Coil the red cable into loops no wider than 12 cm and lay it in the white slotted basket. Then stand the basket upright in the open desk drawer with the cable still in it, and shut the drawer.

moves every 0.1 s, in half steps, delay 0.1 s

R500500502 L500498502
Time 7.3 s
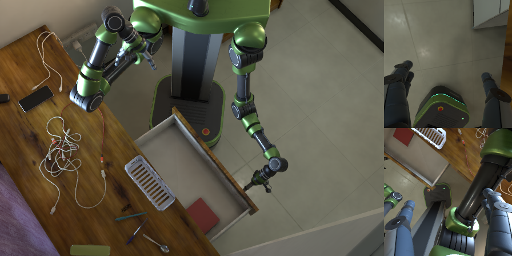C569 R467836443497599483401500515126t500425646i512574647m488574647e419848412 L614990354494599484410488459126t500575645i512426647m488426647e597946447

hold
hold
hold
hold
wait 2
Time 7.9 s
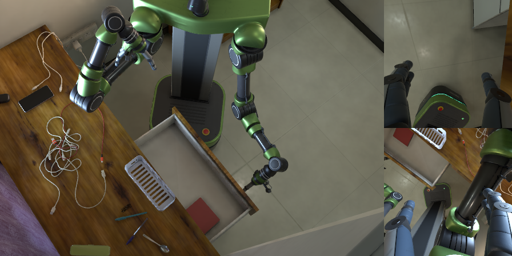C569 R467836443497599483401500515126t500425646i512574647m488574647e419848412 L614989354494599484410488459126t500575645i512426647m488426647e597946447

hold
hold
hold
R501496504 L500498500
R501492504e502494500 L500492500e500492498
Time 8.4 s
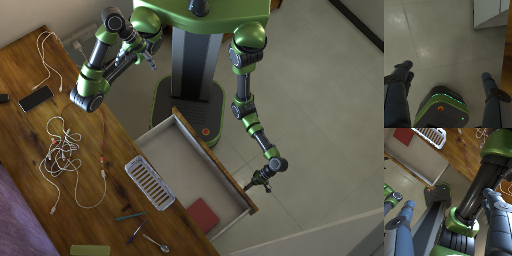C569 R467836443497599483401500515126t500425646i512574647m488574647e419848412 L614989354494599484410488459126t500575645i512426647m488426647e597946447

R501484504e501488498 L500484500e500484498
R499476502e501480498 L500474502e500474500
R499468502e501472498 L500466502e500466500
R500460502e503464497 L500458502e500458500
R500452502e503454497 L500452502e500452498
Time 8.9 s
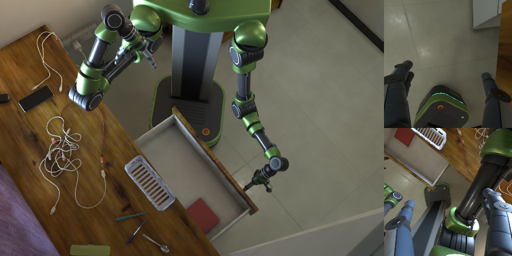C569 R467832443497599483401500515126t500425646i512574647m488574647e419844412 L614986353494599484410488459126t500575645i512426647m488426647e597942447

R500444502e503448497 L500444502e500448498
R500436502e504440499 L500436502e501446498
R501434504e504440499 L500434500e501446498
R501440504e504444499 L500440500e501448498
R501448504e501450498 L500446500e500450498
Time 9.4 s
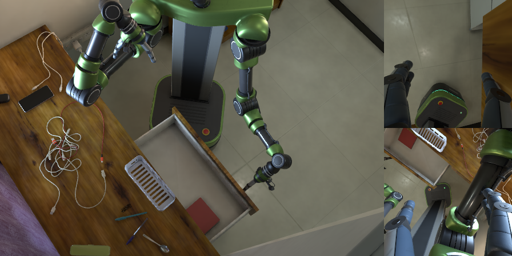C569 R467820443497599483401500515126t500425646i512574647m488574647e419832412 L614973354494599484410488459126t500575645i512426647m488426647e597931447

R500450502e501454498 L500450502e500450498
R500448502e501452498 L500448502e500450498
R499450502e503454497 L500450502e500450500
R500452502e501456498 L499452502e500450500
R500450502e503454497 L499450502e500448498
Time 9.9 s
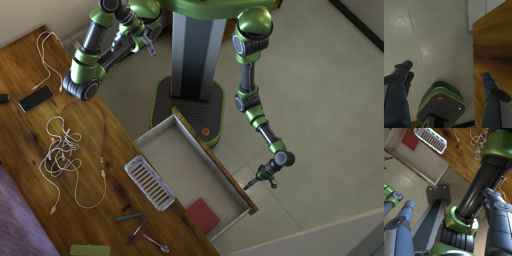C569 R467808443497599483401500515126t500425646i512574647m488574647e419820413 L614962353494599484410488459126t500575645i512426647m488426647e597920447

R501446504e503450497 L500446502e500448498
R501446504e501450498 L500446502e501448498
R501450504e501452498 L500448502e501448498
R500450502e501456498 L500450500e500448498
R499452502e503456497 L500450500e500448498
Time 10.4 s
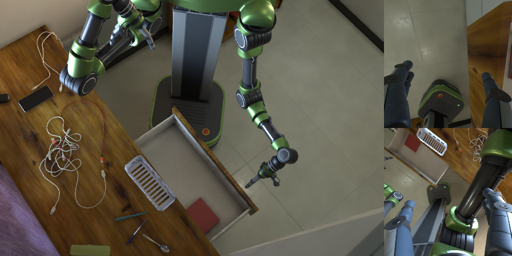C569 R467797443497599483401500515126t500425646i512574647m488574647e419809413 L614951354494599484410488459126t500575645i512426647m488426647e597909447

R499448502e503452497 L500446500e501448498
R501448504e503450497 L500446502e500448498
R501448504e503450497 L500446502e500448498
R501450504e503454497 L500450502e500448500
R500446502e503452497 L500448502e500448498
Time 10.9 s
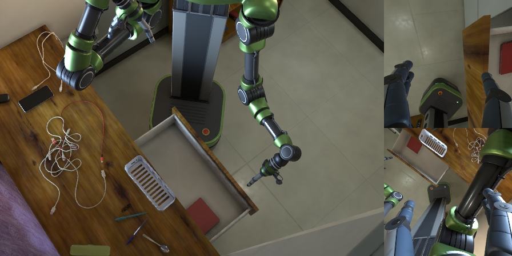C569 R467786443497599483401500515126t500425646i512574647m488574647e419798413 L614940353494599484410488459126t500575645i512426647m488426647e597898447

R500448502e503452497 L500448502e500448498
R500446502e503450497 L500444502e500448498
R501448504e501452498 L500448502e500448498
R501448504e501452498 L500446502e500448498
R499448504e501452498 L500448502e500448498
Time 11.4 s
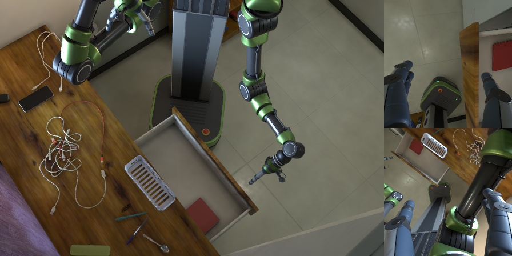C569 R467775443497599483401500515126t500425646i512574647m488574647e419787413 L614929353494599484410488459126t500575645i512426647m488426647e597887447

R499446502e503452497 L500446502e500448498
R500448502e503452497 L500448502e500448498
R500448502e503452497 L500448502e500448498
R501448504e503452497 L500448502e500448498
R501448504e503452497 L500448502e500448498
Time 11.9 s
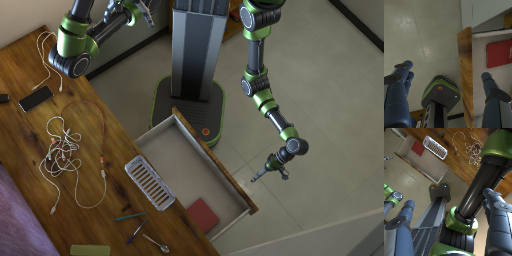C569 R467763443497599483401500515126t500425646i512574647m488574647e419773413 L614916353494599484410488459126t500575645i512426647m488426647e597873447

R501450504e503454497 L499448502e500448498
R501450504e503454497 L499448502e500448498
R501450504e503454497 L500448502e500448498
R499448502e503454497 L500448502e501448498
R499452502e503456497 L500452502e501448498
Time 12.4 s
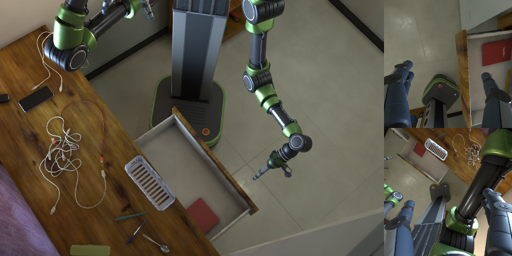C569 R467753443497599483401500515126t500425646i512574647m488574647e419764413 L614906354494599484410488459126t500575645i512426647m488426647e597864447

R500458502e503462497 L500458502e500448498
R501466504e503470495 L500466502e500456498
R501476504e503478497 L500474502e500468498
R501484504 L500484502e500482498
hold
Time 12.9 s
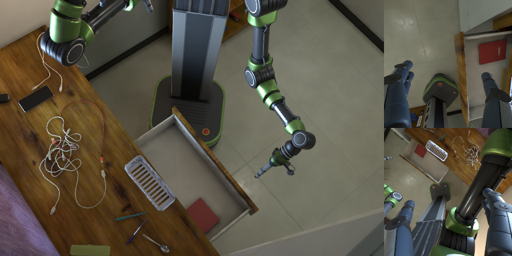C569 R467744443497599483401500515126t500425646i512574647m488574647e419756412 L614898353494599484410488459126t500575645i512426647m488426647e597854447

hold
hold
hold
hold
R499500502500498500500
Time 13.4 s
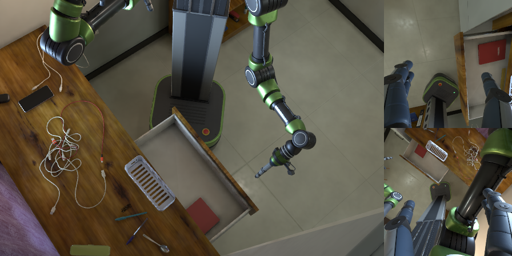C569 R467743443497599483401500515126t500425646i512574647m488574647e419755412 L614897353494599484410488459126t500575645i512426647m488426647e597853447

R498500499501496498500
R497500495501492496500
R496500491501490494500
R495502487503486493500
R494504483502484491500
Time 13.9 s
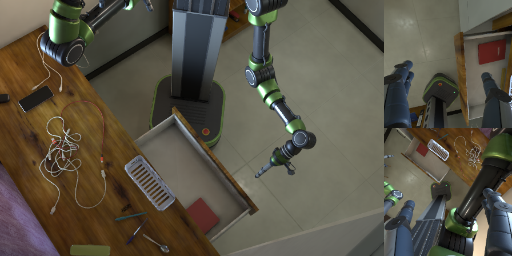C569 R466744442501599484401502511126t500425646i512574647m488574647e418759413 L614897353494599484410488459126t500575645i512426647m488426647e597853447

R495504479503480487500
R494506475503478485500
R493508471502476481500
R490510467501474479500
R491512463500472475500
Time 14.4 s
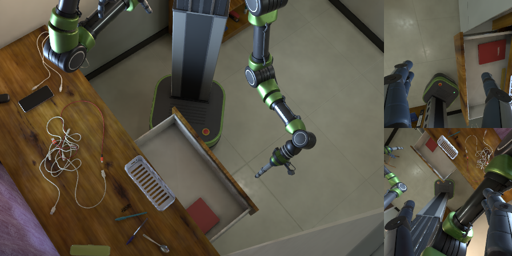C569 R465745437512598487401511497126t500425646i512574647m488574647e418768413 L614897353494599484410488459126t500575645i512426647m488426647e597853447

R491514459498472472500
R492516457496472466500
R489518453495474462500
R490522449492474459500
R487526444490476455500
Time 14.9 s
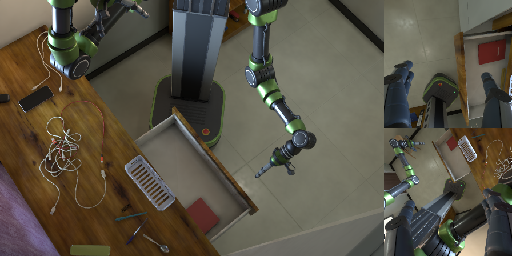C569 R464749426539592491410536474126t500425646i512574647m488574647e418791417 L614897353494599484410488459126t500575645i512426647m488426647e597853447

R486528440488478449500
R484532438487484444500
R483536434484488440500
R478540431482494439500
R475544428481502435500
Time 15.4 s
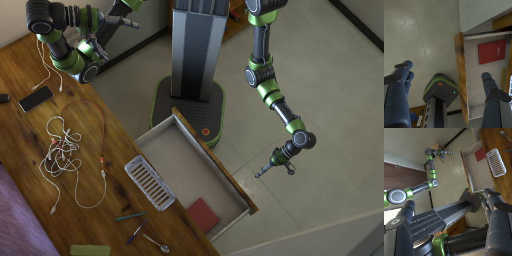C569 R461754413570571492433562459126t500425646i512574647m488574647e421810425 L614897353494599484410488459126t500575645i512426647m488426647e597853447

R470548423484512432500
R466554415490524429500
R457562405496536429500
R447576397502548430500
R436596394507558433500
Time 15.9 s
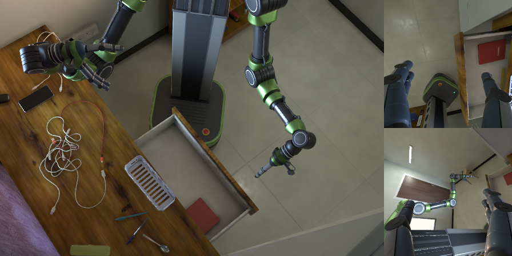C569 R454765392595521475470586458126t500425646i512574647m488574647e434837443 L614897353494599484410488459126t500575645i512426647m488426647e597853447

R426622394512566438500
R417652400520574444500
R411684408529580450500
R404718415543586455500
R404744424560588459500
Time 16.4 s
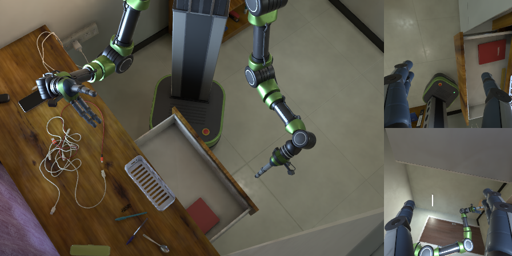C569 R436796368570489430496598480126t500425646i512574647m488574647e452853465 L614897353494599484410488459126t500575645i512426647m488426647e597853447

R406752440572586465500
R410748465576582472500
R413740496575580478500
R417732530574580483500
R420722562571580488500
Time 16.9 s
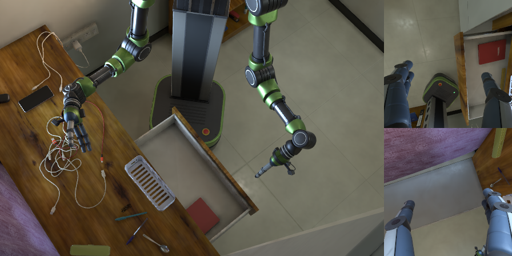C569 R415850358517524404521594527126t500425646i512574647m488574647e468858482 L614897353494599484410488459126t500575645i512426647m488426647e597853447

R425706591567578495500
R430682613560576501500
R432648623553572506500
R435610618543570507500
R436570597532566505500
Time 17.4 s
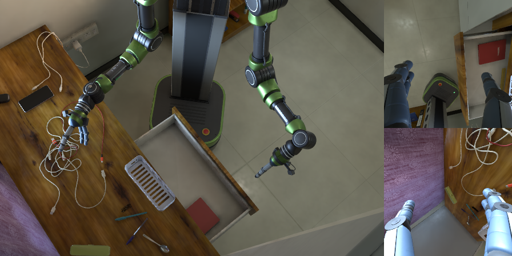C569 R398893380469564430545575548126t500425646i512574647m488574647e478858494 L614897354494599484410488459126t500575645i512426647m488426647e597853447

R440540569519564502500
R444520540510560498500
R452510515504556491500
R465506498503554485500
R480512492503550479500
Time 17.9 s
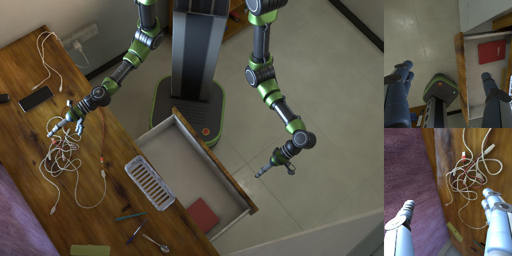C569 R386901392446572456564569534126t500425646i512574647m488574647e477858492 L614897353494599484410488459126t500575645i512426647m488426647e597853447

R496516491507544476500
R508520492510540473500
R522520489511536469500
R535520482511532467500
R546518475510526465500
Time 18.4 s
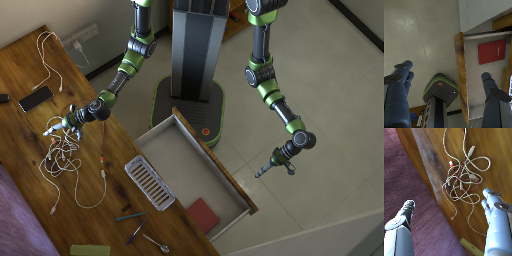C569 R385906391449583478583555513126t500425646i512574647m488574647e470858481 L614897353494599484410488459126t500575645i512426647m488426647e597853447

R556514466512520462500
R564508458511516460500
R570502455511510460500
R570498455510506463500
R566494458508502465500
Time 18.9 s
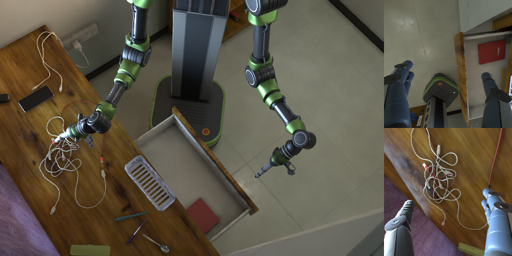C569 R400909383474596493596526502126t500425646i512574647m488574647e464855466 L614897353494599484410488459126t500575645i512426647m488426647e597853447

R561492463507502468500
R556490468506500472500
R547490475507498476500
R539490481506498482500
R530492487503498487500
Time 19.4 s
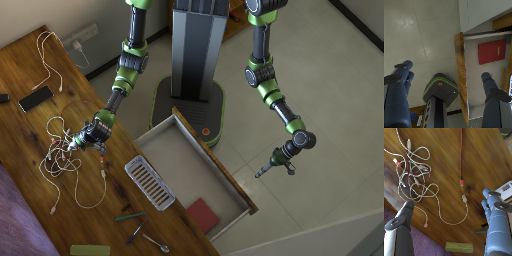C569 R412908375493600498600507503126t500425646i512574647m488574647e463853459 L614897353494599484410488459126t500575645i512426647m488426647e597853447

R521494491502500491500
hold
hold
hold
hold
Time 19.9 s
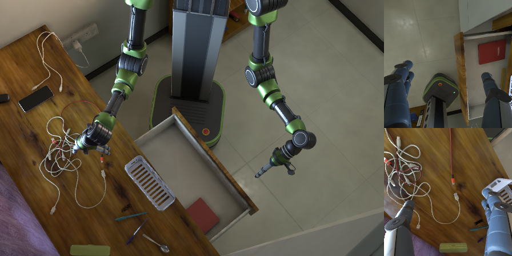C569 R416907373500600500600500503126t500425646i512574647m488574647e462852456 L614897353494599484410488459126t500575645i512426647m488426647e597853447

hold
hold
R499498504
hold
hold
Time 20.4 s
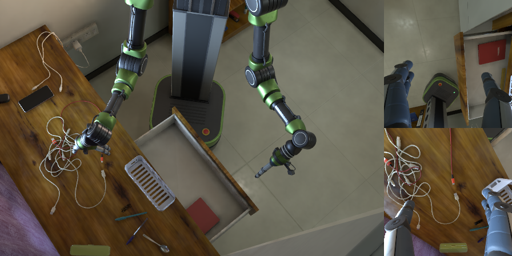C569 R416907373500600500600500503126t500425646i512574647m488574647e462852456 L614897353494599484410488459126t500575645i512426647m488426647e597853447

hold
R500498502t500502500i500497500m500497500
Rt500506500i500495501m500495501
Rt500520504i500479505m500479505
Rt500533506i500477505m500477505
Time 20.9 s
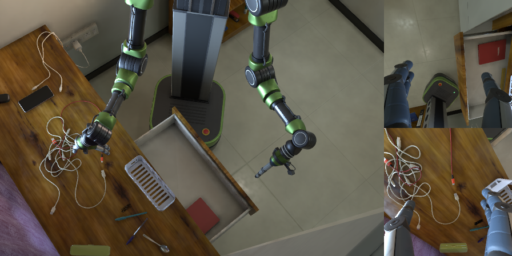C569 R416907374500600500600500503123t500429646i512570647m488570647e462852456 L614897353494599484410488459126t500575645i512426647m488426647e597853447

Rt500533504i500477504m500477504
Rt500527500i500477502m500477502
Rt500518497i500480500m500481500
Rt500513496i500485499m500485499
Rt500510496i500490498m500490498
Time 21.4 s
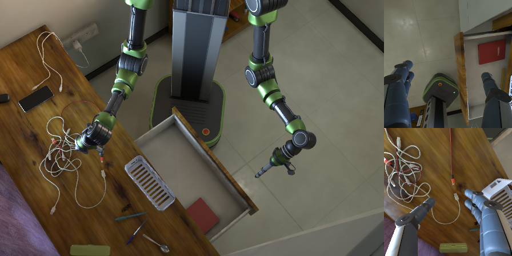C569 R416907374500600500600500503048t500470649i512535652m488536652e462852456 L614897353494599484410488459126t500575645i512426647m488426647e597853447

Rt500506497i500493497m500492497
Ri500493497m500493497
Ri500494497m500493497
Ri500495497m500495497
R501502504t500488498i500511495m500511495
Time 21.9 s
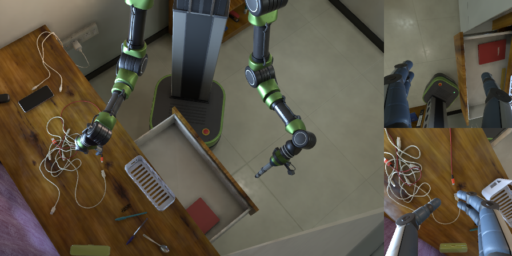C569 R416907374500600500600500503030t500478646i512525648m488525648e462852456 L614897353494599484410488459126t500575645i512426647m488426647e597853447

R505516505500498500500t500488486i500509483m500509483
R510536508500496498500t500491484
R514554509500492498500t500499487i500501488m500501488
R517566510500492500500t500506494i500494496m500494496
R517570510498490500500t500510498i500494499m500494499
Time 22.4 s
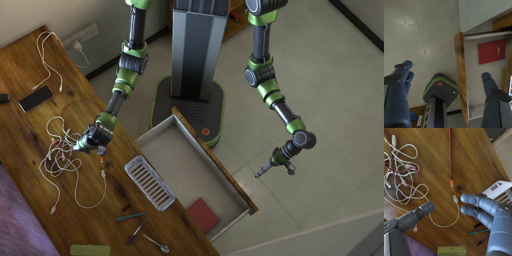C569 R418912374500600500600500505045t500468631i512530632m488530632e463853457 L614897353494599484410488459126t500575645i512426647m488426647e597853447

R519570510498492500500t500505500i500495500m500495500
R517562510498492499500t500505500i500495500m500495500
R514548509t500504498i500496499m500496499
R508528506500496500500t500502500i500497500m500497500
R503512503t500505498i500496499m500496499
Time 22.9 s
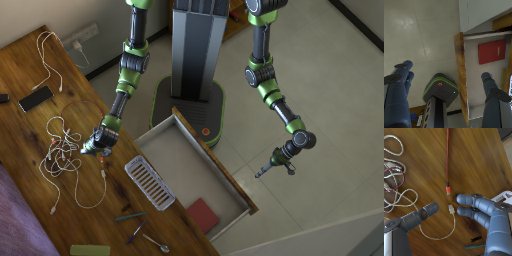C569 R421927376501600500599499511027t500478629i512522630m488522630e464853459 L614897353494599484410488459126t500575645i512426647m488426647e597853447

Rt500499501i500500501m500500501
Rt500499501
Ri500501500m500501500
R500502502
R500516502
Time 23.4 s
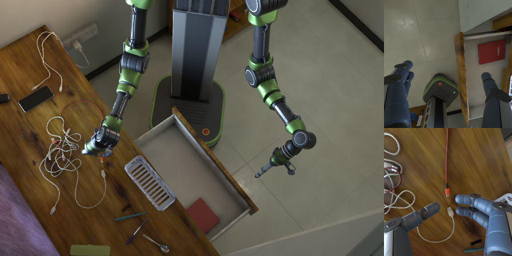C569 R422928376500600500599500512026t500478629i512521631m488521631e464853459 L614897353494599484410488459126t500575645i512426647m488426647e597853447

R500534502
R500552500
R500560500
R500560502
R500552502
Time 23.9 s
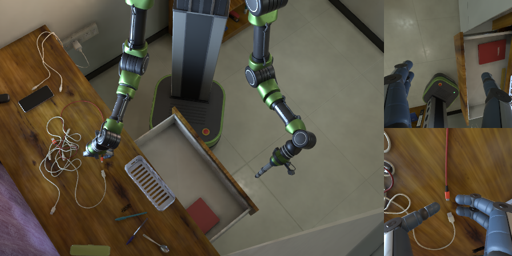C569 R422938376500600500599500512026t500478630i512521630m488521630e463852455 L614897353494599484410488459126t500575645i512426647m488426647e597853447

R500544502
R500538502
R500524502
hold
hold
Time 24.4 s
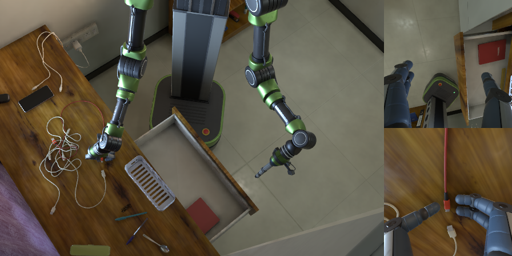C569 R422946376500600500599500512026t500478630i512521630m488521630e462850451 L614897353494599484410488459126t500575645i512426647m488426647e597853447

hold
Rt500504500i500496500m500496500
Rt500505500
Rt500505500i500495500m500495500
Rt500505500i500495500m500495500
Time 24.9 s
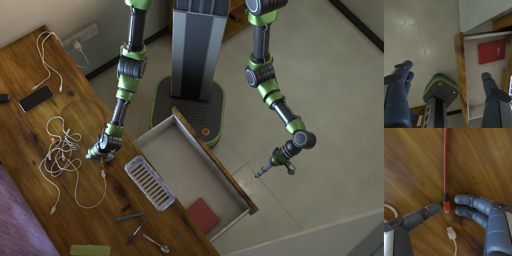C569 R422946376500600500599500512019t500481630i512518630m488518630e462850451 L614897353494599484410488459126t500575645i512426647m488426647e597853447

Rt500505500i500495500m500495500
Rt500505500i500495500m500495500
Rt500505500i500495500m500495500
Rt500505500i500495500m500495500
Rt500505500i500495500m500495500
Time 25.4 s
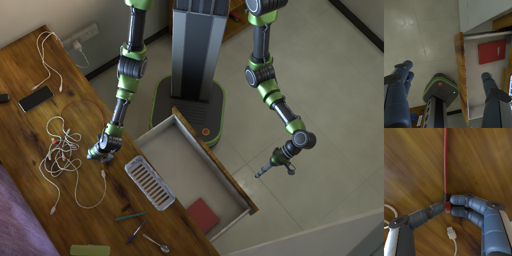C569 R422946376500600500599500512005t500488630i512511630m488511630e462850451 L614897353494599484410488459126t500575645i512426647m488426647e597853447

Rt500500499i500495500m500501500
Rt500501499i500500501m500499499
Rt500503498i500499499m500498498
Rt500505498i500498498m500497499
Rt500504498
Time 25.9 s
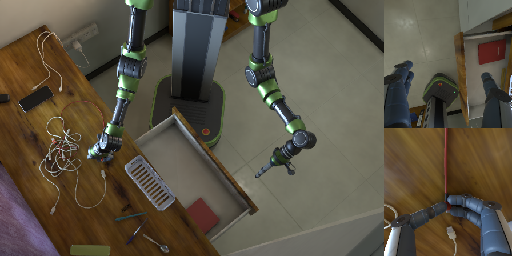C569 R422946376500600500599500512002t500490629i512509631m488510630e462850451 L615897353494599484410488459126t500575645i512426647m488426647e597853447

R499500502
Rm500496498
Rt500504498
hold
hold
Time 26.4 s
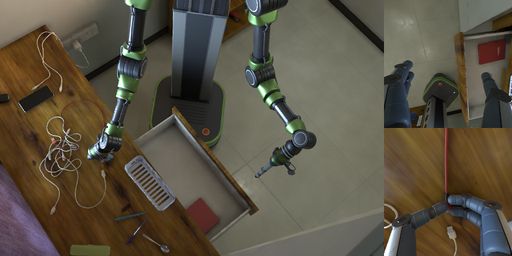C569 R422946376500600500599500512001t500491629i512509631m488510631e462850451 L615897353494599484410488459126t500575645i512426647m488426647e597853447

R499484502
R499468502
R500452502
R500448502
R500448502
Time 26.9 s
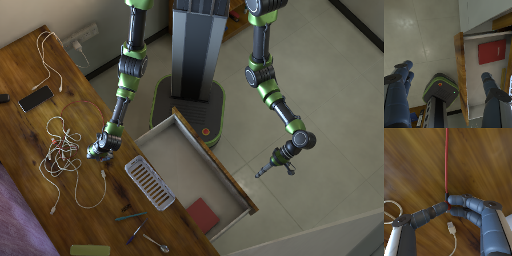C569 R422942376500600500599500512001t500491629i512509631m488510631e463851454 L614897353494599484410488459126t500575645i512426647m488426647e597853447

R500456502
R499470502
hold
hold
hold
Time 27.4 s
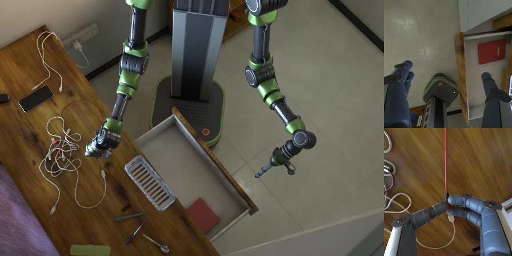C569 R422934376500600500599500512001t500491629i512509631m488510631e464853457 L614897353494599484410488459126t500575645i512426647m488426647e597853447

R498476499496506493500i500497498m500495497
R495448495490510484500t500507495i500494497m500493496
R490416492484514475500t500509494i500493496m500491495
R488400493480516468500 L499498502
R486388493479518464500
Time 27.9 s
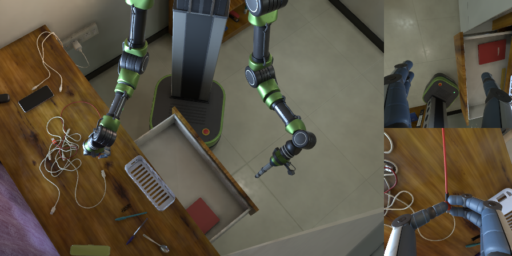C569 R421927375508600495599493507001t500491629i512508630m488510631e463853459 L614897353494599484410488459126t500575645i512426647m488426647e597853447

R486382493477516462500
R487380495477516462500
R487380497475514463500
R487380499475514463500
R488380501474512461500
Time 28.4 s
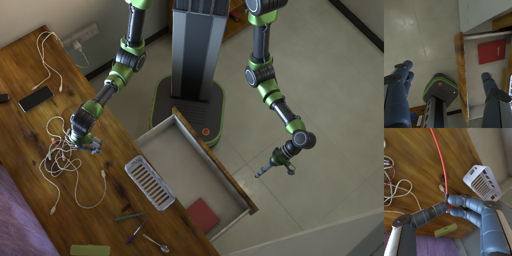C569 R419902373532591476594466499001t500491629i512508630m488510631e459853462 L614897353494599484410488459126t500575645i512426647m488426647e597853447

R486378503474512461500
R487378505473510461500
R487378505473510463500
R489376507473510463500
R489374507473510461500
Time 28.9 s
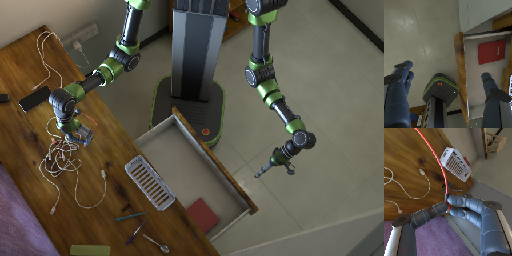C569 R417875373553572455581441500001t500491629i512508630m488510631e452852462 L614897353494599484410488459126t500575645i512426647m488426647e597853447

R490374509473508461500
R488370511471508462500
R488370511471506464500
R489368513471506464500
R489368513471506464500
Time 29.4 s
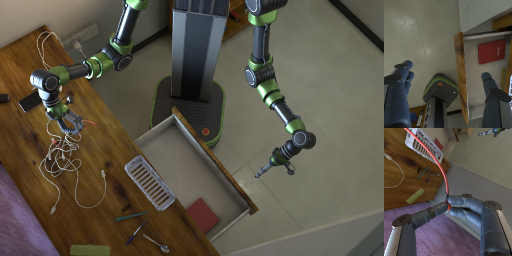C569 R414846374566544439562422509001t500491629i512508630m488510631e444850461 L614897353494599484410488459126t500575645i512426647m488426647e597853447

R491366514471506466500
R491368516471504466500
R492368518472504468500
R490368519472502469500
R490366521475502471500
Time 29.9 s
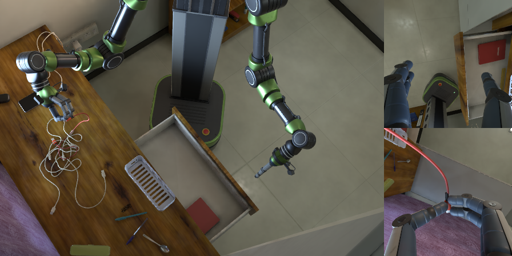C569 R412814376570510429539412526001t500491629i512508630m488510631e434845461 L614897353494599484410488459126t500575645i512426647m488426647e597853447

R490366521477500470500
R491368523479498472500
R491368525481498472500
R492368527482498473500
R492368528483498473500
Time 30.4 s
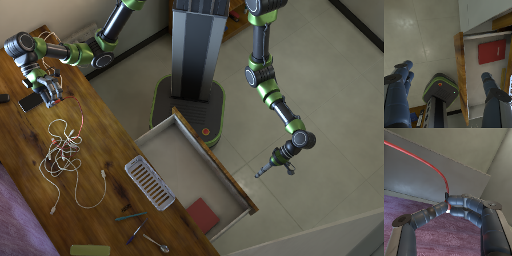C569 R410784381569483430520411541001t500491629i512508630m488510631e425839459 L614897353494599484410488459126t500575645i512426647m488426647e597853447

R492368528483496473500
R494368528485496473500
R494368528485496473500
R495368530486496475500
R495368532486496475500
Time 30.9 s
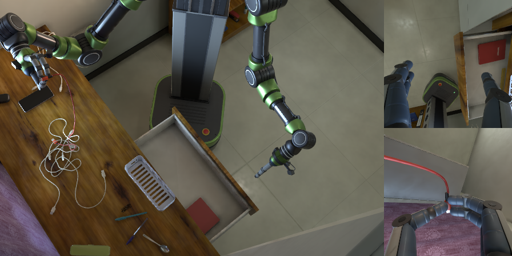C569 R408755386565462434501414550001t500491629i512508630m488510631e414830456 L614897353494599484410488459126t500575645i512426647m488426647e597853447

R495366532486494475500
R495368532485494473500
R495368532487494472500
R496368534487494472500
R496368534490494474500i500494497
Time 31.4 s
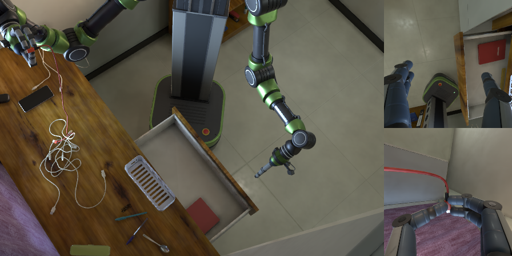C569 R406726393558444441483420558001t500491629i512508630m488510631e405818454 L614897353495599484410488459126t500575645i512426647m488426647e597853447

R496374534490494474500
R497382531490496476500
R498404527491496479500
R501428520492498485500
R501458512
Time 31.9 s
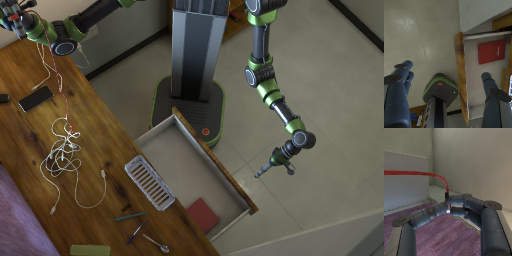C569 R404701399550431447467429562001t500491629i512508630m488510631e398807453 L614897353495599484410488459126t500575645i512426647m488426647e597853447

hold
hold
hold
hold
hold
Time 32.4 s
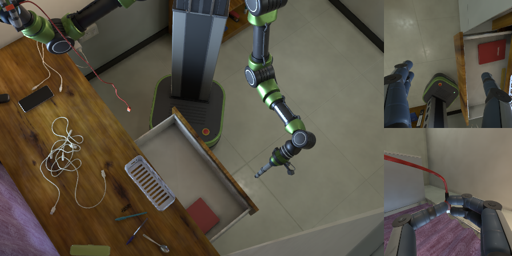C569 R404697400548429448465430563001t500491629i512508630m488510631e397806453 L614897353495599484410488459126t500575645i512426647m488426647e597853447

R507498504
hold
hold
R505498503
hold
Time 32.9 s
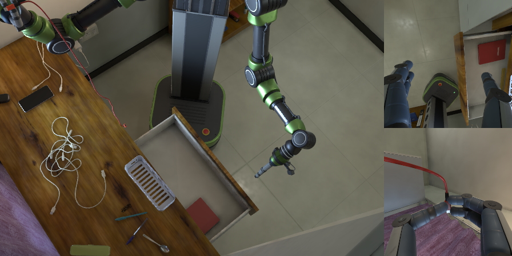C569 R404697400548429448465430563001t500491629i512508630m488510631e397806453 L614897353495599484410488459126t500575645i512426647m488426647e597853447

hold
hold
hold
hold
R527498502497490495500
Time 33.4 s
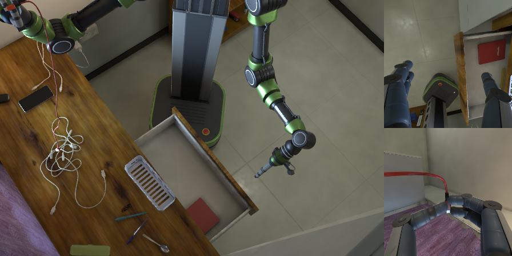C569 R405697400548429448465430563001t500491629i512508630m488510631e397806453 L614897353495599484410488459126t500575645i512426647m488426647e597853447

R553500500494482491500
R587502496491470486500
R611504493490462482500
R631504490489456478500
R637508491490452476500
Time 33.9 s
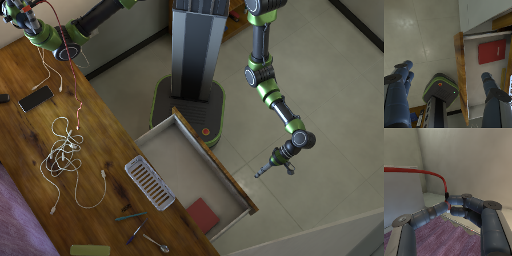C569 R419698399549422461448438558001t500491629i512508630m488510631e407813444 L614897353495599484410488459126t500575645i512426647m488426647e597853447

R640512492493452477500
R640516492497452480500
R637522489508450482500
R637526487516448482500
R634532485523446484500
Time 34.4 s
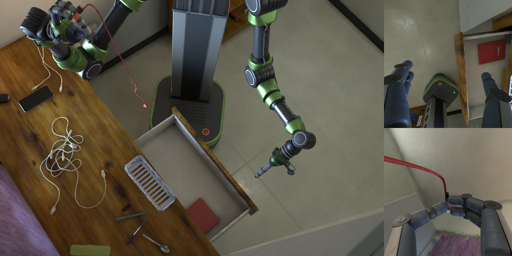C569 R449701397546413479421450535001t500491629i512508630m488510631e428824432 L614897353495599484410488459126t500575645i512426647m488426647e597854447

R632536484528446487500
R629540482531448493500
R625546483534452496500
R621556482538456504500
R613564482543458510500
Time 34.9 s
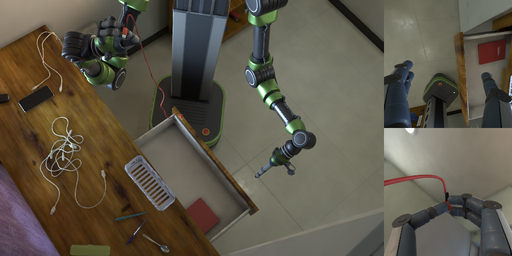C569 R475709393546414478411454495001t500491629i512508630m488510631e445830428 L614897353495599484410488459126t500575645i512426647m488426647e597854447

R603576482551460517500
R588584482558462519500
R572592483564464520500
R558596484568466519500
R544600486572470518500
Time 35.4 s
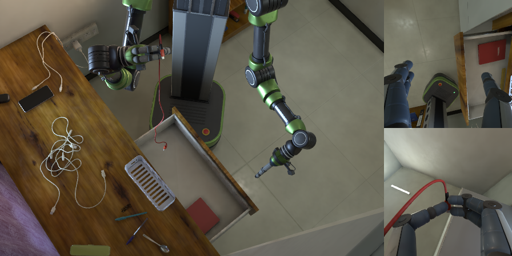C569 R497726388562431464424457451001t500491629i512508631m488510631e458837431 L614897353494599484410488459126t500575645i512426647m488426647e597854447

R536600488572472516500i500493496
R527598492573474512500
R521594493573474506500
R518588496574474501500
R514584497573474497500
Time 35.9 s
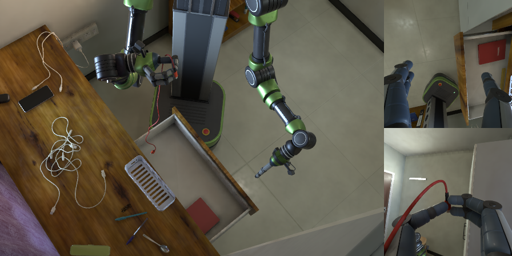C569 R506748384578462450441486420001t500491629i512508631m488510631e462843438 L614897353494599484410488459126t500575645i512426647m488426647e597853447

R512580499575476495500
R511580502574476493500
R509578504574476493500
R510578506574476491500
R508576506574476491500
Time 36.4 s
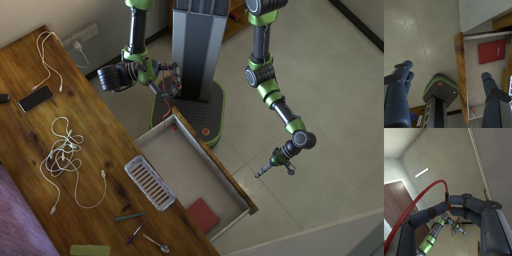C569 R509769384587490452460541418001t500491629i512508631m488510631e465850449 L614897353494599484410488459126t500575645i512426647m488426647e597853447

R508576508573476489500
R507576511573476489500
R507576513573476489500
R505576513573478489500
R505578513573478489500
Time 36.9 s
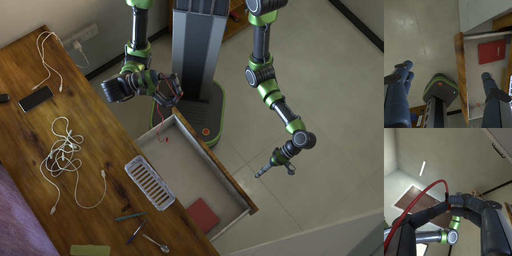C569 R511786385595506468477582448001t500491629i512508631m488510631e468854460 L614897353494599484410488459126t500575645i512426647m488426647e597853447

R505580513573478489500
R505582513572476492500
R508590515569474496500
R511602514566470501500
R518616514561466506500
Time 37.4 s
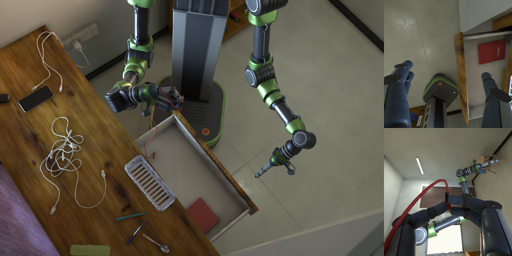C569 R513805388599511491488599496001t500491629i512508631m488510631e470856468 L614897353494599484410488459126t500575645i512426647m488426647e597853447

R520626514558462511500
R520630514557460514500
R518632514555460516500
R514634515554462520500
R508634515551464525500
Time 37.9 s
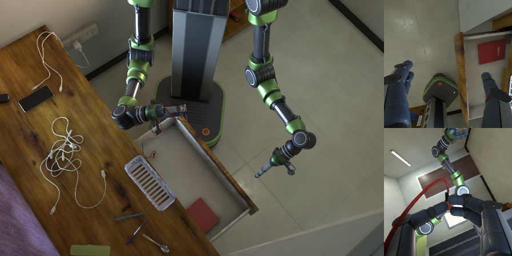C569 R517830391596515523478593531001t500491629i512508631m488510631e471856468 L614897353494599484410488459126t500575645i512426647m488426647e597853447

R504634516552464529500
R499634515551466533500
R495634515550466538500
R493634514547468543500
R491632514548468546500
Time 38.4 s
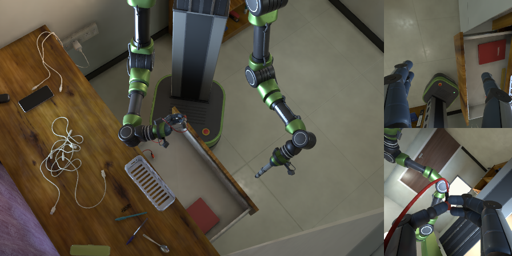C569 R518860395582519554449567554001t500491629i512508631m488510631e471854460 L614897353494599484410488459126t500575645i512426647m488426647e597853447

R489630515547470551500
R488622517546472555500
R486610520544472558500
R485590526539472561500
R484570530535472564500
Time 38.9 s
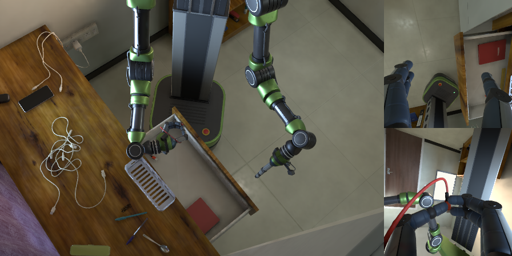C569 R515891399557520580418516554001t500491629i512508631m488510631e472846442 L614897353494599484410488459126t500575645i512426647m488426647e597854447

R481548535530470567500
R481530533526470568500
R481520525523476571500
R482516519521482571500
R480510513517480572500
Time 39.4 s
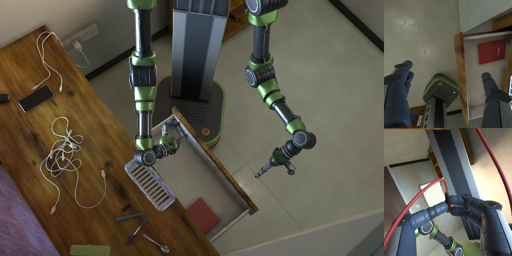C569 R510900405528521594414462534001t500491629i512508631m488510631e477843437 L614897353494599484410488459126t500575645i512426647m488426647e597854447

R476504510510472568500
R471498507503456557500
R466496506498444544500
R466494502497432530500
R465494498496430517500
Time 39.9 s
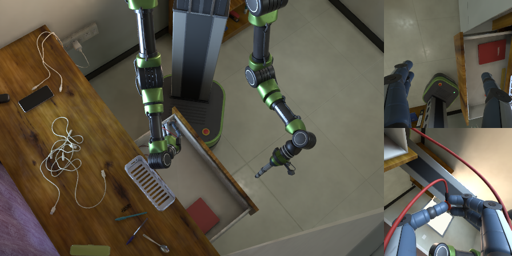C569 R504901407491522597433426510000t500492629i512507630m488510631e485839432 L614897353494599484410488459126t500575645i512426647m488426647e597854447

R475496498496448509500
hold
hold
hold
hold
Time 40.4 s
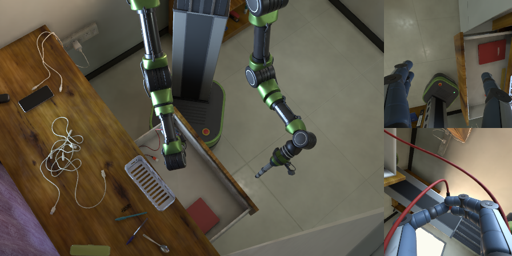C569 R499901406463522590438422494000t500493627i512503627m488511632e489837431 L615897353494599484410488459126t500575645i512426647m488426647e597854447

hold
hold
R497498503
R495498503
hold
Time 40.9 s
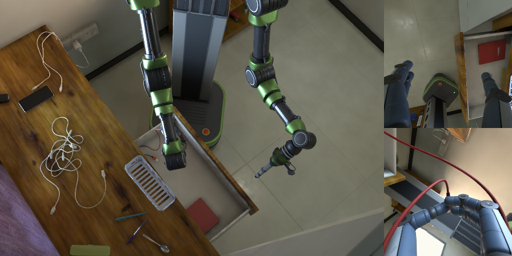C569 R499901406463522590438422494000t500493627i512503627m488511632e489837431 L615897353494599484410488459126t500575645i512426647m488426647e597854447

hold
hold
R488500494499472502500
R478504487497446505500
R472506478496426507500
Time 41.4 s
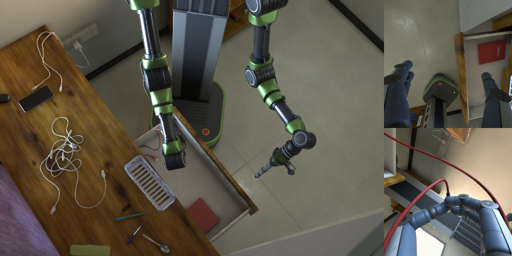C569 R498901406460522589438422492000t500493627i512503627m488511632e489837430 L614897353494599484410488459126t500575645i512426647m488426647e597854447

R474508475494422508500
R478508468492422508500t500505497i500497499m500496498
R483510463488424509500t500505498m500496499
R490506457483426514500
R498502455478428520500i500496499
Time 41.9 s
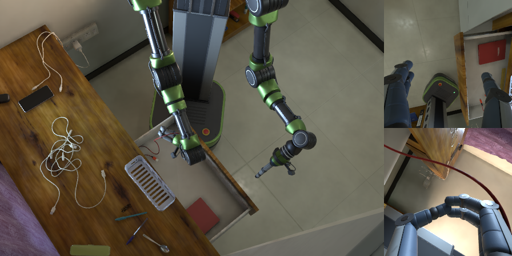C569 R492903398418522552456418465000t500497626i512504627m488504628e498837434 L615897353494599484410488459126t500575645i512426647m488426647e597854447

R503494458472430523500t500506497m500496498
R502488465470432523500i500495499m500495498
R499488480479452517500
Ri500495498
Rt500506496i500495498m500495497
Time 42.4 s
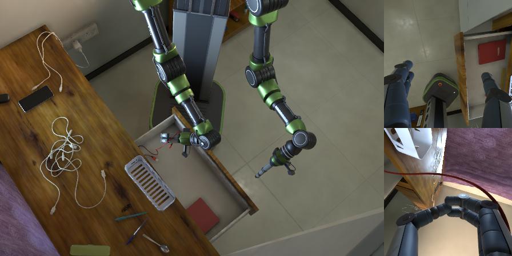C569 R492902388401513503487407466000t500497627i512503629m488504629e501845448 L615897353494599484410488459126t500575645i512426647m488426647e597854447

Rt500507496
Rm500495497
hold
Ri500494497m500494497
hold
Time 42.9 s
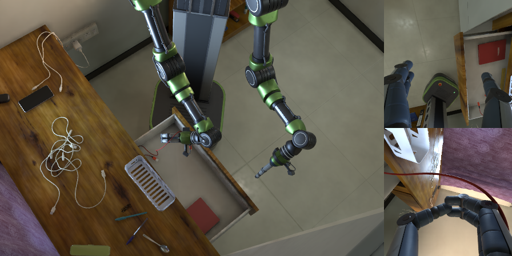C569 R492902388401511499489406467000t500498627i512503629m488504629e501846449 L615897353494599484410488459126t500575645i512426647m488426647e597853447

hold
hold
hold
hold
hold
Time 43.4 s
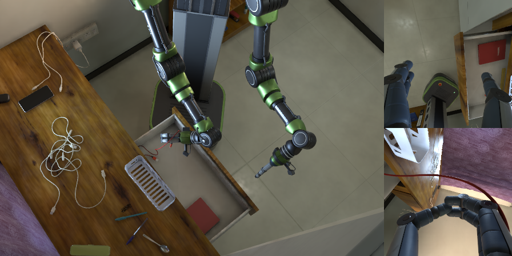C569 R492902388401511500489406467000t500498627i512503629m488503629e501846449 L614897353494599484410488459126t500575645i512426647m488426647e597853447

R499498502
hold
hold
hold
hold
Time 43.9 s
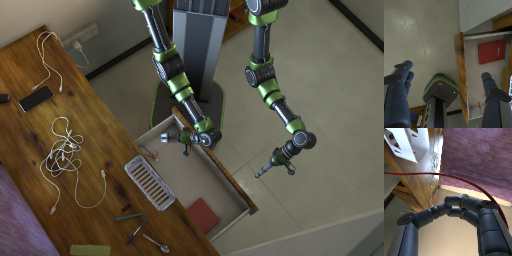C569 R492902388401511500489406467000t500498627i512503629m488503629e501846449 L615897353494599484410488459126t500575645i512426647m488426647e597853447

hold
hold
hold
hold
hold
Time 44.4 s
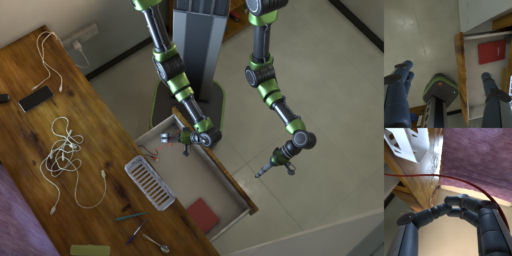C569 R492902388401511500489406467000t500498627i512503629m488503629e501846449 L615897353494599484410488459126t500575645i512426647m488426647e597853447

hold
hold
hold
hold
hold
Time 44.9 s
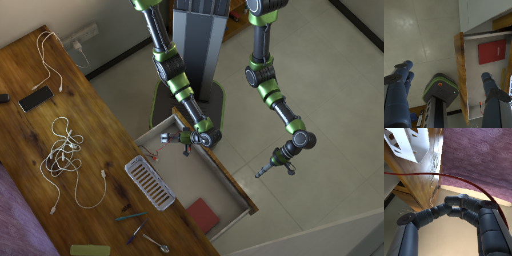C569 R492902388401511500489406467000t500498627i512503629m488503629e501846449 L615897353494599484410488459126t500575645i512426647m488426647e597853447

hold
hold
hold
hold
hold
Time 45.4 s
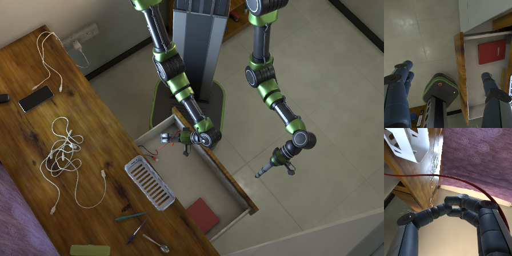C569 R492902388401511500489406467000t500498627i512503629m488503629e501846449 L615897353494599484410488459126t500575645i512426647m488426647e597853447

hold
hold
hold
hold
hold
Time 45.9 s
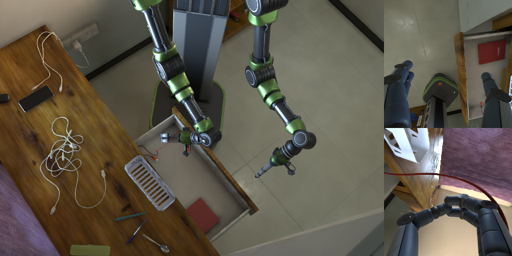C569 R492902388401511500489406467000t500498627i512503629m488503629e501846449 L615897353494599484410488459126t500575645i512426647m488426647e597853447

hold
hold
hold
hold
hold
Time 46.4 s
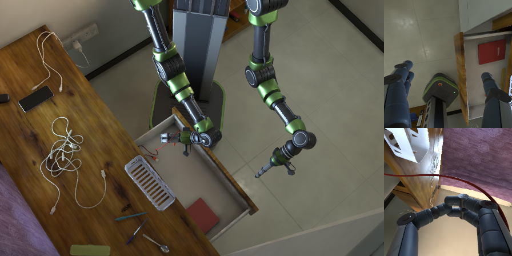C569 R492902388401511500489406467000t500498627i512503629m488503629e501846449 L615897353494599484410488459126t500575645i512426647m488426647e597853447

hold
hold
R495484497492492500500
R494468491486484501500
R491450488478476503500
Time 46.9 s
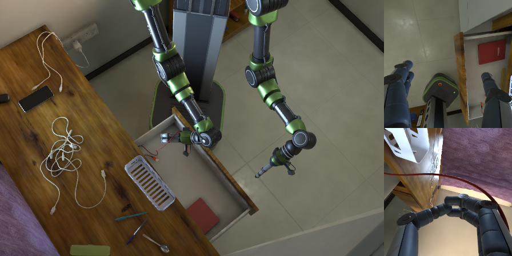C569 R492901388401511499490406468000t500498627i512503629m488503629e500846450 L615897353494599484410488459126t500575645i512426647m488426647e597853447

R491436486474472504500
R489422486472468504500
R489412486474466504500
R487402489476464503500
R486394491478462503500
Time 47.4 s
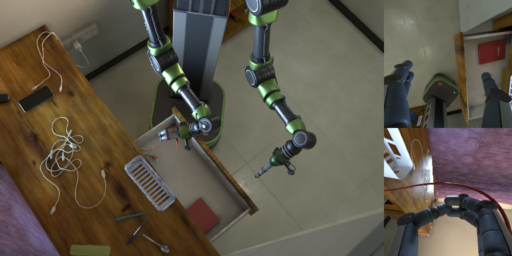C569 R490885383404507473496401485000t500498627i512503629m488503629e491854466 L614897353494599484410488459126t500575645i512426647m488426647e597853447

R480390494478462503500
R471394499480466503500
R451408509486476501500
R428426519492486500500
R410442529
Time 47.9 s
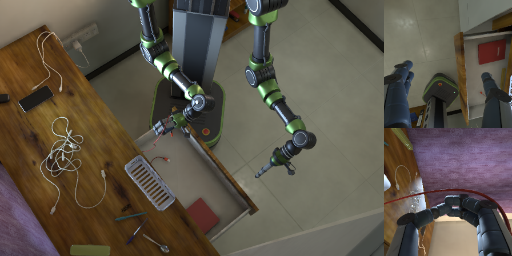C569 R484863382413502450498400498000t500498627i512503629m488503629e480858480 L615897353494599484410488459126t500575645i512426647m488426647e597853447

R403452533500500498500
R401460531501506498500
R399470525501510498500
R399482517501518498500
R399492509500522498500
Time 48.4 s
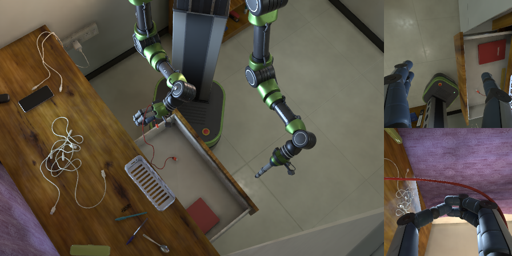C569 R463854388412504452496400498000t500498627i512503629m488503629e474859488 L614897353494599484410488459126t500575645i512426647m488426647e597853447

R400498505500526498500
R402502500501528498500
R402502500501528498500
R402504500501528498500
R408506501500530498500
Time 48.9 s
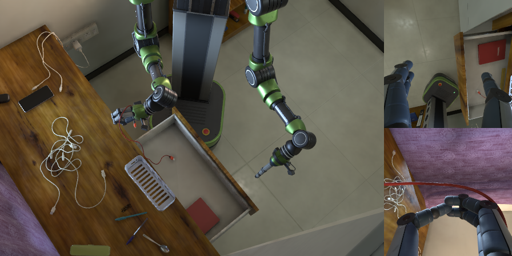C569 R441854388405506470494400498000t500498627i512503629m488503629e475859484 L614897353494599484410488459126t500575645i512426647m488426647e597853447

R416508499499532496500
R426512499499534496500
R432516497501534496500
R436520498501536496500
R438520498501536496500
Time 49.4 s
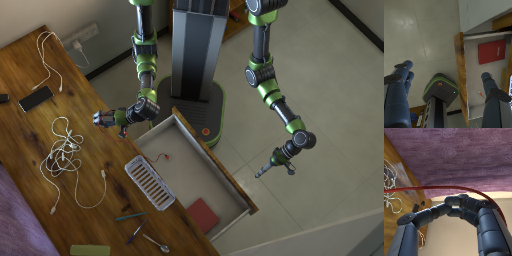C569 R425856388401508492492400500000t500498627i512503629m488503629e475858476 L614897353494599484410488459126t500575645i512426647m488426647e597853447

R446518496499532496500
R454516498499526496500
R471510500500518498500
hold
hold
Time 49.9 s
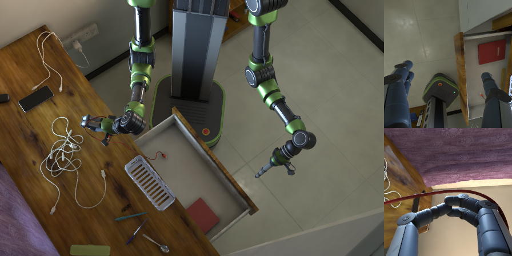C569 R413860388402510515490401502000t500498627i512503629m488503629e472855464 L614897353494599484410488459126t500575645i512426647m488426647e597853447

hold
hold
hold
R498500500
R500500500
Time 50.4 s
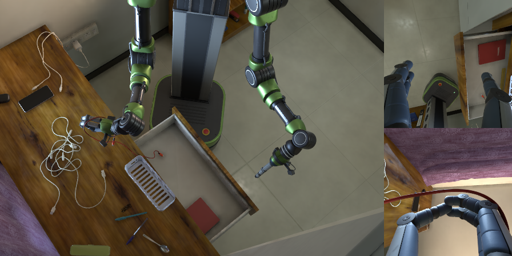C569 R413860388402510516490401502000t500498627i512503629m488503629e472855464 L614897353494599484410488459126t500575645i512426647m488426647e597853447

hold
hold
hold
hold
hold
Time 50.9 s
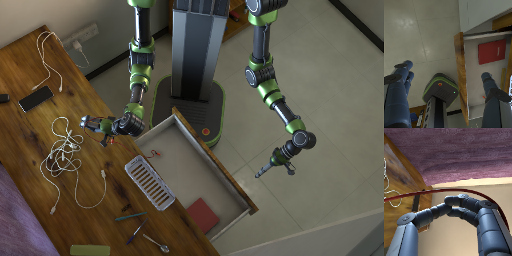C569 R413861387402510516490401502000t500498627i512503629m488503629e472855463 L614897353494599484410488459126t500575645i512426647m488426647e597853447

R483510514500502498500
R468522528500506498500
R450534540500510498500
R443538548500512500500
R440542551500512500500
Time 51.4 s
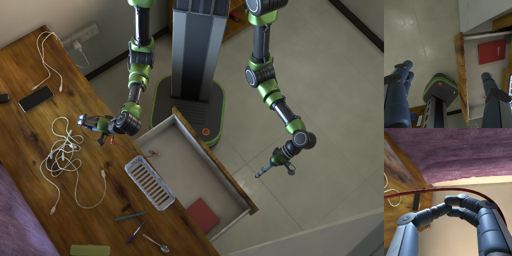C569 R409864391402511519489401502000t500498627i512503629m488503629e471856465 L614897353494599484410488459126t500575645i512426647m488426647e597853447

R440542551500512498500
R440542551500512498500
R440542553500512498500
R440542553500512500500
R440542551498512499500
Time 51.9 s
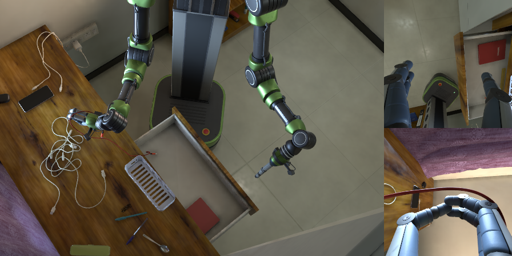C569 R396873402405511528489401503000t500498627i512503629m488503629e469857470 L614897353494599484410488459126t500575645i512426647m488426647e597853447

R443544548500512498500
R451546544500512498500
R462548540500510498500
R473548533498508499500
R480550529498506499500
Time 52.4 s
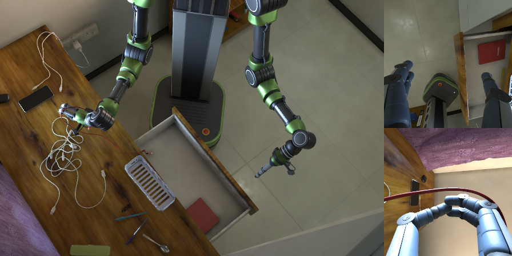C569 R384884412408512537488401504000t500498627i512503629m488503629e467857472 L614897353494599484410488459126t500575645i512426647m488426647e597853447

R485552526500506498500
R489552523500504498500
R494552520499500496500
R501548514497496497500
R507546511499490496500
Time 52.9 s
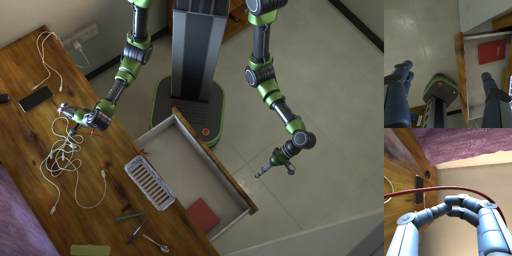C569 R381896417409514540487401505000t500498627i512503629m488503629e467857473 L614897353494599484410488459126t500575645i512426647m488426647e597853447

R512542506500486498500
R517542502500482498500
R526540496499476496500
R532540488499470496500
R538538485499464494500
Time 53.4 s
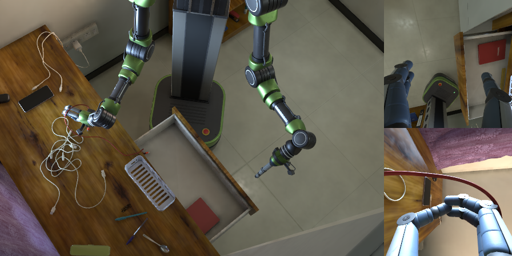C569 R384905417405516528485401504000t500498627i512503629m488503629e470858479 L614897353494599484410488459126t500575645i512426647m488426647e597853447

R539538483499460496500
R541536480499460496500
R541536480499460496500
R541536480499460494500
R541536480499460494500
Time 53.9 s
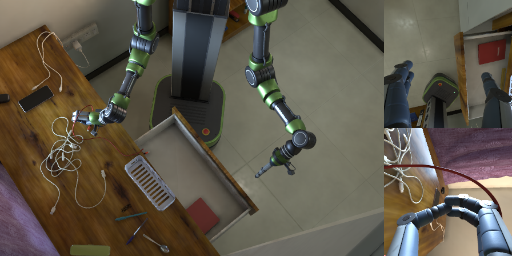C569 R392913412402519503481402500000t500498627i512503629m488503629e473859488 L614897353494599484410488459126t500575645i512426647m488426647e597853447

R540536478501462494500
R540534478502466491500
R542532476502468491500
R542530476502468491500
R542530476502468491500
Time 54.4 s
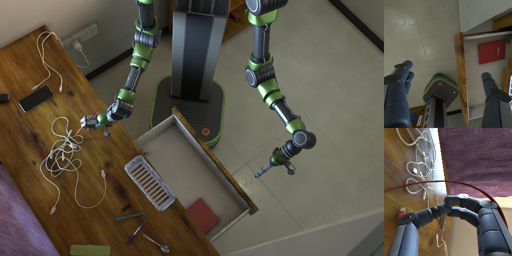C569 R401921407406524476477403494000t500498627i512503629m488503629e476858495 L614897353494599484410488459126t500575645i512426647m488426647e597853447

R542530476504470489500
R538530479505472485500
R530528481510474479500
R517520486514482472500
R504514491519488467500
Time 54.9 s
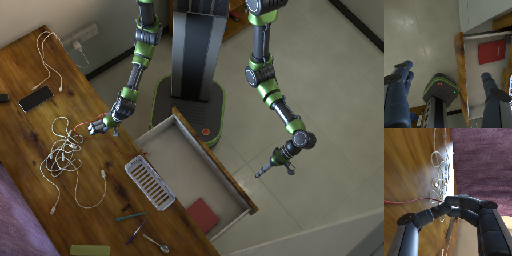C569 R410928401416534458470406485000t500498627i512503629m488503629e477858497 L614897353494599484410488459126t500575645i512426647m488426647e597853447

R497510495520494462500
R495510497522496462500
R495508497522496462500t500502499i500498500m500498499
R495508497522496462500t500499500i500500501m500500501
R493508497522498462500t500498501i500501501m500501501
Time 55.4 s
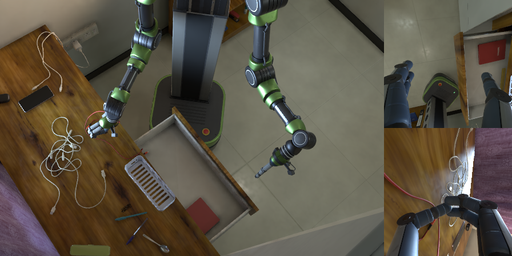C569 R411931399433563461446422467000t500497628i512503629m488504630e474859489 L614897353494599484410488459126t500575645i512426647m488426647e597853447

R493508497522498462500
R493508497524498462500
R493508497524498462500m500500499
R493508497524498462500
R496502499520496464500t500503498i500498499m500498498
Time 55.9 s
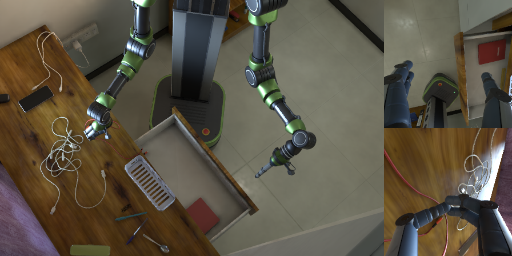C569 R410934398455585472428447455000t500495629i512504630m488505630e466857476 L614897353494599484410488459126t500575645i512426647m488426647e597853447

R501478506515490474500t500507496i500495497m500495497
R510450516506484488500t500509494i500493496m500493496
R518428525498480500500
R523420530492478510500
R522426526491480512500
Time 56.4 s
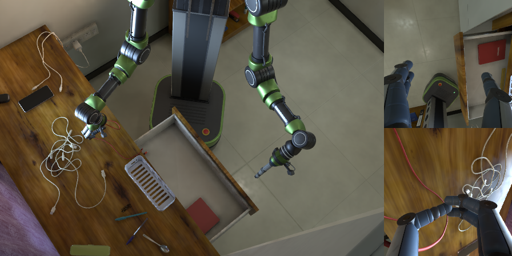C569 R412926401468591475428460444000t500498627i512503629m488503629e466858477 L614897353494599484410488459126t500575645i512426647m488426647e597853447

R517440521492484510500
R509462512
R503482505499496502500
Rt500502499i500498499m500498499
Rt500499500i500499500m500499500
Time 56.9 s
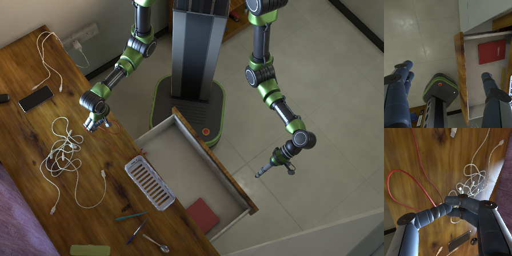C569 R415916404466588468435453440000t500498627i512503629m488503629e470858483 L614897353494599484410488459126t500575645i512426647m488426647e597853447

Rt500497501i500502501m500501501
R501500504t500498501
hold
Rt500501500i500499500
Ri500499500
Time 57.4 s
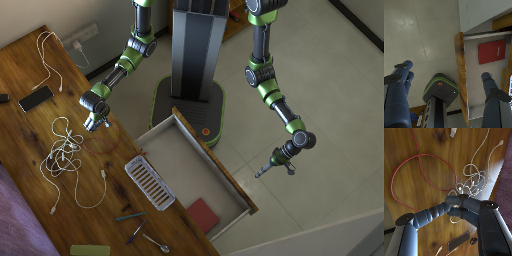C569 R415916404466588468435453440000t500495628i512504630m488504630e470858483 L614897353494599484410488459126t500575645i512426647m488426647e597853447

hold
hold
hold
hold
hold
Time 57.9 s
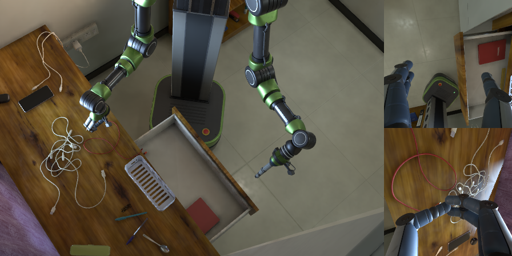C569 R415916404466588468435453440000t500496628i512504630m488504631e470858483 L614897353494599484410488459126t500575645i512426647m488426647e597853447

hold
hold
hold
hold
hold
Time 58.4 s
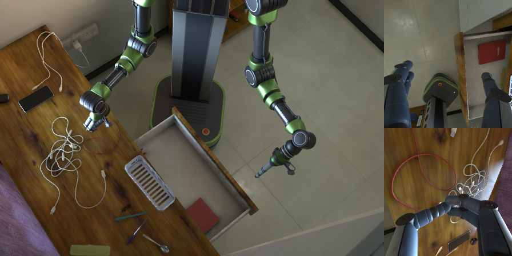C569 R415916404466588468435453440000t500496628i512504630m488504631e470858483 L614897353494599484410488459126t500575645i512426647m488426647e597853447

hold
hold
hold
hold
hold
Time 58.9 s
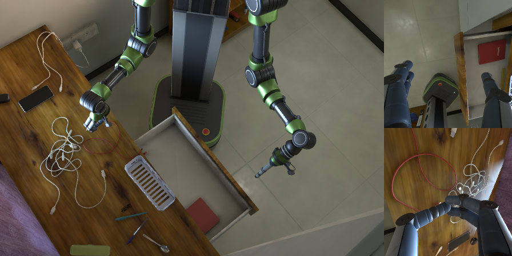C569 R415916404466588468435453440000t500496628i512504630m488504631e470858483 L614897353494599484410488459126t500575645i512426647m488426647e597853447

hold
hold
hold
R497504503502490501500
R493508506503478503500t500498501i500502500m500502500
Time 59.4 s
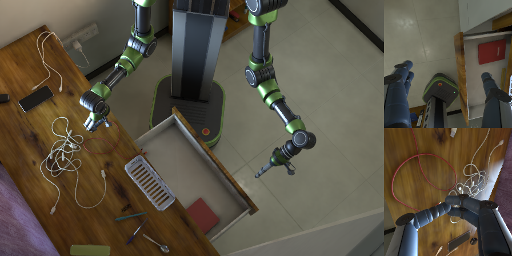C569 R415916404466588468435453440000t500496628i512504630m488504631e470858483 L614897353494599484410488459126t500575645i512426647m488426647e597853447

R490514509505466505500t500491501i500509500m500509500
R490516511508460506500t500485501i500513500m500513500
R488516511512456506500t500484500i500515500m500514500
R488516511512456506500m500510500
R488514511513456505500t500495500
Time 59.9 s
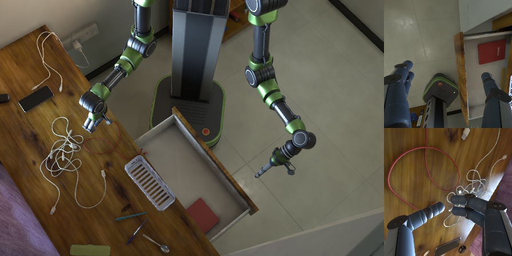C569 R413920405472589465456455422019t500481629i512517630m488517631e469858482 L614897353494599484410488459126t500575645i512426647m488426647e597853447

R488514511513456505500
R488512509513456505500
R488510509513456503500
R488510511513456503500
R488510511515456503500
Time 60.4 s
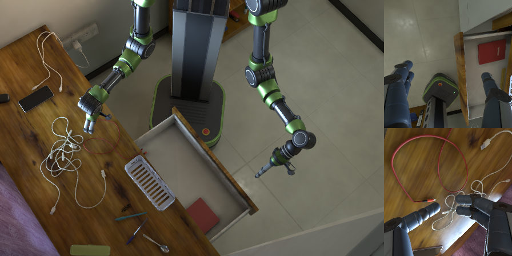C569 R410923407480592465483462409026t500478629i512521630m488521631e468858481 L614897353494599484410488459126t500575645i512426647m488426647e597853447

R488512511515456503500
R490510511515456503500
R490510511515456503500
R490510511515456503500
R488508511515456503500
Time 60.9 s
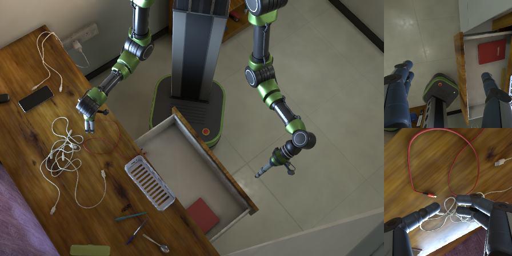C569 R408925409490595471519473405026t500478629i512521630m488521631e467858478 L614897353494599484410488459126t500575645i512426647m488426647e597853447

R488508511515456503500
R488508511517456502500
R488508509517456502500
R488508509517456502500
R488508509517458502500
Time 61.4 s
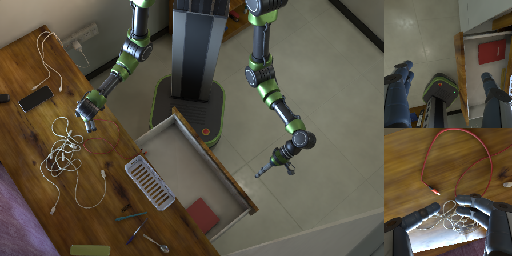C569 R406927411497598480547484413026t500478629i512521630m488521631e466858477 L614897353494599484410488459126t500575645i512426647m488426647e597853447

R490508511517458502500
R490508511517458502500
R490508511517456502500
R488506509515458503500
R490506509515464501500
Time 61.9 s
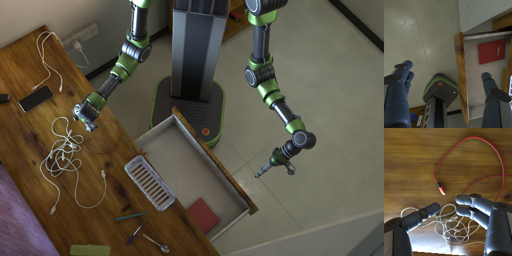C569 R403929413500600492573495432026t500478629i512521630m488521631e465857475 L614897353494599484410488459126t500575645i512426647m488426647e597853447

R493504506511472502500
R495502503506482501500
R499500502
hold
hold
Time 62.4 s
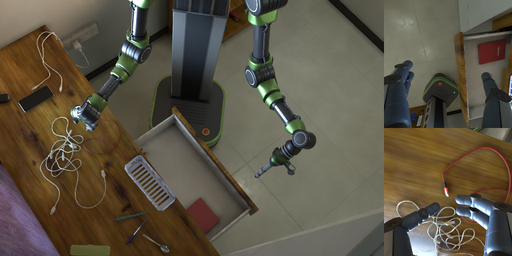C569 R402930414500600500585500447026t500478629i512521630m488521631e465857475 L614897353494599484410488459126t500575645i512426647m488426647e597853447

hold
R501516504500496500500
R499534504500490500500
R499552506500486500500
R499558506500484500500
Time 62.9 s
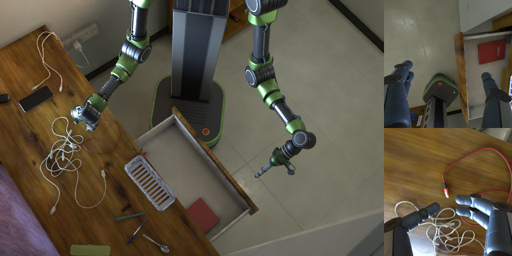C569 R402933415500600500586500449026t500478629i512521630m488521631e465857475 L614897353494599484410488459126t500575645i512426647m488426647e597853447

R499556506500486500500
R499550504498490500500
R500542502498494500500
R500536502
R500522502
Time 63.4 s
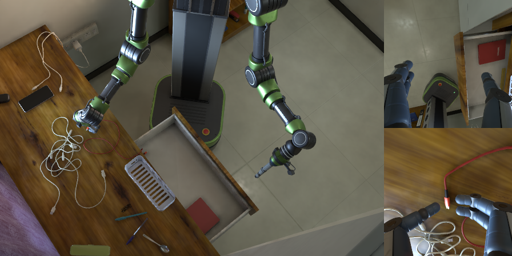C569 R402945415500600500590500457026t500478629i512521630m488521631e463857474 L614897353494599484410488459126t500575645i512426647m488426647e597853447

R500510502
hold
hold
hold
Rt500503501i500495500m500495500
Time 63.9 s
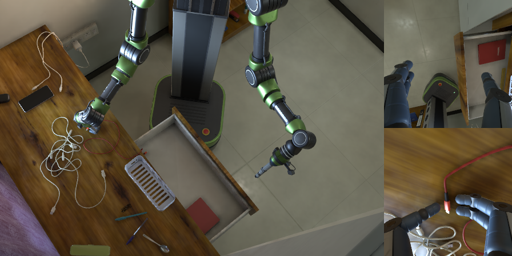C569 R402947415500600500591500458025t500479628i512521630m488521631e463857473 L614897354494599484410488459126t500575645i512426647m488426647e597853447

hold
Rt500504501m500495500
Rt500504501i500495500m500495500
Rt500504501i500495500m500495500
Rt500504501i500495500m500495500
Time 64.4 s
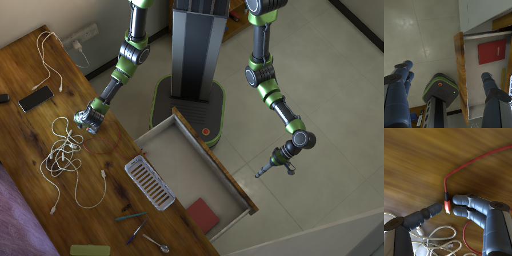C569 R402947415500600500591500458015t500483628i512515630m488515631e463857473 L614897353494599484410488459126t500575645i512426647m488426647e597853447

Rt500504501i500495500m500495500
Rt500504501i500495500m500495500
Rt500504501i500495500m500495500
Rt500499501i500498500m500498500
Rt500500499i500499499m500499499
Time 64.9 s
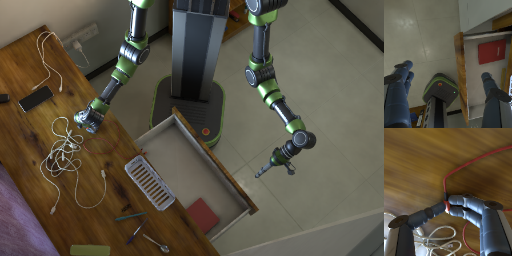C569 R402947415500600500591500458004t500488629i512509631m488509631e463857473 L614897353494599484410488459126t500575645i512426647m488426647e597853447

Rt500502498i500498498m500498498
hold
Rt500503500
hold
hold
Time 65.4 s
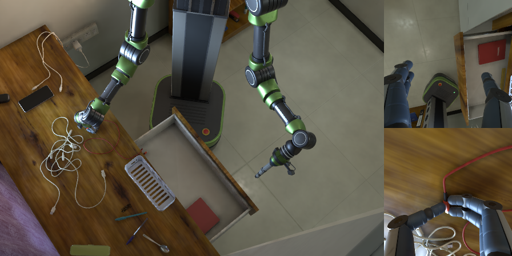C569 R402947415500600500591500458003t500488628i512508630m488508630e463857473 L614897353494599484410488459126t500575645i512426647m488426647e597853447

R500486502
R500470502
R500454502
R501448504t500502499i500498499m500498499
R501450504t500502499i500498500m500498500
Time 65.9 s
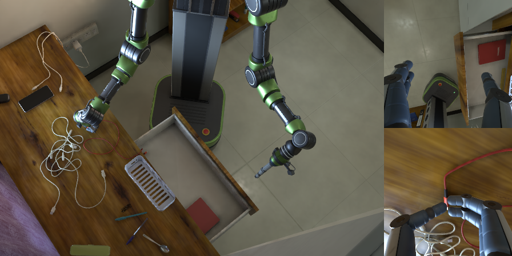C569 R402943415500600500591500458000t500490628i512507629m488507629e464857474 L614897353494599484410488459126t500575645i512426647m488426647e597853447

R500456502t500503501i500497501m500497501
R500472502t500503502
Ri500498501
Rt500500501i500499500
Rt500502498i500497499m500497499
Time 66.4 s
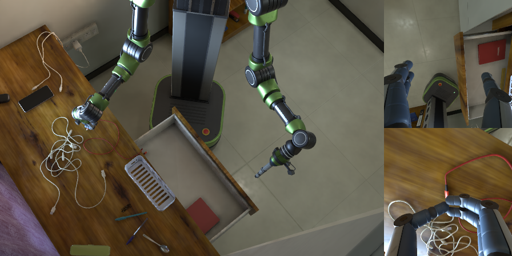C569 R402935415500600500591500458000t500493629i512505630m488504630e466857477 L614897353494599484410488459126t500575645i512426647m488426647e597853447

Rt500504497i500496498m500497498
hold
Rt500501500i500499500m500499500
hold
R501500504t500499500i500502500m500501500
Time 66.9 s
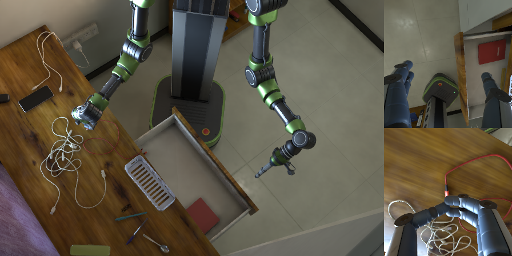C569 R402935415500600500591500458000t500494628i512503630m488503630e466857477 L614897353494599484410488459126t500575645i512426647m488426647e597853447

R504504509t500493500i500508500m500507500
R505506513500498500500t500488500i500513500m500513500
R506508515t500488501i500514501m500514501
R506510515
R506514515500498500500i500505500
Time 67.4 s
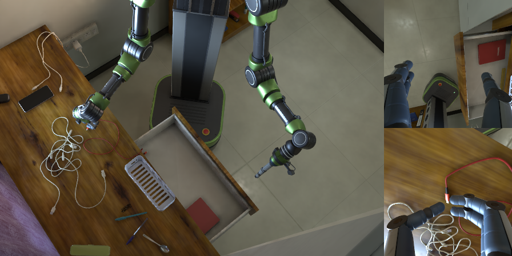C569 R403936417500600500591500458013t500484629i512514630m488514630e466858478 L614897353494599484410488459126t500575645i512426647m488426647e597853447

R503520512t500498500m500502500
R502528508
R501534506
R501536504
R500534502
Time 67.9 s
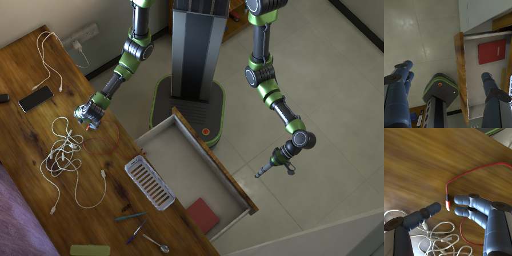C569 R403942419500600500591500459022t500480630i512519630m488519631e466858478 L614897353494599484410488459126t500575645i512426647m488426647e597853447

R500530502
R500522500
hold
hold
hold
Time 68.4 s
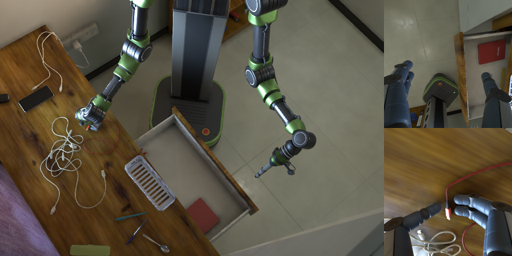C569 R403947419500600500591500459021t500480629i512519630m488519631e465857477 L614897353494599484410488459126t500575645i512426647m488426647e597853447

hold
Rt500504501i500495500m500495500
R500502502
Rt500504501i500495500m500494500
R500502502500500500500t500504500i500495500m500494499
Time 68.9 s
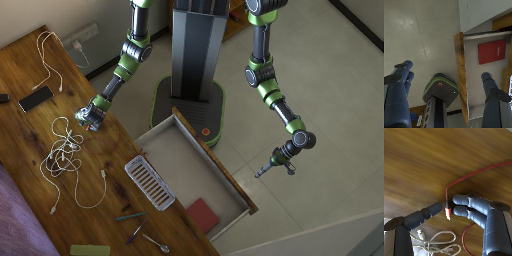C569 R403947419500600500591500459016t500483629i512516631m488516631e465857476 L614897353494599484410488459126t500575645i512426647m488426647e597853447

Rt500504500i500495500m500494499
Rt500504501i500495500m500495500
R503502503t500504501i500495500m500495500
Rt500504501i500495500m500495500
R503502503t500499500i500495500m500500499
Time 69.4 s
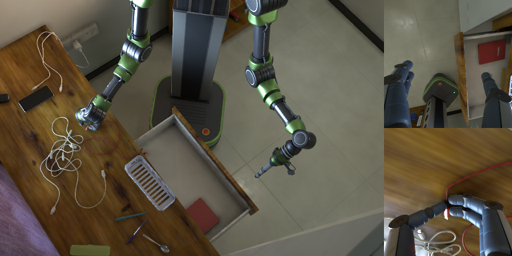C569 R403947419500600500591500459002t500489629i512508631m488508631e465857476 L614897353494599484410488459126t500575645i512426647m488426647e597853447

Rt500502499i500498499m500498499
Rt500504498i500497498m500496498
Ri500498498
hold
hold
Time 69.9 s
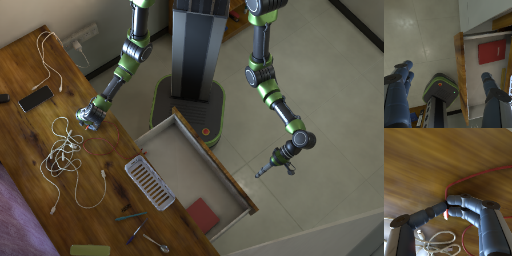C569 R403947419500600500591500459000t500489629i512507631m488507630e465857477 L614897353494599484410488459126t500575645i512426647m488426647e597853447

R501496504
R501488504
R500482502
R500476500m500498499
R500472502
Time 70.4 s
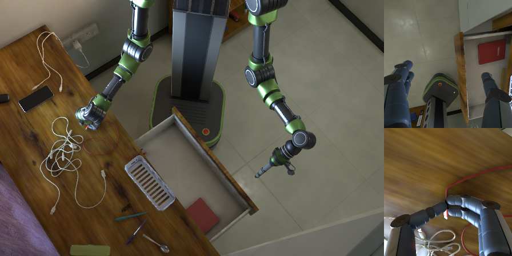C569 R403945419500600500591500459000t500490629i512507631m488507631e466858478 L614897353494599484410488459126t500575645i512426647m488426647e597853447

R500468502
R500466502
R500464502
R500466502
R499470502
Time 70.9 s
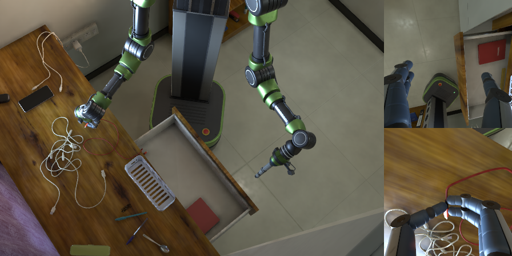C569 R403938419500600500591500459000t500490629i512507631m488507631e468858480 L614897353494599484410488459126t500575645i512426647m488426647e597853447

R499480502
hold
hold
hold
R507478494495502495500m500497498
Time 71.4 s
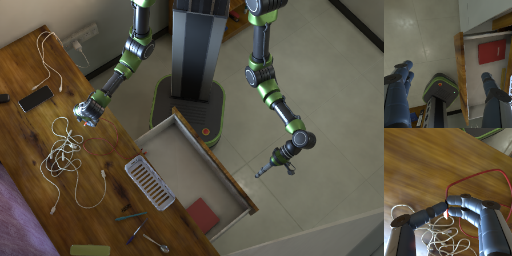C569 R403935419500600500591500459000t500490629i512507631m488507631e468858480 L614897353494599484410488459126t500575645i512426647m488426647e597853447

R513456485488502491500
R521426475478506485500
R526408469471506480500
R529392465464508478500
R531384464464506476500
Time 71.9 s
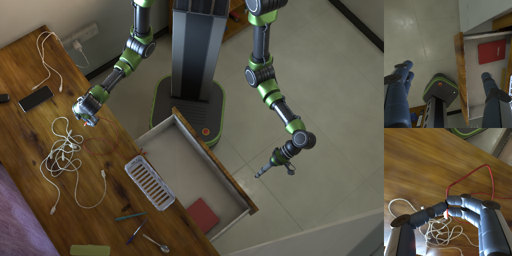C569 R406924415507599489590489457000t500490629i512507631m488507631e469858483 L614897353494599484410488459126t500575645i512426647m488426647e597853447

R533382466464506476500
R533380466463504474500
R533380466461504474500
R534380468461504474500
R534380470461504474500
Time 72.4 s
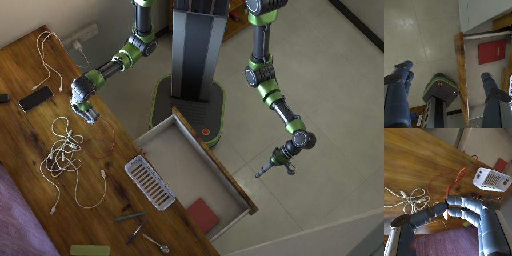C569 R414899406523589462583461460000t500490629i512507631m488507631e471858485 L614897353494599484410488459126t500575645i512426647m488426647e597853447

R532380472461502474500
R532378472462502476500
R532378472464500476500
R533380474464500476500
R533380474463500474500
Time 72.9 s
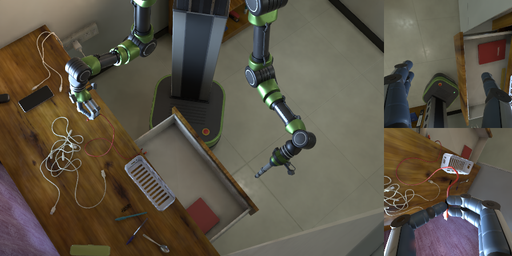C569 R422872399537569438573437473000t500490629i512507631m488507631e469858484 L614897353494599484410488459126t500575645i512426647m488426647e597853447

R531380476463500474500
R532378478464498476500
R532378480464498476500
R532378480464496476500
R530376481465496475500
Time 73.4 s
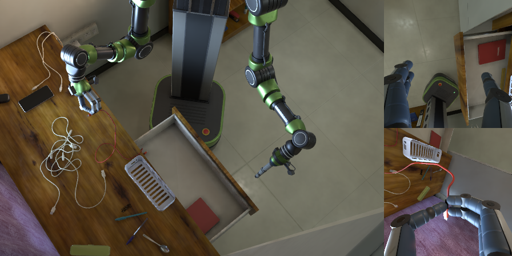C569 R430842392548540422558419495000t500490629i512507631m488507631e464858480 L614897353494599484410488459126t500575645i512426647m488426647e597853447

R531378483467496475500
R531376485470496476500
R529376485470494476500
R530374487472494476500
R528374489474492475500
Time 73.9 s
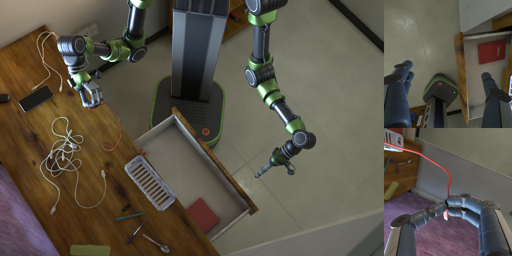C569 R436817388554514417545412514000t500490629i512507630m488507631e459856475 L614897353494599484410488459126t500575645i512426647m488426647e597853447

R531374491476492475500
R529376493476492475500
R529374493478492476500
R530374495478490476500
R530374497480490476500
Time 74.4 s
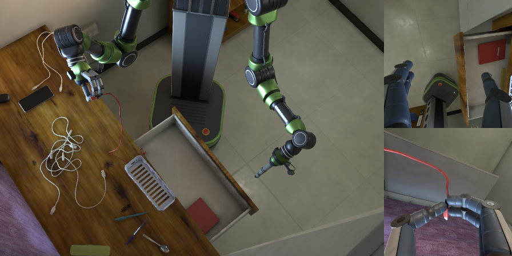C569 R443787385559487421525409534000t500490629i512507630m488507631e446851464 L614897353494599484410488459126t500575645i512426647m488426647e597853447

R529374500482490475500
R529372500482490477500
R529372501482490477500
R531374503482490477500
R532374505484490475500
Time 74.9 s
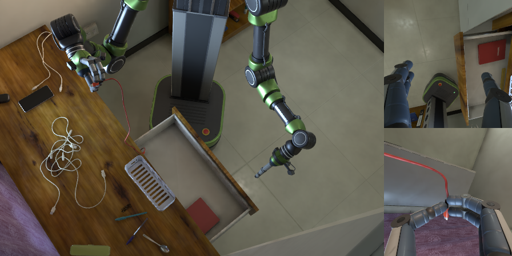C569 R450758385561466428506412547000t500490629i512507630m488507631e436842451 L614897353494599484410488459126t500575645i512426647m488426647e597853447

R532374507484490475500
R533372509484490475500
R531372511484492475500
R532372513486492476500
R532374515486492476500
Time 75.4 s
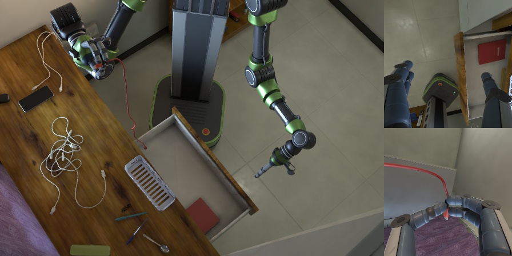C569 R457730386557448437487418556000t500490629i512507630m488507631e428829437 L614897353494599484410488459126t500575645i512426647m488426647e597853447

R533376517486492476500
R533380517486492475500
R531388517488492476500
R526410515492492481500
R517434512493494487500
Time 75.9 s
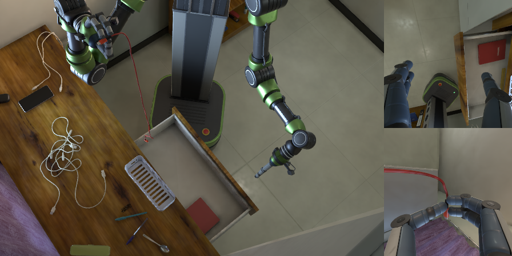C569 R463706388551434445471426561000t500490629i512507630m488507631e425816426 L614897353494599484410488459126t500575645i512426647m488426647e597853447

R510462508
R503482505497500495500
hold
hold
hold
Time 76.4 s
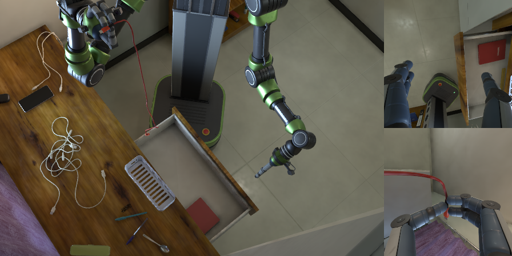C569 R465698390548429448465430563000t500490629i512507630m488507631e426810422 L614897353494599484410488459126t500575645i512426647m488426647e597854447

R501498504
hold
R501498506
R501498506
hold
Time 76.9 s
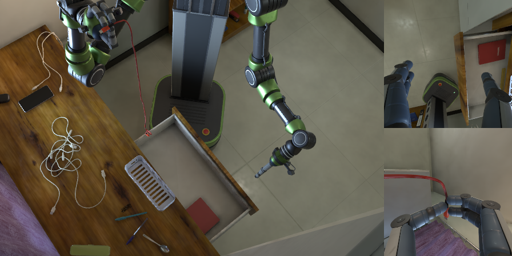C569 R465697390548429448465430563000t500490629i512507630m488507631e426810422 L614897353494599484410488459126t500575645i512426647m488426647e597853447

hold
hold
R503498505500498500500
R516498507497492495500
R530498507493482489500
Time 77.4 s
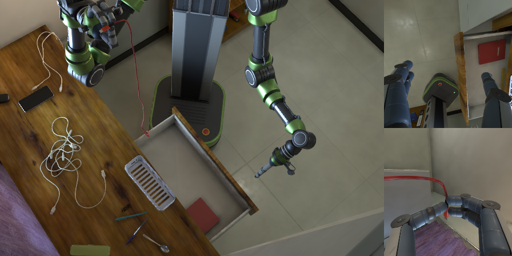C569 R465697390548429448465431563000t500490629i512507630m488507631e426810421 L614897353494599484410488459126t500575645i512426647m488426647e597853447

R554498510487468480500
R572500510485458473500
R586508509489448463500
R592520505499442459500
R586532500514440462500
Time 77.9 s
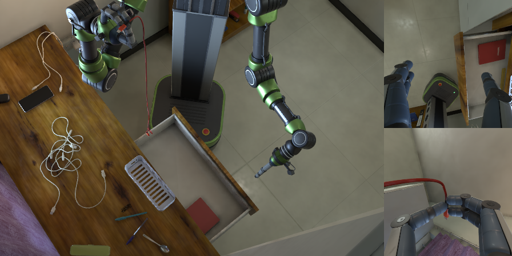C569 R476697392546418465441442556000t500490629i512507630m488507631e439818419 L614897353495599484410488459126t500575645i512426647m488426647e597853447

R573544497527440467500t500504498m500496498
R557560491542444476500
R546574487552446484500
R537584483560452492500t500505497i500497498
R530588481563454498500
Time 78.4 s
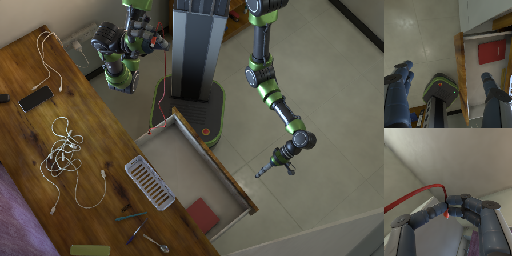C569 R492708390540416465412453512000t500490629i512507630m488506631e457832425 L615897353494599484410488459126t500575645i512426647m488426647e597854447

R527592482566458501500
R523594482568460501500
R521596485570464500500
R517598486570464500500
R516598488571466498500
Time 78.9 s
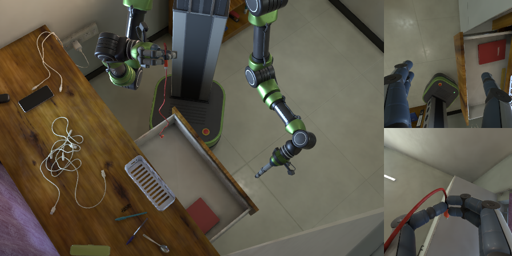C569 R499729385554439442416462462000t500490629i512506630m488507631e459839433 L614897353494599484410488459126t500575645i512426647m488426647e597853447

R514598491571466496500
R515592494570468490500
R514586497571468486500
R512582499570468484500
R511580502570468484500
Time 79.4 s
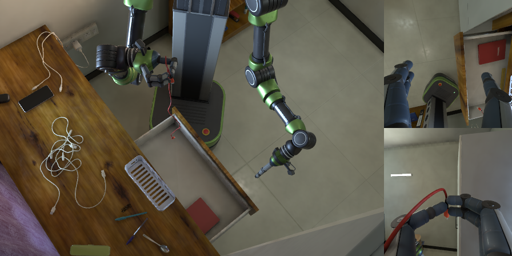C569 R503752382569472433431501428000t500490629i512506630m488507631e462846443 L614897353494599484410488459126t500575645i512426647m488426647e597853447

R511580502570470484500
R510578506570470482500
R510578506570470482500
R511578510570470482500
R511578510570470482500
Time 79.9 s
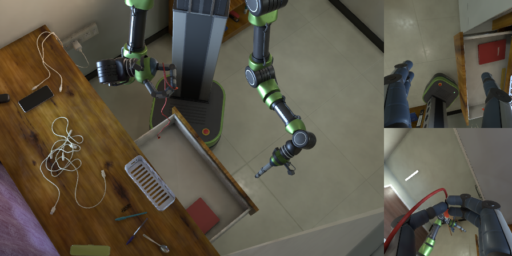C569 R506771382582496443452549427000t500490629i512506630m488507631e465851453 L614897353494599484410488459126t500575645i512426647m488426647e597853447

R509578512570470482500
R509578514570470484500
R508578515570470484500
R508580517570470484500
R506582517573472485500
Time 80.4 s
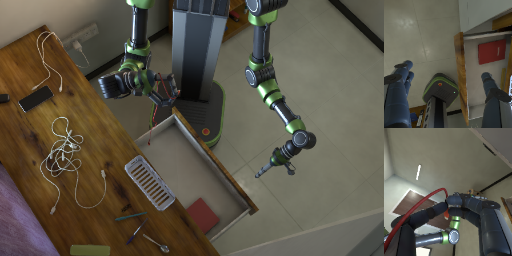C569 R508788385593509465475586456000t500490629i512506630m488507631e467855462 L614897353494599484410488459126t500575645i512426647m488426647e597853447

R506582517571472486500
R508584517571470488500
R514598517567468495500
R523612517560464502500
R526624516553462508500
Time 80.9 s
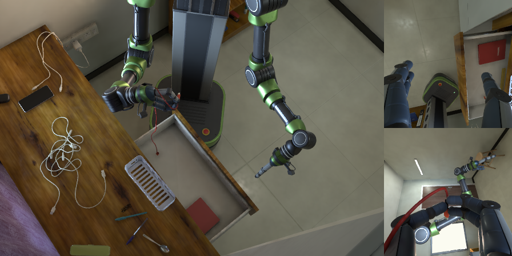C569 R510806388599512490488599498000t500490629i512506630m488507631e469856468 L614897353494599484410488459126t500575645i512426647m488426647e597853447

R528628514552462511500
R526632515551464515500
R524632515549464517500
R518634516548466520500
R514634515549468524500
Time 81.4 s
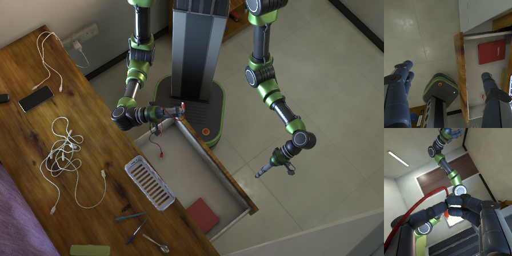C569 R517837392595517527474590535000t500490629i512506630m488507631e471856468 L614897353494599484410488459126t500575645i512426647m488426647e597853447

R508634517550468528500
R504634516548468530500
R498634517547470534500
R495636515546470539500
R492634518545470543500
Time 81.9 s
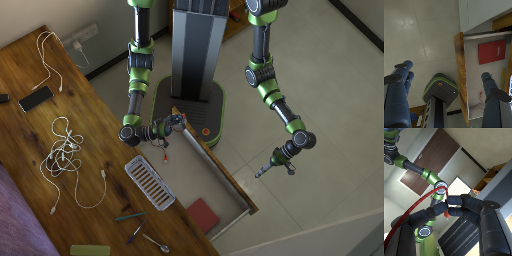C569 R518867396581519556447564555000t500490629i512506630m488507631e471854459 L614897353494599484410488459126t500575645i512426647m488426647e597853447

R490632519546472547500
R489626523547474551500
R490616527546474555500
R487594534541472560500
R486570538533470564500
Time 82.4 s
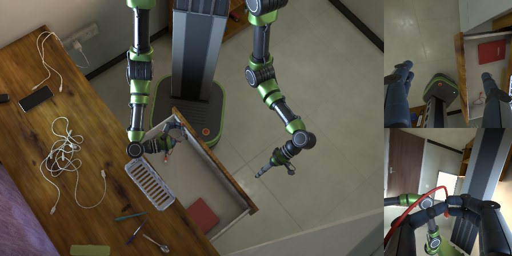C569 R515895401559520578419519556000t500490629i512506630m488507631e472847443 L614897353494599484410488459126t500575645i512426647m488426647e597854447

R482546539528464565500
R480526536521458563500
R476510530517456564500
R475500524514456562500
R475494516511456565500
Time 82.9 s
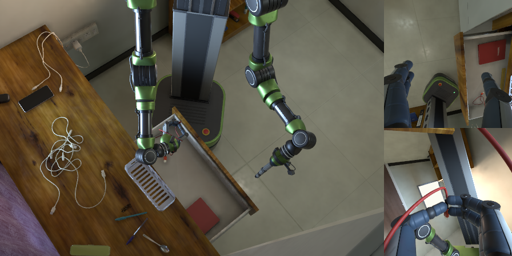C569 R511904408528523593410473533000t500490629i512506630m488507631e476844437 L614897353494599484410488459126t500575645i512426647m488426647e597854447

R473490508507456564500
R471490500500452562500
R468490493494444553500
R466492485489436542500
R464492478488428527500
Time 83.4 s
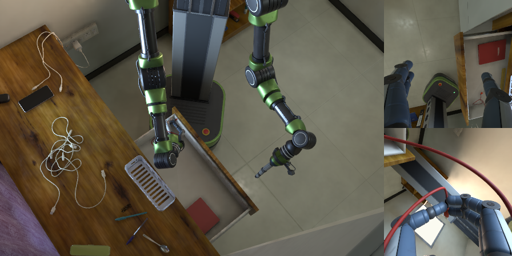C569 R504902410483522596427432502000t500490629i512506630m488507631e485839432 L614897353494599484410488459126t500575645i512426647m488426647e597854447

R465496471490424517500
R468496470493426512500
R479498478496448507500
R488498491497472503500
hold
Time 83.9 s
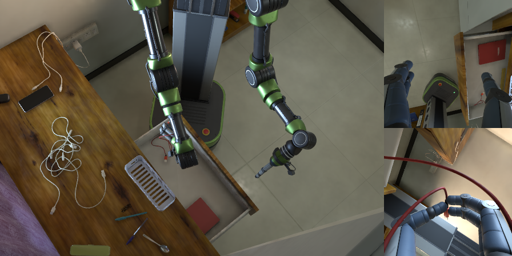C569 R496902403435522573444421474000t500490629i512506630m488507631e496834429 L615897353494599484410488459126t500575645i512426647m488426647e597854447

hold
hold
hold
hold
hold
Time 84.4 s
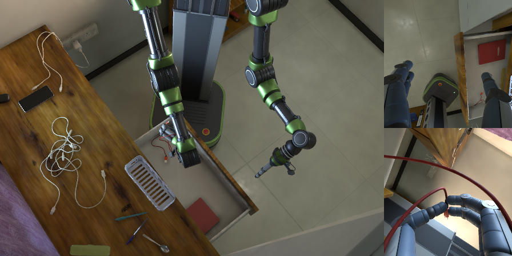C569 R495902402432522570445421472000t500490629i512506630m488507631e496835430 L614897353494599484410488459126t500575645i512426647m488426647e597854447

R497500503
hold
hold
hold
hold
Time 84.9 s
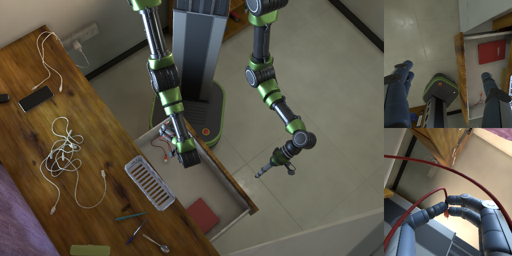C569 R495902402432522570445421472000t500490629i512506630m488507631e496835430 L614897353494599484410488459126t500575645i512426647m488426647e597854447

R489502488497474503500
R482506473493448506500
R482510459486430509500
R490510455480426513500
R496504456473428517500
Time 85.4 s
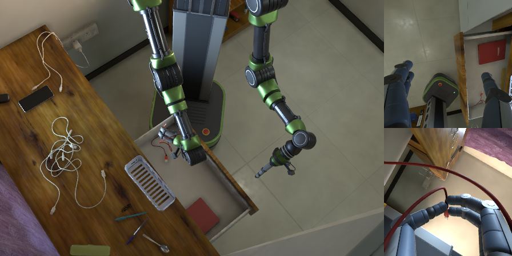C569 R492904397414522547458417462000t500490629i512506630m488507631e500837435 L615897353494599484410488459126t500575645i512426647m488426647e597854447

R499498461470432521500
R497484470469432524500
R496470474471432527500
R497446478470434532500
R500422482467438536500
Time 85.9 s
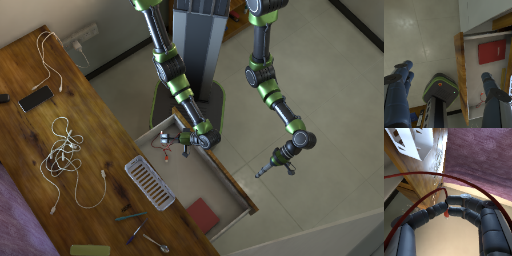C569 R492901387401511494492406468000t500490629i512506630m488507631e499848454 L615897353494599484410488459126t500575645i512426647m488426647e597854447

R503396485463446537500
R504378491460456532500
R504366493461466519500
R503364495463472507500
R503368493463470490500
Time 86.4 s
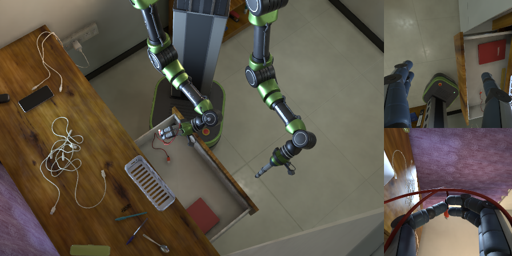C569 R493876383409484461519402497000t500490629i512506630m488507631e490855470 L614897353494599484410488459126t500575645i512426647m488426647e597853447

R504378493460464477500
R506396490455458465500
R506412488454454461500
R507426488454450461500
R507432488456446463500
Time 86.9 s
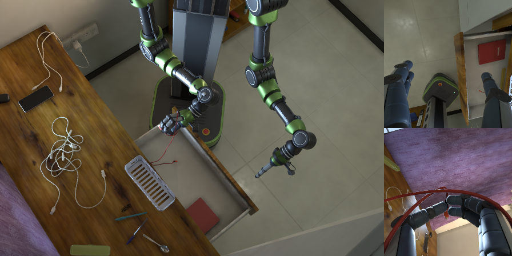C569 R495853380421487441494405529000t500490629i512506630m488507631e479858482 L615897353494599484410488459126t500575645i512426647m488426647e597853447

R510432489458446460500
R510430491461446456500t500503498i500498499m500497498
R510428491464450451500
R510428491467452446500
R510432491472456441500
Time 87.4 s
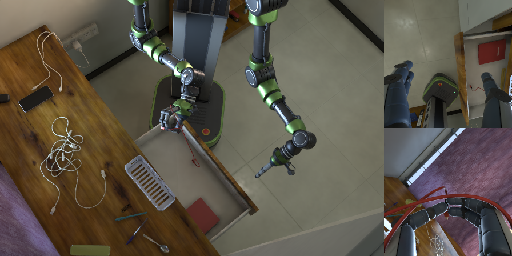C569 R498840377442488419455422544000t500490629i512506630m488507631e470858493 L614897353494599484410488459126t500575645i512426647m488426647e597853447

R511438493477460438500
R509444494483464434500
R509452496488466431500
R509458496494468430500
R511466495498468429500
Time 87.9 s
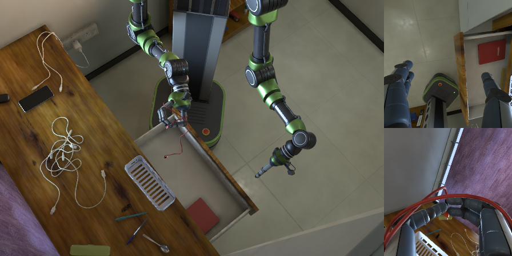C569 R501826374466499406411467532000t500490628i512506630m488507630e467857502 L614897353494599484410488459126t500575645i512426647m488426647e597853447

R514468497500468428500
R514470497499468426500
R514470499501468426500
R515468501504470427500
R517464504506468429500
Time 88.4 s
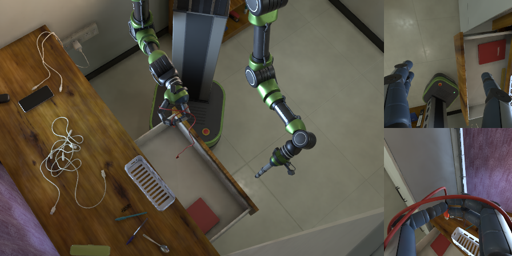C569 R504821373490510401402514512000t500490628i512506630m488507630e469857503 L614897353494599484410488459126t500575645i512426647m488426647e597853447

R518462506508466428500
R519462510510464430500
R519462512513462433500
R520466514518458436500
R520470516523456439500
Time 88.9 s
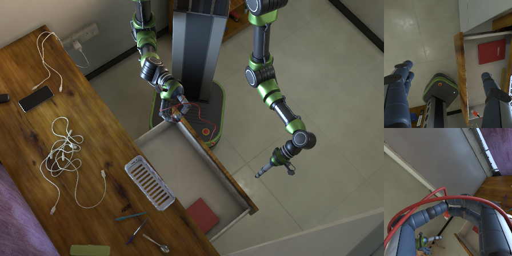C569 R509813374525515404425566491000t500490628i512506630m488507630e473858500 L614897353494599484410488459126t500575645i512426647m488426647e597853447

R521478518528454442500
R521482520531452446500t500503499m500497499
R520486522531450448500
R520486524534448451500
R518488527535446455500
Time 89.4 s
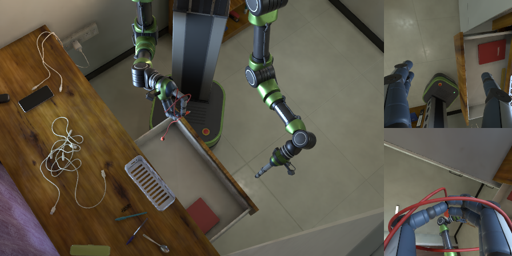C569 R515809377560516421460591488000t500490629i512506630m488507631e474858494 L614897353494599484410488459126t500575645i512426647m488426647e597853447

R517492529536444459500
R515508531537440467500
R513530530538438477500
R511568528542440486500
R508602525548444495500
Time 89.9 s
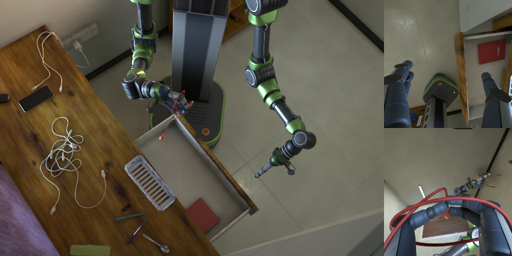C569 R520810385592511463491599507000t500490629i512506630m488507631e473858484 L614897353494599484410488459126t500575645i512426647m488426647e597853447

R505626523551446498500
R503632522552448502500
R501634522552450504500t500504498m500496498
R499634523551450509500i500497499
R495634524553452514500t500505497i500497498m500495497
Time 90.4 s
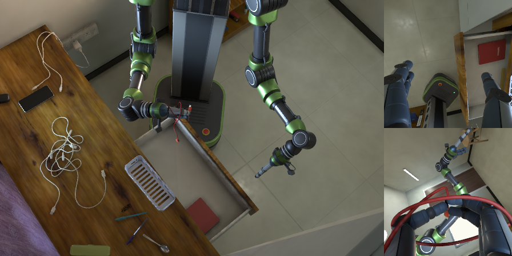C569 R521838390598516507482590539000t500491629i512506630m488507631e473858477 L614897353494599484410488459126t500575645i512426647m488426647e597853447

R493632524552452519500i500496498
R491634525551452525500
R491634525550452529500
R489634523549454534500
R487632524548456540500
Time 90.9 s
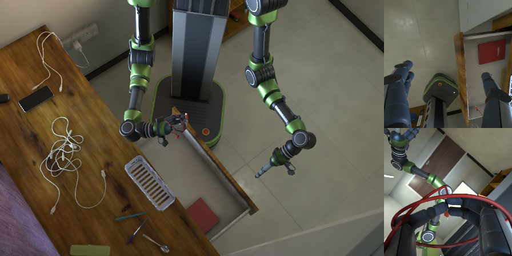C569 R519868396585519549452565559000t500491628i512506630m488507631e471855463 L614897353494599484410488459126t500575645i512426647m488426647e597853447

R485628524547458544500
R484622526546462549500
R483608531544466556500
R485592532540472556500
R489558525526480541500
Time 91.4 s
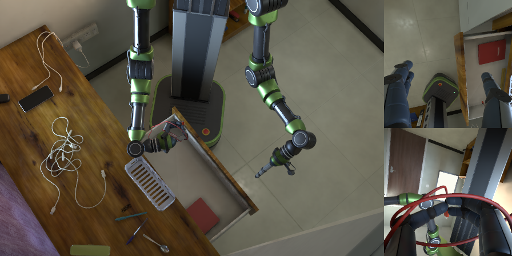C569 R516895402559520578420521556000t500491628i512506630m488507631e472848445 L614897353494599484410488459126t500575645i512426647m488426647e597854447

R493528514511490522500
hold
hold
hold
hold
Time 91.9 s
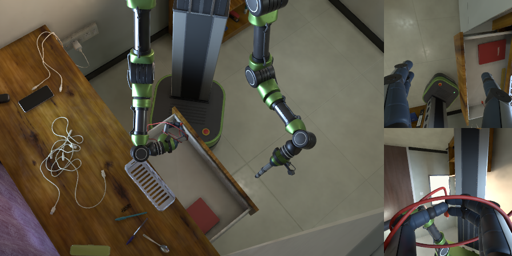C569 R514900404551521583414505552000t500491628i512506630m488507631e473846442 L614897353494599484410488459126t500575645i512426647m488426647e597854447

hold
R500498502
hold
R500498502
hold
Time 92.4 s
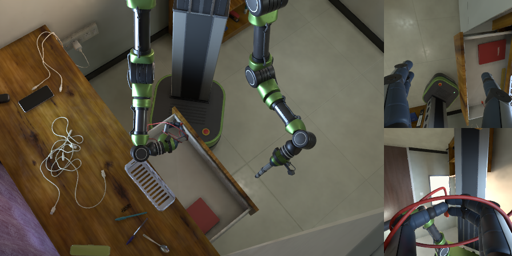C569 R515900404551521583414505552000t500491628i512506630m488507631e473846442 L614897353494599484410488459126t500575645i512426647m488426647e597853447

hold
R493510514509488522500
R485520526520476543500
R479518532523462556500
R474510531520456559500
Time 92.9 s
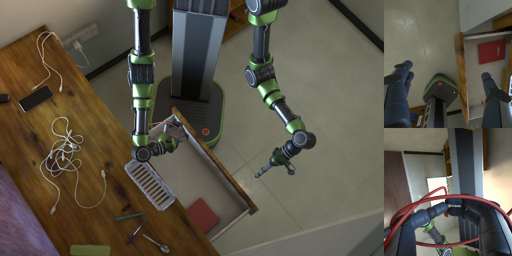C569 R513902406544522587412493546000t500491628i512506630m488507631e474846441 L614897353494599484410488459126t500575645i512426647m488426647e597853447

R472500523514454562500
R475494514511456565500
R474492504505456565500
R472490496498452562500
R467490489492446555500
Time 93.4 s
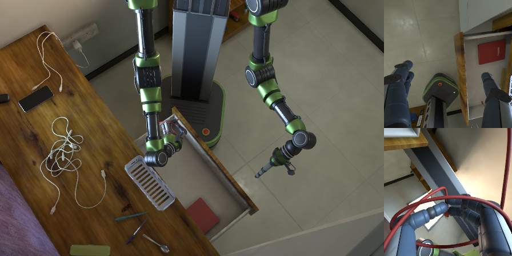C569 R506903410499522598418443512000t500491628i512506630m488507631e483840433 L614897353494599484410488459126t500575645i512426647m488426647e597854447

R465490483490438545500
R464490478489430531500
R463492474490424519500
R464496469491422512500
R467502465492422510500
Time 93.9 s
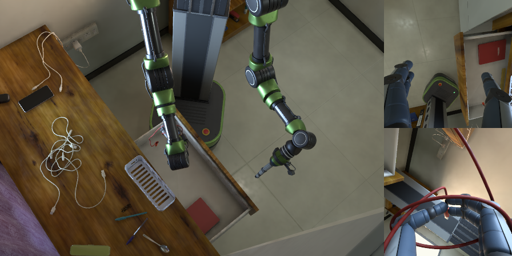C569 R498902405447522582439423482000t500491628i512506630m488506631e494835429 L615897353494599484410488459126t500575645i512426647m488426647e597854447

R472506459490422511500
R479510456486422511500
R490510455477428516500
R496508458470432519500
R500502463468434522500
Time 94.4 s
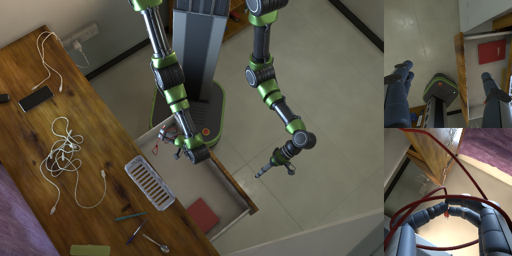C569 R492903394410521538464414463000t500491628i512506630m488506631e501838437 L615897353494599484410488459126t500575645i512426647m488426647e597854447

R499492467472430523500
R496476474475430526500
R497454478474432529500
R498424482468436532500
R501398485464444531500
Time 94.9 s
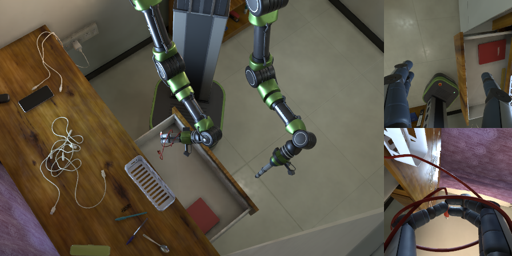C569 R492900386401508491495405471000t500491628i512506630m488506631e500847452 L615897353494599484410488459126t500575645i512426647m488426647e597854447

R502378491462454523500
R503368493462464513500
R503366493461470501500
R503368493459470491500
R506380490454464480500
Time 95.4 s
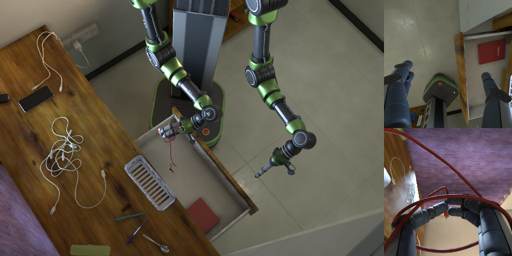C569 R493871382410487457513401503000t500491628i512506630m488506631e488856473 L614897353494599484410488459126t500575645i512426647m488426647e597853447

R506394488450458472500
R506412488450452469500
R506422490453448468500
R508428490455446465500
R508428490456446461500
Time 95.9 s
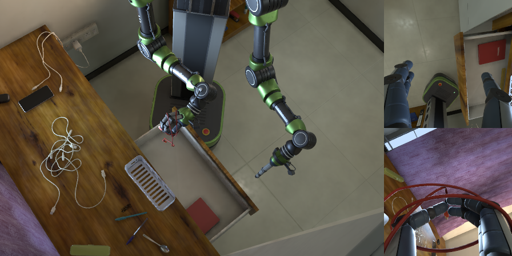C569 R495852379423486437489407534000t500491628i512506630m488506631e479858483 L615897353494599484410488459126t500575645i512426647m488426647e597853447

R510428491461448456500
R510430491464450449500
R510434491470454443500
R508440492477458438500
R509446494485462434500
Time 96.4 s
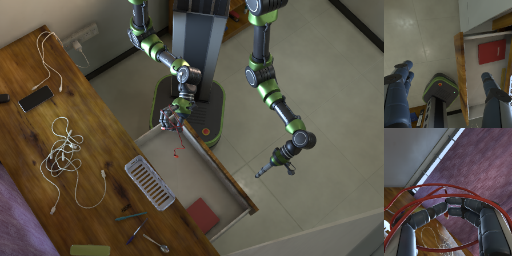C569 R498837376447488416444431546000t500491628i512506630m488506631e468858496 L614897353494599484410488459126t500575645i512426647m488426647e597853447

R509450494488464431500
R511454493490466430500
R511456495492468428500
R513460495493468428500
R514462497495468427500
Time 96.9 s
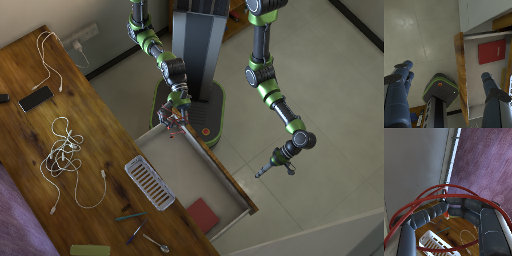C569 R502826373471504404406479528000t500491628i512506630m488506631e468857502 L614897353494599484410488459126t500575645i512426647m488426647e597853447

R514464497498468429500
R514464499500468428500
R515462501502468428500
R515460505504468427500
R518460508508466430500
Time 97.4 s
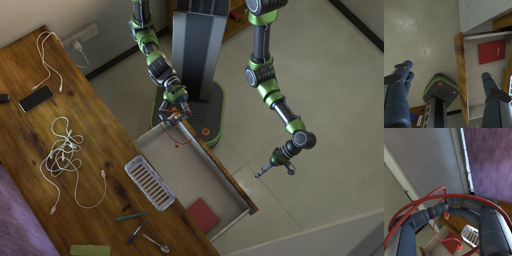C569 R505819372496512401404527507000t500491628i512506630m488506631e470857503 L614897353494599484410488459126t500575645i512426647m488426647e597853447

R519460510513462431500
R520464514516458435500
R520466516520456436500
R521472520523454439500
R521478522528454442500
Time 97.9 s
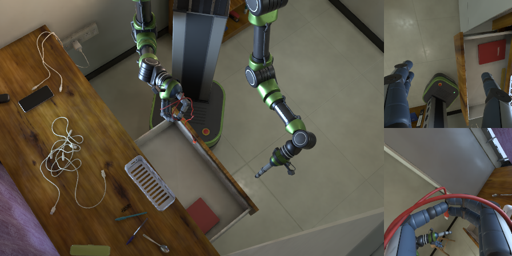C569 R510811374531516406431571489000t500491628i512506630m488506631e473858499 L614897353494599484410488459126t500575645i512426647m488426647e597853447

R522482524531452446500
R522486524531450450500
R521488528532448453500
R517490529533446457500
R515492531533448464500
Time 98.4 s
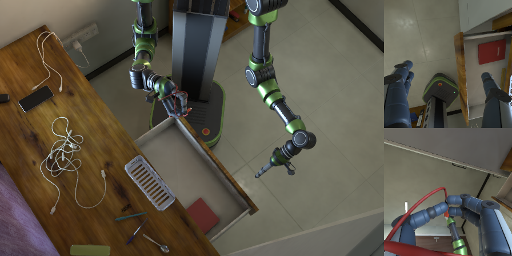C569 R516808379568515428469595490000t500491628i512506630m488506631e474859493 L614897353494599484410488459126t500575645i512426647m488426647e597853447

R513492530526452471500
R510492524520460481500
R506494519511470487500
R505496513507482494500
R502498508
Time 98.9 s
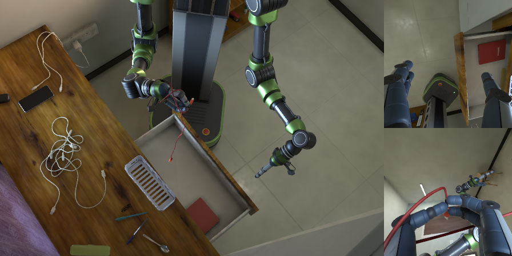C569 R520806385591509459491600503000t500491628i512506630m488506631e474859485 L614897353494599484410488459126t500575645i512426647m488426647e597853447

hold
hold
hold
hold
hold
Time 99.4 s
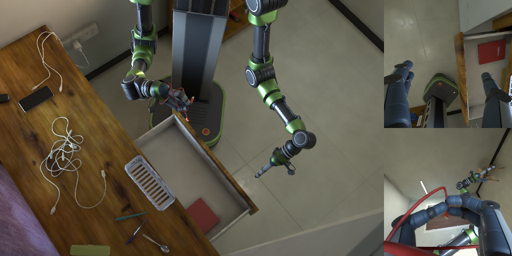C569 R520806386592509461492600504000t500491628i512506630m488506631e474859485 L614897353494599484410488459126t500575645i512426647m488426647e597853447

hold
hold
hold
hold
hold
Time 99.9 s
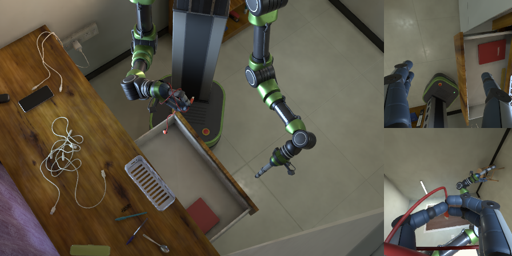C569 R520806386592509461492600503000t500491628i512506630m488506631e474859485 L614897353494599484410488459126t500575645i512426647m488426647e597853447

hold
hold
hold
hold
hold
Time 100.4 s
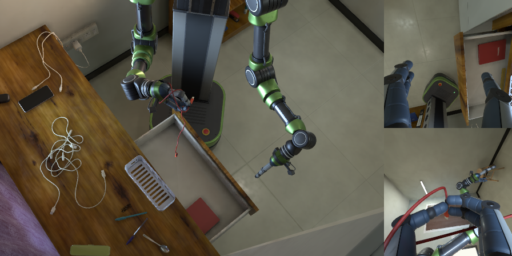C569 R520806386592509461492600504000t500491628i512506630m488506631e474859485 L614897353494599484410488459126t500575645i512426647m488426647e597853447

hold
hold
hold
hold
hold
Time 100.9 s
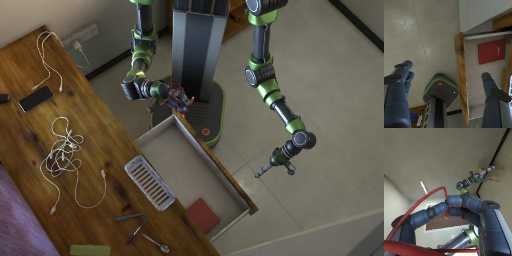C569 R520806386592509461492600503000t500491628i512506630m488506631e474859485 L614897353494599484410488459126t500575645i512426647m488426647e597853447

hold
hold
hold
hold
hold
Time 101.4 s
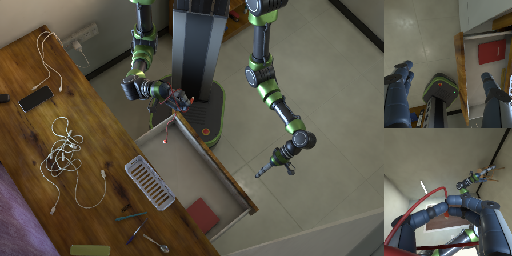C569 R520806386592509461492600503000t500491628i512506630m488506631e474859485 L614897353494599484410488459126t500575645i512426647m488426647e597853447

hold
hold
hold
hold
hold
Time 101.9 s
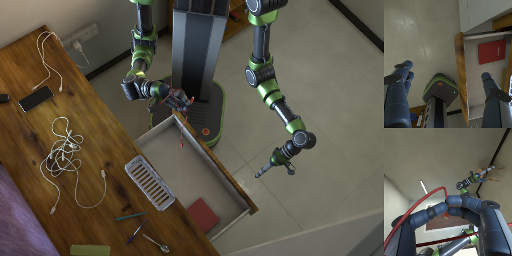C569 R520806386592509461492600503000t500491628i512506630m488506631e474859485 L614897353494599484410488459126t500575645i512426647m488426647e597853447

hold
hold
hold
hold
hold
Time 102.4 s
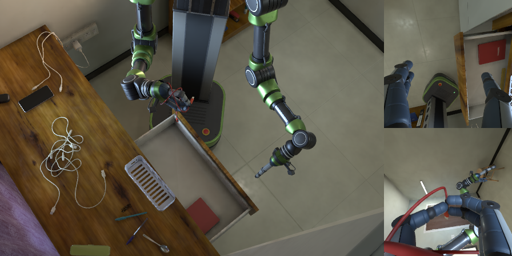C569 R520806386592509461492600503000t500491628i512506630m488506631e474859485 L614897353494599484410488459126t500575645i512426647m488426647e597853447

hold
hold
hold
hold
hold
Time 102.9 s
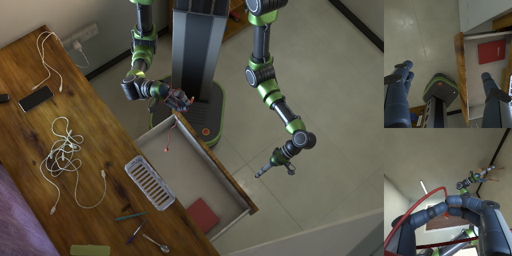C569 R520806386592509461492600504000t500491628i512506630m488506631e474859485 L614897353494599484410488459126t500575645i512426647m488426647e597853447

hold
hold
hold
hold
hold
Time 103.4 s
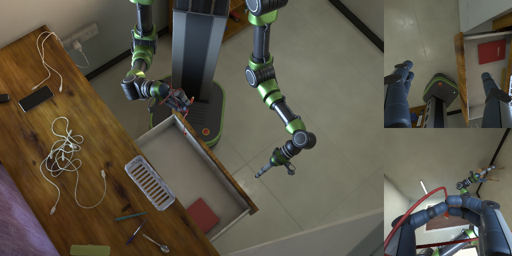C569 R520806386592509461492600503000t500491628i512506630m488506631e474859485 L614897353494599484410488459126t500575645i512426647m488426647e597853447

hold
hold
hold
hold
hold
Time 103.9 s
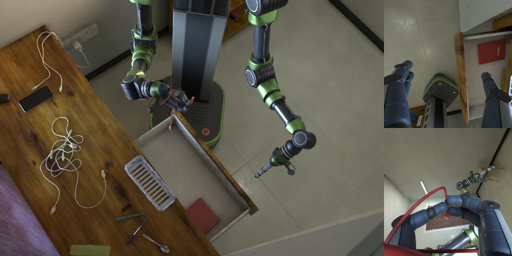C569 R520806386592509461492600503000t500491628i512506630m488506631e474859485 L614897353494599484410488459126t500575645i512426647m488426647e597853447

hold
hold
hold
hold
hold
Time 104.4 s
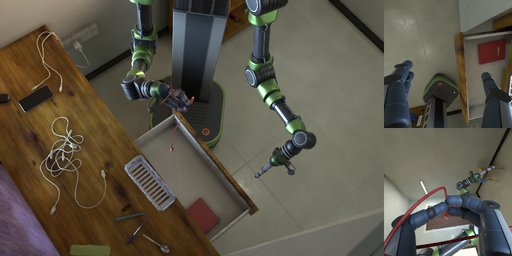C569 R520806386592509461492600503000t500491628i512506630m488506631e474859485 L614897353494599484410488459126t500575645i512426647m488426647e597853447

hold
hold
hold
hold
hold
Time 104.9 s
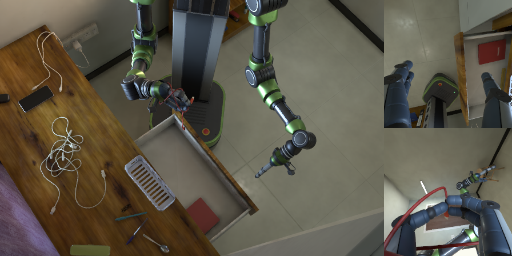C569 R520806386592509461492600503000t500491628i512506630m488506631e474859485 L614897353494599484410488459126t500575645i512426647m488426647e597853447

hold
hold
hold
hold
hold
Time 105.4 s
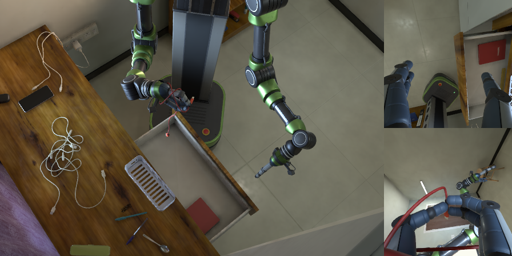C569 R520806386592509461492600503000t500491628i512506630m488506631e474859485 L614897353494599484410488459126t500575645i512426647m488426647e597853447

hold
hold
hold
hold
hold
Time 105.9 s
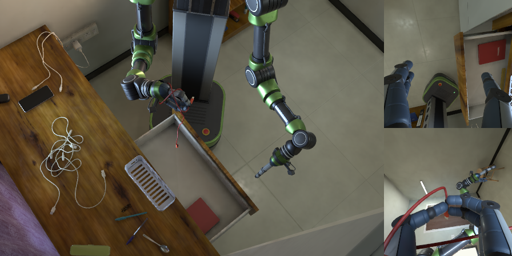C569 R520806386592509461492600503000t500491628i512506630m488506631e474859485 L614897353494599484410488459126t500575645i512426647m488426647e597853447

hold
hold
hold
hold
hold
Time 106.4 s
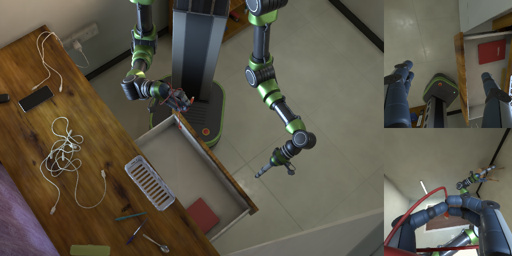C569 R520806386592509461492600503000t500491628i512506630m488506631e474859485 L614897353494599484410488459126t500575645i512426647m488426647e597853447

hold
hold
hold
hold
hold
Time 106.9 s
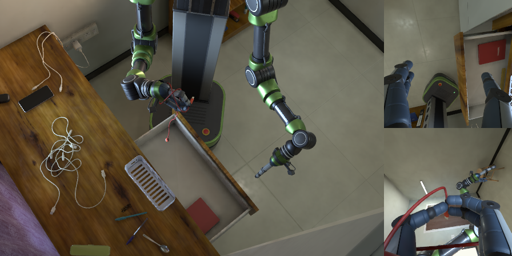C569 R520806386592509461492600504000t500491628i512506630m488506631e474859485 L614897353494599484410488459126t500575645i512426647m488426647e597853447

hold
hold
hold
hold
hold
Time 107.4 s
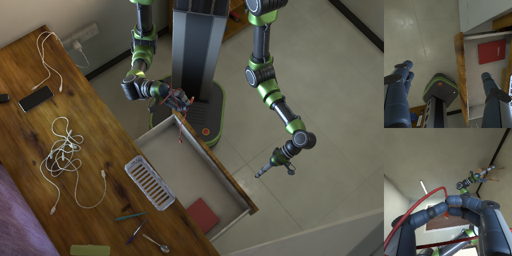C569 R520806386592509461492600503000t500491628i512506630m488506631e474859485 L614897353494599484410488459126t500575645i512426647m488426647e597853447

hold
hold
hold
hold
hold
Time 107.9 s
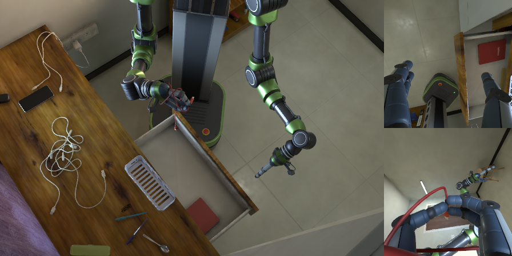C569 R520806386592509461492600503000t500491628i512506630m488506631e474859485 L614897353494599484410488459126t500575645i512426647m488426647e597853447

hold
hold
R499504506505492495500
R503510512508482490500
R504516518514468482500
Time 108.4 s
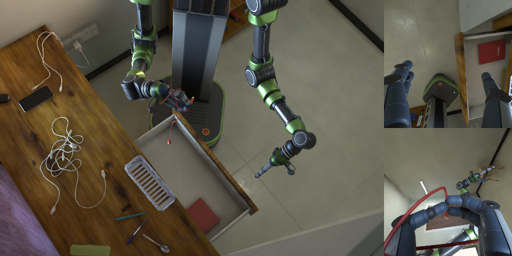C569 R520806386593508463493600505000t500491628i512506630m488506631e473859484 L614897353494599484410488459126t500575645i512426647m488426647e597853447

R505522521519458477500
R505528523527450475500
R504534526531444476500
R502540526536442477500
R500544527539442481500
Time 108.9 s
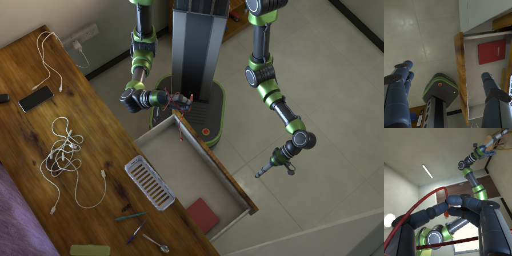C569 R522811391600497493504598520000t500491628i512506630m488506631e473858480 L614897353494599484410488459126t500575645i512426647m488426647e597853447

R498554525540444489500
R495562524543444498500
R495574522543446508500
R492580520543446517500
R492588518542448523500
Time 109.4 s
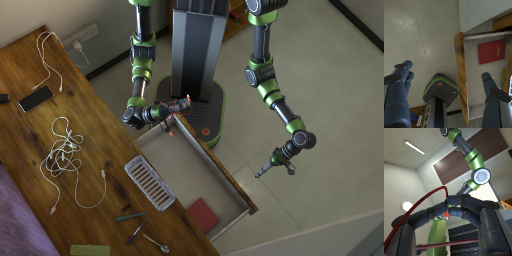C569 R521823396594486532496586550000t500491628i512506630m488506631e473857473 L614897353494599484410488459126t500575645i512426647m488426647e597853447

R489592515543450527500
R489598515544452531500
R489602513543454533500
R490606511544456537500
R490608509542458541500
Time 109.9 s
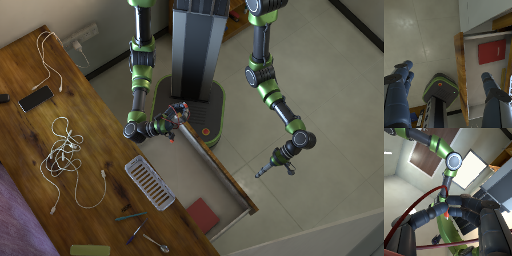C569 R519844400579486560459562567000t500491628i512506630m488506631e473856465 L614897353494599484410488459126t500575645i512426647m488426647e597853447

R490610509539462546500
R490608509532466550500
R491602506526470551500
R491590504520476551500
R493572504514482542500
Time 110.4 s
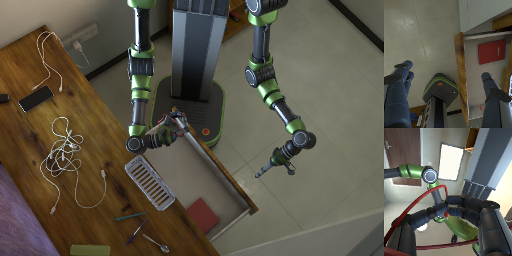C569 R517868402563490577426522564000t500491628i512506630m488506631e472851453 L614897353494599484410488459126t500575645i512426647m488426647e597853447

R495552503510488533500
R499530502505494519500
hold
hold
hold
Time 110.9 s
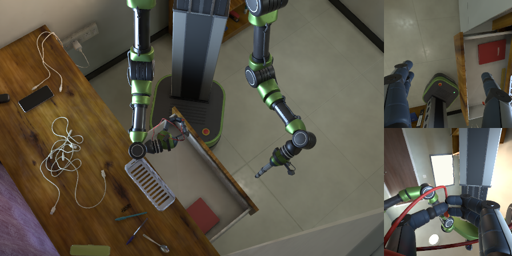C569 R516880402558497582418500558000t500491628i512506630m488506631e472849447 L614897353494599484410488459126t500575645i512426647m488426647e597854447

R499498502498500500500
hold
hold
hold
hold
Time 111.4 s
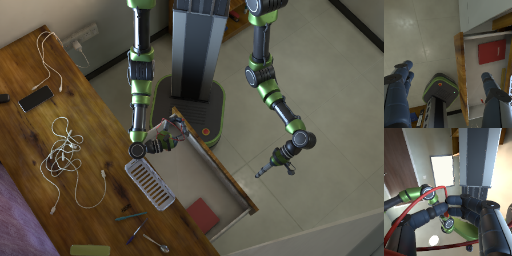C569 R516880402558498582418500558000t500491628i512506630m488506631e472849447 L614897353494599484410488459126t500575645i512426647m488426647e597853447

hold
hold
hold
hold
hold
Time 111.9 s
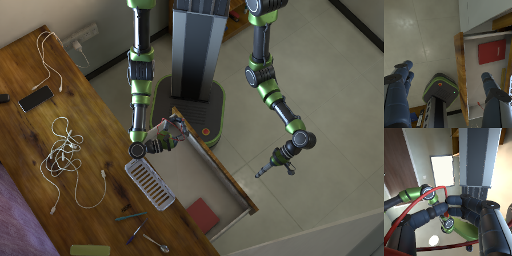C569 R516880402558498582418500558000t500491628i512506630m488506631e472849447 L614897353494599484410488459126t500575645i512426647m488426647e597853447

hold
hold
hold
hold
hold
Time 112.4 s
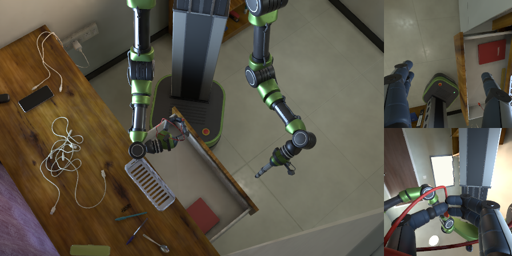C569 R516880402558498582418500558000t500491628i512506630m488506631e472849447 L614897353494599484410488459126t500575645i512426647m488426647e597853447

hold
hold
hold
hold
hold
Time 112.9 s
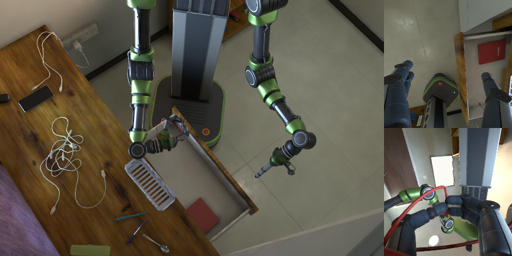C569 R516880402558498582418500558000t500491628i512506630m488506631e472849447 L614897353494599484410488459126t500575645i512426647m488426647e597853447

hold
hold
hold
hold
hold
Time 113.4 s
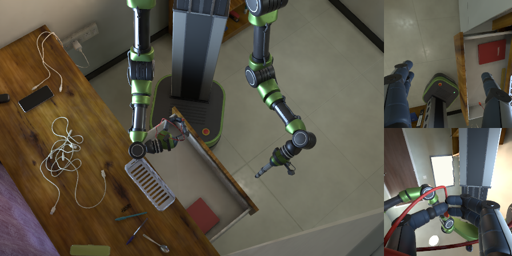C569 R516880402558498582418500558000t500491628i512506630m488506631e472849447 L614897353494599484410488459126t500575645i512426647m488426647e597853447

hold
hold
hold
hold
hold
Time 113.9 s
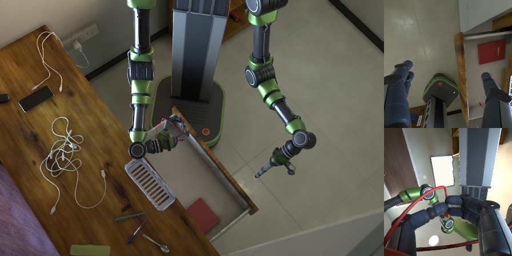C569 R516880402558498582418500558000t500491628i512506630m488506631e472849447 L614897353494599484410488459126t500575645i512426647m488426647e597853447

R497514515502494508500
R495534530506488517500
R492558547510478533500
R490572556514470542500
R487578552514464552500
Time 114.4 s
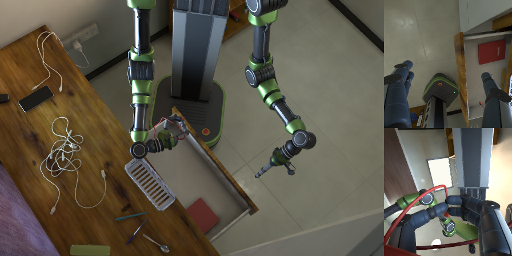C569 R515886407551501586414487550000t500491628i512506630m488506631e473849447 L614897353494599484410488459126t500575645i512426647m488426647e597853447

R483574541512460559500
R480562527504456563500
R479548515498452562500
R477530507493446557500
R474518502492442553500
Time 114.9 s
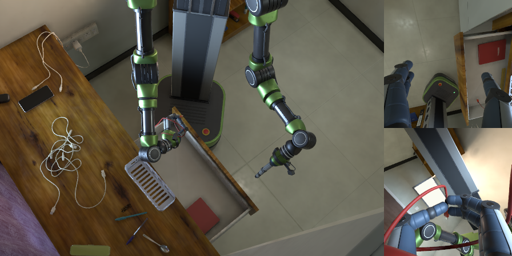C569 R510901414519510598418447521000t500491628i512506630m488506631e479844439 L614897353494599484410488459126t500575645i512426647m488426647e597853447

R471508500490438547500
R469502497491434541500
R470496493491428533500
R469494489491426525500
R472498484490424517500
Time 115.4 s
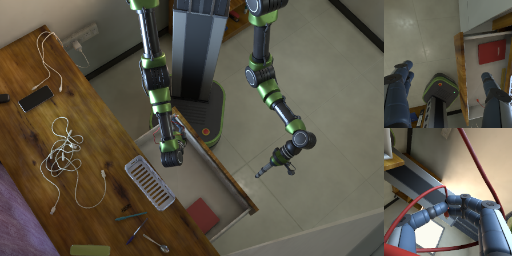C569 R503903413466514593437423489000t500491628i512506630m488506631e491837431 L615897353494599484410488459126t500575645i512426647m488426647e597854447

R473502480491422512500
R476506477491422512500
R479504472491422514500
R483502469492424518500
R485502469490424521500
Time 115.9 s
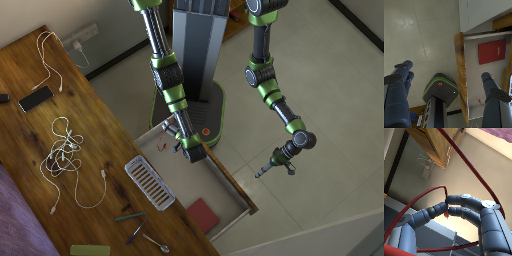C569 R497904407420513558460416464000t500491628i512506630m488506631e502837435 L615897353494599484410488459126t500575645i512426647m488426647e597854447

R489506470486424520500
R491510469481424517500
R493508471480424513500
R493502471482424510500
R497486476482424510500
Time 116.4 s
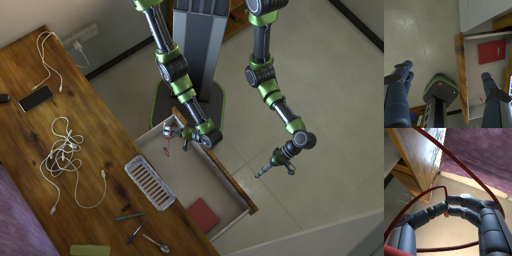C569 R494905398400505504494408461000t500491628i512506630m488506631e502847452 L615897353494599484410488459126t500575645i512426647m488426647e597854447

R498466482476426512500
R500434492469436515500
R500404498463446517500
R502386501460462513500
R502384501463474509500
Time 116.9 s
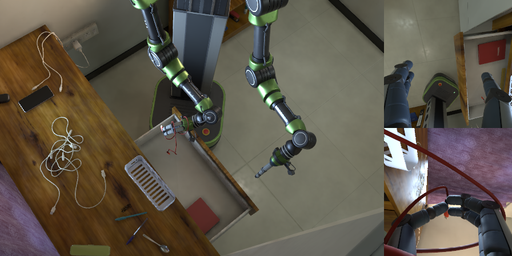C569 R495893393410491457518403484000t500491628i512506630m488506631e488856475 L614897353494599484410488459126t500575645i512426647m488426647e597853447

R502402500468484505500
R500426500478492503500
R498458500
R498480500494500501500
R497494503
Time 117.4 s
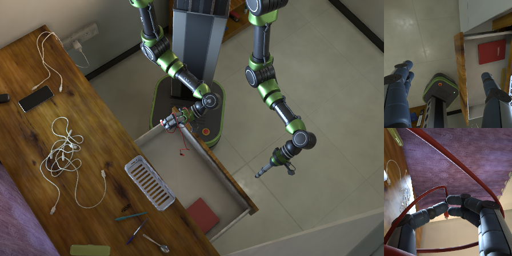C569 R495876393415480451521402503000t500491628i512506630m488506631e484858479 L615897353494599484410488459126t500575645i512426647m488426647e597853447

hold
hold
hold
hold
hold
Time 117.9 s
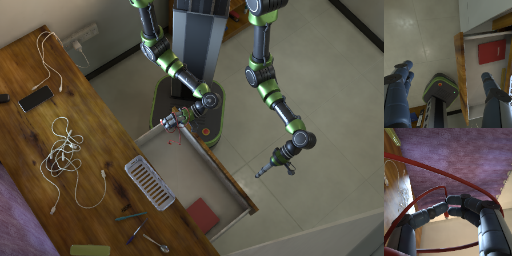C569 R495875393415479452522402504000t500491628i512506630m488506631e484858479 L614897353494599484410488459126t500575645i512426647m488426647e597853447

hold
R497478497494500501500
R496454491488502501500
R495420487479502497500
R495398487469502491500
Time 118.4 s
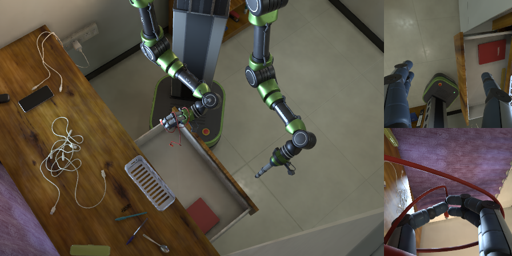C569 R495871392415477453522403508000t500491628i512506630m488506631e484858479 L615897353494599484410488459126t500575645i512426647m488426647e597853447

R494390491460496478500
R496394493454488470500
R501414494456470469500
R504432491461452472500
R508446490466442477500
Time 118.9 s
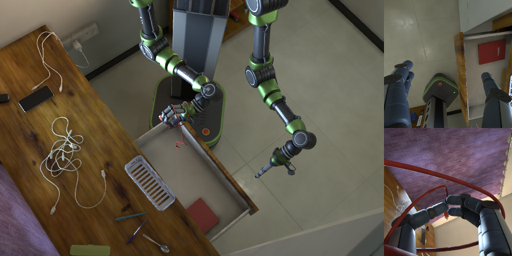C569 R495851389414479454505406534000t500491628i512506630m488506631e482858481 L615897353494599484410488459126t500575645i512426647m488426647e597853447

R510448489468438477500
R514448489469438474500
R514448489471438472500
R516448490472440468500
R515448492475440465500
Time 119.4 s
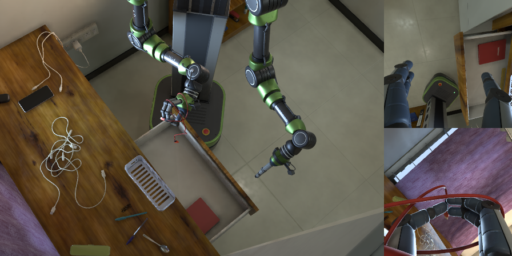C569 R498839385437479425467419549000t500491628i512506630m488506631e468858495 L614897353494599484410488459126t500575645i512426647m488426647e597853447

R515446494476442460500
R514448497478446458500
R514450497482450451500
R512456499485454446500
R510462500490458441500
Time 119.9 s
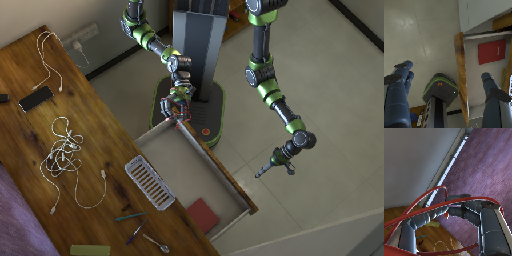C569 R503827383469481407423447537000t500491628i512506630m488506631e460855510 L614897353494599484410488459126t500575645i512426647m488426647e597853447

R508466500494462438500
R508470500495464435500
R508472500497466435500
R508472500499468434500
R508470500503470434500
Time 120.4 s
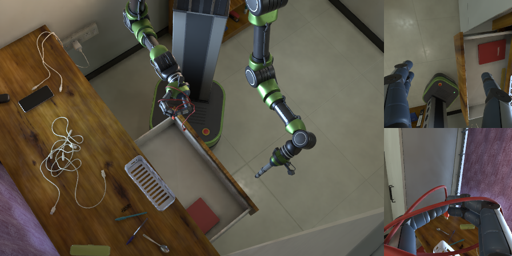C569 R505821382486487402402486516000t500491628i512506630m488506631e462854514 L614897353494599484410488459126t500575645i512426647m488426647e597853447

R510468500505470433500
R511466502505468433500
R513464503507464435500
R513462503510462438500
R515462505513458440500
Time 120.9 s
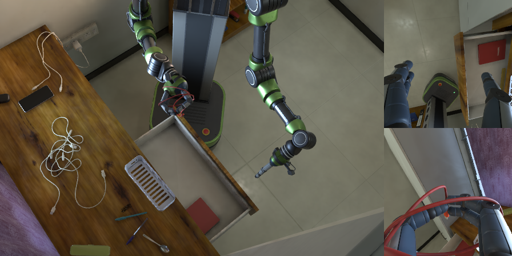C569 R508815382505493400407535493000t500491628i512506630m488506631e467855514 L614897353494599484410488459126t500575645i512426647m488426647e597853447

R516464507514454443500
R519468510516452447500
R519470512517450449500
R520474514520450452500
R518476514522448454500
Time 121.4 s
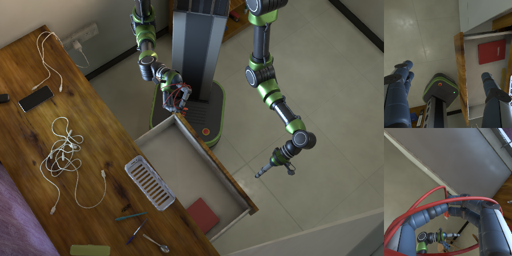C569 R513807383539496408440574471000t500491628i512506630m488506631e472857507 L614897353494599484410488459126t500575645i512426647m488426647e597853447

R518482514525446457500
R516484517528446461500
R517490519531446464500
R517492521533446466500
R515494521535444467500
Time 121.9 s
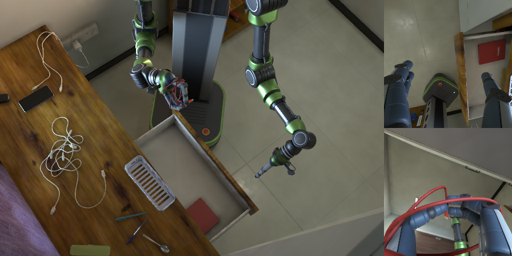C569 R517804386569496427475592471000t500491628i512506630m488506631e474858500 L614897353494599484410488459126t500575645i512426647m488426647e597853447

R514494524534446470500
R509496522531448474500
R507496523527452482500
R506496519518460488500
R504496516512472491500
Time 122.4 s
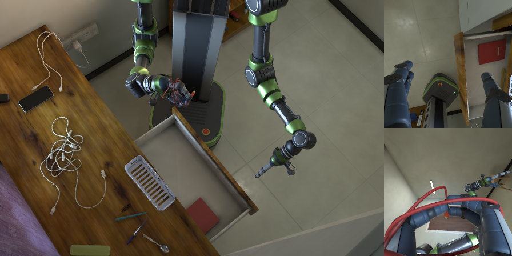C569 R521803391591493459503600491000t500491628i512506630m488506631e474859492 L614897353494599484410488459126t500575645i512426647m488426647e597853447

R502498510507484494500
hold
hold
hold
hold
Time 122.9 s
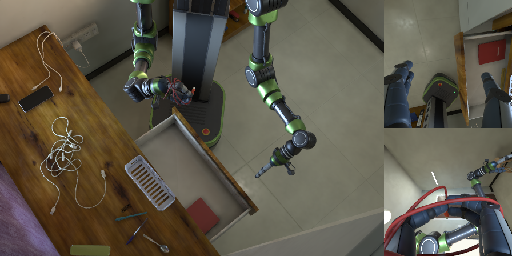C569 R522802393595491471508600498000t500491628i512506630m488506631e474859489 L614897353494599484410488459126t500575645i512426647m488426647e597853447

hold
hold
R497512505506492501500
R497526507514482499500
R497542507522472497500
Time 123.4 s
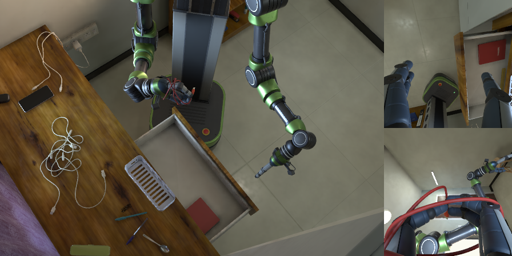C569 R522803393596492472508600498000t500491628i512506630m488506631e474859489 L614897353494599484410488459126t500575645i512426647m488426647e597853447

R498550509526468496500
R498556509528466498500
R498558509531466499500
R498556509531464499500
R496556509531464499500
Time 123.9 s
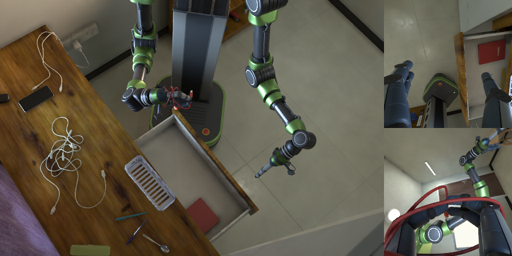C569 R521815395600493495508597522000t500491628i512506631m488506631e474859485 L614897353494599484410488459126t500575645i512426647m488426647e597853447

R496558509531466501500
R496558509531466503500
R496558509532466505500
R494560510530466507500
R494560508531466509500
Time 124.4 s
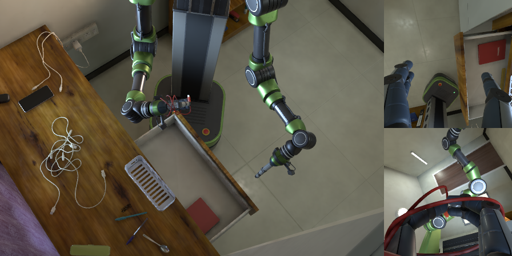C569 R521828397598492520498589546000t500491628i512506631m488506631e473858479 L614897353494599484410488459126t500575645i512426647m488426647e597853447

R494560508531468511500
R494558508531468511500
R494558508530468514500
R494558508530468516500
R494558508530468516500
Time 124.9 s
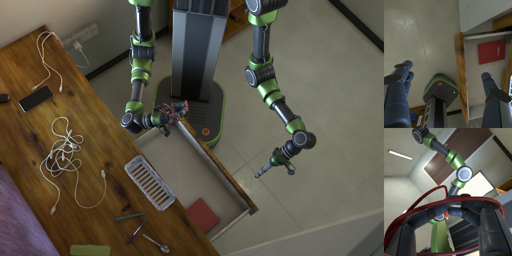C569 R519840399592492539480577561000t500491628i512506631m488506631e473857474 L614897353494599484410488459126t500575645i512426647m488426647e597853447

R493558506531470517500
R493556506529470520500
R493556506530470522500
R491556506528470522500
R491558506528472524500
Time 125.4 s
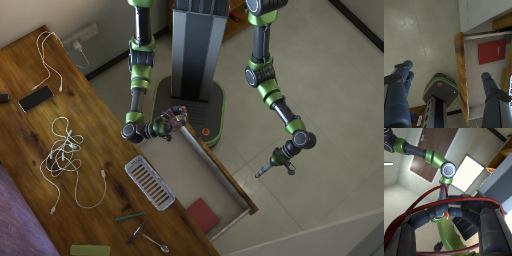C569 R518854400580492560454554570000t500491628i512506631m488506631e472855464 L614897353494599484410488459126t500575645i512426647m488426647e597853447

R491558506527474527500
R491558506525474529500
R493556506522476532500
R493556506518476535500
R493558504517478537500
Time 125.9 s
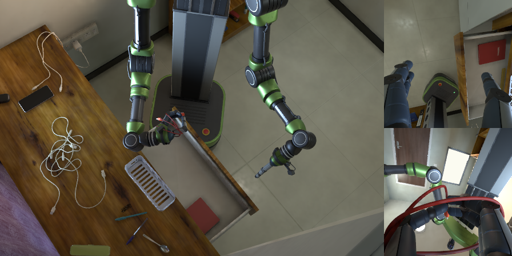C569 R516866401569493572433531568000t500491628i512506631m488506631e472853457 L614897353494599484410488459126t500575645i512426647m488426647e597853447

R493558504517480539500
R493560504515482540500
R493556504515482540500
R493556504515482540500
R491552504516482542500
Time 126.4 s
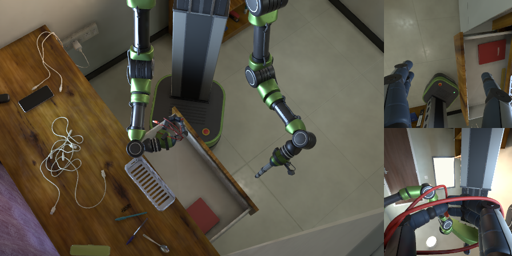C569 R514881402557501582418498557000t500491628i512506631m488506631e472849446 L614897353494599484410488459126t500575645i512426647m488426647e597853447

R491550506514480542500
R492546508509480541500
R492542508508478541500
R488536509505478540500
R488530509503476540500
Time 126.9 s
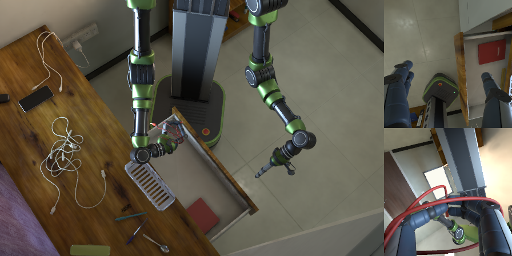C569 R513891403545507589416470545000t500491628i512506631m488506631e473845440 L614897353494599484410488459126t500575645i512426647m488426647e597854447

R486524509501476541500
R486520509501474539500
R486518509499474539500
R486516509499472539500
R486516509496472538500
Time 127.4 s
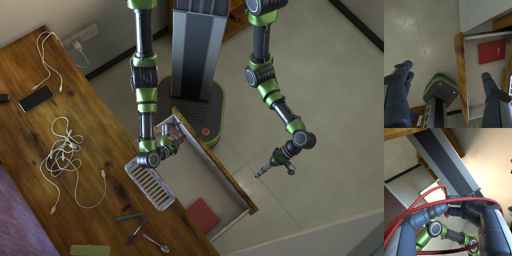C569 R509897404524516596422444528000t500491628i512506631m488506631e477842435 L614897353494599484410488459126t500575645i512426647m488426647e597854447

R485514508495472538500
R486516509492470535500
R486516509491468531500
R484516510489464525500
R483516506487462522500
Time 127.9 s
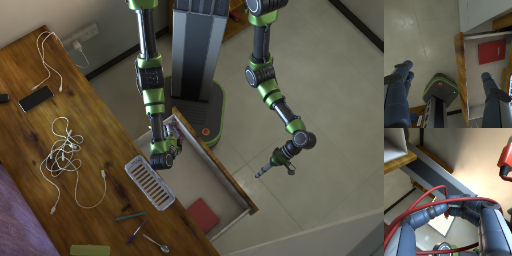C569 R506901406497522597435425515000t500491628i512506631m488506631e483840433 L614897353494599484410488459126t500575645i512426647m488426647e597854447

R481514490481466517500
R481512470474472510500
R479508445464482504500
R479504429458492497500
R478502423454496494500
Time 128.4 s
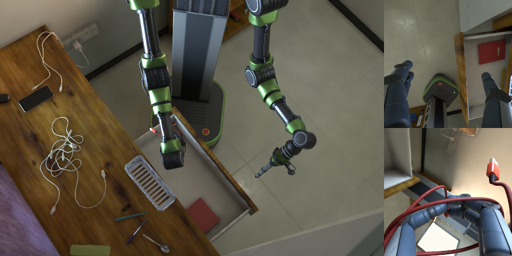C569 R501904402473535589441420514000t500491628i512506631m488506631e487839433 L615897353494599484410488459126t500575645i512426647m488426647e597854447

R480500421453498492500
R480500423454498494500
R480498423454500494500
R478498423454500494500
R478498425454500494500
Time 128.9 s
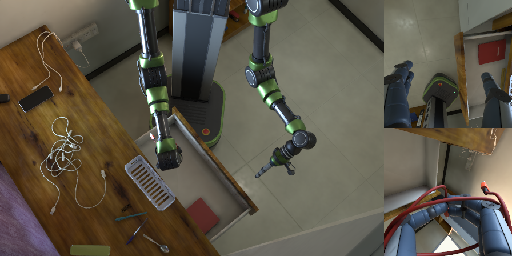C569 R497906382474567569437433541000t500491628i512506631m488506631e484841434 L615897353494599484410488459126t500575645i512426647m488426647e597854447

R479498427454498494500
R479498427454498494500
R477498429452498495500
R477496429452500495500
R478496431452500495500
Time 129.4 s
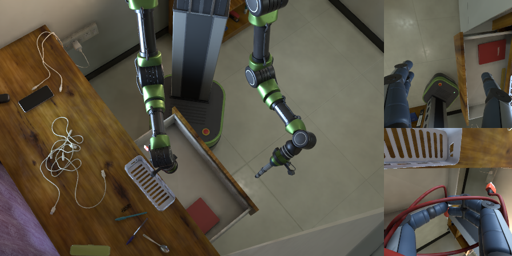C569 R493906366477586545435452558000t500491628i512506631m488506631e482843437 L614897353494599484410488459126t500575645i512426647m488426647e597854447

R478496431454500494500
R478496433454498494500
R480494433452498497500
R479494437452500497500
R480494441454500496500
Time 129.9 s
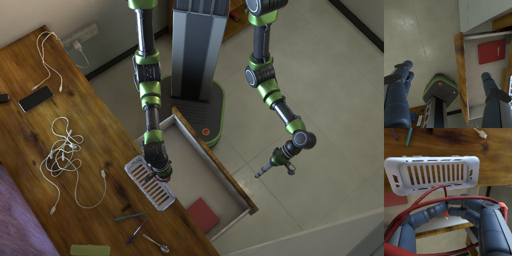C569 R489906349480597512433478571000t500491628i512506631m488506631e479846442 L614897353494599484410488459126t500575645i512426647m488426647e597854447

R482494451460500497500
R487496462469500499500
R491496478479500499500
hold
hold
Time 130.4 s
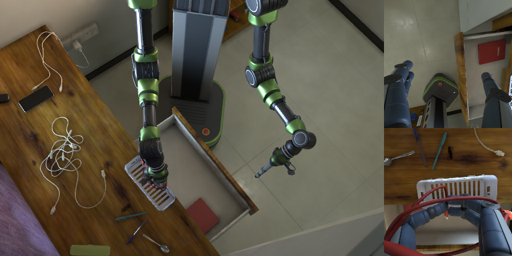C569 R486905338482597485433499574000t500491628i512506631m488506631e477848446 L614897353494599484410488459126t500575645i512426647m488426647e597854447

hold
hold
hold
hold
R497518503500500492500
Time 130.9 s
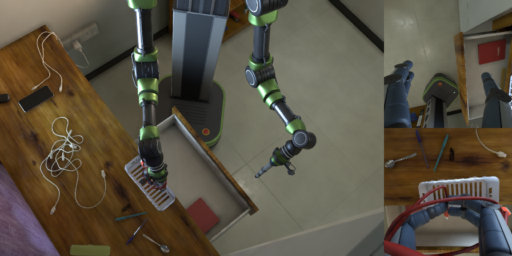C569 R486905338482597484433500574000t500491628i512506631m488506631e477849447 L614897353494599484410488459126t500575645i512426647m488426647e597854447

R493540504498500484500
R489562507498500476500
R488572509498500472500
R486572509498500472500
R488568509498500476500
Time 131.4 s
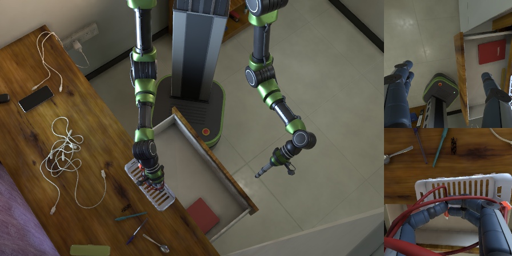C569 R485914338494598483433508574000t500491628i512506631m488506631e475849447 L614897353494599484410488459126t500575645i512426647m488426647e597854447

R490564509500500482500
R492560508501500485500
R494558510501498487500
R492556510502498489500
R488552511502498491500
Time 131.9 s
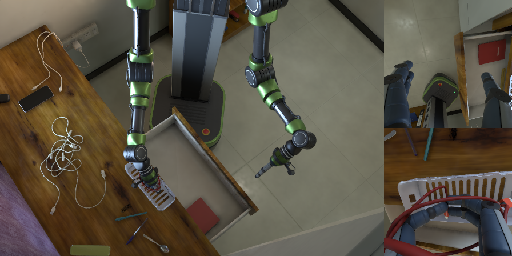C569 R483930340509598484435518574000t500491628i512506631m488506631e471846442 L614897353494599484410488459126t500575645i512426647m488426647e597854447

R487546515
R482530521503500497500
R480518527507500503500
R476506528507500504500
R476502530508500506500
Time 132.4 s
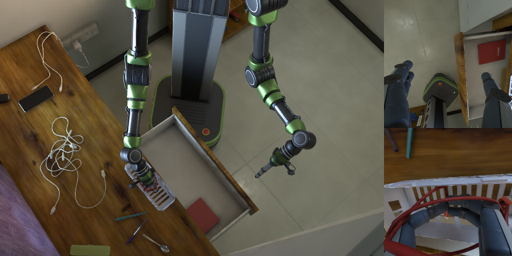C569 R479938343511598487435517574000t500491628i512506631m488506631e469845440 L614897353494599484410488459126t500575645i512426647m488426647e597854447

R476500528510500508500
R478500528511500510500
R479500523511500510500
R479502525512500509500
R479500525512500509500
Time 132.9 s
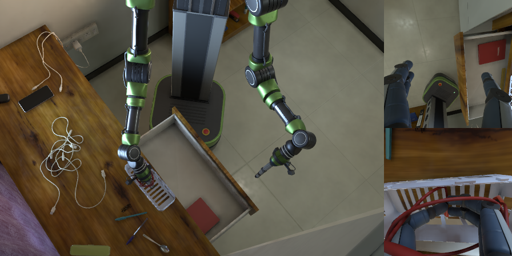C569 R475939349506600493434509575000t500491628i512506631m488506631e469847443 L614897353494599484410488459126t500575645i512426647m488426647e597854447

R481500523511500510500
R486500518508500506500
hold
hold
hold
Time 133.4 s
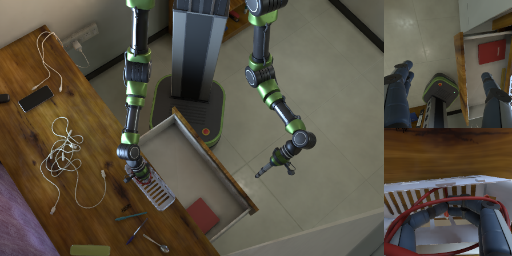C569 R471939353500600500434500575000t500491628i512506631m488506631e469847444 L614897353494599484410488459126t500575645i512426647m488426647e597853447

hold
R500498502
hold
Rt500507499i500498501m500498501
Rt500518505i500498509m500499509
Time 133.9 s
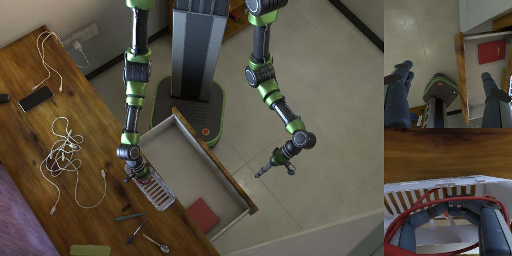C569 R471939353500600500434500575000t500491628i512506631m488506631e469847444 L614897353494599484410488459126t500575645i512426647m488426647e597854447

Rt500533507i500500519m500500518
Rt500544500i500501520m500500520
Rt500540491i500500514m500498513
Rt500527488m500495505
Rt500523484i500491500m500491500
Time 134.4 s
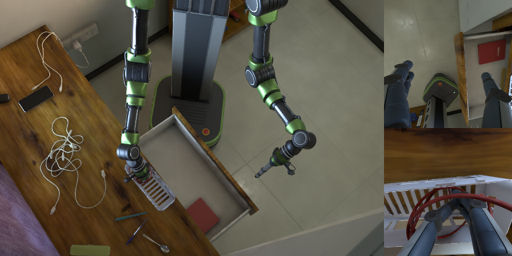C569 R471939353500600500434500575000t500518644i512519656m488519655e469847444 L614897353494599484410488459126t500575645i512426647m488426647e597854447

Rt500520486i500489498m500488498
Rt500519487i500488498m500489499
hold
Rt500517488
R502496500498500499500t500516489
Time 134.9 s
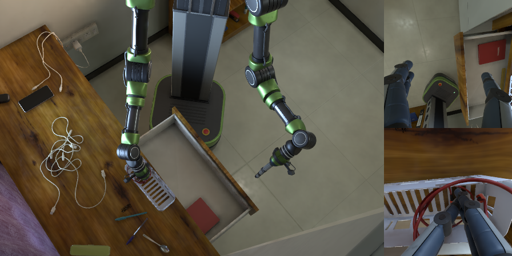C569 R471939353500600500434500575000t500521644i512522657m488523658e469847444 L614897353494599484410488459126t500575645i512426647m488426647e597854447

R505494497490500494500t500517488i500488498m500489498
R510490491483500488500t500516489m500489498
R515486486477500479500t500518488m500490498
R519482483474500475500t500516489i500488498m500493499
R518478481472500476500t500516489m500492499
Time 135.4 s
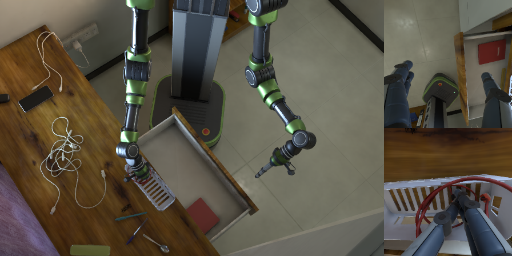C569 R473938351506600492434510575000t500521644i512521657m488521657e468849447 L614897353494599484410488459126t500575645i512426647m488426647e597854447

R517474484472500478500
R513468485475500479500t500517488
R511462487479500480500t500516489
R510458489482500484500
R509458494487500487500t500517488m500491499
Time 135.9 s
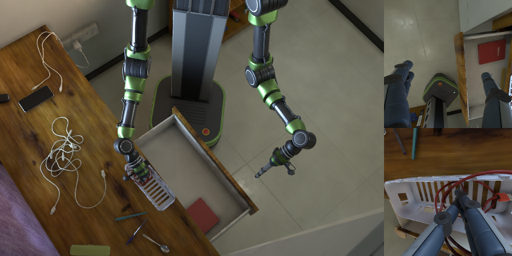C569 R477931346524593473438536570000t500522643i512522657m488523657e467851453 L614897353494599484410488459126t500575645i512426647m488426647e597853447

R503456497490500492500
R500456502495500495500m500491499
R499458504t500515489m500492499
R497464505m500491499
Rt500517488
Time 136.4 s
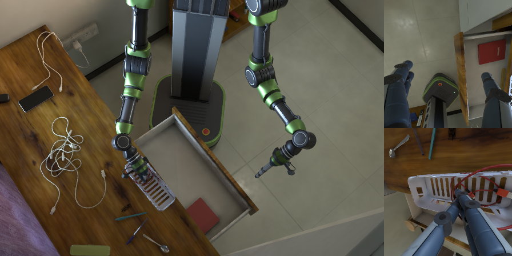C569 R478923345528590468440543568000t500521643i512522657m488523658e468853456 L614897353494599484410488459126t500575645i512426647m488426647e597853447

R499490504
hold
Rt500516489
Rt500517488
Rt500516489
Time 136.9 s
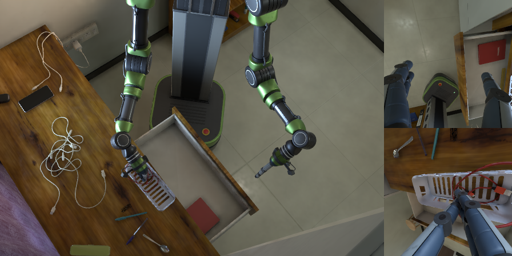C569 R478920346529590468440543568000t500521643i512522657m488523658e468853457 L614897353494599484410488459126t500575645i512426647m488426647e597853447

hold
Rt500517488
hold
hold
R497488505t500515489
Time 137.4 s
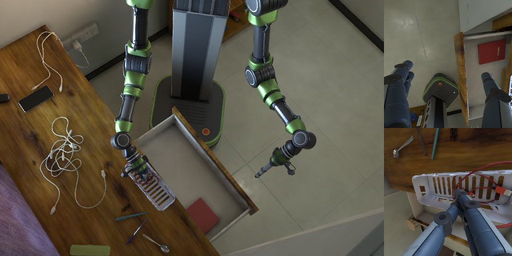C569 R478920346529590468440543568000t500522643i512522657m488523658e468853457 L614897353494599484410488459126t500575645i512426647m488426647e597853447

R494470508500500502500
R487454515503500503500t500517488
R480446521505500505500
R473450533510500506500
R464458541510500508500t500516489
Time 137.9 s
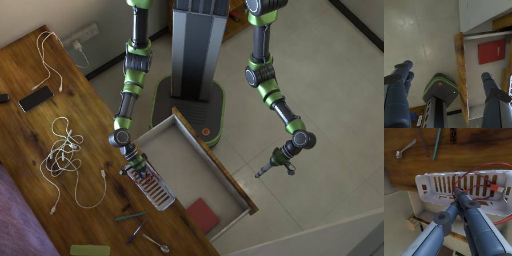C569 R476912348527591469440541569000t500521643i512522657m488523658e468854462 L614897353494599484410488459126t500575645i512426647m488426647e597853447

R460464548512500509500t500517488
R456470551513500511500t500516489
R458472549511500510500
R465478543510500508500t500517488
R474484531507500504500t500516488i500488499
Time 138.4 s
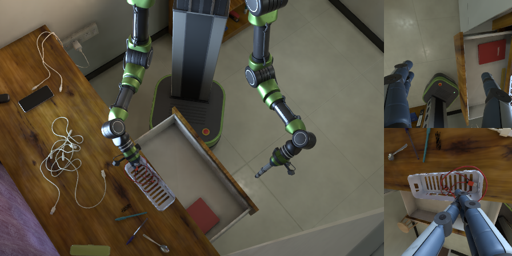C569 R467905358520595477437531572000t500522643i512522657m488523658e468856468 L614897353494599484410488459126t500575645i512426647m488426647e597853447

Rt500515489
Rt500515488i500489499m500492499
Rt500516487i500490499
Rt500517486i500488498
Rt500518485
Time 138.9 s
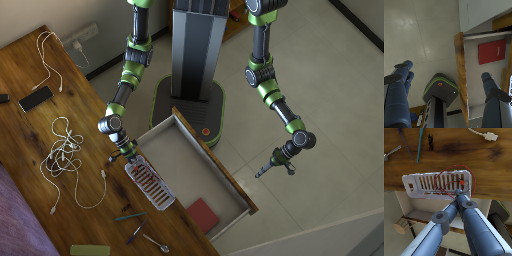C569 R464904361519596479437528572000t500521643i512523658m488522658e468856468 L614897353494599484410488459126t500575645i512426647m488426647e597853447

Rt500512489i500491499m500495500
Rt500494500i500505500m500508500
Rt500461510i500526498m500526498
Rt500429508i500546493m500543494
Rt500419500i500552489m500547489
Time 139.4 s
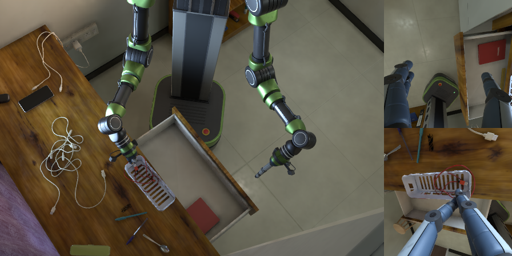C569 R465904361518596479437528572000t500511645i512525658m488529658e468856468 L614897353494599484410488459126t500575645i512426647m488426647e597853447

Rt500443494i500535490m500532491
Rt500470493m500518494
Rt500486496i500509496m500506498
Rt500491497m500504498
Rt500499498i500503498m500503498
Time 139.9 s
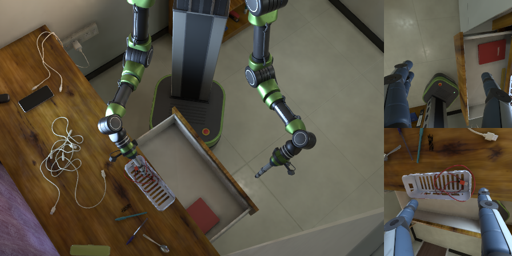C569 R465904361518596479437528572125t500430646i512568651m488576647e468856468 L614897353494599484410488459126t500575645i512426647m488426647e597853447

Rt500510502m500503498
Rt500510503i500499500m500495502
Rt500510503m500493503
Rt500510502
Rt500510502i500503499m500498501
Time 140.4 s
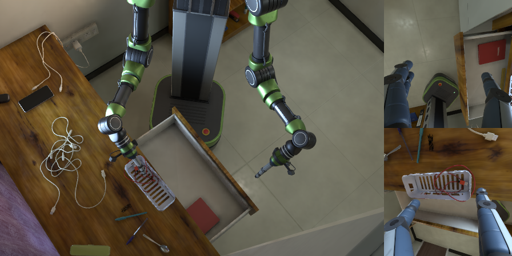C569 R465904361518596479437528572112t500436647i512563653m488569651e468856468 L614897353494599484410488459126t500575645i512426647m488426647e597853447

Rt500510502i500503499m500499500
Rt500510501
Rt500510501m500498501
Rt500510501m500494502
Rt500510500m500493502
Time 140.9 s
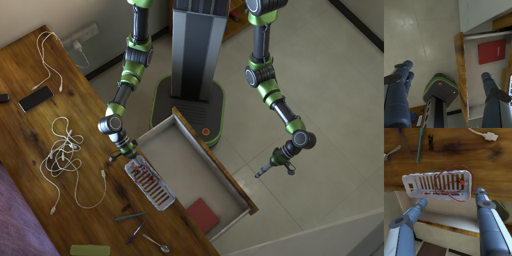C569 R465904361518596479437528572095t500451650i512563653m488565652e468856468 L614897353494599484410488459126t500575645i512426647m488426647e597853447

Rt500510500m500496501
Rt500510499
Rt500509499m500498500
R500502502500496500500t500483495i500505494m500508493
R504510499500486500500t500489496i500499494m500503493
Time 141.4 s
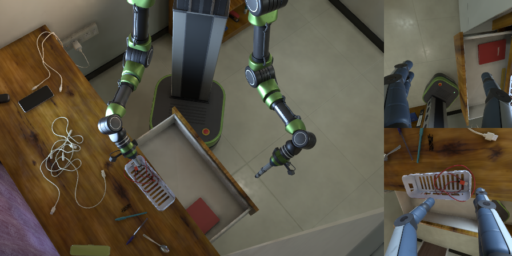C569 R465904361518596479437528572077t500466650i512563653m488559654e468856468 L614897353494599484410488459126t500575645i512426647m488426647e597853447

R507520496498476499500t500499486i500499494
R511528493497468497500t500509487i500499496m500498497
R512532491497462497500t500511485i500493498m500492499
R514534491497458497500t500510491i500490499m500489499
R514534491497458495500t500511495i500489500m500489500
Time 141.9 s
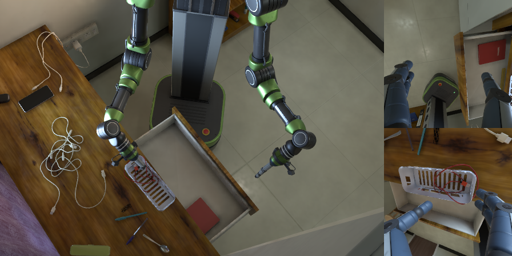C569 R467909359524596483423529557074t500466633i512557647m488556647e465854461 L614897353494599484410488459126t500575645i512426647m488426647e597853447

R514536491497458495500t500510498i500488499m500488498
R515536492499458494500t500506500i500488495m500488493
R517536492499460496500t500504500i500488491m500487489
R517538492499466496500i500487485m500487486
R517538494498476499500i500489489m500489490
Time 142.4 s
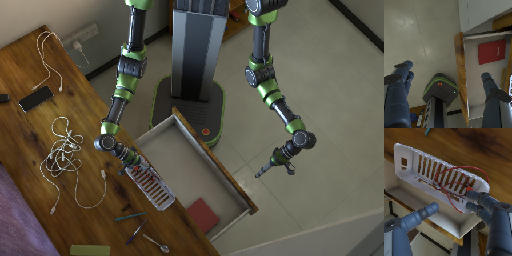C569 R470917357531594489411533533045t500477630i512540642m488538640e462849450 L614897353494599484410488459126t500575645i512426647m488426647e597853447

R516538496498486499500i500489493m500490495
R514538499i500490498m500491499
R514538499500498500500i500494499m500494499
R514538499i500495500m500495500
R514538499t500502499i500499499m500499499
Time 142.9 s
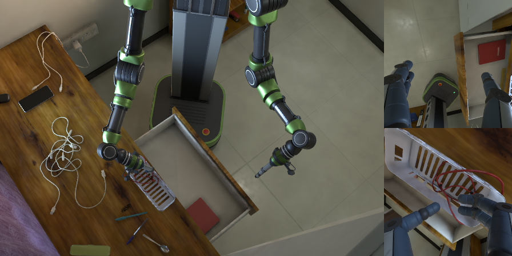C569 R474926356533594492409534522029t500478630i512524631m488523631e460845441 L614897353494599484410488459126t500575645i512426647m488426647e597854447

R512536499t500500499i500498500m500499500
R510530500t500499500
R506518501t500499500m500499500
Ri500499500
R501500504
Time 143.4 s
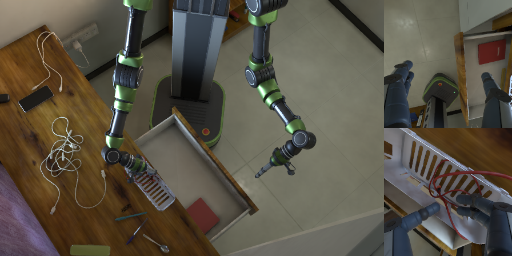C569 R476934355533594492409534522026t500478629i512522631m488521631e460840434 L614897353494599484410488459126t500575645i512426647m488426647e597854447

hold
hold
Rt500504500i500495500m500495500
hold
Rt500504500i500495500m500495500
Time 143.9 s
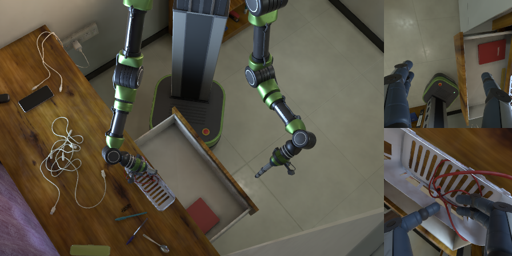C569 R476934355533594492409534522025t500478629i512520631m488520630e460840435 L614897353494599484410488459126t500575645i512426647m488426647e597854447

Rt500504500i500495500m500495500
Rt500504500i500495500m500495500
Rt500504500i500495500m500495500
Rt500504500i500495500m500495500
Rt500504500i500495500m500495500
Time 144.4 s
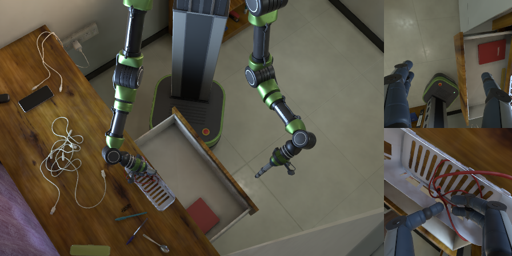C569 R476934355533594492409534522010t500485629i512513631m488512631e460840435 L614897353494599484410488459126t500575645i512426647m488426647e597854447

Rt500504500i500495500m500495500
Rt500504501i500495500m500495500
Rt500504500i500495500m500495500
Rt500505500i500495500m500495500
Rt500506500i500494500m500494500
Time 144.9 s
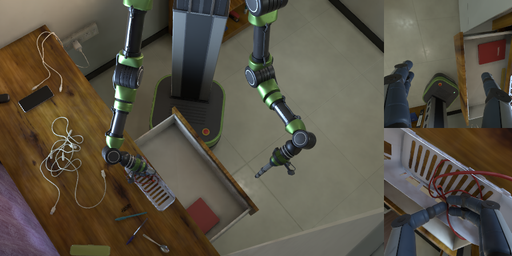C569 R476934355533594492409534522000t500490630i512506631m488506631e460840435 L614897353494599484410488459126t500575645i512426647m488426647e597854447

Rt500502499i500498499m500498499
Rt500505497i500496498m500495497
Rt500507495i500495496m500493496
hold
hold
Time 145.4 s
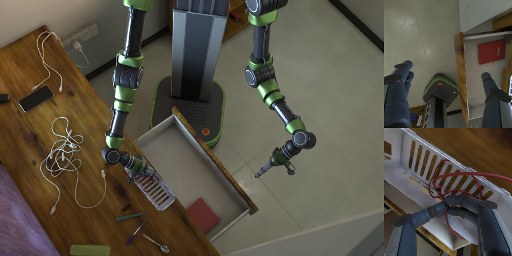C569 R476934355533594492409534522000t500491630i512504631m488505632e460840435 L614897353494599484410488459126t500575645i512426647m488426647e597854447

hold
R500484502
R500468502
R500456502m500495497
R499452504
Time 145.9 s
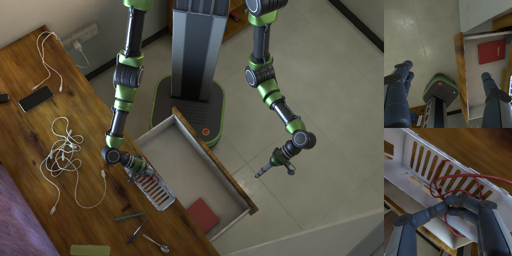C569 R476932355533594492409534522000t500492630i512503631m488504632e460842437 L614897353494599484410488459126t500575645i512426647m488426647e597854447

R499454504
R495454505
R491448506
R488444511
R485438514
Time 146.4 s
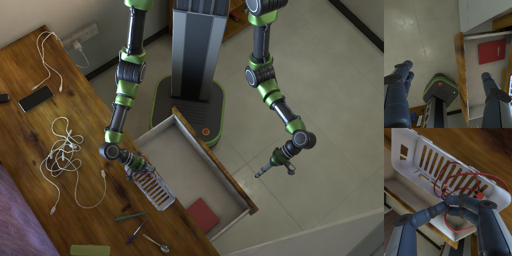C569 R475920356533594492409534522000t500492630i512503631m488504632e462847445 L614897353494599484410488459126t500575645i512426647m488426647e597853447

R481438517
R479438515
R481440515
R484444512
R486454511
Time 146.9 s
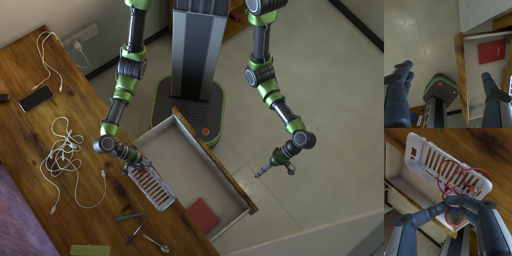C569 R472908359533594492409534522000t500492630i512503631m488504632e462849449 L614897353494599484410488459126t500575645i512426647m488426647e597853447

R490470511
hold
hold
hold
Ri500496498
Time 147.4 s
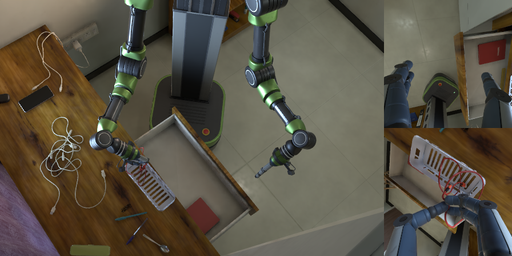C569 R470902360533594492409534522000t500492630i512503631m488504632e462850451 L614897353494599484410488459126t500575645i512426647m488426647e597853447

hold
hold
hold
hold
hold
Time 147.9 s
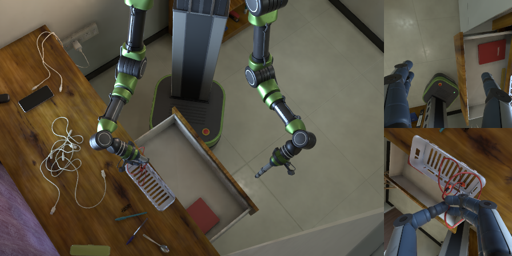C569 R470902360533594492409534522000t500492630i512503631m488504632e462850451 L614897353494599484410488459126t500575645i512426647m488426647e597853447

R497480503502500508500
R493460506504498518500
R490436511506498527500
R487426513508498533500
R483416516506496536500
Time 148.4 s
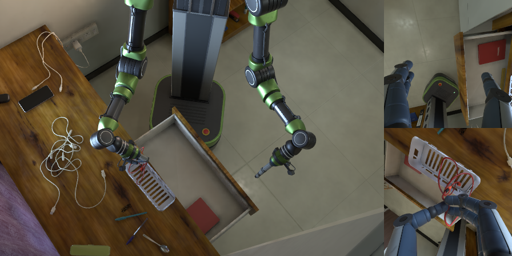C569 R468895361523597495405523522000t500492630i512503631m488504632e463850451 L614897353494599484410488459126t500575645i512426647m488426647e597853447

R478416520502496536500
R469420526491496531500
R460432532479494525500
R455446537471494517500
R453456538466492512500
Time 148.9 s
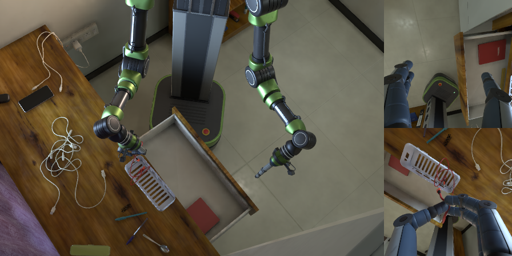C569 R462879365499599489402501519000t500492630i512503630m488504632e465852456 L614897353494599484410488459126t500575645i512426647m488426647e597853447

R455462537465492508500
R457466535464492506500
R462470529470494505500
R470478523476494503500
R483486514484496504500
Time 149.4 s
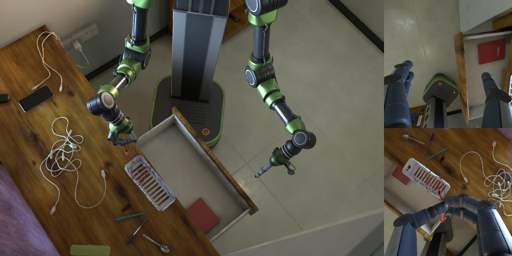C569 R453871372495593464401500513000t500492630i512503630m488504632e466856468 L614897354494599484410488459126t500575645i512426647m488426647e597853447

hold
R497498505498500500500
R499498502
hold
hold
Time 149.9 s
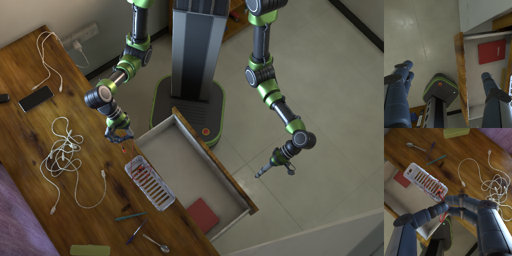C569 R451870373495591460401500512000t500492630i512503630m488504632e466856470 L614897353494599484410488459126t500575645i512426647m488426647e597853447

hold
R497506507497492507500
R494512510493484514500
R489522515487472526500
R484528518483464533500
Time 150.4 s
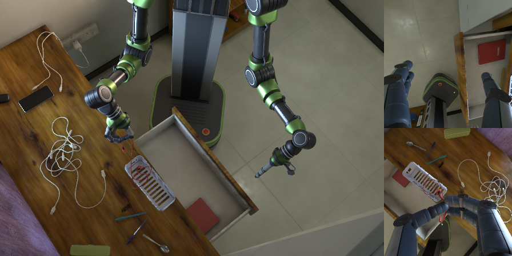C569 R450871374493590457400495506000t500492630i512503630m488504632e467857472 L614897353494599484410488459126t500575645i512426647m488426647e597853447

R483534523482454539500
R479536525481450541500
R479538525481448543500
R477536526482446545500
R477532526486444544500
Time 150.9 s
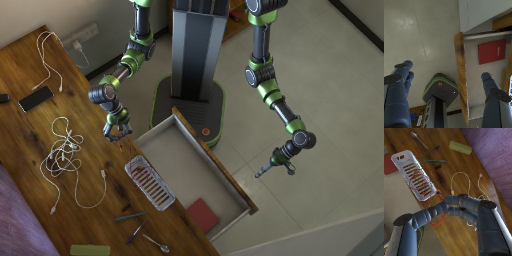C569 R446878377486581443408468478000t500492630i512503630m488504632e470858480 L614897353494599484410488459126t500575645i512426647m488426647e597853447

R478530528488442544500
R476528528491442541500
R474526529491442541500
R474522529495440540500
R474520529497440540500
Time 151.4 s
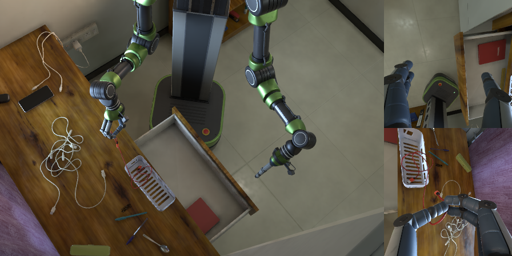C569 R441884382489570429439439449000t500492630i512503630m488504632e473859487 L614897353494599484410488459126t500575645i512426647m488426647e597853447

R474518529501438539500
R472516531502438536500
R472512531504438536500
R472510531506438536500
R472508529508438535500
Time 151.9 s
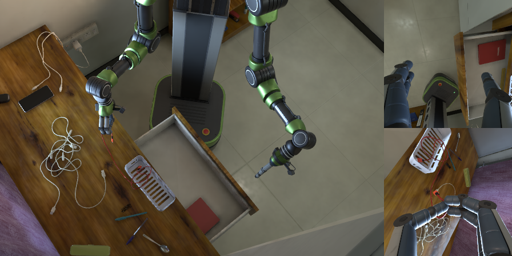C569 R435889389505569428492428431000t500492630i512503630m488504632e474859489 L614897353494599484410488459126t500575645i512426647m488426647e597853447

R470506530510438535500
R470506530510438535500
R472506531512438534500
R472506531512436534500
R472504531514436532500
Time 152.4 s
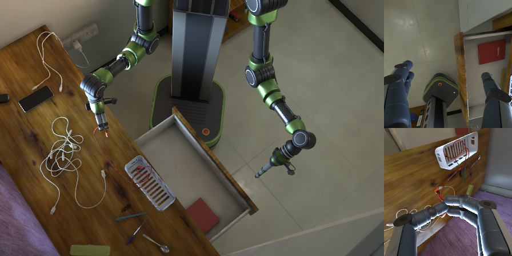C569 R429890395519577439543438435000t500492630i512503630m488504632e473859487 L614897353494599484410488459126t500575645i512426647m488426647e597853447

R470504530514436532500
R470502530514438532500
R470502530514438532500
R472502529515438531500
R472502529516438533500
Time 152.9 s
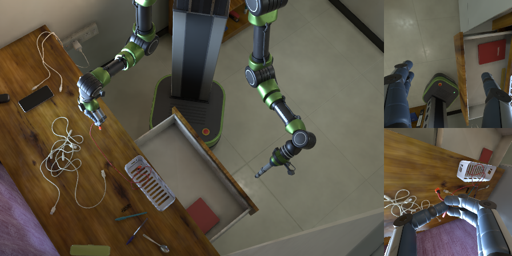C569 R423892401524586456579456457000t500492630i512503630m488504632e472859486 L614897353494599484410488459126t500575645i512426647m488426647e597853447

R472504529518438533500
R472506529518438533500
R471508527519438530500
R471516527519438530500
R472526529519438530500
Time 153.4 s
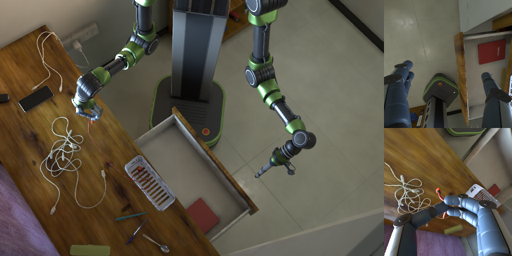C569 R417893408518596478598481496000t500492630i512503630m488504632e473859487 L614897353494599484410488459126t500575645i512426647m488426647e597853447

R474540529519442528500
R479550525518448525500
R484550520515460519500
R489542515511470514500
R492526510506484509500
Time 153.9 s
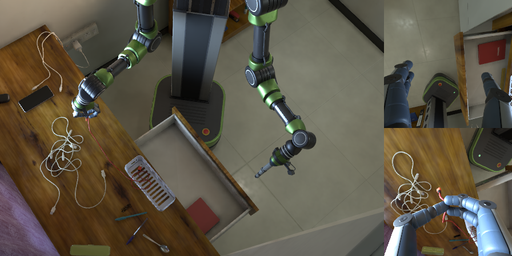C569 R411902413502600498593498537000t500492630i512503630m488504632e476859491 L614897353494599484410488459126t500575645i512426647m488426647e597853447

hold
R499502504
hold
hold
hold
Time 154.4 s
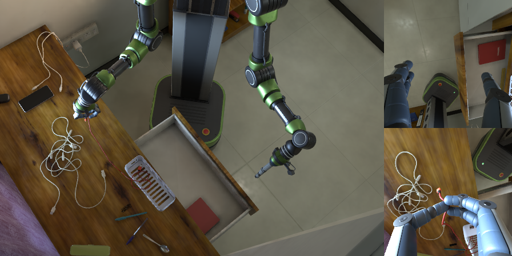C569 R410905414500600500591500542000t500492630i512503630m488504632e476859492 L614897353494599484410488459126t500575645i512426647m488426647e597853447

R505518503
R509540504
R515564505
R518576506
R520584508
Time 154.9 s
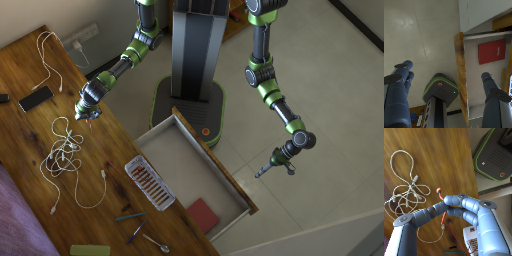C569 R412912415500600500591500542000t500492630i512503630m488504632e477858493 L614897353494599484410488459126t500575645i512426647m488426647e597853447

R520584508498498500500
R521574501
R521562495498496500500
R524552488500494500500
R525544484500492500500
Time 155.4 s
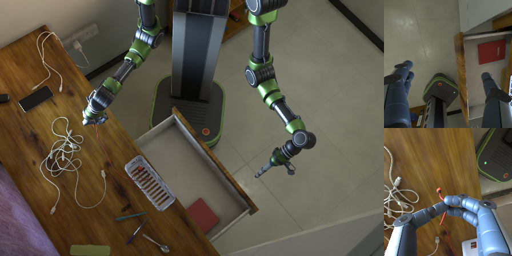C569 R416928415500600500590500543000t500492630i512503630m488504632e478858495 L614897353494599484410488459126t500575645i512426647m488426647e597853447

R525540482500492500500
R524538480498492500500
R524538480500492498500
R522536480500492498500
R518532481500492500500
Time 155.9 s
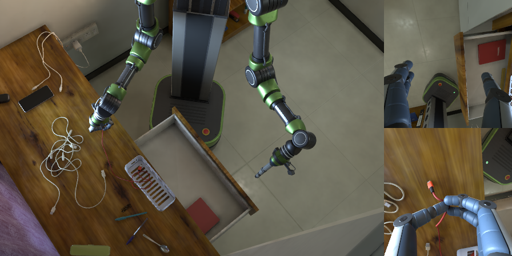C569 R422937411500600500588500548000t500492630i512502630m488504632e476858493 L614897353494599484410488459126t500575645i512426647m488426647e597853447

R518530481498492500500
R518528481498492500500
R517526484500492500500
R510518489500494500500
hold
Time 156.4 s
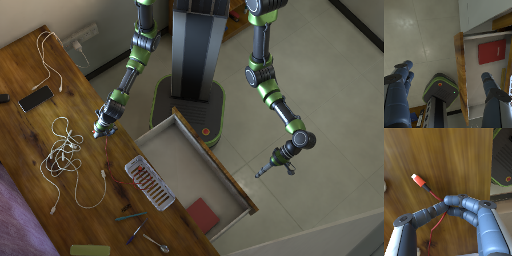C569 R426944406499600501584500554000t500492630i512502630m488504632e474859489 L614897353494599484410488459126t500575645i512426647m488426647e597853447

hold
hold
hold
Rt500501498i500502500m500500498
Rt500492499i500512501m500510499
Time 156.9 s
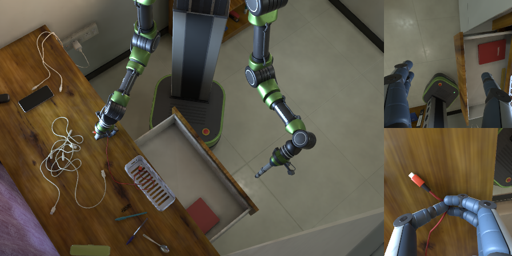C569 R426945406500600500584500554000t500492630i512502630m488504632e474859489 L614897353494599484410488459126t500575645i512426647m488426647e597853447

Rt500486500i500513500m500516499
Rt500486501i500518501m500516500
Ri500515500m500513500
Rt500497500i500512500m500509500
Ri500508500
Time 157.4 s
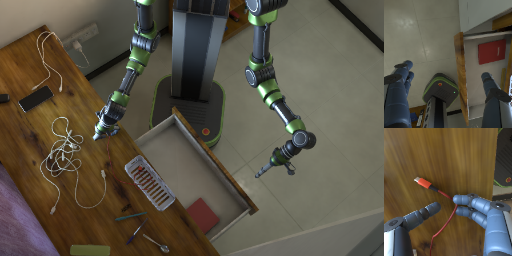C569 R426945406500600500584500554026t500478630i512521630m488522631e474859489 L614897353494599484410488459126t500575645i512426647m488426647e597853447

Ri500499500m500499500
Ri500496500m500497500
Rm500496500
hold
hold
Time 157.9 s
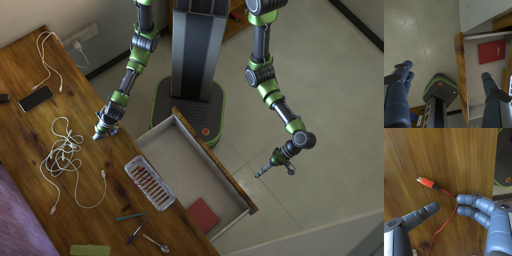C569 R426945406500600500584500554027t500478630i512522630m488522631e474859489 L614897353494599484410488459126t500575645i512426647m488426647e597853447

hold
hold
R500478502500504500500
R499460502500510500500
R497458503500526500500
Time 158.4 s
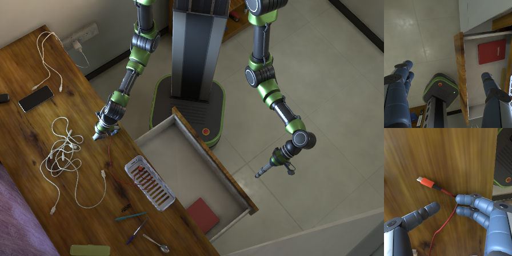C569 R426944406500600500584500554026t500478630i512521630m488521631e474859489 L614897353494599484410488459126t500575645i512426647m488426647e597853447

R493470506500544500500
R491480506500562500500
R489482507500574500500
R487484507500580500500
R488484509500580500500
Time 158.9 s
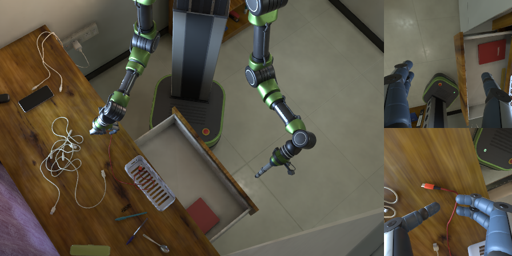C569 R425937407500600500599500517026t500478630i512521630m488521631e473859486 L614897353494599484410488459126t500575645i512426647m488426647e597853447

R488484509500580500500
R490484509500580500500
R489488507500582500500
R489494507502582500500
R489498507502580500500
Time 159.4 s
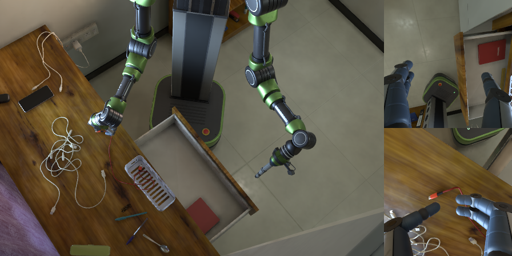C569 R422934408500600499590500456026t500478630i512521630m488521631e469858478 L614897353494599484410488459126t500575645i512426647m488426647e597853447

R489502507502580500500
R488506509502580500500
R490506509500580500500
R490506509500580500500
R490506509500578500500
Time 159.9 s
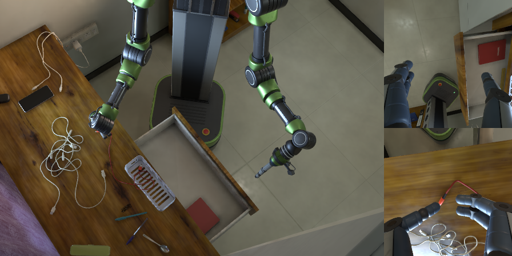C569 R420936409499600500549500413026t500478630i512521630m488521631e464856469 L614897353494599484410488459126t500575645i512426647m488426647e597853447

R490506509501572498500
R491504506500562498500
R493502504500548500500
R495502505500534500500
hold
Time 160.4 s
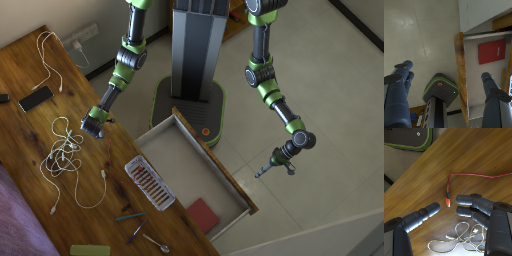C569 R418937410499600500503500400026t500478630i512521630m488521631e460854464 L614897353494599484410488459126t500575645i512426647m488426647e597853447

R499498502500508500500
hold
hold
hold
R502516500500494500500
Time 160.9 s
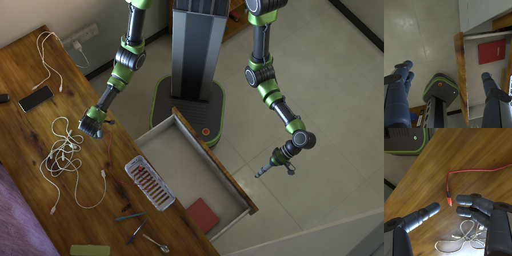C569 R418937411499600500497500400026t500478630i512521630m488521631e459854464 L614897353494599484410488459126t500575645i512426647m488426647e597853447

R502532500500490500500
R502542500500488500500
R502540500
R500536502
R500530502500498500500
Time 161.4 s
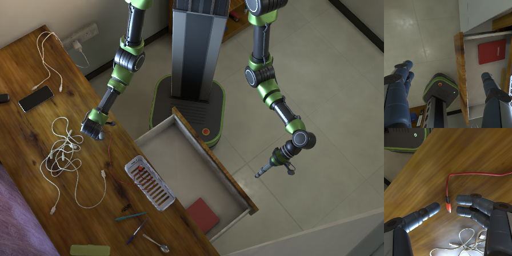C569 R418944410500600500503500400026t500478630i512521630m488521631e458853461 L614897353494599484410488459126t500575645i512426647m488426647e597853447

R500520502
hold
hold
hold
hold
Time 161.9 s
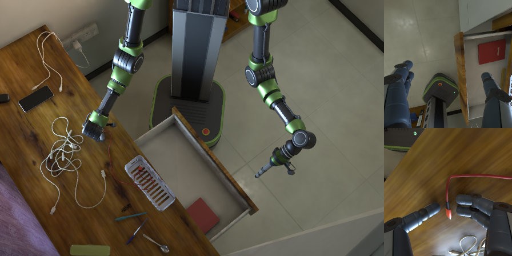C569 R418947410500600501503501400026t500478629i512521630m488521631e457852459 L614897354494599484410488459126t500575645i512426647m488426647e597853447

Rt500504500i500495500m500495500
hold
Rm500495500
Rt500504501i500495500m500495500
Rt500504501i500495500m500495500
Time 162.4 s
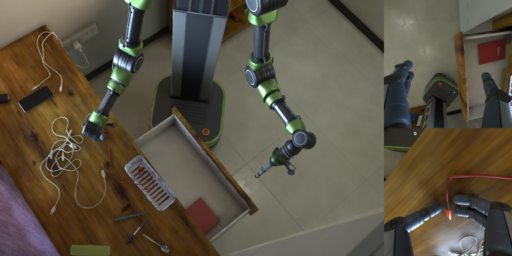C569 R418947410500600501503501400018t500482629i512517630m488516631e457852459 L614897353494599484410488459126t500575645i512426647m488426647e597853447

Rt500504501i500495500m500495500
Rt500504501i500495500m500495500
Rt500504501i500495500m500495500
Rt500504501i500495500m500495500
Rt500504501i500495500m500495500
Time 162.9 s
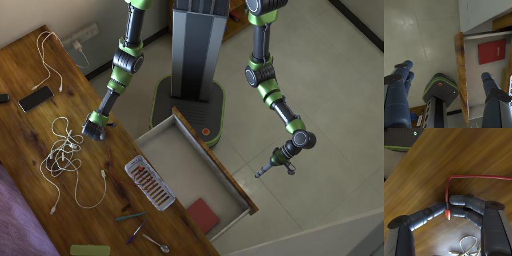C569 R418947410500600501503501400005t500488629i512510630m488509631e457852459 L614897353494599484410488459126t500575645i512426647m488426647e597853447

Rt500499500i500495500m500501500
Rt500502499i500498499m500498499
Rt500505498i500497498m500496498
Rt500506498m500495498
Rt500505498i500497498
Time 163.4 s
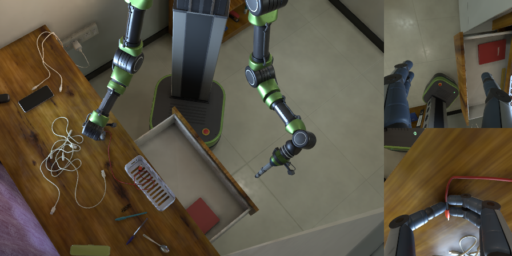C569 R418947410500600501503501400002t500489629i512507631m488508631e457852459 L614897353494599484410488459126t500575645i512426647m488426647e597853447

hold
hold
R500494502
R499486502
R499480502
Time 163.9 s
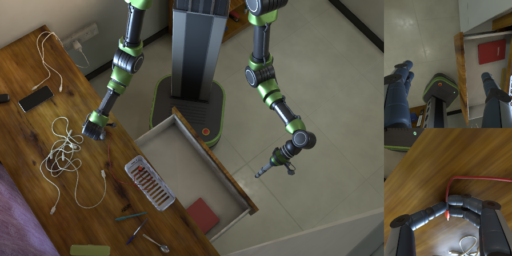C569 R418947410500600501503501400001t500489629i512507631m488507631e457853460 L614897353494599484410488459126t500575645i512426647m488426647e597853447

R499476502
R500476502
R500474502498500500500
R500474500492500502500
R500472500487500505500
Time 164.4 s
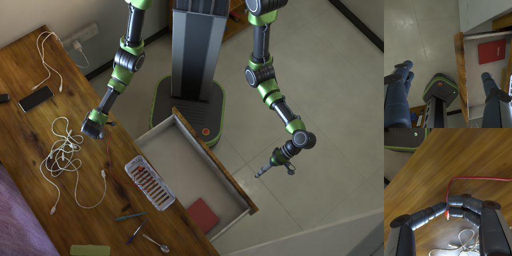C569 R418942410499600500503500400001t500489629i512507631m488507631e459854463 L614897353494599484410488459126t500575645i512426647m488426647e597853447

R500468502479500507500
R500462502476500510500
R500464502476500510500
R500472500479500509500
R500484500
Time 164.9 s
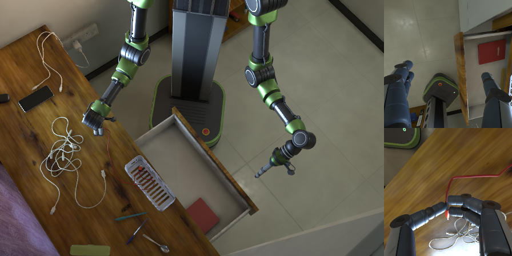C569 R418935410494599486504486401001t500489629i512507631m488507631e464857473 L614897353494599484410488459126t500575645i512426647m488426647e597853447

hold
hold
hold
R503478495492498500500t500505497i500496498m500496498
R507454486483498498500t500506497
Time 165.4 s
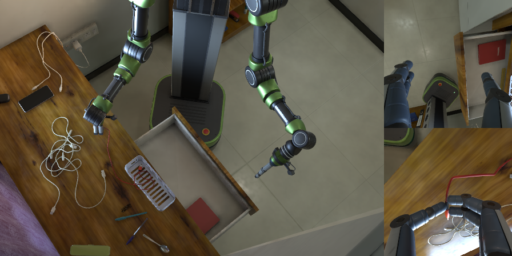C569 R418933409492598481504481402001t500489629i512507631m488507631e466857476 L614897353494599484410488459126t500575645i512426647m488426647e597853447

R513426474472496496500
R517406465464496494500
R522392460458494495500m500495497
R521384458455494494500
R523380458455492494500
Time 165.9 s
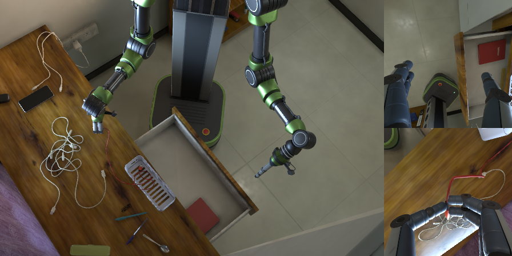C569 R421915402496591458506459409001t500489629i512507631m488507631e471858483 L614897353494599484410488459126t500575645i512426647m488426647e597853447

R522380460455492494500
R523378460455492494500
R522378464457494493500
R522376464457494493500
R523376466459492493500
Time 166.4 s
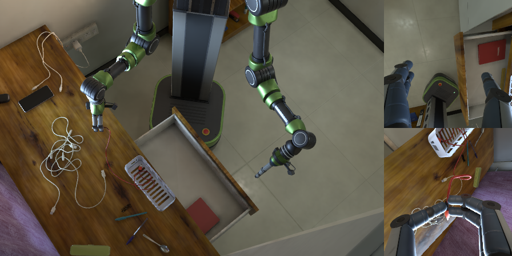C569 R426891393502575434508434426001t500489629i512507631m488507631e473859487 L614897353494599484410488459126t500575645i512426647m488426647e597853447

R523376466459492493500
R523376466459490493500
R523376468461492493500
R524376470462490495500
R524376472464490494500
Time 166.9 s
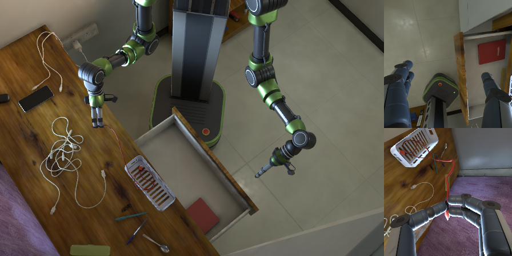C569 R432860384510549414508413451001t500489629i512507631m488507631e472859485 L614897353494599484410488459126t500575645i512426647m488426647e597853447

R522374472463490492500
R523374474463490492500
R523374476463490492500
R523374476466490494500
R522372479468488493500
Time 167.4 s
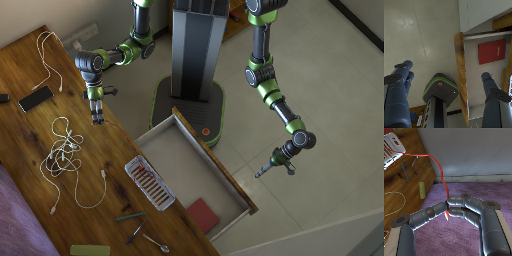C569 R438833378518524405506403477001t500489629i512507631m488507631e467858479 L614897353494599484410488459126t500575645i512426647m488426647e597853447

R522372479468488493500
R522372480468488493500
R523372482470488493500
R523372484470488495500
R524372486472488494500
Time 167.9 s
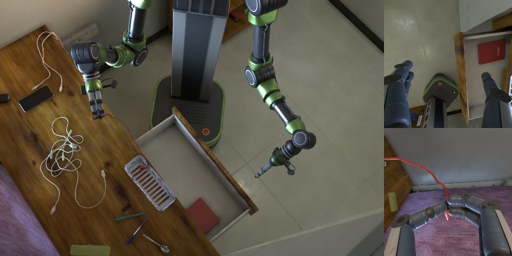C569 R442807373526503404502400498001t500489629i512507631m488507631e460856469 L614897353494599484410488459126t500575645i512426647m488426647e597853447

R524372488472488494500
R522376491474488494500
R521386491476488493500
R517408494480490494500
R514432497485492497500
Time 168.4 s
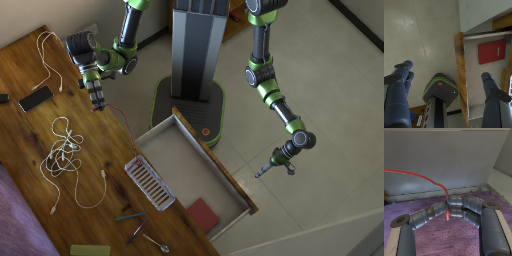C569 R447780370534483408497402517001t500489629i512507631m488507631e450849455 L614897353494599484410488459126t500575645i512426647m488426647e597853447

R508460500
R503480503496498499500
hold
hold
hold
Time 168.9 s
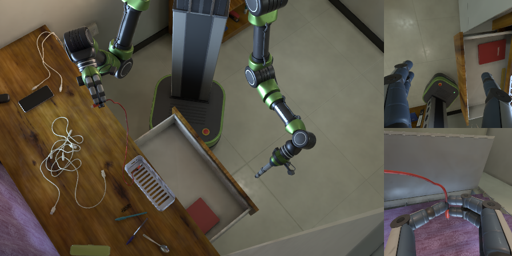C569 R449770369537476410495403524001t500489629i512507631m488507631e446846450 L614897353494599484410488459126t500575645i512426647m488426647e597853447

R500500502
hold
R500498502
R502484501496500499500
R506464501494498499500
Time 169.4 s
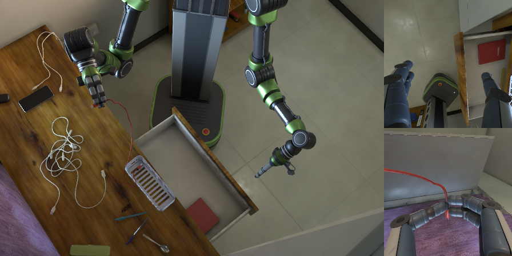C569 R449770369537476410495403524001t500489629i512507631m488507631e446846450 L614897353494599484410488459126t500575645i512426647m488426647e597853447

R512436499489494496500
R518414498485492495500
R520394497480490494500
R522384497478490495500
R524378498478490495500
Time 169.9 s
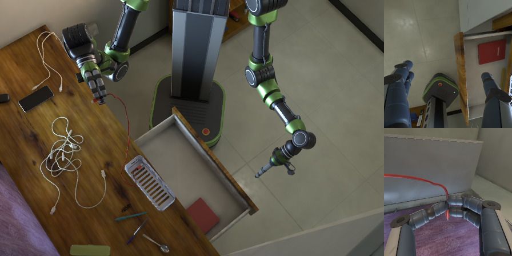C569 R452757368540468414491406532001t500489629i512507631m488507631e442840443 L614897353494599484410488459126t500575645i512426647m488426647e597853447

R525378500478488495500
R525378502480488492500
R525378502480488492500
R525376502480490492500
R526376504480490492500
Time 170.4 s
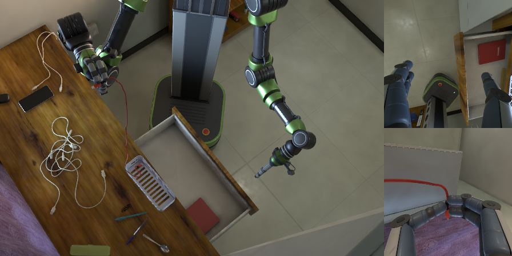C569 R457730368545453424484412545001t500489629i512507631m488507631e435826428 L614897353494599484410488459126t500575645i512426647m488426647e597853447

R526376504480490492500
R524378507480490492500
R524382507482490494500
R522390507484490493500
R518408506488492494500
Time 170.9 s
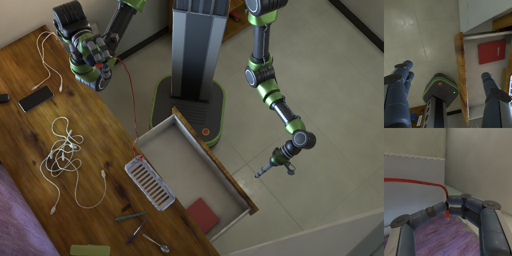C569 R463701368548440436475421556001t500489629i512507631m488507631e432804414 L614897353494599484410488459126t500575645i512426647m488426647e597854447

R513430505490494494500
R510456506
hold
hold
hold
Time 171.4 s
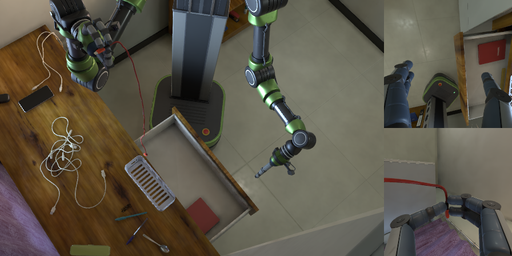C569 R466689369548435441470425559001t500489629i512507631m488507631e432797411 L614897353494599484410488459126t500575645i512426647m488426647e597854447

hold
hold
hold
hold
hold
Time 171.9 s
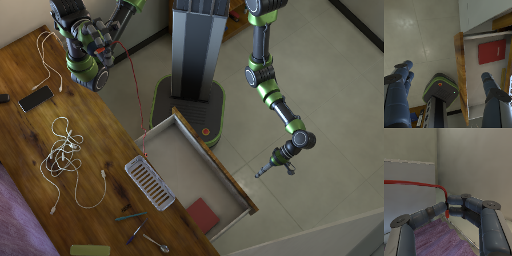C569 R466689369548435441470425559001t500489629i512507631m488507631e432797411 L614897353494599484410488459126t500575645i512426647m488426647e597854447

hold
hold
R514498515495492495500
R531500526489484488500
R554502539482472477500
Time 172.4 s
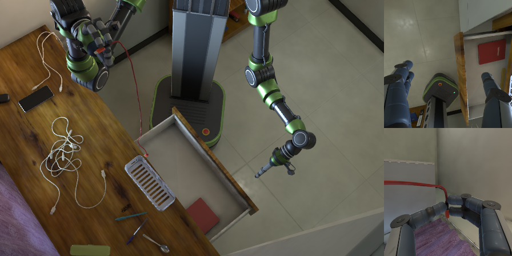C569 R466689369548434442470425559001t500489629i512507631m488507631e433798411 L614897353494599484410488459126t500575645i512426647m488426647e597854447

R568508546479464472500
R580514553480456468500
R581520555486452466500
R573528549500450465500
R563534541513448468500
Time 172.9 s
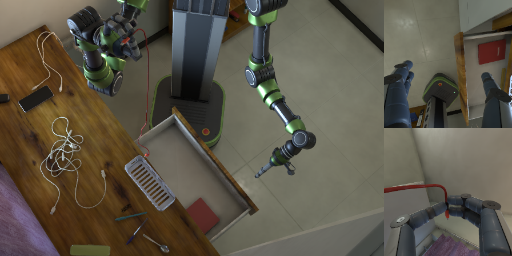C569 R480691379546419464440442555001t500489629i512507631m488507631e445811412 L614897353494599484410488459126t500575645i512426647m488426647e597854447

R552544531524448472500
R545552526532450478500
R539562520540452485500
R534568513545456490500
R530574505548458495500
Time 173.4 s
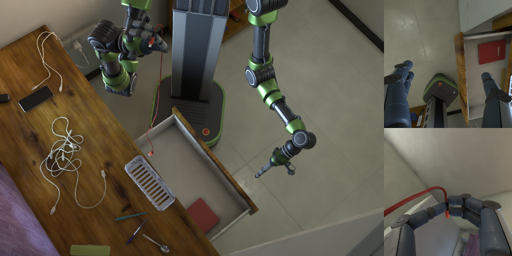C569 R493702385542417463414451513001t500489629i512507631m488507631e457826419 L614897353494599484410488459126t500575645i512426647m488426647e597854447

R527578500551462498500
R522580499553464500500
R519582495553466500500
R517580494553470500500
R515574494549474499500
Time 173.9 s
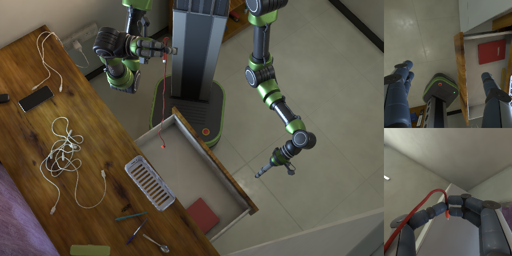C569 R498718385552432448415455474001t500489629i512507631m488507631e458833425 L614897353494599484410488459126t500575645i512426647m488426647e597853447

R512558497541480501500
R508544498531484501500
R504524501
hold
R499502502502498500500
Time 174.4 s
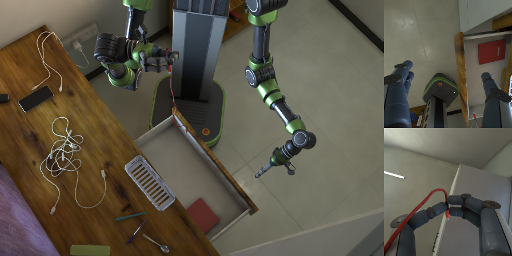C569 R501731383560448439420466450001t500489629i512507631m488507631e459837430 L614897353494599484410488459126t500575645i512426647m488426647e597853447

hold
hold
hold
hold
R499494506491504504500
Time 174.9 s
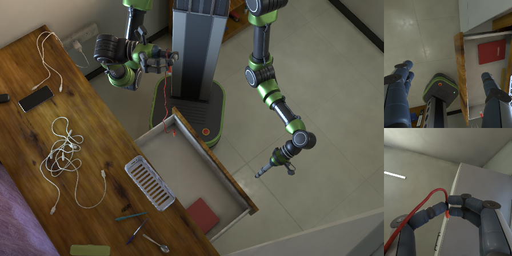C569 R501732383561449439421467449001t500489629i512507631m488507631e459837431 L614897353494599484410488459126t500575645i512426647m488426647e597853447

R500490508482510510500
R498484511469516515500
R499480513459520520500
R499478515452522523500
R500476516448524524500
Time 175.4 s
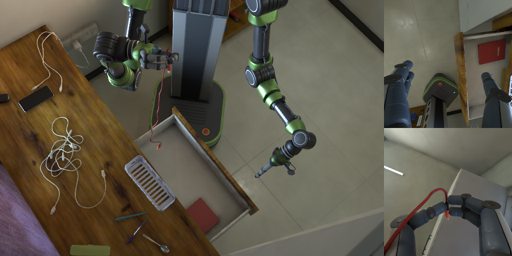C569 R501729384560443444420451464001t500489629i512507631m488507631e458835428 L614897353494599484410488459126t500575645i512426647m488426647e597853447

R498474517446524523500
R498474517447522519500
R497480515460516513500
R498488511477510507500
R497494505495502497500
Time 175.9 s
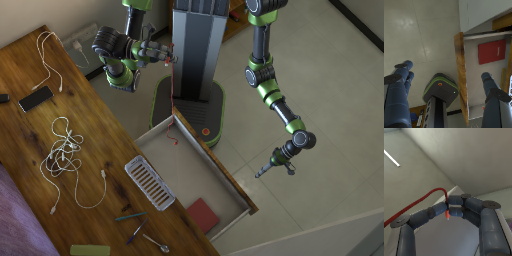C569 R501724387561434456426433496001t500489629i512507631m488507631e457834427 L614897353494599484410488459126t500575645i512426647m488426647e597853447

R497496503507496488500
R496500499520490479500
R497504497528484477500
R498514492538480477500
R498524490546478479500
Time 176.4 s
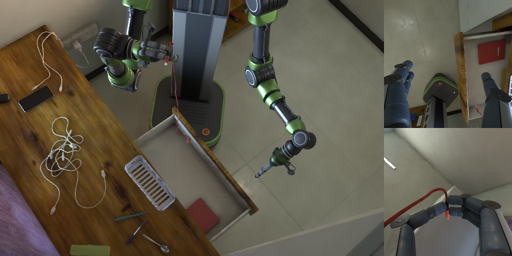C569 R500724387557432454420440490001t500489629i512507631m488507631e459835428 L614897353494599484410488459126t500575645i512426647m488426647e597853447

R499532488555478481500
R502538489558476484500
R504542489558476486500
R504542489559476488500
R504542491555478491500
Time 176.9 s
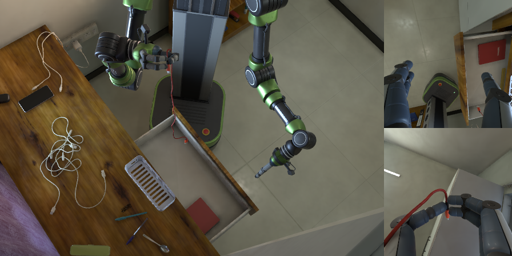C569 R501731383558446439418462456001t500489629i512507631m488507631e459838431 L614897353494599484410488459126t500575645i512426647m488426647e597853447

R504538493552480492500
R503532497541484492500
R501522498531490493500
R500512500518494496500
R500504502
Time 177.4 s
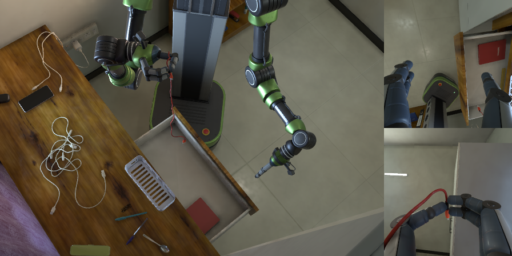C569 R502740381564465431424487436001t500489629i512507631m488507631e459839433 L614897353494599484410488459126t500575645i512426647m488426647e597853447

hold
hold
hold
hold
R501520504508496500500
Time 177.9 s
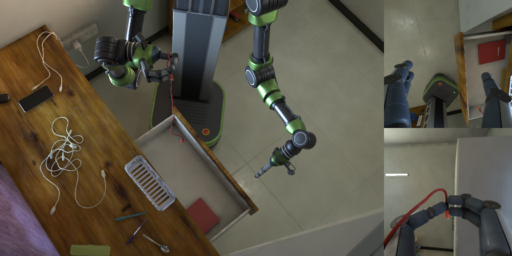C569 R502740381564467431425490435001t500489629i512507631m488507631e459839433 L614897353494599484410488459126t500575645i512426647m488426647e597853447

R503540503516492500500
R505556503530486495500
R507560503540482489500
R507566504554478483500
R509570504561476482500
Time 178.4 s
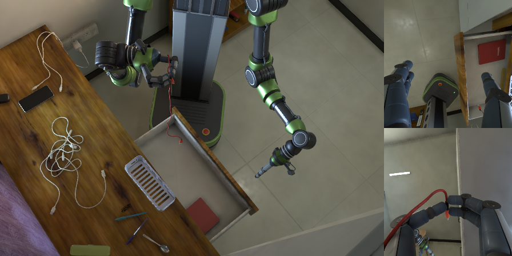C569 R503749381568476431429502429001t500489629i512507631m488507631e460842438 L614897353494599484410488459126t500575645i512426647m488426647e597853447

R510572506565474481500
R510574508565472481500
R509576510565472481500
R509574510563472481500
R507574511564474483500
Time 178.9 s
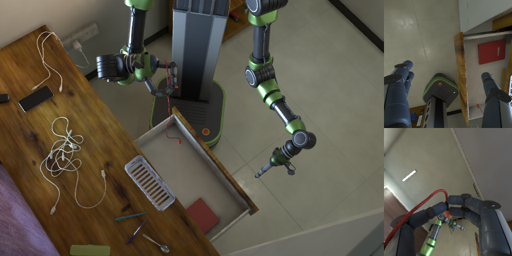C569 R506767382581499441449550430001t500489629i512507631m488507631e464849449 L614897353494599484410488459126t500575645i512426647m488426647e597853447

R507572513565474481500
R508572515565474481500
R508572515565474481500
R508570517563474479500
R508568515565474479500
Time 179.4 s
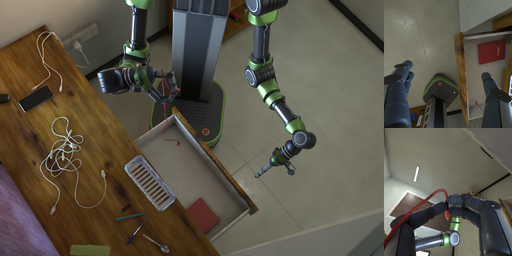C569 R507782384591510459469582453001t500489629i512507630m488507631e466853457 L614897353494599484410488459126t500575645i512426647m488426647e597853447

R506568515565474479500
R506568517563472479500
R510580518562470486500
R517590521560464494500
R524598525556458503500
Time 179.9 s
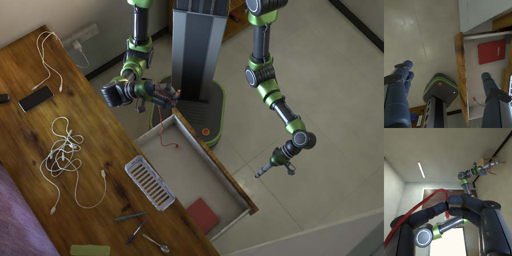C569 R509797388598510484489599494001t500489629i512507630m488507631e469856467 L614897353494599484410488459126t500575645i512426647m488426647e597853447

R529598528553452508500
R529596528552450511500
R527594527552450513500
R521594528553452514500
R517596529553454516500
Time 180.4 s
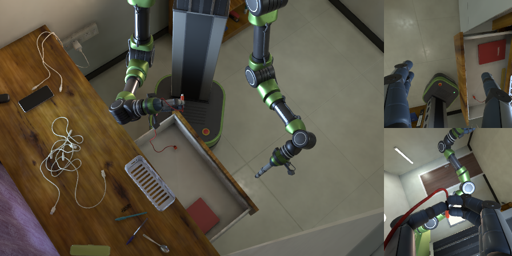C569 R516821395595513528478592533001t500489629i512507630m488507631e471856466 L614897353494599484410488459126t500575645i512426647m488426647e597853447

R511600528552456521500
R506602527553458527500
R500608527552460531500
R496612526551462535500
R493618524548466540500
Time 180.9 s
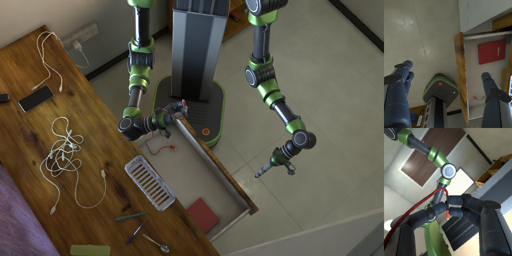C569 R518844401578509561450567554001t500489629i512507630m488507631e472855462 L614897353494599484410488459126t500575645i512426647m488426647e597853447

R491622525547472544500
R493618522543478543500
R492608520538484540500
R495586515528488532500
R496564511520492524500
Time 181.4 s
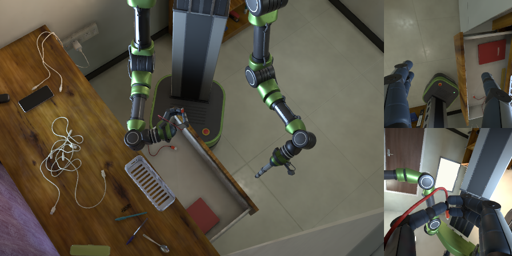C569 R516869406563506578424528559001t500489629i512507630m488507631e472853457 L614897353494599484410488459126t500575645i512426647m488426647e597853447

R497536507509496514500
hold
hold
R499500502499500502500
hold
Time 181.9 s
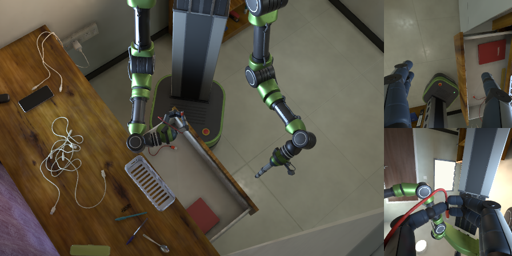C569 R515876407560506580421517559001t500489629i512507630m488507631e472853456 L614897353494599484410488459126t500575645i512426647m488426647e597853447

hold
hold
R499512502508498506500
R497528507515496513500
R496548511526492525500
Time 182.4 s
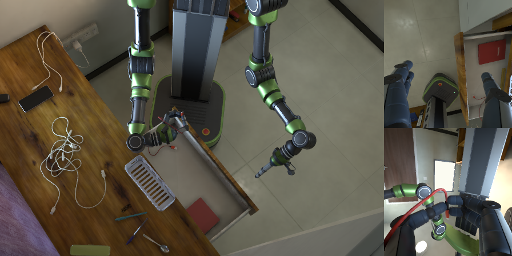C569 R515876407560506580420516559001t500489629i512507630m488507630e472853456 L614897353494599484410488459126t500575645i512426647m488426647e597853447

R495562513532486534500
R491570516535478545500
R490572521531472552500
R487566522521464557500
R485558522511458557500
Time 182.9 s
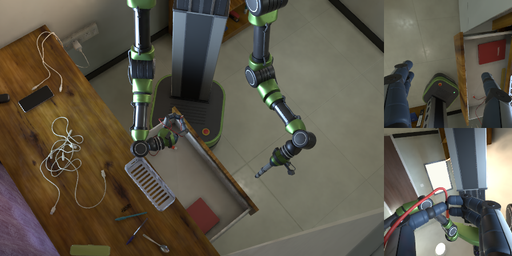C569 R514890409549501587415481548001t500489629i512507630m488507630e473849448 L614897353494599484410488459126t500575645i512426647m488426647e597853447

R482546521505454556500
R480536521499450556500
R477526518496450554500
R476518514496448554500
R475510508495446548500
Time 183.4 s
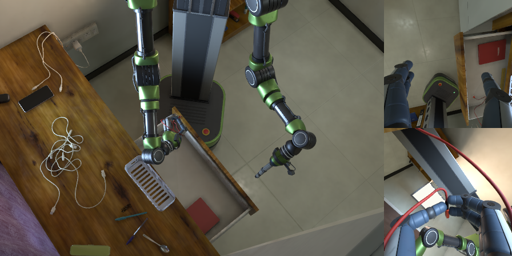C569 R509901414511511599422440515001t500489629i512507630m488507630e481843437 L614897353494599484410488459126t500575645i512426647m488426647e597854447

R474506504493442543500
R473502500493436530500
R472500496493432522500
R472500492493428516500
R472502486493428512500
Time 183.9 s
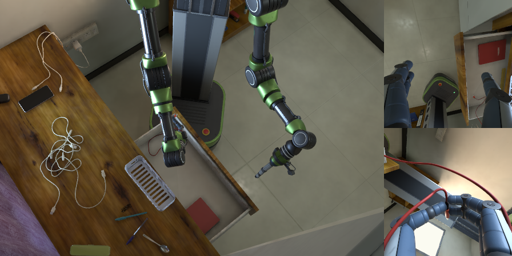C569 R502902414463512592441421486001t500489629i512507630m488507630e492837432 L615897353494599484410488459126t500575645i512426647m488426647e597854447

R475504479490428511500
R478506474489428513500
R481502472488428517500
R483498469487430522500
R486498468487430522500
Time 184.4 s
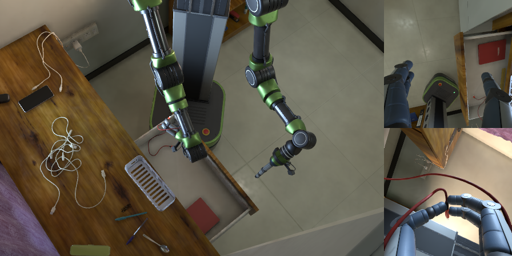C569 R497903408423511563460414467001t500489629i512507630m488507630e500837434 L615897353494599484410488459126t500575645i512426647m488426647e597854447

R489500470486430520500
R493504469488430517500
R493504471487430513500
R496504472488428511500
R497498476486428509500
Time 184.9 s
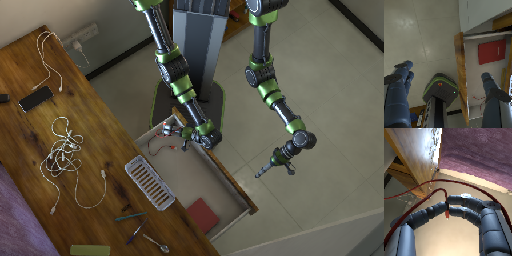C569 R494904399400502509495407464001t500489629i512507630m488507630e503846451 L615897353494599484410488459126t500575645i512426647m488426647e597854447

R497480480482428512500
R499458486476432514500
R501424494469444515500
R502396500462456513500
R502380501459470509500
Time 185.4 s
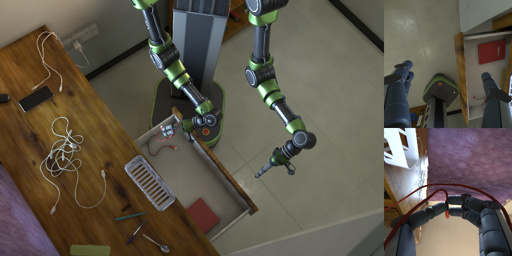C569 R494895393408490462517403483001t500489629i512507630m488507630e490856472 L614897353494599484410488459126t500575645i512426647m488426647e597853447

R500384502462482505500
R500404500472490502500
R500428500480496503500
R498458500
R499480502494500501500
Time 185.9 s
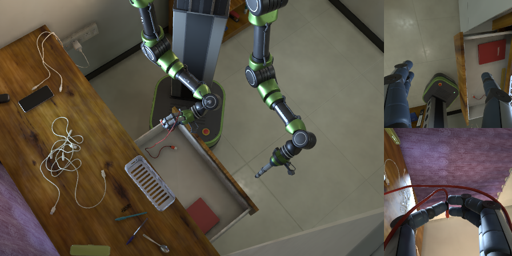C569 R495875393414479454520402506001t500489629i512507630m488507630e485857478 L614897353494599484410488459126t500575645i512426647m488426647e597853447

hold
hold
hold
hold
hold
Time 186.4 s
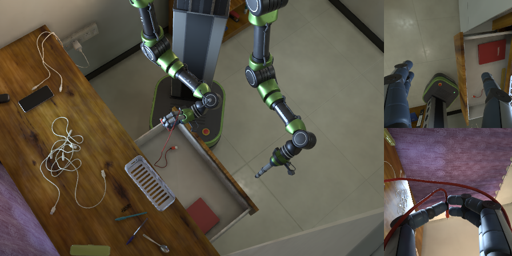C569 R495872393414477455521403509001t500489629i512507630m488507630e484858479 L614897353494599484410488459126t500575645i512426647m488426647e597853447

R496500501
hold
R496500501
hold
hold
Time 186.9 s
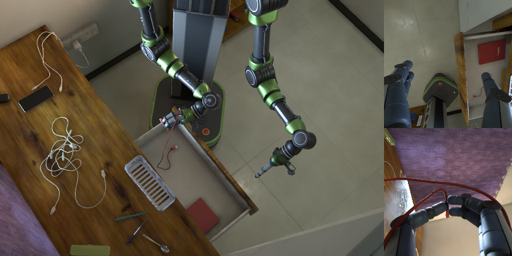C569 R495873393414477455521403509001t500489629i512507630m488507630e484858479 L615897353494599484410488459126t500575645i512426647m488426647e597853447

hold
hold
R499482502493500506500
R500462502484500512500
R500436502472500521500
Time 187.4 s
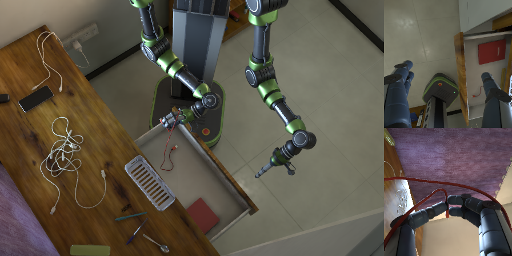C569 R495871393414475455523403510001t500489629i512507630m488507630e484858479 L615897353494599484410488459126t500575645i512426647m488426647e597853447

R502420501463500527500
R502410501459496528500
R503412503458494524500
R501426504463492517500
R501444504472494511500
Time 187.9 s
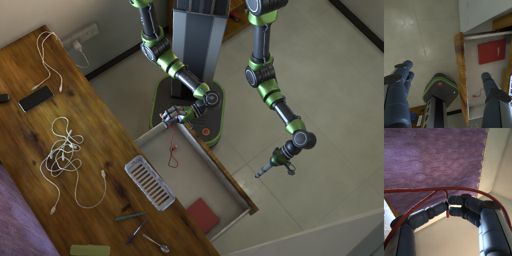C569 R496853393422450464538415536001t500489629i512507630m488507630e484858479 L615897353494599484410488459126t500575645i512426647m488426647e597853447

R499468502483496508500
R499484502
hold
hold
hold
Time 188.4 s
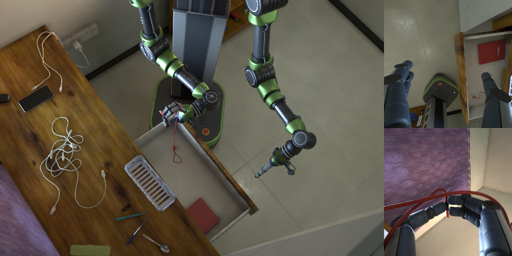C569 R496847393425443468541421545001t500489629i512507630m488507630e484858479 L615897353494599484410488459126t500575645i512426647m488426647e597853447

hold
hold
R500490500495490497500
R501478496492480494500
R502464491486464491500
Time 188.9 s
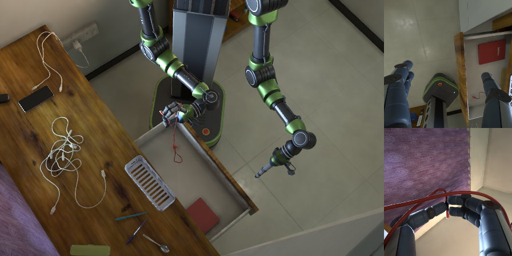C569 R496847392425443466539421547001t500489629i512507630m488507630e482858480 L615897353494599484410488459126t500575645i512426647m488426647e597853447

R502452489483454488500
R504442489480444484500
R506434488477438483500
R505430487477436479500
R507428486478436476500
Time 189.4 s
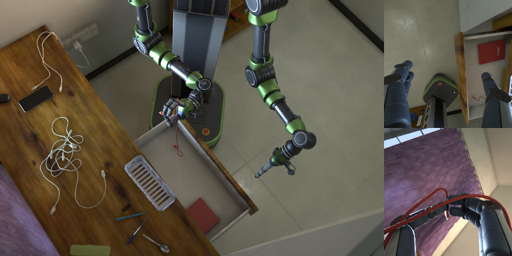C569 R497837389433445450513425565001t500489629i512507630m488507630e474859488 L614897353494599484410488459126t500575645i512426647m488426647e597853447

R507428486480438474500
R507428486481438472500
R507430486484440467500
R506432488486440464500
R506438488489444460500
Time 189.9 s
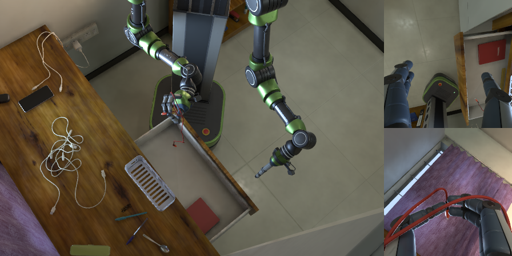C569 R500820385452449429460440569001t500489629i512507630m488507630e463857501 L614897353494599484410488459126t500575645i512426647m488426647e597853447

R506446488494446456500
R506456488499450451500
R506466488502452448500
R506476488506456445500
R505484487507458443500
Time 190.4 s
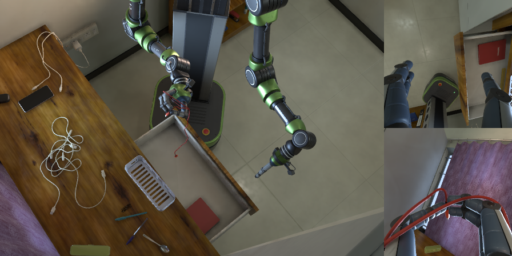C569 R502811381466462414420464547001t500489629i512507630m488507630e463856506 L614897353494599484410488459126t500575645i512426647m488426647e597853447

R505490487509460442500
R506496488511462442500
R508500490513462442500
R510500491513462440500
R511498493513462440500
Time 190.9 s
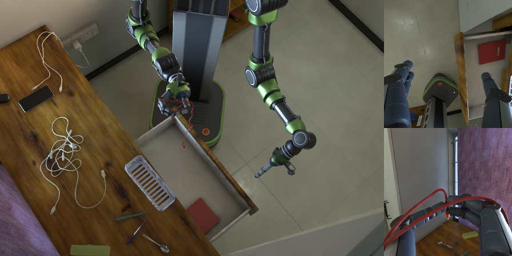C569 R503810378479480404403497522001t500489629i512507630m488507630e466856507 L614897353494599484410488459126t500575645i512426647m488426647e597853447

R511494495510464438500
R512488497510464438500
R512484499510464438500
R513482501513462440500
R513480503513460442500
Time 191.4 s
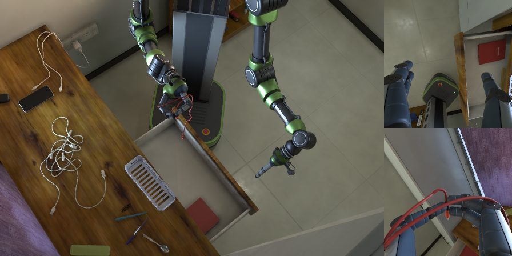C569 R506808376503494400411545495001t500489629i512507630m488507630e469857506 L614897353494599484410488459126t500575645i512426647m488426647e597853447

R514478507516458443500
R516476509516456445500
R517478510517456449500
R517480512517454451500
R516484515520454452500
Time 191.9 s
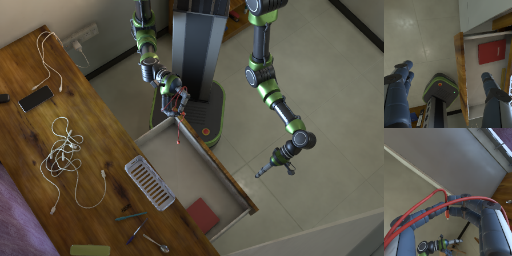C569 R510805377530499405438576480001t500489629i512507630m488507630e472857503 L614897353494599484410488459126t500575645i512426647m488426647e597853447

R516488517522452454500
R517492519525450455500
R517496521527450459500
R516498523530448460500
R514500524529448465500
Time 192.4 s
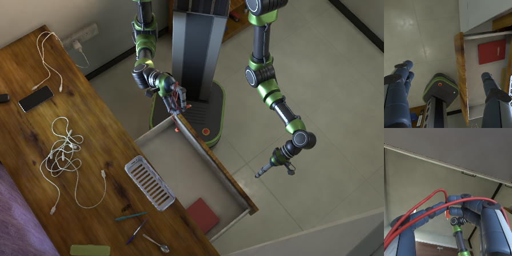C569 R516802381565499424479596480001t500489629i512507630m488507630e474858497 L614897353494599484410488459126t500575645i512426647m488426647e597853447

R512502526526450469500
R512502526523452476500
R509502522517460484500
R506502517512470489500
R503500512507482494500
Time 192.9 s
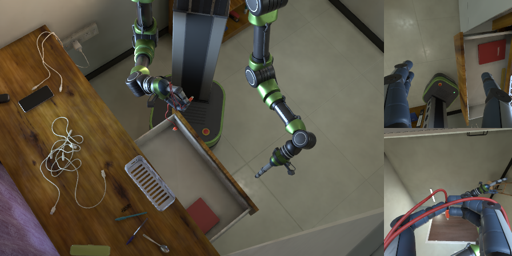C569 R519803386586495449502600494001t500489629i512507630m488507630e474859492 L614897353494599484410488459126t500575645i512426647m488426647e597853447

hold
hold
R499500502
hold
hold
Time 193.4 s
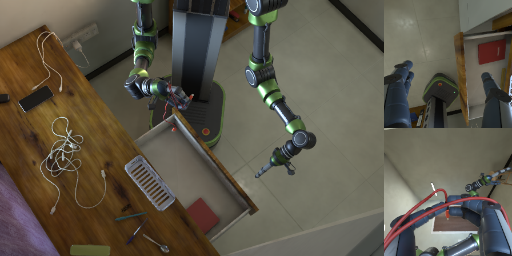C569 R519803387589494456505600498001t500489629i512507630m488507630e474859491 L614897353494599484410488459126t500575645i512426647m488426647e597853447

hold
R499508506505492503500
R500518510512484507500
R502532516521470512500
R504542518528462514500
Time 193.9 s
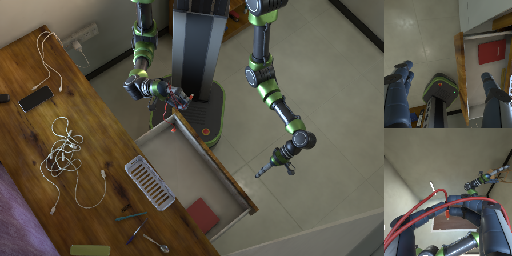C569 R519804388591497459503600500001t500489629i512507630m488507630e474859490 L614897353494599484410488459126t500575645i512426647m488426647e597853447

R503550522533454517500
R503556522535452519500
R501554522533452517500
R499550523530456516500
R496538519526464513500
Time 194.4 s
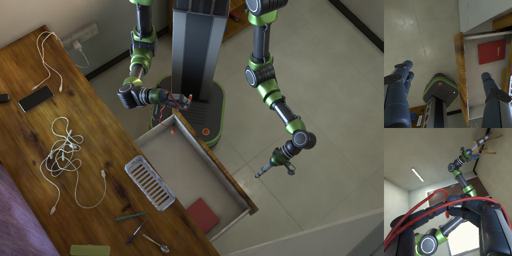C569 R521817393599515495486596524001t500489629i512507630m488507630e473858478 L614897353494599484410488459126t500575645i512426647m488426647e597853447

R498528517519474512500
R498516511512484507500
hold
hold
hold
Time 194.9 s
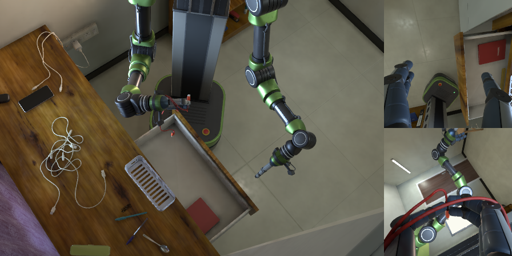C569 R520822396597521513476592532001t500489629i512507630m488507630e472858475 L614897353494599484410488459126t500575645i512426647m488426647e597853447

hold
hold
R499510502502502510500
R497524503506500517500
R496540509515488521500
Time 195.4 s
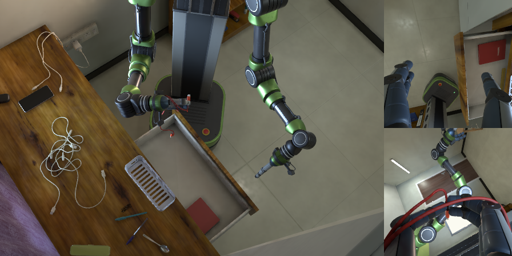C569 R520823396596523512474591533001t500489629i512507630m488507630e472858474 L614897353494599484410488459126t500575645i512426647m488426647e597853447

R493552514523476519500
R492566520533466519500
R491576523541460517500
R489582525546458520500
R489584525546460522500
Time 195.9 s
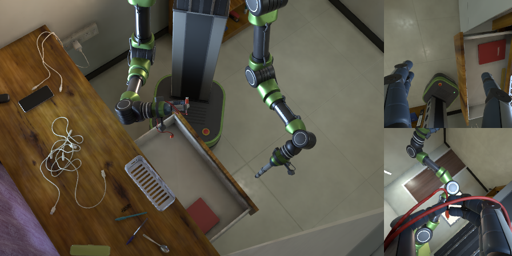C569 R519835399589531534456579542001t500489629i512507630m488507630e472857469 L614897353494599484410488459126t500575645i512426647m488426647e597853447

R489582523549462524500
R488582521551466523500
R490582519553470525500
R491586516553476527500
R493596514552482531500
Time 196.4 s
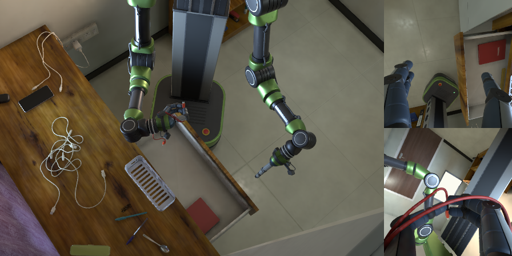C569 R516853404570524567432552552001t500489629i512507630m488507630e472855462 L614897353494599484410488459126t500575645i512426647m488426647e597853447

R496606511549488536500
R496608511544490537500
R498602511535490537500
R498582511525490529500
R498560509518492523500
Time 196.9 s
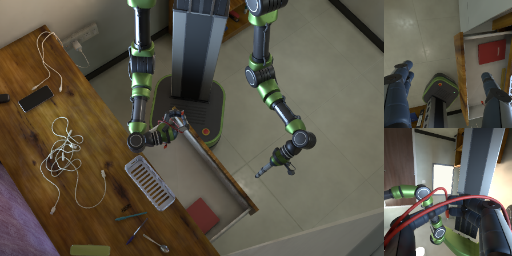C569 R515877407556511582417509556001t500489629i512507630m488507630e473852454 L614897353494599484410488459126t500575645i512426647m488426647e597853447

R499534506
hold
R499502504500500502500
R499498502
hold
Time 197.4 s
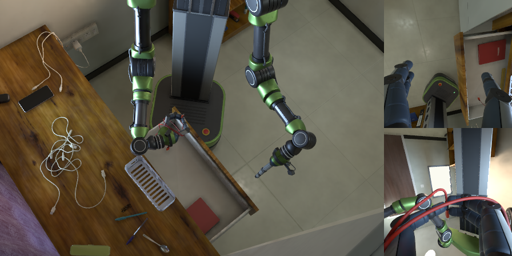C569 R515884407553510584416500554001t500489629i512507630m488507630e473851452 L614897353494599484410488459126t500575645i512426647m488426647e597853447

R499500502498500500500
hold
R499498502
hold
hold
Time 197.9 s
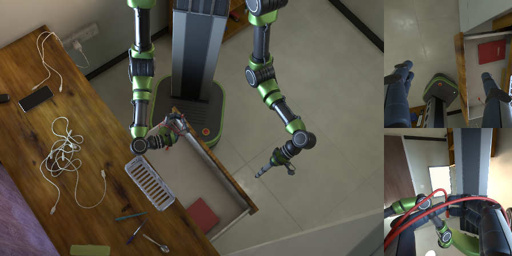C569 R515884407553511584416500554001t500489629i512507630m488507630e473851453 L614897353494599484410488459126t500575645i512426647m488426647e597853447

hold
hold
hold
hold
hold
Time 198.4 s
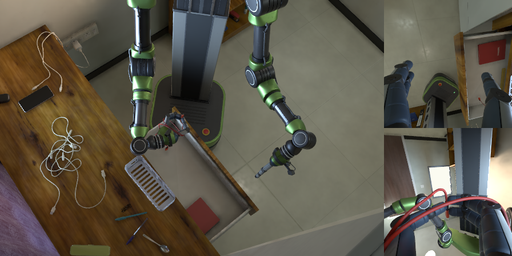C569 R515883407553511584416500554001t500489629i512507630m488507630e473851453 L614897353494599484410488459126t500575645i512426647m488426647e597853447

hold
R497516505504498509500
R493534506508494519500
R490556511514490532500
R487566513518484543500
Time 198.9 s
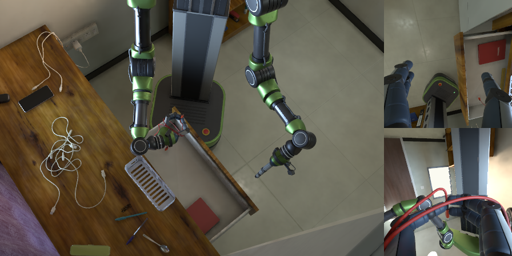C569 R515886408552511585415495552001t500489629i512507630m488507630e473851452 L614897353494599484410488459126t500575645i512426647m488426647e597853447

R483568516519476553500
R481562517517468558500
R482550519512460559500
R481536517507456558500
R480524513501452555500
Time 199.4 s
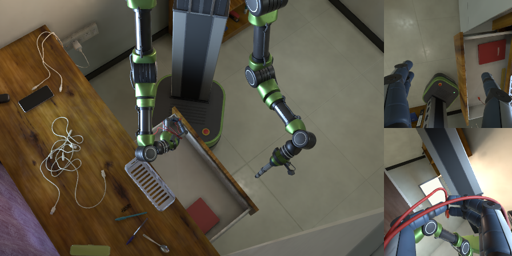C569 R511900411530514594416457533001t500489629i512507630m488507630e476846442 L614897353494599484410488459126t500575645i512426647m488426647e597853447

R478514511496450552500
R475508508494444546500
R472504504493440541500
R470504503493436530500
R469506501490432521500
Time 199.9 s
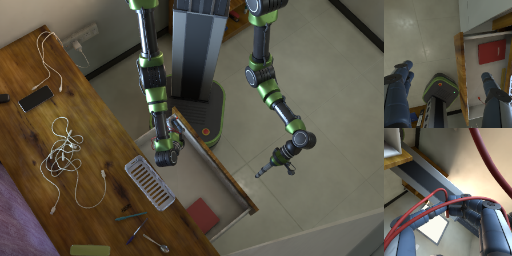C569 R505904413485518597432427504001t500489629i512507630m488507630e485841434 L614897353494599484410488459126t500575645i512426647m488426647e597854447

R471510499491430516500
R472510494493428514500
R474508485493428514500
R479504478493428514500
R483498469491428514500
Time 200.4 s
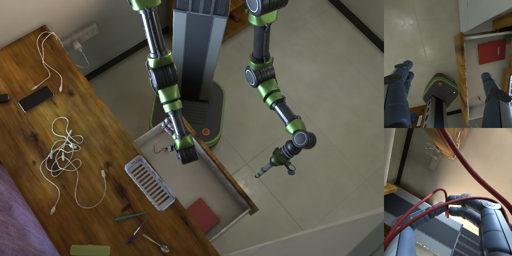C569 R497906410432518571451417474001t500489629i512507630m488507630e498838435 L615897353494599484410488459126t500575645i512426647m488426647e597854447

R486496464491430516500
R488498464491430516500
R489500463491428514500
R492502467490428511500
R495500470490428509500
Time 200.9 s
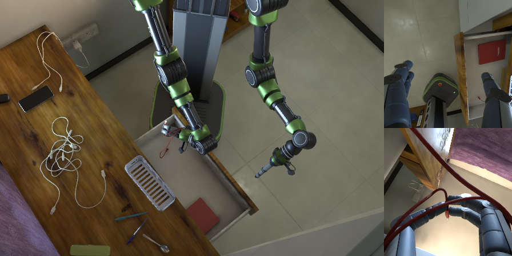C569 R494906401404511525479411460001t500489629i512507630m488507630e503843445 L615897353494599484410488459126t500575645i512426647m488426647e597854447

R498494474487428507500
R498488476485428506500
R498470484477432507500
R497448495469440507500
R499416502457454508500
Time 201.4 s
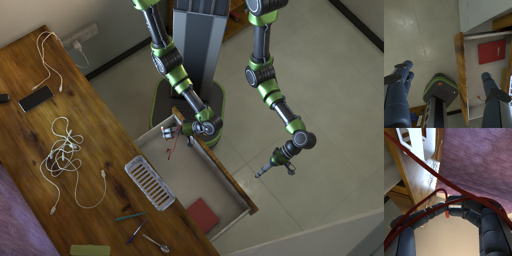C569 R494904394403507477501407465001t500489629i512507630m488507630e496852462 L615897353494599484410488459126t500575645i512426647m488426647e597853447

R497390505448470508500
R499374502446488504500
R498372499447498500500
R499382496451506491500
R497400495455508484500
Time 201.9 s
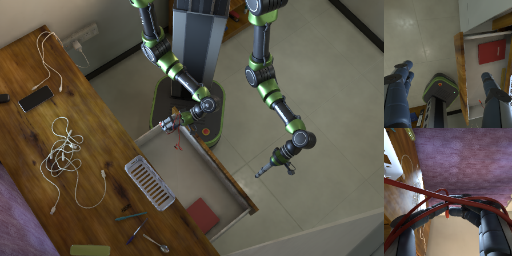C569 R494882393410491457509400500001t500489629i512507630m488507630e485857478 L614897354494599484410488459126t500575645i512426647m488426647e597853447

R495424497462506480500
R496448499472504484500
R496472501481502490500
hold
hold
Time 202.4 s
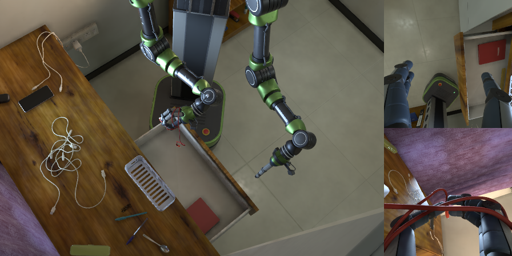C569 R493866392408492463498403526001t500489629i512507630m488507630e484858479 L614897353494599484410488459126t500575645i512426647m488426647e597853447

hold
hold
hold
hold
hold
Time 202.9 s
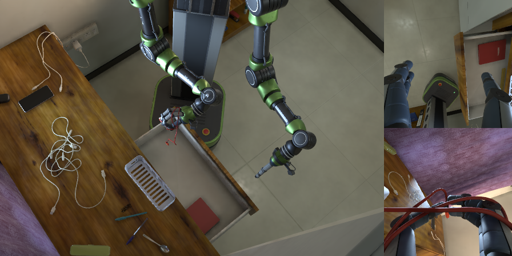C569 R493866392407492463498404527001t500489629i512507630m488507630e484858479 L615897353494599484410488459126t500575645i512426647m488426647e597853447

hold
hold
hold
hold
hold
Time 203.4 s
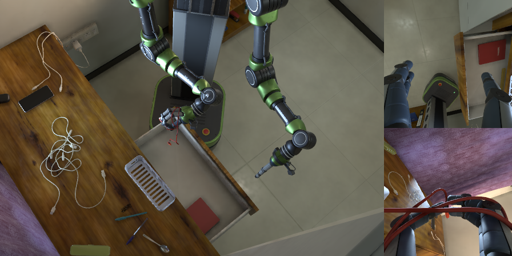C569 R493866392407492463498404527001t500489629i512507630m488507630e484858479 L615897353494599484410488459126t500575645i512426647m488426647e597853447

hold
hold
hold
hold
hold
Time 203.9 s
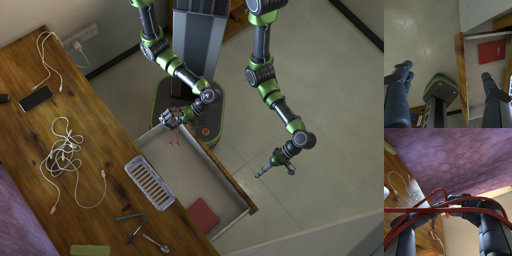C569 R493866392407492463498404527001t500489629i512507630m488507630e484858479 L615897353494599484410488459126t500575645i512426647m488426647e597853447

hold
hold
hold
hold
hold
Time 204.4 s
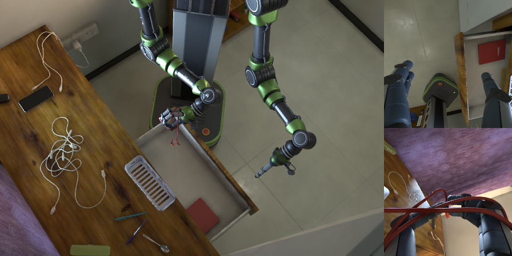C569 R493866392407492463498404527001t500489629i512507630m488507630e484858479 L615897353494599484410488459126t500575645i512426647m488426647e597853447

hold
hold
hold
hold
hold
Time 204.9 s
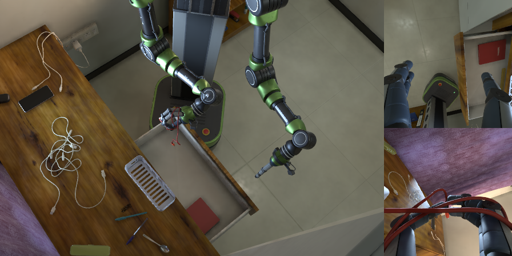C569 R493866392407492463498404527001t500489629i512507630m488507630e484858479 L615897353494599484410488459126t500575645i512426647m488426647e597853447

hold
hold
hold
hold
hold
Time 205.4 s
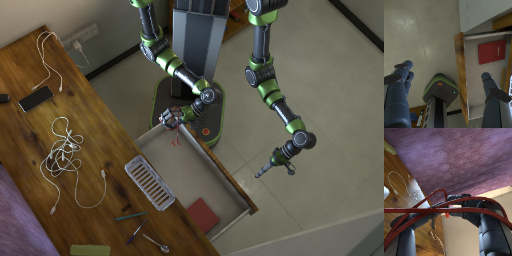C569 R493866392407492463498404527001t500489629i512507630m488507630e484858479 L615897353494599484410488459126t500575645i512426647m488426647e597853447

hold
R500488500494490501500
R501476496488480501500
R504460489478468501500
R505448485469458499500
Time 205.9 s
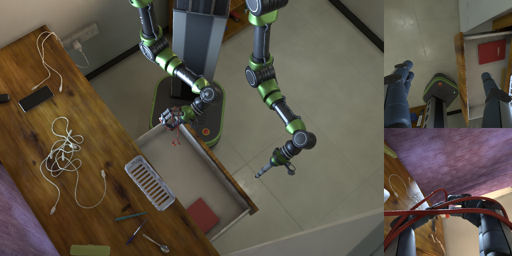C569 R494863391410490457496405531001t500489629i512507630m488507630e481858482 L615897353494599484410488459126t500575645i512426647m488426647e597853447

R509436484464450496500
R510428483461446493500
R512422483462444486500
R512422483463442482500
R512422483467442473500
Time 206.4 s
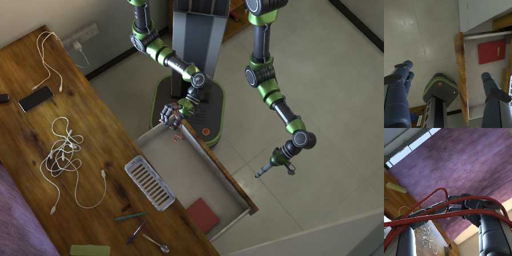C569 R497849386431480431475417550001t500489629i512507630m488507630e468858494 L614897353494599484410488459126t500575645i512426647m488426647e597853447

R511424485470444468500
R511424485473446461500
R511424487476448458500
R511424487477450454500
R510426489478454450500
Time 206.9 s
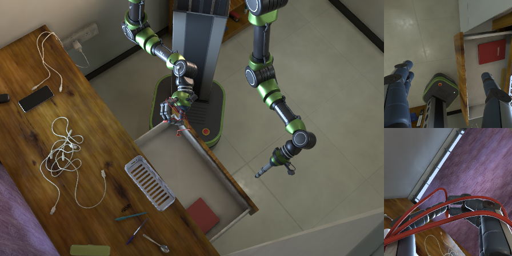C569 R500834382454478414439437548001t500489629i512507630m488507630e462857504 L614897353494599484410488459126t500575645i512426647m488426647e597853447

R508430490481458445500
R506436490486462442500
R506444490492464440500
R506450490494466438500
R506456492498468437500
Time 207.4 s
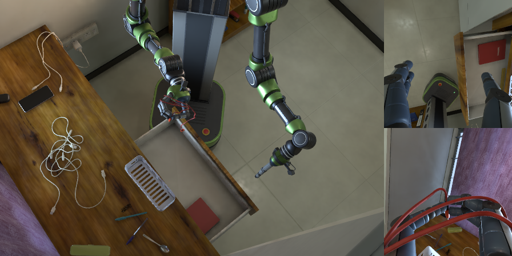C569 R503819379476483404406479527001t500489629i512507630m488507630e464856509 L614897353494599484410488459126t500575645i512426647m488426647e597853447

R506460492500468436500
R509464494502468436500
R511466493502466436500
R511468495505466435500
R512470497508466437500
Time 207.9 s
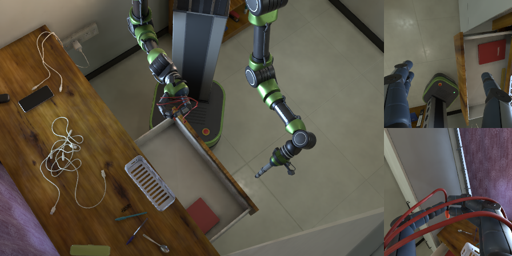C569 R505811377492490401403522506001t500489629i512507630m488507630e468856508 L614897353494599484410488459126t500575645i512426647m488426647e597853447

R513470501510464438500
R515470503511462440500
R515472505514458443500
R516474507514456445500
R517476510516454447500
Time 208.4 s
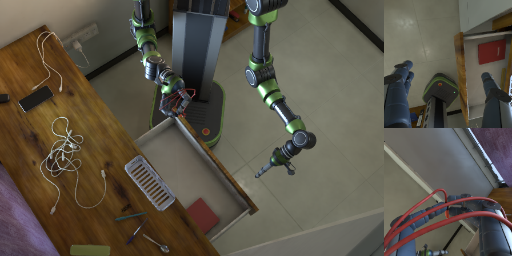C569 R508805376516497401424563486001t500489629i512507630m488507630e471857504 L614897353494599484410488459126t500575645i512426647m488426647e597853447

R515478513517454449500
R516484515522452452500
R516490517522452454500
R517494519525450457500
R517498519527450459500
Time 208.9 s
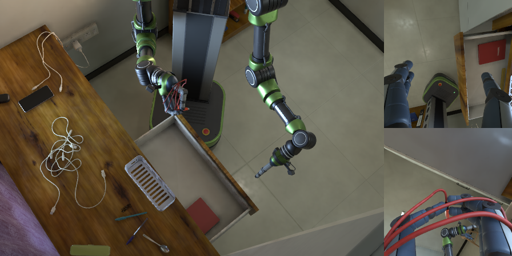C569 R513802378549499413461589476001t500489629i512507630m488507630e473858499 L614897353494599484410488459126t500575645i512426647m488426647e597853447

R515500521528448463500
R516502523529448465500
R514504525528448471500
R512504526523452476500
R507504523519460483500
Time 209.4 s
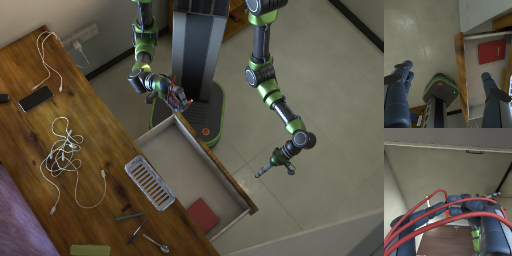C569 R518802384581496441497599490001t500489629i512507630m488507630e474859493 L614897353494599484410488459126t500575645i512426647m488426647e597853447

R506502517512470489500
R503500512507482494500
R502500508
hold
hold
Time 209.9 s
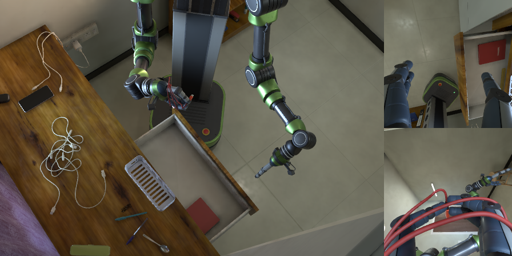C569 R519802387589494455505600498001t500489629i512507630m488507630e474859490 L614897353494599484410488459126t500575645i512426647m488426647e597853447

hold
hold
hold
hold
hold
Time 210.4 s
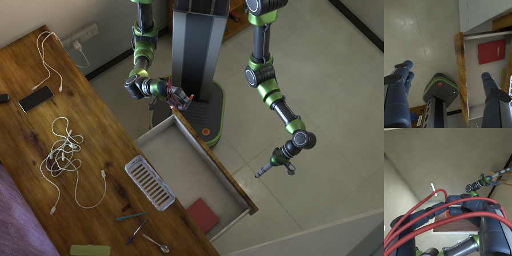C569 R519803387589495455505600498001t500489629i512507630m488507630e474859490 L614897353494599484410488459126t500575645i512426647m488426647e597853447

hold
hold
hold
hold
hold
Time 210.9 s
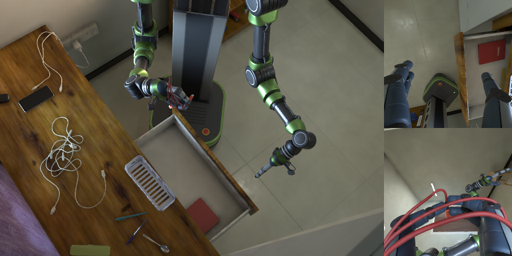C569 R519803387589495455505600498001t500489629i512507630m488507630e474859490 L614897353494599484410488459126t500575645i512426647m488426647e597853447

hold
hold
hold
R499508506505492503500
R500518510512484506500
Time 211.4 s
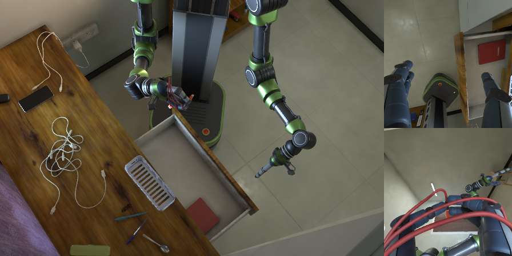C569 R519803387589495455505600498001t500489629i512507630m488507630e474859490 L614897353494599484410488459126t500575645i512426647m488426647e597853447

R501530514521472510500
R502540518526462513500
R503548522530456514500
R503552522532454515500
R502554524533454517500
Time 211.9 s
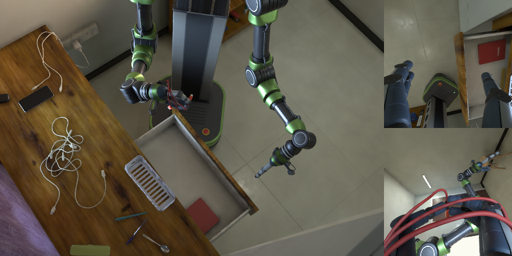C569 R520810390597506475497599512001t500489629i512507630m488507630e473859485 L614897353494599484410488459126t500575645i512426647m488426647e597853447

R500554525533454519500
R498558525535456519500
R497558523537458518500
R495562522539458518500
R495564522541460517500
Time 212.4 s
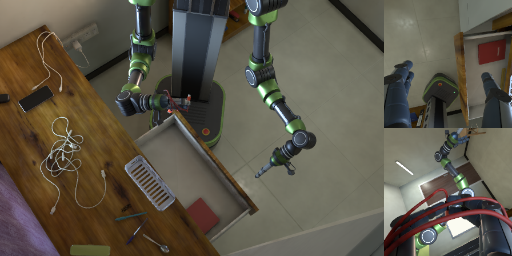C569 R520823395597520512477592533001t500489629i512507630m488507630e472858475 L614897353494599484410488459126t500575645i512426647m488426647e597853447

R493568522543462519500
R492568520543464519500
R490572519543466519500
R490574519544468521500
R490576519546468522500
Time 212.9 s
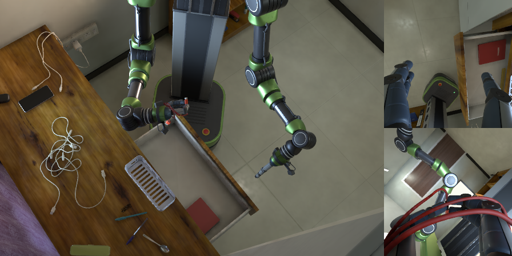C569 R519838400586522546454573551001t500489629i512507630m488507630e472856468 L614897353494599484410488459126t500575645i512426647m488426647e597853447

R490578519546470522500
R490582517545472525500
R490586517543474527500
R491592516542476531500
R493598516541478536500
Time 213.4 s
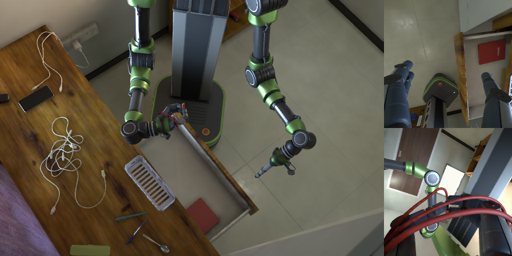C569 R516857405568514572430540559001t500489629i512507630m488507630e472854461 L614897353494599484410488459126t500575645i512426647m488426647e597853447

R495602515539482536500
R495596515535486535500
R497580513528492531500
R496558511520494524500
R497534507
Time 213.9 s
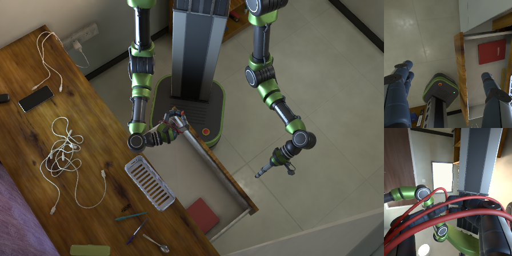C569 R515878407557507582418505556001t500489629i512507630m488507630e473852455 L614897353494599484410488459126t500575645i512426647m488426647e597853447

hold
R499504502499500502500
hold
hold
hold
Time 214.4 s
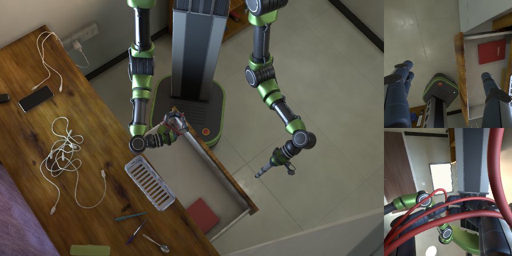C569 R515881408555507583417500556001t500489629i512507630m488507630e473852455 L614897353494599484410488459126t500575645i512426647m488426647e597853447

hold
R496508501498498509500
R494520499496494519500
R491532498493490532500
R489540498493488541500
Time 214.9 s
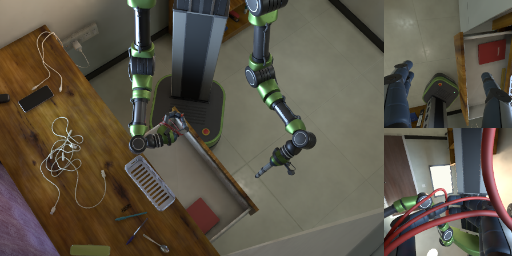C569 R514883408553512584416495554001t500489629i512507630m488507630e473852453 L614897353494599484410488459126t500575645i512426647m488426647e597853447

R487544499490486545500
R487544497490486545500
R487542497490486545500
R485542497489486548500
R485540495489486548500
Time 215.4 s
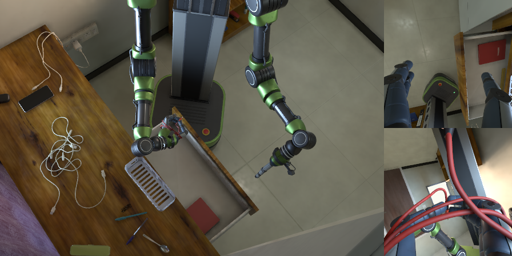C569 R512892407539531587416472547001t500489629i512507630m488507630e474851451 L614897353494599484410488459126t500575645i512426647m488426647e597853447

R483540496486486546500
R484538493486486546500
R484538493484488547500
R482536486479490544500
R480532476475490541500
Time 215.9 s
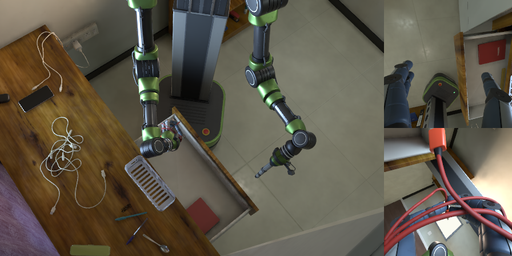C569 R508902405516549586426448543001t500489629i512507630m488507630e478850450 L614897353494599484410488459126t500575645i512426647m488426647e597853447

R476518450466492529500
R472502422459494518500
R470492404453496511500
R467492401450496507500
R467494403450496507500
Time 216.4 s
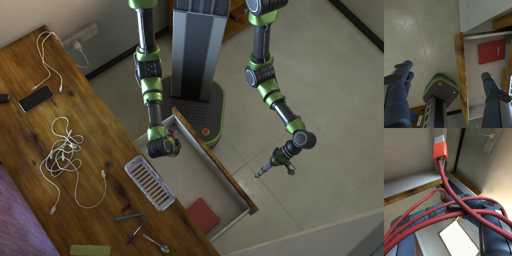C569 R502906390499573569435447555001t500489629i512507630m488507630e479849447 L615897353494599484410488459126t500575645i512426647m488426647e597853447

R467494403450494507500
R467494403448494508500
R468496405448494508500
R468496407450496507500
R468496407451496509500
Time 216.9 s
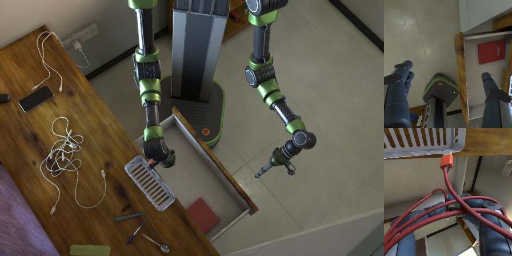C569 R495906367492593537435467569001t500489629i512507630m488507630e478848445 L615897353494599484410488459126t500575645i512426647m488426647e597854447

R466496407451496509500
R467496409449496510500
R468496413451496509500
R471496418453496509500
R474496432461496509500
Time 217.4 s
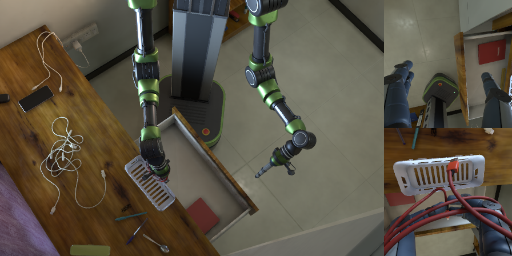C569 R488905346485599502435489575001t500489629i512507630m488507630e477848445 L614897353494599484410488459126t500575645i512426647m488426647e597854447

R480496449469498507500
R487498472481500505500
hold
hold
hold
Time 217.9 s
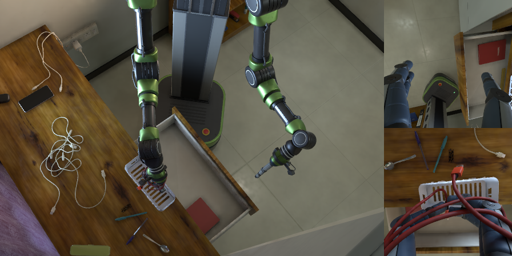C569 R485905337481597484434499575001t500489629i512507630m488507630e477848445 L614897353494599484410488459126t500575645i512426647m488426647e597854447

hold
R497512515504500493500
R492528528511500487500
R488544544516500480500
R486552553521500477500
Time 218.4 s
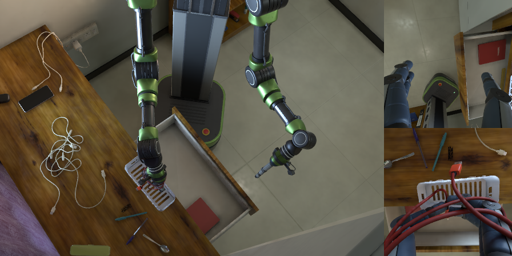C569 R484908340486598488434500575001t500489629i512507630m488507630e476849447 L615897353494599484410488459126t500575645i512426647m488426647e597854447

R483554551523500474500
R481552543523500474500
R480550536523500474500
R479546532523500474500
R479540525519500477500
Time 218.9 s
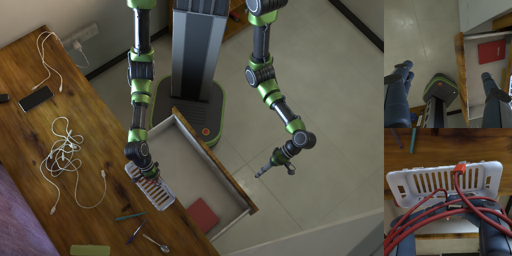C569 R481920349504600505434499575001t500489629i512507630m488507630e471848444 L614897353494599484410488459126t500575645i512426647m488426647e597853447

R483532523516500480500
R489518515509500488500
hold
hold
R499498502
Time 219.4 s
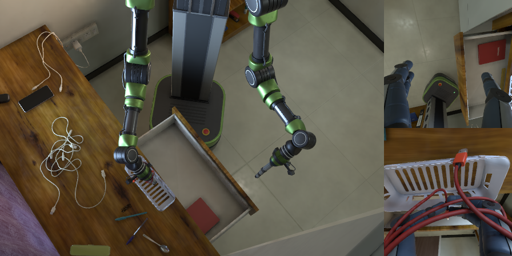C569 R479925353515598514434500575001t500489629i512507630m488507630e468846441 L614897353494599484410488459126t500575645i512426647m488426647e597854447

hold
R499496502
R498482509499500502500
R498468517495500505500
R503464532493500506500
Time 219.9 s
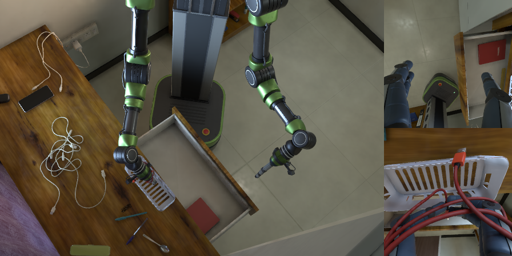C569 R478924353515598514434500575001t500489629i512507630m488507630e468846442 L614897353494599484410488459126t500575645i512426647m488426647e597854447

R508476545493500506500
R509500547495500505500
R505520540
R498532527
R495534515
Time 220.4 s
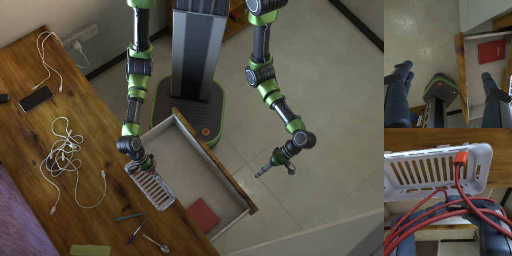C569 R480922361511599509434500575001t500489629i512507630m488507630e470852455 L614897354494599484410488459126t500575645i512426647m488426647e597853447

R496526507
hold
hold
hold
hold
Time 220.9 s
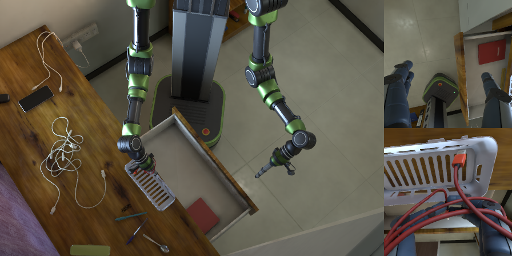C569 R479926362511599509434500575001t500489629i512507630m488507630e470852455 L614897353494599484410488459126t500575645i512426647m488426647e597853447

R499498502
R493502497499500502500
R483510490
R474518484495500505500
R471522480494500508500
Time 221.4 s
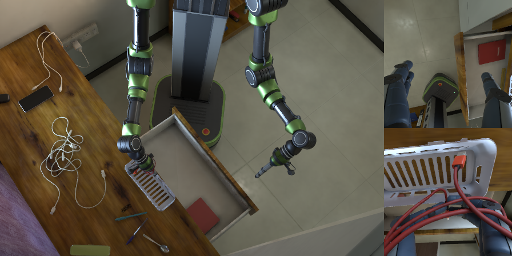C569 R478927362510599509434500575001t500489629i512507630m488507630e470852454 L614897353494599484410488459126t500575645i512426647m488426647e597853447

R471524482490500511500
R476526483489500513500
R481530488489500513500
R486532491489500513500
R490532492489500513500
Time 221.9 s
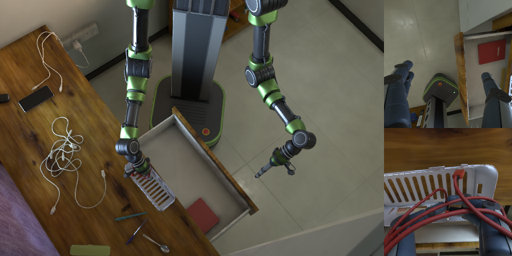C569 R472933357502600503434500575001t500489629i512507630m488507630e469851451 L614897353494599484410488459126t500575645i512426647m488426647e597853447

R492530494489500513500
R495524497
R496512499495500505500
hold
hold
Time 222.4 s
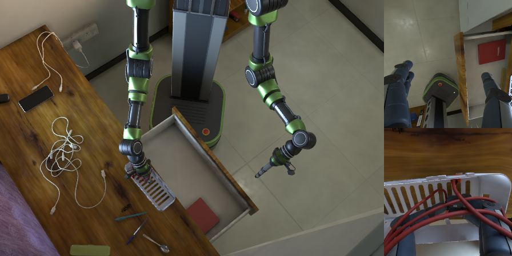C569 R470939355495600496434499575001t500489629i512507630m488507630e470851451 L614897353494599484410488459126t500575645i512426647m488426647e597853447

hold
hold
hold
R505484505498500500500
R510470508498502500500
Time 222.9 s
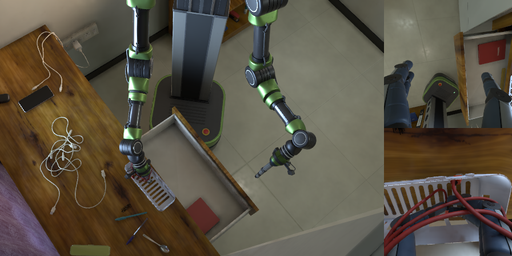C569 R470939355494600496434499575001t500489629i512507630m488507630e470851451 L614897353494599484410488459126t500575645i512426647m488426647e597853447

R511458510497510503500
R506456507499518502500
R499466506498528500500
R495478503500534500500
R495490503500540498500
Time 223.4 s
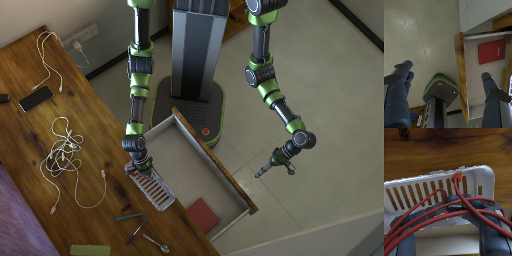C569 R472932356493600495441500581001t500489629i512507630m488507630e472853457 L614897353494599484410488459126t500575645i512426647m488426647e597853447

R494494501500542498500
R494498501500542498500
R495498503500540500500
R495498503500534500500
R495498503500526500500
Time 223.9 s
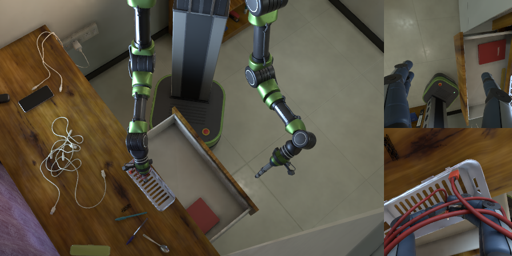C569 R471930357493600498471500596001t500489629i512507630m488507630e473854459 L614897353494599484410488459126t500575645i512426647m488426647e597853447

R497498503500516500500
hold
hold
hold
hold
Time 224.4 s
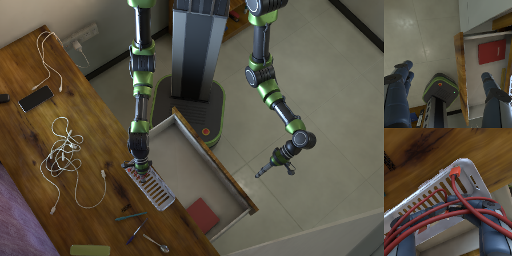C569 R470930357493600498480500598001t500489629i512507630m488507630e473854459 L614897353494599484410488459126t500575645i512426647m488426647e597853447

hold
R499514502
R498530500500498500500
R498540500500494500500
R498538500500490500500
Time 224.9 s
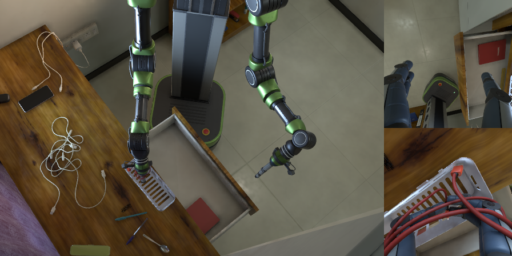C569 R470933357493600499480500598001t500489629i512507630m488507630e473854459 L614897353494599484410488459126t500575645i512426647m488426647e597853447

R498534500500486498500
R496528501500480498500
R498518500500472500500
R498508500500464500500
R500500498500458500500
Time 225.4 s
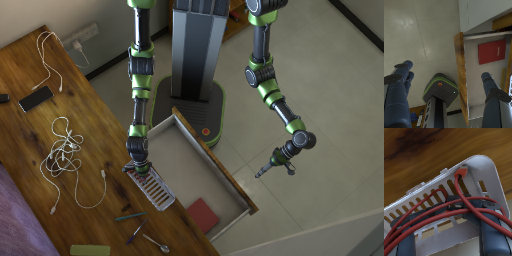C569 R470940357493600498465499594001t500489629i512507630m488507630e472852454 L614897353494599484410488459126t500575645i512426647m488426647e597853447

R500496498500458498500
R501492498500462498500
R502490500500470498500
R502492500500482500500
hold
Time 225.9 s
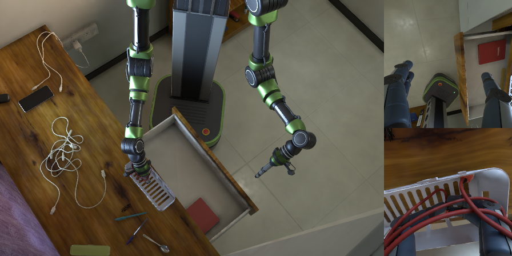C569 R470940356494600496442500582001t500489629i512507630m488507630e470851452 L614897353494599484410488459126t500575645i512426647m488426647e597853447

hold
hold
hold
hold
Rt500504498m500497499
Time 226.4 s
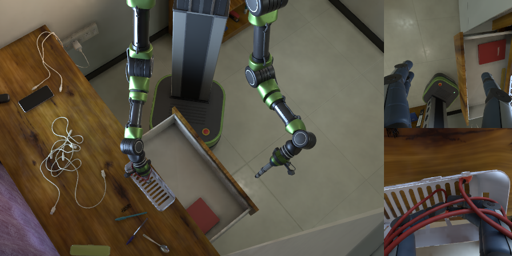C569 R470939356494600496440500580001t500489629i512507630m488507630e470851452 L614897353494599484410488459126t500575645i512426647m488426647e597853447

Rt500509502i500497504m500497504
Rt500525506i500497515m500496514
Rt500540504i500499521m500499521
Rt500546496i500500518m500499517
Rt500533492m500499509
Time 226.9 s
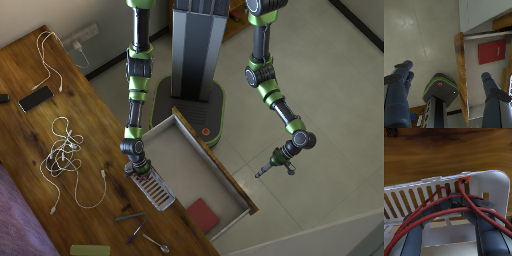C569 R470939356494600496440500580000t500506639i512510646m488510646e470851452 L614897353494599484410488459126t500575645i512426647m488426647e597853447

hold
Rt500522485m500488498
Rt500520486i500489498m500489498
Rt500519487
Rt500519486
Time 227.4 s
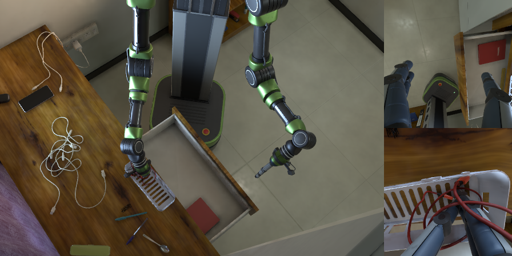C569 R470939356494600496440500580000t500520644i512521657m488521657e470851452 L614897353494599484410488459126t500575645i512426647m488426647e597853447

R499494502t500517488
R500482500t500518487
R502466500t500517488
R503454497
R504452499t500519487
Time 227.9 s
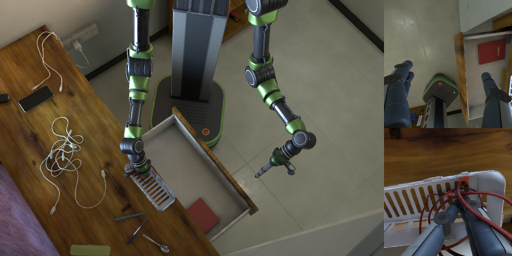C569 R470936355494600496440500580000t500521644i512522657m488522657e471852454 L614897353494599484410488459126t500575645i512426647m488426647e597853447

R503454497t500517488
R502458500t500519487
R501472498t500517488
R500486500t500518487
Rt500516489
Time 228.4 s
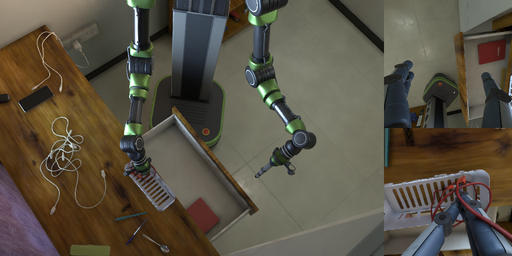C569 R471928355494600496440500580000t500522643i512522657m488522657e471852455 L614897353494599484410488459126t500575645i512426647m488426647e597853447

Rt500518487
Rt500516488
R499498502498500499500t500518487
R502496500492500494500t500517488
R505494497487500489500t500518487
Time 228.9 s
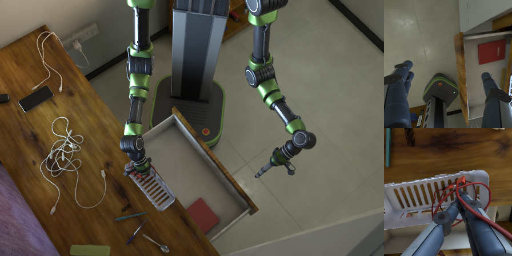C569 R471927355494600496440500580000t500521644i512522657m488522657e471852455 L614897353494599484410488459126t500575645i512426647m488426647e597853447

R509492494480498484500t500517488
R511490493477500479500t500518487
R512490491474500475500t500517488
R512488489472500476500t500518487
R512490491472500476500t500517488
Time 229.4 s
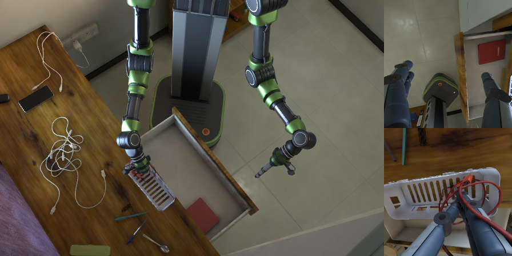C569 R474926352507598482440518578000t500521644i512522657m488522657e470854460 L614897353494599484410488459126t500575645i512426647m488426647e597853447

R510490489472500478500t500518487
R509492494477500481500t500517488
R507494494482500486500t500518487
Rt500517488
Rt500518487
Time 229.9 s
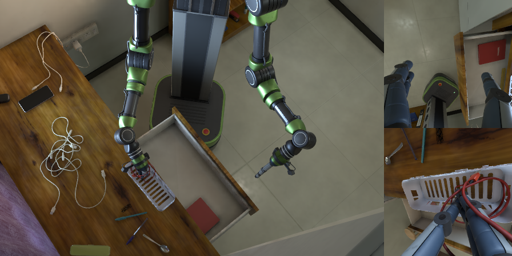C569 R476924350522591464445542572000t500521644i512522657m488522657e469855464 L614897353494599484410488459126t500575645i512426647m488426647e597853447

Rt500517488
Rt500518487
R500498502t500517488
Rt500518487
Rt500517488
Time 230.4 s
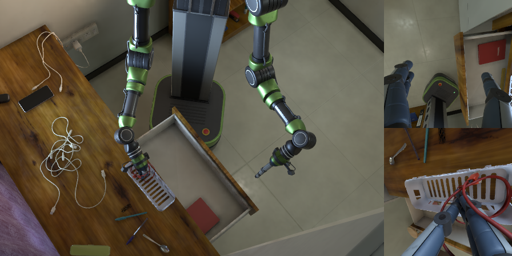C569 R477924349523590463446543572000t500521644i512522657m488522657e469855464 L614897353494599484410488459126t500575645i512426647m488426647e597853447

R500498502t500518487
Rt500517488
R500496502t500518487
Rt500517488
R500498502t500518487
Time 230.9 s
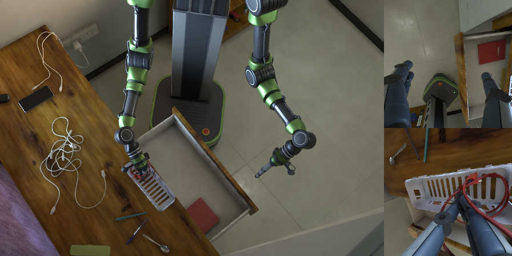C569 R477923349523590463446543572000t500521644i512522657m488522657e469855464 L614897353494599484410488459126t500575645i512426647m488426647e597853447

Rt500517488
Rt500518487
Rt500517488
Rt500518487
R496486507t500517488
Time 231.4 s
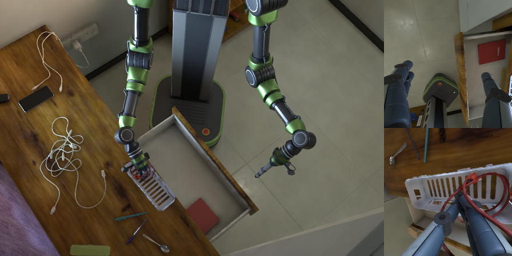C569 R477924349523590463446543572000t500521644i512522657m488522657e469855464 L614897353494599484410488459126t500575645i512426647m488426647e597853447

R491470514t500518487
R488458519t500517488
R488456521t500518487
R491466514t500517488
R496482509t500518487
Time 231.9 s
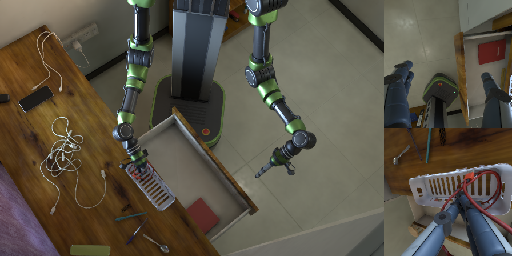C569 R475918352523590463446543572000t500521644i512522657m488522657e470856468 L614897353494599484410488459126t500575645i512426647m488426647e597853447

Rt500517488
Rt500518487
Rt500517488
Rt500518487
Rt500517488
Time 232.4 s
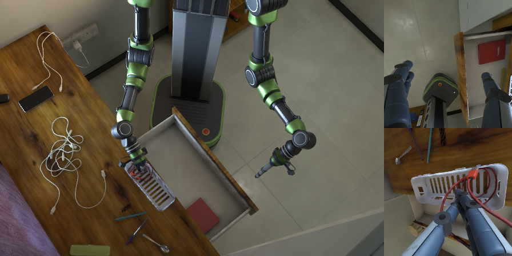C569 R475916353523590463446543572000t500521644i512522657m488522657e470857469 L614897353494599484410488459126t500575645i512426647m488426647e597853447

Rt500518487
Rt500517488
Rt500518487
Rt500517488
Rt500518487
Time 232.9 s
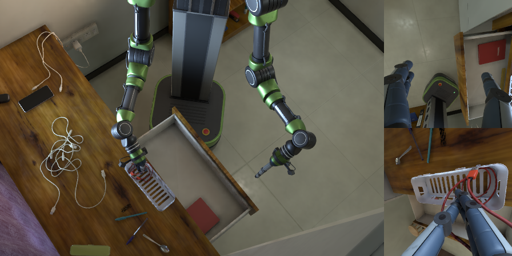C569 R475916353523590463446543572000t500521644i512522657m488522657e470857469 L614897353494599484410488459126t500575645i512426647m488426647e597853447

Rt500517488
Rt500518487
R500498502501500498500t500517488
R503498503506500490500t500518487
R506498507513500485500t500517488
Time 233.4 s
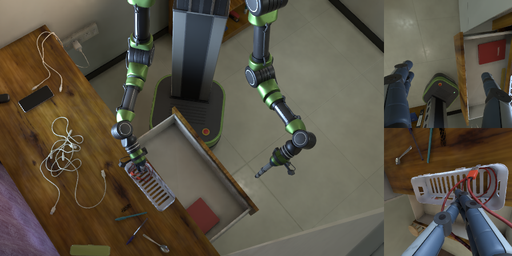C569 R475916353523590463446543572000t500521644i512522657m488522657e470857469 L614897353494599484410488459126t500575645i512426647m488426647e597853447

R508510506514500482500t500518487
R506524507513500487500t500517488
R503540505t500518487
R500550502503500495500t500517488
R499554502t500518487
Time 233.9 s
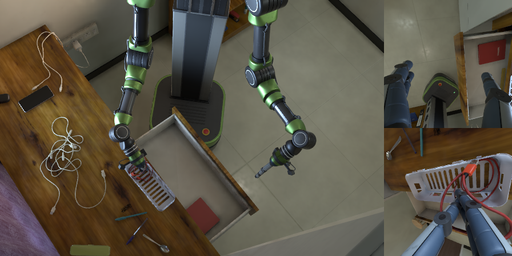C569 R476920354532590471450542576000t500521644i512522657m488522657e468855464 L614897353494599484410488459126t500575645i512426647m488426647e597853447

R499548502t500517488
R499532502t500518487
Rt500517488
Rt500518487
Rt500517488
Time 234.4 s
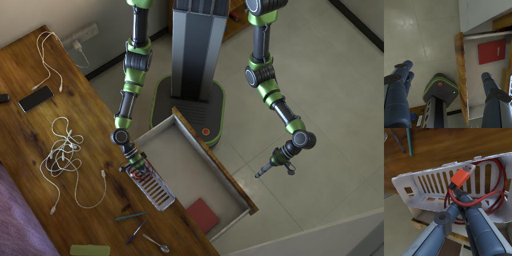C569 R476928354533590471450542576000t500521644i512522657m488522657e468855462 L614897353494599484410488459126t500575645i512426647m488426647e597853447

Rt500518487
Rt500517488
Rt500518487
R497488505t500517488
R492476510t500518487
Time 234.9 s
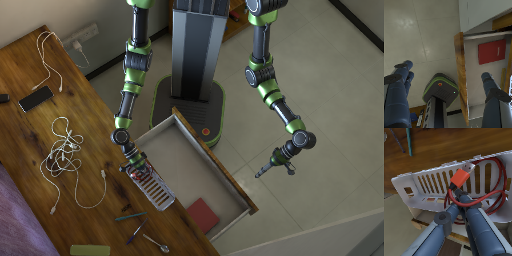C569 R476928354533590471450542576000t500521644i512522657m488522657e468855462 L614897353494599484410488459126t500575645i512426647m488426647e597853447

R487464513t500517488
R485460516t500518487
R485456516t500517488
R488458517t500518487
R488458517t500517488
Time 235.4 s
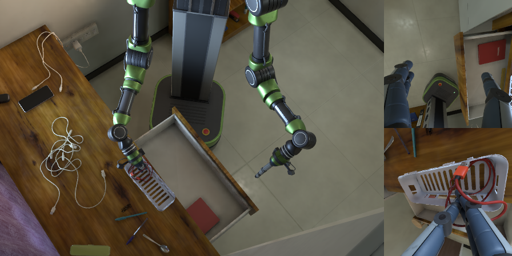C569 R474922356533590471450542576000t500521644i512522657m488522657e468856466 L614897353494599484410488459126t500575645i512426647m488426647e597853447

R487460515t500518487
R491470512t500517488
Rt500518487
Rt500517488
Rt500518487
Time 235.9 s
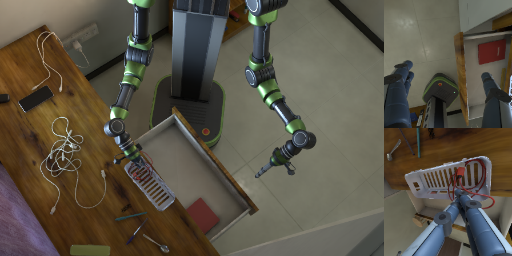C569 R472914359533590471450542576000t500521644i512522657m488522657e468857470 L614897353494599484410488459126t500575645i512426647m488426647e597853447

Rt500517488
Rt500518486i500488499m500488499
Rt500516487m500489499
Rt500518486i500488499
R501500504499494504500t500518485i500492499
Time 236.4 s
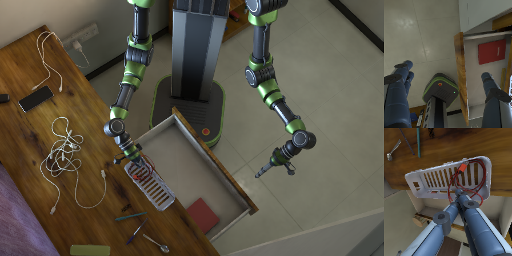C569 R472914359533590471450542576000t500520644i512523658m488522658e468857470 L614897353494599484410488459126t500575645i512426647m488426647e597853447

R504500507498486511500t500520484i500492499m500492499
R509500512498476517500t500520483
R512502516497470523500t500520482
R512502518498464527500t500518484m500492499
R513502520498462527500i500492499
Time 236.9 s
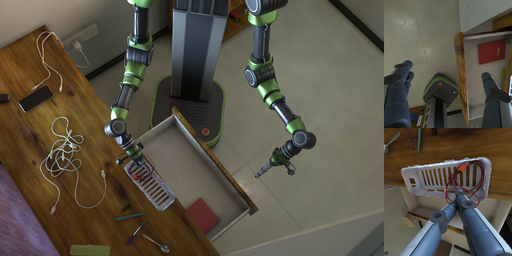C569 R473915360528592474438538569000t500520643i512523658m488522658e469857470 L614897353494599484410488459126t500575645i512426647m488426647e597853447

R515502519498460527500t500517485m500493499
R515502519496462528500t500517484i500493499
R515502519496462528500
R515502519496462528500m500495500
R513502520498462527500t500518484i500495499m500497500
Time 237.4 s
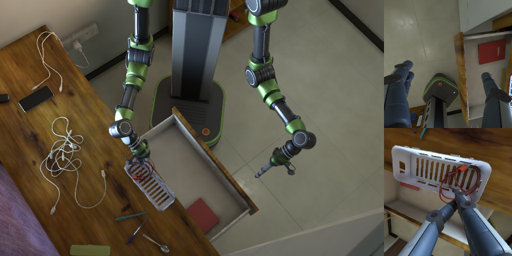C569 R476916364515596478415524547000t500519642i512521658m488521657e470857469 L614897353494599484410488459126t500575645i512426647m488426647e597853447

R515504521498462527500m500496500
R515504521498462527500t500517483m500493499
R515504521498460527500m500491499
R513502520498460527500m500492499
R513502520498462527500m500494499
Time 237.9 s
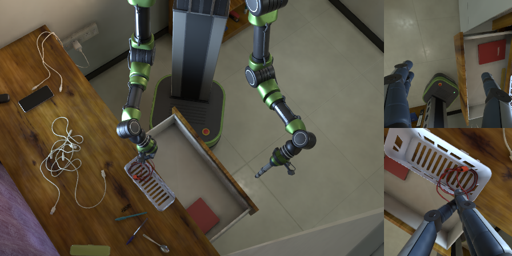C569 R479917368500598478402505519000t500518642i512521657m488521658e472857470 L614897353494599484410488459126t500575645i512426647m488426647e597853447

R515504521496462528500m500493499
R515504521497462530500
R515504521499462529500
R513502522498462527500
R513504522498462527500
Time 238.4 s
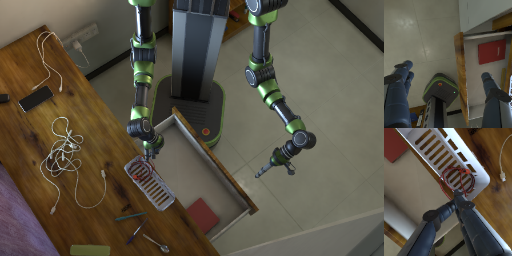C569 R482918373485595473403481488000t500517642i512520657m488520657e474857472 L614897353494599484410488459126t500575645i512426647m488426647e597853447

R513504522498462527500
R513506522498462527500
R513510522498462527500
R513524522500462527500i500497500
R510540518503466524500
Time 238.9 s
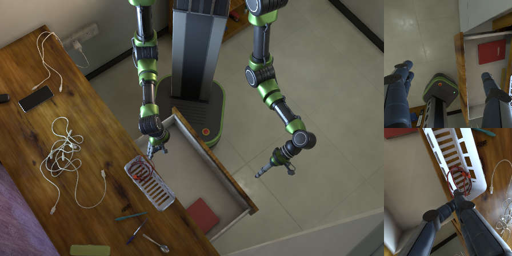C569 R485919376475591467414464464000t500517642i512520657m488520657e475858475 L614897353494599484410488459126t500575645i512426647m488426647e597853447

R508552517507472521500
R505552513508476517500
R503538512507484513500
R502520508t500518483
hold
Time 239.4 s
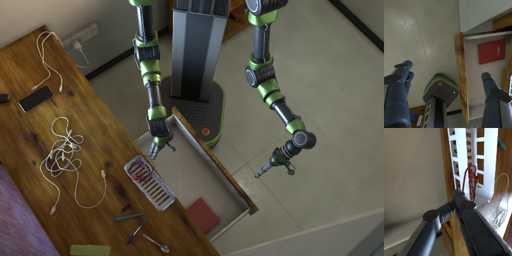C569 R486929379469588464431453445000t500517641i512520658m488520657e476857474 L614897353494599484410488459126t500575645i512426647m488426647e597853447

hold
hold
R490498492t500518483
R479496482502500501500
R474494475503500503500
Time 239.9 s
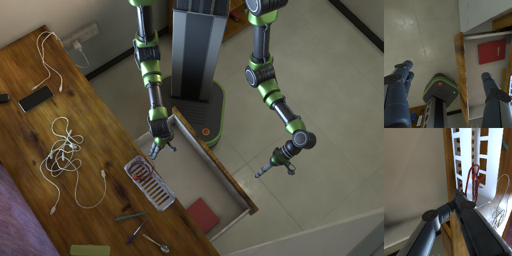C569 R486930379468588465432453444000t500517641i512520658m488520657e477857473 L614897353494599484410488459126t500575645i512426647m488426647e597853447

R476492475505500503500
R483486481t500519485m500493499
R491478488t500520486i500496499
R493478487502500500500i500495499m500492499
R490482484503498495500t500521486i500494499
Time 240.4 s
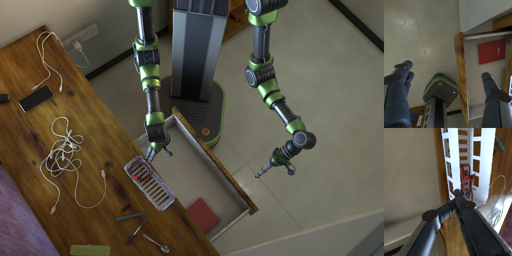C569 R482927374467588467432454443000t500517642i512520657m488520657e477856467 L614897353494599484410488459126t500575645i512426647m488426647e597853447

R485488479508498490500t500520486m500491499
R482490475511498485500t500520487i500493499
R482492475514500480500m500489498
R483492479512500481500i500492499
R487494489509500486500t500519487
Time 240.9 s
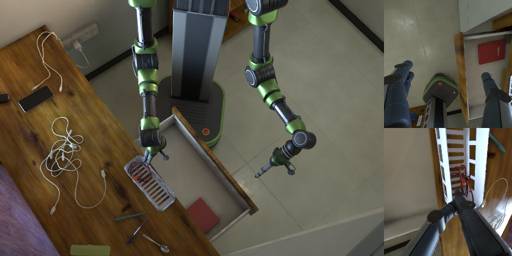C569 R479925369476593473429464439000t500520643i512522658m488521658e475854458 L614897353494599484410488459126t500575645i512426647m488426647e597853447

Rm500491499
Rm500492499
Rt500518487i500490499
Rt500516489m500486498
Rt500517488
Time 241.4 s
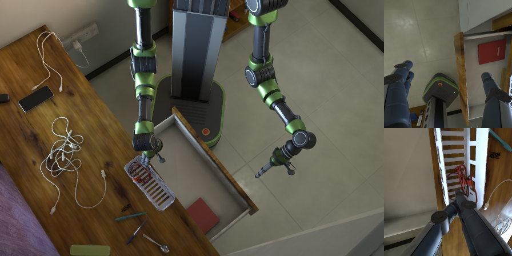C569 R478924368480595476427469438000t500521643i512523658m488523658e475853457 L614897353494599484410488459126t500575645i512426647m488426647e597853447

Rt500516489
R498500500
hold
Rt500515489m500487498
R499500502t500515490
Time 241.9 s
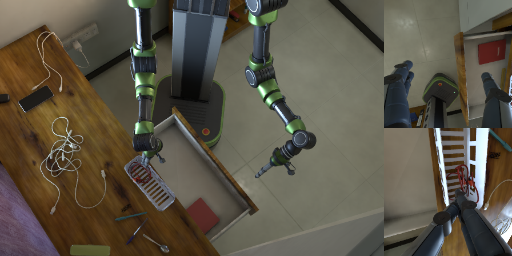C569 R478924368480595476428469438000t500521644i512522658m488522658e475853456 L614897353494599484410488459126t500575645i512426647m488426647e597853447

hold
Rt500516489
Rt500515490
R497500503503500497500
R496502501508500490500
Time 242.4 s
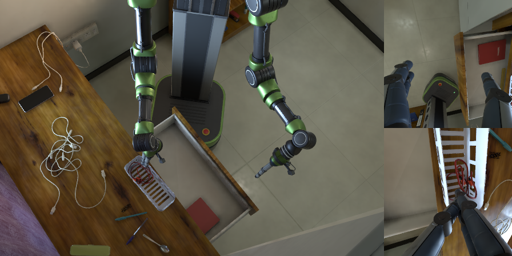C569 R478925368480595476428469438000t500521644i512522658m488522658e475853456 L614897353494599484410488459126t500575645i512426647m488426647e597853447

R493506497512498483500
R491510496517498476500
R490514494516498472500
R491520496516498472500i500490499
R491524498512498473500i500488498
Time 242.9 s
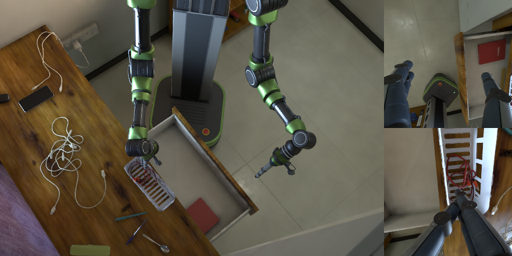C569 R477927367495599486425487435000t500521644i512522658m488522658e471849447 L614897353494599484410488459126t500575645i512426647m488426647e597853447

R494522499511498477500i500489498
R494516501506498482500
Ri500493499
hold
hold
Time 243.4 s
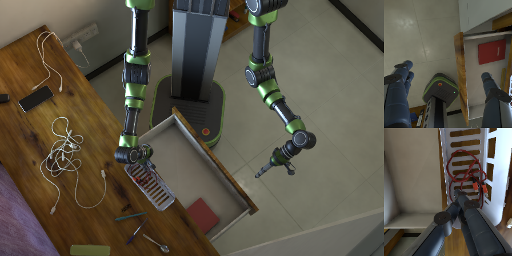C569 R477931367509599492425501434000t500521644i512521657m488522658e468845441 L614897353494599484410488459126t500575645i512426647m488426647e597854447

Rt500515490i500493499
Ri500492499
hold
Ri500493499
R500486502498504500500i500492499
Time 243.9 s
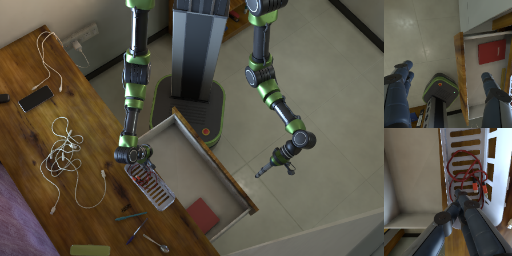C569 R477931367509599492425501434000t500522643i512522658m488522658e468845441 L614897353494599484410488459126t500575645i512426647m488426647e597854447

R502466501496508501500
R506452501495514503500i500493499
R508446498492520502500i500492499
R510460491492530500500
R513476485491538498500i500493499
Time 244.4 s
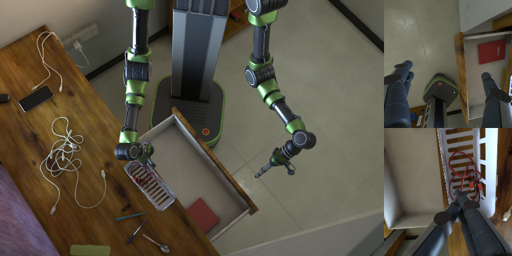C569 R478923366507599487419498441000t500522643i512522657m488522658e469849448 L614897353494599484410488459126t500575645i512426647m488426647e597854447

R514488480491542496500i500492499
R515494478490544494500
R515494476490544494500i500493499
R515496478490546494500
R515494478490546494500i500492499
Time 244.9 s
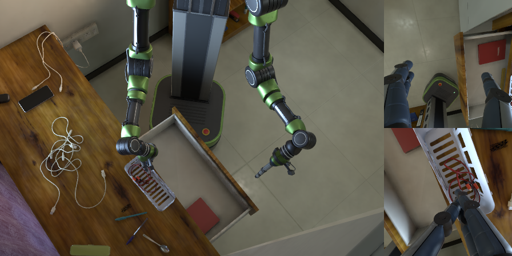C569 R481921362505598480406498466000t500522643i512522657m488522658e470851452 L614897353494599484410488459126t500575645i512426647m488426647e597853447

R515494478490546494500
R515494478490544494500
R515494476490544494500i500493499
R513496478490544494500i500492499
R515496478490546494500
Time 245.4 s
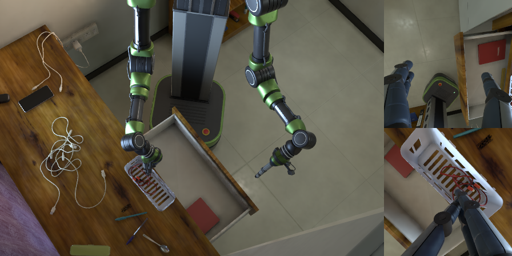C569 R484920356500596473400501504000t500522643i512522657m488522658e472853458 L614897353494599484410488459126t500575645i512426647m488426647e597853447

R515494478491546496500i500493499
R515494478491544496500
R514496480491538496500i500492499
R510496483493532496500
R506496490495522497500
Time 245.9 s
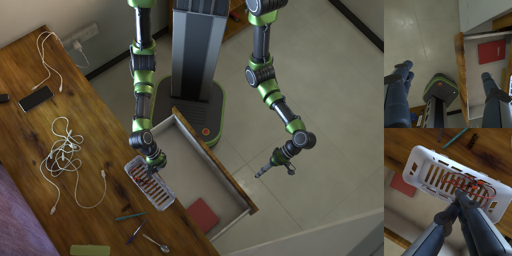C569 R487919351494595468406505533000t500522643i512522657m488522658e474854460 L614897353494599484410488459126t500575645i512426647m488426647e597853447

Ri500493499
hold
Ri500492499
hold
Rt500514491m500487497
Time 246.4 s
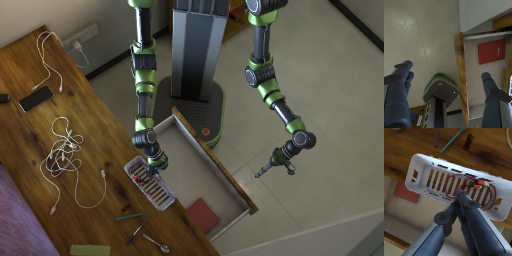C569 R488919349492594467409507542000t500522643i512522657m488522658e474854461 L614897353494599484410488459126t500575645i512426647m488426647e597853447

Ri500493499m500487497
Rt500508495i500502500m500498499
Rt500497502i500503500m500504500
Ri500503500
Ri500503500m500504500
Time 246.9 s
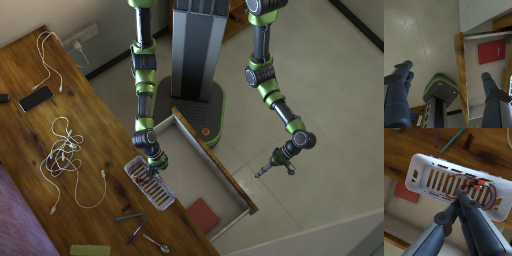C569 R488919349492594467409507542000t500520644i512523657m488525658e474854461 L614897353494599484410488459126t500575645i512426647m488426647e597853447

Rt500497501i500503500m500503500
hold
Ri500503500m500503500
hold
Rt500497501
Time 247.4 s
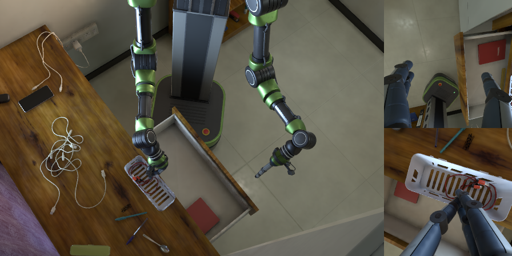C569 R488919349492594467409507542000t500519644i512523657m488525658e474854461 L614897353494599484410488459126t500575645i512426647m488426647e597853447

Rt500497501i500503500
Rt500497501i500503500m500503500
Rt500497501i500503500
Rt500497501i500503500m500503500
Rt500497501i500503500
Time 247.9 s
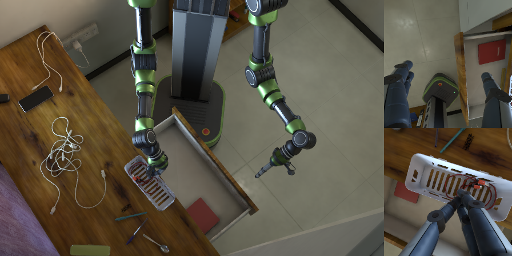C569 R488919349492594467409507542000t500517644i512527657m488523658e474854461 L614897353494599484410488459126t500575645i512426647m488426647e597853447

Rt500497501i500503500m500503500
Rt500491504i500506500m500508501
Rt500472509i500515498m500523499
Rt500436509i500529495m500537495
Rt500422499i500531493m500539492
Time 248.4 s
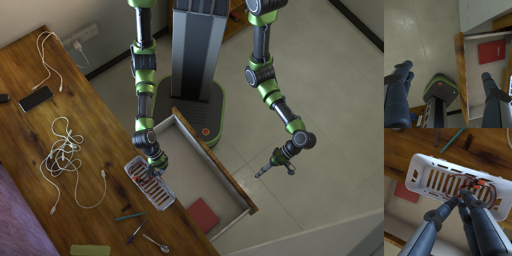C569 R488919349492594467409507542019t500500651i512538657m488534658e474854461 L614897353494599484410488459126t500575645i512426647m488426647e597853447

Ri500531491m500534490
Rt500467492
Rt500485494i500512495m500512495
hold
Rt500497498
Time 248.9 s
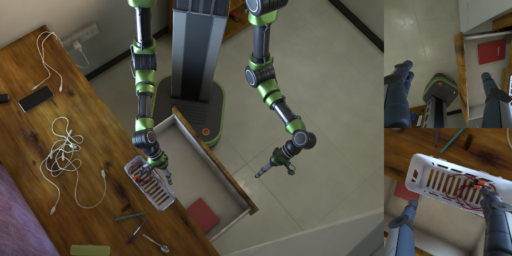C569 R488919349492594467409507542126t500428647i512573647m488573647e474854461 L614897353494599484410488459126t500575645i512426647m488426647e597853447

Rt500497498i500499500
Rt500510503i500493502m500493502
hold
Rt500510503i500493502m500493502
Rt500510503i500493502m500493502
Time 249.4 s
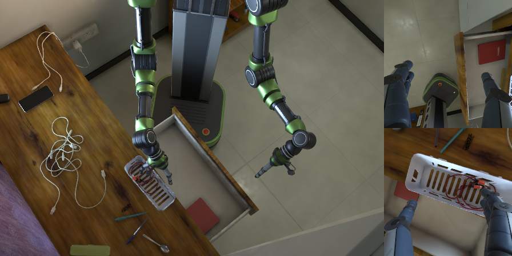C569 R488919349492594467409507542117t500434648i512568648m488568649e474854461 L614897353494599484410488459126t500575645i512426647m488426647e597853447

Rt500510502i500493502m500493502
Rt500510502i500493502m500493502
Rt500510502i500493502m500493502
Rt500510501i500493501m500493501
Rt500510501i500493501m500493501
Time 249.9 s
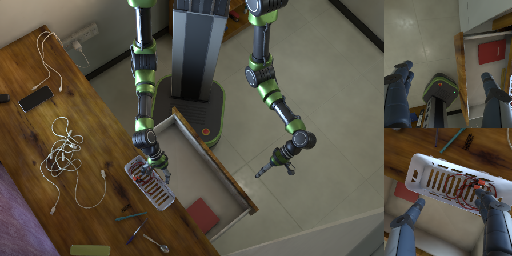C569 R488919349492594467409507542094t500448651i512559651m488559651e474854461 L614897353494599484410488459126t500575645i512426647m488426647e597853447

Rt500510500i500493501m500493501
Rt500509500i500493501m500493501
Rt500508500i500493501m500493501
Rt500498499i500502499m500502499
R499504494501502496500t500482494i500510494m500511494
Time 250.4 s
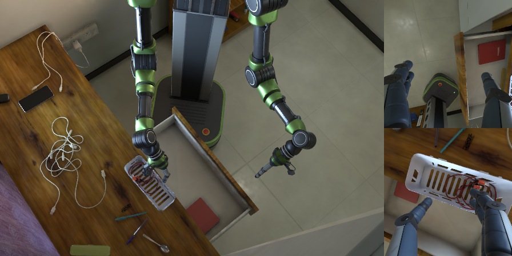C569 R488919349492594467409507542070t500461651i512549652m488549652e474854461 L614897353494599484410488459126t500575645i512426647m488426647e597853447

R498514482504506489500t500485494i500508494m500509494
R495520470505508485500t500492496i500503496m500503496
R496524466506510482500t500505498i500493498m500494498
R496526466506510482500t500510499i500489499m500490499
R497528470508510482500t500510500i500488500m500489500
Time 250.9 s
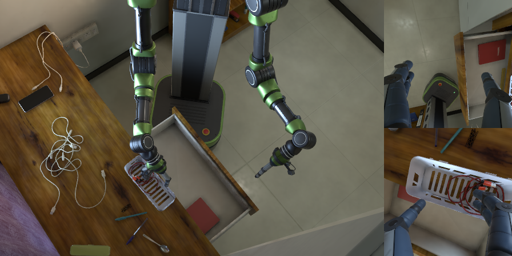C569 R488922345498595470412513545089t500448646i512554647m488555647e474852455 L614897353494599484410488459126t500575645i512426647m488426647e597853447

R495530481509508484500t500512500i500487500m500488500
R495532489507508486500t500512500i500487500m500488500
R497534497506506488500t500512500i500488500m500488500
R498534499506504490500t500512500i500488500m500488500
R498526500504504493500t500512500i500488500m500488500
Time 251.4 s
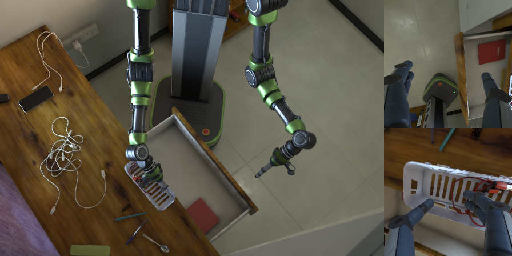C569 R488930340508597476417520552050t500468646i512534646m488536647e472847443 L614897353494599484410488459126t500575645i512426647m488426647e597854447

Rt500508500i500488500m500488500
Rt500506500i500495500m500488500
Rt500504500i500495500m500495500
Ri500497500m500495500
Rt500504498m500498499
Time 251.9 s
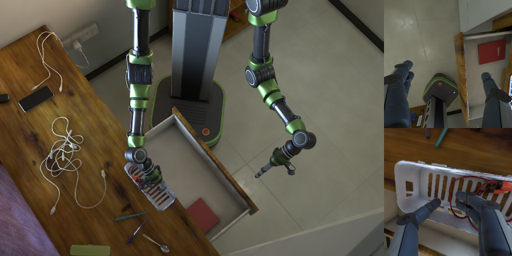C569 R488933340510597477418521554026t500478646i512522646m488522647e471846441 L614897353494599484410488459126t500575645i512426647m488426647e597854447

Rt500501500i500498500m500498500
hold
Rt500499501m500499500
R499500502502500500500t500504500i500495500m500495500
R498506500510498500500t500502500i500499500m500499500
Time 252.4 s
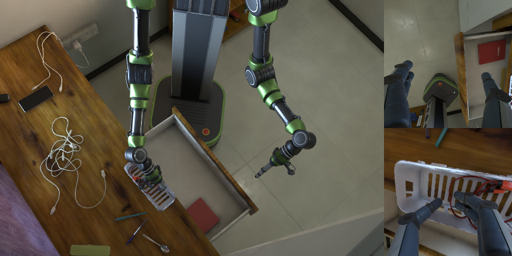C569 R488933340510597477418521554022t500480646i512519646m488519647e471846441 L614897353494599484410488459126t500575645i512426647m488426647e597854447

R498512500518496498500t500505498i500497499m500497499
R498514499522496499500t500501500i500500501m500499500
R497510503522498499500t500503499i500497499m500497499
Rt500505499i500495499m500495499
Rt500499500i500499500m500501500
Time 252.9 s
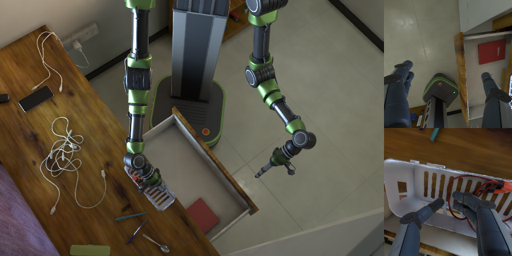C569 R487936340511599490418515555013t500485645i512516646m488516646e470837428 L614897353494599484410488459126t500575645i512426647m488426647e597853447

Rt500501500i500499500m500499500
Rt500497501i500501501m500501501
hold
hold
hold
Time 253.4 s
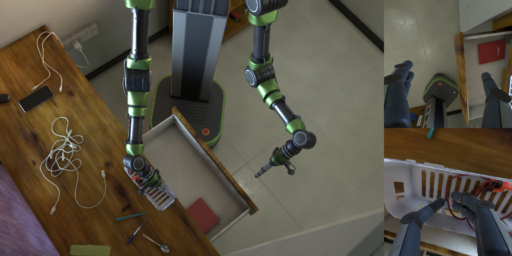C569 R487936340511599492418514555013t500485645i512515647m488515646e470836428 L614897354494599484410488459126t500575645i512426647m488426647e597854447

R500496502
hold
hold
hold
hold
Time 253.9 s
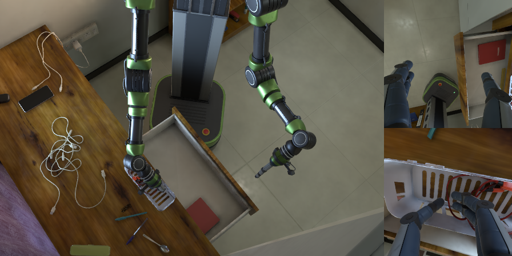C569 R487936340511599492418514555013t500484645i512515647m488515647e470836428 L614897353494599484410488459126t500575645i512426647m488426647e597854447

hold
hold
Re499506502 L499504502
R499494504e500522510 L499510502e501512498
Re501538520 L499520502e501520498
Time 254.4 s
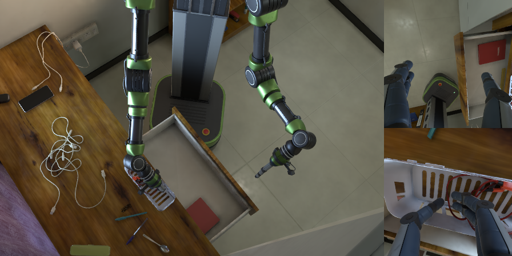C569 R487936340511599492418514555013t500484645i512515647m488515647e470837428 L614897353494599484410488459126t500575645i512426647m488426647e597854447

Re502550524 L499526502e501528496
Re502556524 L499534502e501536496
Re502562524 L499540502e501542496
Re501562522 L500544502e501546496
Re500562518 L500546502e501548498
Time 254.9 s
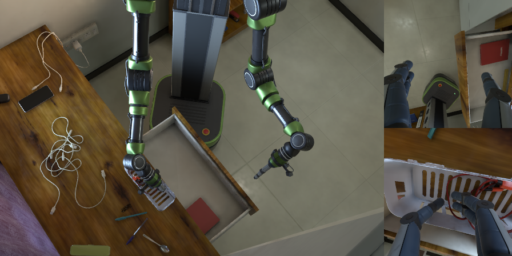C569 R487935341511599492418514555013t500484645i512515647m488515647e471851435 L614905353494599484410488459126t500575645i512426647m488426647e597862447

Re499560515 L500548502e501548498
Re501558512 L499548502e501548498
Re500556508 L499546502e501548498
R500500502e499554506 L499542502e501548496
Re499546504 L499536502e501542496
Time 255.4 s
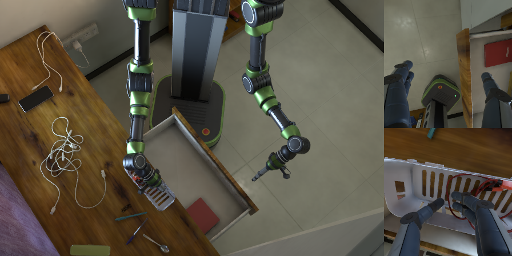C569 R487935341511599492418514555013t500484645i512515647m488515647e471862439 L614915353494599484410488459126t500575645i512426647m488426647e597871447

Re500538502 L498530500e501536496
L498524500e501526498
R499500502 L499516502e501518498
hold
hold
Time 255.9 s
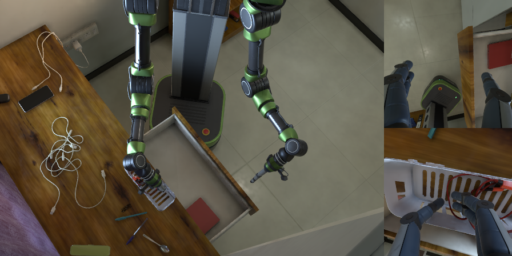C569 R487935340511599492418514555013t500484645i512515647m488515647e471870441 L614922353494599484410488459126t500575645i512426647m488426647e597878447

hold
R498500500501498498500
R500506498507498494500
R499514496514498491500
R499520496520498489500
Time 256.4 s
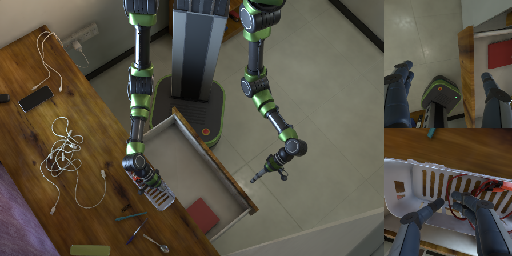C569 R487936340513599494417514555013t500484645i512515647m488515647e471868437 L614922354494599484410488459126t500575645i512426647m488426647e597879447

R497518497520498489500
R498510500515498492500
hold
hold
hold
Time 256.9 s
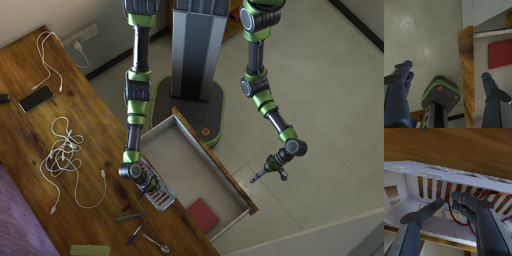C569 R487939340519598506417513555013t500484645i512515647m488515647e469863430 L614922353494599484410488459126t500575645i512426647m488426647e597879447

hold
hold
Rt500504500i500495500m500495500
hold
Rt500504500i500495500m500495500
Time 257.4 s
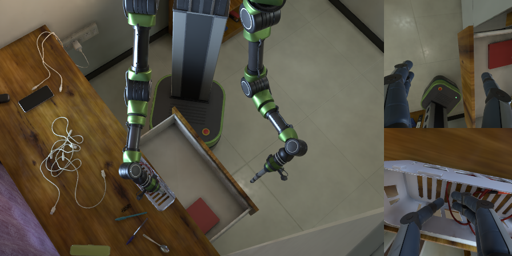C569 R487939340519598506417513555010t500486645i512513647m488513647e469863430 L614922353494599484410488459126t500575645i512426647m488426647e597879447

Rt500504500i500495500m500495500
Rt500504500i500495500m500495500
Rt500504500i500495500m500495500
Rt500504500i500494500m500495500
Rt500504500i500494500m500494500
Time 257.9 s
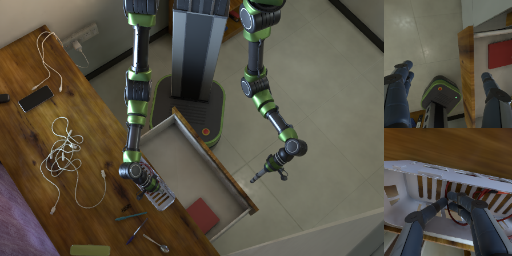C569 R487939340519598506417513555000t500492645i512506647m488506647e469863430 L614922353494599484410488459126t500575645i512426647m488426647e597879447

Rt500505500m500494499
Rt500505500m500495499
Rt500502499i500497499m500497499
Rt500505498i500494498m500494498
Rt500508495i500492496m500492496
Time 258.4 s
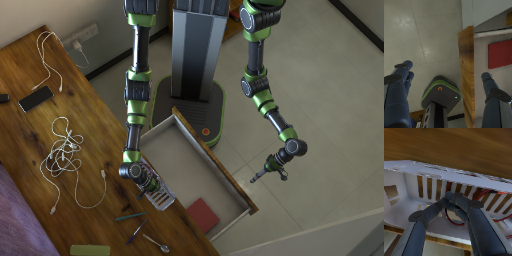C569 R487939340519598506417513555000t500494646i512503648m488503648e469863430 L614922353494599484410488459126t500575645i512426647m488426647e597879447

Rt500508496
Rt500504498i500498498m500498498
Rt500495499i500508499m500507499
Rt500489500i500513500m500513500
Ri500513500m500512500
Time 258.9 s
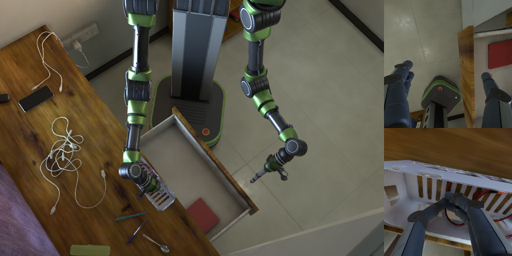C569 R487939340519598506417513555000t500494645i512503647m488504647e469863430 L614922353494599484410488459126t500575645i512426647m488426647e597879447

hold
Ri500504500
hold
hold
hold
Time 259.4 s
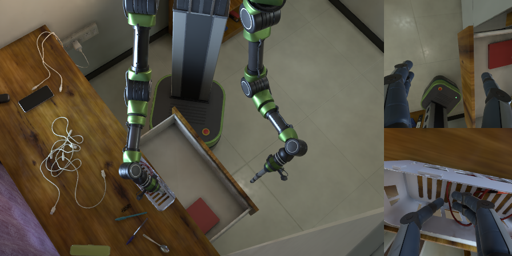C569 R487939340519598506417513555014t500484645i512515647m488515647e469863430 L614922353494599484410488459126t500575645i512426647m488426647e597879447

R502504501499502502500
R504508499499504504500
R506512501500506508500
R504512501502504508500
R504508501501504506500
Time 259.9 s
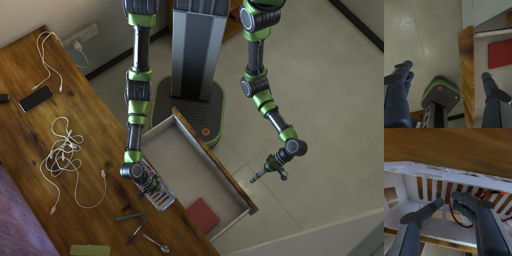C569 R488941339516599505418510557014t500484645i512515647m488515647e470863430 L614922353494599484410488459126t500575645i512426647m488426647e597879447

hold
hold
hold
hold
hold
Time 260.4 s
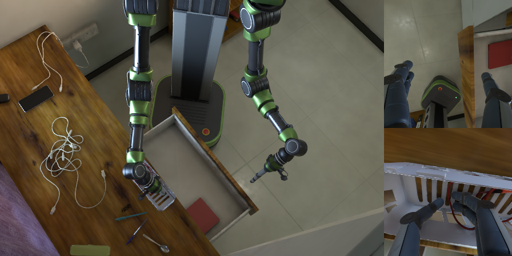C569 R488941339514599505419508558014t500484645i512515646m488515647e471863429 L614922354494599484410488459126t500575645i512426647m488426647e597879447

Rt500504500i500497500m500496500
Rt500505500i500496500m500495500
Rt500505500m500495500
Rt500505500i500496501m500495500
Rt500505500i500496501m500495500
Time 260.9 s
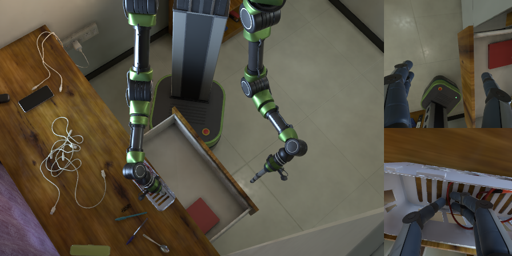C569 R488942339514599505419508558007t500488645i512512646m488511647e471863429 L614922353494599484410488459126t500575645i512426647m488426647e597879447

Rt500505500i500496500m500495500
Rt500505500i500495500m500494500
Rt500506500i500494500m500494500
Rt500507499m500493499
Rt500502498i500493499
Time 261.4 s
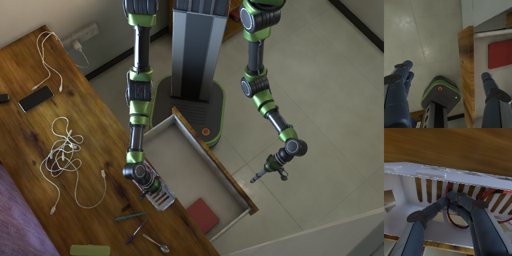C569 R488942339514599505419508558000t500492647i512507648m488507648e471863429 L614922353494599484410488459126t500575645i512426647m488426647e597879447

Rt500507497i500495498
Rt500510495i500493496m500491496
Rt500513495i500493496m500491496
Ri500493497
hold
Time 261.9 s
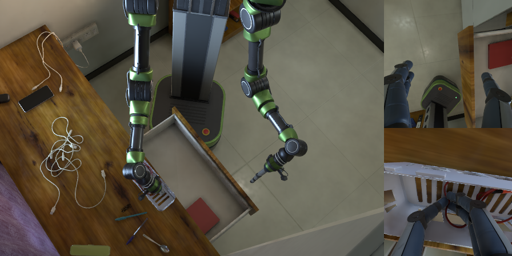C569 R488942339514599506419508558000t500493646i512505647m488505648e471863429 L614922353494599484410488459126t500575645i512426647m488426647e597879447

Rt500510496
hold
hold
R497492505490498502500
R494484508478494503500
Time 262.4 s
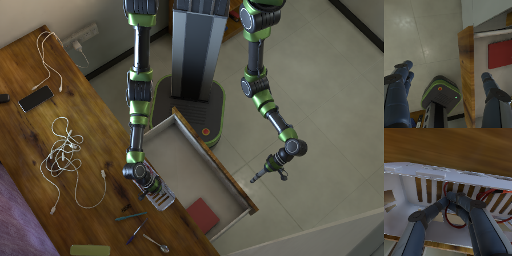C569 R488942339514599505419508558000t500493647i512506647m488505648e471863430 L614922353494599484410488459126t500575645i512426647m488426647e597879447

R492476510468492505500
R489470513463490507500
R484472518463488507500
R477476526464484506500
R472480531468482505500
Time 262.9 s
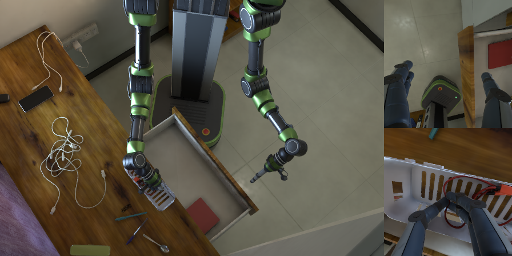C569 R486937341510598482415518549000t500493647i512505647m488505648e471874447 L614922354494599484410488459126t500575645i512426647m488426647e597879447

R469484534470480505500
R467488536477478505500
R468492538481474506500
R468496538488470509500
R470502538492468510500
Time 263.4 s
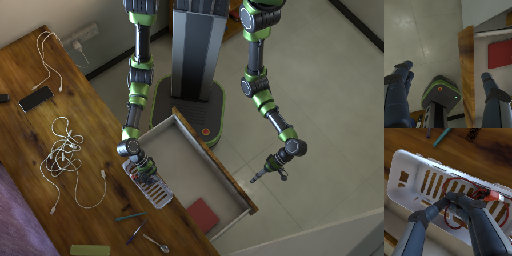C569 R480934347510594466408522532000t500494647i512505647m488505648e470878457 L614922354494599484410488459126t500575645i512426647m488426647e597879447

R473504533496470509500
R478504530498476509500
R484502520499484506500
hold
hold
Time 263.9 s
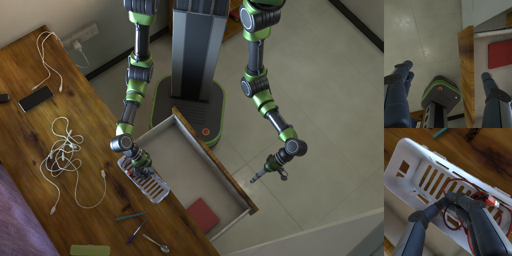C569 R475934354511593464402517512000t500494647i512505647m488505648e468879460 L614922353494599484410488459126t500575645i512426647m488426647e597879447

hold
hold
hold
L478496495502500501500t500497501i500502501m500502501
L454492488507498504500t500491503i500507502m500507502
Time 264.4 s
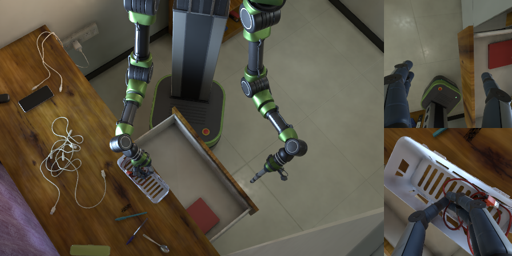C569 R474934354511593465402516511000t500494647i512505647m488505648e468879460 L614922353494599484410488459126t500575645i512426647m488426647e596879447

L423486477513496505500t500497501i500503501m500503501
L401482472516496507500t500491503i500507502m500507502
L384480467518494508500t500504498i500498499m500498499
L375478467519494510500t500504498
L373476468519494510500
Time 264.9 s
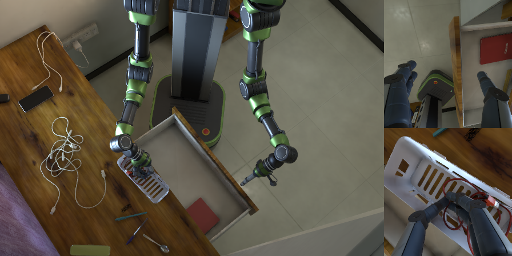C569 R474934354511593465402516511000t500494647i512505647m488505648e468879460 L595919348490599495412489455121t500569647i512431648m488431648e593877440

L372476470521494510500
L372476470521494510500
L372476470518492508500
L372474472518492508500
L372474472516492509500
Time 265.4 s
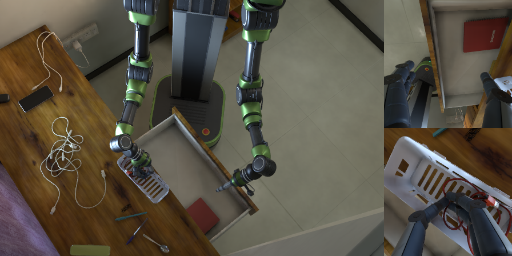C569 R474934354511593465402516511000t500494647i512505647m488505648e468879460 L567914341484598510415491449126t500573646i512429647m488429647e585872429

L373472474516490509500
L373472476516490509500
L374472478516490507500
L374470478516490507500
L372470480516490507500
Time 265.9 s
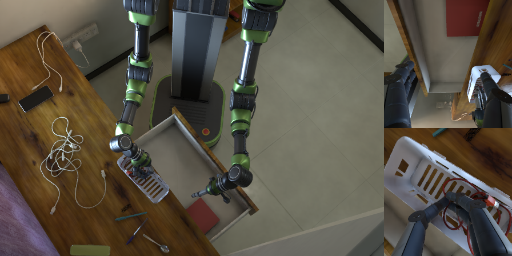C569 R474934354511593465402516511000t500494647i512505647m488505648e468879460 L539909335478595521419494442126t500573646i512429647m488429647e576864418

L373468482516488507500
L373468484514488507500
L375468484513486505500
L380468487512486506500
L389470491512488506500
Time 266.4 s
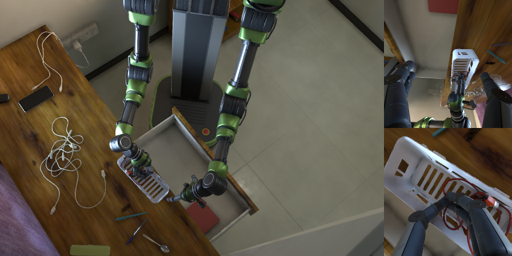C569 R474934354511593465402516511000t500494647i512505647m488505648e468879460 L511902331471591530425498434126t500573646i512429647m488429647e563853408

L410474494507490504500
L434480497505492503500
L463488498
L484492500
hold
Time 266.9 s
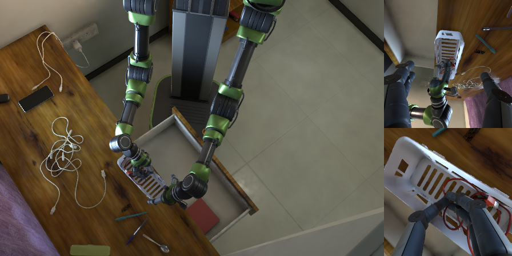C569 R474934354511593465402516511000t500494647i512505647m488505648e468879460 L495898329467589533429500429126t500573646i512429647m488429647e556846404

hold
hold
hold
L503498503
L503496505
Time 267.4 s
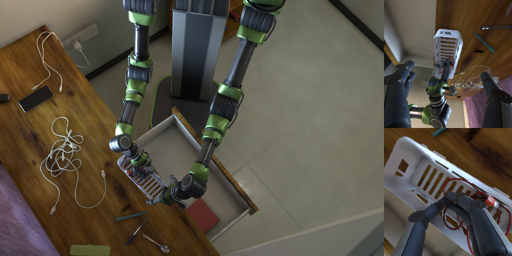C569 R474934354511593465402516511000t500494647i512505647m488505648e468879460 L495898329467589533429500429126t500573646i512429647m488429647e556846404

hold
hold
hold
hold
R500496502 L501504504
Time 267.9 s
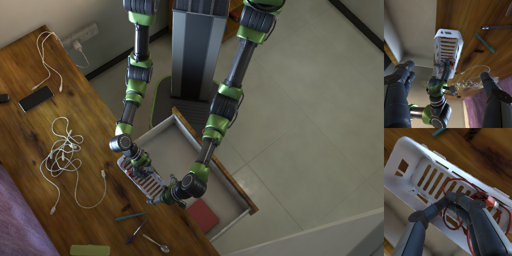C569 R474934354511593465402516511000t500494647i512505647m488505648e468879460 L495898329467589533429500429126t500573646i512429647m488429647e557846405

Re500510498 L503510503e499506496
Re500522498 L503520503e499516496
Re500534498 L503528503e499528496
Re500540498 L500536502e499534494
Re499544496 L500540502e499538494
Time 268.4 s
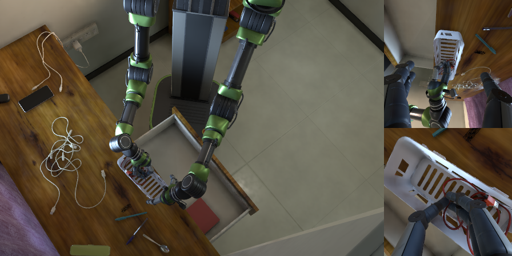C569 R474934354511593465402516511000t500494647i512505647m488505648e468882461 L495901329467589533429500429126t500573646i512429647m488429647e557849405

Re499546496 L500544502e499542496
Re499546494 L501544504e499542496
Re499544494 L501544504e499540496
Re498540492 L503540503e499536496
R502500501e498534492 L502534501e499530496
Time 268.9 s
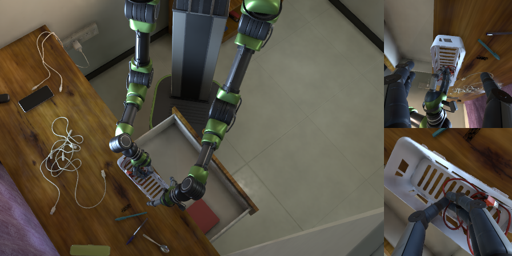C569 R474934354511593465402516511000t500494647i512505647m488505648e468892460 L495911329467589533429500429126t500573646i512429647m488429647e557859405

Re499526494 L502524501e499522496
L500514502e499512496
L501506504
hold
hold
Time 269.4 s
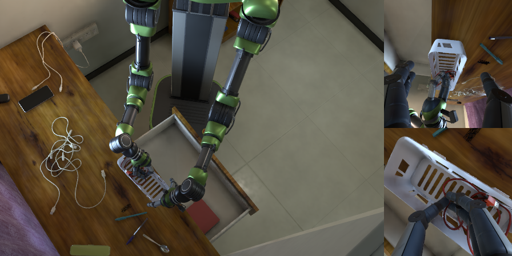C569 R474934354511593465402516511000t500494647i512505647m488505648e468898460 L495916329467589533429500429126t500573646i512429647m488429647e557865405

hold
L496518509t500498500i500502500m500502500
L490536517t500495500i500504500m500504500
L484556526502500501500
L480562529t500493502i500505501m500505501
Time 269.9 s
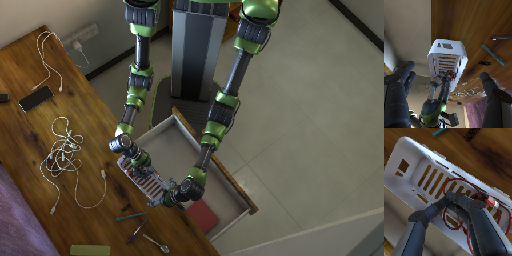C569 R474934354511593465402516511000t500494647i512505647m488505648e468898460 L494919331467588533429500429123t500571646i512431647m488431647e556866405

L480562529t500499500i500501500m500501500
L483556524t500491502i500506501m500506501
L485548522t500502499i500498499m500498499
L486540520t500494501i500504501m500504501
L491524514t500505499i500497499m500497499
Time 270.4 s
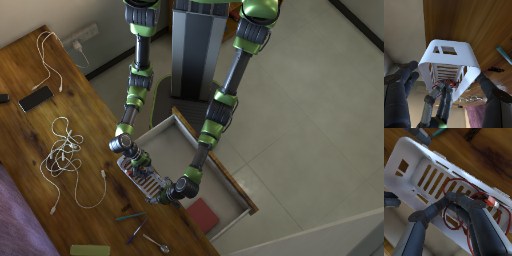C569 R474934354511593465402516511000t500494647i512505647m488505648e468898460 L490932336467588534429500429110t500563647i512436648m488436648e555867408

R500498502 Lt500504499
hold
hold
L502498501
hold
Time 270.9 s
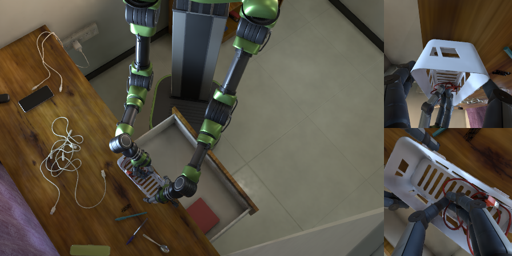C569 R474934354511593465402516511000t500494647i512505647m488505648e468898460 L488935337467588534429500429117t500568646i512433647m488433647e554868408

hold
Lt500497500i500504500m500504500
Lt500489500i500511500m500511500
Lt500489500i500511500m500511500
Lt500489500i500511500m500511500
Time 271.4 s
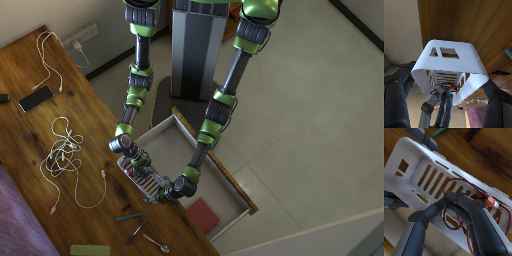C569 R474934354511593465402516511000t500494647i512505647m488505648e468898460 L488936337467588534429500429105t500562646i512440647m488440647e554868408

Lt500490500i500511500m500511500
Lt500499500i500501500m500501500
Lt500495501i500503501m500503501
Lt500490501i500506501m500506501
Lt500488501i500509501m500509501
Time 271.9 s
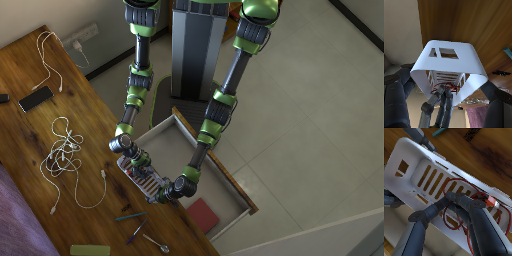C569 R474934354511593465402516511000t500494647i512505647m488505648e468898460 L488936337467588534429500429097t500557646i512444647m488444647e554868408

Li500510501m500510501
Lt500489501i500511501
hold
hold
R498490500505504503500
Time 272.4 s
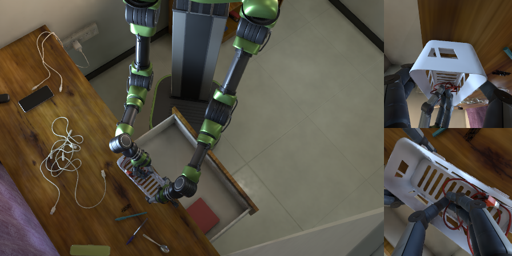C569 R474934354511593465402516511000t500494647i512505647m488505648e468898460 L488936337467588534429500429095t500556646i512444647m488444647e554868408

R496482499510506506500
R495472497515510511500
R494470499517510512500
R490470500517512512500
R486474503517512510500
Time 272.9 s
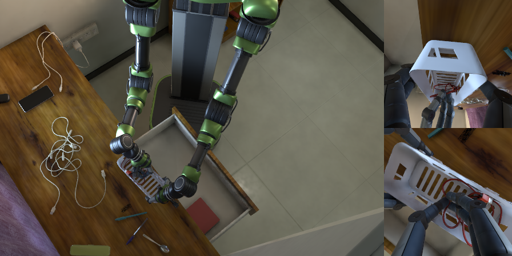C569 R473931354505596471402510517000t500494646i512505647m488505648e468896456 L488936337467588534429500429095t500556646i512444647m488444647e554868408

R484478504512512509500
R484482504510512508500
hold
R495494503
hold
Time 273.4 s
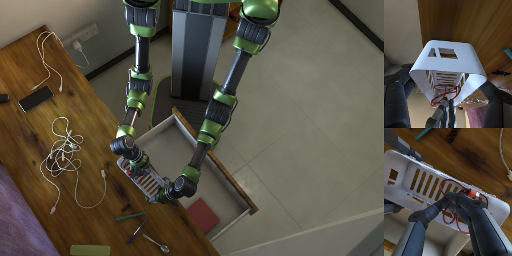C569 R469927354497598480403502526000t500494646i512505647m488505648e468895452 L488936337467588534429500429095t500556646i512444647m488444647e554868408

R500498502
hold
hold
hold
hold
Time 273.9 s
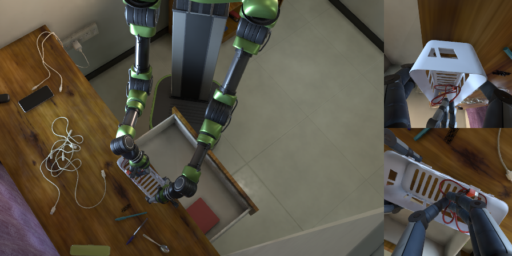C569 R469927354496598481403501526000t500494646i512505647m488505648e468895452 L488936337467588534429500429095t500556646i512444647m488444647e554868408

R502500501
hold
hold
R492498510502500501500
R481496517503500503500
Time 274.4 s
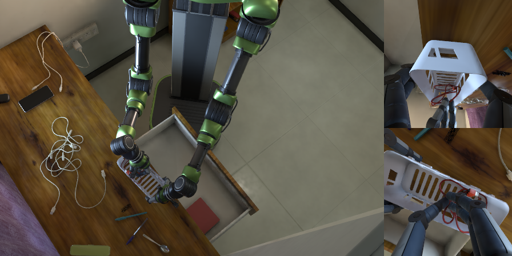C569 R469927354496598481403502526000t500494646i512505647m488505648e468895452 L488936337467588534429500429095t500556646i512444647m488444647e554868408

R474496522503500505500
R473496525501500506500
R473500525501500506500
R473504527503500505500
R477506526505500505500
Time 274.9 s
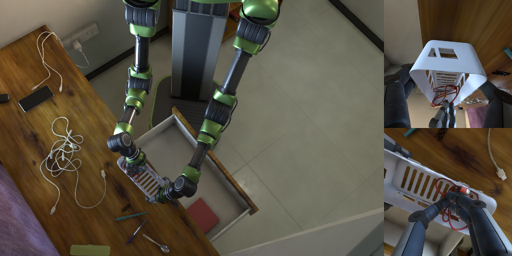C569 R464927359493598482403498526000t500494646i512505647m488505648e467896455 L488936337467588534429500429095t500556646i512444647m488444647e554868408

R479504523505500505500
R487502515
hold
R499500504
hold
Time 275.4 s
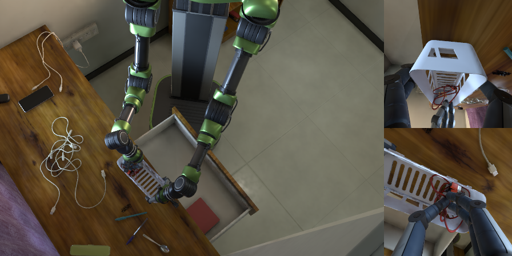C569 R460928362491598485404495526000t500494646i512505647m488505648e467896456 L488936337467588534429500429095t500556646i512444647m488444647e554868408

hold
R499490494496500501500
R495480489492500502500
R491472486490498500500
R489472488490496500500
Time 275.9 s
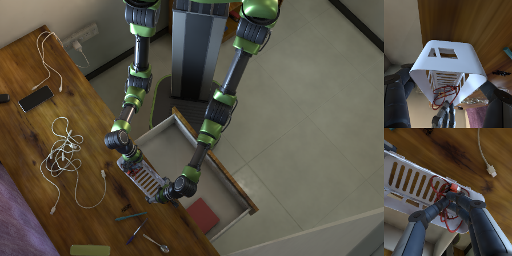C569 R460927361490598483404495526000t500494646i512505647m488505648e467896456 L488936337467588534429500429095t500556646i512444647m488444647e554868408

R486474491492492500500
R486476493492490500500
hold
R496492501498494500500
hold
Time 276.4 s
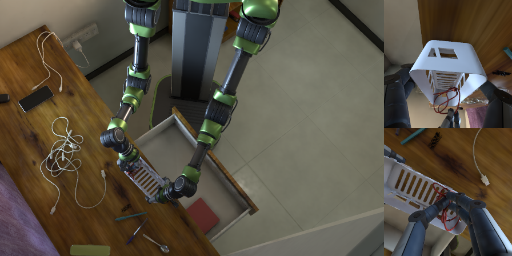C569 R457922359491597477402496521000t500494646i512505647m488505648e465896455 L488936337467588534429500429095t500556646i512444647m488444647e554868408

hold
hold
R504498499497494503500
R505500497491484506500
R509500494488474509500
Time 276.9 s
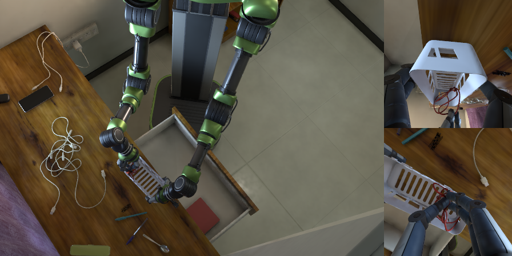C569 R457921359491597476402496519000t500494646i512505647m488505648e465896455 L488936337467588534429500429095t500556646i512444647m488444647e554868408

R511500493486470511500
R512500491484466512500
R510502491483466514500
R508502492483466514500
R507502494485466516500
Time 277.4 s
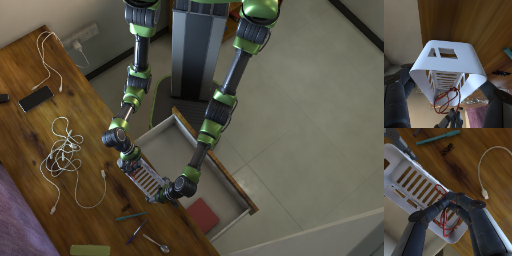C569 R459922356490592462401488495000t500494646i512505647m488505648e466896456 L488936337467588534429500429095t500556646i512444647m488444647e554868408

R506502499485466516500
R504502501488466517500
R502502501486466518500
R502502501488468519500
R502504501490472517500
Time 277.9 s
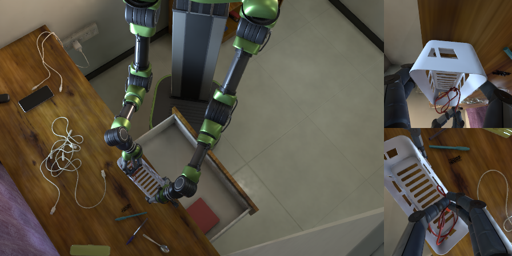C569 R459922355490587451406475475000t500494646i512505647m488505648e467897458 L488936337467588534429500429095t500556646i512444647m488444647e554868408

R502502501493478512500
R502500501496488507500
hold
hold
hold
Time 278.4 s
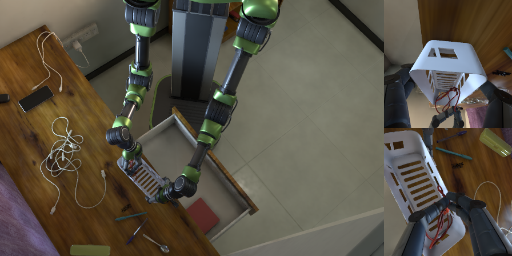C569 R459923355491583445414466463000t500494646i512505647m488505648e467898460 L488936337467588534429500429095t500556646i512444647m488444647e554868408

R500504510499500496500
R500510516500502492500
R499516523501504487500
R499516521503504485500
R501518520503504485500
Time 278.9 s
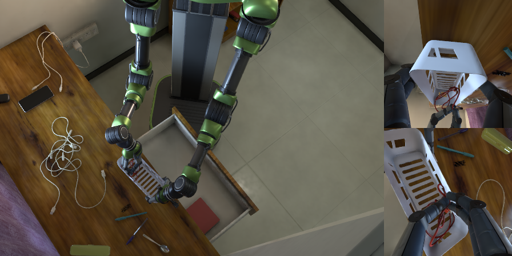C569 R459925357493584446412469464000t500494646i512505647m488505648e467898462 L488936337467588534429500429095t500556646i512444647m488444647e554868408

R501520520503504485500
R500520518505504487500
R500518516503502487500
R503512512502500491500
R502506508501500496500
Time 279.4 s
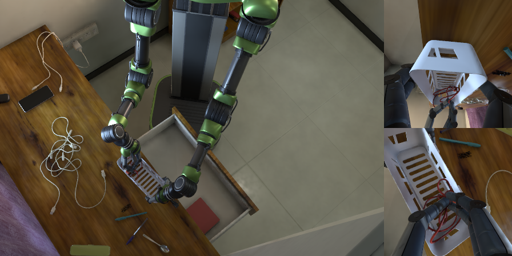C569 R459929361501585448408480466000t500494646i512505647m488505648e467899465 L488936337467588534429500429095t500556646i512444647m488444647e554868408

hold
hold
hold
R502502500505506495500
R502506500510514489500
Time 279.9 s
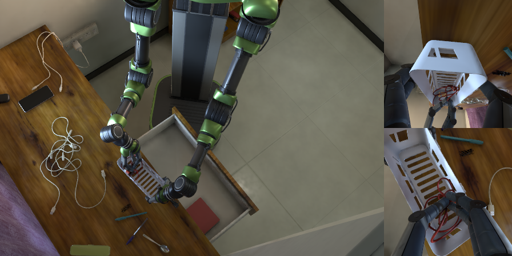C569 R459930362503586449408483466000t500494646i512505647m488505648e467899465 L488936337467588534429500429095t500556646i512444647m488444647e554868408

R502512500517520486500
R502514501519524483500
R502514501520526481500
R502514501520526481500
R505512503521528483500
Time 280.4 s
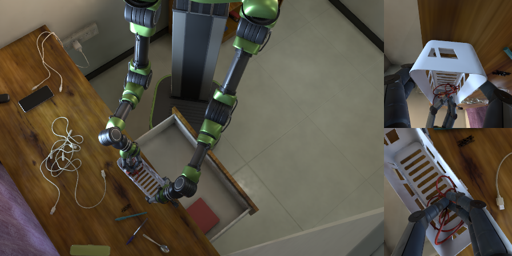C569 R460933362506591458403496478000t500494646i512505647m488505648e465898462 L488936337467588534429500429095t500556646i512444647m488444647e554868408

R507510504520530487500
R511508510518532490500
R513506511517532494500
R513504511516528496500
R510502508512524497500
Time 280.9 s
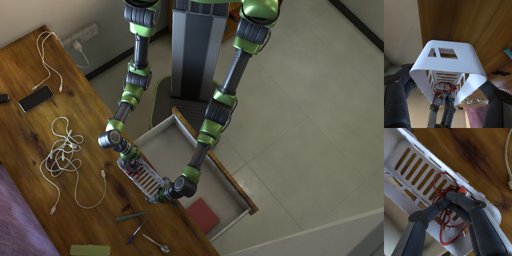C569 R461936363507595470400507501000t500494646i512505647m488505648e465898461 L488936337467588534429500429095t500556646i512444647m488444647e554868408

hold
R505500503
R502500501500502500500
hold
hold
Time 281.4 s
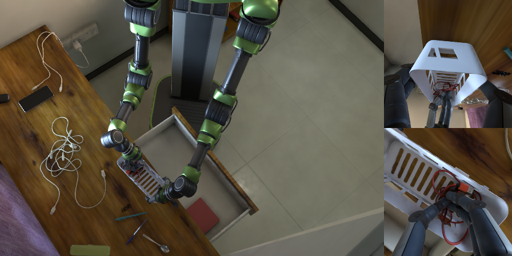C569 R462936364505597475401508512000t500494646i512505647m488505648e466898462 L488936337467588534429500429095t500556646i512444647m488444647e554868408

hold
Rt500507497i500496498m500495497
Rt500498498i500503499m500502498
Rt500491499i500509500m500509499
Rt500489499i500511500m500511499
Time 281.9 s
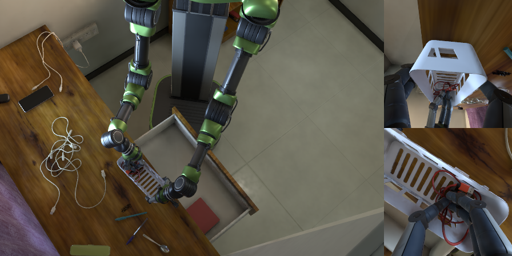C569 R462936364505597475401508512000t500494646i512506647m488505647e466898462 L488936337467588534429500429095t500556646i512444647m488444647e554868408

Rt500489500i500511500m500511500
Rt500492500i500505500m500505500
hold
Rt500499500
Rt500502500
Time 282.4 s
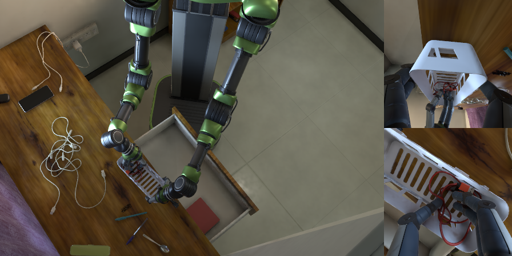C569 R462936364505597475401508512019t500480645i512516646m488516646e466898462 L488936337467588534429500429095t500556646i512444647m488444647e554868408

Rt500503500
hold
hold
hold
R504498499502500500500t500495500i500506500m500506500
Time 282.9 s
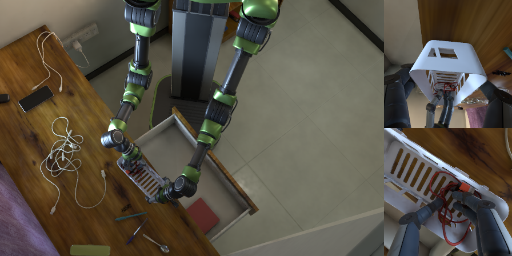C569 R462936364505597475401508512017t500482645i512516647m488516646e466898462 L488936337467588534429500429095t500556646i512444647m488444647e554868408

R509496494502502500500
R510496491503502497500t500495500i500505500
R512496491503504497500
R512496491503504495500
R512496491
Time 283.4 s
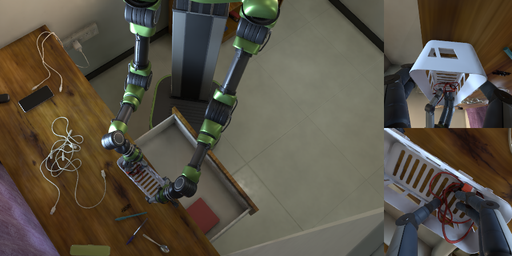C569 R464936362506597477401509514028t500477645i512522647m488522646e466898460 L488936337467588534429500429095t500556646i512444647m488444647e554868408

hold
hold
hold
hold
R504494499498508499500t500491500i500509500m500509500
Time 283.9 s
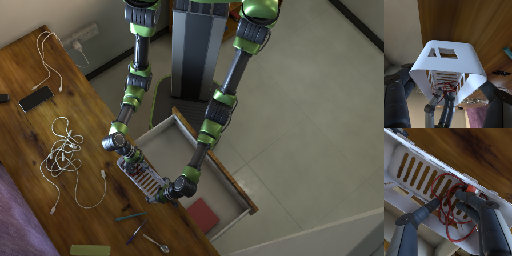C569 R465936361507597477402511515028t500477645i512522647m488522646e466897459 L488936337467588534429500429095t500556646i512444647m488444647e554868408

R505490497495514497500t500484500i500516500m500516500
R505486497493518496500
R505484497491516496500
R504472499487514499500
R502458501484512504500 Lt500488501i500510500m500510500
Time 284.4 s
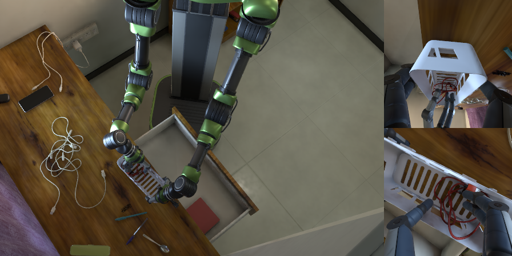C569 R466934360507596474404513523057t500462645i512537647m488536647e467898462 L488936337467588534429500429095t500556646i512444647m488444647e554868408

R501448504483510506500
R499446504481510506500
R499448504481508506500
R501454504485508506500
R500468502491504504500
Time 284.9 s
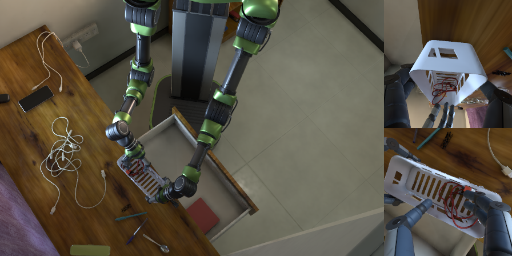C569 R465924360501592461405514529060t500461645i512538647m488538646e469900468 L488936337467588534429500429095t500556646i512444646m488444646e554868408

R500484502494502501500
hold
hold
hold
Rt500504501i500499501m500499501
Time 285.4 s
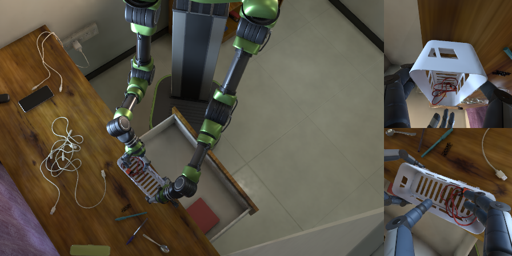C569 R465920360499590457406514530060t500461645i512538647m488538646e469900469 L488936337467588534429500429095t500556646i512444646m488444646e554868408

Rt500522504i500495504m500492505
Rt500545502i500483508m500482508
Rt500562491i500476508m500475508
Rt500558482i500475505
Ri500482501m500487501
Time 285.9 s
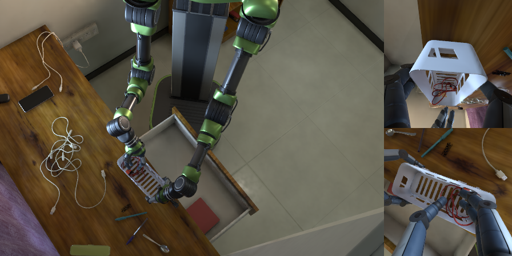C569 R465920360499590457406514530000t500510646i512523656m488522656e469900469 L488936337467588534429500429095t500556646i512444646m488444646e554868408

Ri500487498m500494500
Rt500520486i500490499m500493499
Rt500519486
R503498497501504498500t500518486i500489499m500493500
R508496490506510490500t500516487i500490499m500492500
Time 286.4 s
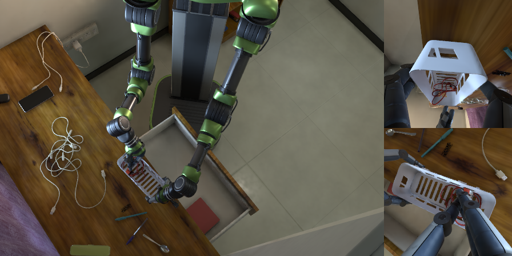C569 R465920360499590457406514530000t500522643i512525658m488525658e469900469 L488936337467588534429500429095t500556646i512444646m488444646e554868408

R512496483508516482500t500516486i500491499
R515496478511520475500m500494500
R516494474512524473500t500519484i500490499m500492499
R518494471512526471500t500518485m500492499
R518494471512526471500t500516486m500491499
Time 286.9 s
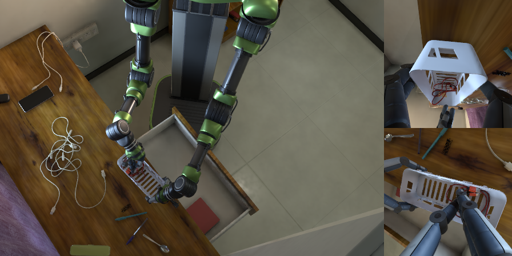C569 R468920356507592462412524542000t500521643i512525658m488526658e468899465 L488936337467588534429500429095t500556646i512444646m488444646e554868408

R518494473512526471500t500514487i500491499m500489499
R518494473512526471500t500514487m500489499
R518494473512526471500t500514486i500492499m500490499
R518498473512524473500m500495499
R517508476511522475500m500494499
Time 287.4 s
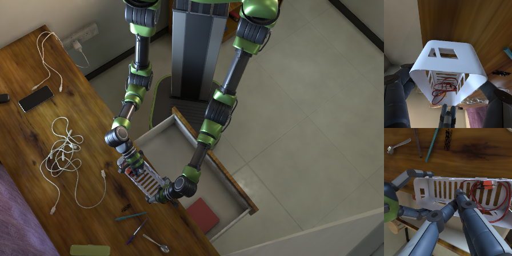C569 R472919350521593469429536561000t500519642i512523658m488523658e467897459 L488936337467588534429500429095t500556646i512444646m488444646e554868408

R515520478506516482500t500516486m500496500
R512536483t500516485i500495500m500495500
R509546488m500495500
R508548490500500500500
R507544494i500495500m500493499
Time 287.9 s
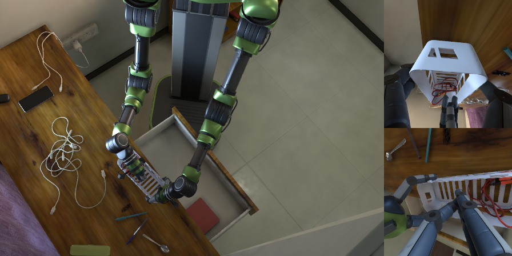C569 R475925345529591471441541570000t500520640i512523658m488524658e467897457 L488936337467588534429500429095t500556646i512444646m488444646e554868408

R505536497t500515486i500497500m500494499
R502532500t500514486m500495500
R500528502t500514487i500495500m500493499
R500528502i500496500m500492499
R500528502m500492499
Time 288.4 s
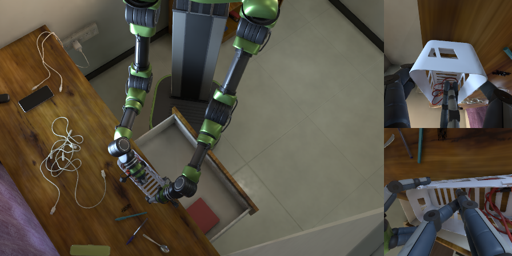C569 R475933344529591471441541570000t500520639i512524658m488523658e467897457 L488936337467588534429500429095t500556646i512444646m488444646e554868408

R502522501t500514488i500495500m500492499
Ri500497500
Rt500513489m500493499
R500498502i500495500
Ri500496500
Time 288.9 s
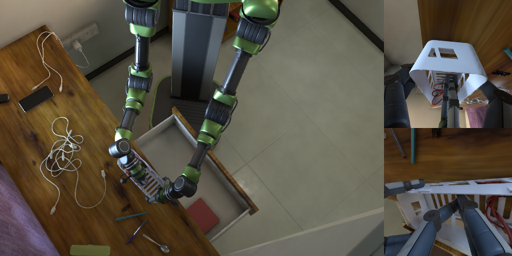C569 R476937344529591471441541570000t500520639i512524658m488522657e467897457 L488936337467588534429500429095t500556646i512444646m488444646e554868408

Rt500513490m500493499
Ri500496500
R500498502i500497500
R496498507506500507500t500513490
R491498512511500512500t500513491i500496500
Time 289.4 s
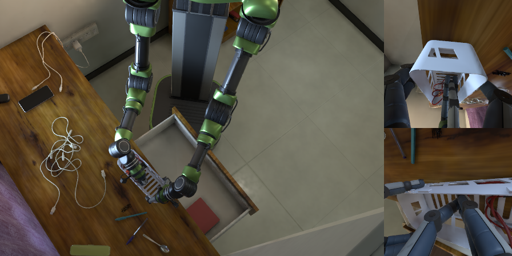C569 R475937344529591471441541570000t500520640i512524658m488522657e467897457 L488936337467588534429500429095t500556646i512444646m488444646e554868408

R487498515516500515500
R486500518516500515500t500512491i500496499
R486500518516502515500t500513491i500494499m500491499
R484500518514502515500t500514491i500493499m500490499
R484498518513500513500i500491499
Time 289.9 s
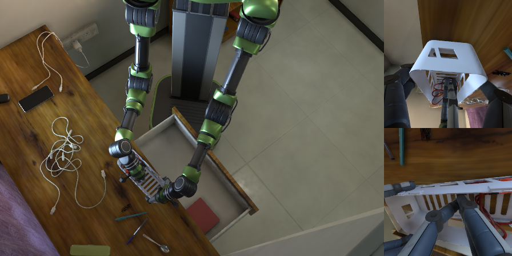C569 R472937347519596481438526574000t500521641i512524658m488523657e467896456 L488936337467588534429500429095t500556646i512444646m488444646e554868408

R486500518511500512500t500515490i500488498
R491500512508500508500t500515490i500486498
Ri500484497m500490499
Rt500515490i500482496m500491499
Ri500480496m500491499
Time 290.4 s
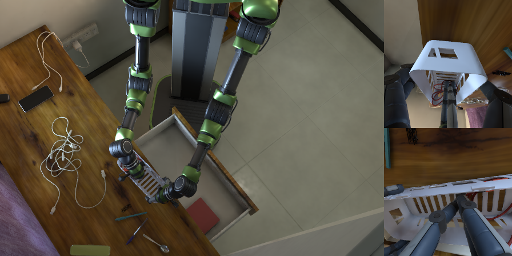C569 R469938350512598487437518575000t500521642i512523658m488524658e467896455 L488936337467588534429500429095t500556646i512444646m488444646e554868408

Rt500519486i500479495m500492499
R502496501i500485497m500491499
R502490501t500518487i500490499m500490499
R504482501t500519487i500490499m500489499
R504476499t500518487i500489498m500489499
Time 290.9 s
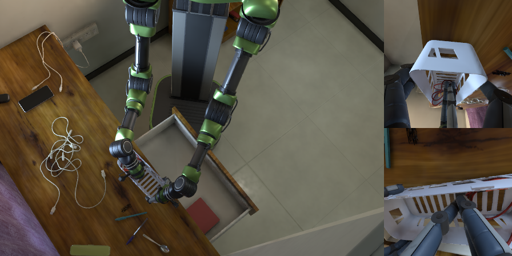C569 R469937350512598488437517575000t500522642i512523658m488525658e468896455 L488936337467588534429500429095t500556646i512444646m488444646e554868408

R504470499498500500500t500516488m500489499
R506462499496500501500t500513490i500491499
R508456500492500500500t500513490i500487498
R509450502488498503500t500514490m500489498
R510446506485494506500t500514489i500487499m500489498
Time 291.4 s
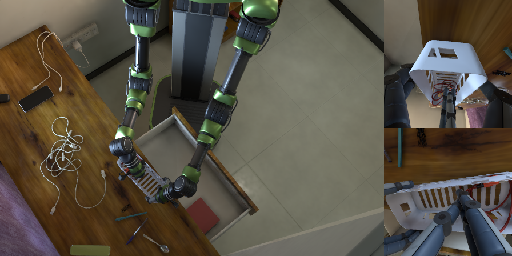C569 R470931349512598485437519575000t500524642i512524658m488526658e468896455 L488936337467588534429500429095t500556646i512444646m488444646e554868408

R511442514480488511500m500490498
R511442520475484514500t500513490i500489499m500489497
R511450522475484514500t500514489i500490499
R508460519478486513500i500489499m500492497
R507476511m500488497
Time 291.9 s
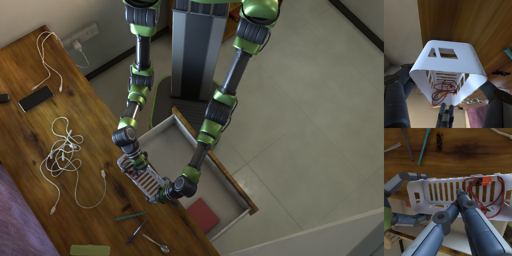C569 R472918352506595469428525565000t500524641i512525658m488524657e470898462 L488936337467588534429500429095t500556646i512444646m488444646e554868408

R503488505t500514489m500488498
R502496501498498500500t500514490
Ri500489499m500489499
Rt500513491
R500500502502500500500t500512492i500489498m500486498
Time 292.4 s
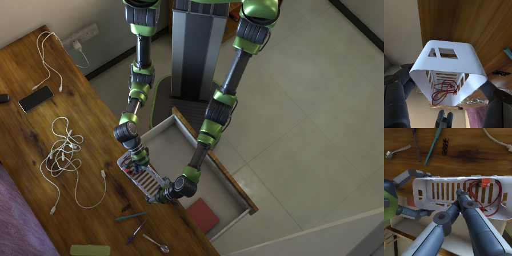C569 R473916353505594466426526561000t500524642i512525658m488523656e470899463 L488936337467588534429500429095t500556646i512444646m488444646e554868408

R499508496505506495500t500510493m500490499
R499520488510512489500t500509494i500491498m500488499
R497534480515520484500i500494499m500488499
R497542476520524481500m500489500
R496544474522524480500m500489499
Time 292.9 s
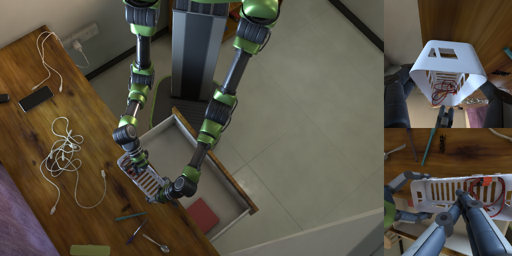C569 R472920350508596472432526569000t500525641i512524657m488525657e469897459 L488936337467588534429500429095t500556646i512444646m488444646e554868408

R497542476520524481500t500508493m500490499
R498538482515518486500i500495500m500491499
R497534488512514491500t500509492
R499530494t500511489
R501528498
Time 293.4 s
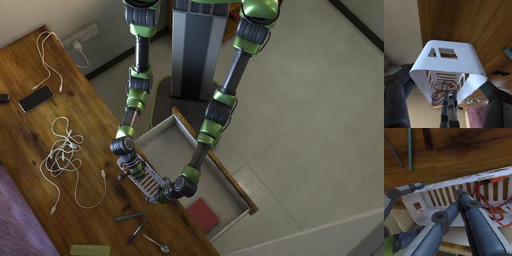C569 R472929346516597483446523581000t500524641i512525658m488525658e468895454 L488936337467588534429500429095t500556646i512444646m488444646e554868408

R502530500502500501500t500511490i500496500m500490499
R502528500t500511490m500492499
R500528502503500503500i500495500
R501526504503500503500t500511490i500492499
R496518509503500505500i500491499m500492499
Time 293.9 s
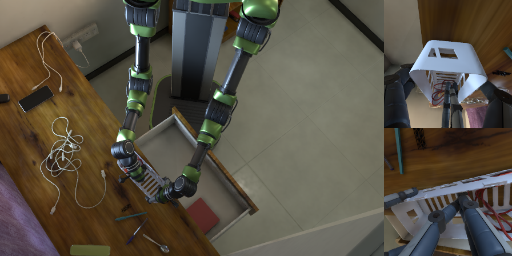C569 R472936346515598485446521582000t500523640i512525658m488523657e468895453 L488936337467588534429500429095t500556646i512444646m488444646e554868408

R491510512506500507500t500511491i500493499m500491499
R487502515506500509500i500496499
R486500518508500508500
R486500518508500508500t500511490i500497500m500492499
R486500518508500506500t500512490i500495500
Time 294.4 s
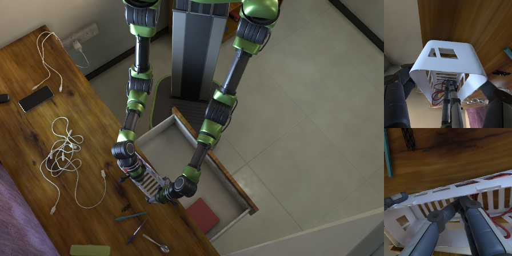C569 R469938348510599489445514583000t500522640i512522657m488523658e468895454 L488936337467588534429500429095t500556646i512444646m488444646e554868408

R491500512t500513490i500493499m500491499
R496500507503500503500t500514490i500490499m500490499
Rt500515490i500488498
Rt500515490i500487498m500489499
Rt500516489i500482496m500488499
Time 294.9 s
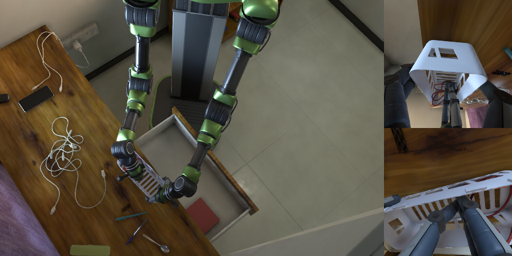C569 R467938350507599492445510583000t500522641i512522658m488523658e468895454 L488936337467588534429500429095t500556646i512444646m488444646e554868408

Ri500478495m500487498
R502494501i500477495m500483498
R504486501t500516489i500477494m500481497
R506478499i500481496m500481497
R506474499t500515490i500489498m500488498
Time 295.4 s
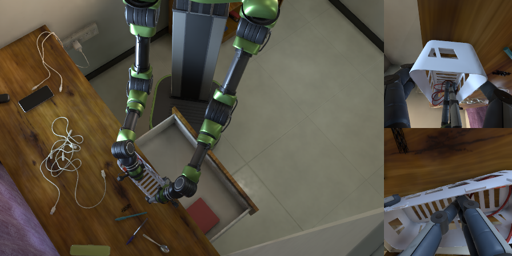C569 R468937350507599492445510583000t500522643i512518657m488522658e468895454 L488936337467588534429500429095t500556646i512444646m488444646e554868408

R506468499496498499500i500491498m500490499
R508460500491494498500t500514490i500490498
R511452502487490499500t500512491m500489499
R513446505485488499500
R515440513482486502500i500489499m500489498
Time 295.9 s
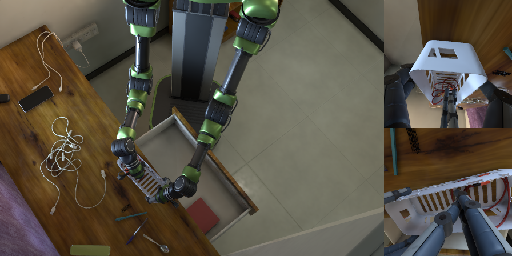C569 R469930349508599487442515580000t500523642i512520657m488524658e468896454 L488936337467588534429500429095t500556646i512444646m488444646e554868408

R519432520477484507500t500513491m500490498
R523428530474480512500i500489499m500492499
R526432539473478517500i500492499m500489498
R532440550473478518500t500512492i500491499m500488499
R536448557476478520500t500510493m500488499
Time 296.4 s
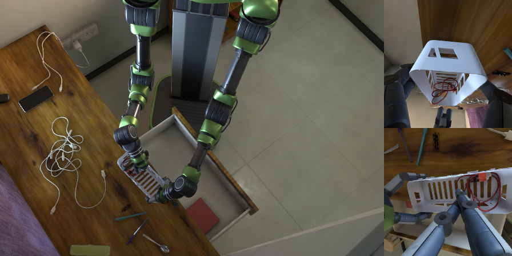C569 R473917354505596473432523569000t500524642i512524658m488523657e470898461 L488936337467588534429500429095t500556646i512444646m488444646e554868408

R536460557482482519500i500490498m500489499
R530468549487484515500t500510493i500491498m500492499
R522480532492490510500t500510493i500491497m500492499
hold
R504496507i500492497
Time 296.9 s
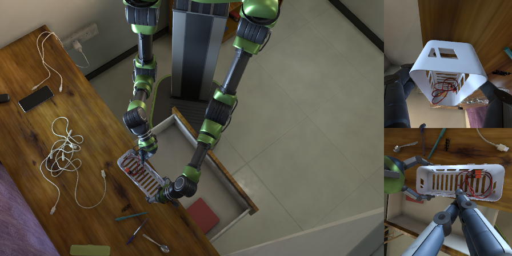C569 R479908364497592460421522556000t500522643i512523658m488524658e473901473 L488936337467588534429500429095t500556646i512444646m488444646e554868408

Rt500511492i500495498
Rt500510493i500493498
Rt500509494i500494499m500491498
R498504490501502494500i500495500m500491498
R494512475505506485500t500508494i500495500m500492497
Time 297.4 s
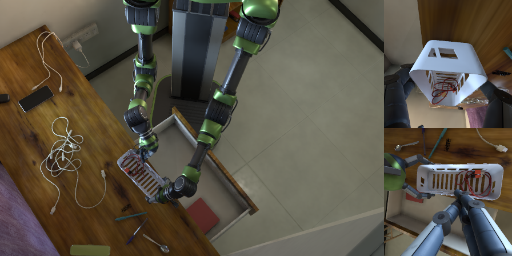C569 R480908365497591459420522556000t500523642i512520656m488524658e473901473 L488936337467588534429500429095t500556646i512444646m488444646e554868408

R488520458509510475500t500508495i500495500
R485526444511514467500m500493497
R484530440512516464500i500495500m500490497
R482530439512516462500t500505496m500492498
R484536448515514466500i500495500m500492499
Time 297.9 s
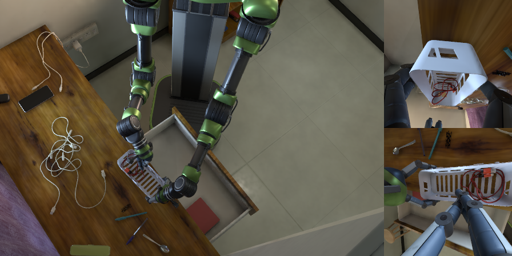C569 R477912355511593465430532563000t500525641i512523657m488522656e470899465 L488936337467588534429500429095t500556646i512444646m488444646e554868408

R489546461516512472500t500507495
R492556473519512477500
R493560479520512481500t500508495i500496500m500493500
R494556481517510484500t500507495i500495500
R494552485513508487500m500488498
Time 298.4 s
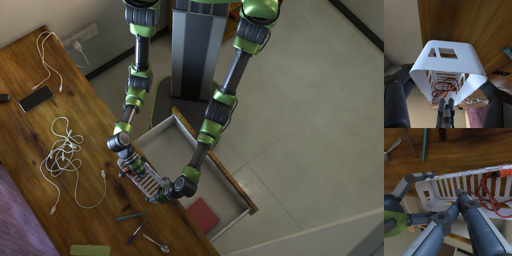C569 R475924346529593477445536575000t500524642i512525658m488522657e467896455 L488936337467588534429500429095t500556646i512444646m488444646e554868408

R496544491508506490500i500492499m500491499
R499538496t500507494i500489499m500491500
R500532500i500493499
R500530500t500508493m500492499
R497526505503500503500t500509492i500491499m500495500
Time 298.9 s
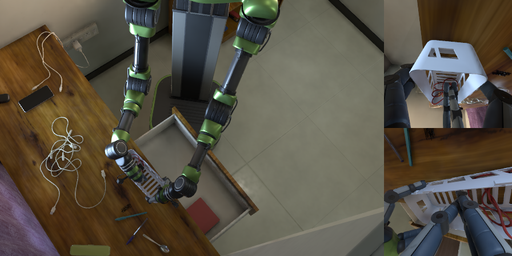C569 R474934344534592481450535579000t500522642i512524658m488521658e466895453 L488936337467588534429500429095t500556646i512444646m488444646e554868408

R494520508508500506500i500491499m500497500
R491510512511500512500t500509493i500491499m500495500
R487504515511500514500m500497500
R486502518511500514500m500495499
R486500518511500514500t500510494
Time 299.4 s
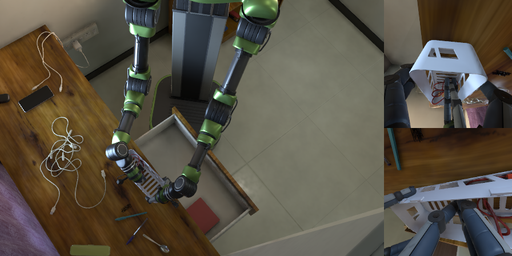C569 R472938346528595486448527581000t500521642i512522658m488522658e466895453 L488936337467588534429500429095t500556646i512444646m488444646e554868408

R486500518513500513500t500511493i500491499m500494499
R487500515513500511500t500513492i500490499m500494499
R491500512510500508500i500488498m500493499
Rt500516489i500486497
Ri500487497
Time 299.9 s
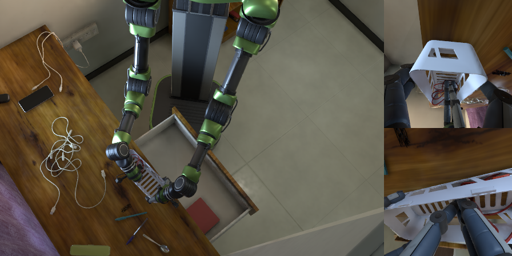C569 R469938349520598495446516583000t500521643i512520658m488522658e466894452 L488936337467588534429500429095t500556646i512444646m488444646e554868408

R500498502t500517487i500487497m500492499
Rt500517488i500494499
Rm500491499
R500494502t500516489i500494499
R502486501t500515489i500492499
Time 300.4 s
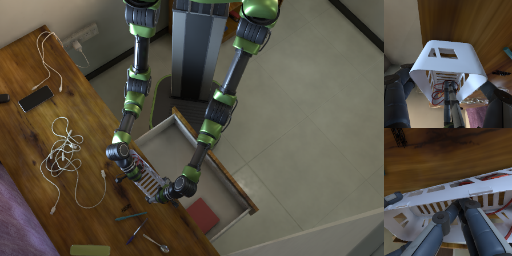C569 R469938350520598495446515583000t500523642i512521657m488523658e466894451 L488936337467588534429500429095t500556646i512444646m488444646e554868408

R502480501i500491499m500490499
R504478501498498500500t500513490i500492499
R504470501495496503500t500514490
R507462503491494504500i500493499m500490498
R509450504487492505500
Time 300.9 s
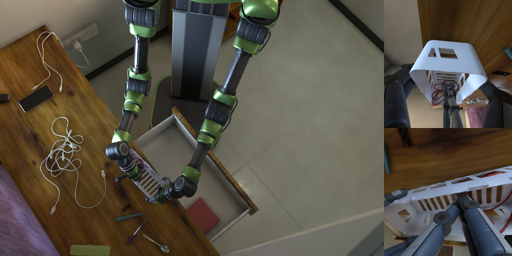C569 R469934349519598494445516582000t500523642i512522657m488523658e466894452 L488936337467588534429500429095t500556646i512444646m488444646e554868408

R512444506485490508500t500512492m500492498
R514438509480488511500m500493497
R516434517475486516500t500510493
R519434528472484521500m500492498
R523434536470482523500
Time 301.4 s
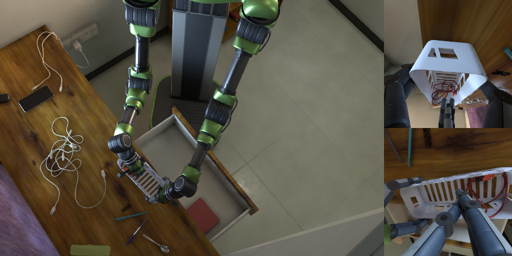C569 R471921351512597481436523574000t500525641i512524657m488521656e468897457 L488936337467588534429500429095t500556646i512444646m488444646e554868408

R530442549473482525500t500509494i500492499
R538448559475480524500m500493500
R539458561479482523500t500509493i500493498
R533466552482484519500m500493500
R523478536489490513500t500509494m500493500
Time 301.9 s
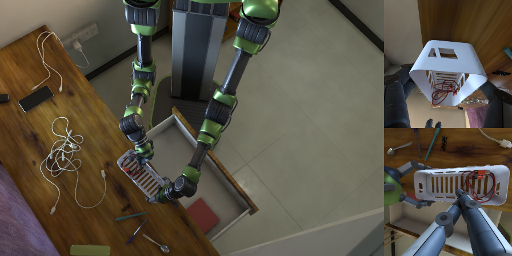C569 R478910361499593463423523559000t500525641i512522657m488522657e472901471 L488936337467588534429500429095t500556646i512444646m488444646e554868408

R510490518495494505500t500510493i500493499m500494500
Ri500492499
Rt500509494i500494500m500494500
Ri500493500
Ri500494500m500492499 Lt500490501i500509501m500509501
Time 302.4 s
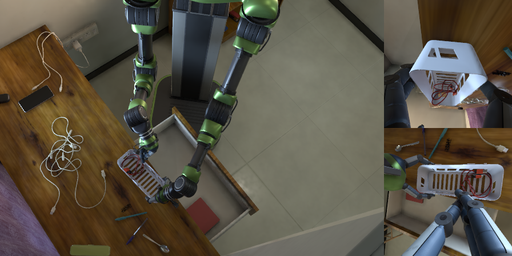C569 R479908364497591459420522556000t500524642i512522657m488525658e473901473 L488936337467588534429500429095t500556646i512444646m488444646e554868408

R490498511501500504500t500508495i500495500m500490498 Lt500495500i500504500m500504500
R474500520502500508500m500489497 Lt500501500i500499500m500499500
R451504536505498511500t500508494i500496500 Lt500502500i500498500m500498500
R429508549506498515500i500495500 Lt500503500i500497500m500497500
R415508557506498519500i500494499m500497498 Lt500504500i500496500m500496500
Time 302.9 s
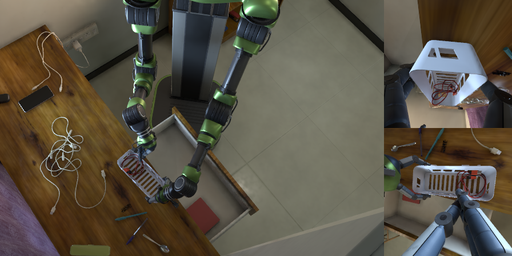C569 R475908367494592460419519556000t500524642i512524658m488521657e472901475 L488936337467588534429500429098t500558645i512443646m488443646e554868408

R408508562507498523500t500509494i500492499m500496499 Lt500509500i500491500m500491500
R406508563509498522500i500494499 L494490510t500511500i500489500m500489500
R406510565510498524500t500509494i500495500m500495500 L486482518t500509500
R404508565509498522500 L474478529
R404508565508498525500t500507494i500495500m500493500 L465478537502500501500
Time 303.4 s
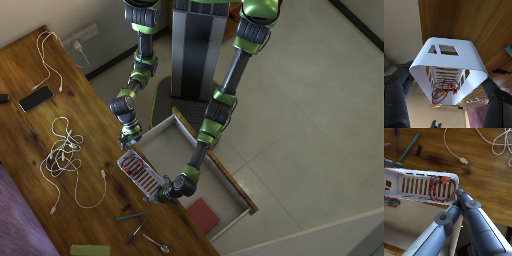C569 R453910381479591465416501555000t500525641i512525658m488521656e472902483 L487934339467588534429500429123t500570645i512430646m488430646e553870411

R408508562507498523500t500508494i500493500m500495500 L459486542505500505500
R413508559509498522500i500492499m500495500 L455490545506498507500
R427508550508500519500t500509493m500497500 L459500542
R445504537506500515500t500509492i500495499 L466508539503498503500
R467502524i500495500m500496500 L472514531
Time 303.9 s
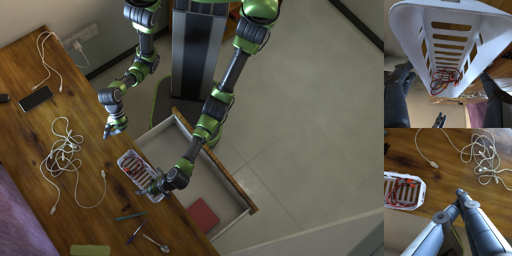C569 R435912393466589469416487553000t500524641i512524658m488522657e473902487 L478932347464586536430500429124t500571646i512430646m488430646e551873415

Rt500509492 L478518528
Ri500495500m500497500 L484512518
Rt500510492 L492506510
Ri500493499m500495499
Ri500492499m500494499
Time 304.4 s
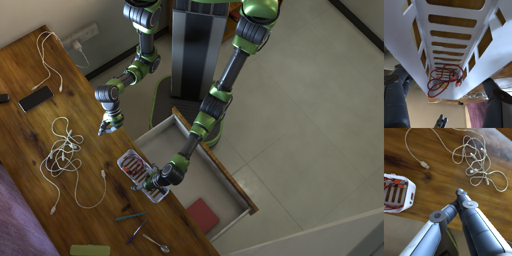C569 R430913396463588470417483553000t500523641i512524658m488523658e473902488 L473935351463586536430500429124t500571646i512430646m488430646e550875418

Rt500511493m500496499
Rt500511492i500496499m500497500 Lt500498500i500502500m500502500
Ri500496500m500496500 Lt500490500i500511500m500511500
Rt500512489 Lt500488500i500513500m500513500
Rt500510492m500493499 Lt500489500i500512500m500512500
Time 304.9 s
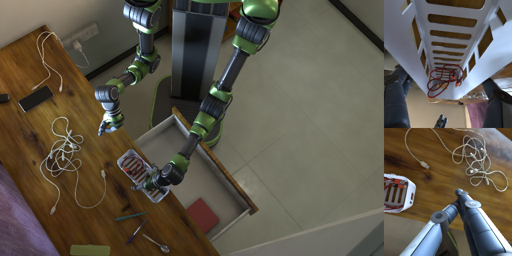C569 R430913396463588470417483553000t500524641i512524658m488524658e473902488 L473935351463586536430500429112t500565646i512436647m488437647e550875418

Rm500491498 Lt500489500i500512500m500512500
Ri500493499 Lt500489500i500511500m500511500
Ri500493499m500497499 Lt500496501i500503501m500503501
Rm500497499 Lt500489501i500508501m500508501
Ri500496499 Lt500482501i500513501m500514501
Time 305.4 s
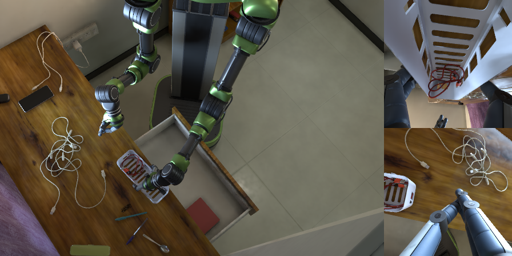C569 R430913396463588470417483553000t500524641i512523658m488521657e473902488 L473935351463586536430500429096t500558645i512444646m488444646e550875418

Rt500510491m500495500 Lt500482501i500515501m500515501
Ri500495499 Lt500481500i500517500m500517500
Lt500481500
Rm500496500
Ri500496500
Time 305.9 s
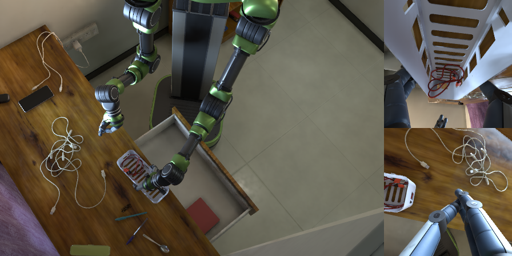C569 R430913396463588470417483553000t500523640i512522657m488522657e473902488 L473935351463586536430500429094t500556645i512445647m488445646e550875418

Rm500496499
Rt500511492m500494498 L505484505500504500500
L508468508500506500500
Ri500496500m500497499 L524460517500508500500
Rm500496500 L544464529500508500500
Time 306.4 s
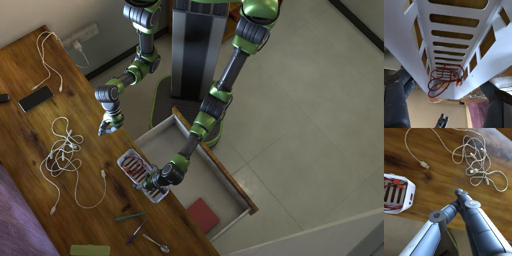C569 R430913396463588470417483553000t500524640i512523658m488521656e473902488 L474932352464586537428500430094t500556645i512445646m488445646e551876419

Ri500496500m500495500 L566478544500508500500
Rt500510492i500494499m500496500 L580490551500508502500
Rt500510492i500495499m500496500 L589498557
Rt500510493i500496499 L591500557502506500500
Ri500493498m500496500 L592500559502506500500
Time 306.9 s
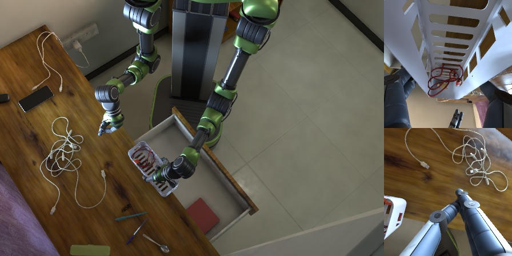C569 R430913396463588470417483553000t500524640i512523657m488522657e473902488 L489929362466586538425500434094t500556645i512445646m488445646e562888431

Ri500492498m500497500 L589500557502508500500
Ri500492499m500495499 L589502557
Ri500491499 L589502557502506500500
Ri500493500m500494498 L578518552502506500500
Rt500510494i500492500m500496498 L563540541
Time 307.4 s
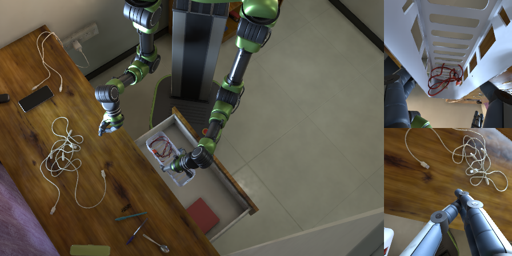C569 R430913396463588470417483553000t500524641i512522657m488522657e473902488 L508929374467586540422500437094t500556645i512445646m488445646e572896444

Rt500509493i500493500m500496499 L539564526
Rt500509493i500493500m500495499 L519580512
Ri500495500m500495500 L505590505
Rt500509494i500494499m500494500 L500592502
Rm500496500 L500592502
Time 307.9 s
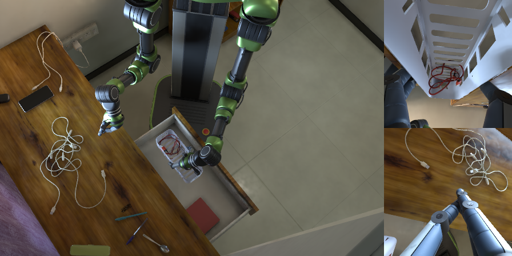C569 R431913396463588470417483553000t500524641i512525658m488521656e473902488 L515943378468585541421501438094t500556645i512445646m488445646e574898448

Rt500511492i500494498m500495500 L500592502
Rt500509493i500492498m500496500 L502582501498500500500
Rt500508494i500491498 L502568501
Rt500508494i500490498 L502544501
Ri500490498m500495499
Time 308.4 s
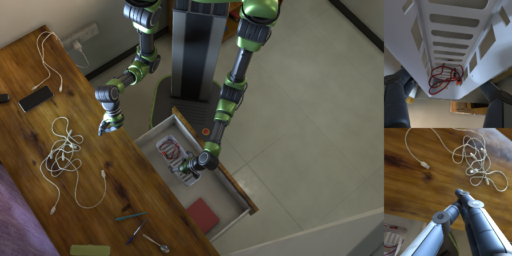C569 R431913396463588470417483553000t500525641i512522657m488524658e473902488 L515962378468585541421501439094t500556645i512445646m488445646e574897446

Rt500509494i500493500m500496499
Rm500495499
Ri500490499 L500498502
Rt500507495i500492499
Rm500495500
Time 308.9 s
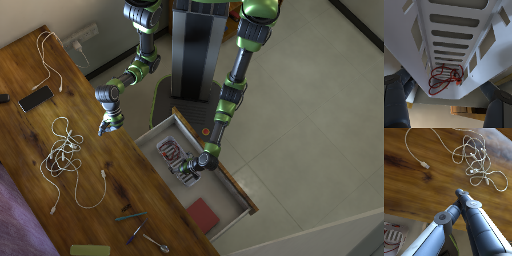C569 R430913396463588470417483553000t500525641i512523657m488523657e473902488 L515965378468586541421500438094t500556645i512445646m488445646e574897446

hold
Ri500492498 L500498500
Ri500492499
Rm500496500
Ri500491499m500496499
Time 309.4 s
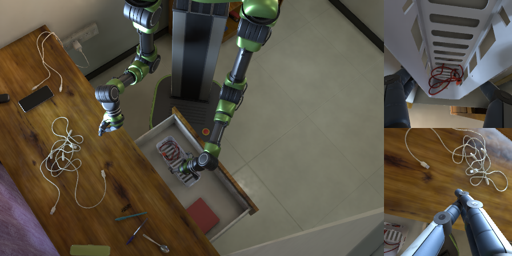C569 R430913396463588470417483553000t500525641i512522657m488524658e473902488 L515965378468586541421500438094t500556645i512445646m488445646e574897446

Ri500492500m500495499
Rm500491498
Rm500489497 L500500502
Rt500509494i500492499 L500504500
Ri500491499m500492496 L502506500
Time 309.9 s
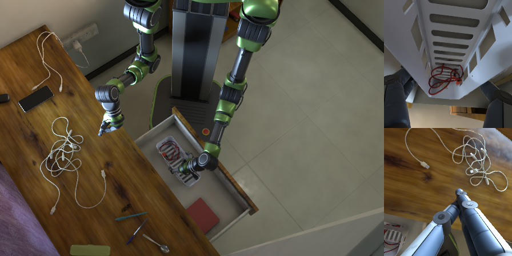C569 R430913396463588470417483553000t500523642i512523658m488523658e473902488 L515965378468586541421500438094t500556645i512445646m488445646e574897446

Ri500491498m500497498 L503506497
Rt500509493i500490498m500495498 L505506497
Ri500490497m500496500 L505506497
L505506497
Ri500491497 L505506497
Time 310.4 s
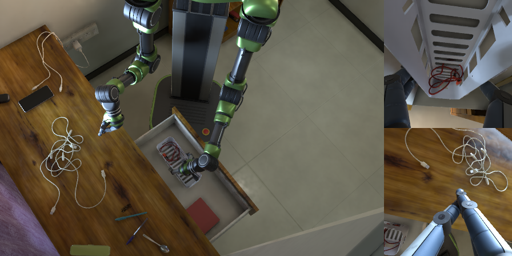C569 R430913396463588470417483553000t500525641i512523658m488520656e473902488 L515967377468586541421500438094t500556645i512445646m488445646e573897445

Rt500510493i500492497m500495500 L505504497
Rt500509494i500489497m500495501 L503502497
Rt500508495i500493499
Rm500495500
Rt500507495i500494500m500496500
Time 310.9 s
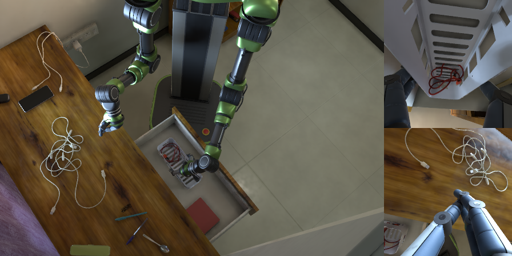C569 R430913396463588470417483553000t500525641i512520655m488524658e473902488 L516968377468586541421500438094t500556645i512445646m488445646e573896444

Rt500505496m500495499
Ri500493500m500494498 L500500502
Rt500507495i500489499m500493498 L502502501
Rt500508495i500493500m500492498 L502504500
Rt500509494m500490498 L504504499
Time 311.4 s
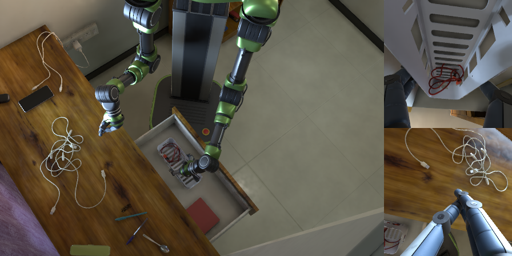C569 R430913396463588470417483553000t500525641i512521657m488522657e473902488 L516968377468586541421500438094t500556645i512445646m488445646e573896444

Rt500508495m500490498 L501504498
Rt500506496i500492498m500490499 L504504499
Rt500506495i500491498m500494500 L501504498
Rt500507495i500491497 L502502500
Rt500508494m500492500
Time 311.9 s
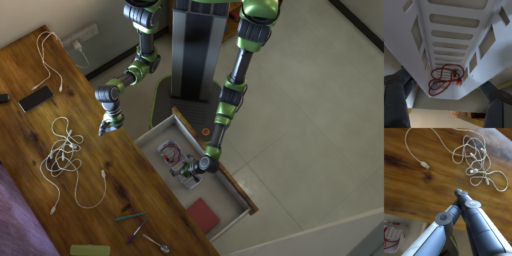C569 R430913396463588470417483553000t500524642i512521657m488521657e473902488 L516969376468585541421500438094t500556645i512445646m488445646e573896443

Ri500491498m500492500
Rt500508495i500494499m500492499
Ri500494500m500492499
Rm500490498 Lt500487501i500511501m500511501
Rt500508494i500490499m500490498 Lt500497500i500502500m500503500
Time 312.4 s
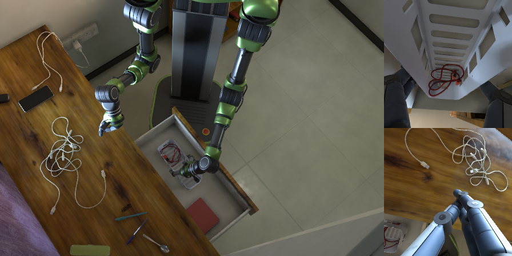C569 R430913396463588470417483553000t500524642i512519656m488524658e473902488 L516969376468585541421501438094t500556645i512445646m488445646e573896443

Rt500507495i500492500m500490497 Lt500501500i500499500m500499500
Ri500494500 Lt500502500i500498500m500498500
Rt500509493 Lt500503500i500497500m500497500
Ri500496500m500497499 Lt500505500i500495500m500495500
Ri500494499m500495499 Lt500513500i500487500m500487500
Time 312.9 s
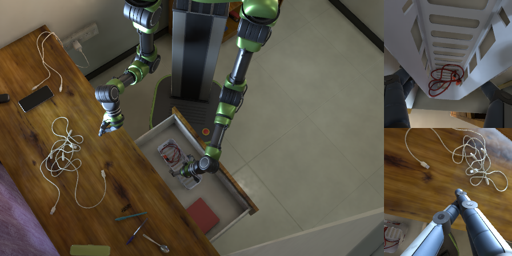C569 R430913396463588470417483553000t500524642i512523658m488520656e473902488 L516969376468586541421500438100t500559645i512442646m488442646e573896443

Rt500509494m500496500 Lt500513500i500488500m500488500
Rt500511492m500496500 Lt500509500
Rt500510493i500493498m500495500 Lt500503500
Ri500493498m500496500
Ri500493497m500496500
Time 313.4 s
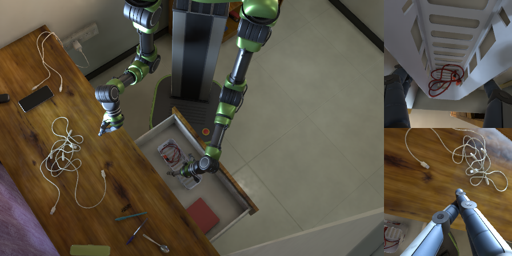C569 R430913396463588470417483553000t500524642i512523658m488521657e473902488 L516969376468586541421500438126t500573645i512429646m488429646e573896443

Rm500497500
Rt500510493m500496500
Ri500491497
Ri500493498m500495500
Rt500508494i500493499m500493499
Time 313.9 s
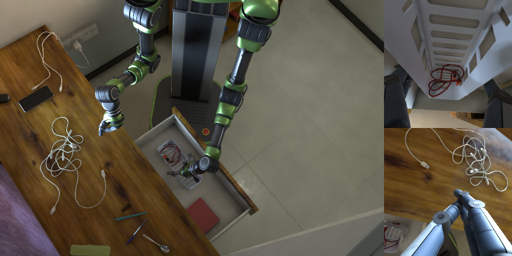C569 R430913396463588470417483553000t500525641i512519655m488524658e473902488 L516969376468586541421500438126t500573645i512429646m488429646e573896443

Ri500494500m500492498
Rt500508494m500490498 L500494502
Rt500509494i500494500m500490497 L500478502
Rt500510493i500494500m500490497 L502460501
Ri500494500m500491496 L502446501
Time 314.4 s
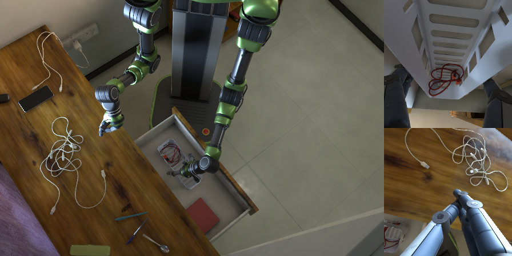C569 R430913396463588470417483553000t500524642i512520657m488521657e473902488 L516967376468586541421500438126t500573645i512429646m488429646e573896444

Rt500508494i500492499m500497498 L502440501
Ri500492498m500495498 L502438500
Rm500496499 L503434497
Rt500509494m500496500 L508428490
Ri500491497 L513420487
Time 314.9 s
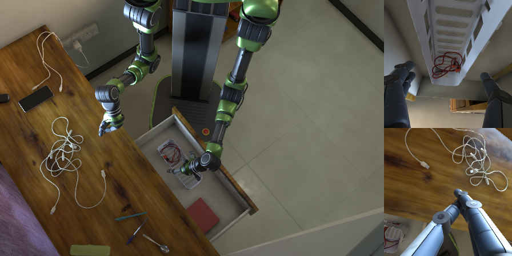C569 R430913396463588470417483553000t500525641i512520656m488520655e473902488 L517954376468586541421500438126t500573645i512429646m488429646e574897446

Rt500508494i500493498 L516416482
Rt500507495i500489496m500495500 L516420482
Rt500507495i500494498m500495501 L514432482
Ri500494499 L509450488
Rm500495500 L507472494
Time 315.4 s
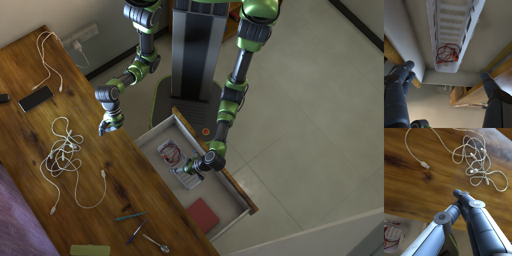C569 R431913396463588470417483553000t500525641i512518655m488522657e473902488 L520938371468586541421500438126t500573645i512429646m488429646e575896443

Ri500495500m500497500
Rm500494499
Ri500494500m500494498 L500498502
Ri500494500m500494498
R506500501i500494500m500491497 L506498501
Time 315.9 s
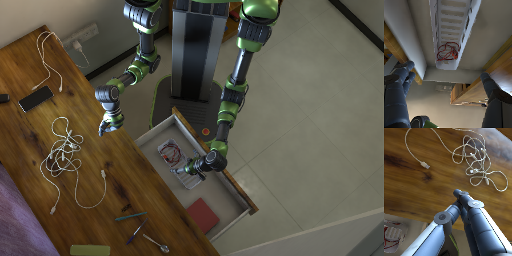C569 R431913396463588470417483553000t500525641i512520656m488522657e473902488 L520936371468586541421500438126t500573645i512429646m488429646e575896442

R527504500502494501500m500490497 L526494498500496500500
R553510498505488503500i500492499m500488497 L552488494500492500500
R583518495507482503500i500493498m500494500 L584482489500488500500
R605522494509476502500 L606478486500484500500
R619524493509472502500i500492498 L620476485500482500500
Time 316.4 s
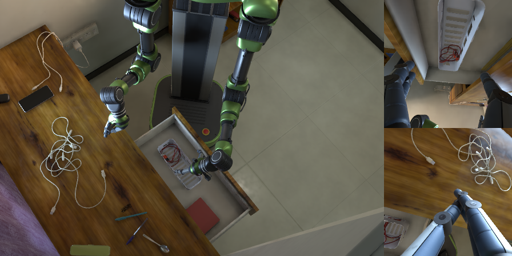C569 R440915395464589470413480546000t500525641i512520656m488520656e475902491 L530934369466586539424500434126t500573645i512429646m488429646e578897444

R626526493509470504500i500490497m500490499 L625474483500482500500
R628526493509472504500i500494499m500491499 L627474483500482500500
R628526493507470503500m500492499 L627472483500482500500
R628526495507470503500i500495500m500493498 L626474485500482498500
R629526497507470503500 L625472483500482498500
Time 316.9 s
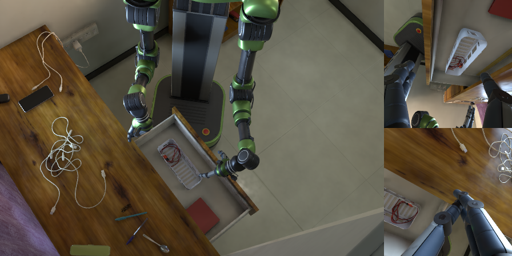C569 R465920393467589469407475527000t500525641i512519656m488521657e474902493 L555929366461585534434500425126t500573645i512429646m488429646e585897445

R629526499507470503500i500494500 L625474483501482498500
R629526499507470503500i500490498 L627472483502482500500
R629526497505472503500i500492498 L627474483502482500500
R629524497505472505500i500493498m500494500 L625472483500482498500
R629524499505472505500i500491497 L625472483500482498500
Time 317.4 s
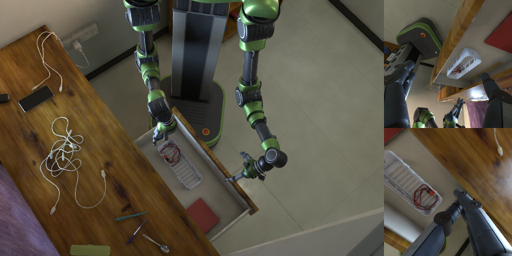C569 R496927392471590467405470503000t500525641i512519656m488520656e474902488 L585923361456585528446500416126t500573645i512429646m488429646e595895440

R629522499505472505500i500494498m500493500 L625472483500482498500
R630522501505472505500i500495499 L625472483500482500500
R630520501506474507500i500495500m500492499 L624474484500482498500
R630522503504474507500m500492498 L618474485500482498500
R629522507501474506500i500494500m500493498 L608476487500484498500
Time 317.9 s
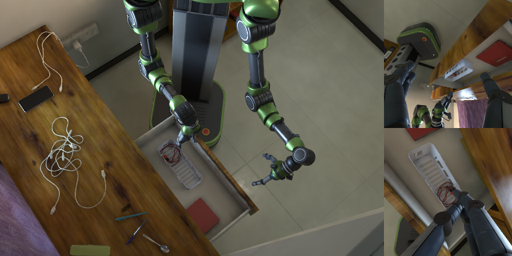C569 R525932392472589465408465482000t500525641i512519656m488521657e481901477 L613917357453585522458500409126t500573645i512429646m488429646e607889434

R628522511499474506500i500489499m500492497 L586480490500488498500
R627522516499474506500i500494499m500492497 L560484494500490498500
R627520516497474507500i500493499m500490497 L530490497
R623522517497474505500i500493498m500494499 L512494499
R617526516497476505500i500492498m500495500 L500496502500500500500
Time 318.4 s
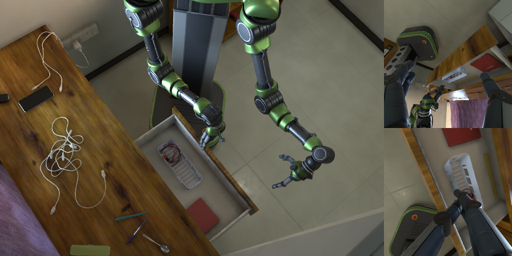C569 R553937394474588459416459465000t500525641i512520657m488518655e494898470 L628914355451586518466500406126t500573645i512429646m488429646e614886431

R600538516497480505500i500492497 L499498502
R566558509499486502500i500490497m500494500
R530576505i500495498m500493500
R504588499i500495499m500490499
R496586499m500492499
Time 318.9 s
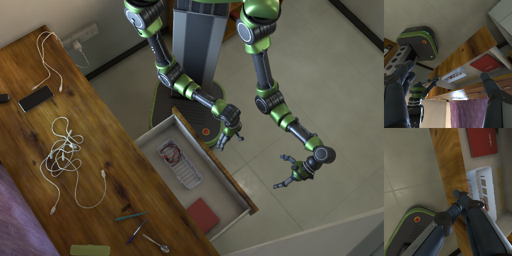C569 R570947396476586455422456457000t500525641i512518655m488521657e501896467 L628914355451585518466500406126t500573645i512429646m488429646e614886431

R494576499i500495500m500493499
R496556501
R496532501i500494500m500493498
Ri500494500
hold
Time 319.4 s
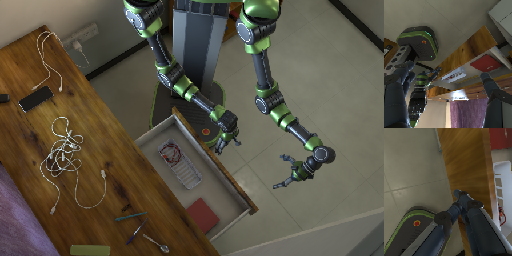C569 R569962395477586455421456456000t500525641i512519656m488520657e501895467 L628914355451585518466500406126t500573645i512429646m488429646e614886431

Ri500491498m500494498
Ri500493498
Ri500493498m500494499
Ri500494498m500494500
hold
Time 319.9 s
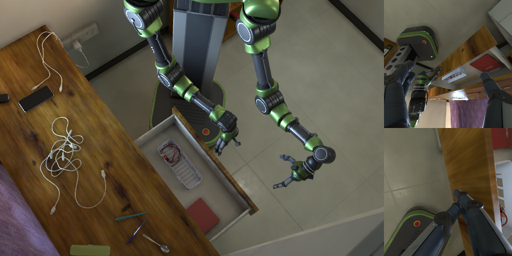C569 R569962395477586455421456456000t500525641i512519656m488519656e501896467 L628914355451585518466500406126t500573645i512429646m488429646e614886431

R497498503 L497496503
hold
Rm500491498
Ri500495500m500492498
Rm500492498
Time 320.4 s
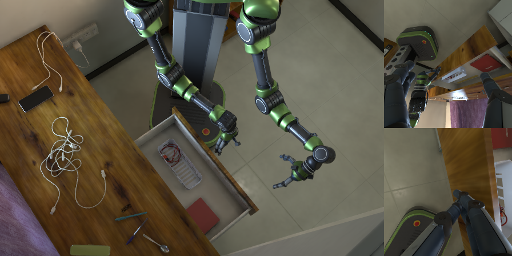C569 R569962396477586455421456456000t500525641i512519655m488520656e501896467 L628914355451585518466500406126t500573645i512429646m488429646e613886431

R498498500i500494500m500494498
R490498494
R478498485
R466500477i500491497m500494499
R463498474m500494500
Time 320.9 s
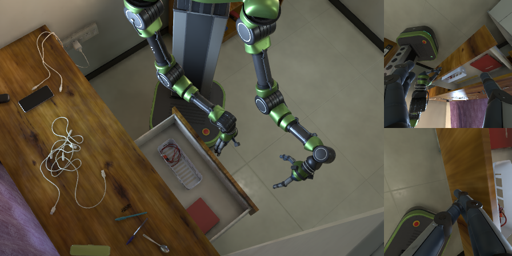C569 R567962394477586455421456456000t500525641i512520657m488519655e500896467 L628914355451585518466500406126t500573645i512429646m488429646e613886431

R458498471i500491497
R455498467i500495498m500494500
R443500460i500496499
R433500450i500496500m500495499
R423498444m500493498
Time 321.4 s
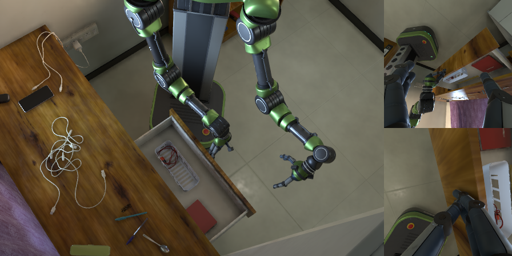C569 R558962387477587455421457456000t500525641i512518655m488518656e496897465 L628914355451585518466500406126t500573645i512429646m488429646e614886431

R420498440i500495500
R420498440i500495500m500495498
R421498442
R421498442
R421498442i500496499m500495499
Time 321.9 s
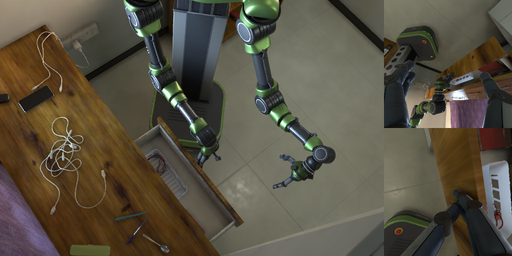C569 R543962375477587455421457456000t500525641i512518656m488518655e492897463 L628914355451585518466500406126t500573645i512429646m488429646e613886431

R421498442i500492497m500495500
R420498440i500496498
R420498440i500496498m500495501
R420498440i500496499m500495500
R428498447m500495499
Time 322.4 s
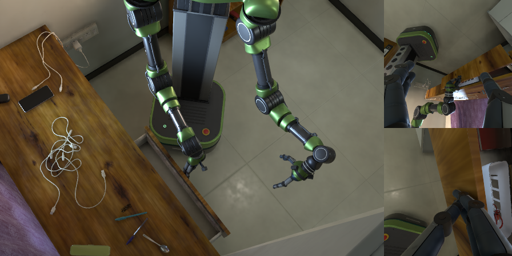C569 R525962361477587455421457456000t500525641i512518655m488519657e488895456 L628914355451585518466500406126t500573645i512429646m488429646e614886431

R438498455i500496500
R453498466m500494498
R464498476i500495501m500495498
R473498480m500495498
R476498483i500495500
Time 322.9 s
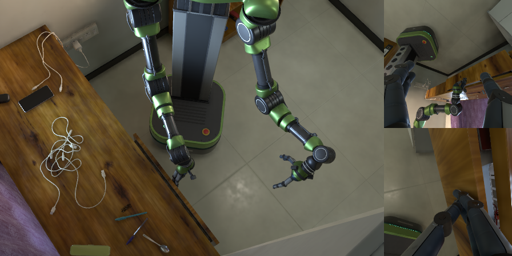C569 R514962353477587455421457456000t500525641i512518656m488518655e486894451 L628914355451585518466500406126t500573645i512429646m488429646e614886431

R476498483i500494498m500495499
R476498483i500494498m500495500
R476498483i500493498
R476498483i500496498m500495500
R483498488m500495500
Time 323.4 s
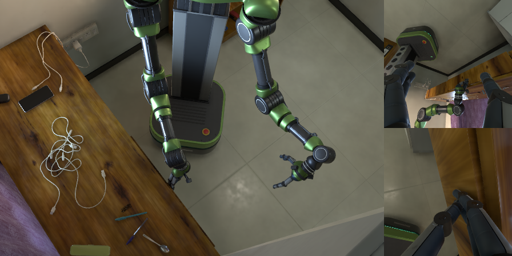C569 R509962349477586455421456456000t500525641i512518656m488518656e485892448 L628914355451585518466500406126t500573645i512429646m488429646e614886431

hold
R493498496
Ri500497500m500493498
Rm500494498
Ri500497501m500493497
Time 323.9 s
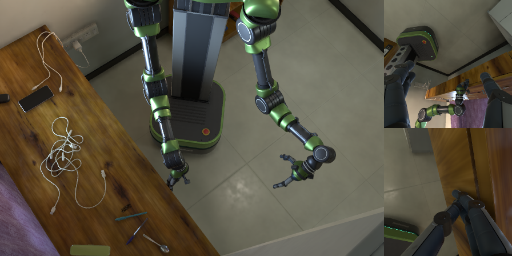C569 R508962348477587456421456456000t500524642i512516655m488517656e485892448 L628914355451585518466500406126t500573645i512429646m488429646e614886431

R493500496m500497498
R490500492i500497500m500497499
R488500493m500497500
Ri500497499
Ri500498499m500497501
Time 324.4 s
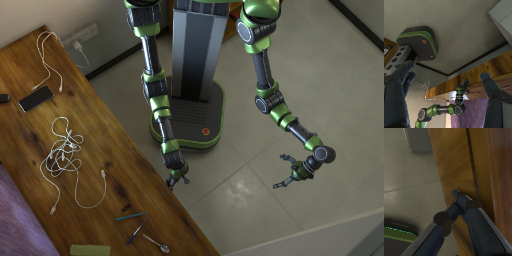C569 R508962348477586455422456456000t500523642i512515655m488516655e485892448 L628914355451585518466500406126t500573645i512429646m488429646e614886431

R490500492i500498498
Rm500497501
Ri500498499
R500498500m500496499
R515494513i500499501
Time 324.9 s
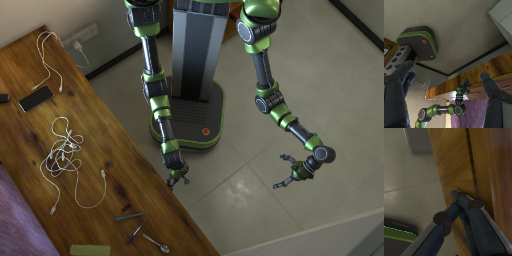C569 R508962348477587456421456456000t500523642i512514654m488516656e485892447 L628914355451585518466500406126t500573645i512429646m488429646e613886431

R533486527i500498501m500495498
R551476542m500494497
R556460547m500492497 L501498504
R551440544i500495499m500495498 L501498504
R543420535m500496499 L501498504
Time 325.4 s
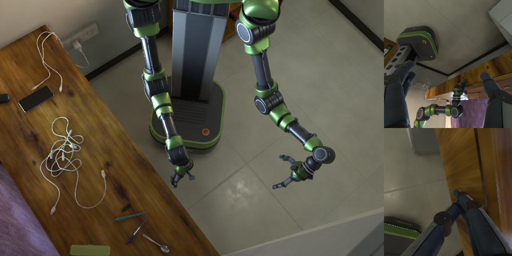C569 R514958353477586455421456456000t500524642i512518656m488517655e486894452 L628914355451585518466501406126t500573645i512429646m488429646e613886431

R533406529i500495498 L496498501
R528402524m500496500 L496498501
R526406523
R521420520i500496498m500495500
R516436517
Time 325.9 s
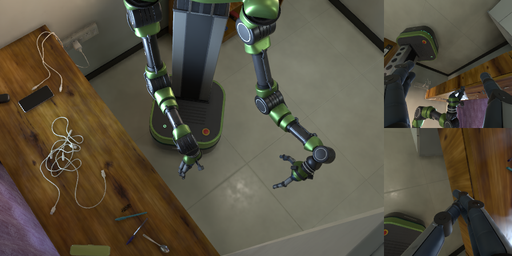C569 R523937360477586455421456456000t500525641i512517655m488519656e488895456 L628914355451585518466501406126t500573645i512429646m488429646e613886431

R509460510i500496499
R503480505
Ri500496500m500494498
Ri500496500
Ri500496501
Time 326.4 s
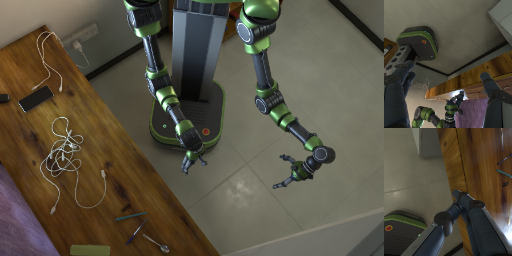C569 R525931361477586455421456456000t500525641i512517655m488518656e489895455 L628914355451585518466500406126t500573645i512429646m488429646e613886431

Ri500495500m500495498
Rt500499501i500501501m500501500
Rt500471512i500519500m500520501
Rt500440515i500540497m500537499
Rt500410508i500554492m500551495
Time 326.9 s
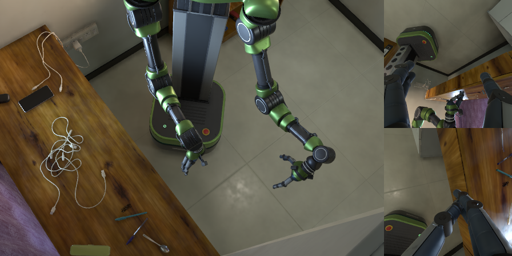C569 R525931361477586455421456456000t500524642i512519656m488518655e489895455 L628914355451585518466500406126t500573645i512429646m488429646e614886431

Rt500418500i500543492m500549491
Ri500527491
Rt500477492
Rt500490496i500507497
Rt500493498i500502499m500501499
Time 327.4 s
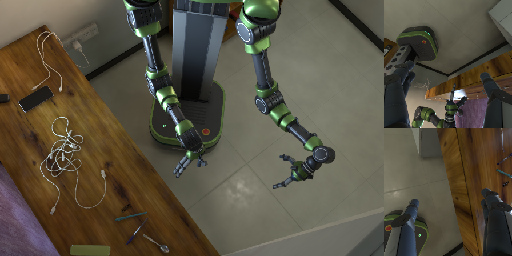C569 R525931361477586455421456456126t500431648i512573647m488574648e489895455 L628914355451585518466500406126t500573645i512429646m488429646e613886431

hold
Rt500499500
hold
hold
Ri500499500
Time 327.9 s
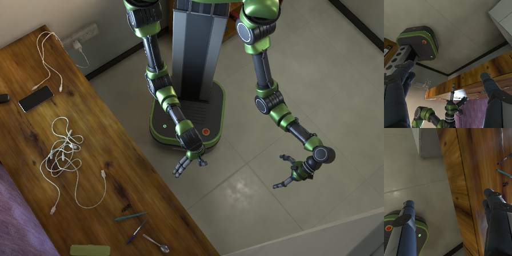C569 R525931361477586455421456456126t500424646i512575646m488575647e489895455 L628914355451585518466500406126t500573645i512429646m488429646e613886431

Rm500499500
Rt500501499
hold
hold
hold
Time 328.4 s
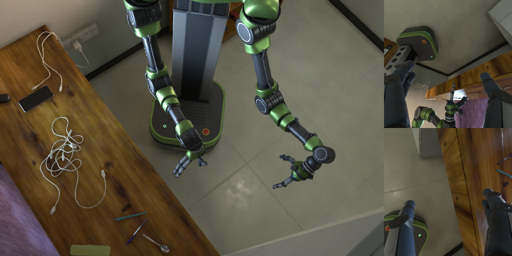C569 R525931361477586455421456456126t500426646i512574647m488574647e489895455 L628914355451585518466500406126t500573645i512429646m488429646e613886431

hold
hold
hold
hold
hold
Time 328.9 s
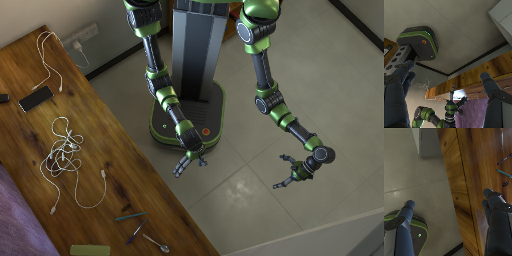C569 R525931361477586455421456456126t500425645i512574647m488574647e489895455 L628914355451585518466500406126t500573645i512429646m488429646e613886431

done
